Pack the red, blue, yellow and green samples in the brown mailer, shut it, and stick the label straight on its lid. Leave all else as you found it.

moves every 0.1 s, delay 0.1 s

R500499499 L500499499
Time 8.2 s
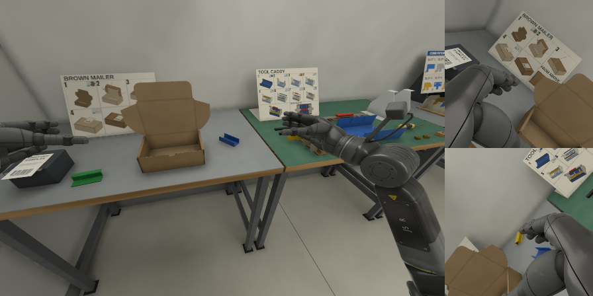C536 R543552350406504534535504594096t515488623i521606624m504606625r487607622l472604602e607608264 L418544321545536582588498453096t515512623i521394624m504394625r487393622l472396602e363570236 E495527

R500496499e502496499 L500497499
R500491498e506487497 L501491498e500493498
R501483498501500500500e509478494 L501484497501500500500e501486497
R501478497e508471493 L501478497e501481496
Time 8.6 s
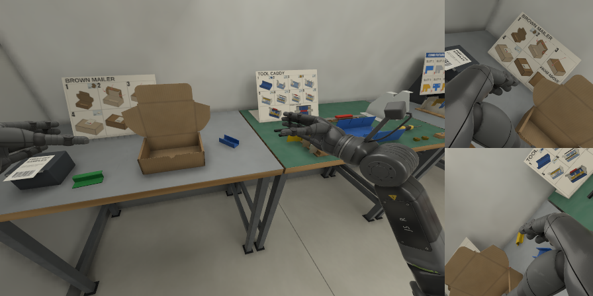C536 R543552351406503534534504594096t515488623i521606624m504606625r487607622l472604602e608608265 L418544321545536582588498453096t515512623i521394624m504394625r487393622l472396602e363571237 E495527

R501474497e507467494 L500474498e502477498
R501471498e506466496 L500471499e503476501
R500474500e504469496 L500474499e502478499
R500477500e503471496 L500476500e502478498
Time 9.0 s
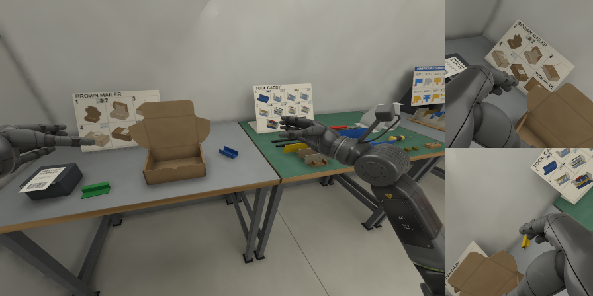C533 R543551357406503534534503594096t515488623i521606624m504606625r487607622l472604602e610606269 L418543327545535582588499453096t515512623i521394624m504394625r487393622l472396602e363573243 E495527

R500478500e503473496 L501478500e502478498
R500479500e502475496 L501479500e502479497
R500480500e501475496 L500480500e501480496
R501480500e502474496 L499479500e501479497
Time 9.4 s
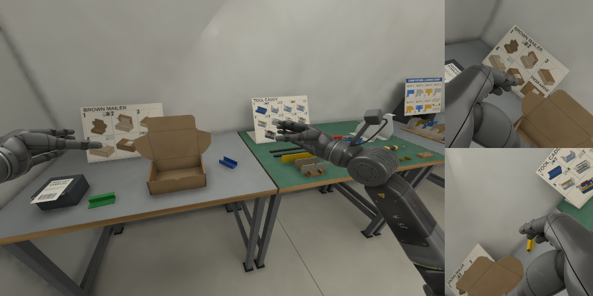C531 R542553362406503534534503594096t515488623i521606624m504606625r487607622l472604602e611603272 L418545332545535582588499453096t515512623i521394624m504394625r487393622l472396602e364573247 E495527

R501481500e502476496 L500480500e501480497
R500479500e501475497 L501479500e501479499
R500480500e501475497 L501480500e501479498
R500479500e502474497 L500479500e501479498
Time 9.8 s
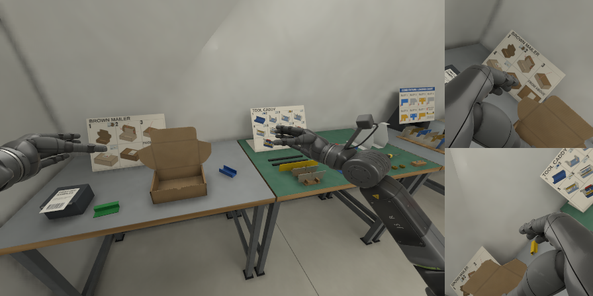C529 R542554366406503534534503594096t515488623i521606624m504606625r487607622l472604602e612602274 L417546336545535582588499453096t515512623i521394624m504394625r487393622l472396602e364574249 E495527

R500479501e502474497 L500479500e501479498
R500479501e502473497 L500479500e501478498
R500483500e503475496 L500482501499500500500e500478496
R501488500499500500500e503480495 L500487501e499482495
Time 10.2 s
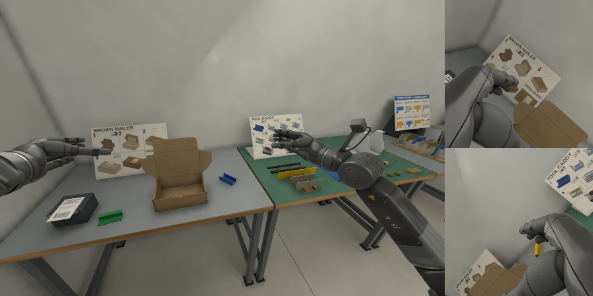C528 R542556369406503534534503594096t515488623i521606624m504606625r487607622l472604602e612601275 L417548339545536582588499453096t515512623i521394624m504394625r487393622l472396602e364575251 E495527

R500494500e503488497
hold
hold
hold
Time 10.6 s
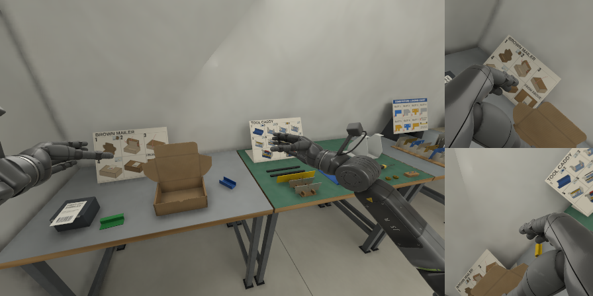C528 R542558369406504534534504594096t515488623i521606624m504606625r487607622l472604602e613601275 L417550340545536582588498453096t515512623i521394624m504394625r487393622l472396602e364575250 E495527

hold
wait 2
Li499500500m500513500r500505501
Li496500500m500539491r500528499l501515506
Li495500500m501557468r501560478l505546502
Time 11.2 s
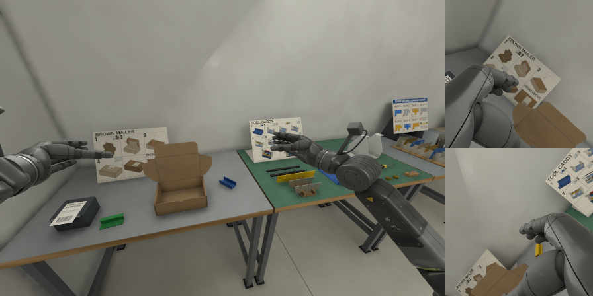C528 R542558369406504534534504594096t515488623i521606624m504606625r487607622l472604602e613601275 L417549340545536582588498453096t515512623i521394624m504401625r487396622l472396602e364575251 E495527

Li495500500m502547453r502559452l507564478
Lm502524459r504536447l506548454
Ll503521458
Ll500500478
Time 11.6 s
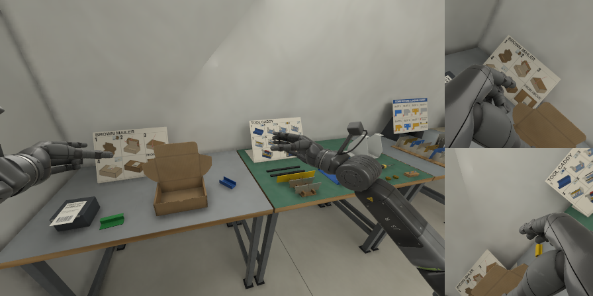C528 R542558369406504534534504594096t515488623i521606624m504606625r487607622l472604602e613601275 L417549340545536582588498453072t515512623i515395624m506456576r490460569l478463567e364575251 E495527

Lr500499497l500499493
Ll500499497
Ll501500498
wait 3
Rm500499500
Ri498500500m500485500r500492501l500499501
Ri496500500m500453485r500462496l502480507
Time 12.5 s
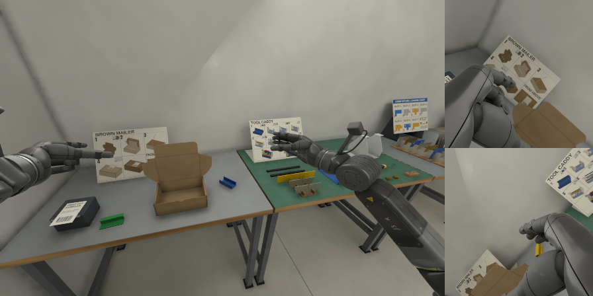C528 R542558369406504534534504594096t515488623i521606624m504606625r487607622l472604602e613601275 L417549340545536582588498453072t515512623i515395624m506457575r490459566l479461560e364575251 E495527

Ri495500500m501444465r502437471l505448498
Rm502457453r502445450l507437471
Ri498500500m502481463r502472451l505457452
Rm501495482r501495472l502486460
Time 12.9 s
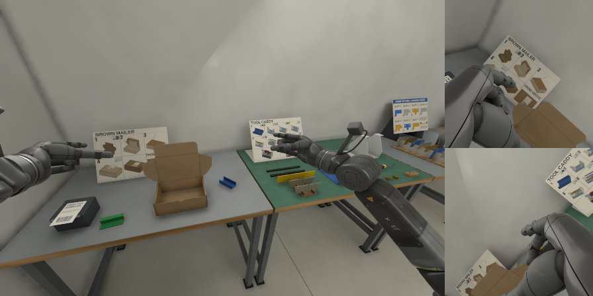C528 R542558369406504534534504594072t515488623i516604624m505546585r489541585l478543590e613601275 L417549340545536582588498453072t515512623i515395624m506457575r490459566l479461560e364575251 E495527

Rm501499494l500500482
Rr500501497
Rr500500498l501500498
hold
hold
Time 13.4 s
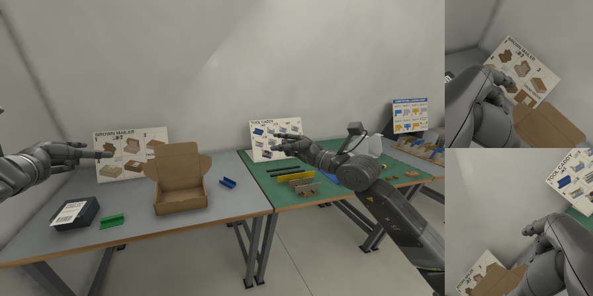C528 R542558369406504534534504594072t515488623i516605624m506544574r490540567l479539560e613601275 L417549340545536582588498453072t515512623i515395624m506457575r490459566l479461560e364575251 E495527

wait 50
R501499499500499502500
R501498498499499504500
R501497497498498507500
R501495496497497509500e503499496
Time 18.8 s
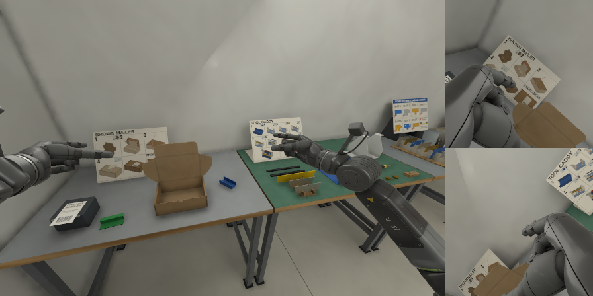C528 R542557369406500533533506594072t515488623i516605624m506544574r490540566l479539560e613601274 L417549340545536582588498453072t515512623i515395624m506457575r490459566l479461560e364575251 E495527

R502494496496496511500e504498495
R504493495495496513500e504499495
R505492495494496517500e504501494
R507490495494496519500e504500493
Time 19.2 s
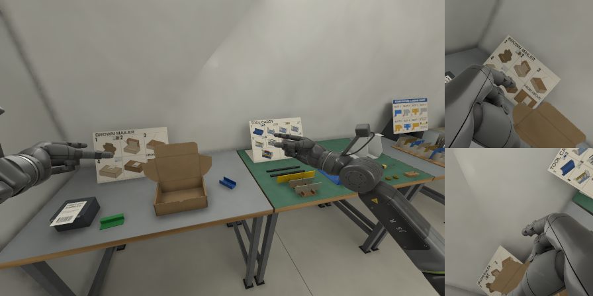C528 R543555367405488529527516595072t515488623i516605624m506544574r490540566l479539560e614601273 L417550340545536582588498453072t515512623i515395624m506457575r490459566l479461560e364575251 E495527

R510488495493495521500e504500492
R513487495492495523500e504500492
R516487496491495526500e505500491
R520485497490495528500e505499491
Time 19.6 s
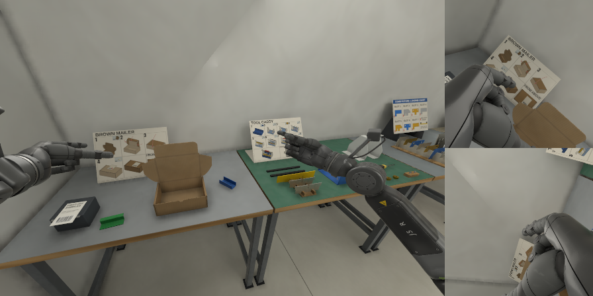C528 R548549365412460526512534593072t515488623i516605624m506544574r490540566l479539560e617601269 L417550340545536582588498453072t515512623i515395624m506457575r490459566l479461560e364575251 E495527

R525485499489495530500e505499490
R529486501489496532500e506499490
R534487503488497534500e506499489
R539490505487497536500e506499489
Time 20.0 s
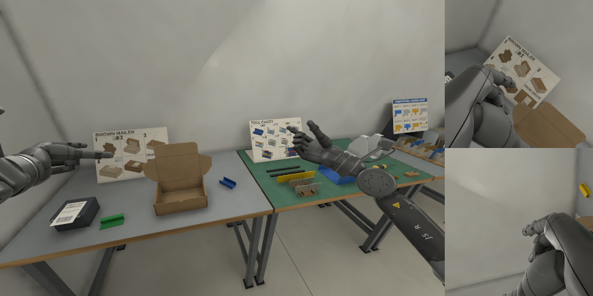C528 R559542365436429530487548587072t515488623i516605624m506544574r490540566l479539560e619600264 L417549340545536582588498453072t515512623i515395624m506457575r490459566l479461560e364575251 E495527

R544492506487498537500e506498488
R548497508486499539500e506498488
R552502509486500540500
R553509510485501541500
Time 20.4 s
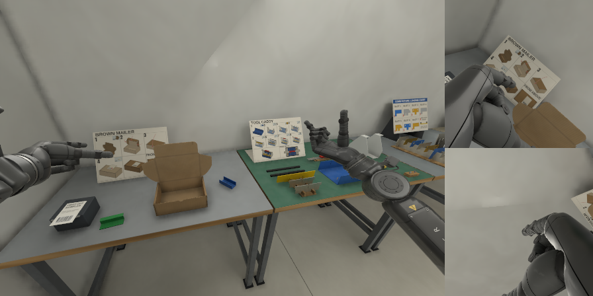C528 R577539368473413542461550578072t515488623i516605624m506544574r490540566l479539560e621599261 L417549340545536582588498453072t515512623i515395624m506457575r490459566l479461560e364575251 E495527

R555515510484502542500e507494488
R555521509484503543500
R555530509483504544500
R552536507483505544500e506493489
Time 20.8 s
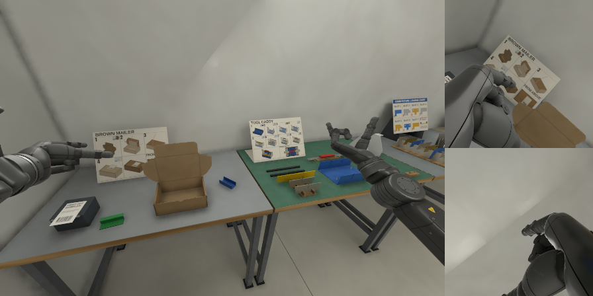C528 R605547373531429563434532569072t515488623i516605624m506544574r490540566l479539560e624597255 L417549340545536582588498453072t515512623i515395624m506457575r490459566l479461560e364575251 E495527

R548542503482506544500e506493489
R543548499481507544500e506493489
R536552496481508543500
R529554492481509542500
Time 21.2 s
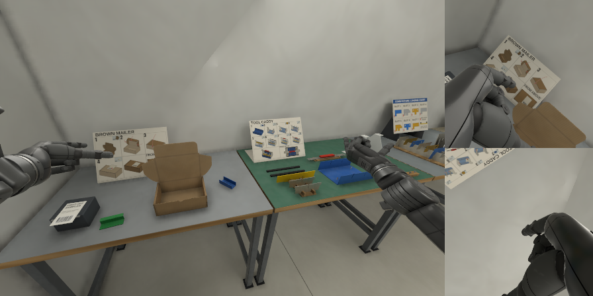C528 R626567374568479571429505570072t515488623i516605624m506544574r490540566l479539560e627594250 L417549340545536582588498453072t515512623i515395624m506457575r490459566l479461560e364575251 E495527

R522555487480509542500e505491491
R518555484481510542500e503495492
R515552482483512542500
R512549480483512542500
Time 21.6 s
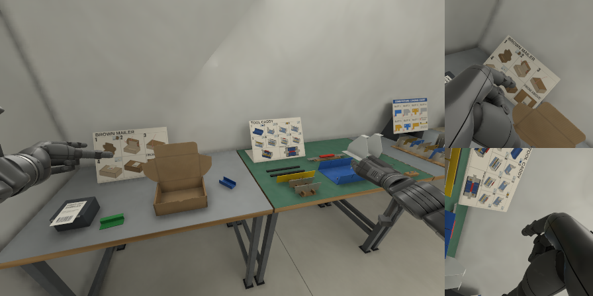C528 R636593368571540558442485580072t515488623i516605624m507544574r490540566l479539560e628592247 L417549340545536582588498453072t515512623i515395624m506457575r490459566l479461560e364575251 E495527

R506543479484512541500
R500537478485511540500
R494533477486511539500e500501495
R492526478488510537500e501500494
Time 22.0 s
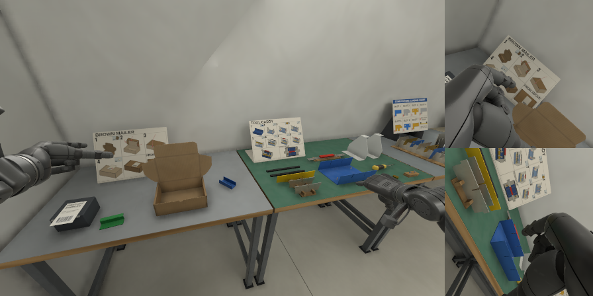C528 R637611360545581537465478591072t515488623i516605624m506544574r490540566l479539560e628592245 L417549340545536582588498453072t515512623i515395624m506457575r490459566l479461560e364575251 E495527

R493520479489510536500e500501495
R494514481490510535500e499503496
R493508483492509534500e499503496
R492505485493508532500e499504496
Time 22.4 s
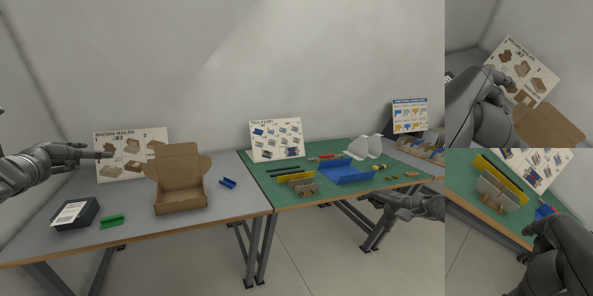C528 R632621349495598518493482598072t515488623i516605624m507544574r490540566l479539560e628593242 L417550340545536582588498453072t515512623i515395624m506457575r490459566l479461560e364575251 E495527

R493500486494507530500e499503496
R494496488495506528500e499503496
R494493489496505526500e499503496
R495492490497504523500e499503497
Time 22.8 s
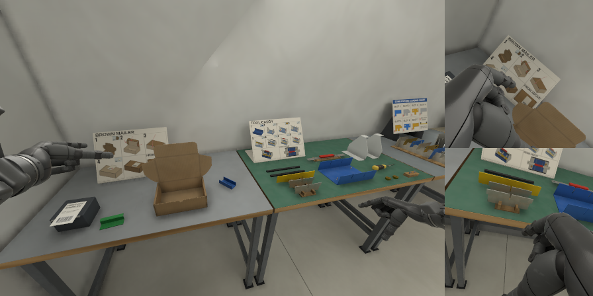C528 R629621344460591513508489599072t515488623i516605624m507544574r490540566l479539560e627594240 L417550340545536582588498453072t515512623i515395624m506457575r490459566l479461560e364575251 E495527

R497491491498503521500e499502497
R498490492498503518500e500501497
R498490494498502515500e500501498
R499491495499502513500e500501498
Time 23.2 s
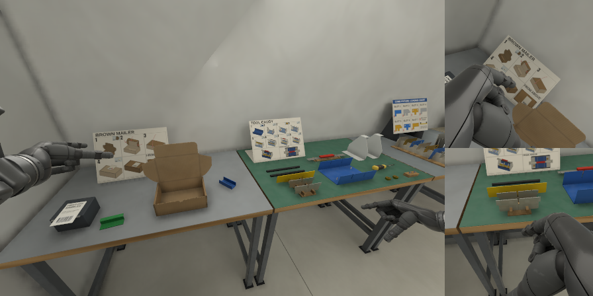C528 R626617340435575513516496599072t515488623i516605624m506544574r490540566l479539560e627595239 L417549340545536582588498453072t515512623i515395624m506457575r490459566l479461560e364575251 E495527

R499492496500501511500e499501498
R499494496500501508500
R499495498500501505500
R499497499500500503500
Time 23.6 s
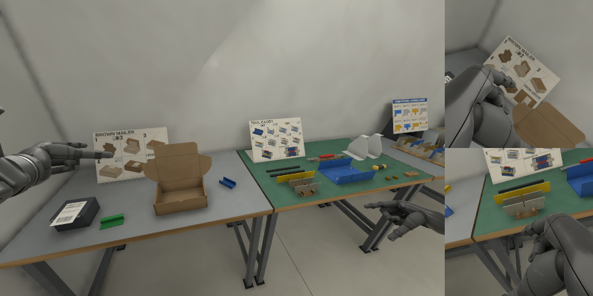C528 R626614338424563514518499598072t515488623i516605624m506544574r490540566l479539560e627596238 L417549340545536582588498453072t515512623i515395624m506457575r490459566l479461560e364575251 E495527

hold
hold
hold
hold
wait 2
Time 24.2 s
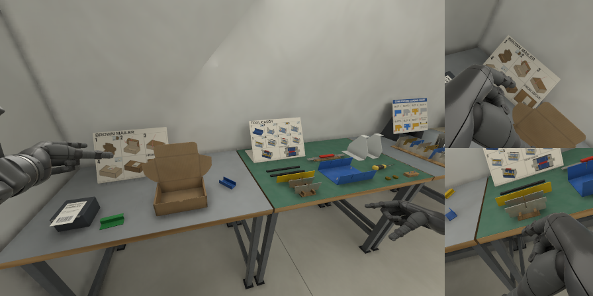C528 R626613338422561514518500598072t515488623i516605624m506544574r490540566l479539560e627597238 L417550340545536582588498453072t515512623i515395624m506457575r490459566l479461560e364575251 E495527

R499499501
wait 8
B502498505
B505496514
B509493523
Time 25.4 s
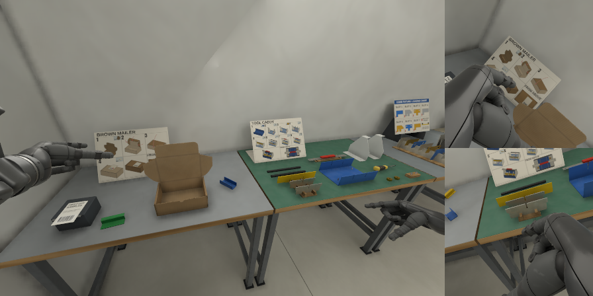C528 R626613338422561515518499598072t515488623i516605624m506544574r490540566l479539560e627597239 L417549340545536582588498453072t515512623i515395624m506457575r490459566l479461560e364575252 E495527

B513490532
B518488542
R500500502 B521486550
B523483556
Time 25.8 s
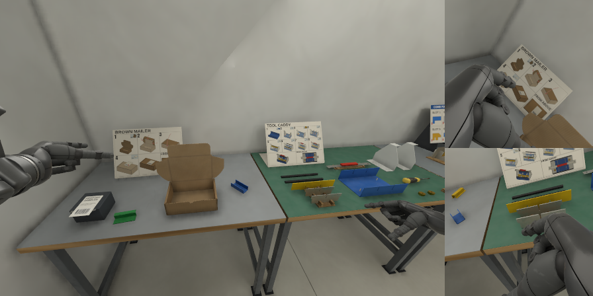C528 R626613339422561515518500598072t515488623i516605624m506544574r490540566l479539560e627596239 L417550340545536582588498453072t515512623i515395624m506457575r490459566l479461560e364575252 E495527

B526481562
B529480569
B530480573
B532479577
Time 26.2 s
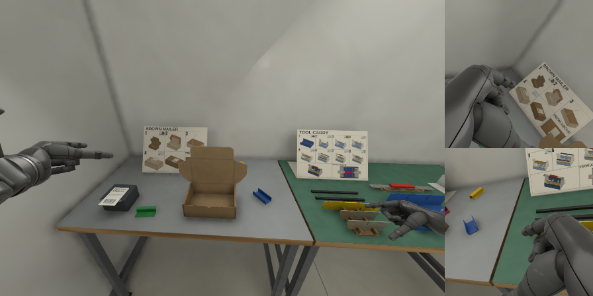C528 R625613338422561514518500598072t515488623i516605624m507544574r490540566l479539560e626597239 L417549340545536582588499453072t515512623i515395624m506457575r490459566l479461560e363575251 E495527

B533478579
B533477580
B534477581
B533478577
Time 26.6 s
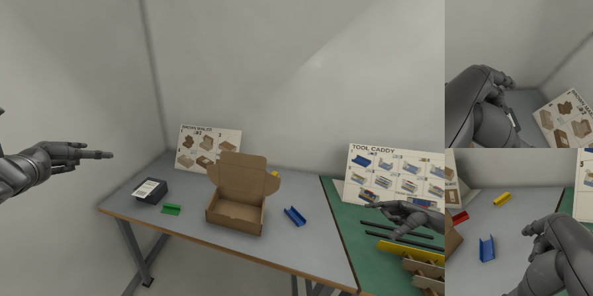C528 R625613338422561514518500598072t515488623i516605624m506544574r490540566l479539560e625596232 L417549340545536582588498453072t515512623i515395624m506457575r490459566l479461560e363575253 E495527

B531479574
B529480571
B528481568
B526483562
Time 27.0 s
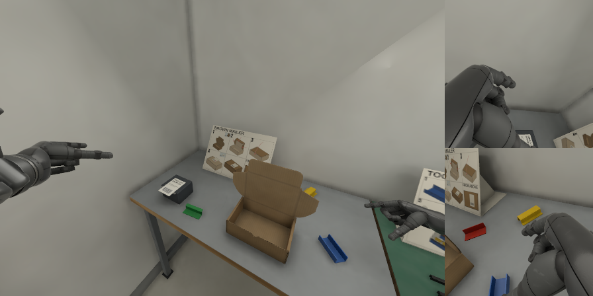C528 R625613338422561514518500598072t515488623i516605624m506544574r490540566l479539560e625596233 L417549340545536582588498453072t515512623i515395624m506457575r490459566l479461560e363575252 E495527

B522485554
B519486546
B515488538
B512491529
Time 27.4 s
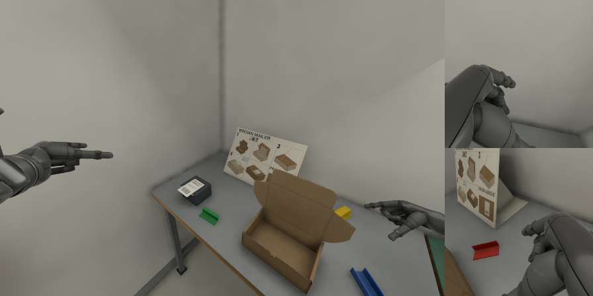C528 R625613338422561514518500598072t515488623i516605624m507544574r490540566l479539560e626596235 L417550340545536582588498453072t515512623i515395624m506457575r490459566l479461560e363575251 E495527

B508494520
B504497511
hold
hold
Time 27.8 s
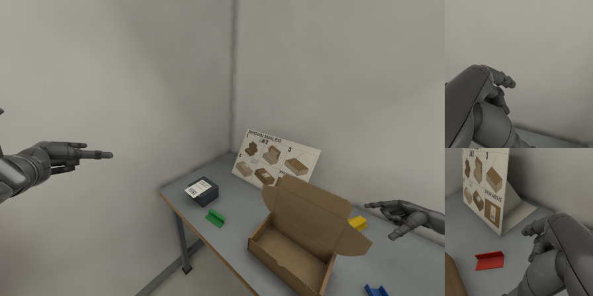C528 R625613338422561514518500598072t515488623i516605624m506544574r490540566l479539560e626596238 L417550340545536582588498453072t515512623i515395624m506457575r490459566l479461560e363575250 E495527

hold
hold
hold
L499500501
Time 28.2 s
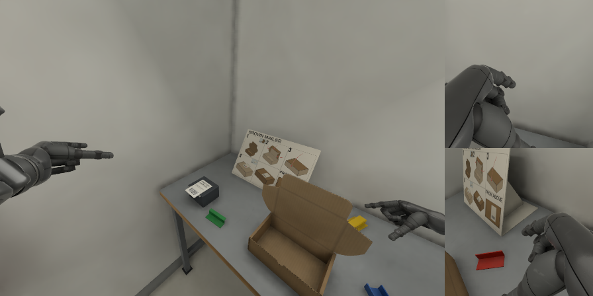C528 R626613338422561514518500598072t515488623i516605624m506544574r490540566l479539560e627596238 L417550340545536582588498453072t515512623i515395624m506457575r490459566l479461560e364575251 E495527

hold
hold
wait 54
E496509
E483533
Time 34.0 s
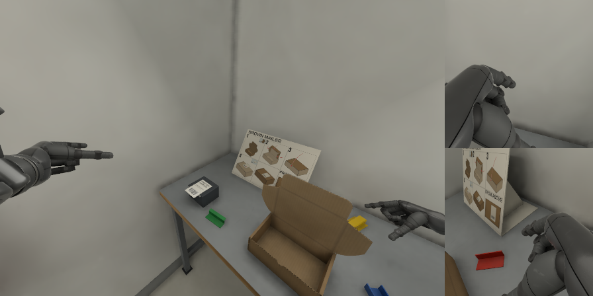C528 R625613338422561514518500598072t515488623i516605624m506544574r490540566l479539560e627596238 L417550339545536582588498453072t515512623i515395624m506457575r490459566l479461560e364575251 E495527

E468562
E457583
E457584
E469562
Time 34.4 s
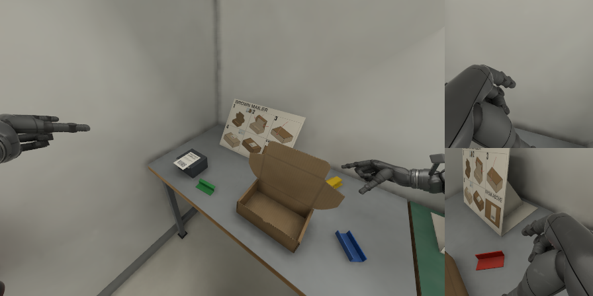C543 R609607356421561504505500600072t515488623i516605624m507544574r490540566l479539560e624591257 L402544329533536587594498465072t515512623i515395624m506457575r490459566l479461560e362569234 E488542

hold
hold
hold
hold
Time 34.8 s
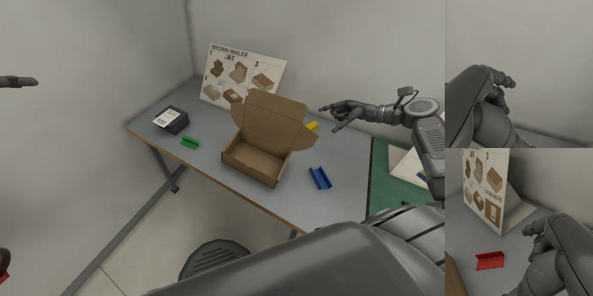C552 R599604367421561497496500600072t515488623i516605624m506544574r490540566l479539560e621587269 L395540323526536590596498473072t515512623i515395624m506457575r490459566l479461560e362566225 E483551

hold
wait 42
R489505508499498496500t500505501i500495501
R478512517498497492500t500511501i500489501
R468519526499496491500t500511501i500489501
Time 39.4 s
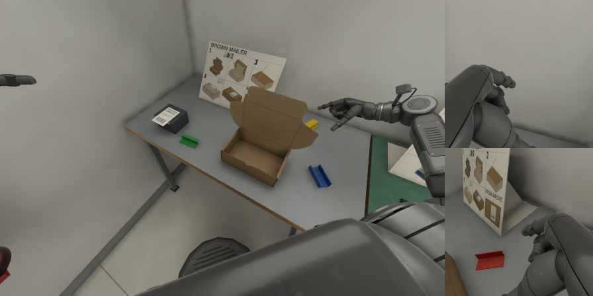C552 R597605368422563496495500600071t515489623i516604624m507544574r490540566l479539560e621587271 L394540323526536590596498473072t515512623i515395624m506457575r490459566l479461560e362566225 E483552

R462524531500496491500t500513500i500487500
R460528533501497492500t500512500i500487500
R461529531502498493500t500513500i500487500
R464526527502498494500t500514500i500487500
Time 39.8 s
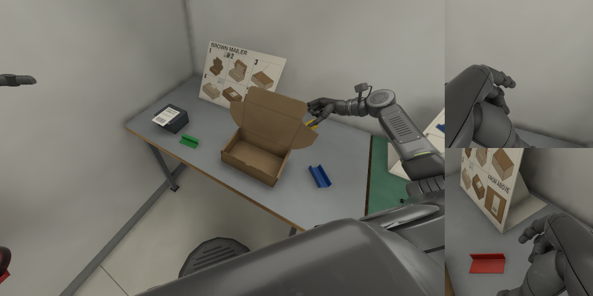C552 R581617381432573491489502599044t515506624i516585625m507544574r490540566l479539560e615588285 L394540323526536590596498473072t515512623i515395624m506457575r490459566l479461560e362566224 E483552

R468522523503498494500t500512500i500488500
R474518518502499495500t500510500i500488500
R481514513502499496500t500509500i500496500
R490506507501500497500t500508500i500496500
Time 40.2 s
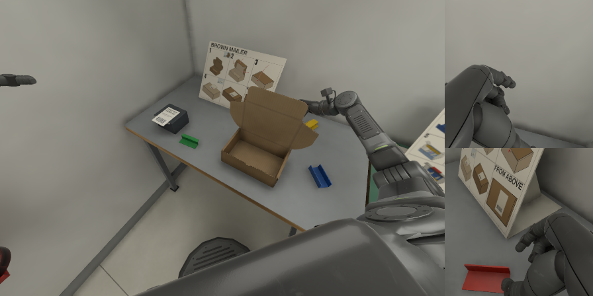C553 R570626390438578491486501599022t515520624i516571625m507544574r490540566l479539560e607593293 L394540323526536590596498473072t515512623i515395624m506457575r490459566l479461560e362566224 E483552

R496502502t500502500i499497500
Ri499499500
Rt500507498i500492498m500500499r500500499l500500499
Rt500502500i500499500m499500500r500501500l500501500
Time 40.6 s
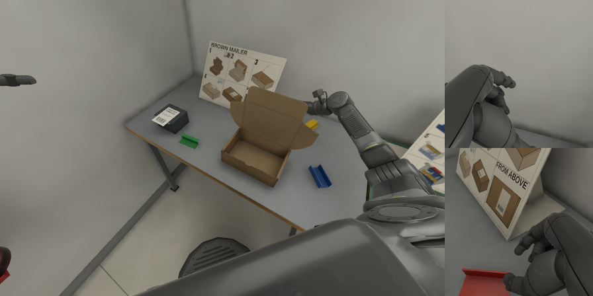C552 R568627391439579491486500599017t515524624i515568625m507544574r490540566l479539560e606593294 L394540323526536590596498473072t515512623i515395624m506457575r490459566l479461560e362566224 E483552

Rt500506499i501494499m500500499l500500499
Rt501512497i502488497m500500497r500500497l500500498
Rt500501500i500499500m500500501r500499500l501500500
Rt500495501i499505501l500500501
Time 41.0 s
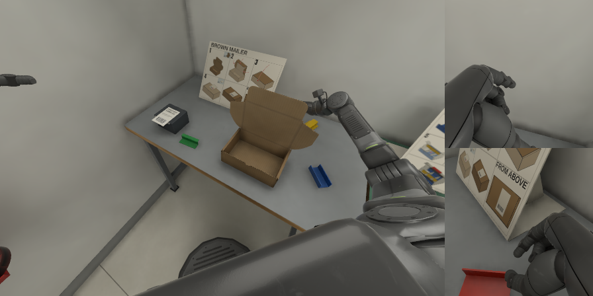C552 R568627391439579491486500599002t516534622i517558623m506544572r490540564l479539558e606593294 L394540323526536590596498473072t515512623i515395624m506457575r490459566l479461560e362566224 E483552

Rm500500502r500500502
Ri499505501
hold
hold
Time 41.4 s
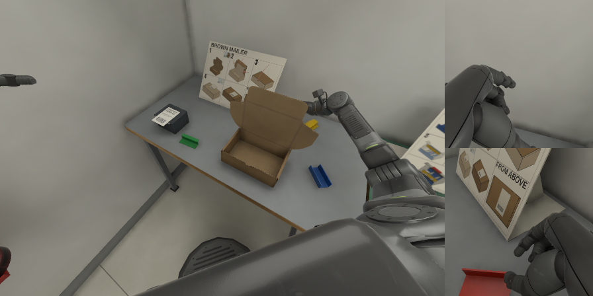C552 R568627391439579491486500599014t515526624i515567625m506544574r490540566l478539560e606593294 L394540323526536590596498473072t515512623i515395624m506457575r490459566l479461560e362566224 E483552

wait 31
R496507499t500503500i500497500
R491517498t500504499i500496499
R486525497500499500500t501516496i502485496m500500498r500500498l501500498
R484526497t500502500i500498500m499500500r500501500l501500500
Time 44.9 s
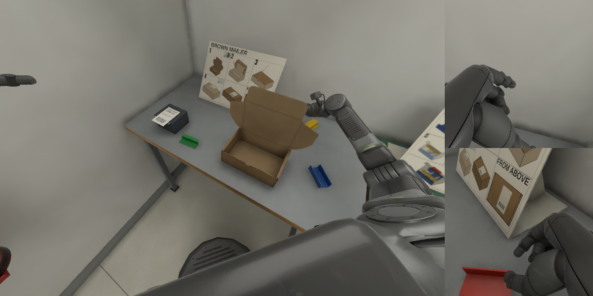C552 R566632391439579491486500599009t515529624i515563625m506544574r490540566l478539560e604596293 L394540323526536590596498473072t515512623i515395624m506457575r490459566l479461560e362566224 E483552

R485523498t500508498i501492498m500500499r500500499l501500499
R488518498t499494502i499506502m500500501r500500501l500500501
R492513498t500503499i500497499m501500500r500500499l500500499
R494509498t501511497i502490497m500500497r500500497l500500498
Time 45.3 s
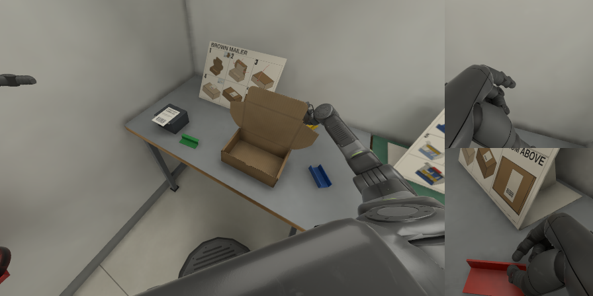C552 R561641390439579491485500599000t515536622i516557623m506544573r490540565l479539559e602599293 L394540323526536590596498473072t515512623i515395624m506457575r490459566l479461560e362566224 E483552

R497504499t500497501i499504501m500500501r500500501l500500501
hold
Rt499490503i498511503m500500502r500500502l500500502
Rt499495501i499504501
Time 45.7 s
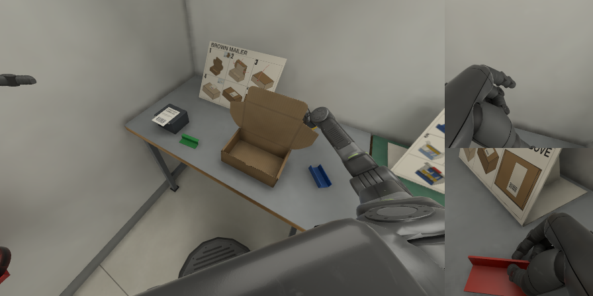C552 R559643389439579491485500599002t515535623i516559625m507544574r490540566l479539559e601601293 L394540323526536590596498473072t515512623i515395624m506457575r490459566l479461560e362566224 E483552

Rt500499500i500501500
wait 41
R500500500t500502500i500498500
Rt500504500i500496500
hold
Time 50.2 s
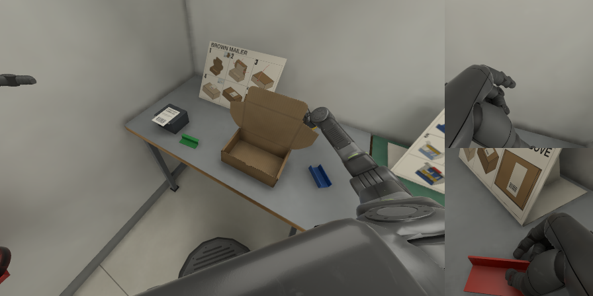C552 R559643390439579491486500599006t515532624i515562625m507544574r490540566l478539560e600601293 L394540323526536590596498473072t515512623i515395624m506457575r490459566l479461560e362566224 E483552

Rt500504500i501496500
Rt500503500i501496500
Rt500503500i501496500
Rt500503500i500496500
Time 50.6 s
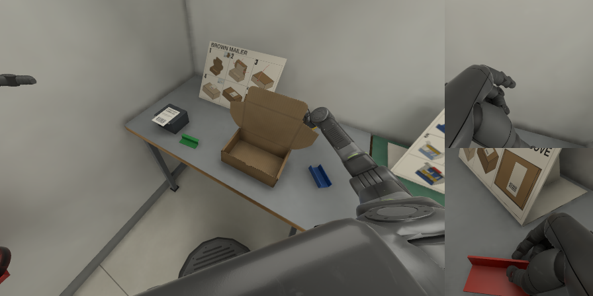C552 R559644390439579491486500599000t515536624i516557625m507544574r490540566l478539560e600601293 L394540323526536590596498473072t515512623i515395624m506457575r490459566l479461560e362566224 E483552

Rt500504500i500496500
R500500500i500496500
R500499500t500503499i500496499
R499497500t501512495i502487494m500500498r500500498l500500498
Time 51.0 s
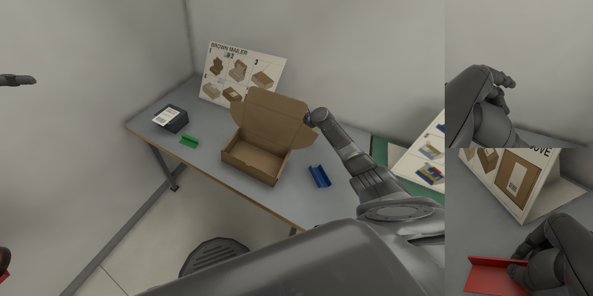C552 R559644390439579491486500599000t515538625i516554626m507544574r490540566l478539560e600601293 L394540323526536590596498473072t515512623i515395624m506457575r490459566l479461560e362566224 E483552

R499493499t502521490i504479489m500500497r500500497l501500497
R500485499t503524489i505478488m500500497
R500477500i504478489m500500497r500500497l501501497
R499469501m500500497r500500497
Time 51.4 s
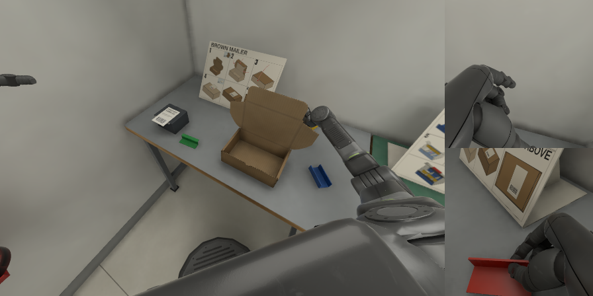C553 R559641389439579491486500599000t514540623i517552625m507544571r490540564l479539557e601600293 L394540323526536590596498473072t515512623i515395624m506457575r490459566l479461560e362566224 E483552

R496462501499501501500m500500497l501500498
R493454503497502502500m500500497r500500497l500500498
R489448506495503502500
R487444508495503502500t506522490m500500497r500501497l500500498
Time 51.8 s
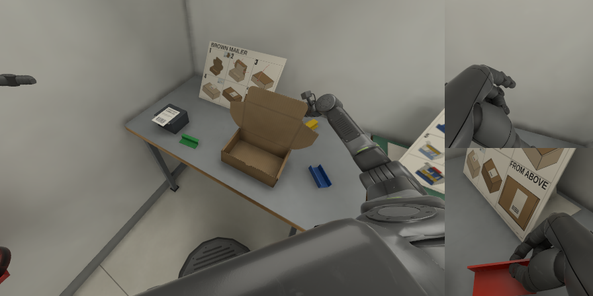C552 R558626390438578490487502599000t513540623i518552625m507544568r490540560l479540555e604595294 L394540323526536590596498473072t515512623i515395624m506457575r490459566l479461560e362566224 E483552

R486445507495504502500e500478518
R487445507495504503500m500500497r500501498l500501498
R486444507495504503500
R486445505495504502500
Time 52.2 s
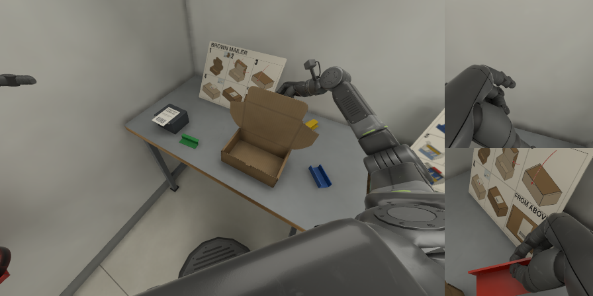C553 R552601394435575488493509599000t513541623i518552625m507544564r490541557l479540552e604584304 L394540323526536590596498473072t515512623i515395624m506457575r490459566l479461560e362566224 E483552

R485444504495505502500t508522490m500501499r499501499l500501499
R484445500495506501500
R483445496496507500500
R482449486497510497500r500502499
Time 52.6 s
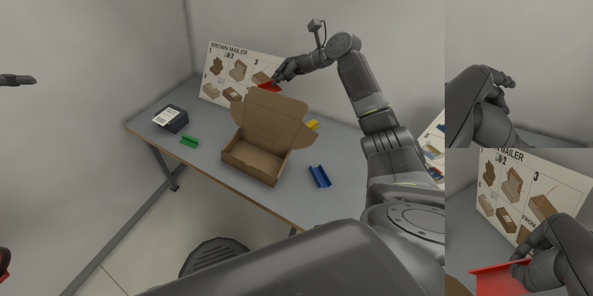C553 R546581395432573488499516599000t513541623i518552625m507545563r490542556l478541551e600578310 L394541323526536590596498473072t515512623i515395624m506457575r490459566l479461560e362566224 E483552

R479454476498513495500
R475468464499514493500
R470482456499512492500
R467495453499509492500
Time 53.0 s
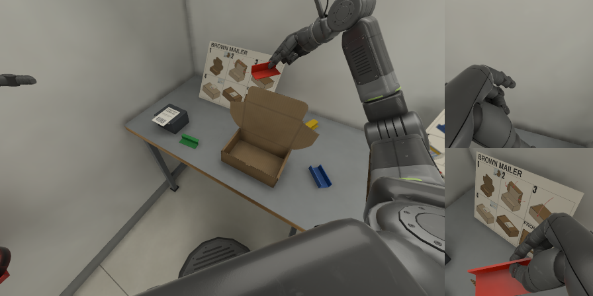C553 R536563385437578498520518596000t513541623i518552625m507545563r490543556l478542551e600571313 L394541323526536590596498473072t515512623i515395624m506457575r490459566l479461560e362566224 E483552

R466504454499507493500t509522490
R468514456499506494500
R472522458499506494500
R479533462500508494500
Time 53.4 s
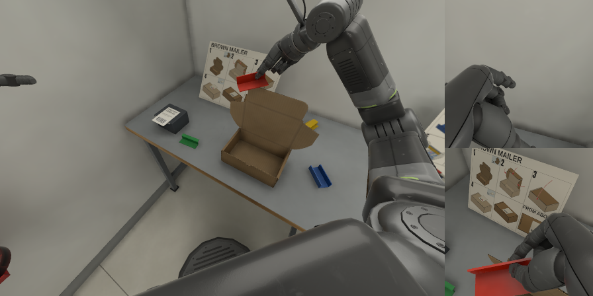C552 R523566366446584505532515593000t514541623i518552625m507545563r490543556l478542551e597572315 L395541323526536590596498473072t515512623i515395624m506457575r490459566l479461560e362566224 E483552

R487541467501510495500e502508496
R496548473502512496500e508505491
R502551478503512496500e508511489
R506553482503512496500e505519488
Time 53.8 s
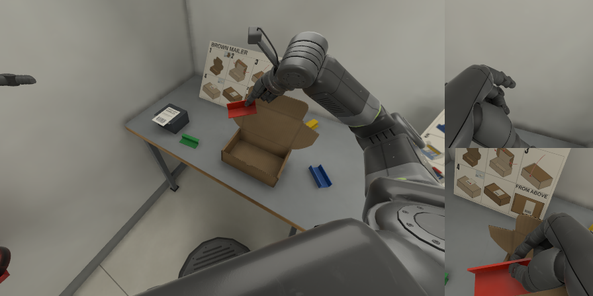C552 R519584354453587515547510588000t514540623i518552625m507545563r490543556l478542551e599576312 L395540323526536590596498473072t515512623i515395624m506457575r490459566l479461560e362566224 E483552

R508552486503512496500t509523490e502522488
R508548488503512497500e501521489
R507541490503510497500
R506532492503508497500
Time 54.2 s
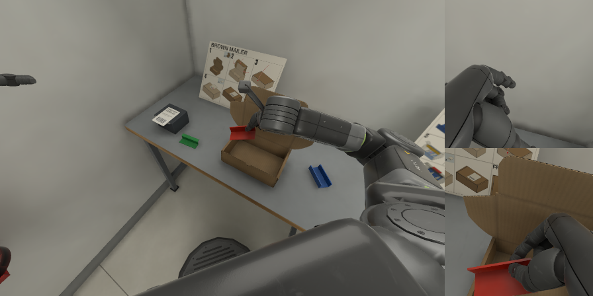C552 R522605349461588527562504579000t514541623i518552625m507545563r490543556l478542551e600585307 L394540323526536590596498473072t515512623i515395624m506457575r490459566l479461560e362566225 E483552

R504523494502506498500
R502513496
Rt510523489i503479489
hold
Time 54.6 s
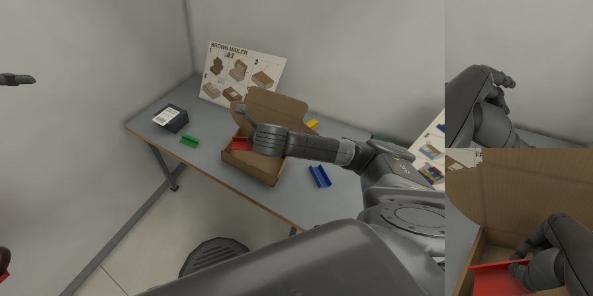C552 R523614347465588531567500574000t514541623i518552625m507545563r490543556l478542551e599588306 L394540323526536590596498473072t515512623i515395624m506457575r490459566l479461560e362566225 E483552

hold
hold
hold
hold
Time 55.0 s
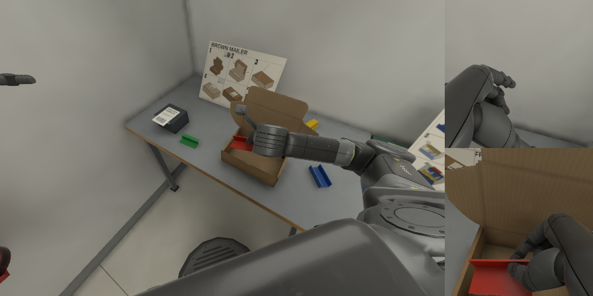C552 R523614347465589531567500574000t516540623i517552625m507545563r490543556l478542551e599588306 L395540323526536590596498473072t515512623i515395624m506457575r490459566l479461560e362566225 E483552

hold
hold
hold
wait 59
Rt510523489
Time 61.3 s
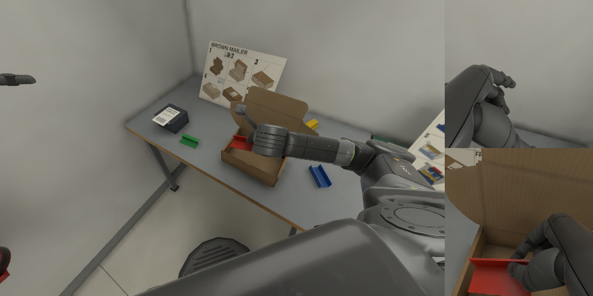C552 R523614347465589531567500574000t516540623i517552625m507545563r490543556l478542551e599588306 L395540323526536590596498473072t515512623i515395624m506457575r490459566l479461560e362566225 E483552

hold
hold
R500512500
R500527500t505523490i504479490
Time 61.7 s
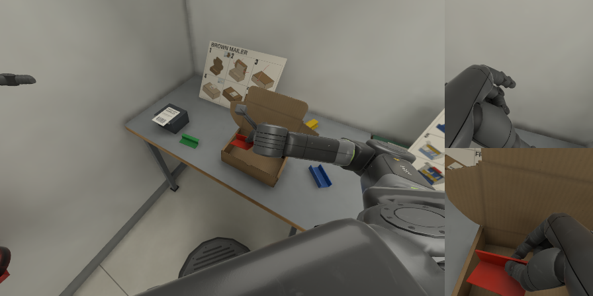C552 R523614347465588531567500574000t522540623i517552625m507545563r490543556l478542551e599588306 L395540323526536590596498473072t515512623i515395624m506457575r490459566l479461560e362566225 E483552

R500540500t499521491e503511489
R500545500t492516493i504482491e503511488
R501541500t487510495i503484491e501511489
R501533499t488506497i502490494e500509492
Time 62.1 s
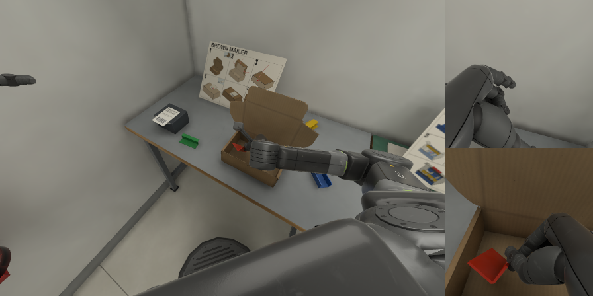C552 R523631347465589531567500574000t530555617i519540620m507545563r490543556l478542551e600593302 L394540323526536590596498473072t515512623i515395624m506457575r490459566l479461560e362566225 E483552

R501524499
R500517500i502491495
R500513500
R500509500
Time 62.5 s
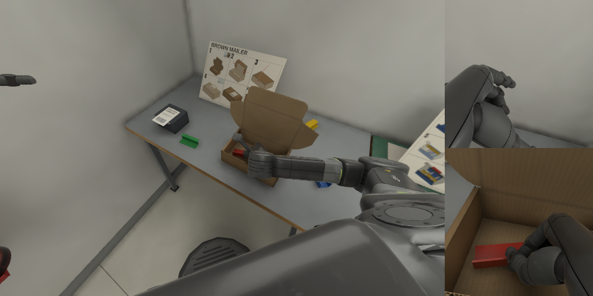C552 R523641347465588531567500574000t530555617i519540620m507545563r490543556l478542551e600596299 L394540323526536590596498473072t515512623i515395624m506457575r490459566l479461560e362566225 E483552

R501505500t489506498
Rt488503500i501493497m500501498r500500499l500501499
R501502500t489506498i502491495m500501499
hold
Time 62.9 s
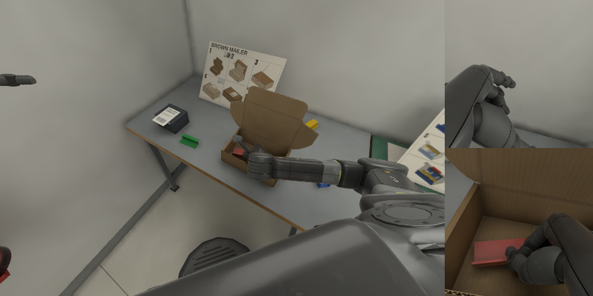C552 R523642347465588531567500574000t530556617i519540620m507546562r490543555l478542550e600596299 L395540323526536590596498473072t515512623i515395624m506457575r490459566l479461560e362566225 E483552

Ri502490494
Rm500499501r500500501l501499501
hold
hold
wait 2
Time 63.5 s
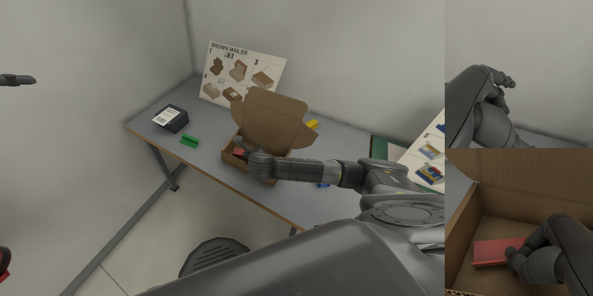C552 R523642347465588531567500574000t530555618i519539620m507545563r490543556l478542551e600597299 L395540323526536590596498473072t515512623i515395624m506457575r490459566l479461560e362566225 E483552

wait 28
Rt492506497
R500502501t491503499i501494497m500500501r500500501l500500501
R500503501t490492503i499506502m500499505r500498504
R500503500500500500500t488481506i497518505m500499506r500498507l501498505
R500501500t488477507i496522506m500498508r500498508l501498507
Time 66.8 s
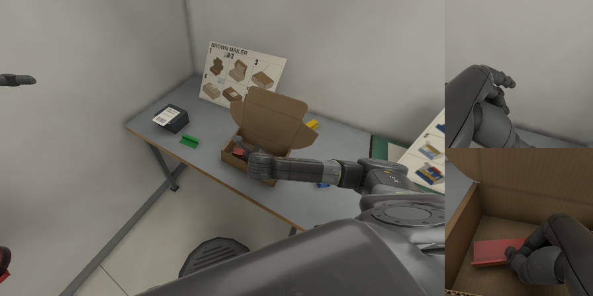C552 R523642347465588532567500574000t530555617i519539619m507544566r490542558l478541552e600597299 L394540323526536590596498473072t515512623i515395624m506457575r490459566l479461560e362566225 E483552

R500493500t488476508i496526508m500500507
R501482501t486474508i496527507r500499503l500499504
R501469501t489488503i498509502r500500502l500500502
R500461500t495499500i500499500e500487511
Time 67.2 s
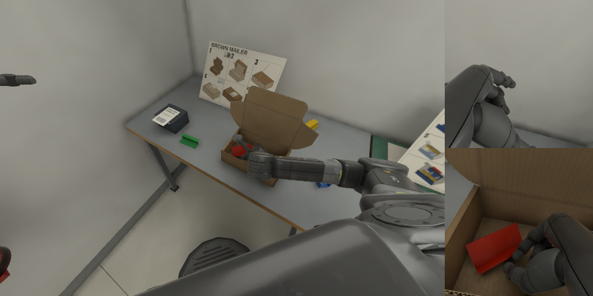C552 R523638347465588531567500574008t518531625i515565626m507544574r490540565l479539559e600595299 L394540323526536590596498473072t515512623i515395624m506457575r490459566l479461560e362566224 E483552

R500452501500498499500i500495500e499483514
R499445503500496498500t500503500e498480516
R498442505500491495500e498477517
R497441507499487493500e498472519
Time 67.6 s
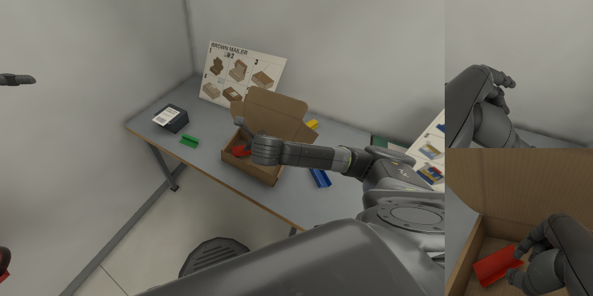C552 R523617348466589530564499577005t514533624i515561626m507544574r490541566l479539560e600587306 L394540323526536590596498473072t515512623i515395624m506457575r490459566l479461560e362566225 E483552

R496443508499484492500
R496441509500482491500
R499442510500482491500
R502443512499483491500
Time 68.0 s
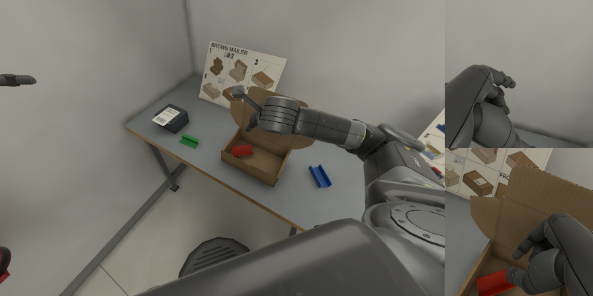C552 R522593351471593522544492590005t515533625i515561626m507544574r490541566l479539560e599575313 L394540323526536590596498473072t515512623i515395624m506457575r490459566l479461560e362566224 E483552

R508445514499483490500
R516448516499483490500
R528457520500484490500
R538467523500486490500
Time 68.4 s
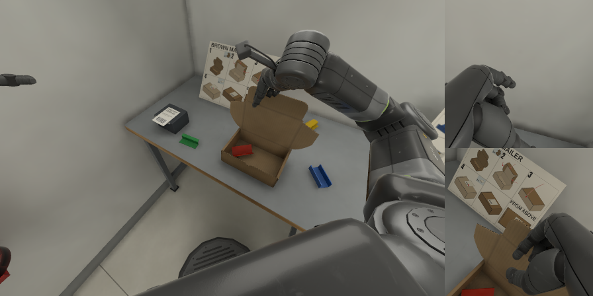C552 R525574356479597515523490597004t515533625i515561626m507544574r490541566l479539560e599566315 L395541323526536590596498473072t515512623i515395624m506457575r490459566l479461560e363566224 E483552

R546481526500488490500e526485479
R548493528500489490500e525489477
R548504530501487489500
R544512531501486489500
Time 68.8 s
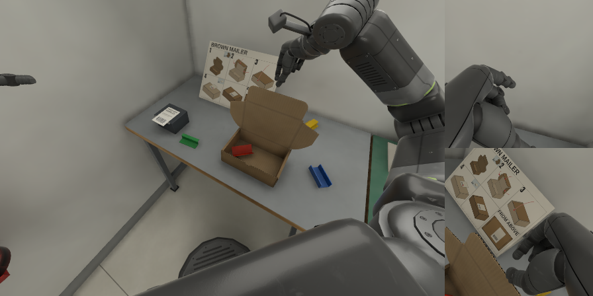C552 R545565368492599511500489599004t515533625i515561626m507544574r490541566l479539560e611559305 L394540323526536590596498473072t515512623i515395624m506457575r490459566l479461560e362566225 E483552

R541521533501485488500
R538526533501485488500
R537531531501485489500
R536534528501485490500
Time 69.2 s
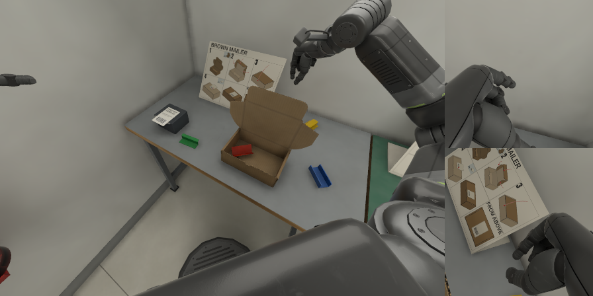C552 R561572380505599512480490597004t515533625i515561626m507544574r490541566l479539560e614560301 L394540323526536590596498473072t515512623i515395624m506457575r490459566l479461560e362566224 E483552

R536537525501487492500
R536539521500489493500
R536541517499490494500
R536542514499491496500
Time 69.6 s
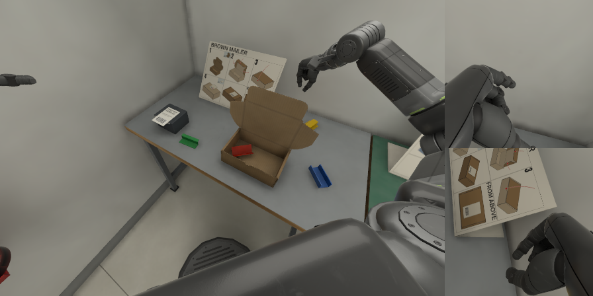C552 R576587390514598513461493592004t515533625i515561626m507544574r490541566l479539560e617562297 L394540323526536590596498473072t515512623i515395624m506457575r490459566l479461560e362566224 E483552

R537543510499493497500
R537543507499494498500
R536543506499495499500
R535543505499496499500
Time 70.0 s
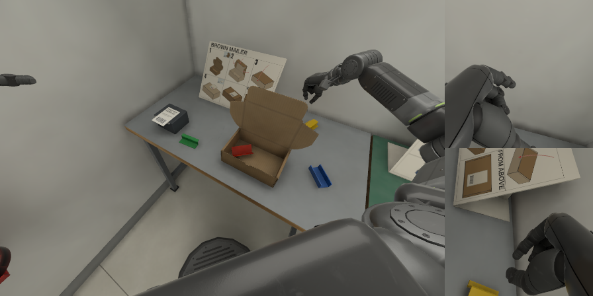C552 R592606395517598513451497587004t515533625i515561626m507544574r490541566l479539560e618564295 L394540323526536590596498473072t515512623i515395624m506457575r490459566l479461560e362566224 E483552

R531539504499496499500
R526533503499497499500e495508505
R520526502499497499500
R516519502
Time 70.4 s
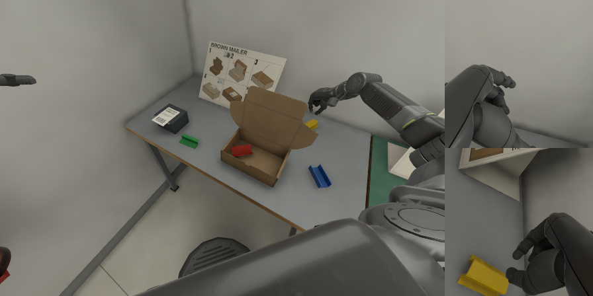C552 R605622397517598512446499584004t515533625i515561626m507544574r490541566l479539560e616569296 L394540323526536590596498473072t515512623i515395624m506457575r490459566l479461560e362566224 E483552

R508510501
R503502500500500500500
R499499499
hold
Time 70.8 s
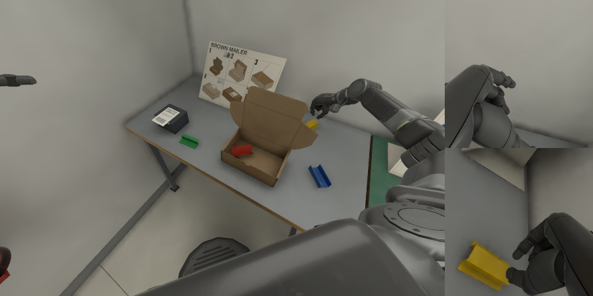C552 R610628398517598512445500583004t515533625i515561626m507544574r490541566l479539560e614571297 L394540323526536590596498473072t515512623i515395624m506457575r490459566l479461560e362566224 E483552

hold
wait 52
Rt501497500i500502500
Rt501492500i500508500
Rt501486500i500513500
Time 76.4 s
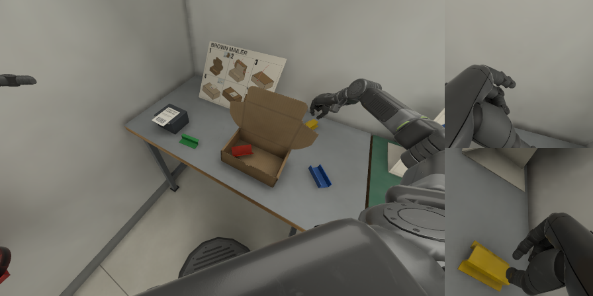C552 R610628398517598512445500583006t515532625i515562626m507544574r490541566l479539560e615571297 L394540323526536590596498473072t515512623i515395624m506457575r490459566l479461560e362566224 E483552

Rt500488500i500512500
hold
hold
hold
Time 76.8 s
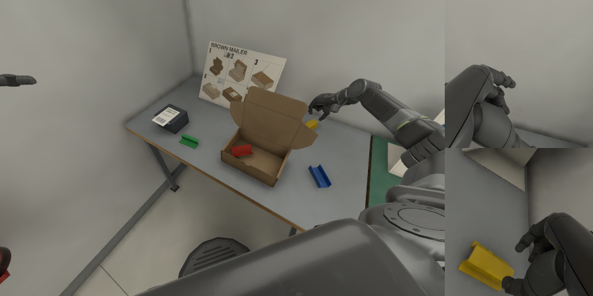C552 R610628398517598512445500583025t515520625i515574626m507544574r490541566l479539560e615571297 L394540323526536590596498473072t515512623i515395624m506457575r490459566l479461560e362566224 E483552

hold
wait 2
R499501499
R498509499500499500500
R498517499500498500500
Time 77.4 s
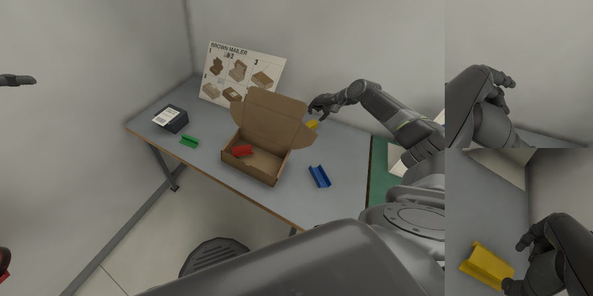C552 R610630398517598512444500583026t515519625i515575626m507544574r490541566l479539560e614572297 L394540323526536590596498473072t515512623i515395624m506457575r490459566l479461560e362566224 E483552

R498523500500498500500
R500525501
R501522502500499500500
R502516502
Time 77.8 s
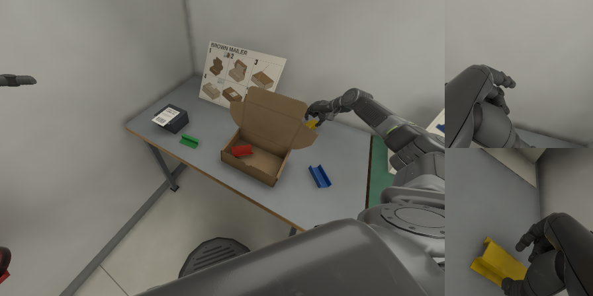C552 R610640398517598512442500582026t515519625i515575626m507544574r490541566l479539560e611576299 L394540323526536590596498473072t515512623i515395624m506457575r490459566l479461560e362566224 E483552

R501511501
R501507500
R500503500
hold
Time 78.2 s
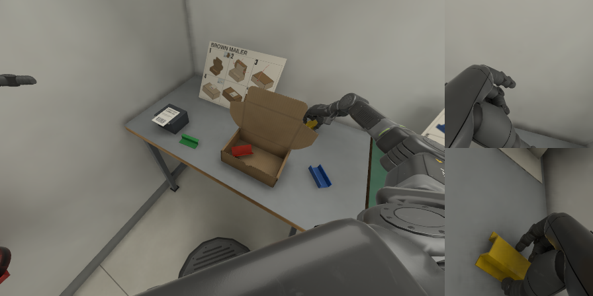C552 R610644399517598512442500582026t515519625i515575626m507544574r490541566l479539560e610578300 L394540323526536590596498473072t515512623i515395624m506457575r490459566l479461560e362566224 E483552

hold
hold
hold
R500499499
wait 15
Rt500506500i500494500
R499500499t500507500i500493500
Ri500493500
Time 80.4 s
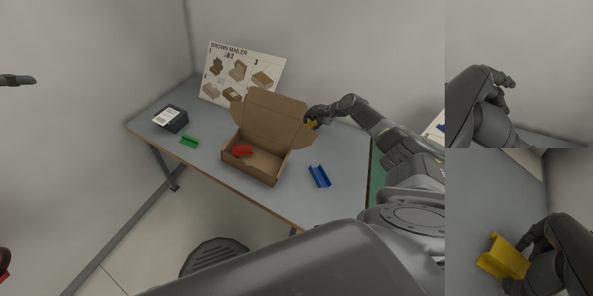C552 R610644398517598512442500582020t515523625i515571626m507544574r490541566l479539560e609579300 L394540323526536590596498473072t515512623i515395624m506457575r490459566l479461560e362566224 E483552

Rt500506500i500493500
Rt500505499i500498499
Rt500502500
Rt500509498i501487497m500500499r500500499l500500499
R500499500t502518495i503477494m500500497r500500497l500500497
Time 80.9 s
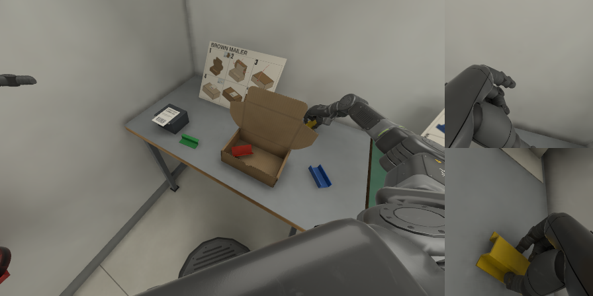C552 R610644398517598512442500582015t515526625i515569626m507544574r490541566l479539560e609579300 L394541323526536590596498473072t515512623i515395624m506457575r490459566l479461560e362566224 E483552

Rt502525491i504471490
Rt503526491m500500497r500500497l501500497
R499496499t503527491i505473490m500500497r500500497l501501498
R499492499t502527491m500500497l501501498
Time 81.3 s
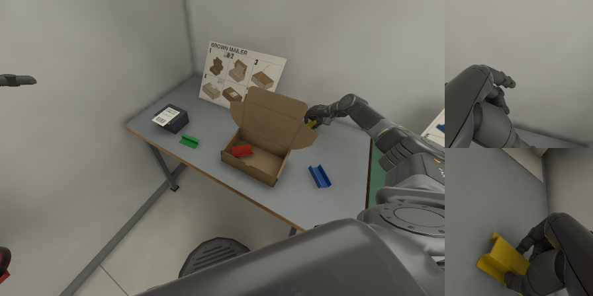C552 R610644398517598512442500582013t515527624i515566626m507544570r490541563l479539556e609579300 L394541323526536590596498473072t515512623i515395624m506457575r490459566l479461560e362566224 E483552

R500485500m500500497r500500497l500500498
R500477500m500500497r500500497l500500498
R498469498500501500500
R496463494499502502500t504527490m500500497r500501497l500501498
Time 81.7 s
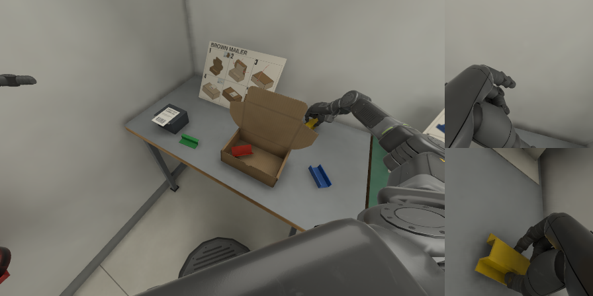C553 R610638398517598512442500582013t514527625i518566626m507544566r490540559l479540554e612575299 L394540323526536590596498473072t515512623i515395624m506457575r490459566l479461560e362566224 E483552

R494460485498506505500
R490459477497511508500
R488461471496514509500t505526491m500501498r499501499l500501499
R487463469495515510500
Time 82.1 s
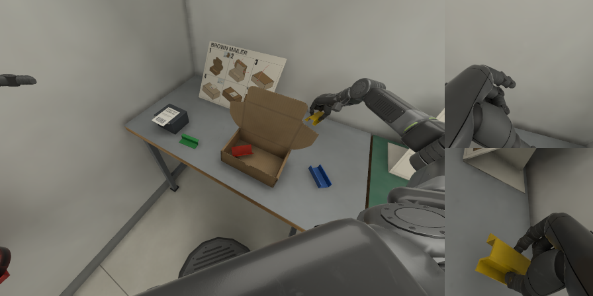C553 R607622392510599507452499588013t514528624i518566626m507544564r491541557l479541552e620565290 L394540323526536590596498473072t515512623i515395624m506457575r490459566l479461560e362566224 E483552

R487466469495514511500
R486467470495514511500r500501499l500500499
R488472474495513509500
R491478479496510507500
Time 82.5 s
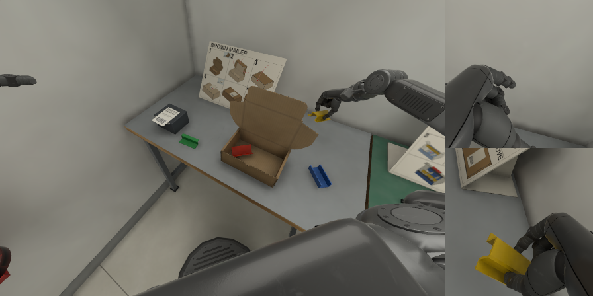C552 R602610380498600501469499595013t515527624i518566626m507545563r490542557l478542551e625555282 L394540323526536590596498473072t515512623i515395624m506457575r490459566l479461560e362566224 E483552

R494487488
R497494496499502502500t505527491
R499498500
hold
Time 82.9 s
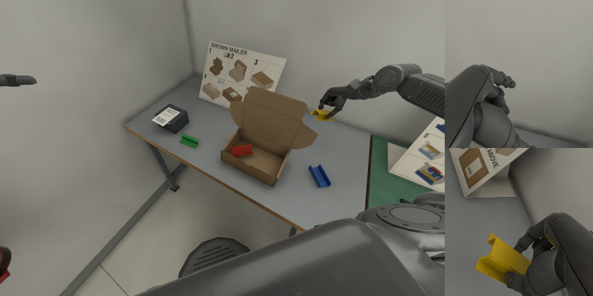C552 R599605375492600498478500598013t516527624i518566626m507545563r490543556l478542551e627549277 L394540323526536590596498473072t515512623i515395624m506457575r490459566l479461560e362566225 E483552

hold
hold
hold
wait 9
Rt505527490
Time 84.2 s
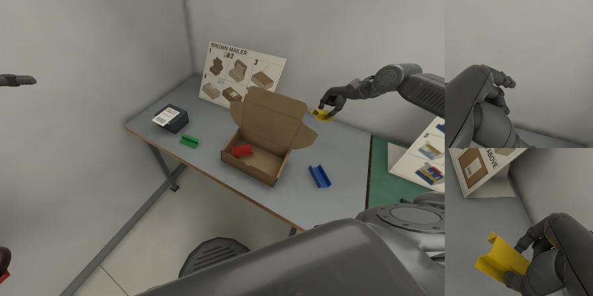C552 R600605375491600498478500598013t517527625i518566626m507545563r490543556l478542551e627549277 L394540323526536590596498473072t515512623i515395624m506457575r490459566l479461560e362566224 E483552

B500500499
B499502493
B499506483
B498509472
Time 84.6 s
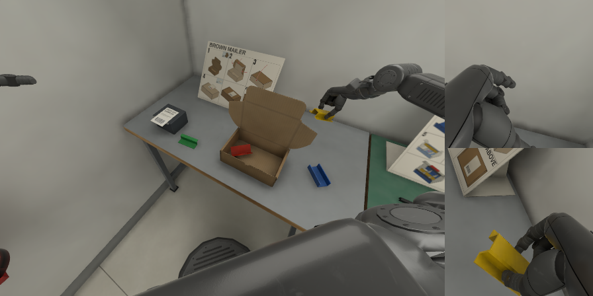C553 R599605375491600497478501598013t519527624i518566626m507545563r490543556l478542551e626549277 L394540323526536590596499473072t515512623i515395624m506457575r490459566l479461560e361566224 E483552

Rt501526491 B497512462
B497516452
B496518443
B496520437
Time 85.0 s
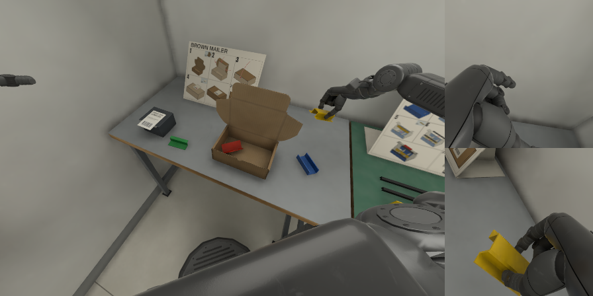C552 R599605375492600498478500598013t519527624i518566626m507545563r490543556l478542551e627549277 L394540323526536590596498473072t515512623i515395624m506457575r490459566l479461560e362566224 E483552

B496522431
B496524427
B495524424
B495524423
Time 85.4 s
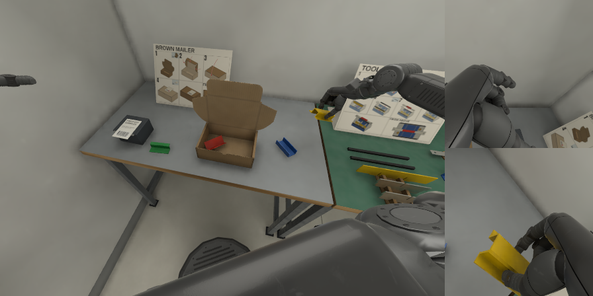C552 R599605375491600498478500598013t519527624i518566626m507545563r490543556l478542551e626549282 L394540323526536590596498473072t515512623i515395624m506457575r490459566l479461560e363566221 E483552

B495525422
B496525423
B496523427
B496521433
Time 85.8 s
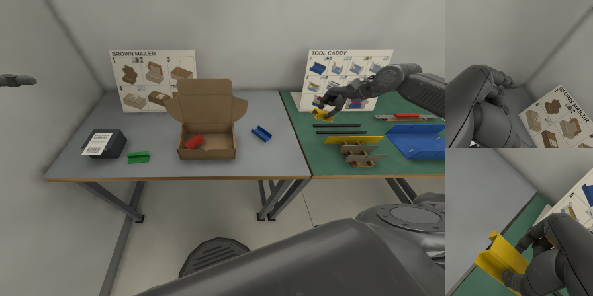C552 R600605375491600498478500598013t519527624i518566626m507545563r490543556l478542551e627549282 L394540323526536590596499473072t515512623i515395624m506457575r490459566l479461560e363566222 E483552

B496520438
B496518444
B497515454
B497512463
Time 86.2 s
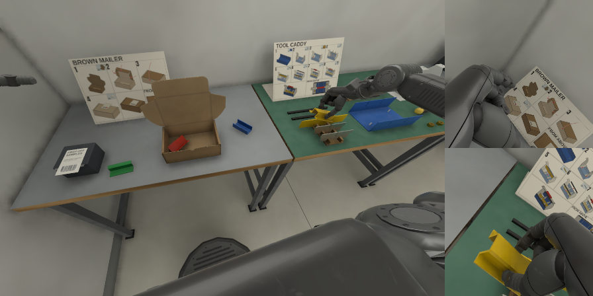C552 R600605375491600498478500598013t519527624i518566626m507545563r490543556l478542551e627549277 L394540323526536590596498473072t515512623i515395624m506457575r490459566l479461560e362566225 E483552

B498508473
B499505483
hold
Rt500526491
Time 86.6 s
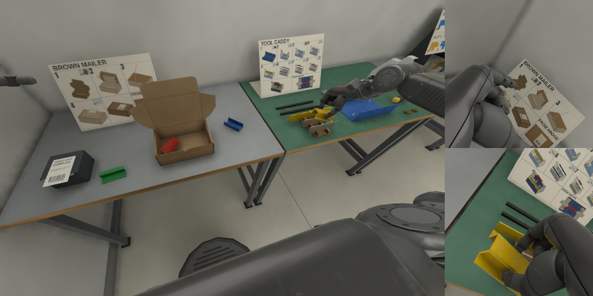C552 R600605375491600498478500598013t519527624i518566626m507545563r490543556l478542551e627549278 L394540323526536590596498473072t515512623i515395624m506457575r490459566l479461560e362566224 E483552

hold
hold
hold
hold
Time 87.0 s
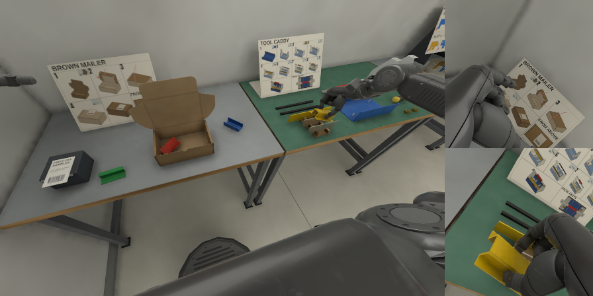C552 R599605375491600498478500598013t517528624i518566626m507545563r490543556l478542551e627549277 L394540323526536590596498473072t515512623i515395624m506457575r490459566l479461560e362566224 E483552

hold
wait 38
Rt503526491
hold
hold
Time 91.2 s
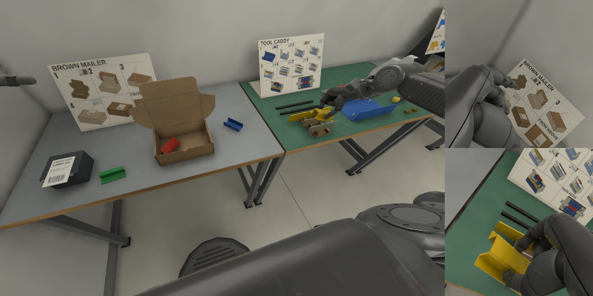C552 R600605375491600498478500598013t517528624i518566626m507545563r490543556l478542551e627549277 L394540323526536590596498473072t515512623i515395624m506457575r490459566l479461560e362566224 E483552

hold
hold
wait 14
R486500505497498499500
R472502511493496497500
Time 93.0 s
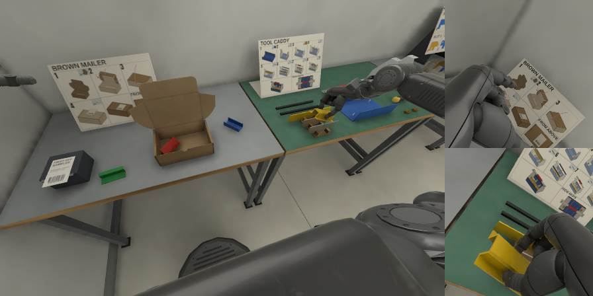C552 R600605375491600498478500598013t518527624i518566626m507545563r490543556l478542551e627549277 L394540323526536590596498473072t515512623i515395624m506457575r490459566l479461560e362566224 E483552

R458505514491495497500
R450505514491495497500
R445504510494495498500
R444502504498495499500
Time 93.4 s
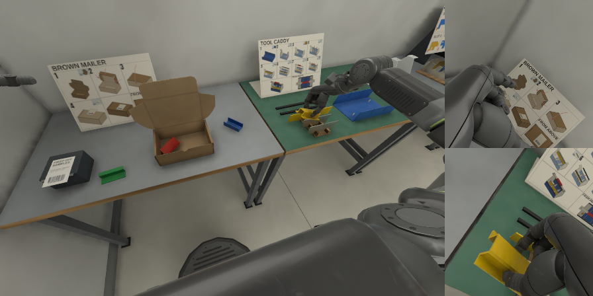C552 R585607379495599486472512595013t518527624i518566626m507545563r490543556l478542551e620563290 L394540323526536590596498473072t515512623i515395624m506457575r490459566l479461560e362566224 E483552

R443501497501496500500
R444501494502497502500
R445501493503497502500
R445501493503497502500e485509515
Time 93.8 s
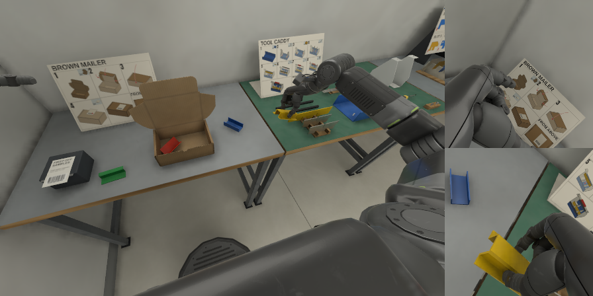C552 R559609379496599485466512593013t518527624i518566626m507545563r490543556l478542551e612572301 L394541323526536590596498473072t515512623i515395624m506457575r490459566l479461560e362566224 E483552

R445502493503497502500e483510516
R445502493503497502500
R446502492503497501500
R446501492503498501500
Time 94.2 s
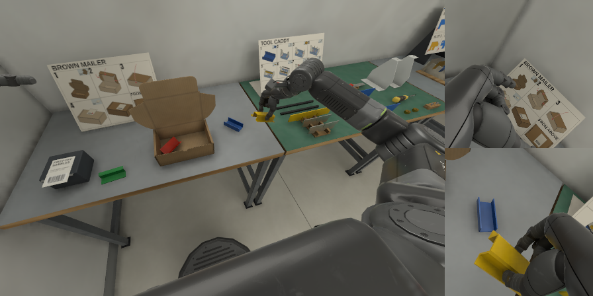C553 R539610377494599489462508592013t518527624i518566626m507545563r490543556l478542551e606575306 L394540323526536590596498473072t515512623i515395624m506457575r490459566l479461560e362566224 E483552

R445501493503498501500
R446502493503498501500
R445502493503498501500
R446502493502498500500
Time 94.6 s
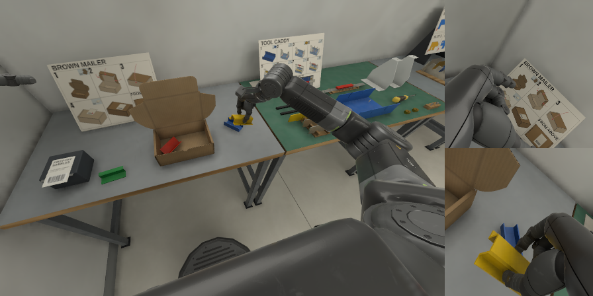C553 R513611374494600493459503591013t518527624i518566626m507545563r490543556l478542551e590583316 L394540323526536590596498473072t515512623i515395624m506457575r490459566l479461560e362566224 E483552

R446502493502498500500
R447502493
R446502494501499500500t501526491
R447502494501499500500e456502512
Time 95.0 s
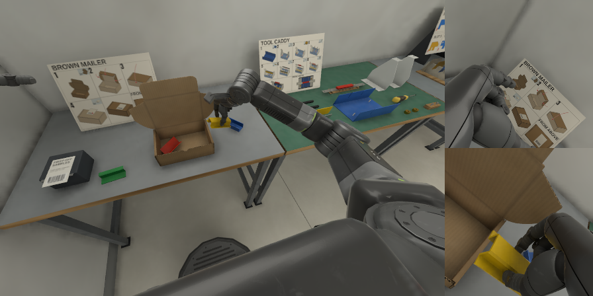C553 R491613372494600495457502590013t518527624i518566626m507545563r490543556l478542551e572586322 L395541323526536590596498473072t515512623i515395624m506457575r490459566l479461560e363566224 E483552

R451502494e459500509
R460501495502500501500e465500506
R468501496
R477500497
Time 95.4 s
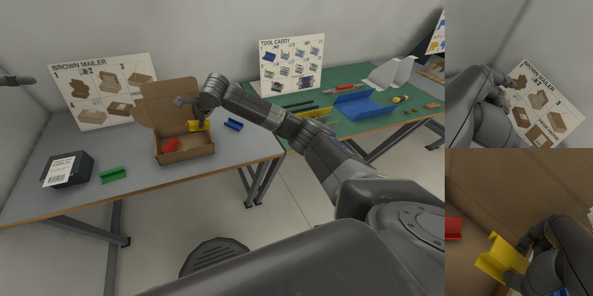C553 R473614370494600496456501590013t517528624i518566626m507545563r490543556l478542551e560586325 L395541323526536590596498473072t515512623i515395624m506457575r490459566l479461560e363566224 E483552

R488499498
R497498499500499500500
hold
R502498499
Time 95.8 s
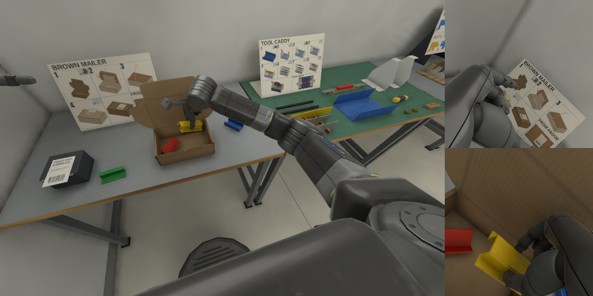C553 R466615370494600497456500590013t517528624i518566626m507545563r490543556l478542551e554587325 L395541323526536590596498473072t515512623i515395624m506457575r490459566l479461560e363566224 E483552

hold
hold
hold
hold
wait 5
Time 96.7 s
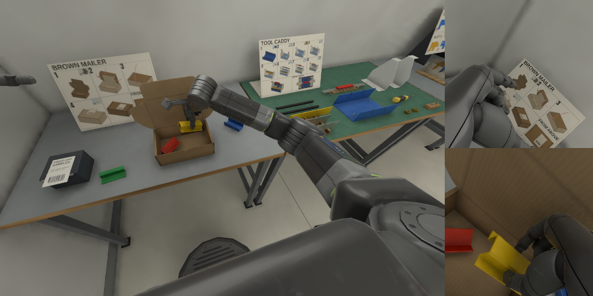C553 R466615370494600497455500589013t517528624i518566626m507545563r490543556l478542551e554587325 L395541323526536590596498473072t515512623i515395624m506457575r490459566l479461560e363566224 E483552

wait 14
R500511505
R499525511
R499539515
R499543514
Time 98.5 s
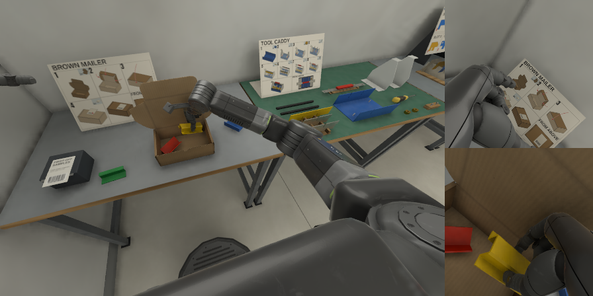C553 R466624374494600496455501589013t517528624i518566626m507545563r490543556l478542551e552590324 L395541323526536590596498473072t515512623i515395624m506457575r490459566l479461560e363566224 E483552

R499540509
R500532503
R501523500
R501517498
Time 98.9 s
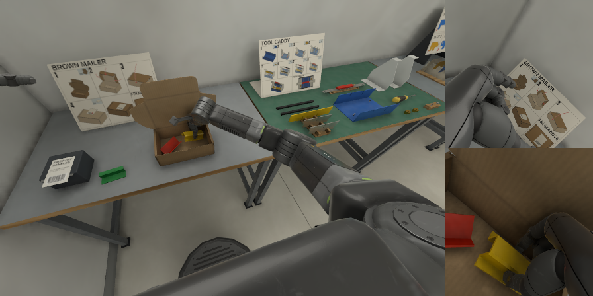C553 R465638376494600496455501589013t517528624i518566626m507545563r490543556l478542551e551594321 L395541323526536590596498473072t515512623i515395624m506457575r490459566l479461560e363566224 E483552

R502512499e500502498
R501509499
R502504500t504526491
R501502499
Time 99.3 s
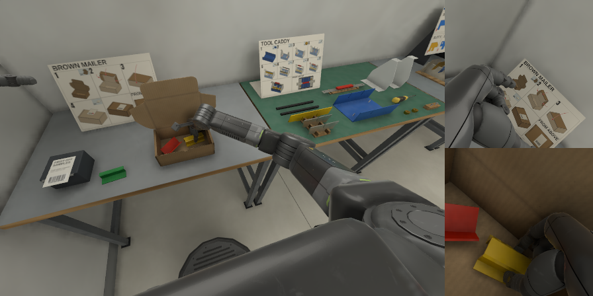C552 R465643376494600497455500589013t517527624i518566626m507545563r490543556l478542551e550596320 L395541323526536590596498473072t515512623i515395624m506457575r490459566l479461560e363566224 E483552

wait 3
R502500500
R503500499
hold
hold
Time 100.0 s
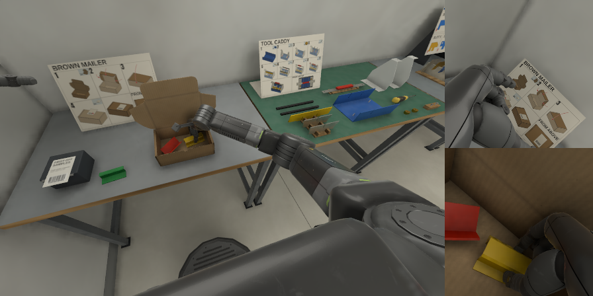C552 R465644376494600497455500589013t517527624i518566626m507545563r490543556l478542551e551596320 L395541323526536590596498473072t515512623i515395624m506457575r490459566l479461560e363566224 E483552

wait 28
R502501500t503517495i501481494
Rt501504499i500495499
Rt500499500i500501500
R501502499i500502500
R501501499t499498500i500502500
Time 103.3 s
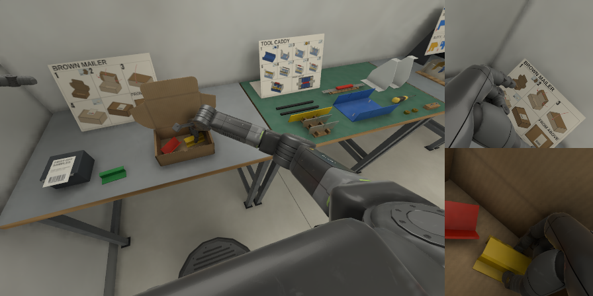C552 R466644376494600497455500589016t518526625i518568626m507545563r490543556l478542551e551597320 L395541323526536590596498473072t515512623i515395624m506457575r490459566l479461560e363566225 E483552

Rt500498500i501502500
Rt499493500i500507500m500499503r500499502l500499501
Rt499494500i499508500m500499507r500497503l501498505
R501497499t498496500i498509500m499499509r500498506l500499504
R501494500i498507499r500499504l501498504
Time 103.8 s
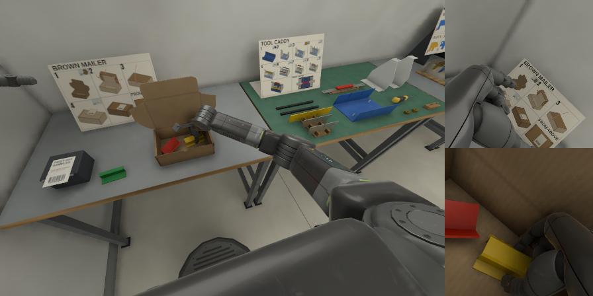C552 R466644376494600497455500589023t517520625i518572626m507544566r490541558l478541552e551597320 L395541323526536590596498473072t515512623i515395624m506457575r490459566l479461560e363566224 E483552

R500487500i498501499m500500505r500500503l501499504
R500482500i498497500m500500503r500500502l501499504
R500475499r500500502
R499472498r500500502
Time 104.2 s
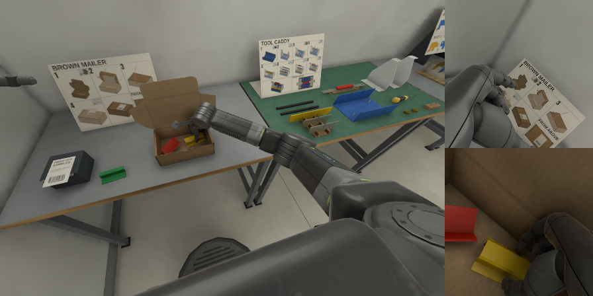C552 R466640376494600497455500589026t515519625i515577625m506544573r490540562l479539558e551595321 L395541323526536590596498473072t515512623i515395624m506457575r490459566l479461560e363566224 E483552

R489470494500498500500i500499500r500500502l500500501
R475472489500495501500r500500502
R461481483499493501500
R455490480499492501500r500500501e467492501
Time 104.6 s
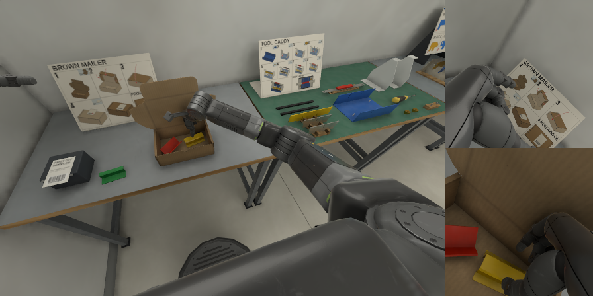C552 R460629374493600497452500588025t515519625i515575626m506543574r490540565l479539559e547592323 L395541323526536590596498473072t515512623i515395624m506457575r490459566l479461560e363566224 E483552

R457496480499492501500
R464497483499493502500
R473498487500495502500
R481497491500496501500
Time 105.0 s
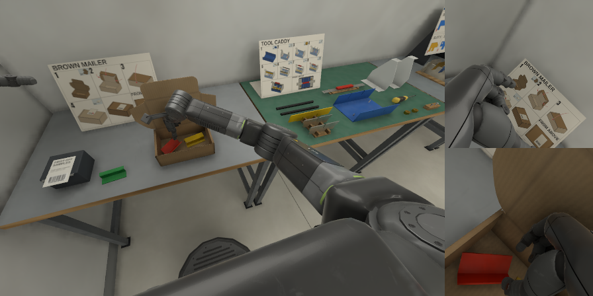C552 R441627366492600494442501582025t515519625i515575626m506543574r490540566l479539559e533589322 L395541323526536590596498473072t515512623i515395624m506457575r490459566l479461560e363566225 E483552

R491498495
R497498497
R501499499
hold
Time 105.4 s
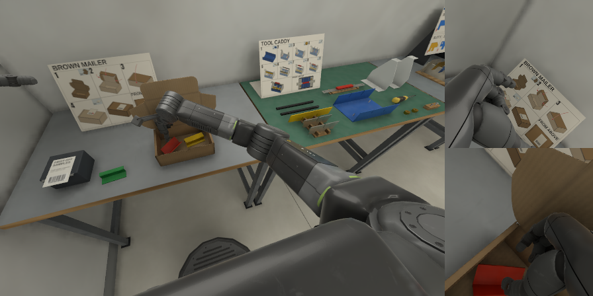C552 R437626364492599494440501580025t515519625i515575626m506543574r490540566l479539559e530588322 L395541323526536590596498473072t515512623i515395624m506457575r490459566l479461560e363566225 E483552

hold
hold
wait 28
R501512500
R501524500
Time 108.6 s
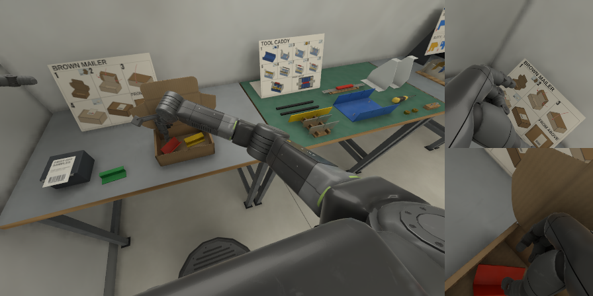C552 R437628364492599494440500580025t515519625i515575626m506543574r490540566l479539559e530589321 L395541323526536590596498473072t515512623i515395624m506457575r490459566l479461560e363566225 E483552

R501528499
R501523499
R501519499
R501514499
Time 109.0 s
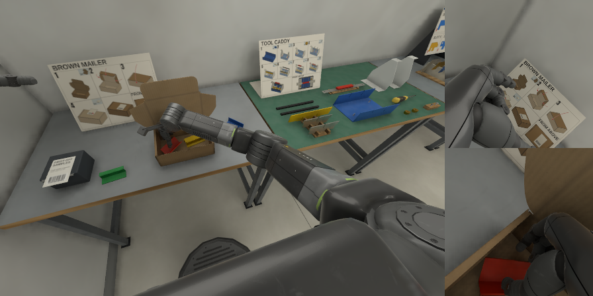C552 R437638364492599493440501580025t515519625i515575626m506543574r490540566l479539559e530593319 L395541323526536590596498473072t515512623i515395624m506457575r490459566l479461560e363566224 E483552

R501507499
hold
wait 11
Rt499501500i500498500
R502500499t499505500i500494500
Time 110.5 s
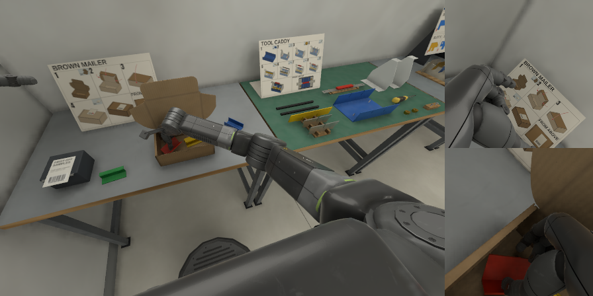C552 R437641364492599494440500580025t515519625i515575626m506543574r490540566l479539559e530594318 L395541323526536590596498473072t515512623i515395624m506457575r490459566l479461560e363566225 E483552

R503500498t500505500i500494500
R504500497t500505500i500493500
R505499497t500505500i500493500
R505499498t500505500i500493500
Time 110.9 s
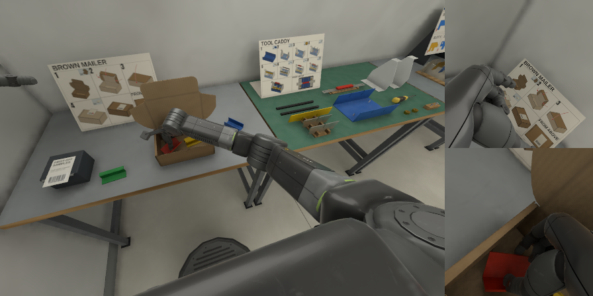C552 R438641363492599494440500580016t515525625i515567626m506543574r490540566l479539559e531595318 L395541323526536590596498473072t515512623i515395624m506457575r490459566l479461560e363566225 E483552

R505499498t500505500i500493500
R504499498t500505500i501493500
R504499498t500505500i501493500
R504499498t500505500i501493500e505499502
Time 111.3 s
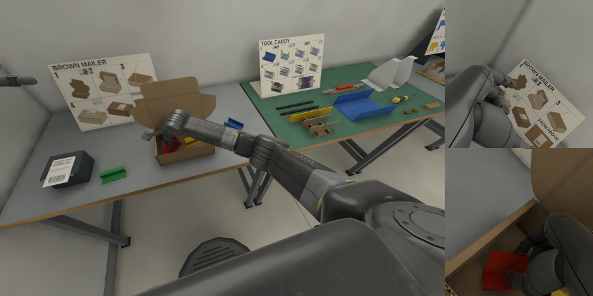C552 R440641363492599494440500580006t515531625i516559626m506544574r490540566l479539559e533596318 L395541323526536590596498473072t515512623i515395624m506457575r490459566l479461560e363566225 E483552

R505499497t500505500i501493500
R504498497t500505500i501493499
R504498497t500506500
R504499498t500504499i500496499
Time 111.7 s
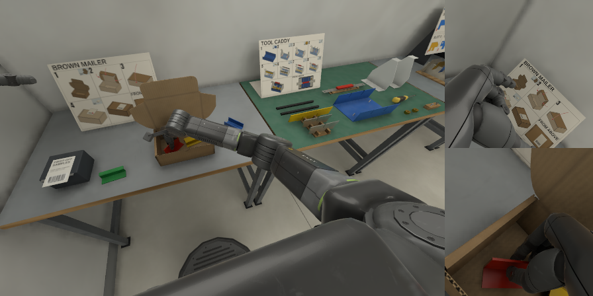C553 R441641362492599494440500580000t515536625i517552626m506544574r490540566l479539559e535595319 L395541323526536590596498473072t515512623i515395624m506457575r490459566l479461560e363566225 E483552

R504499498t501509497i502490497m500500498r500500499l500501499
R504499498t502514494i503483493m500500497r500500497l501500497
Rt502516493i503482492m500500497
Rt502517494i503482492m500500497r500500497l501501497
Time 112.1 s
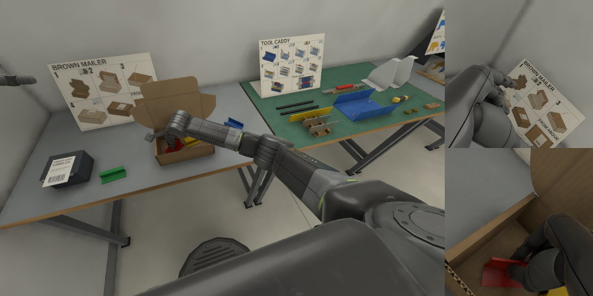C553 R442641361492599494440500580000t515537624i518550625m506544571r490540563l479539557e536596319 L395541323526536590596498473072t515512623i515395624m506457575r490459566l479461560e363566225 E483552

Rm500500497r500500497l501500497
Rm500500497
Rm500500497r500500497l500500498
hold
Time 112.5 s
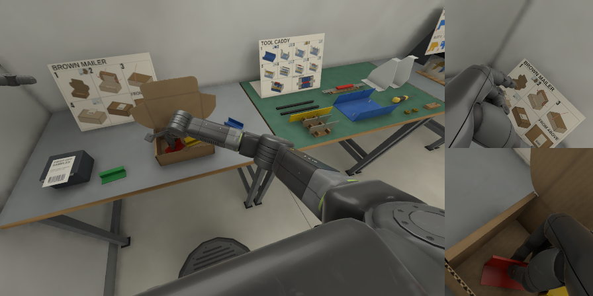C553 R442641361492599494440501580000t515538624i517550625m506544567r490540560l479539554e536596319 L395541323526536590596498473072t515512623i515395624m506457575r490459566l479461560e363566225 E483552

Ri503483493m500500497r500501497l500500498
hold
R500497500m500500497l500501498
hold
Rt503518493m500501498r499501499
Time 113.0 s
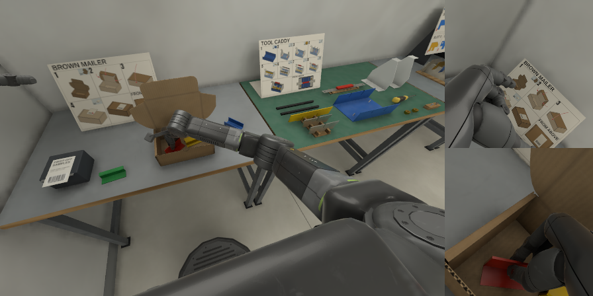C553 R442641361492599494440500580000t515537624i518549625m506544564r491541557l479540552e535596319 L395541323526536590596498473072t515512623i515395624m506457575r490459566l479461560e363566225 E483552

hold
hold
Ri502484493r500501499l500501499
hold
hold
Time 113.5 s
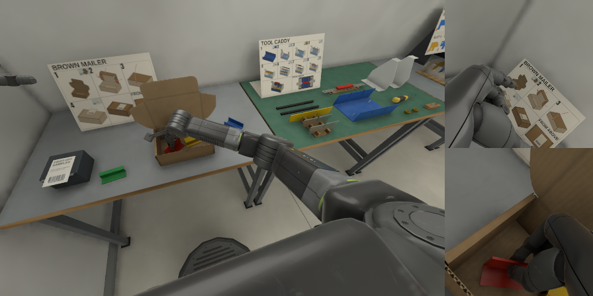C553 R442641361492599494440500580000t515537624i518549625m506545563r490542556l478541551e535596319 L395541323526536590596498473072t515512623i515395624m506457575r490459566l479461560e363566225 E483552

hold
hold
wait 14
Rt504518493i502485493r500501500
hold
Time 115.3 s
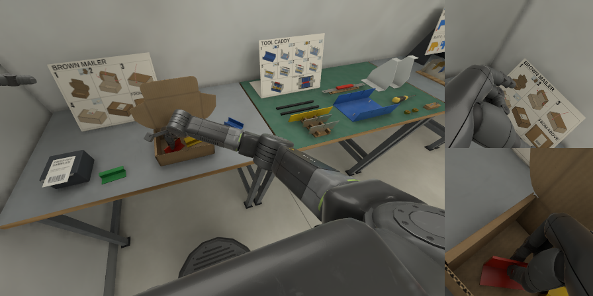C553 R442641361492599494440500580000t515537624i518549625m506545563r490542556l478542551e535596319 L395541323526536590596498473072t515512623i515395624m506457575r490459566l479461560e363566225 E483552

hold
hold
hold
hold
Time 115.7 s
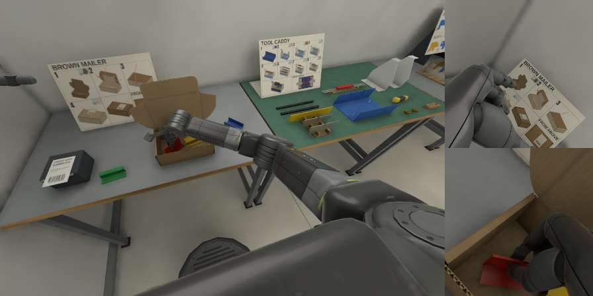C553 R442641361492599494440500580000t516538624i518550625m506545563r490543556l478542551e535596319 L395541323526536590596498473072t515512623i515395624m506457575r490459566l479461560e363566225 E483552

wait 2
R501498499500501501500
R501496501500504501500
R501494502500507500500
R499494504500512500500
R498496506500516500500
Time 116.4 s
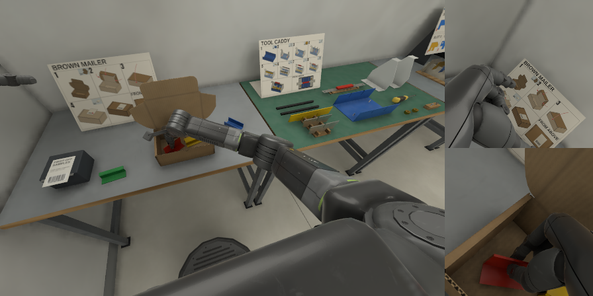C553 R442640362491599494444500583000t516538624i518550625m506545563r490543556l478542551e535596319 L395541323526536590596498473072t515512623i515395624m506457575r490459566l479461560e363566225 E483552

R498498507500518500500
R498498507501518500500
R498498507501518500500
R498498506500517500500
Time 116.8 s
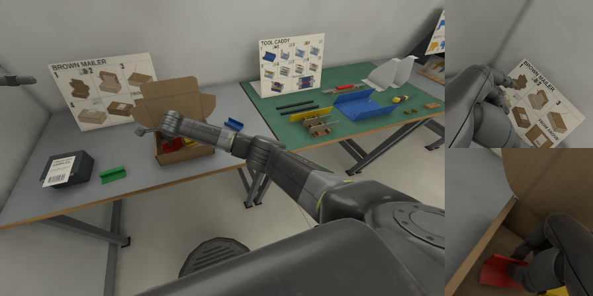C553 R440639365490599497469500595000t516538624i518550625m506545563r490543556l478542551e527596317 L395541323526536590596498473072t515512623i515395624m506457575r490459566l479461560e363566225 E483552

R498499506500517499500e482489499
R499499506500516499500e483485502
R499500505501513500500e487487502
R500502503500508500500e490493500
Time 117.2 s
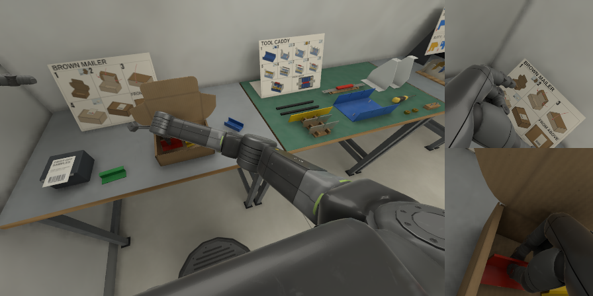C552 R439639368490599499492500600000t516538624i518550625m506545563r490543556l478542551e521591317 L395541323526536590596498473072t515512623i515395624m506457575r490459566l479461560e363566225 E483552

R501501501500504500500
hold
hold
R501499499
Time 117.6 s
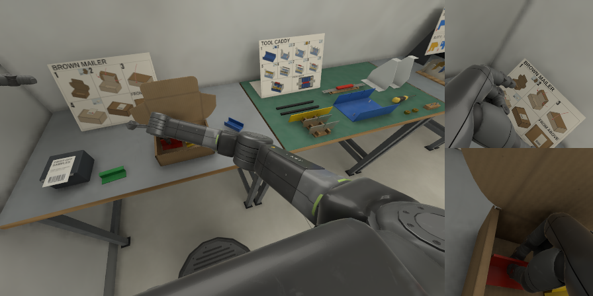C553 R439640369490599500498500600000t516538624i518550625m506545563r490543556l478542551e520591317 L395541323526536590596498473072t515512623i515395624m506457575r490459566l479461560e363566225 E483552

Rt504517494i502483493
hold
hold
hold
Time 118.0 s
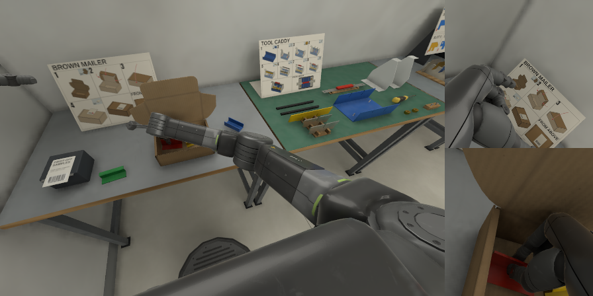C553 R439640369490599500498500600000t516538624i517550625m506545563r490543556l478542551e520591317 L395541323526536590596498473072t515512623i515395624m506457575r490459566l479461560e363566225 E483552

hold
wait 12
Rt502518493i503485493
hold
hold
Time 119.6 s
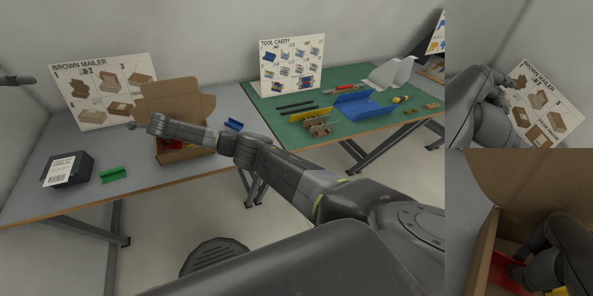C553 R439640369490599500498500600000t516537624i517549625m506545563r490543556l478542551e520591317 L395541323526536590596498473072t515512623i515395624m506457575r490459566l479461560e363566225 E483552

hold
hold
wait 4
R501499499t501509497i502491497e499496502
R501500499t501500500i500499500e499495502
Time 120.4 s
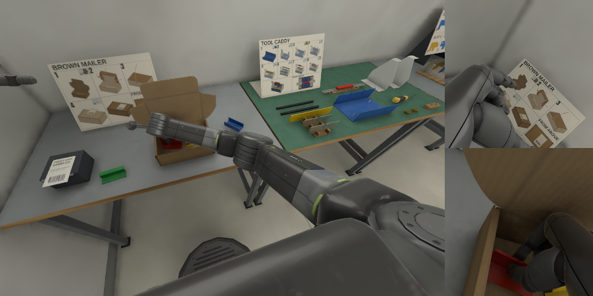C553 R439640369490599500498500600000t516538624i517551625m506545563r490543556l478542551e520590317 L395541323526536590596498473072t515512623i515395624m506457575r490459566l479461560e363566225 E483552

Rt500499500i500501500e499496502
Rt500498500i499501500
Rt500498500i500502500
Rt500498500i499506501
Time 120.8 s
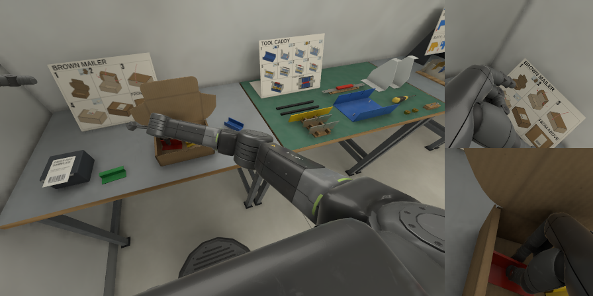C552 R439641369490599500498500600000t516535625i517551625m506545563r490543556l478542551e520590317 L395541323526536590596498473072t515512623i515395624m506457575r490459566l479461560e363566225 E483552

Rt500492499i498515499m500499504r500498503l500499503
Rt500490500i498521499m500498507r500497504
Rt499493500i498516499m500499509r500499505l501498506
Rt499499500i499506500r500499503l500499503
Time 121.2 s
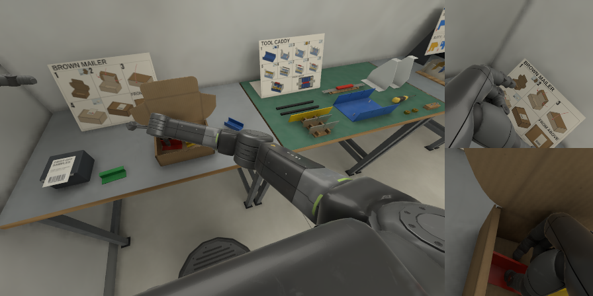C552 R439641369490599500498500600013t516527624i515565625m506543568r490541559l478540553e520590317 L395541323526536590596498473072t515512623i515395624m506457575r490459566l479461560e363566225 E483552

R501496500i500498500m500501504r500500502
R501492500m500500502r500500502l500500502e500493504
R501484499i500498500m500500502r500500502e502486508
R502478498r500500502e504483510
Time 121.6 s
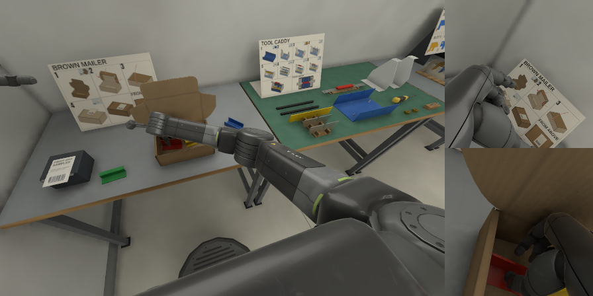C552 R439638369490599500498500600013t515527624i515567625m506543573r490541563l478539557e520587319 L395541323526536590596498473072t515512623i515395624m506457575r490459566l479461560e363566225 E483552

R503469497r500500502l501500502e504482510
R506464497500501501500i500499500r500500502e507485509
R519463499501504504500r500500502e523492511
R536470503502507508500e540500513
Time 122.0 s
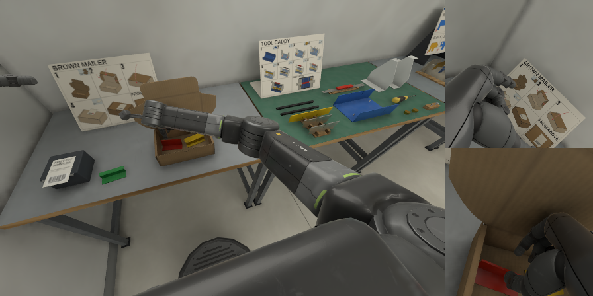C552 R442625368487599501500499600013t515527624i515567625m506543574r490540565l479539559e526581324 L395541323526536590596498473072t515512623i515395624m506457575r490459566l479461560e363566225 E483552

R550482506502509511500e553510510
R557491509502510512500e558518502
R559497510503511512500e558519497
R558497511503511511500
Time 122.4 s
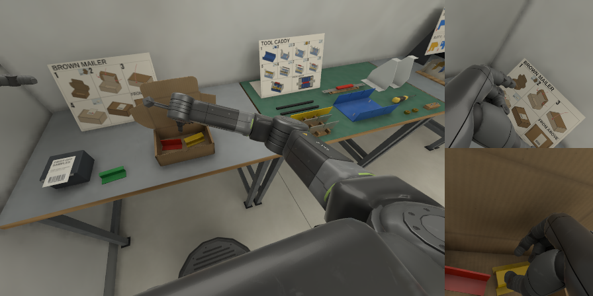C553 R459619371474596506512497599013t515527624i515567625m506543574r490540566l479539559e543585326 L395541323526536590596498473072t515512623i515395624m506457575r490459566l479461560e363566225 E483552

R557497511503510510500
R556497513503509510500
R557501514503509510500e553504485
R557504514503509510500e552502482
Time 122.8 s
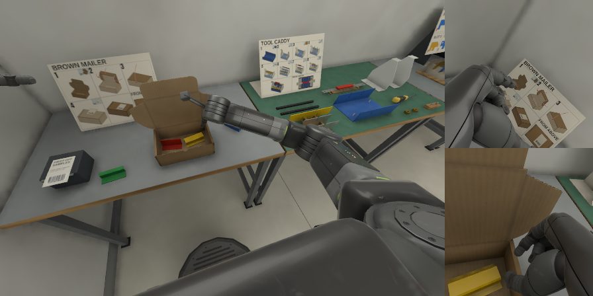C552 R482618377461591516527495596013t515527624i515567625m506543574r490540566l479539559e566590322 L394541323526536590596498473072t515512623i515395624m506457575r490459566l479461560e363566224 E483552

R556507514503510511500e549502479
R555510514503510511500e545502476
R555512515504510511500e542501474
R553513514504511512500e538500474
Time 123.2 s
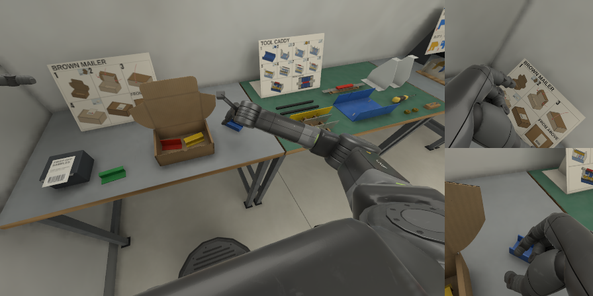C552 R507622384450582527543496590013t515527624i515567625m506543574r490540566l479539559e590591311 L394541323526536590596498473072t515512623i515395624m506457575r490459566l479461560e362566224 E483552

R548513512504511511500e531500476
R541512510503509509500
R532509508503507507500
R524507506502506506500
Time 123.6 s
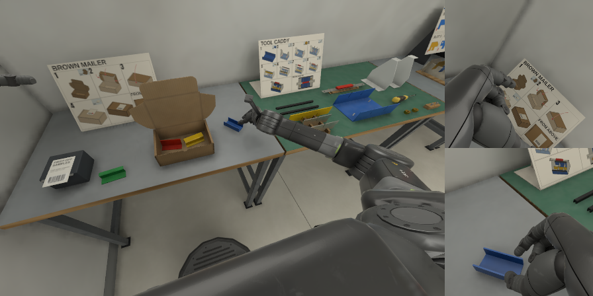C552 R524627389443573538554499584013t515527624i515567625m506543574r490540566l479539559e601591302 L394540323526536590596498473072t515512623i515395624m506457575r490459566l479461560e362566224 E483552

R514503503
hold
hold
hold
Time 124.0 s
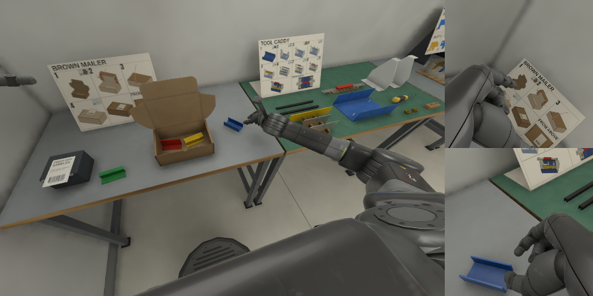C552 R528628390442571540557500582013t515527624i515567625m506543574r490540566l479539559e602591301 L394541323526536590596498473072t515512623i515395624m506457575r490459566l479461560e362566224 E483552

R500500500
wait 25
L501500500
L504501501500502498500
L508502503500504495500
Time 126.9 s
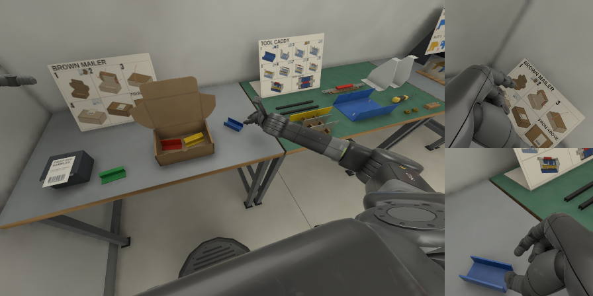C552 R528628390442571540557500582013t515527624i515567625m506543574r490540566l479539559e602591301 L395541323527536589596497472072t515512623i515395624m506457575r490459566l479461560e362566224 E483552

L513504505500506492500
L518506506499508489500e500502502
L522507506499510486500e501502502
L526506506500512483500e502503502
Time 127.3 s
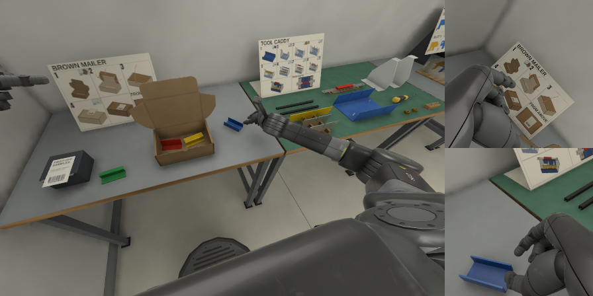C552 R528628390442571540557500582013t515527624i515567625m506543574r490540566l479539559e602591300 L401543325539532586592485463072t515512623i515395624m506457575r490459566l479461560e363567226 E483552

L531506506499514479500e501506502
L535504505499515475500e502506504
L537501503498515472500e502507505
L538497502498516468500e502507504
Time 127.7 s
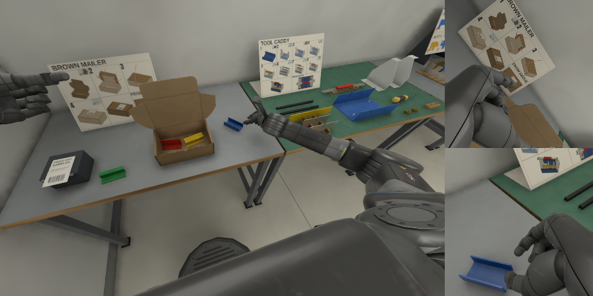C552 R528628390442571540557500582013t515527624i515567625m506543574r490540566l479539559e602591301 L418544327566514574570454446072t515512623i515395624m506457575r490459566l479461560e363570228 E483552

L538492500497516464500e502508504
L536487497496516461500e503510504
L533481495494516456500e504511505
L526475496493515453500e504511505
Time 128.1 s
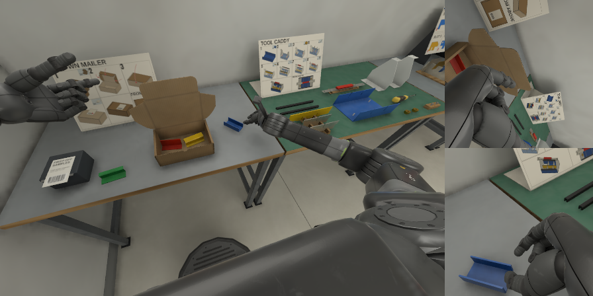C552 R528628390442571540557500582013t515527624i515567625m506543574r490540566l479539559e602591300 L433538326578476558521424439072t515512623i515395624m506457575r490459566l479461560e365574230 E483552

L517470497492514450500e504512505
L507467498490513447500e505513505
L496466501488513444500e506514505
L484467506486512441500e506515505
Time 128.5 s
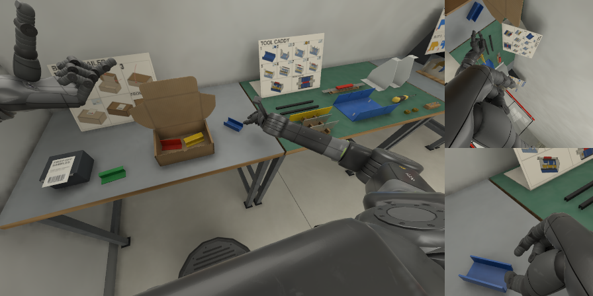C553 R528628390442571540557500582013t515527624i515567625m506543574r490540566l479539559e602591300 L437526325558437552460423450072t515512623i515395624m506457575r490459566l479461560e366578231 E483552

L472473512484510440500e507515505
L462481517482508439500e508517505
L454492522481507439500e508517505
L448505526480506438500e509518505
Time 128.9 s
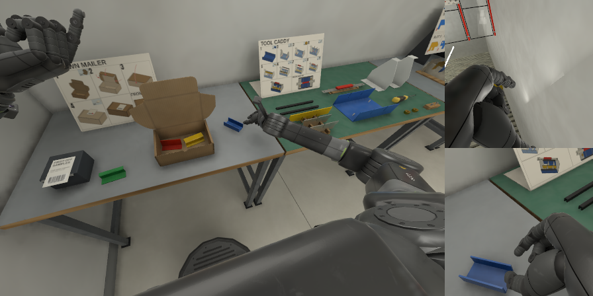C552 R528628390442571540557500582013t515527624i515567625m506543574r490540566l479539559e602591300 L422515332501424565407475473072t515512623i515395624m506457575r490459566l479461560e368583233 E483552

L445520529479504438500e509517504
L446535531477503439500e509516503
L450549530476502440500e509516503
L457561526476500442500
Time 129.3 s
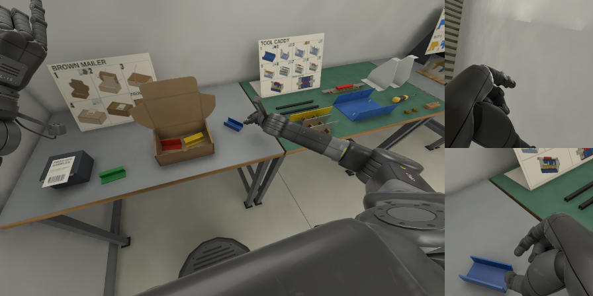C553 R528628390442571540557500582013t515527624i515567625m506543574r490540566l479539559e602591300 L396531347454479586422557472072t515512623i515395624m506457575r490459566l479461560e373591235 E483552

L466572522474498443500
L477578516473497445500
L486580509473497449500
L489575501474495455500e508511499
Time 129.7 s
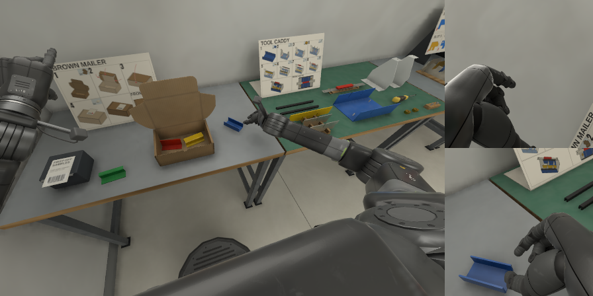C553 R528628390442571540557500582013t515527624i515567625m506543574r490540566l479539559e602591300 L385565354462548579482580443072t515512623i515395624m506457575r490459566l479461560e376597235 E483552

L487563493475493463500e505507499
L485551486476492470500e501502498
L485542481477493475500e498499497
L488534478478495478500e498498497
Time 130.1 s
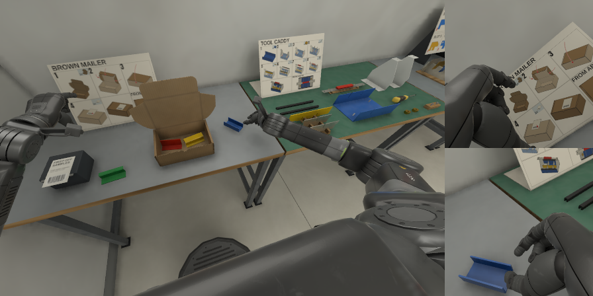C553 R528628390442571540557500582013t515527624i515567625m506543574r490540566l479539559e602591300 L381588349484581556519559421072t515512623i515395624m506457575r490459566l479461560e377599234 E483552

L494529478480497480500e498498497
L498524478482498482500e498498497
R500499499 L501520478484499484500e498498498
L503515480486500486500e498498498
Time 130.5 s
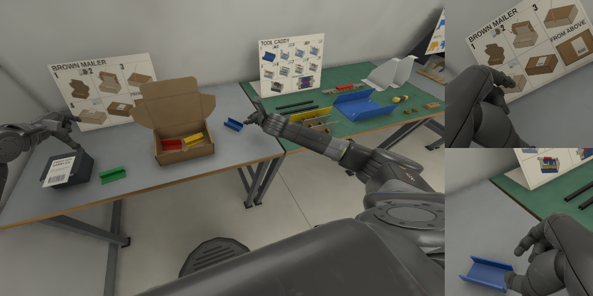C553 R528628390442571540557500582013t515527624i515567625m506543574r490540566l479539559e602591300 L380602338510595529535524410072t515512623i515395624m506457575r490459566l479461560e377598233 E483552

L504511481488501488500e498498499
L504508484490501490500
L504505487492501492500
L503503490494501494500
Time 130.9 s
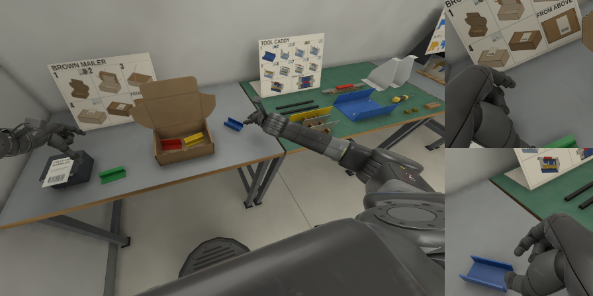C553 R527628390442571540557500582013t515527624i515567625m506543574r490540566l479539559e602591300 L382606331525596515537505407072t515512623i515395624m506457575r490459566l479461560e376597232 E483552

L502501493496501496500
hold
L501499499
hold
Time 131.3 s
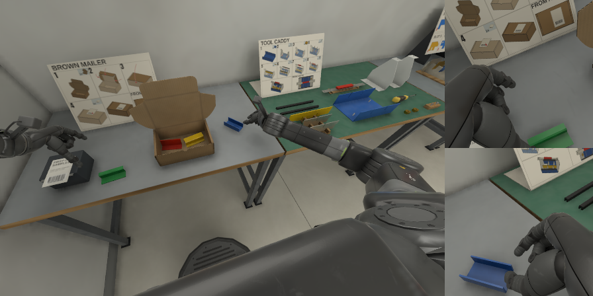C553 R528628390442571540557500582013t515527624i515567625m506543574r490540566l479539559e602591300 L382606330528595511536500407072t515512623i515395624m506457575r490459566l479461560e375597231 E483552

hold
hold
hold
L501498499
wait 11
L501508499t500496501i500510502
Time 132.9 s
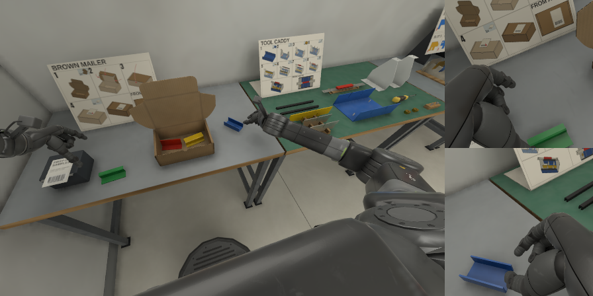C553 R528628390442571540557500582013t515527624i515567625m506543574r490540566l479539559e602591300 L383606329528595511536500407072t515512623i515395624m506457575r490459566l479461560e375597232 E483552

L502516499t500490502i500515502
L502521499500500499500t500489501i500516501
L501520500t500487500i500512500
L501520500t500490500i500511500
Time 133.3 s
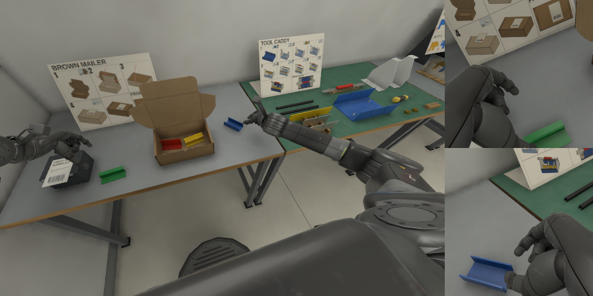C553 R528628390442571540557500582013t515527624i515567625m506543574r490540566l479539559e602591300 L383613329529595511536500407053t515502625i515411626m506457575r490459566l479461560e377599230 E483552

L502520500t500489500i500512500
L502521499t500488500i500505500
L502521499t500489500i500505500
L501520500t500499500i500505500
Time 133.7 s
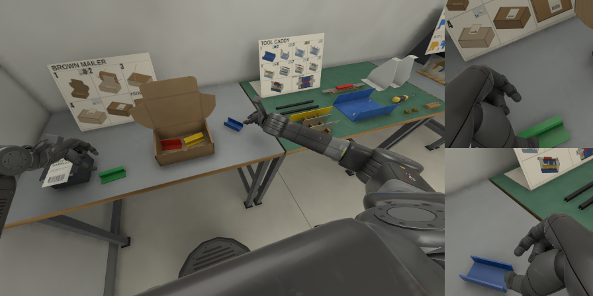C553 R527628390442571540557500582013t515527624i515567625m506543574r490540566l479539559e602591300 L384623330529595511536500407032t515486625i515422626m506457575r490459566l479461560e379603227 E483552

L501519500t501489499i502518497m500500497r500500498l500500498
L501512500500499500500t500498500i500501500m500500499r500501500l500500499
Lt499500500i500497500
Lt499502500i499491501m500500502r500500501l500500501
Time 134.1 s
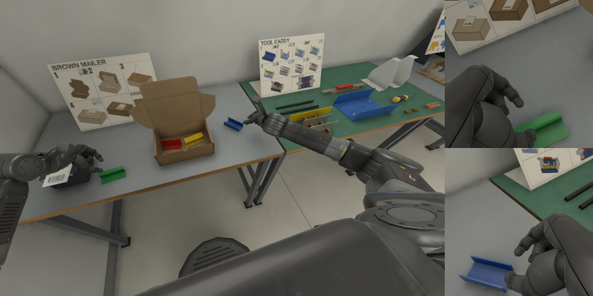C553 R528628390442571540557500582013t515527624i515567625m506543574r490540566l479539559e602591300 L384629330529595511537500407025t515482624i516428625m506457573r490460566l479461559e381605226 E483552

hold
hold
L503507500t500499500i500501500
L506516500500499500500t501490499i501509499m500500499r500500499l501500499
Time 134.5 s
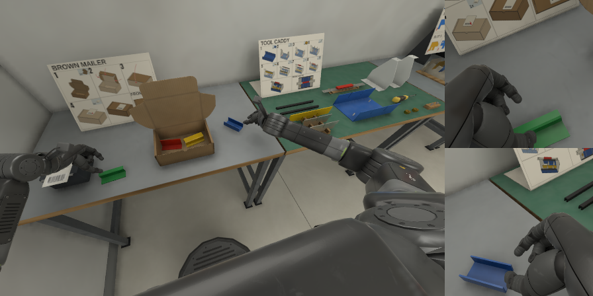C553 R528628390442571540557500582013t515527624i515567625m506543574r490540566l479539559e602591300 L384630330529595511537500407027t515483624i515425625m506457575r490460566l478461560e381605226 E483552

L509524500t500497500i500502500m500499500r500500499l501500500
L509525501t500493499i500505499m500500499
L508523502t501484496i501515496m500500497r500500498l500500498
L505518502t500496500i500504500m499500500r500500501l499500500
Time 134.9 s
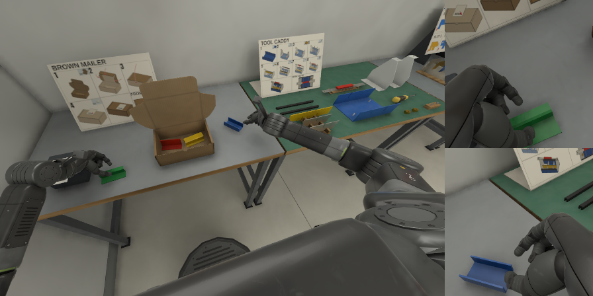C553 R527628390442571540557500582013t515527624i515567625m506543574r490540566l479539559e602591300 L388640331529595511537500407014t515473623i516433624m506457573r490460565l479461559e384609225 E483552

L504513501500499500500t499505501i499495501m500500501r500500501l500500501
L503510500t499511502
Li499494501
L501501499
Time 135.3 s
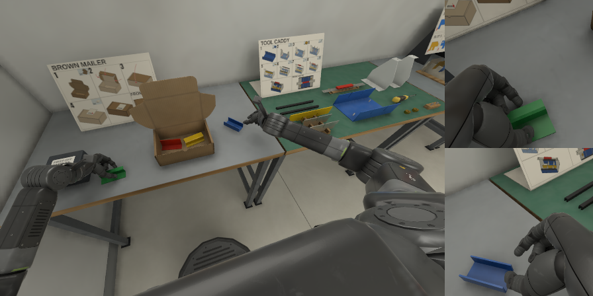C553 R527628390442571540557500582013t515527624i515567625m506543574r490540566l479539559e602591300 L389644331529595511538499408020t515478624i515429625m506457574r490460566l479461560e386611225 E483552

hold
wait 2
L499500500t500495500i500505500
hold
L500500500i500505500
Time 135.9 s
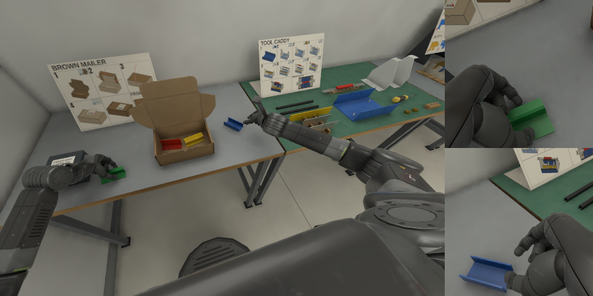C553 R527628390442571540557500582013t515527624i515567625m506543574r490540566l479539559e602591300 L389644331529595511538499408020t515478624i515429625m506457574r490460566l479461560e386611225 E483552

Lt500496500i500505500
Li500505500
Lt500497500i500506500
Lt500496500i501506500
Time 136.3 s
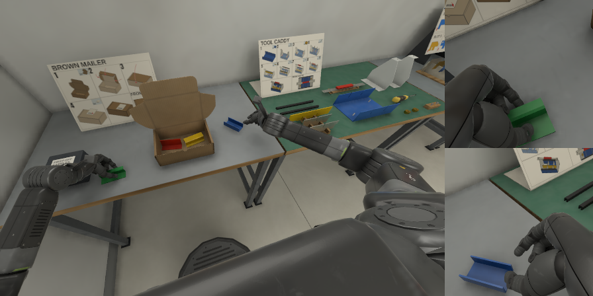C552 R527628390442571540557500582013t515527624i515567625m506543574r490540566l479539559e602591301 L389644331529595511538499408011t515473624i515436626m506457574r490460566l479461560e386611225 E483552

Li501506500
Lt500496500i501506500
Lt499496500i500506500
Lt499496500i500503500
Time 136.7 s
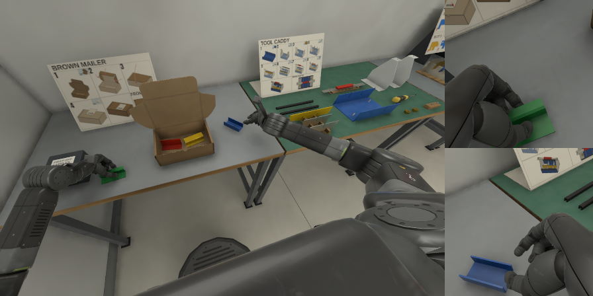C552 R527628390442571540557500582013t515527624i515567625m506543574r490540566l479539559e602591301 L389644331529595511538499408005t516469624i516442626m506457574r490460566l479461560e386611225 E483552

Lt499496500i500501499
Lt500495500
Lt500495500
L500497499t501492497i502511497m500500499r500500499l500500499
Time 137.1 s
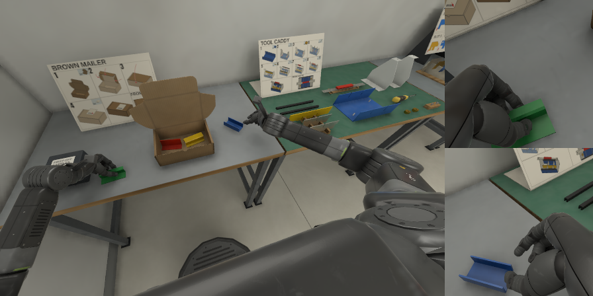C552 R527628390442571540557500582013t515527624i515567625m506543574r490540566l479539559e602591301 L389644331529595511538499408002t515466625i516442626m506456574r490460566l479461560e386611225 E483552

L500493499t502483493i504521492m500500497r500500497l500500497
L497486499t502476489i505528487l501500497
L495479498t501485494i502515493m500500497r500500497
L494470497t501491497i498506498m500500497r500500497l501499497
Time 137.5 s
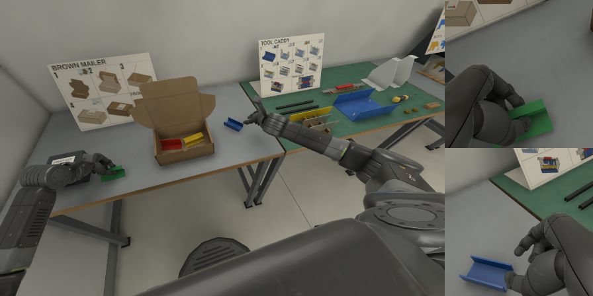C553 R527628390442571540557500582013t515527624i515567625m506543574r490540566l479539559e602591300 L388641331529595511538499408000t515462623i520450624m506456571r490460564l479461557e385610225 E483552

L498464498t503490497i498506498m500500497
L513464505501501499500t506488496i496508496m500500497r500500497
L532469513501502497500t507485494i500513494m500500497r500500497l500500498
L545476518t507482493i501514493m500500497l500500498
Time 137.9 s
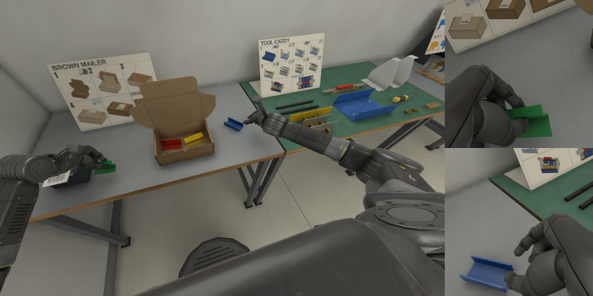C552 R528628390442571540557500582013t515527624i515567625m506543574r490540566l479539559e603591301 L391628332530595512537500407000t513463623i519450624m506456568r490460560l479460555e383607230 E483552

L548481520500501497500t508479491i501516492m500500497r500499497l500500498
L549484520501502497500t508478490i500519490m500500497l500499498
L550485521m500499498
L550486520501502498500t509477490i502517491m500499498r499499499
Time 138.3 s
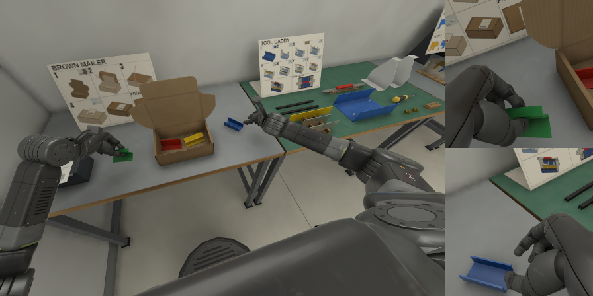C553 R527628390442571540557500582013t515527624i515567625m506543574r490540566l479539559e602591300 L411620340534593512535499406000t513462623i518451624m507456564r490459557l479459552e390610243 E483552

L551488520501501498500m500499499l500499499
L551491520502501498500
L551493520502501498500t510477490i503516493r500498499
L551494520501501498500
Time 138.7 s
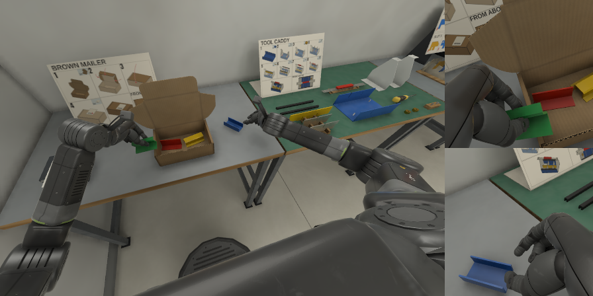C553 R527628390442571540557500582013t515527624i515567625m506543574r490540566l479539559e602591300 L430617348537592513534499406000t513462623i517450624m507455563r490459557l478458551e397611253 E483552

L550496520501501498500
L550497520502502497500
L551497519502502496500e521492524
L546497516501502496500e509484523
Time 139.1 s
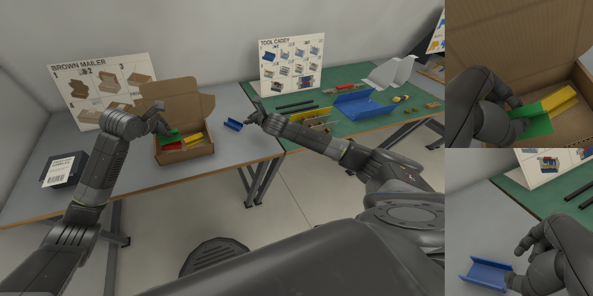C553 R527628390442571540557500582013t515527624i515567625m506543574r490540566l479539559e602591300 L451615357540591513532500405000t514462623i517450624m507455563r490457556l478458551e410611265 E483552

L538498514501502497500t510476489i503517492e508485520
L530499511501502497500e512493514
L523498508e513497510
L512498503
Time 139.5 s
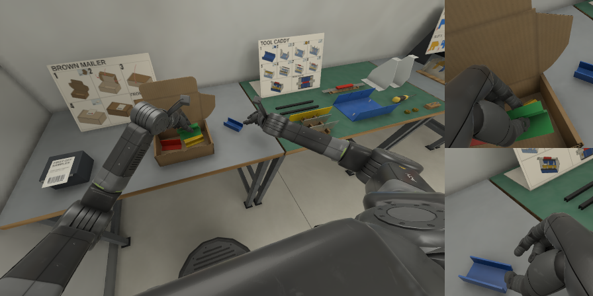C553 R527628390442571540557500582013t515527624i515567625m506543574r490540566l479539559e602591300 L468615363544589513529499404000t514463623i517450624m507455563r490457556l478458551e415607273 E483552

L503498500501500499500
hold
L498498499
hold
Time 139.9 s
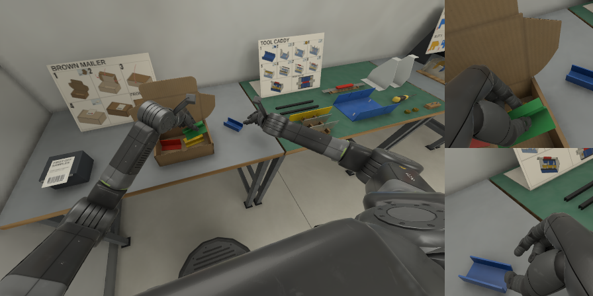C553 R527628390442571540557500582013t515527624i515567625m506543574r490540566l479539559e602591300 L471615364545588513529500404000t517463624i517450624m507455563r490457556l478458551e417606274 E483552

L500505499
L500518499i503516492
L500533498
L499543498
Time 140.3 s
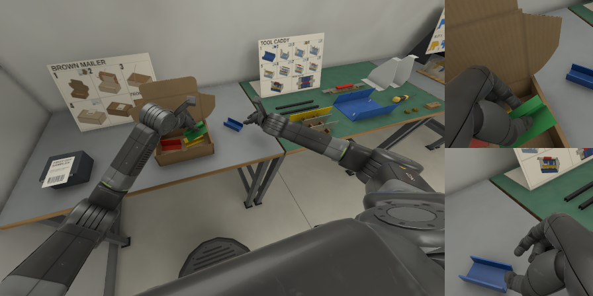C553 R527628390442571540557500582013t515527624i515567625m506543574r490540566l479539559e602591300 L472620365545588513529500404000t519463624i517450624m507455563r490457556l478458551e417609271 E483552

L499544498
L499536499
L500526499
L500519499t503476489
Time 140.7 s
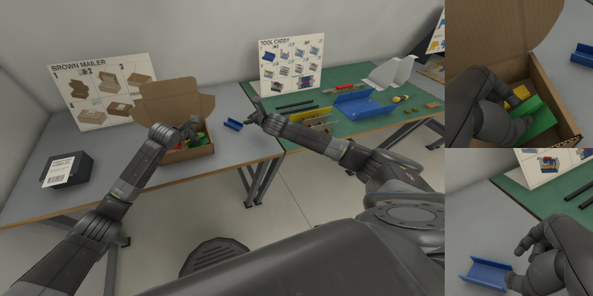C553 R527628390442571540557500582013t515527624i515567625m506543574r490540566l479539559e602591300 L472636365546588513529499404000t519463623i518450624m507455563r490457556l478458551e419613267 E483552

L500514499
L499510498
L499507498
hold
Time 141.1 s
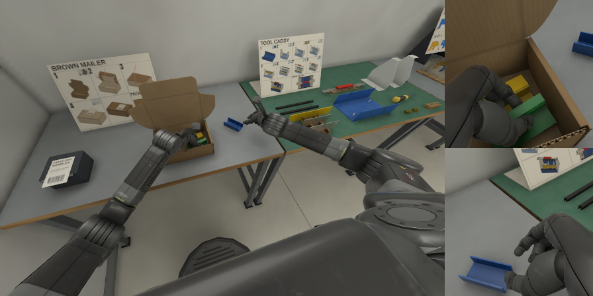C553 R527628390442571540557500582013t515527624i515567625m506543574r490540566l479539559e602591300 L472642365546588513529500404000t520462623i518449624m507455563r490457556l478458551e420615266 E483552

hold
hold
Ri500499500 L500500499t500488496i501509496
Rt501505499i501494499m500501499r500500499 Lt500499500i500501500
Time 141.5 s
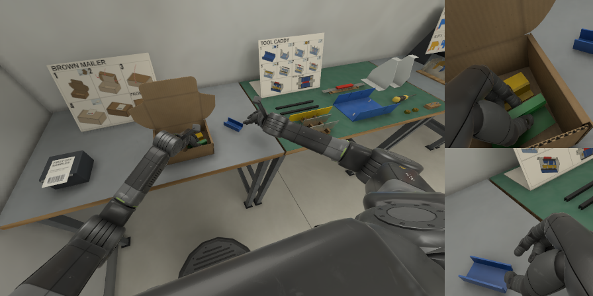C553 R527628390442571540557500582013t515527624i515567625m506543574r490540566l479539559e602591300 L472643365545588513529500404000t521462623i518449624m507455563r490457556l478458551e420615265 E483552

Rt500501500i500498500m500501500r500500501 L499500499t500501500i500499500
Rt500503499i500496499r499500500 Lt500502500i500499500
Rt501508498i501492498m500500498r500500498l500500498 Lt500502499i500498499
Rt500499500i500499500m500500501r500499500l500500501 Lt500502500i500498500
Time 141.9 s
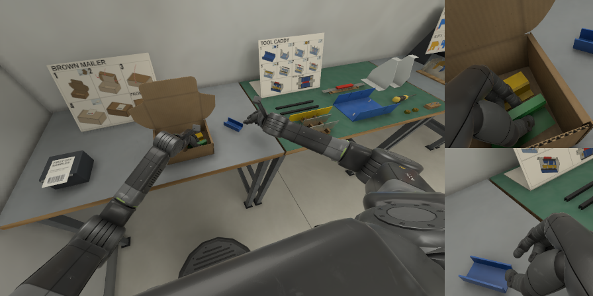C553 R527628390442571540557500582008t515530623i515563625m506544574r490540566l479539559e602591300 L472644365546588513529500404000t521465624i517447625m507455563r490457556l478458551e420615265 E483552

Rt500504499i500496499m500500499r500500499l500500499 Lt498509500i499488500m500501504r500502503l500501503
Rt499496502i499505502m500500502r500500501l500500501 Lt496513501i498481500r500503504
Ri499504501 Lt496510501i498480500m500501508r500502506l501502506
Rr500500501 Lt497505501i499491501m500500505r500501503l500501504
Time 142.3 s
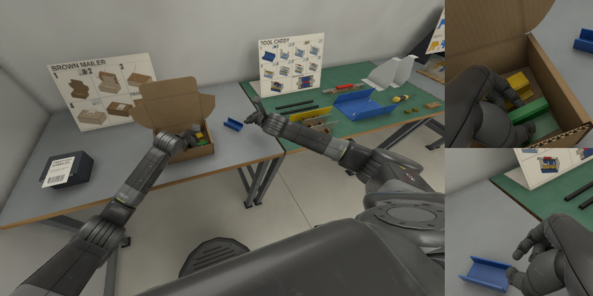C553 R527628390442571540557500582007t515531624i515562625m506544574r490540565l479539559e602591300 L472644365546588513529500404018t517476624i516430624m507456567r490460560l478460554e420615265 E483552

Lt498501500m500500506r500500502l500500503
Li500502501m500500504r500500502l500500502
L500497499t499500500i500502500
L500493499r500500502
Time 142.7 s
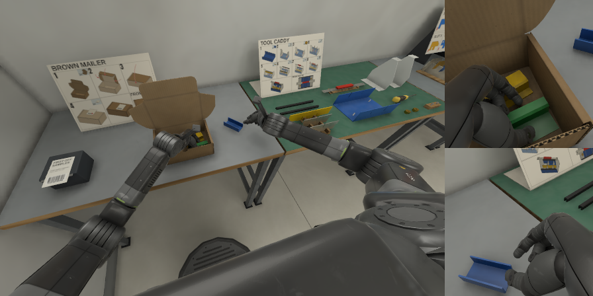C553 R527628390442571540557500582009t515530625i515564625m506544574r490540566l479539559e602591300 L472644365545588513529500404020t516477624i515428626m507457574r490460563l478460558e420615265 E483552

L500485499r500500502l501500501
L499478499r500500502e495493506
L499471499r500500502e494491509
L498465498l500501501e494490510
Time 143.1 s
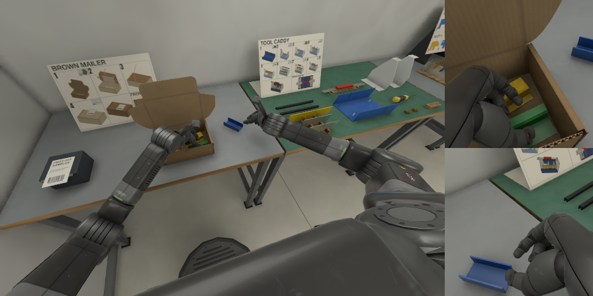C553 R527628390442571540557500582009t515530625i515564625m506544574r490540566l479539559e602591300 L472636365545588514529500404020t515477625i515429625m507457574r490460565l479460559e418613267 E483552

L494458497501499500500e493490508
L486455494503498499500e488491504
L472463489507496498500
L458478485511494497500
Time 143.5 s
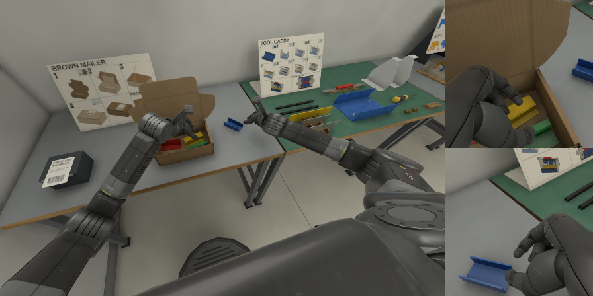C553 R527628390442571540557500582009t515530625i515564625m506544574r490540566l479539559e602591300 L468620363546587517531503405020t515477625i515429625m507457574r490460566l479461560e415610269 E483552

L449487484513495495500
L447489486514497494500
L448489489513499494500
R500500500500501500500 L448489491512500494500e468496464
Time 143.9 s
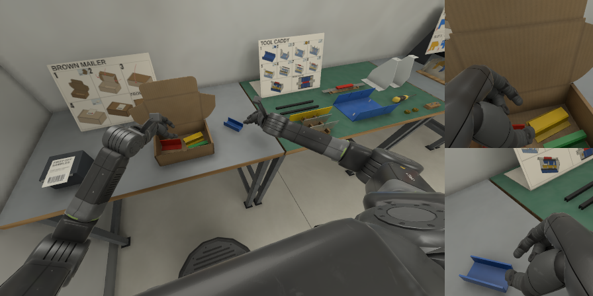C553 R527628390442571540557500582009t515530625i515564625m506544574r490540566l479539559e602591300 L448614359550579536538518409020t515477625i515429625m507457574r490460566l479461560e403614256 E483552

R498503504499504499500 L448488492509500494500e467489469
R495507507499506498500 L447487493506499494500
R492510511498509497500 L447486496504500495500
R491514514497512497500 L447485498502500495500
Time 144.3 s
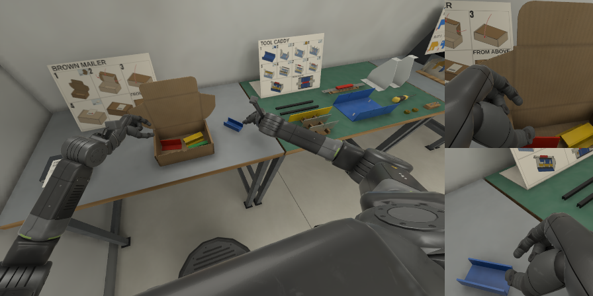C552 R526631393447573543563500577009t515530625i515564625m506544574r490540566l479539559e597594303 L424609356556569545540525412020t515477625i515429625m507457574r490460566l479461560e387608241 E483552

R489518515497511497500 L449483504501499494500
R488521514498508497500 L453483510500499493500
R490519512e478507509 L466484519499498493500
R493515508 L480486526498497492500
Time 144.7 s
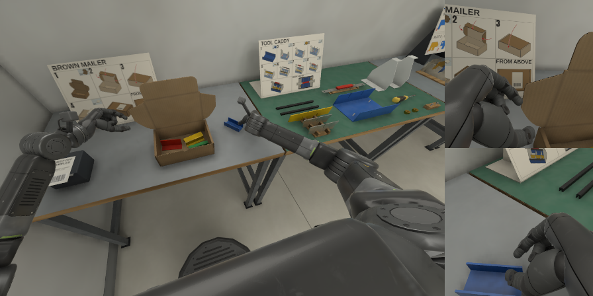C553 R522640399455576546572500570009t515530625i515564625m506544574r490540566l479539559e585600308 L405602361562564546543521412020t515477625i515429625m507457574r490460566l479461560e381600242 E483552

R496511505 L492490527498498493500
R497508503 L497493521499498495500
R498504501 L500496511500498497500
L500498503
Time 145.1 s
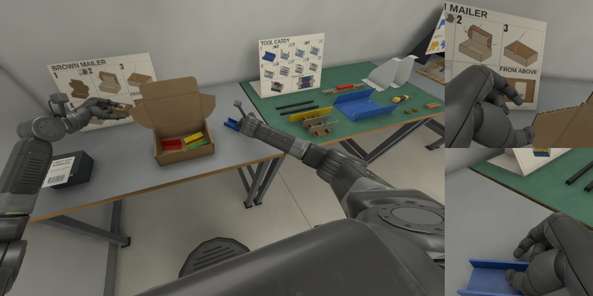C553 R520644401455576546572500570009t515530625i515564625m506544574r490540566l479539559e582601308 L403599370566559546547516413020t515477625i515429625m507457574r490460566l479461560e384599251 E483552

hold
L500498499500500500500
R501499499 L501499499
hold
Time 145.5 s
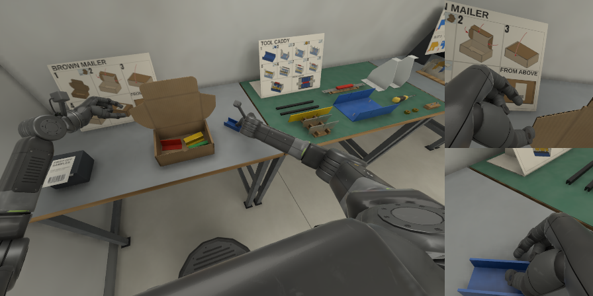C553 R520644401455576546572500570009t515530625i515564625m506544574r490540566l479539559e582601308 L403599370566559547547516413020t515477625i515429625m507457574r490460566l479461560e384598251 E483552

hold
R500500499 L501500499
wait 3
Rt500504500i500497500
R501500499t500506500i500495500
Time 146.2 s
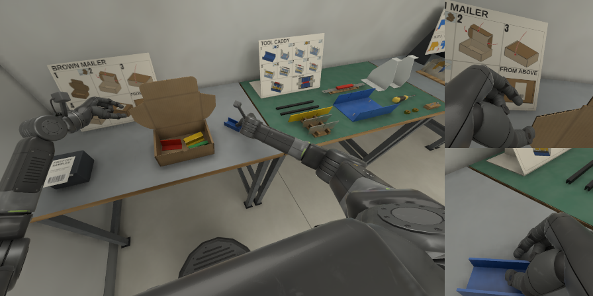C553 R520644401455576546572500570008t515531625i515563625m506544574r490540566l479539559e582601308 L403599370566559547547515413020t515477625i515429625m507457574r490460566l479461560e384599251 E483552

Rt500506500i501495500
Rt500506500i501495500
Rt500505500i501495500
R500499499t500505500i500495500
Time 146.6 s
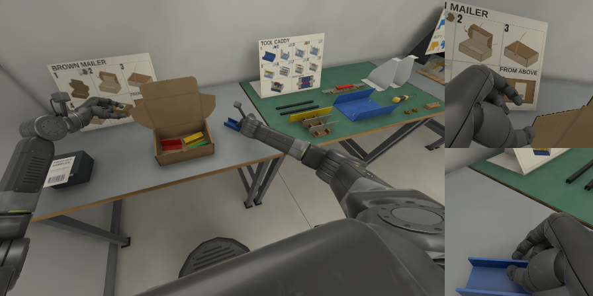C553 R520644401455576546572500570000t515537625i516557626m506544574r490540566l479539559e582601308 L403599370566559547547515413020t515477625i515429625m507457574r490460566l479461560e384599251 E483552

Rt500500499i500495500
Rt500503499
Rt501512496i502490496m500500498r500500499l500500499
Rt502521492i503482491m500500497r500500497l500500497
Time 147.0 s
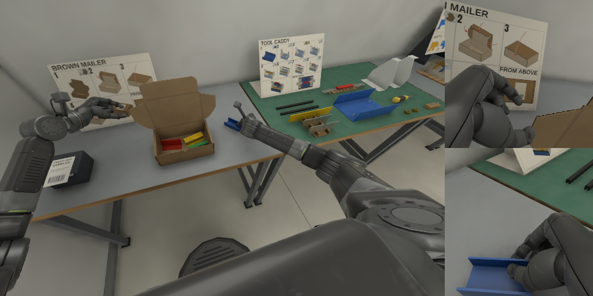C553 R520644401455576547572500570000t515539624i516553626m506544574r490540566l478539559e582601308 L403599370566559547547515413020t515477625i515429625m507457574r490460566l479461560e384599251 E483552

R500496499t503527488i505477487m500500497l501500497
R500491499t503525489m500500497r500500497
R501484499i498478488m500500497r500500497l501501498
R501478498t507523490m500500497l501501498
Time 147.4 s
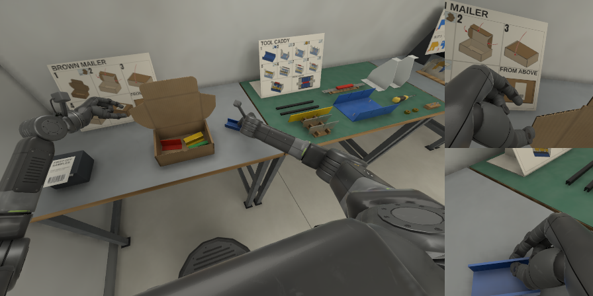C553 R520643401455576546572500570000t511543623i517552625m506544571r490540562l479539556e582601308 L403599370566559547547515413020t515477625i515429625m507457574r490460566l479461560e384599251 E483552

R499471494500498500500t510523489i504478489m500500497r500500497l500500498
R496466486499494499500i504479490m500500497r500500497l500500498
R490464473499489498500t513524489m500500497l500500498e519484500
R483466462499484497500e521483499
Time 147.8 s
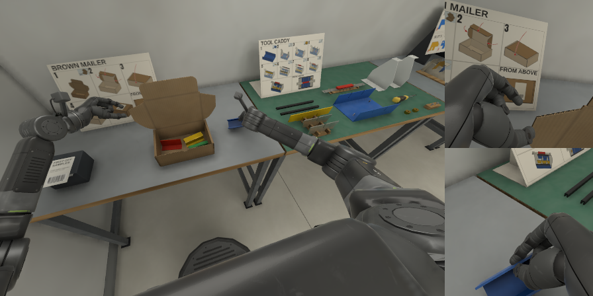C553 R518629395453577542566499575000t507544622i518548623m507544566r490540559l479540553e588596308 L403599370566559546547515413020t515477625i515429625m507457574r490460566l479461560e384599251 E483552

R476468459499482497500t511521491i503482490m500500497r500501498l500501498e515486500
R470470462498483497500e505490504
R461474468498484498500i501494496m500501498e492494509
R454480472499485498500t508510496i500499500m500500498r499501499l500501499e482498513
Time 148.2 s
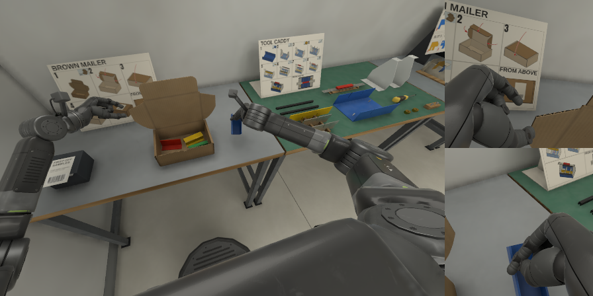C553 R506617380448580529547498588000t509554618i520534616m506545564r490541557l478541551e590592310 L403599370566559547547516413020t515477625i515429625m507457574r490460566l479461560e384599251 E483552

R449486476499486498500r499502499e472502516 L500499499
R447490480499488497500e465504517
R446494482499489497500i500497498e460504516
R446496483499490497500i501497498r500501500e457503515
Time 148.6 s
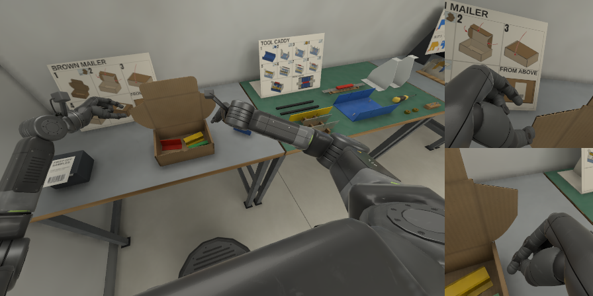C553 R487613371446582520532498595000t509555618i520535617m506546564r490542556l478542551e581592315 L403599370566559547547515413020t515477625i515429625m507457574r490460566l479461560e384599251 E483552

R446499484498490497500e455502513
R446500484498491497500t507503499i499504502m500500498r500501498l500501499e455501511
R451501486499492498500t506495504i498512505l500501498e458499508
R458501487499493498500t505490506i498516506r500501499l500500499
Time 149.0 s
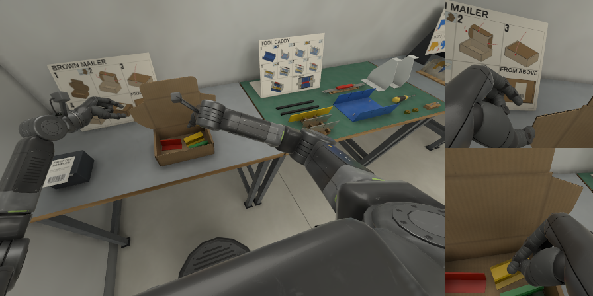C553 R462614364448585509517499599000t508553619i520537618m506546563r490543555l478543550e559593321 L403599370566559547547515413020t515477625i515429625m507457574r490460566l479461560e384599251 E483552

R468501490500494498500i499515505m500498501r500499502l501499502
R477500492500496499500m500498503r500499504l501498504
R488500496m500498504r500498504
R497499498t505494503i500509504r500499503l501499503
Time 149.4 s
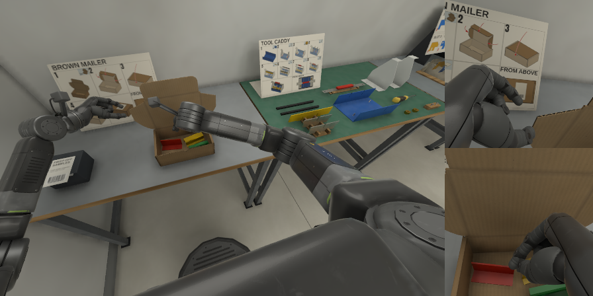C553 R451614361450586506511500599000t508550622i519543619m506545564r490542558l478541553e549593322 L403599370566559547547515413020t515477625i515429625m507457574r490460566l479461560e384599251 E483552

R502499499500500500500m500499503
Rm500499503r500500501
Ri500508503r500500501
R507499502500501501500t504494502i502509504m500500502l500500501
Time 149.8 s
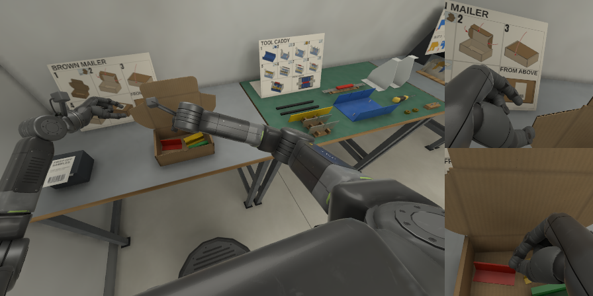C553 R451614361450586506511500599000t508548623i519544620m506544566r490541560l479541554e549593322 L403599370566559547547516413020t515477625i515429625m507457574r490460566l479461560e384599251 E483552

R518500507500504501500t503486502i501515504m500500502r500500502l501499502
R532501512501508502500t503483502i500522504m500498505l501498503e523502498
R542502516501511503500t502479502i499520502m500499507r500500502l500498503e531502496
R547503519502512503500t501486501r500500502e534503494
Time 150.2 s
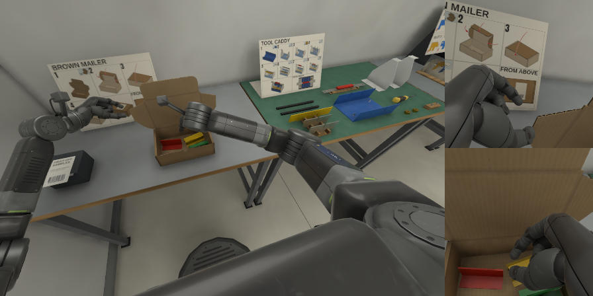C553 R460615365449585510518499598003t511535625i520562624m506543570r490541562l479539557e554593321 L403599370566559547547515413020t515477625i515429625m507457574r490460566l479461560e385599251 E483552

R549504519501512503500t502492500i499505501r500500502l500500502e534503493
R549503519501513503500i499501500r500500502e533502492
R547503519501513503500i498500500e531501491
R547503519502512502500t501500499i498500500r500499501l500500501e529499490
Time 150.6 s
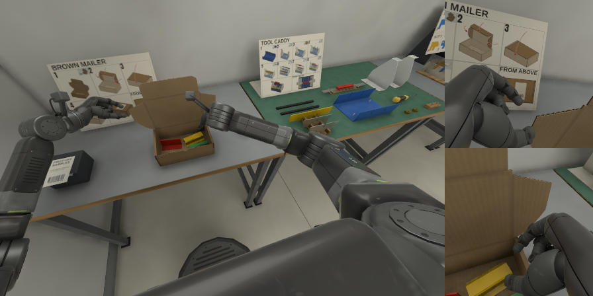C553 R479616373448583521536499593018t513524625i519570625m506543574r490541564l479539559e569594318 L403599370566559547547515413020t515477625i515429625m507457574r490460566l479461560e384599251 E483552

R547504518502512502500i497500500r500499501e528499489
R547503518502512503500i498500501e527498489
R547504519501512503500t501500500r500500501e525498490
R548503520501513503500i499499501r500500501e524497490
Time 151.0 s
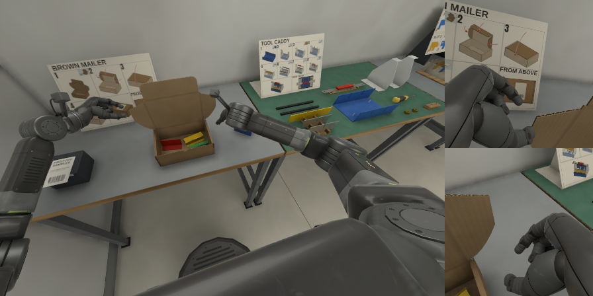C553 R499618382449580532552499586018t514524625i516570625m506543574r490540565l479539560e581594314 L403599370566559547547515413020t515477625i515429625m507457574r490460566l479461560e384599251 E483552

R547503519501513503500t501500500e522496490
R545502517502512503500e519496490
R539502515502510502500e516496491 L500499499
R531502512501508502500
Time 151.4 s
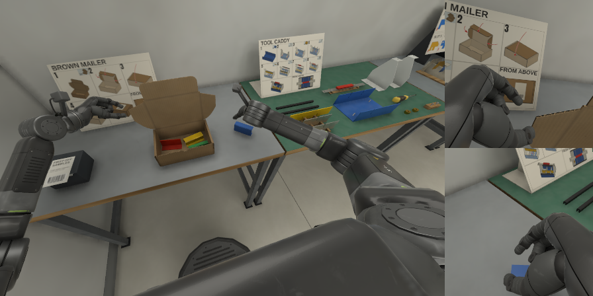C553 R520620391453577543567500574017t514524625i515570626m506543574r490540566l479539560e592592309 L403599370566559547547516413020t515477625i515429625m507457574r490460566l479461560e384599251 E483552

R525502510500507501500
R517500506500505501500
hold
hold
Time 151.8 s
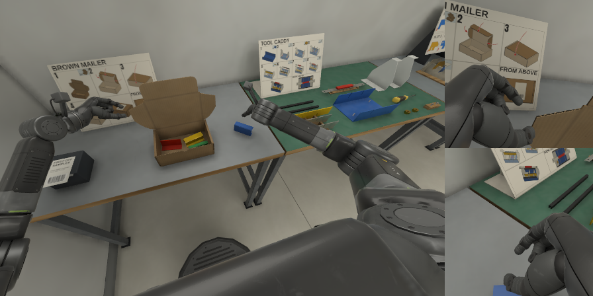C553 R527621394455576546572501569017t514524625i515570626m506543574r490540566l479539560e594592307 L403599370566559547547515413020t515477625i515429625m507457574r490460566l479461560e384599251 E483552

R500499499
hold
Rt501498500i500502500
R500500498500499500500t501493500i500507500
R500501497500498499500t501487500i500512500
R501501497500497499500t500484500i500515500
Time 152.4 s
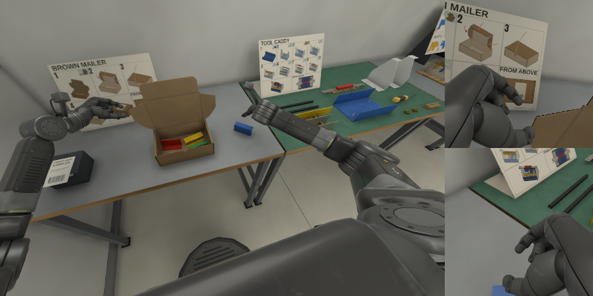C553 R527621394455577545571500570027t515518625i515576626m506543574r490540566l479539560e594592307 L403599370566559547547515413020t515477625i515429625m507457574r490460566l479461560e384599251 E483552

R501501497500497500500
R501501497500497500500
R501500497500497499500
R501500497500497499500
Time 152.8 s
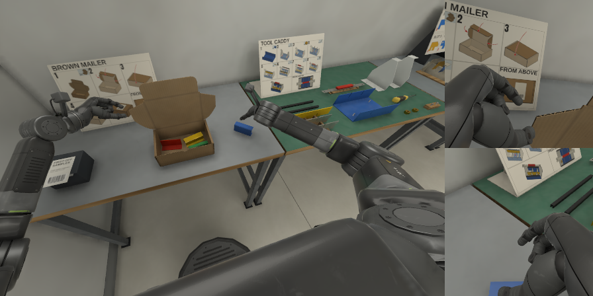C553 R527622393453577543568500573043t515507625i515586626m506543574r490540566l479539560e596591306 L403599370566559547547516413020t515477625i515429625m507457574r490460566l479461560e384599251 E483552

R501501496500496499500
R502506491499490499500
R503511487498485498500
R503517487498484497500
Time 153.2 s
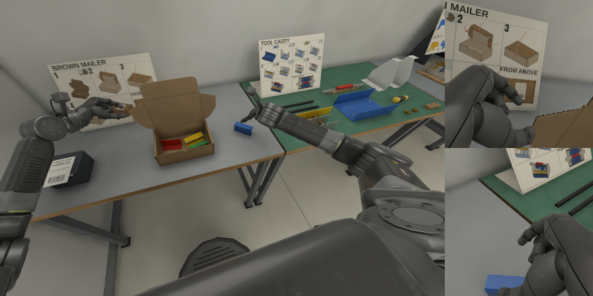C553 R528625389450579536558500582044t515506625i515587626m506543574r490540566l479539560e601589303 L403599370566559547547515413020t515477625i515429625m507457574r490460566l479461560e384599251 E483552

R503522489498486498500
R502524492499491499500
R500522495e501503497
R499518497
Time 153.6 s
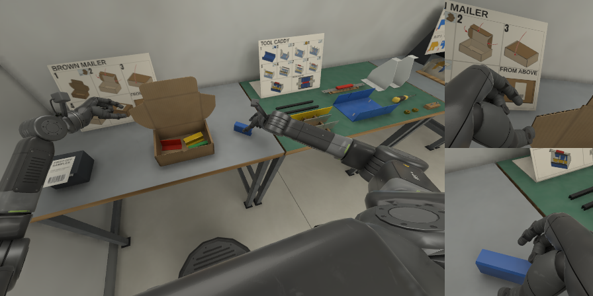C553 R528635386447580527546500589044t515506625i515587626m506543574r490540566l479539560e603589300 L403599370566559547547516413020t515477625i515429625m507457574r490460566l479461560e384599251 E483552

R499513498
R498507495
R496502492
R495499489
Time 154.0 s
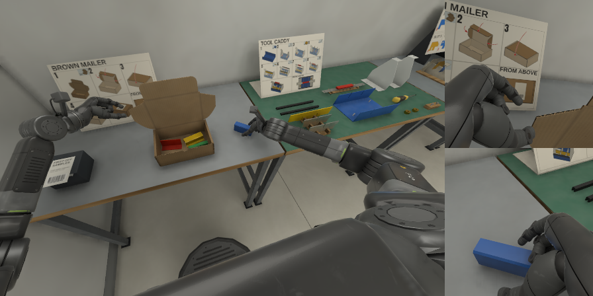C553 R528639384447580527546500589044t515506625i515587626m506543574r490540566l479539560e603591300 L403599370566559547547516413020t515477625i515429625m507457574r490460566l479461560e384599251 E483552

R495498489
R495497490
R495496490
R495496489
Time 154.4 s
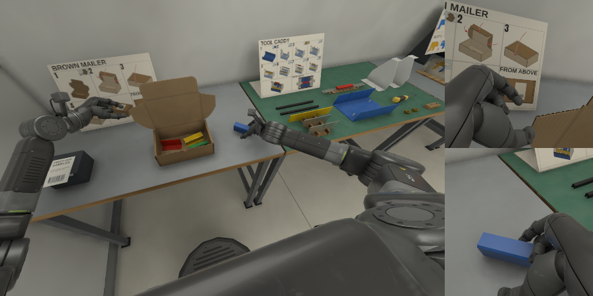C553 R525638380447580527546500589044t515506625i515587626m506543574r490540566l479539560e603591299 L403599370566559547547515413020t515477625i515429625m507457574r490460566l479461560e384599251 E483552

R496496490
R498495495
R500494501
R502493505
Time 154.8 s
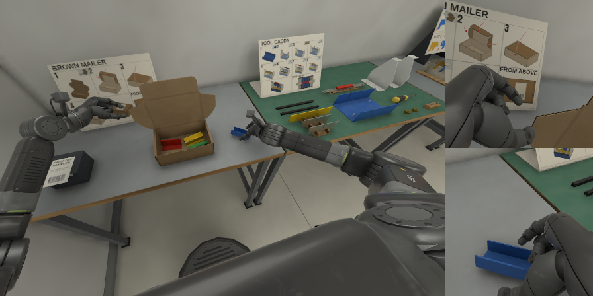C553 R524636379447580527546500589044t515506625i515587626m506543574r490540566l479539560e604591299 L403599370566559547547516413020t515477625i515429625m507457574r490460566l479461560e384599251 E483552

R503493505
R503495503
hold
R500498499
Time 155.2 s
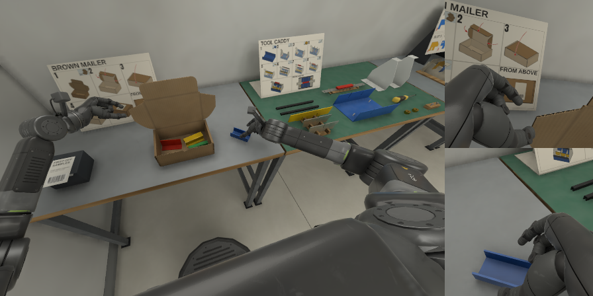C553 R525635380447580527546500589044t515506625i515587626m506543574r490540566l479539560e604590299 L403599370566559547547515413020t515477625i515429625m507457574r490460566l479461560e384599251 E483552

hold
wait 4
R499499498
hold
hold
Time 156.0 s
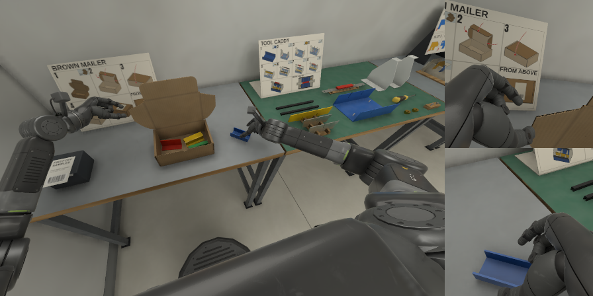C553 R525635380447580527546500589044t515506625i515587626m506543574r490540566l479539560e604591299 L403599370566559547547516413020t515477625i515429625m507457574r490460566l479461560e384599251 E483552

hold
R499506500t500504500i500497500
R498514501
R497518501500499500500t500504500
R497516501t500501500
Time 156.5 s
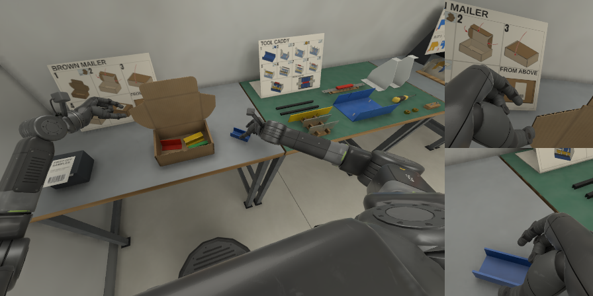C553 R524639381447580527546500589040t515509625i515584626m506543574r490540566l479539560e602593299 L403599370566559547547515413020t515477625i515429625m507457574r490460566l479461560e384599251 E483552

R498513500t500509499i500491499m500500498r500500498l500501499
R498509499t500500499i500499500m499500500r500499500l500501500
R500504500t501511499i501490499m500500499r500500499l500501499
R500501500t500497500i500503500m500500501r500500501l501500501
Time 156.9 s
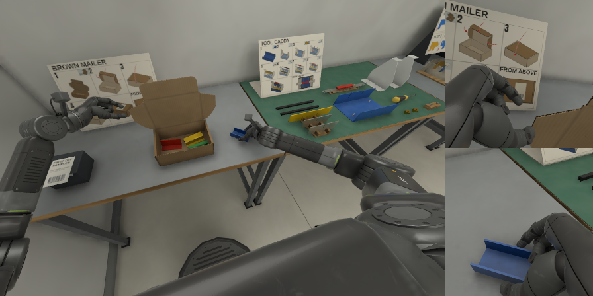C553 R523644381447580527545500589033t515514624i515580626m506543573r490540565l478539559e600595299 L403599370566559547547516413020t515477625i515429625m507457574r490460566l479461560e384599251 E483552

hold
hold
hold
Rt500506500i500495500
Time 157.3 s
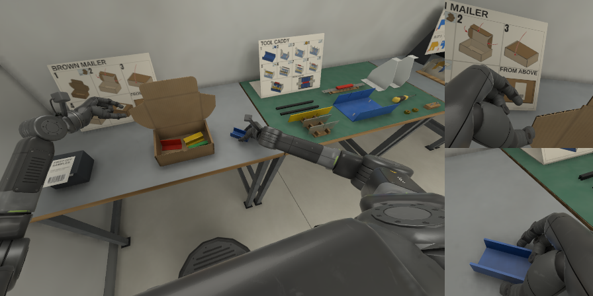C553 R523645381447580527545500589036t515512624i515582625m506543574r490540566l479539560e600595299 L403599370566559547547516413020t515477625i515429625m507457574r490460566l479461560e384599251 E483552

R500500499t500506500
hold
Rt500504500i500495500
Ri500495500
Rt500498500i500495500
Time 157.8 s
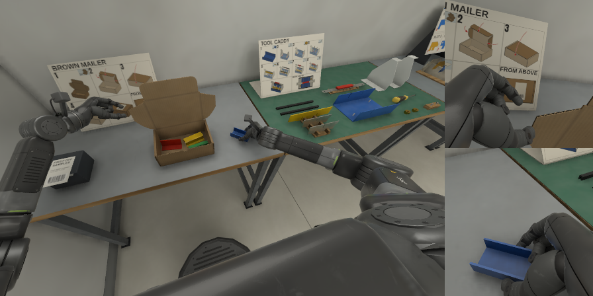C553 R523645381447580527545500589027t515517624i515574626m506543574r490540566l479539560e600595299 L403599370566559547547515413020t515477625i515429625m507457574r490460566l479461560e384599251 E483552

Rt500503500
Rt501513498i501487497m500500498r500500498l500500498
Rt501523495i502478494m500500497r500500497
Rt502526494i503475493m500500497l500500497
R500496498t501526493i503475492m500500497r500500497l501500497e501496503
R500492498t502523495i503478494m500500497r500500497
R500484499t501515498i502485497m500500497r500500497l501501498
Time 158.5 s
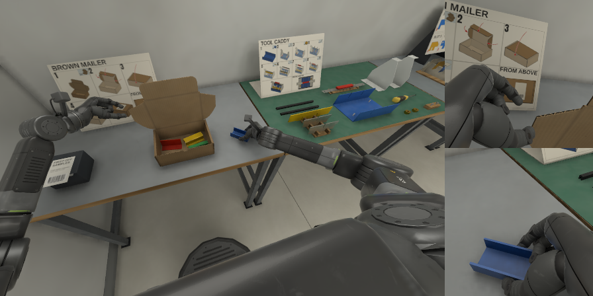C553 R523644381447581527545500589024t515519624i515572625m506543570r490540562l479539556e601594299 L403599370566559547547515413020t515477625i515429625m507457574r490460566l479461560e384599251 E483552

R500477500t502517497i503483496m500500497r500500497l500500498
R497469498500498499500t502520496i503481495m500500497l500500498
R491464496500495499500t502523495i502478494m500500497r500501497l500500498
R480462493500489498500t503525494i503476493m500500497l500501498
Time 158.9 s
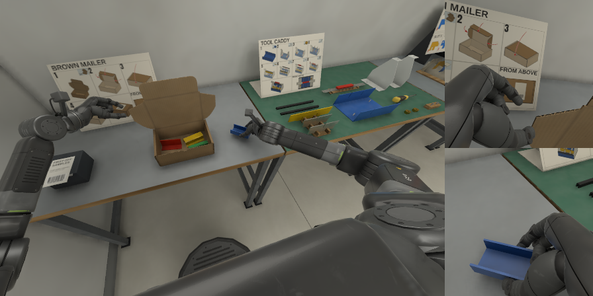C553 R523636381447581526545500590024t515519624i516572625m506544567r490540560l479540554e602591300 L403599370566559547547516413020t515477625i515429625m507457574r490460566l479461560e384599251 E483552

R469463489500484497500t503526493i503475492l500501498
R461466485500481496500m500501498r499501498e489488518
R458471483500481496500l500501499e485490519
R455476482500481497500e481494519
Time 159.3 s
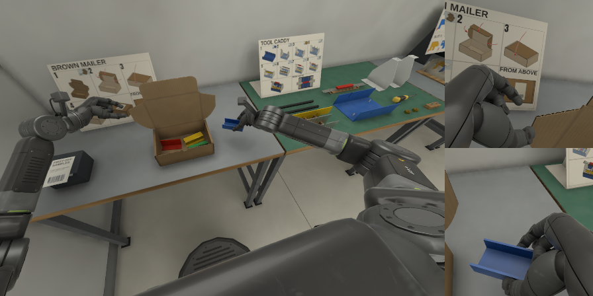C553 R511622376446583515526499597024t515519624i515572625m506544564r490541557l479541552e600587306 L403599370566559547547516413020t515477625i515429625m507457574r490460566l479461560e384599251 E483552

R453481482500481497500r500502499l500501499e476498520
R451486483500481496500e471499521
R449490485500481496500e466500521
R447495486501481496500e463500520
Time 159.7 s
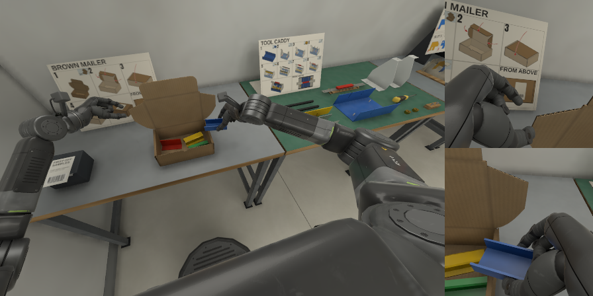C553 R492615369449586501499498600024t515519624i515572625m506545563r490543556l478542551e590585314 L403599370566559546547515413020t515477625i515429625m507457574r490460566l479461560e384599251 E483552

R447498487501481495500
R447499487501481495500
R448498486501482496500
R455499487501484497500
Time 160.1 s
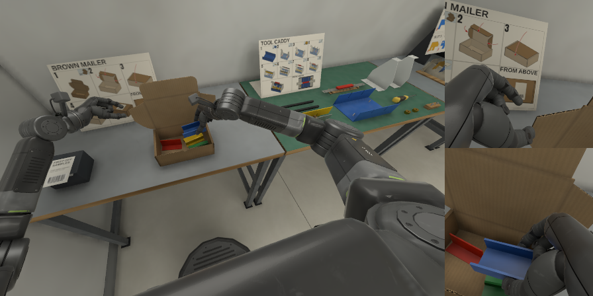C553 R467614362458590487468499595024t515519624i515572625m506545563r490543556l478542551e569585323 L403599370566559547547515413020t515477625i515429625m507457574r490460566l479461560e384599251 E483552

R462499488501486497500
R469498490501489497500e471493507
R478498492501492498500e479494505
R489498496e488496503
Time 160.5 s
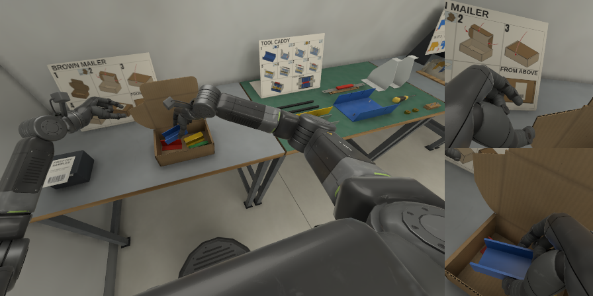C553 R453615358465592481452500588024t515519624i515572625m506545563r490543556l478542551e559583326 L403599370566559547547515413020t515477625i515429625m507457574r490460566l479461560e384599251 E483552

R497499498500498500500
hold
R502498500500500501500
hold
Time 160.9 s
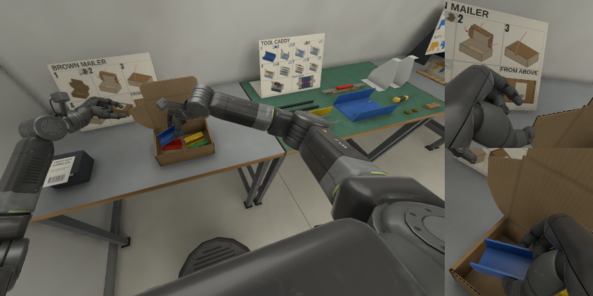C553 R450615357467592480448500585024t515519624i515572625m506545563r490543556l478542551e556582327 L403599370566559547547515413020t515477625i515429625m507457574r490460566l479461560e384599251 E483552

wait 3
R502498499
hold
hold
R502498500
hold
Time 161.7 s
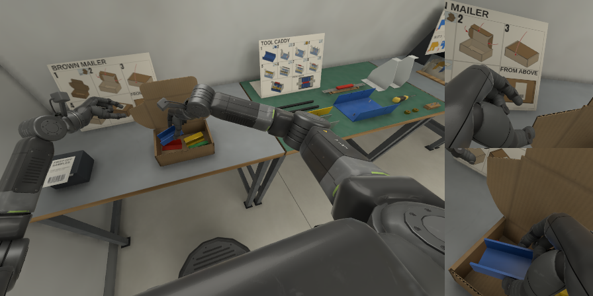C553 R450615357466592480448500586024t515519624i515572625m506545563r490543556l478542551e556582327 L403599370566559547547515413020t515477625i515429625m507457574r490460566l479461560e384599251 E483552

hold
R501512499
R501526499
R501540499
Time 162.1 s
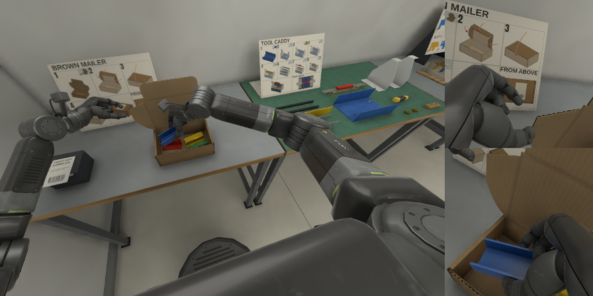C553 R450618358466592480448500586024t515519624i515572625m506545563r490543556l478542551e556583326 L403599370566559547547516413020t515477625i515429625m507457574r490460566l479461560e384599251 E483552

R501544500
R501541499
R501531499
R501521499
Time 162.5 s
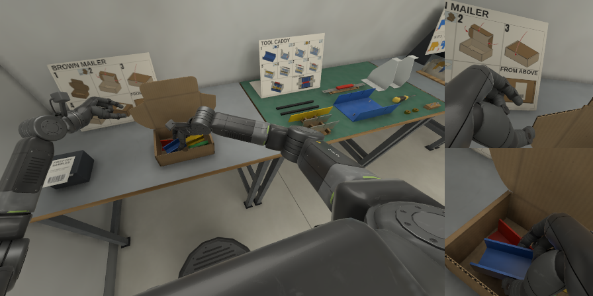C553 R450635357466592480448500585024t515519624i515572625m506545563r490543556l478542551e556591322 L403599370566559547547515413020t515477625i515429625m507457574r490460566l479461560e384599251 E483552

R501516499
R501512499e498502499
R501508499
R502504500
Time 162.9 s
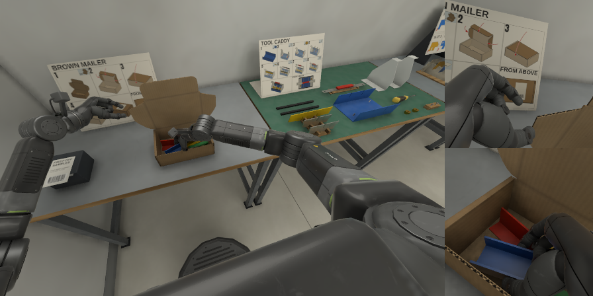C553 R450642357466592480448500585024t515519624i515572625m506545563r490543556l478542551e555595321 L403599370566559547547516413020t515477625i515429625m507457574r490460566l479461560e384599251 E483552

hold
hold
R501500499t501520495i503481495 Lt500497500i500503500
R501501499t500507499i501493499 Lt500496500i500505500
Rt500499500i500501500 Lt500499500i500502500
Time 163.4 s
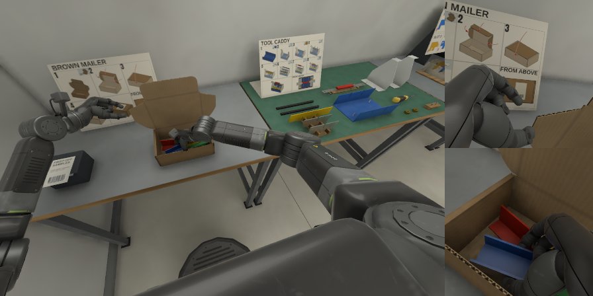C553 R450643358466592480448500586024t516519624i515572625m506545563r490543556l478542551e555595321 L403599370566559547547515413019t515477625i515429625m507457574r490460566l479461560e384599251 E483552

Rt500499500i499501500 Lt500493499i500506499r500500499l500500499
Rt500499500i499502500 Lt500499500i500502500r500500501l501500500
Rt501498500i500502500 Lt500493499i500507499m500500499r500500499l500500499
Rt500495500i500506500m500500502r500499501l500499501 Lt500502500i500499500m500500501r500500501l500500501
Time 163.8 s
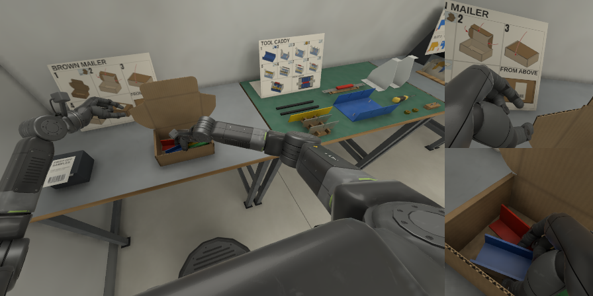C553 R450644358466592480448499586028t515517624i515574625m506545563r490543556l478542551e555595321 L403599370566559547547515413011t515471624i516435625m507457574r490460566l479461559e384599251 E483552

Rt500494500i500508500m500499506r500499502
R501496500t500497500i500508500m500498507r500498506l501498505
R501492500t500499500i500506500m500499507r500499504l501499504 Lt500501500
R501485500i500504500m500500505r500497504l501499506
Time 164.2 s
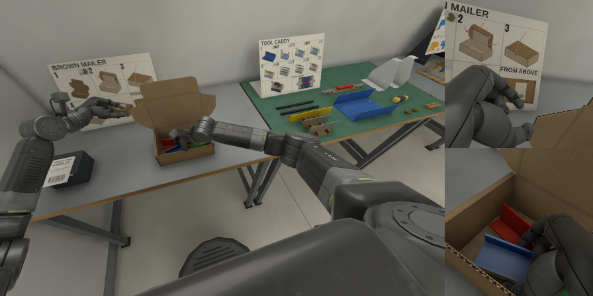C553 R450643358466592480448500586036t515512624i515582625m506543569r490541559l478540554e555595321 L403599370566559547547515413013t515473624i516434625m507457575r490460566l478461560e384599251 E483552

R501479500t500501500m500501504r500499505
R501471500i500501500l500499504
R501465499l500500502
R502457499501501500500i500497500l500500501
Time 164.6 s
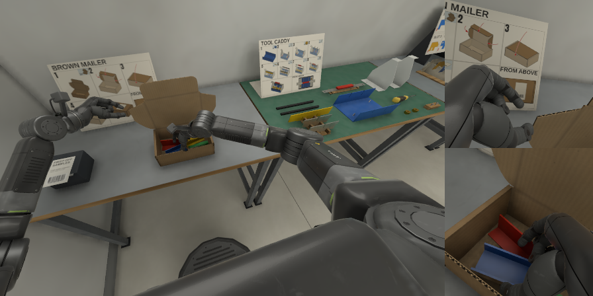C553 R450636358466592480448499586037t515513624i515585625m506544574r490540564l479539558e556592322 L403599370566559547547515413013t515473624i516434625m507457575r490460567l478461560e384599251 E483552

R503450500503501501500r500500501
R505447502507503502500i500497500e507479509
R507448503510505503500e509482507
R507448504512506503500e506483506
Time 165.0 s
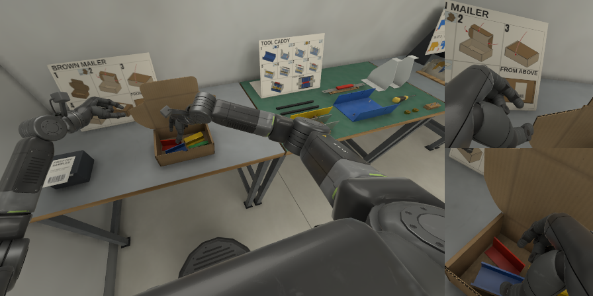C553 R451616358464592486450494587035t515513624i515582625m506544574r490540566l479539559e558585326 L403599370566559547547515413013t515473624i516434625m507457575r490460567l478461560e384599251 E483552

R507448504511507503500e503483506
R506447505510508502500e498480507
R506449506509508501500e495478508
R504449509509507500500
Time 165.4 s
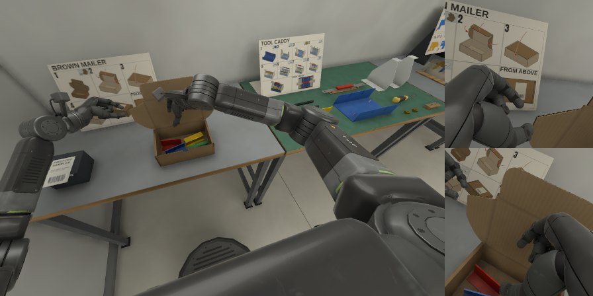C553 R454593362460591506461477589035t515513624i515581625m506544574r490540566l479539559e559575329 L403599370566559547547515413013t515473624i516434625m507457575r490460567l478461560e384599251 E483552

R503450512508505500500
R500453520507505500500
R498462528506505499500
R495477533504505498500
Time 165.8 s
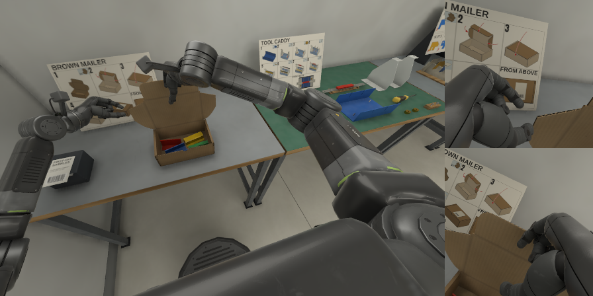C553 R454573369461590519469467589035t515513624i515581625m506544574r490540566l479539559e554565332 L403599370566559547547516413013t515473624i516434625m507457575r490460567l478461560e384599251 E483552

R493491533502504498500e483487502
R493498529501504499500
R495499522501503499500
R498500512
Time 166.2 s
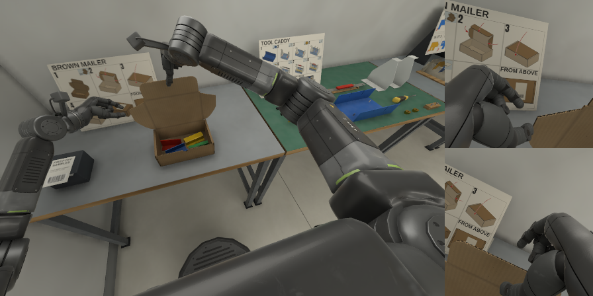C553 R451569382465591523473466590035t515513624i515581625m506544574r490540566l479539559e547562332 L403599370566559547547515413013t515473624i516434625m507457575r490460567l478461560e384599251 E483552

hold
hold
hold
hold
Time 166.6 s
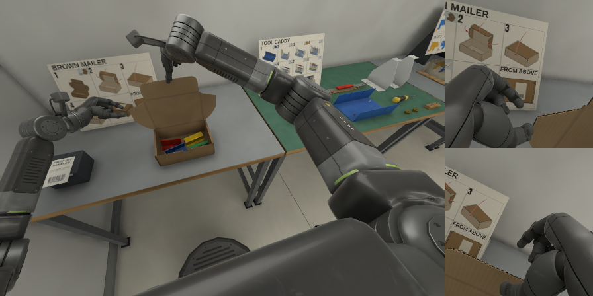C553 R451569384466591524473466590035t515513624i515581625m506544574r490540566l479539559e547561332 L403599370566559547547515413013t515473624i516434625m507457575r490460567l478461560e384599251 E483552

hold
hold
L502498500
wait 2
L501498499
R501499499
hold
R501505499t500505500i500494500
R502517499t500510500i500489500
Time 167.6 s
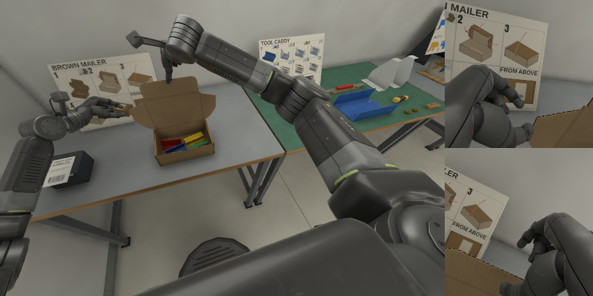C553 R451570384466591524473466590035t515513624i515581625m506544574r490540566l479539559e547562332 L403599370566559547547515413013t515473624i516434625m507457575r490460567l478461560e384599251 E483552

R503523499t500511500i500488500
R502521499t500511500i500488500
R501512499t500509500i500495500
R501505499t500503500i500495500
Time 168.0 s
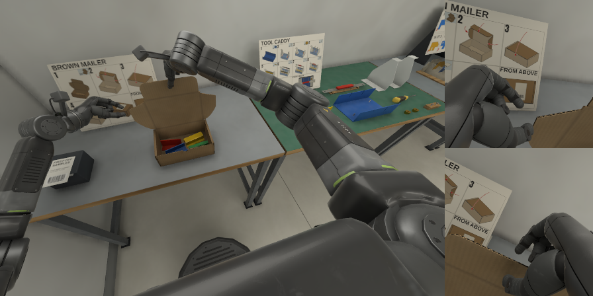C553 R451578384466591524473466590016t515525625i515567626m506544574r490540566l479539559e548567331 L403599370566559547547515413013t515473624i516434625m507457575r490460567l478461560e384598251 E483552

Rt500504500i500497500
Rt500504499i501493499
Rt500501500i500498500
Rt500504499i500496499
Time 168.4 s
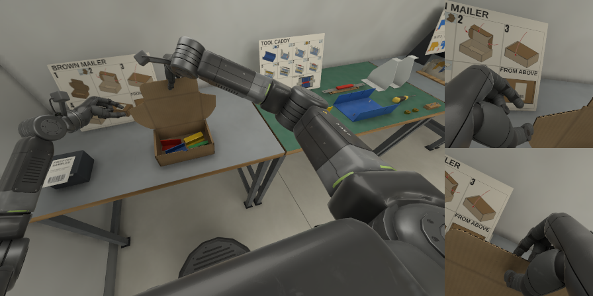C553 R451579384466591524473466590009t516530624i516563625m506544574r490540566l479539559e548567331 L403599370566559547547516413013t515473624i516434625m507457575r490460567l478461560e384599251 E483552

R502500500t499500500i499499500
Rt499504500i500496500
R502500499
Rt500504500i500496500
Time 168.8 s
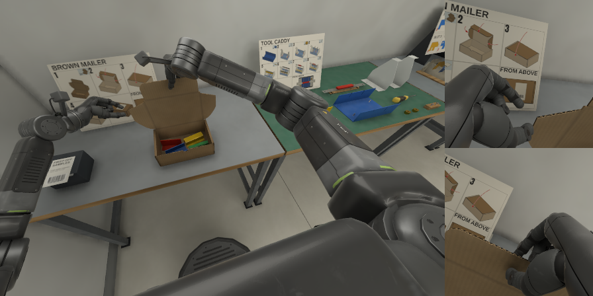C553 R451579384466591524473466590003t515533624i516559625m506544574r490540566l479539559e548567331 L403599370566559547547515413013t515473624i516434625m507457575r490460567l478461560e384599251 E483552

Rt500504500i500496500
Rt500504500i500496500
Rt500504500i500496500
R502499498501500501500t500504500i500495500
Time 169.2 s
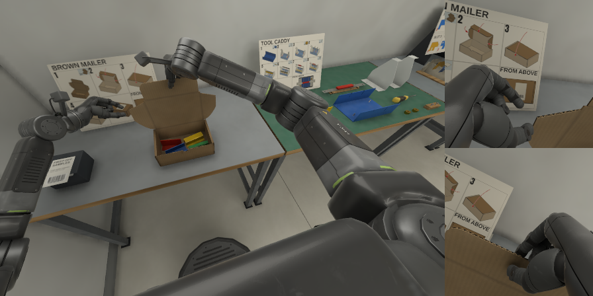C553 R451579384466591524473466590000t515537624i516555626m506544574r490540566l479539559e548567331 L403599370566559547547515413013t515473624i516434625m507457575r490460567l478461560e384599251 E483552

R503499491503500501500t500501499
R506500484507500502500t501509497i502490496m500500498r500501498l500500499e512506499
R507502482511500503500t502517493i503482491m500500497r500500497l501500497
R506504483514500504500t503522491i504481490m500500497
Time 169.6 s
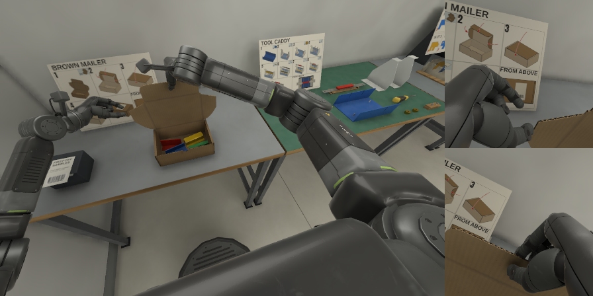C553 R452580380463587532474457587000t515538624i517552625m506544572r490540564l479539558e553570331 L403599370566559547547515413013t515473624i516434625m507457575r490460567l478461560e384599251 E483552

R505505484516500505500t502520492m500500497r500500497
R505507486518500506500m500500497r500500497l501500498
R505510488519500506500i504480491m500500497l500500498
R504513490519500506500m500500497r500500497l500500498e510526489
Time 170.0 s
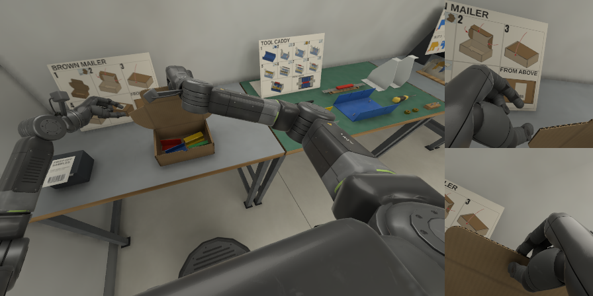C553 R454581375458575550478438575000t515541623i516553625m506544569r490540561l479539556e557577329 L403599370566559547547516413013t515473624i516434625m507457575r490460567l478461560e384598251 E483552

R503517492519500505500m500500497l500500498e508526488
R503520495519501505500e506528487
R502523497519501505500t502516494m500500497r500501498l500501498e504529486
R501524499518501505500t501513495m500500497l500501498e502528485
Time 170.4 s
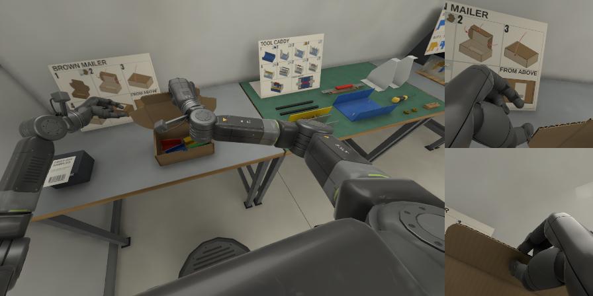C552 R454584373452555569485418555000t516544622i516555626m506544566r491540559l479539554e560587325 L403599371566559547547516413013t515473624i516434625m507457575r490460567l478461560e384598252 E483552

R501525502518500505500e500525485
R500525503518500505500t501510496i505476489m500501498r499501498l500501499e497522487
R500524504519500505500e493518489
R500522505519501505500e489515492
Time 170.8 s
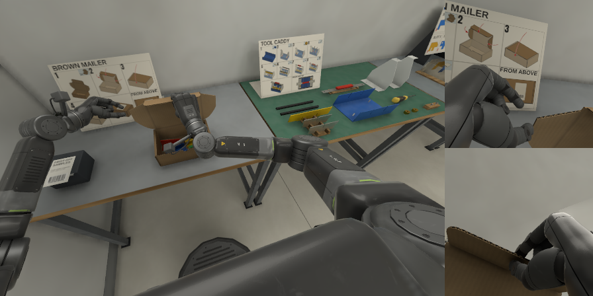C552 R454592373449527581493404527000t515542623i516555626m506545563r490541557l478541552e559598318 L403599370566559547547516413013t515473624i516434625m507457575r490460567l478461560e384599252 E483552

R500520506517501505500t501514494r500502499l500501499e486510494
R499519506515500504500
R499514506513500503500
R500512504510500503500
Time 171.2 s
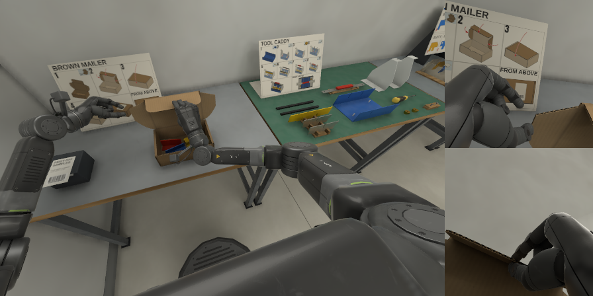C552 R454597375448504585499400504000t515541623i516554625m506545563r490543556l478542551e554602316 L403599370566559547547516413013t515473624i516434625m507457575r490460567l478461560e384599252 E483552

R500508503
hold
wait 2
R501502500t501508497i502488496
R501501499t500501500i500499500
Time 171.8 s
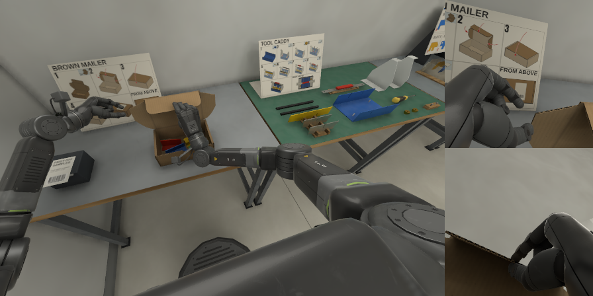C552 R453598375447498585502400499000t515541623i516554625m506545563r490543556l478542551e552602316 L403599370566559547547516413013t515473624i516434625m507457575r490460567l478461560e384599252 E483552

R501500499t500499500i500501500
Rt500498500i500501500
R502499500t500497500i500500499
R502499499t500497500i500500499
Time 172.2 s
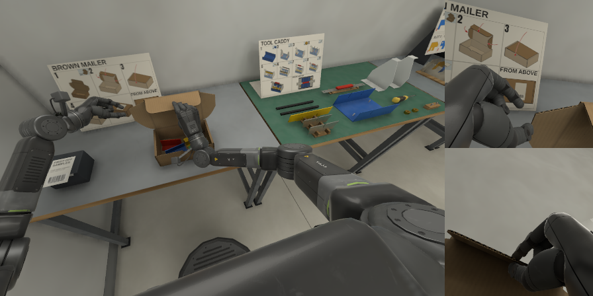C553 R453598374447499585501400500000t514540623i516559627m506545563r490543556l478542551e552602316 L403599370566559547547515413013t515473624i516434625m507457575r490460567l478461560e384599251 E483552

R503498497498501499500t500491500i499506498m500498503r500498504l500498503
R504496494496501498500t501491501i500507498m500499503r500499504
R505493488495500498500t501492501i500506498m500499508r500498507l501498506
R507489482495500498500i500503499
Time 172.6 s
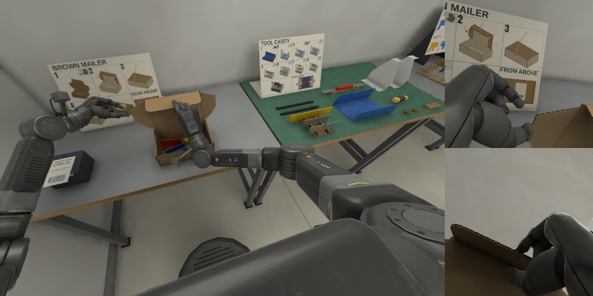C553 R454597373448502585500400502008t514532624i515566625m506544565r490542559l478540553e554602316 L403599370566559547547515413013t515473624i516434625m507457575r490460567l478461560e384599251 E483552

R510485476493501498500t500498500m500500504r500500504
R513481473490501498500i500499500m500500502r500500502l500500502
R515479476486501498500t500499500i500497500m500500502r500500502l500500502e520498499
R517476484484502497500e516493502
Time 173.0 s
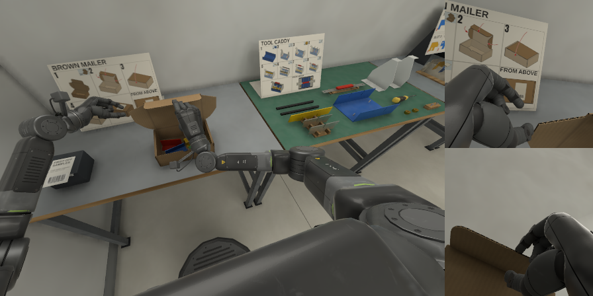C553 R457592364448513585497401513014t515528624i515570625m506544571r490541564l479540557e562603314 L403599370566559547547515413013t515473624i516434625m507457575r490460567l478461560e384599251 E483552

R517476491482502497500i500497501m500500502e513490504
R517477495481502497500m500500502r500499501l500500501e510488506
R516480500480501499500e509486508
R516481504480500500500
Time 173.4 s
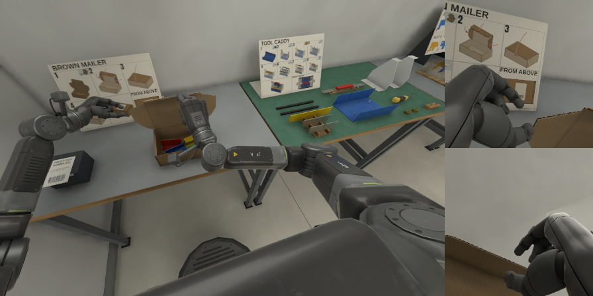C553 R465583359452539578493409541013t515528624i515567626m507543573r490540566l478539559e569598316 L403599370566559547547515413013t515473624i516434625m507457575r490460567l478461560e384599251 E483552

R515482508481498502500
R515484511481497504500
R515485514481496505500
R516487517482496505500
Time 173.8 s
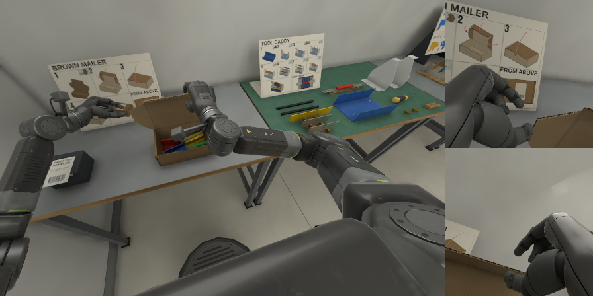C553 R471577362448557563495424565013t515528624i515567626m507543574r490540566l478539559e574591319 L403599370566559547547515413013t515473624i516434625m507457575r490460567l478461560e384599251 E483552

R519490520482496504500e522476504
R522492523481495504500e526474502
R527496526481495504500e529475498
R531502530481494503500
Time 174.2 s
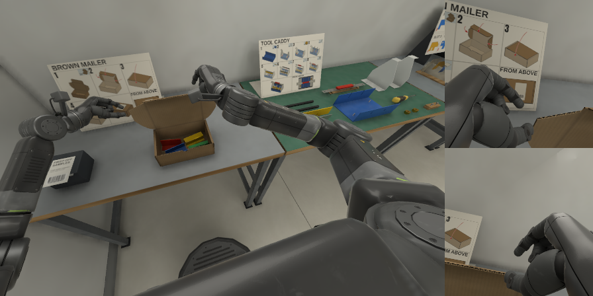C553 R478574371441568543494443582013t515528624i515567626m507543574r490540566l478539559e584581319 L403599370566559547547515413013t515473624i516434625m507457575r490460567l478461560e384599251 E483552

R533510534482494504500
R532518537482494506500
R528529537483496509500
R522536534485497511500
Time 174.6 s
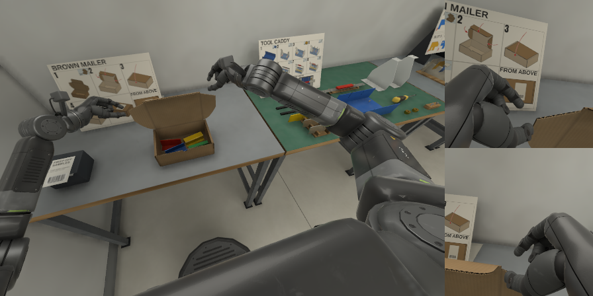C553 R491579384433572519490466593013t515528624i515567626m507543574r490540566l478539559e593576316 L403599370566559547547516413013t515473624i516434625m507457575r490460567l478461560e384598251 E483552

R515539529487498512500
R511536524490499511500
R507529517493500509500e496505501
R505521512495500506500e495503502
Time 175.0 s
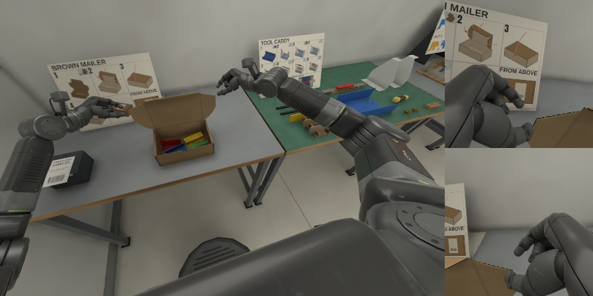C553 R496595396422562506492481598013t515528624i515567626m507543574r490540566l478539559e593579315 L403599370566559547547515413013t515473624i516434625m507457575r490460567l478461560e384598251 E483552

R503511506497500503500
hold
hold
R500498499500500500500
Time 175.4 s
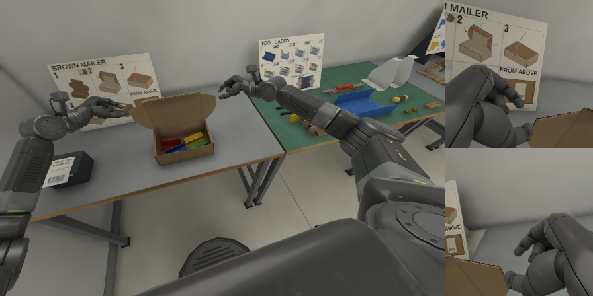C553 R497599398419559503492484598013t515528624i515567626m507543574r490540566l478539559e592579315 L403599370566559547547516413013t515473624i516434625m507457575r490460567l478461560e384599251 E483552

hold
hold
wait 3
R499499498
hold
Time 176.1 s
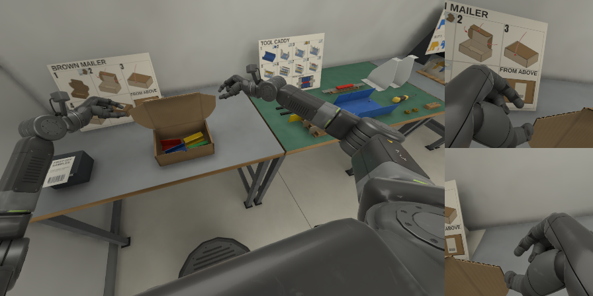C553 R497599398419559503492484598013t515528624i515567626m507543574r490540566l478539559e592579315 L403599370566559547547515413013t515473624i516434625m507457575r490460567l478461560e384599251 E483552

hold
hold
R490506494501500500500t500501500i500498500 L511507501501500500500t500497500i500503500
R481514491502500501500t501507498i501492498m500500499r500500499l501500499 L520514503502500501500t500494499i500504499m500500499r500500499l501500499
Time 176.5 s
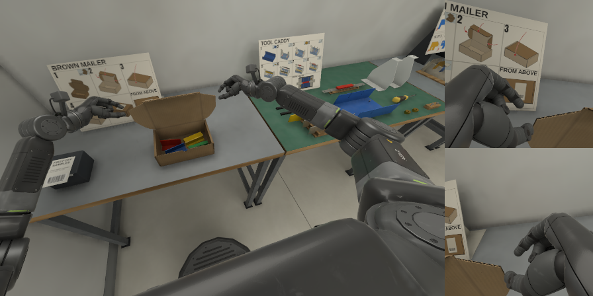C553 R497599398419559503492484598013t515528624i515567626m507543574r490540566l478539559e592579316 L403599370566559547547516413013t515473624i516434625m507457575r490460567l478461560e384599251 E483552

R479516491t500502500i500497500m500500501r500501500l501500500 L522516504t500499500i499500500
R484512494t500505499i500495499m499500500 L516511503t500498500i500502500
R491505496t500510497i501490497m500500498r500501498l500500498 L509505501t501490497i502510497m500500498r500500498l500499498
Rt500499500i500499500m500501500r500500501l500499500 L503501499t500501500i500500501m499500500r500500501l500500501
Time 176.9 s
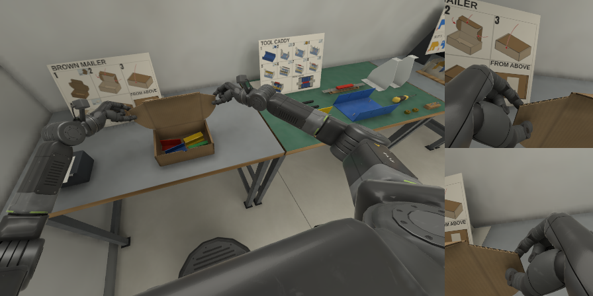C553 R489606395419558504492483598002t515534623i516559624m506543573r490541565l479539559e587585316 L411605372565559547547517414005t516467623i516439624m507457574r490460565l479461559e388603252 E483552

Ri499504501m500500501r500499501 Lt501492498i501507498m500500499r500500499l500500499
R500499499t500493502 L500499499t499506502i498495502m500500501r500500501l500500501
Rl500500501 Li499497501m500500501
Rt500503501i501497501 Lt499501502i499499502
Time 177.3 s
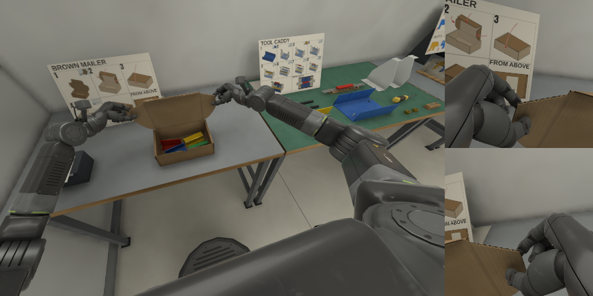C553 R489606395419558504492482598007t515531624i515562625m506543574r490540566l479538559e587585316 L411605372565559548547517414002t516466623i516440624m507457573r490460565l479461559e388603252 E483552

R499499498t500504500 L501500499t500497501i501503501
R499499498t500505500i501495500 Lt500495500i501506500
Rt499505500i500493500 L501499499t500494500i501507500
R500499499i500494499 Lt500494500i501507500
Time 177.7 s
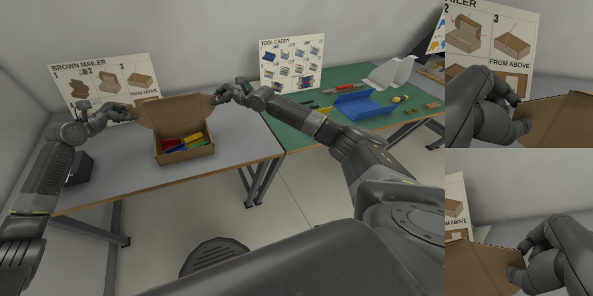C553 R488606395419558504492482598000t515535624i516557626m506543574r490540566l479539560e587585316 L411606372565559548547517414000t515464625i516443626m506457574r490460566l479461559e388603252 E483552

Rt500504500i501493499 Li501506499
Rt500504500 Li500504499
Rt500501500i500498500 Lt501491496i501510496m500500499r500500499
R500499497500502500500t501508497i501491496m500500499r500501498l500501499 L501499498500498500500t502483493i503517493m500500497r500500497l500500497
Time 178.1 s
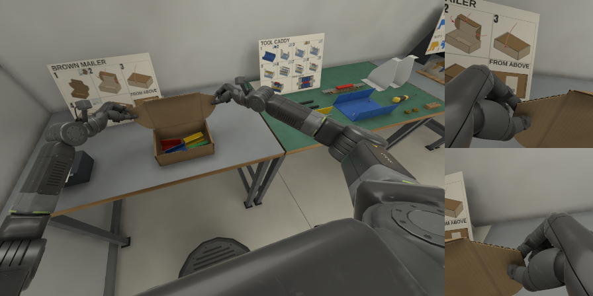C553 R488606395419558504492482598000t515538625i517553626m506543574r490540566l479539560e587585316 L411606372565559547547517414000t515462625i516446626m506457574r490460566l479461559e388603252 E483552

R500499494499506500500t502516493i503483492m500500497r500500497l501500497 L502499495499494499500t502478490i504522490l501500497
R501500490498510500500t502521491i504479490 L504499491498489498500m500500497r500500497
R501499488497514500500m500500497r500500497l501500497 L507498489498486498500m500500497r500500497l501499498
R500498486497517500500m500500497r500500497l501500497 L508499488498484498500m500500497l500500498
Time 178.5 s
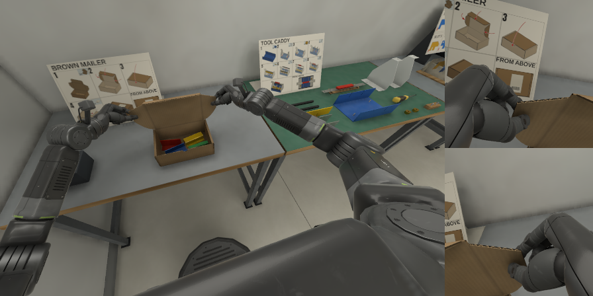C553 R489606392420559513505485599000t514540623i517552625m506543571r490540563l479539557e587592312 L413606370559559554559514420000t514459624i517448626m506456570r490460562l479460556e391607249 E483552

R499499485496519501500m500500497r500500497 L509499488498482497500t504480492m500500497r500500497l500500498
R498499484496519502500t504518493m500500497r500500497l500500498e485523490 L510499488497481496500m500500497r500500497l500500498
R496500484495519503500e482521492 L512500489497481496500
R494499483495519503500t505517493i504479490m500500497r500500497l500500498e477521494 L515500490497481495500i503522490m500500497r500499498l500499498
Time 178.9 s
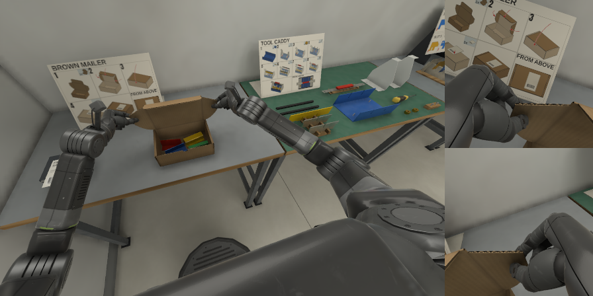C553 R489606388425559531532492594000t513541623i517553625m506543568r491540560l479539554e581602308 L415606365546559566578508439000t513458623i517447626m506456567r490460559l479460553e401616248 E483552

R492500483494518504500e473520495 L516500491497481494500
R490500483494518505500m500500497r499501498l500501498e470518497 L517500492498482493500t507483493m500499497r500499498l500499498
R488500484494518505500e467515498 L518500493498483492500e530509511
R487500484494518505500 L519501494498483492500e519502513
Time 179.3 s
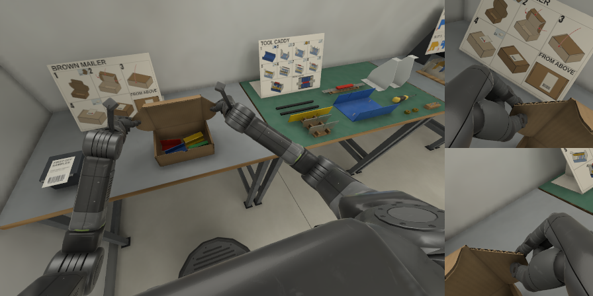C553 R487607383432558545557502582000t513541623i516553625m506544565r490540557l479540552e570609306 L419606362532558575592498462000t514457623i517446626m506456563r491459557l478459551e414622251 E483552

R487500486494517506500t506516493m500501498r500501499l500501499 L519500496498482492500t506484493r499499499l500499499e510496515
R486501487495517506500 L518501497499482492500e506494516
R486501488496518506500 L517501497500483493500e505492517
R486501488497518507500t505518493r500502499l500501500 L517501498501483493500t505482492r500498500e510494517
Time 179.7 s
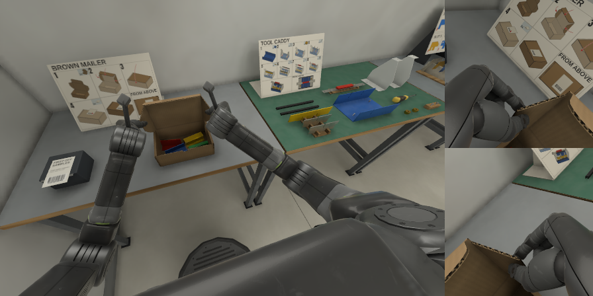C553 R483607379441556558575513565000t515539624i517552625m506545563r490541557l478541551e556614304 L425607361517556581598487488000t515459624i518447626m506455563r490458556l478458551e417620257 E483552

R487501490497518507500 L517501499501483493500e521497517
R488503489499517508500 L517503498503484493500e527502511
R489506486502515509500 L517507495506486493500e526506501
R494513482507510510500t504520492i504480491 L515513489511490495500t506480492e517512486
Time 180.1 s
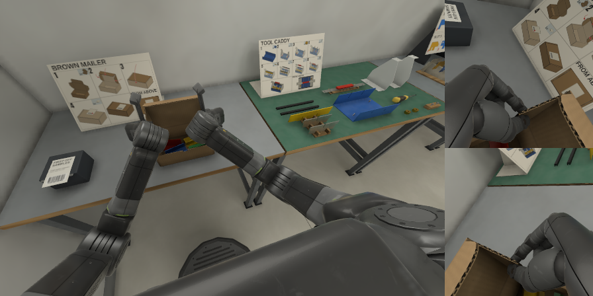C553 R480608375451550572587522544000t515539624i517552625m506545563r490543556l478542551e544616301 L429608360502550587597478510000t515460624i518447626m506455563r490457556l478458551e426620260 E483552

R498520479512504510500 L513521483515496498500e505518469
R502524479513498508500 L510525482515501501500e495519461
R502525483512495505500 L507524485513505503500e490514463
R502521488509494503500e521513477 L505521490509507503500e488508470
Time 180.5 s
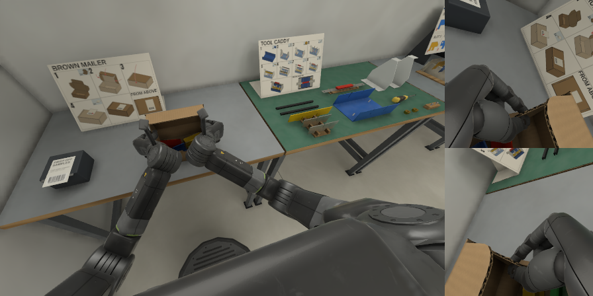C552 R481615369449530580586524546000t514539624i517552625m506545563r490543556l478542551e551623293 L432615354499531595597476509000t515460624i518447626m506455563r490457556l478458551e426627248 E483552

R501518491506493501500e516511478 L504518493506507503500e488505477
R499512494504494500500e510507485 L503512496503505502500
R498507497 L503507499
R497504498 L504504501499503500500
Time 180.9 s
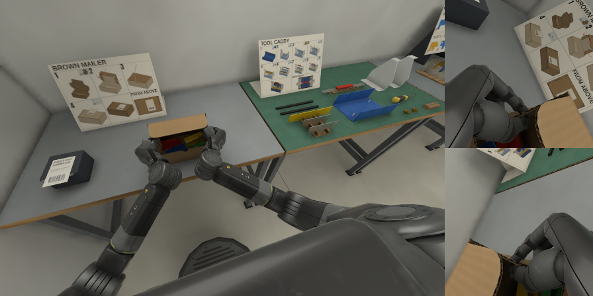C552 R482620367444523580583521552000t514539624i516552625m506545563r490543556l478542551e555626286 L432619352502524597598479503000t515460624i518447626m506455563r490457556l478458551e423628241 E483552

hold
hold
R497502498t504515494i503484493e500502496
R497502497t501505498i501494498e498503493
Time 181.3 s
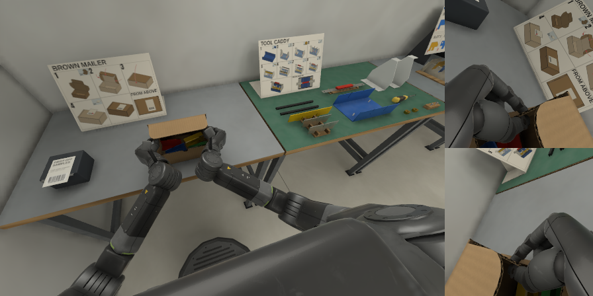C552 R482620367444523580583521552000t514539624i516552625m506545563r490543556l478542551e555626286 L432620352503524597598479503000t515460624i518447626m506455563r490457556l478458551e422629241 E483552

R497502497t500499500i500501500e498504491
R498502497499497500500t500499500e499504492
R498502498499497500500t500498500i500501500e501503494 Lt507479491
R499501499499497501500t500498500i500501499
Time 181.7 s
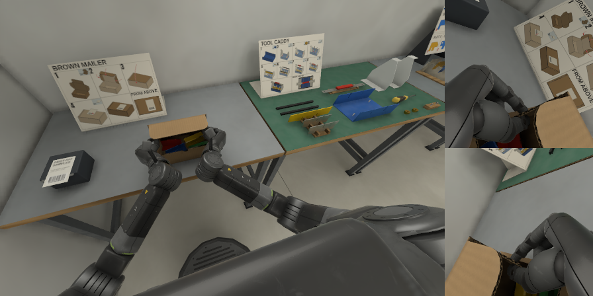C552 R482620366443524578582521553000t515537624i516556626m506545563r490543556l478542551e555628283 L432620352503524597598479502000t515460624i518447626m506455563r490457556l478458551e423629241 E483552

R500500499499497501500t500494500i499506499m500500502r500499501l500499501
R502500497500496501500t500489500i498513498m500498504r500499502l500500503 L504502501
R506500491500493502500t500484501i498519498m500499507r500498506l500499505
R511498485501490503500t500485501i499520498m500500504r500499504l501497505e527502485
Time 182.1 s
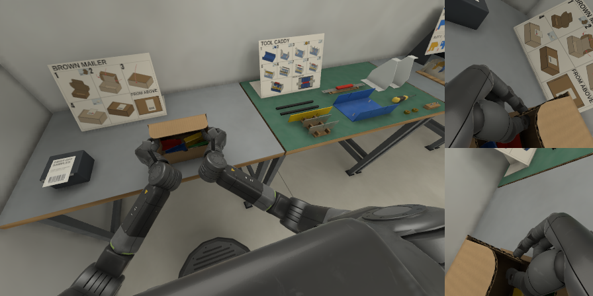C552 R482620365439523575579523557010t514529624i515566625m506543566r490542558l478541553e557628282 L432620352503524597598479502000t515460624i518447626m506455563r490457556l478458551e423628241 E483552

R518492481501486501500t501491500i500513499m500500503r500497504l501498505e537500482 L504502501
R523485481502484497500i501502501m500500505r500498503
R525478488503485491500i500496502r500499503
R524475496504487487500l500500501
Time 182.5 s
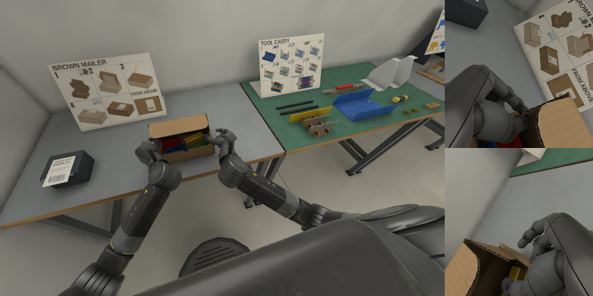C552 R489616357426523563567520572028t515518624i515580624m506543572r490539563l479539558e571627277 L432619352503524597598479502000t516460624i518447626m506455563r490457556l478458551e423628241 E483552

R521473500504488485500l500500501e541472522
R517473501504488485500m500500501r500501501e536469525
R510472504504488485500r500501501
R503472506504489484500r500501501
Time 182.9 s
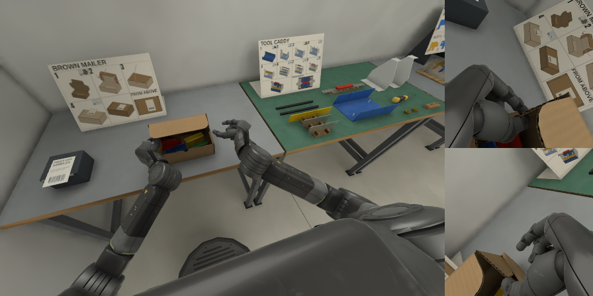C552 R497606356422537551555503583027t515518624i515577626m506543574r490540565l479539559e588616285 L432619352503524597598479502000t516460624i518447626m506455563r490457556l478458551e422628241 E483552

R495472508504489484500r500500501 Lt507480491
R490473508504488485500
R487473509504488485500
R486474509504488484500e495473532
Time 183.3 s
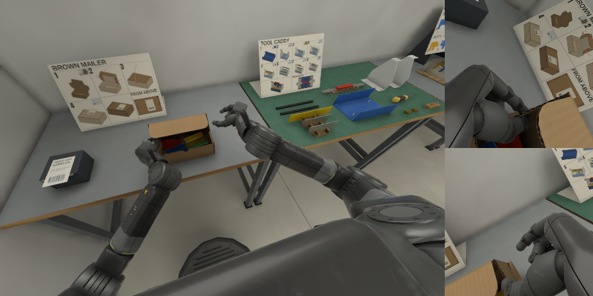C552 R495595359424551541540487591027t515518624i515577626m506543574r490540566l479539559e591606296 L432619352503524597598479502000t516460624i518447626m506455563r490457556l478458551e422628241 E483552

R483477506504489485500e491475530
R480482503504489485500
R475490499504488485500
R470496496504488485500
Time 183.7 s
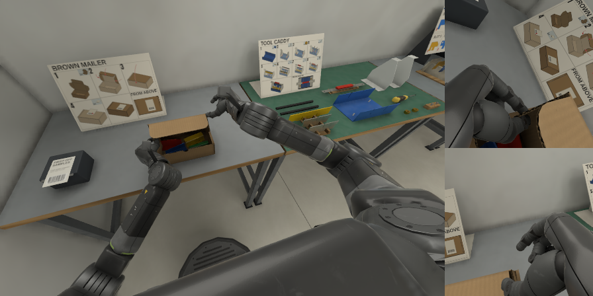C552 R486587361432567531517474595027t515518624i515577626m506543574r490540566l479539559e585595311 L432620352503524597598479502000t516460624i518447626m506455563r490457556l478458551e422628241 E483552

R466500493504489485500
R464503491504489485500
R464505491504489484500
R464505491504488484500e468487518
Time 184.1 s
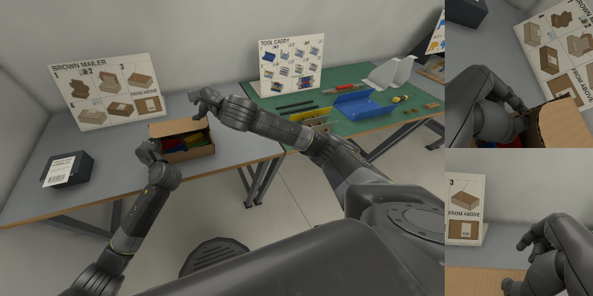C552 R472589358444579525495467594027t515518624i515577626m506543574r490540566l479539559e572592319 L432620352503524597598479502000t516461624i518447626m506455563r490457556l478458551e423628241 E483552

R463507491503488485500e467486516
R466510493502489486500
R476518499497493490500
R488525505493497494500
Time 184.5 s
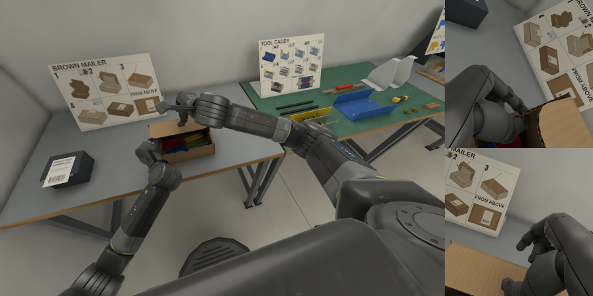C552 R459595355458589519475469592027t515518624i515577626m506543574r490540566l479539559e560588324 L432620352503524597598479502000t516461624i518448626m506455563r490457556l478458551e423628241 E483552

R497524506492499497500
R499518505493500498500
R500512505495500499500
R500508504497500499500t499499501
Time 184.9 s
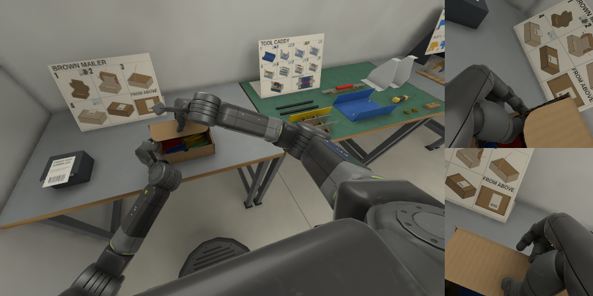C552 R458603357461592509473479594027t516518624i515577626m506543574r490540566l479539559e558590323 L432620352503524597598479502000t516461624i518448626m506455563r490457556l478458551e423629241 E483552

hold
R500501501499500500500i501499500
R501501500 Lt508479492
hold
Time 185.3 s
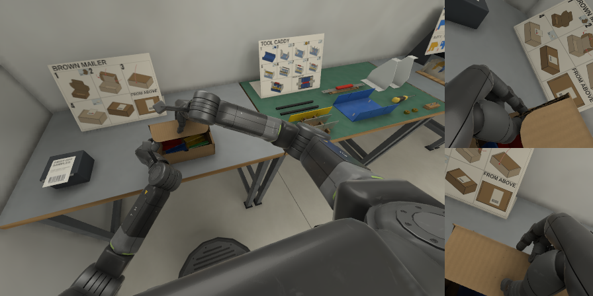C552 R458604358462592507473481594028t516517625i515577626m506543574r490540566l479539559e558590324 L432620352503524597598479502000t516461624i518448626m506455563r490457556l478458551e423629241 E483552

Rt498501500i500498500
Rt498501499i500498499 Lt504489496i501511495
L503501500499503499500t500500499i500501500
L503501500499504499500t500501500i500499500
Ri500498500 Lt500502500i500499500
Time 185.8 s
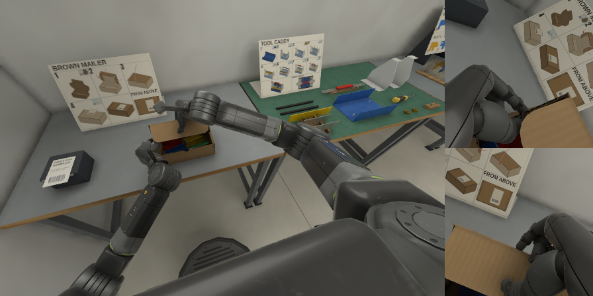C552 R458604358461592507473481594028t515517624i515576625m506543574r490540566l479539559e558590323 L433620352505524597598478501000t516462624i518445627m506455563r490457556l478458551e422629240 E483552

Rt500504500i500497500 L501501500500502500500t500502500i500500499
Rt500508499i500493499m500500498r500501498l500500498 L501500500500502500500t500502499i500497499
Rm500500497r500500497 L501500499500502500500t500508500i498487499m500501504r500502503l500502503
Rt500508499m500500497l501500497 L501499497500503499500t500513500i498482497m500501507r500501503l500501503
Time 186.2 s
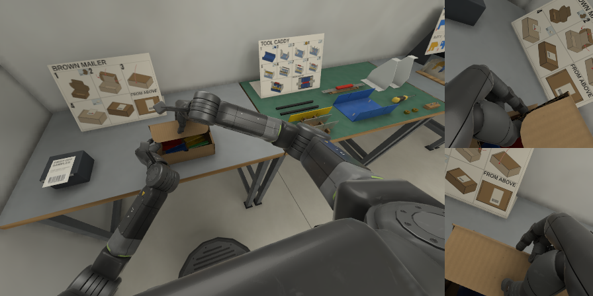C552 R458604358461592507473481594026t515519624i515575625m506543573r490540565l478539559e558590323 L433620352507525597598478498000t516465624i518444627m506455563r490457556l478458551e421628239 E483552

R499499500i501494500m500500497r500500497 L501499494501505499500t499509500i497483496m500501508r500502506l501502506
R498499499i501496500m500500497r500500497l501501498 L501499489501506498500t500503500i498492499
R498499498t500504500i500497500m500500497l500501498 L498498482502508498500t500499500i499501501m500500504l500501502
Rt500503500i500498500r499501498 L496496476503510497500t500499500i500505502m500500503r500500502l500500502e472495471
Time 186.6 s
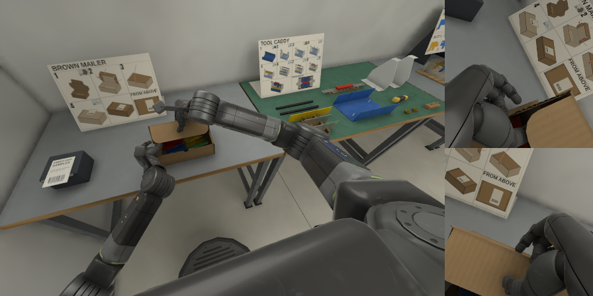C553 R457604358461592507473481594022t515521624i515572625m506543569r491540561l479540555e558590323 L433620347516523596596476489017t515474624i515427624m506457572r490459562l479461557e416628233 E483552

R499501498504500500500t500501500i500499500r499501500 L485493472502510497500i500505501r500500502e471494463
R501505497510501500500m500500501l500500501 L469490470501507498500l501501502e472491458
R502508495515502501500i500500501m500500502r500500502 L457489469501504500500r500500502l500500502e464483458
R502510494518502501500t500499500i500501500r500500502l500499502 L453489472500503503500i500501500e458475462
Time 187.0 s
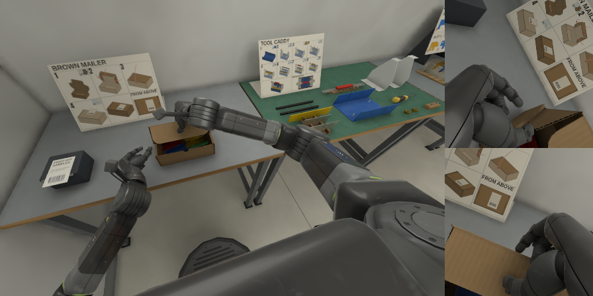C552 R458605357461590519474470592021t515522624i515572625m506543569r490541561l478540556e559592322 L423617335527520594594474479014t515474624i515432625m506457574r490459564l479461559e403624217 E483552

R502512493519502500500t500501500i500499500m500500502r500500502 L452492478498505507500r500501501l500500501e463473465
R501512493519503499500m500500502r500500502l501499502e502514491 L455496484496507511500r500501501
R501513494519503500500e500514490 L458498488495509514500
R502513494518504500500 L462499491495509516500
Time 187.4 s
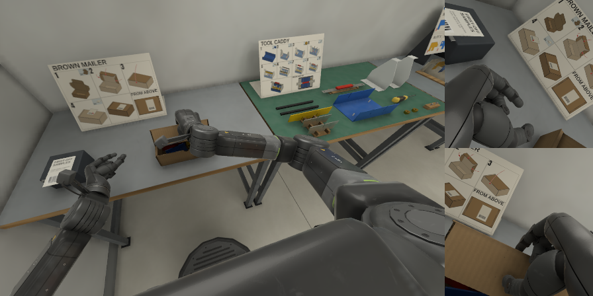C552 R458609356463583540476449583022t516522624i515573625m506543571r490541563l479539557e560597320 L406615328532527591595484472014t515473624i515432625m506457574r490460566l478461560e391614207 E483552

R502516493518504501500m500500501r500500501 L467500494496509517500
R503517493518503502500 L472501497498508517500
R503520493518502503500 L475500499500507518500
R503521494517501504500 L478500500501507518500
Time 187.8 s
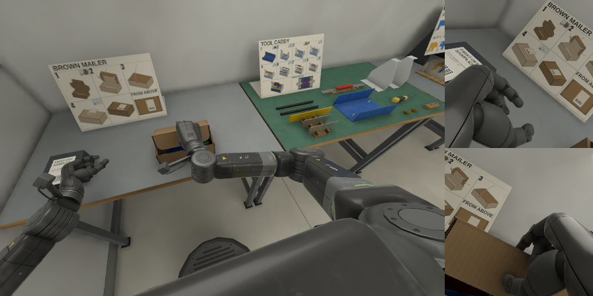C552 R459615353463568564481427566021t516522624i515573625m506543572r490540564l479539558e561606313 L391616326534540585591508459014t515473624i515432625m506457574r490460566l478461560e377597200 E483552

R503520495514500504500e502512489 L480500500502506519500
R503516496510500503500i500499500m500500501 L481501498502505519500
R502511498502500501500l500500501 L483502496502504519500
R502506498492500498500 L483503493501503519500
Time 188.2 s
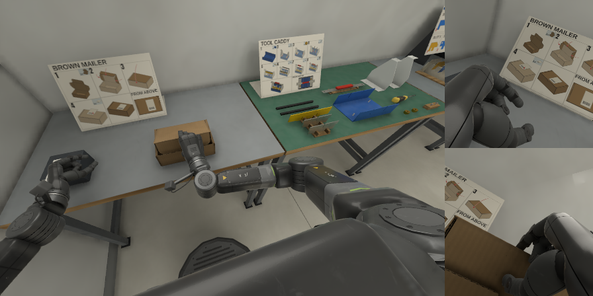C552 R460621350461557572484419556021t516522624i515573626m506543573r490540564l479539558e562610309 L383616324529546583582533453014t515473624i515432625m506457574r490460566l478461560e377595197 E483552

R502503498485500496500 L483504489501503519500e506502486
R502501498482500495500 L484504486501502519500
R502506497484500495500t500496501i500500499m500501501r500500502l500500501 L485504483501501519500
R502511495489500497500t500495500i500501499 L485504481500501519500
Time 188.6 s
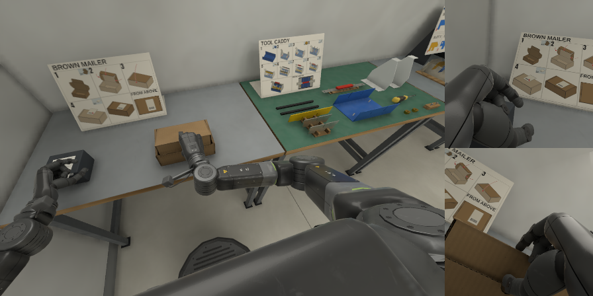C552 R460622349464572559480432571022t516522624i515575626m506543573r490540565l479539559e562609310 L376618320520552583570552451014t515473624i515432625m506457574r490460566l478461560e379595192 E483552

R503518495494500498500m500500501r500500501 L485505481500501519500
R502520496i500499500e501503496 L485504481500500520500
R502519498i500497500 L485504482499500520500
R501515499 L484503483498500519500
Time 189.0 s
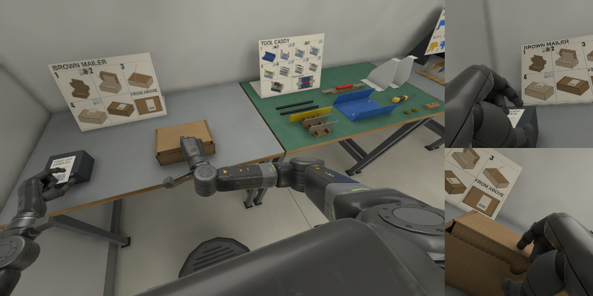C552 R461630347466577554478438575029t515518624i515579625m506543574r490540566l478539560e562610309 L368621311504556583549571450014t515473624i515432625m506457574r490460566l478461560e392605183 E483552

R501510500i500496500 L484503484497500519500
Ri500495500 L485502485496499519500e537528504
R501496500 L486501487496499518500e530523507
R501487500i501495500 L488499490497500516500e521516507
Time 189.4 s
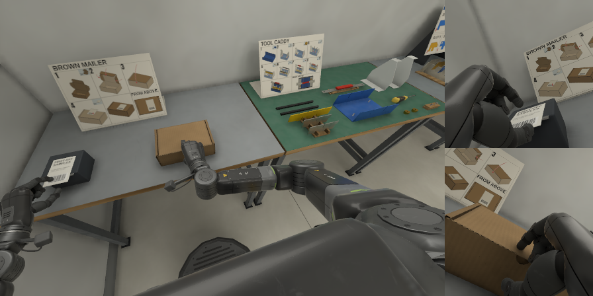C552 R461633346466577554478438575028t515518624i515576625m506543574r490540566l478539560e562611308 L361622304488559580529579446014t515473624i515432625m506457574r490460566l478461560e407617183 E483552

R503478501499500501500i501496500 L490499492498500513500e513510506
R506472505497499502500i500501500 L493499494498500510500e509506504
R512472513494498504500 L495499496498500507500e506504503
R520477525490497507500 Le502502502
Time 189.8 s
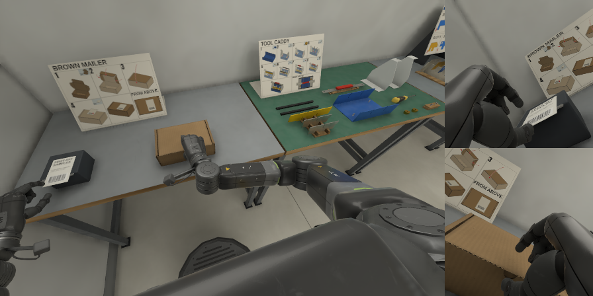C552 R462624347464578551479440577026t515518624i515574625m506543574r490540566l478539560e563608310 L357622301479559578518581444014t515473624i515432625m506457574r490460566l478461560e411619185 E483552

R525483532488496509500 L501499501
R526486535487496510500
R526487536486496510500
R526488536486496510500e532471505
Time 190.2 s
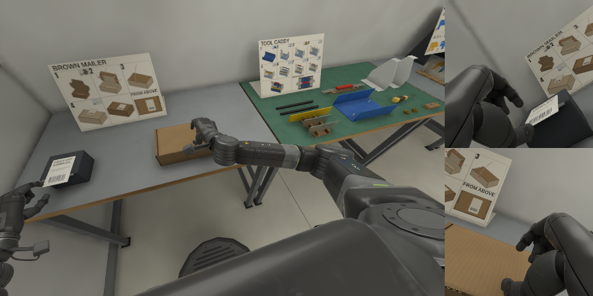C552 R471617359452580535481452586027t515518624i515575625m506543574r490540566l478539560e576600313 L357622301478559578516581443014t515473624i515432625m506457574r490460566l478461560e411620185 E483552

R525489535486496510500
R525489534487496510500
R522491530488496509500
R518492523491497507500
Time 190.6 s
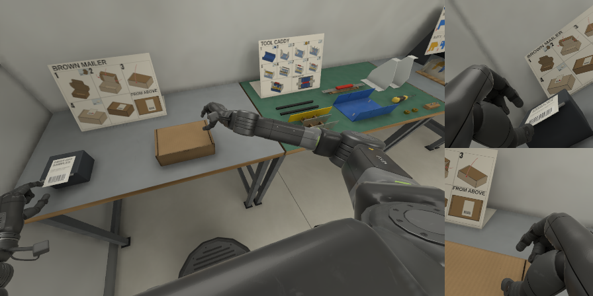C552 R482612374438577515482468593027t515518624i515575625m506543574r490540566l478539560e589586315 L356622301478559578516581443014t515473624i515432625m506457574r490460566l478461560e411620185 E483552

R512494515494499504500
R505497507497500502500
hold
hold
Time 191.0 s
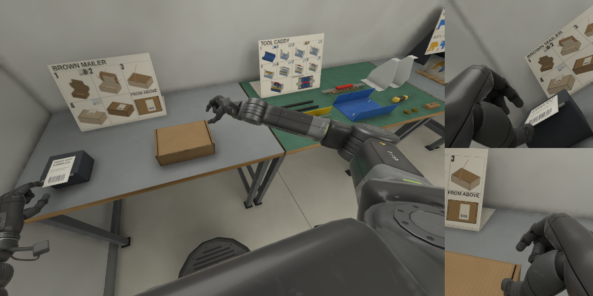C552 R484611378435575510482472594027t515518624i515575625m506543574r490540566l478539560e591582315 L356622301478559578516581443014t515473624i515432625m506457574r490460566l478461560e411620185 E483552

R500500500
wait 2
R501500501 L500499501
R501501501 L499500501
hold
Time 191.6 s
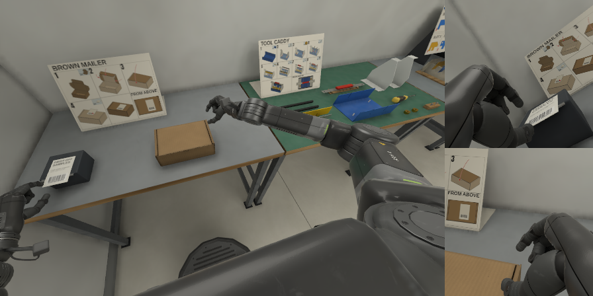C552 R485611378435575510482472594027t515518624i515575625m506543574r490540566l478539560e591583315 L356622301478559578516581443014t515473624i515432625m506457574r490460566l478461560e411620185 E483552

hold
hold
L499510506504499501500t500496500i500504500
L497519513508499502500
L497519520508500502500t500499500i500502500
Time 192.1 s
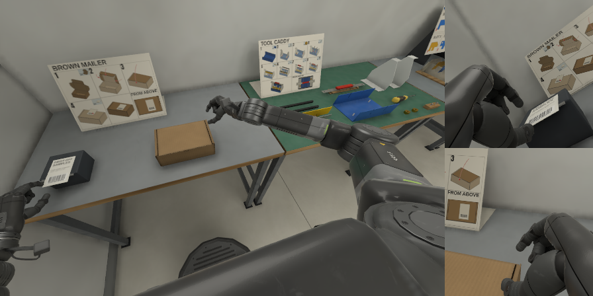C552 R485611378435575510482472594027t515518624i515575625m506543574r490540566l478539560e591583316 L356625303477556580516583446012t515472624i515434625m506457574r490460566l478461560e418626194 E483552

L496512522505500502500t500496499i501505499r500500499
L495507519t499500500i500502500r500499500
L496503514t500496499i500505499
L497500507t501489497i501511497m500500497r500499498l501499498
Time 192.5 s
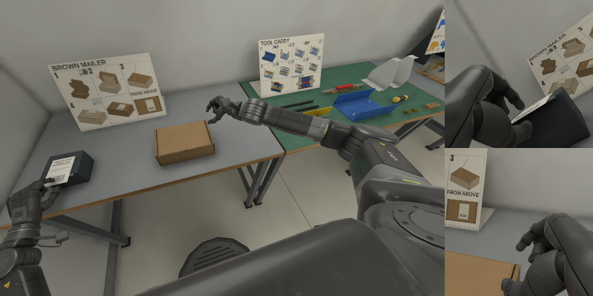C553 R485611378435575510482472594027t515518624i515575625m506543574r490540566l478539560e591583315 L354630310476550583514586452007t515469624i516437625m506457574r490460566l478461560e420630205 E483552

Lt500501501i500499501m500500501r500501500l501500500
R500499500 Lt500499500i500501500m500499500r500501500
Lt499507502i499493502m500500502r500501501
Lr500500501
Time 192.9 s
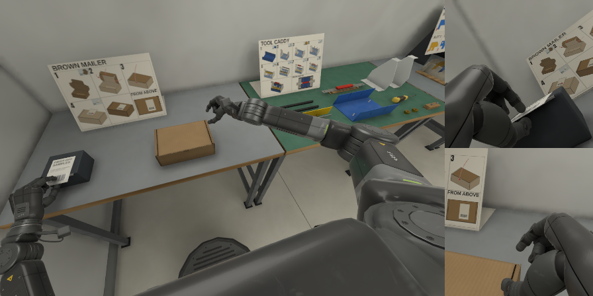C552 R484611378435575510482472594027t515518624i515575625m506543574r490540566l478539560e591583315 L353630312476550583514586452003t515466623i516441625m506456574r490460565l479461559e420630205 E483552

Rt500505500i500495500 Lt500498501i500502501
Rt500511500i500490500 L500499501
Rt499511500i500489500 Lt500495500i500506500
Rt499504500i500495500 L500500501t500495500i501506500
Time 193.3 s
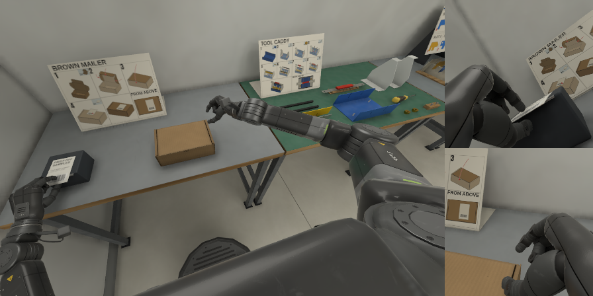C552 R484611378435575510482472594017t515524624i515569625m506543574r490540566l478539560e591583315 L353630312476550583514586452002t515466624i516441626m506457574r490460566l479461560e420630206 E483552

Rt500504499i501494499m500500499r500500499l500500499 Lt500495500i501506500
Rt500499500i500498500m500501500r500499500l501500500 Li501504500
Rt500503500i500497500r500499500 Lt500495500i500501499
Rm500500501r500500501 Lt500495498i501509497
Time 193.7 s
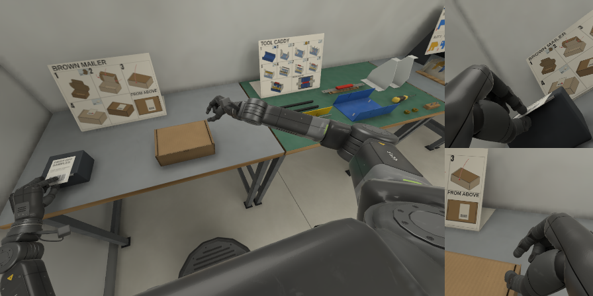C552 R484611378435575510482472594011t515528624i516563625m506544574r490540566l479539559e591583315 L353630312476550583514586452000t515462625i516445627m506457574r490460566l479461560e420630206 E483552

Rt500501500i499500500 Lt501487495i502516494m500500497r500500497l500500498
Rt501507498i501492498m500500499r500501499l500500499 Lt502480491i504523490l500500497
Rt500501500i500500501m499500500r500500499l500501500 L500497501t502478491i504522490m500500497r500500497
Rt500504499i500496499m500500499l500500499 L500492502t502480492m500500497r500500497l501500497
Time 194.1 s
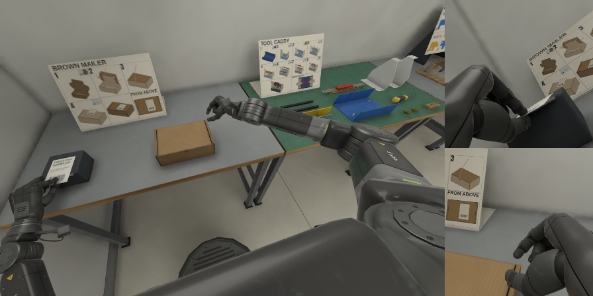C552 R484611378435575510482472594004t515532623i516559624m506544574r490540566l479539559e591583315 L353629312476550583514587452000t515459624i516447626m506457572r490460564l479461557e419630206 E483552

Rt501509498i502491497m500500497r500500497l500500498 L499485504t502482492m500500497r500500497
Rt500499501i500502500m500500501r500500501l500500501 L499477505m500500497r500500497l501499498
Rm500500501l500500501 L499467504m500500497r500500497l500500498e477488487
Rr500500502 L499458502e466480479
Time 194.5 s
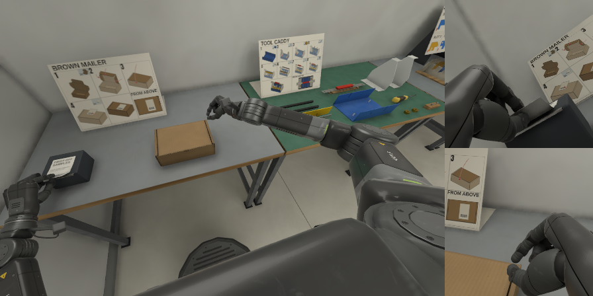C552 R484611378435575510482472594000t516536623i517557624m506544573r490540565l479539559e591583315 L353622314476551583515586452000t516457623i517448626m506457568r491460560l480461555e412626202 E483552

L502459501i504522490m500500497r500499497l500500498
L507470502
L511480503501500500500t502484494m500500497
L512482504m500499498r499499499l500499499
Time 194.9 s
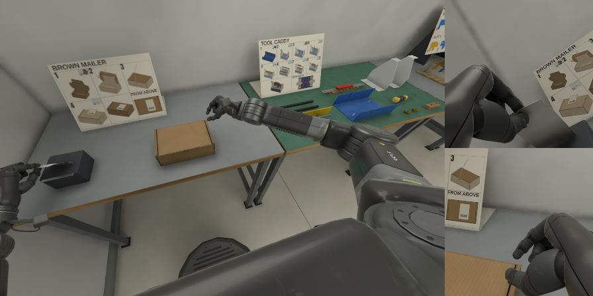C552 R484611378435575510482472594006t515532624i516562625m506544574r490540566l479539560e591583315 L353609315476551583514586451000t515457623i517448626m506457565r491460558l479461553e400618194 E483552

L513483504501500500500
L520487507
L534493515501499499500t503484493m500499499r500499499l500499499
L545496521501499499500
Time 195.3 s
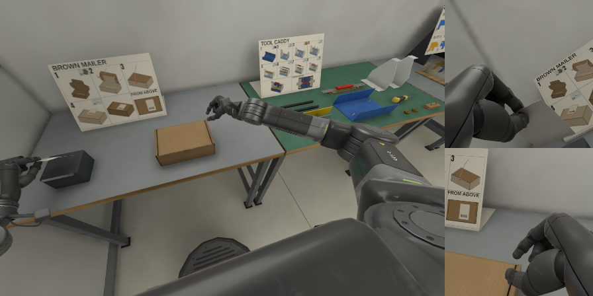C552 R485611378435575510482472594006t515532624i516562625m506544574r490540566l479539560e591583315 L360603317476550584515587453000t515458623i517448626m506456563r490459557l479460552e382598188 E483552

L550499523501498499500
L551499524e501517529
L551499524501499499500e507523531
L550499523502500499500e513528533
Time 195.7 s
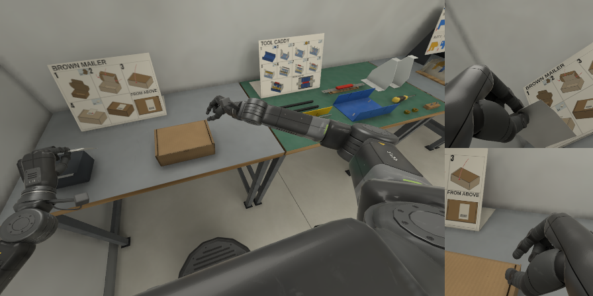C552 R484611378435575510482472594006t515532624i516562625m506544574r490540566l479539560e591583315 L381602327475549584517587454000t515458623i517448626m506455563r490458556l478459551e380601201 E483552

L550499523502499499500e520532534
L550499523e524532536
L551498523501499499500e528530536
L551499523e532528536
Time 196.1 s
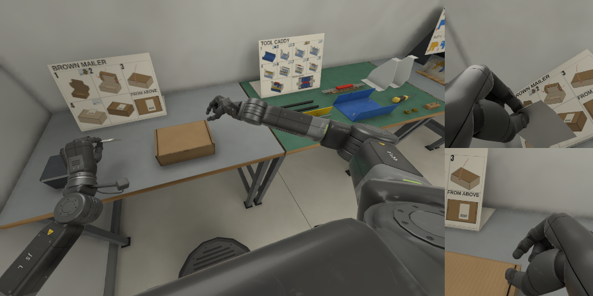C552 R484611378435575510482472594006t515532624i516562625m506544574r490540566l479539560e591583315 L402602337474547584519588456000t515458623i517448626m506455563r490458556l478459551e389614216 E483552

L550499522502500499500e535526536
L550499522502499499500e537523535
L549499522502499499500e539519535
L550498523e541515534
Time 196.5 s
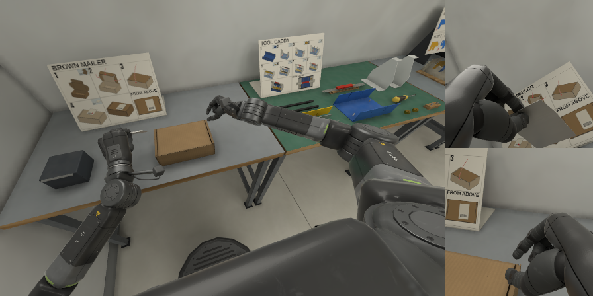C553 R484611378435575510482472594006t515532624i516562625m506544574r490540566l479539560e591583315 L423602346473546585521589459000t515458623i517448626m506455563r490458556l478459551e405624230 E483552

L549500522501500498500e542511532
L550499522501499498500e541507532
L549500522502499499500e536502533
R495500498 L545507519e532500527
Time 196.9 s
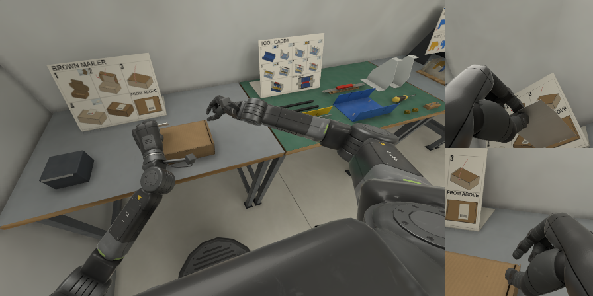C553 R484611378435575510482472594006t515532624i516562625m506544574r490540566l479539560e591583315 L441602355473545585523589460000t515458623i517448626m506455563r490458556l478459551e418627240 E483552

R485502497 L536521511501500499500e527502513
R475505495 L525532502e519504500
R468507494 L512536494e509505492
R468506494 L504532490e502504489
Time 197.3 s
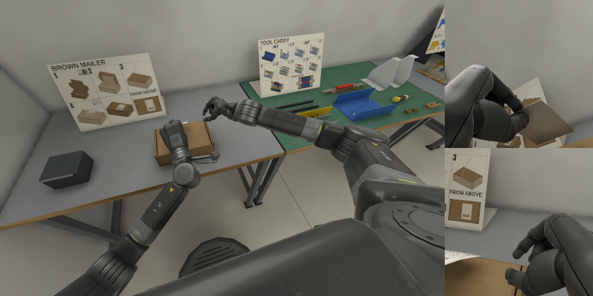C553 R477613377435575510482473594006t515532624i516562625m506544574r490540566l479539560e583587317 L457612360473544586524589462000t515458623i517448626m506455563r490458556l478459551e429628246 E483552

R474505495 L501525489e500503490
R481504496 L502518491e500502493
R486503497 L502513493e500502495
R490501497 L501508495e500501497
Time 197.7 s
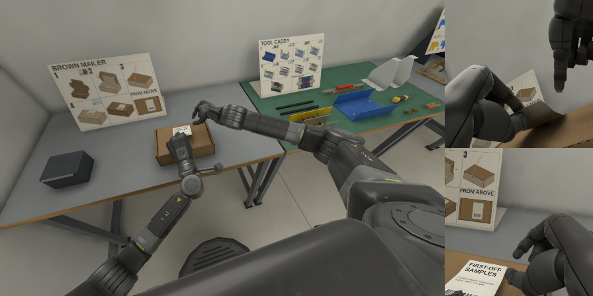C553 R468616376435575510482473594006t515532624i516562625m506544574r490540566l479539560e576590318 L459622356473544586524589462000t515458623i517448626m506455563r490458556l478459551e430630242 E483552

hold
hold
hold
hold
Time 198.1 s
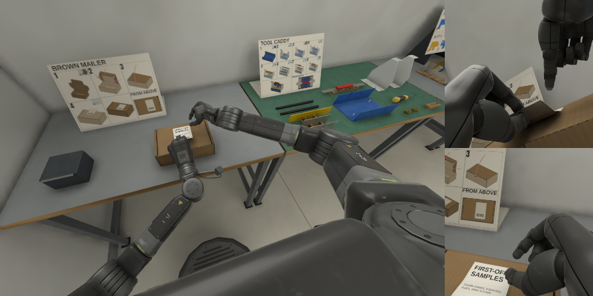C553 R466616375435575510482472594006t515532624i516562625m506544574r490540566l479539560e575591319 L459624356473544586524589462000t515458623i517448626m506455563r490458556l478459551e429630242 E483552

L499499498
R499498498 L498498497
L498498497500499500500
hold
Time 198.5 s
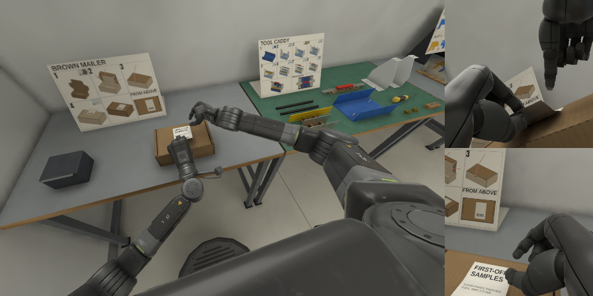C553 R466616375435575510482472594006t515532624i516562625m506544574r490540566l479539560e575591318 L459624355473544586524589462000t516458623i517449626m506455563r490458556l478459551e429630241 E483552

R499498498
hold
hold
hold
R491502495
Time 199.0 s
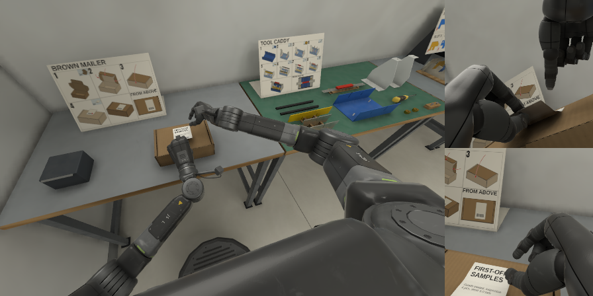C553 R466616375435575510482472594006t515532624i516562625m506544574r490540566l479539560e575591318 L459623355473544585524589462000t516458623i517449626m506455563r490458556l478459551e429630241 E483552

R483506492
R476510490e480510501
R476512490e479511500
R481513492e483511498
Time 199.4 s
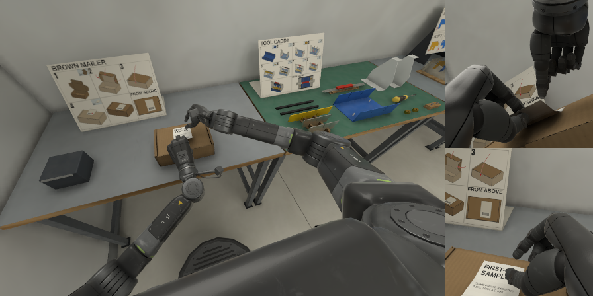C553 R459619373435575509482473594006t515532624i516562625m506544574r490540566l479539560e568594319 L459623355473544585524589462000t516458623i517449626m506455563r490458556l478459551e429630241 E483552

R490514495e490510496 L499499498
R496512497e495507496 L499500498
R499510498
R499506499 L498500499
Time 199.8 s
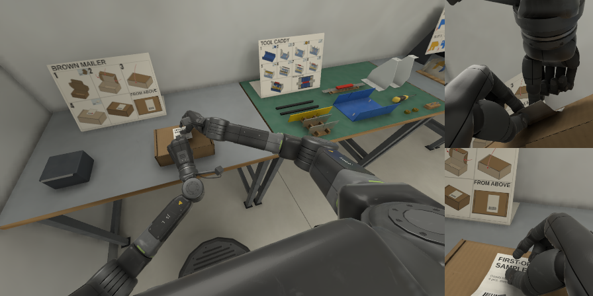C553 R455625371435575510482472594006t516532624i516562625m506544574r490540566l479539560e565598317 L459624355473544585524589462000t515458623i517449626m506455563r490458556l478459551e429630241 E483552

R499505499t499499500 L499500500
R499504499
Rt497496501
Rt497495501
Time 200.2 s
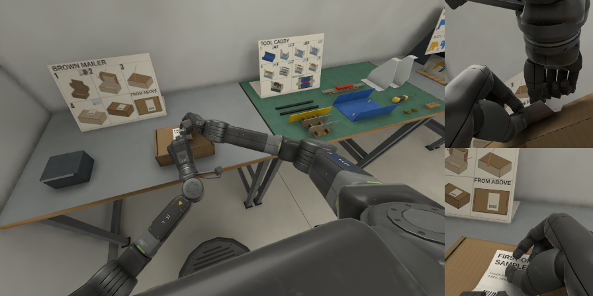C552 R455626371435575510482472594003t517535623i516562625m506544574r490540566l479539560e565598317 L458624356472544585524589462000t515458623i517449626m506455563r490458556l478459551e429630242 E483552

R500503499t496494501 Lt504484494r500499500l500499500
hold
Rt496493502 Lt502492497i502511496
Rt495492502 L499498500t500499500i500499500r500501500l500501500
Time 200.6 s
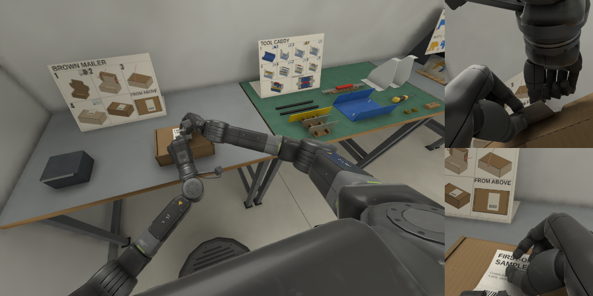C552 R455626371435575510482472594003t517535623i516562625m506544574r490540566l479539560e565598317 L458624356472544585524589462000t515458623i517449625m506455563r490457556l478458551e429630242 E483552

L499497500501501500500t500501500
Rt495491502 L499496500t500502500i500498500
L500497499500500500500i500498500
Rt494490501 Lt500501499i499497500
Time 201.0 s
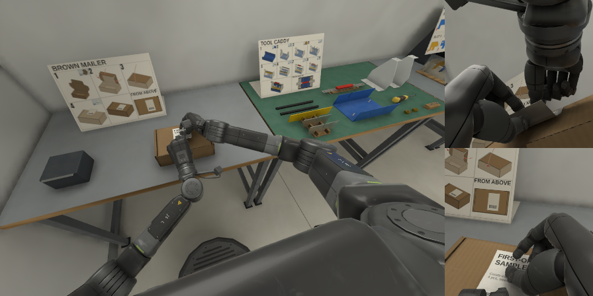C552 R455626371434575510482472594004t517534624i516562625m506544574r490540566l479539560e565598317 L458623356473544586524589462000t515461624i517447626m506455563r490458556l478459551e429630242 E483552

Rt494490501 Lt500507500i498491500m500501504r500501502l500500502
Lt501509500i499492500r500501506l501501503
R499503500t494490501 Lt501510500m500501508r500500505l501502506
R496503503t494490501 Lt501507500m500500505r500500504
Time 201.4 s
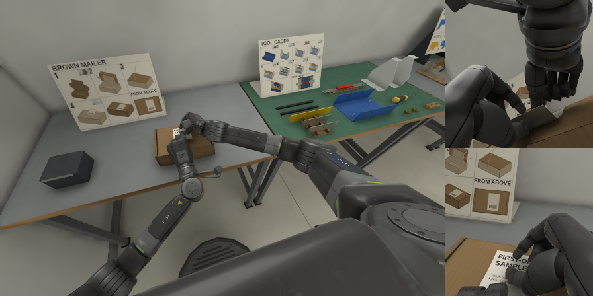C553 R455626371434575510482472594005t516533624i516562625m506544574r490540566l479539560e565598317 L458623356473544586524589462007t514469624i516440625m506456566r490460560l478460553e429630242 E483552

R493503507 Lm500499504l500500503
R490504510t495492501 Lm500500502r500500502l500500502
R488505511t495494501 Lm500500502r500500502
R488505512t496497501 Lt503498500m500500502l500500502
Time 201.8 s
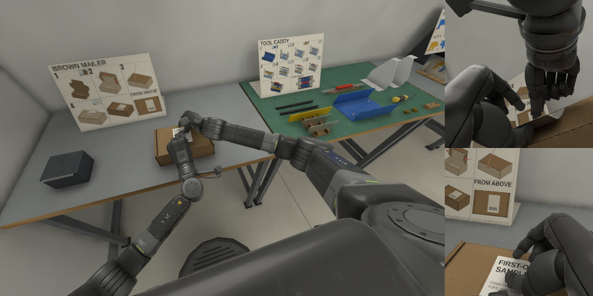C552 R452625375434575510482472594014t513524625i516562625m506544574r490540566l479539560e561597319 L458623356473544586524589462014t514476624i516438626m507456571r490459563l478461558e429630242 E483552

R490507512t498502500 Lt503497500m500500502r500500502
R494509512t500508500 Lt504496500l501500501
R500511512t501515499 Lt504495500r500500502
R506510510t500518498 Lm500500501
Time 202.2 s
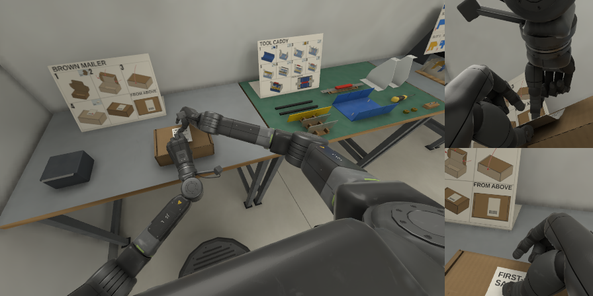C552 R450624379435575508481474595023t512515626i516562625m506544574r490540566l479539560e558595322 L458623356473543586524590462013t514474624i516438626m507456573r490459565l478461559e428630243 E483552

R514506507t498512498 Lt502497500
R518504506t495510498e513499499
R515502500t494505499e512499499 Lt500499500
R509502493t495501500e509503497 Lt500499500
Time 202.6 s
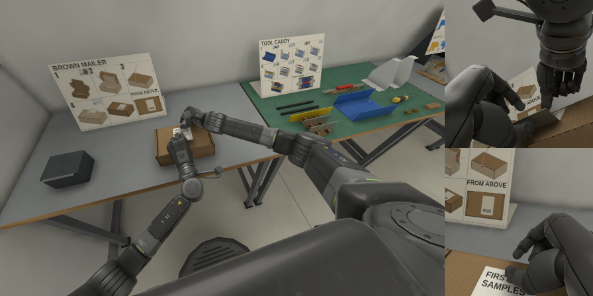C553 R455626381435575509482473595001t517537624i516562625m506544574r490540566l479539560e563594320 L458623356473544586524589462008t517470624i516438626m507456574r490459566l479461559e429630242 E483552

R503501487t495497500e506506495 Lt500499500
R500501484t496494501e504507495
R498501483t497491501e503507495
R498501482t498490502e502507495 Lt500500499
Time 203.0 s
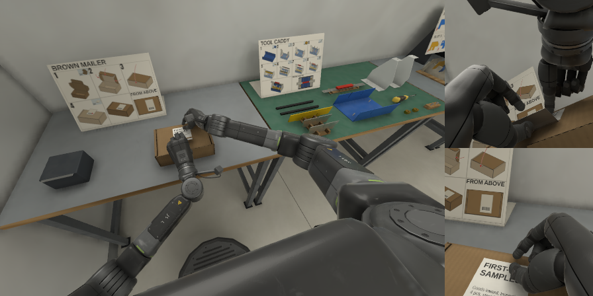C553 R456626376435575510482472594000t513540622i516562625m506544574r490540566l479539560e565597318 L458623356473544586524589462008t516470625i516438626m507456574r490459566l479461559e429630242 E483552

R498502484t498489502e502506495
R498502487t499489502e501505496
R498502490t498489502 Lt500499500
Rt498489502 Lt500499500
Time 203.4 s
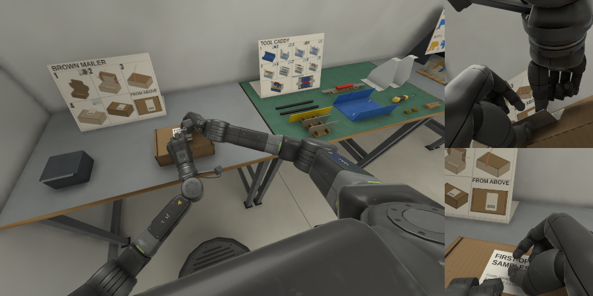C553 R455626372435575510482472594002t514536623i516562625m506544574r490540566l479539560e565598317 L458623356473544586524589462009t516471624i516438626m507456574r490459566l479461559e429630242 E483552

Rt498489502 Lt499499500
Rt498489503
Rt498489503
Rt498489502
Rt498489502
Rt497489502
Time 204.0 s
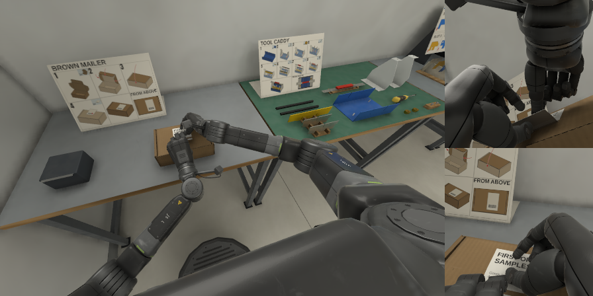C553 R455626371435575510482472594006t516532624i516562625m506544574r490540566l479539560e565598317 L458623356473544586524589462009t515471624i516438626m507456574r490459566l479461559e429630242 E483552

hold
L500499497
L500499494
Rt496490501 L501499491t500499500
L503499488t501499500
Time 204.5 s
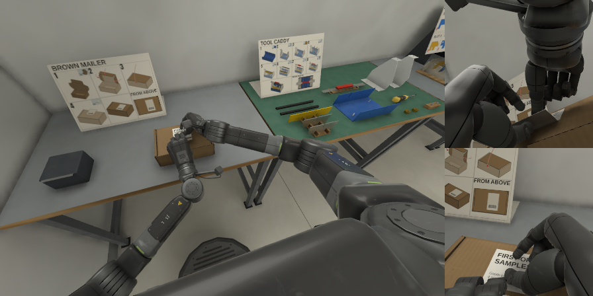C553 R455626371435575510482472594007t516531625i516562625m506544574r490540566l479539560e565598317 L459623354473544586524589462009t515470624i516438626m507456574r490459566l479461559e429630240 E483552

L504497484t501498500
L503497485t500499500
Lt500499500
hold
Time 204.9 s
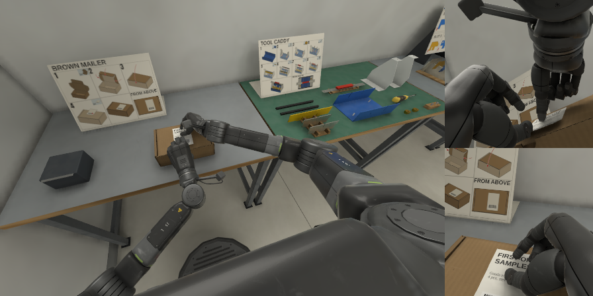C552 R455626371435575510482472594007t516531625i516562625m506544574r490540566l479539560e565598317 L460622349473544586524589462007t515469624i516438626m507456574r490459566l479461559e429631237 E483552

Rt495491500
hold
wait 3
L500500500
Rt495492502
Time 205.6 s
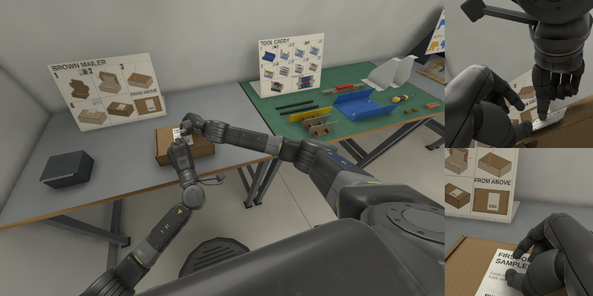C552 R455626371434575510482472594007t515530624i516562625m506544574r490540566l479539560e565598317 L460622349473544586524589462007t515469624i516438626m507456574r490459566l479461559e429631237 E483552

hold
hold
L503496486
R500504498t495492501 L504493472
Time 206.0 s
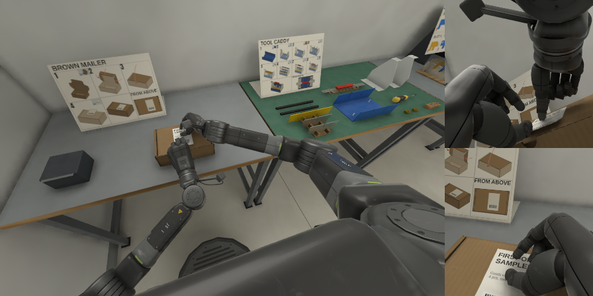C553 R455626371434575510482472594007t515531625i516562625m506544574r490540566l479539560e565598317 L461622347473544586524589462007t515469624i516438626m507456574r490459566l479461559e429631236 E483552

R500504493 L489489465
R499504488 L470484467e469497472
R498504485 L456482473e459492474
R497504483 L449481480e457487476
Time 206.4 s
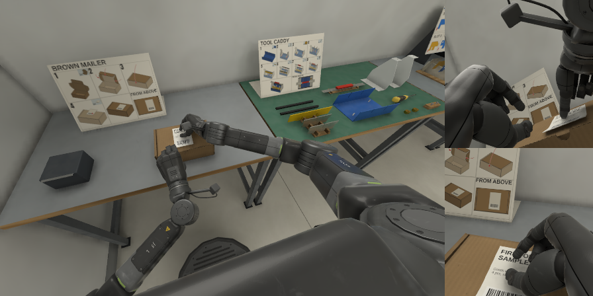C552 R455626367434575510482472594006t514531624i516562625m506544574r490540566l479539560e566600316 L451616334473544586524589462007t515469624i516438626m507456574r490459566l479461559e418630224 E483552

R497505482 L447482483e456483476
R497505482t497492501 L449482484e457480477
R500505483 L455484485
R503504485 L466487489
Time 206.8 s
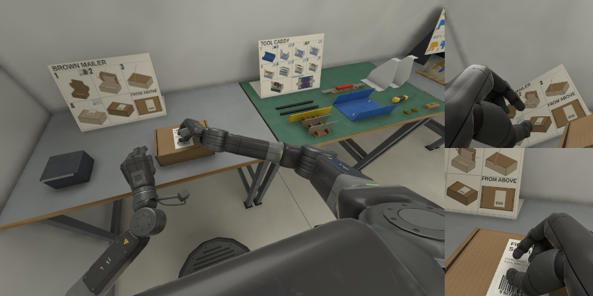C552 R454626362435575510482472594006t514532624i516562625m506544574r490540566l479539560e566602314 L433610328473544586524589462007t515469624i516438626m507456574r490459566l479461559e405625217 E483552

R509504491t497490502 L481493494
R514504499 L494497498
R517504503 L500499500
R518504504
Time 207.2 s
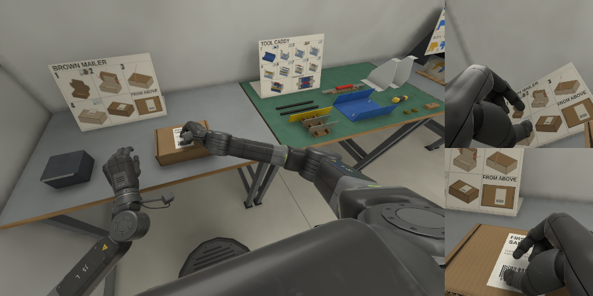C552 R458626359434575510482472594009t518529625i516562625m506544574r490540566l479539560e570603313 L426608326473544586524589462007t515469624i516438626m507456574r490459566l479461559e398620212 E483552

R516504504t493495500
R513503504t492496500
R508498503t491497499e507493503
R504491502t490498499
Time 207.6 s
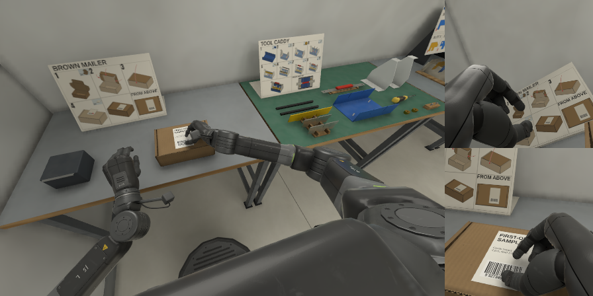C552 R463626361435575510482472594011t516527625i516562625m506544574r490540566l479539560e575601312 L425608326473544586524589462007t515469624i516438626m507456574r490459566l479461559e397620212 E483552

R502482501t492499499
R500476500t500503499
R500482499t505505500
Rt506505500
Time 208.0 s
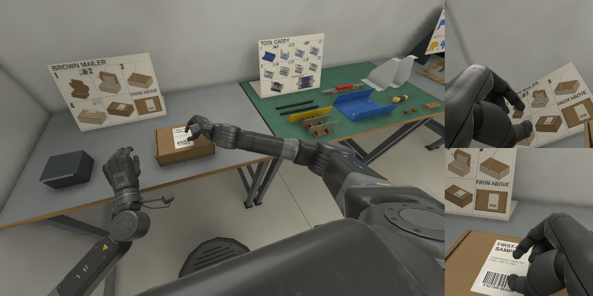C552 R463619360435575510482472594010t511528624i516562625m506544574r490540566l479539560e576597314 L425608326473544586524589462007t515469624i516438626m507456574r490459566l479461559e397620212 E483552

hold
hold
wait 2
R501500501
R501500502
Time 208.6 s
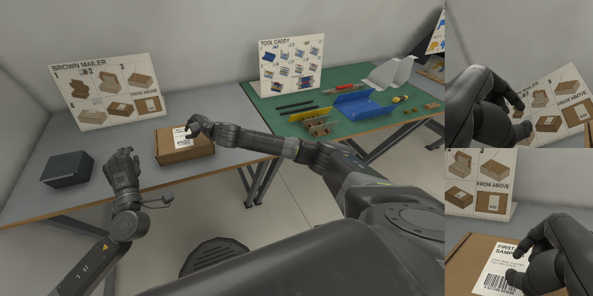C552 R463619360435575510482472594007t515531624i516562625m506544574r490540566l479539560e576597315 L426608326473544586524589462007t515469624i516438626m507456574r490459566l479461559e397620212 E483552

hold
hold
hold
R513496501t500494500i499507500 L495496498500503500500t500506500i500494500
R526492504t500489500i499512500 L490493497500505500500t500511500i500488500
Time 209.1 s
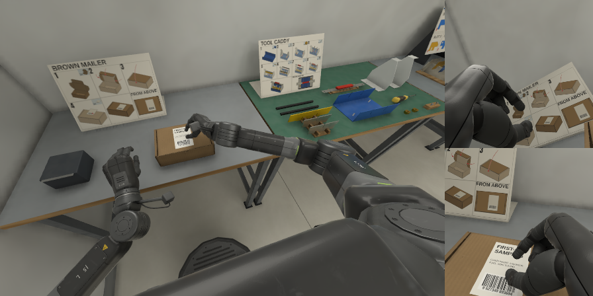C552 R464619361435575510482472594007t515531624i516562625m506544574r490540566l479539560e577597314 L425608326473544586524589462007t515469624i516438626m507456574r490459566l479461559e396619212 E483552

R540488507t500484500i499517500e536480495 L487491496500506500500t500516500i500483500
R547486507t500483500i500517500e542475492 L488491496500507500500t500517500i500483500
R551485508e544472488 L488491496500507500500
R550486508e541471485 L489492496500506500500
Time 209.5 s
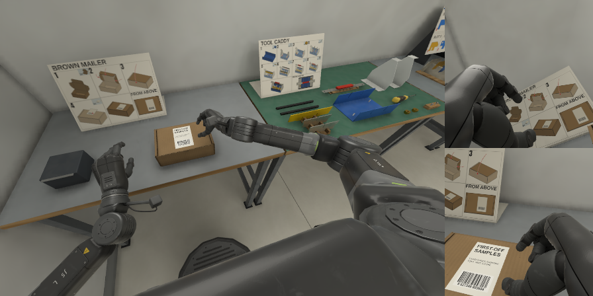C552 R478615364435575510482472594030t515516625i515578625m506544574r490540566l479539560e589590312 L421605325480544588521589460030t515484624i516422626m507456574r490459566l479461559e389613209 E483552

R550486509 L493495497
R550486509
R543488508 L500499500
R533490506
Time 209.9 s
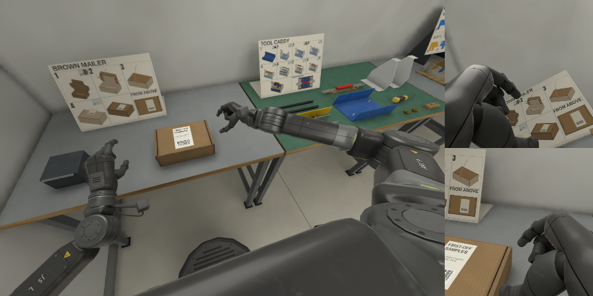C552 R501609368435575510482472594040t515509625i515584625m506544574r490540566l479539560e608576303 L418603324485544589519589459039t515490624i516416626m507456574r490459566l479461559e384608207 E483552

R518494504
R506498501
R500500500
hold
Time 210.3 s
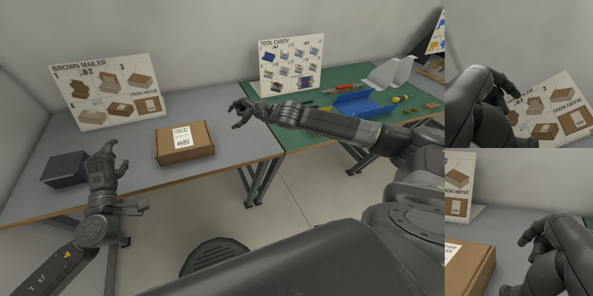C552 R508607369435575510482472594040t515509625i515584625m506544574r490540566l479539560e611572301 L418603324485544589519589459040t515491624i516416626m507456574r490459566l479461559e384608207 E483552

hold
hold
hold
hold
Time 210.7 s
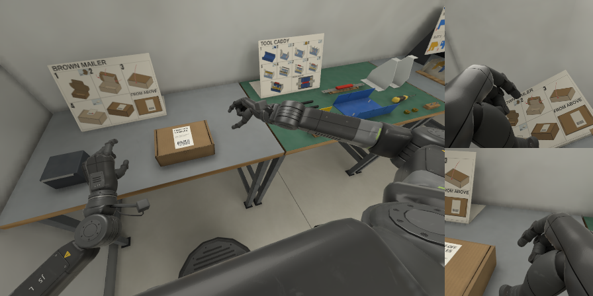C552 R508607369435575510482472594040t515509625i515584625m506544574r490540566l479539560e611572301 L418603324485544589519589459040t515491624i516416626m507456574r490459566l479461559e384608207 E483552

hold
hold
hold
hold
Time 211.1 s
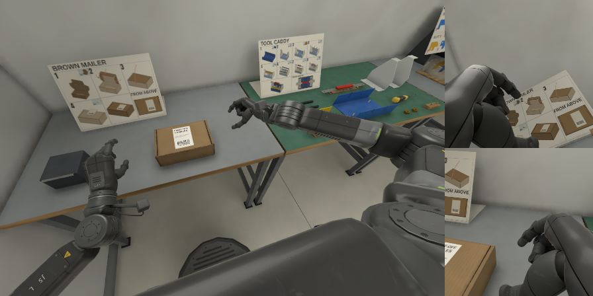C552 R508607369435575510482472594040t515509625i515584625m506544574r490540566l479539560e611572301 L418603324485544589519589459040t515491624i516416626m507456574r490459566l479461559e384608207 E483552

done
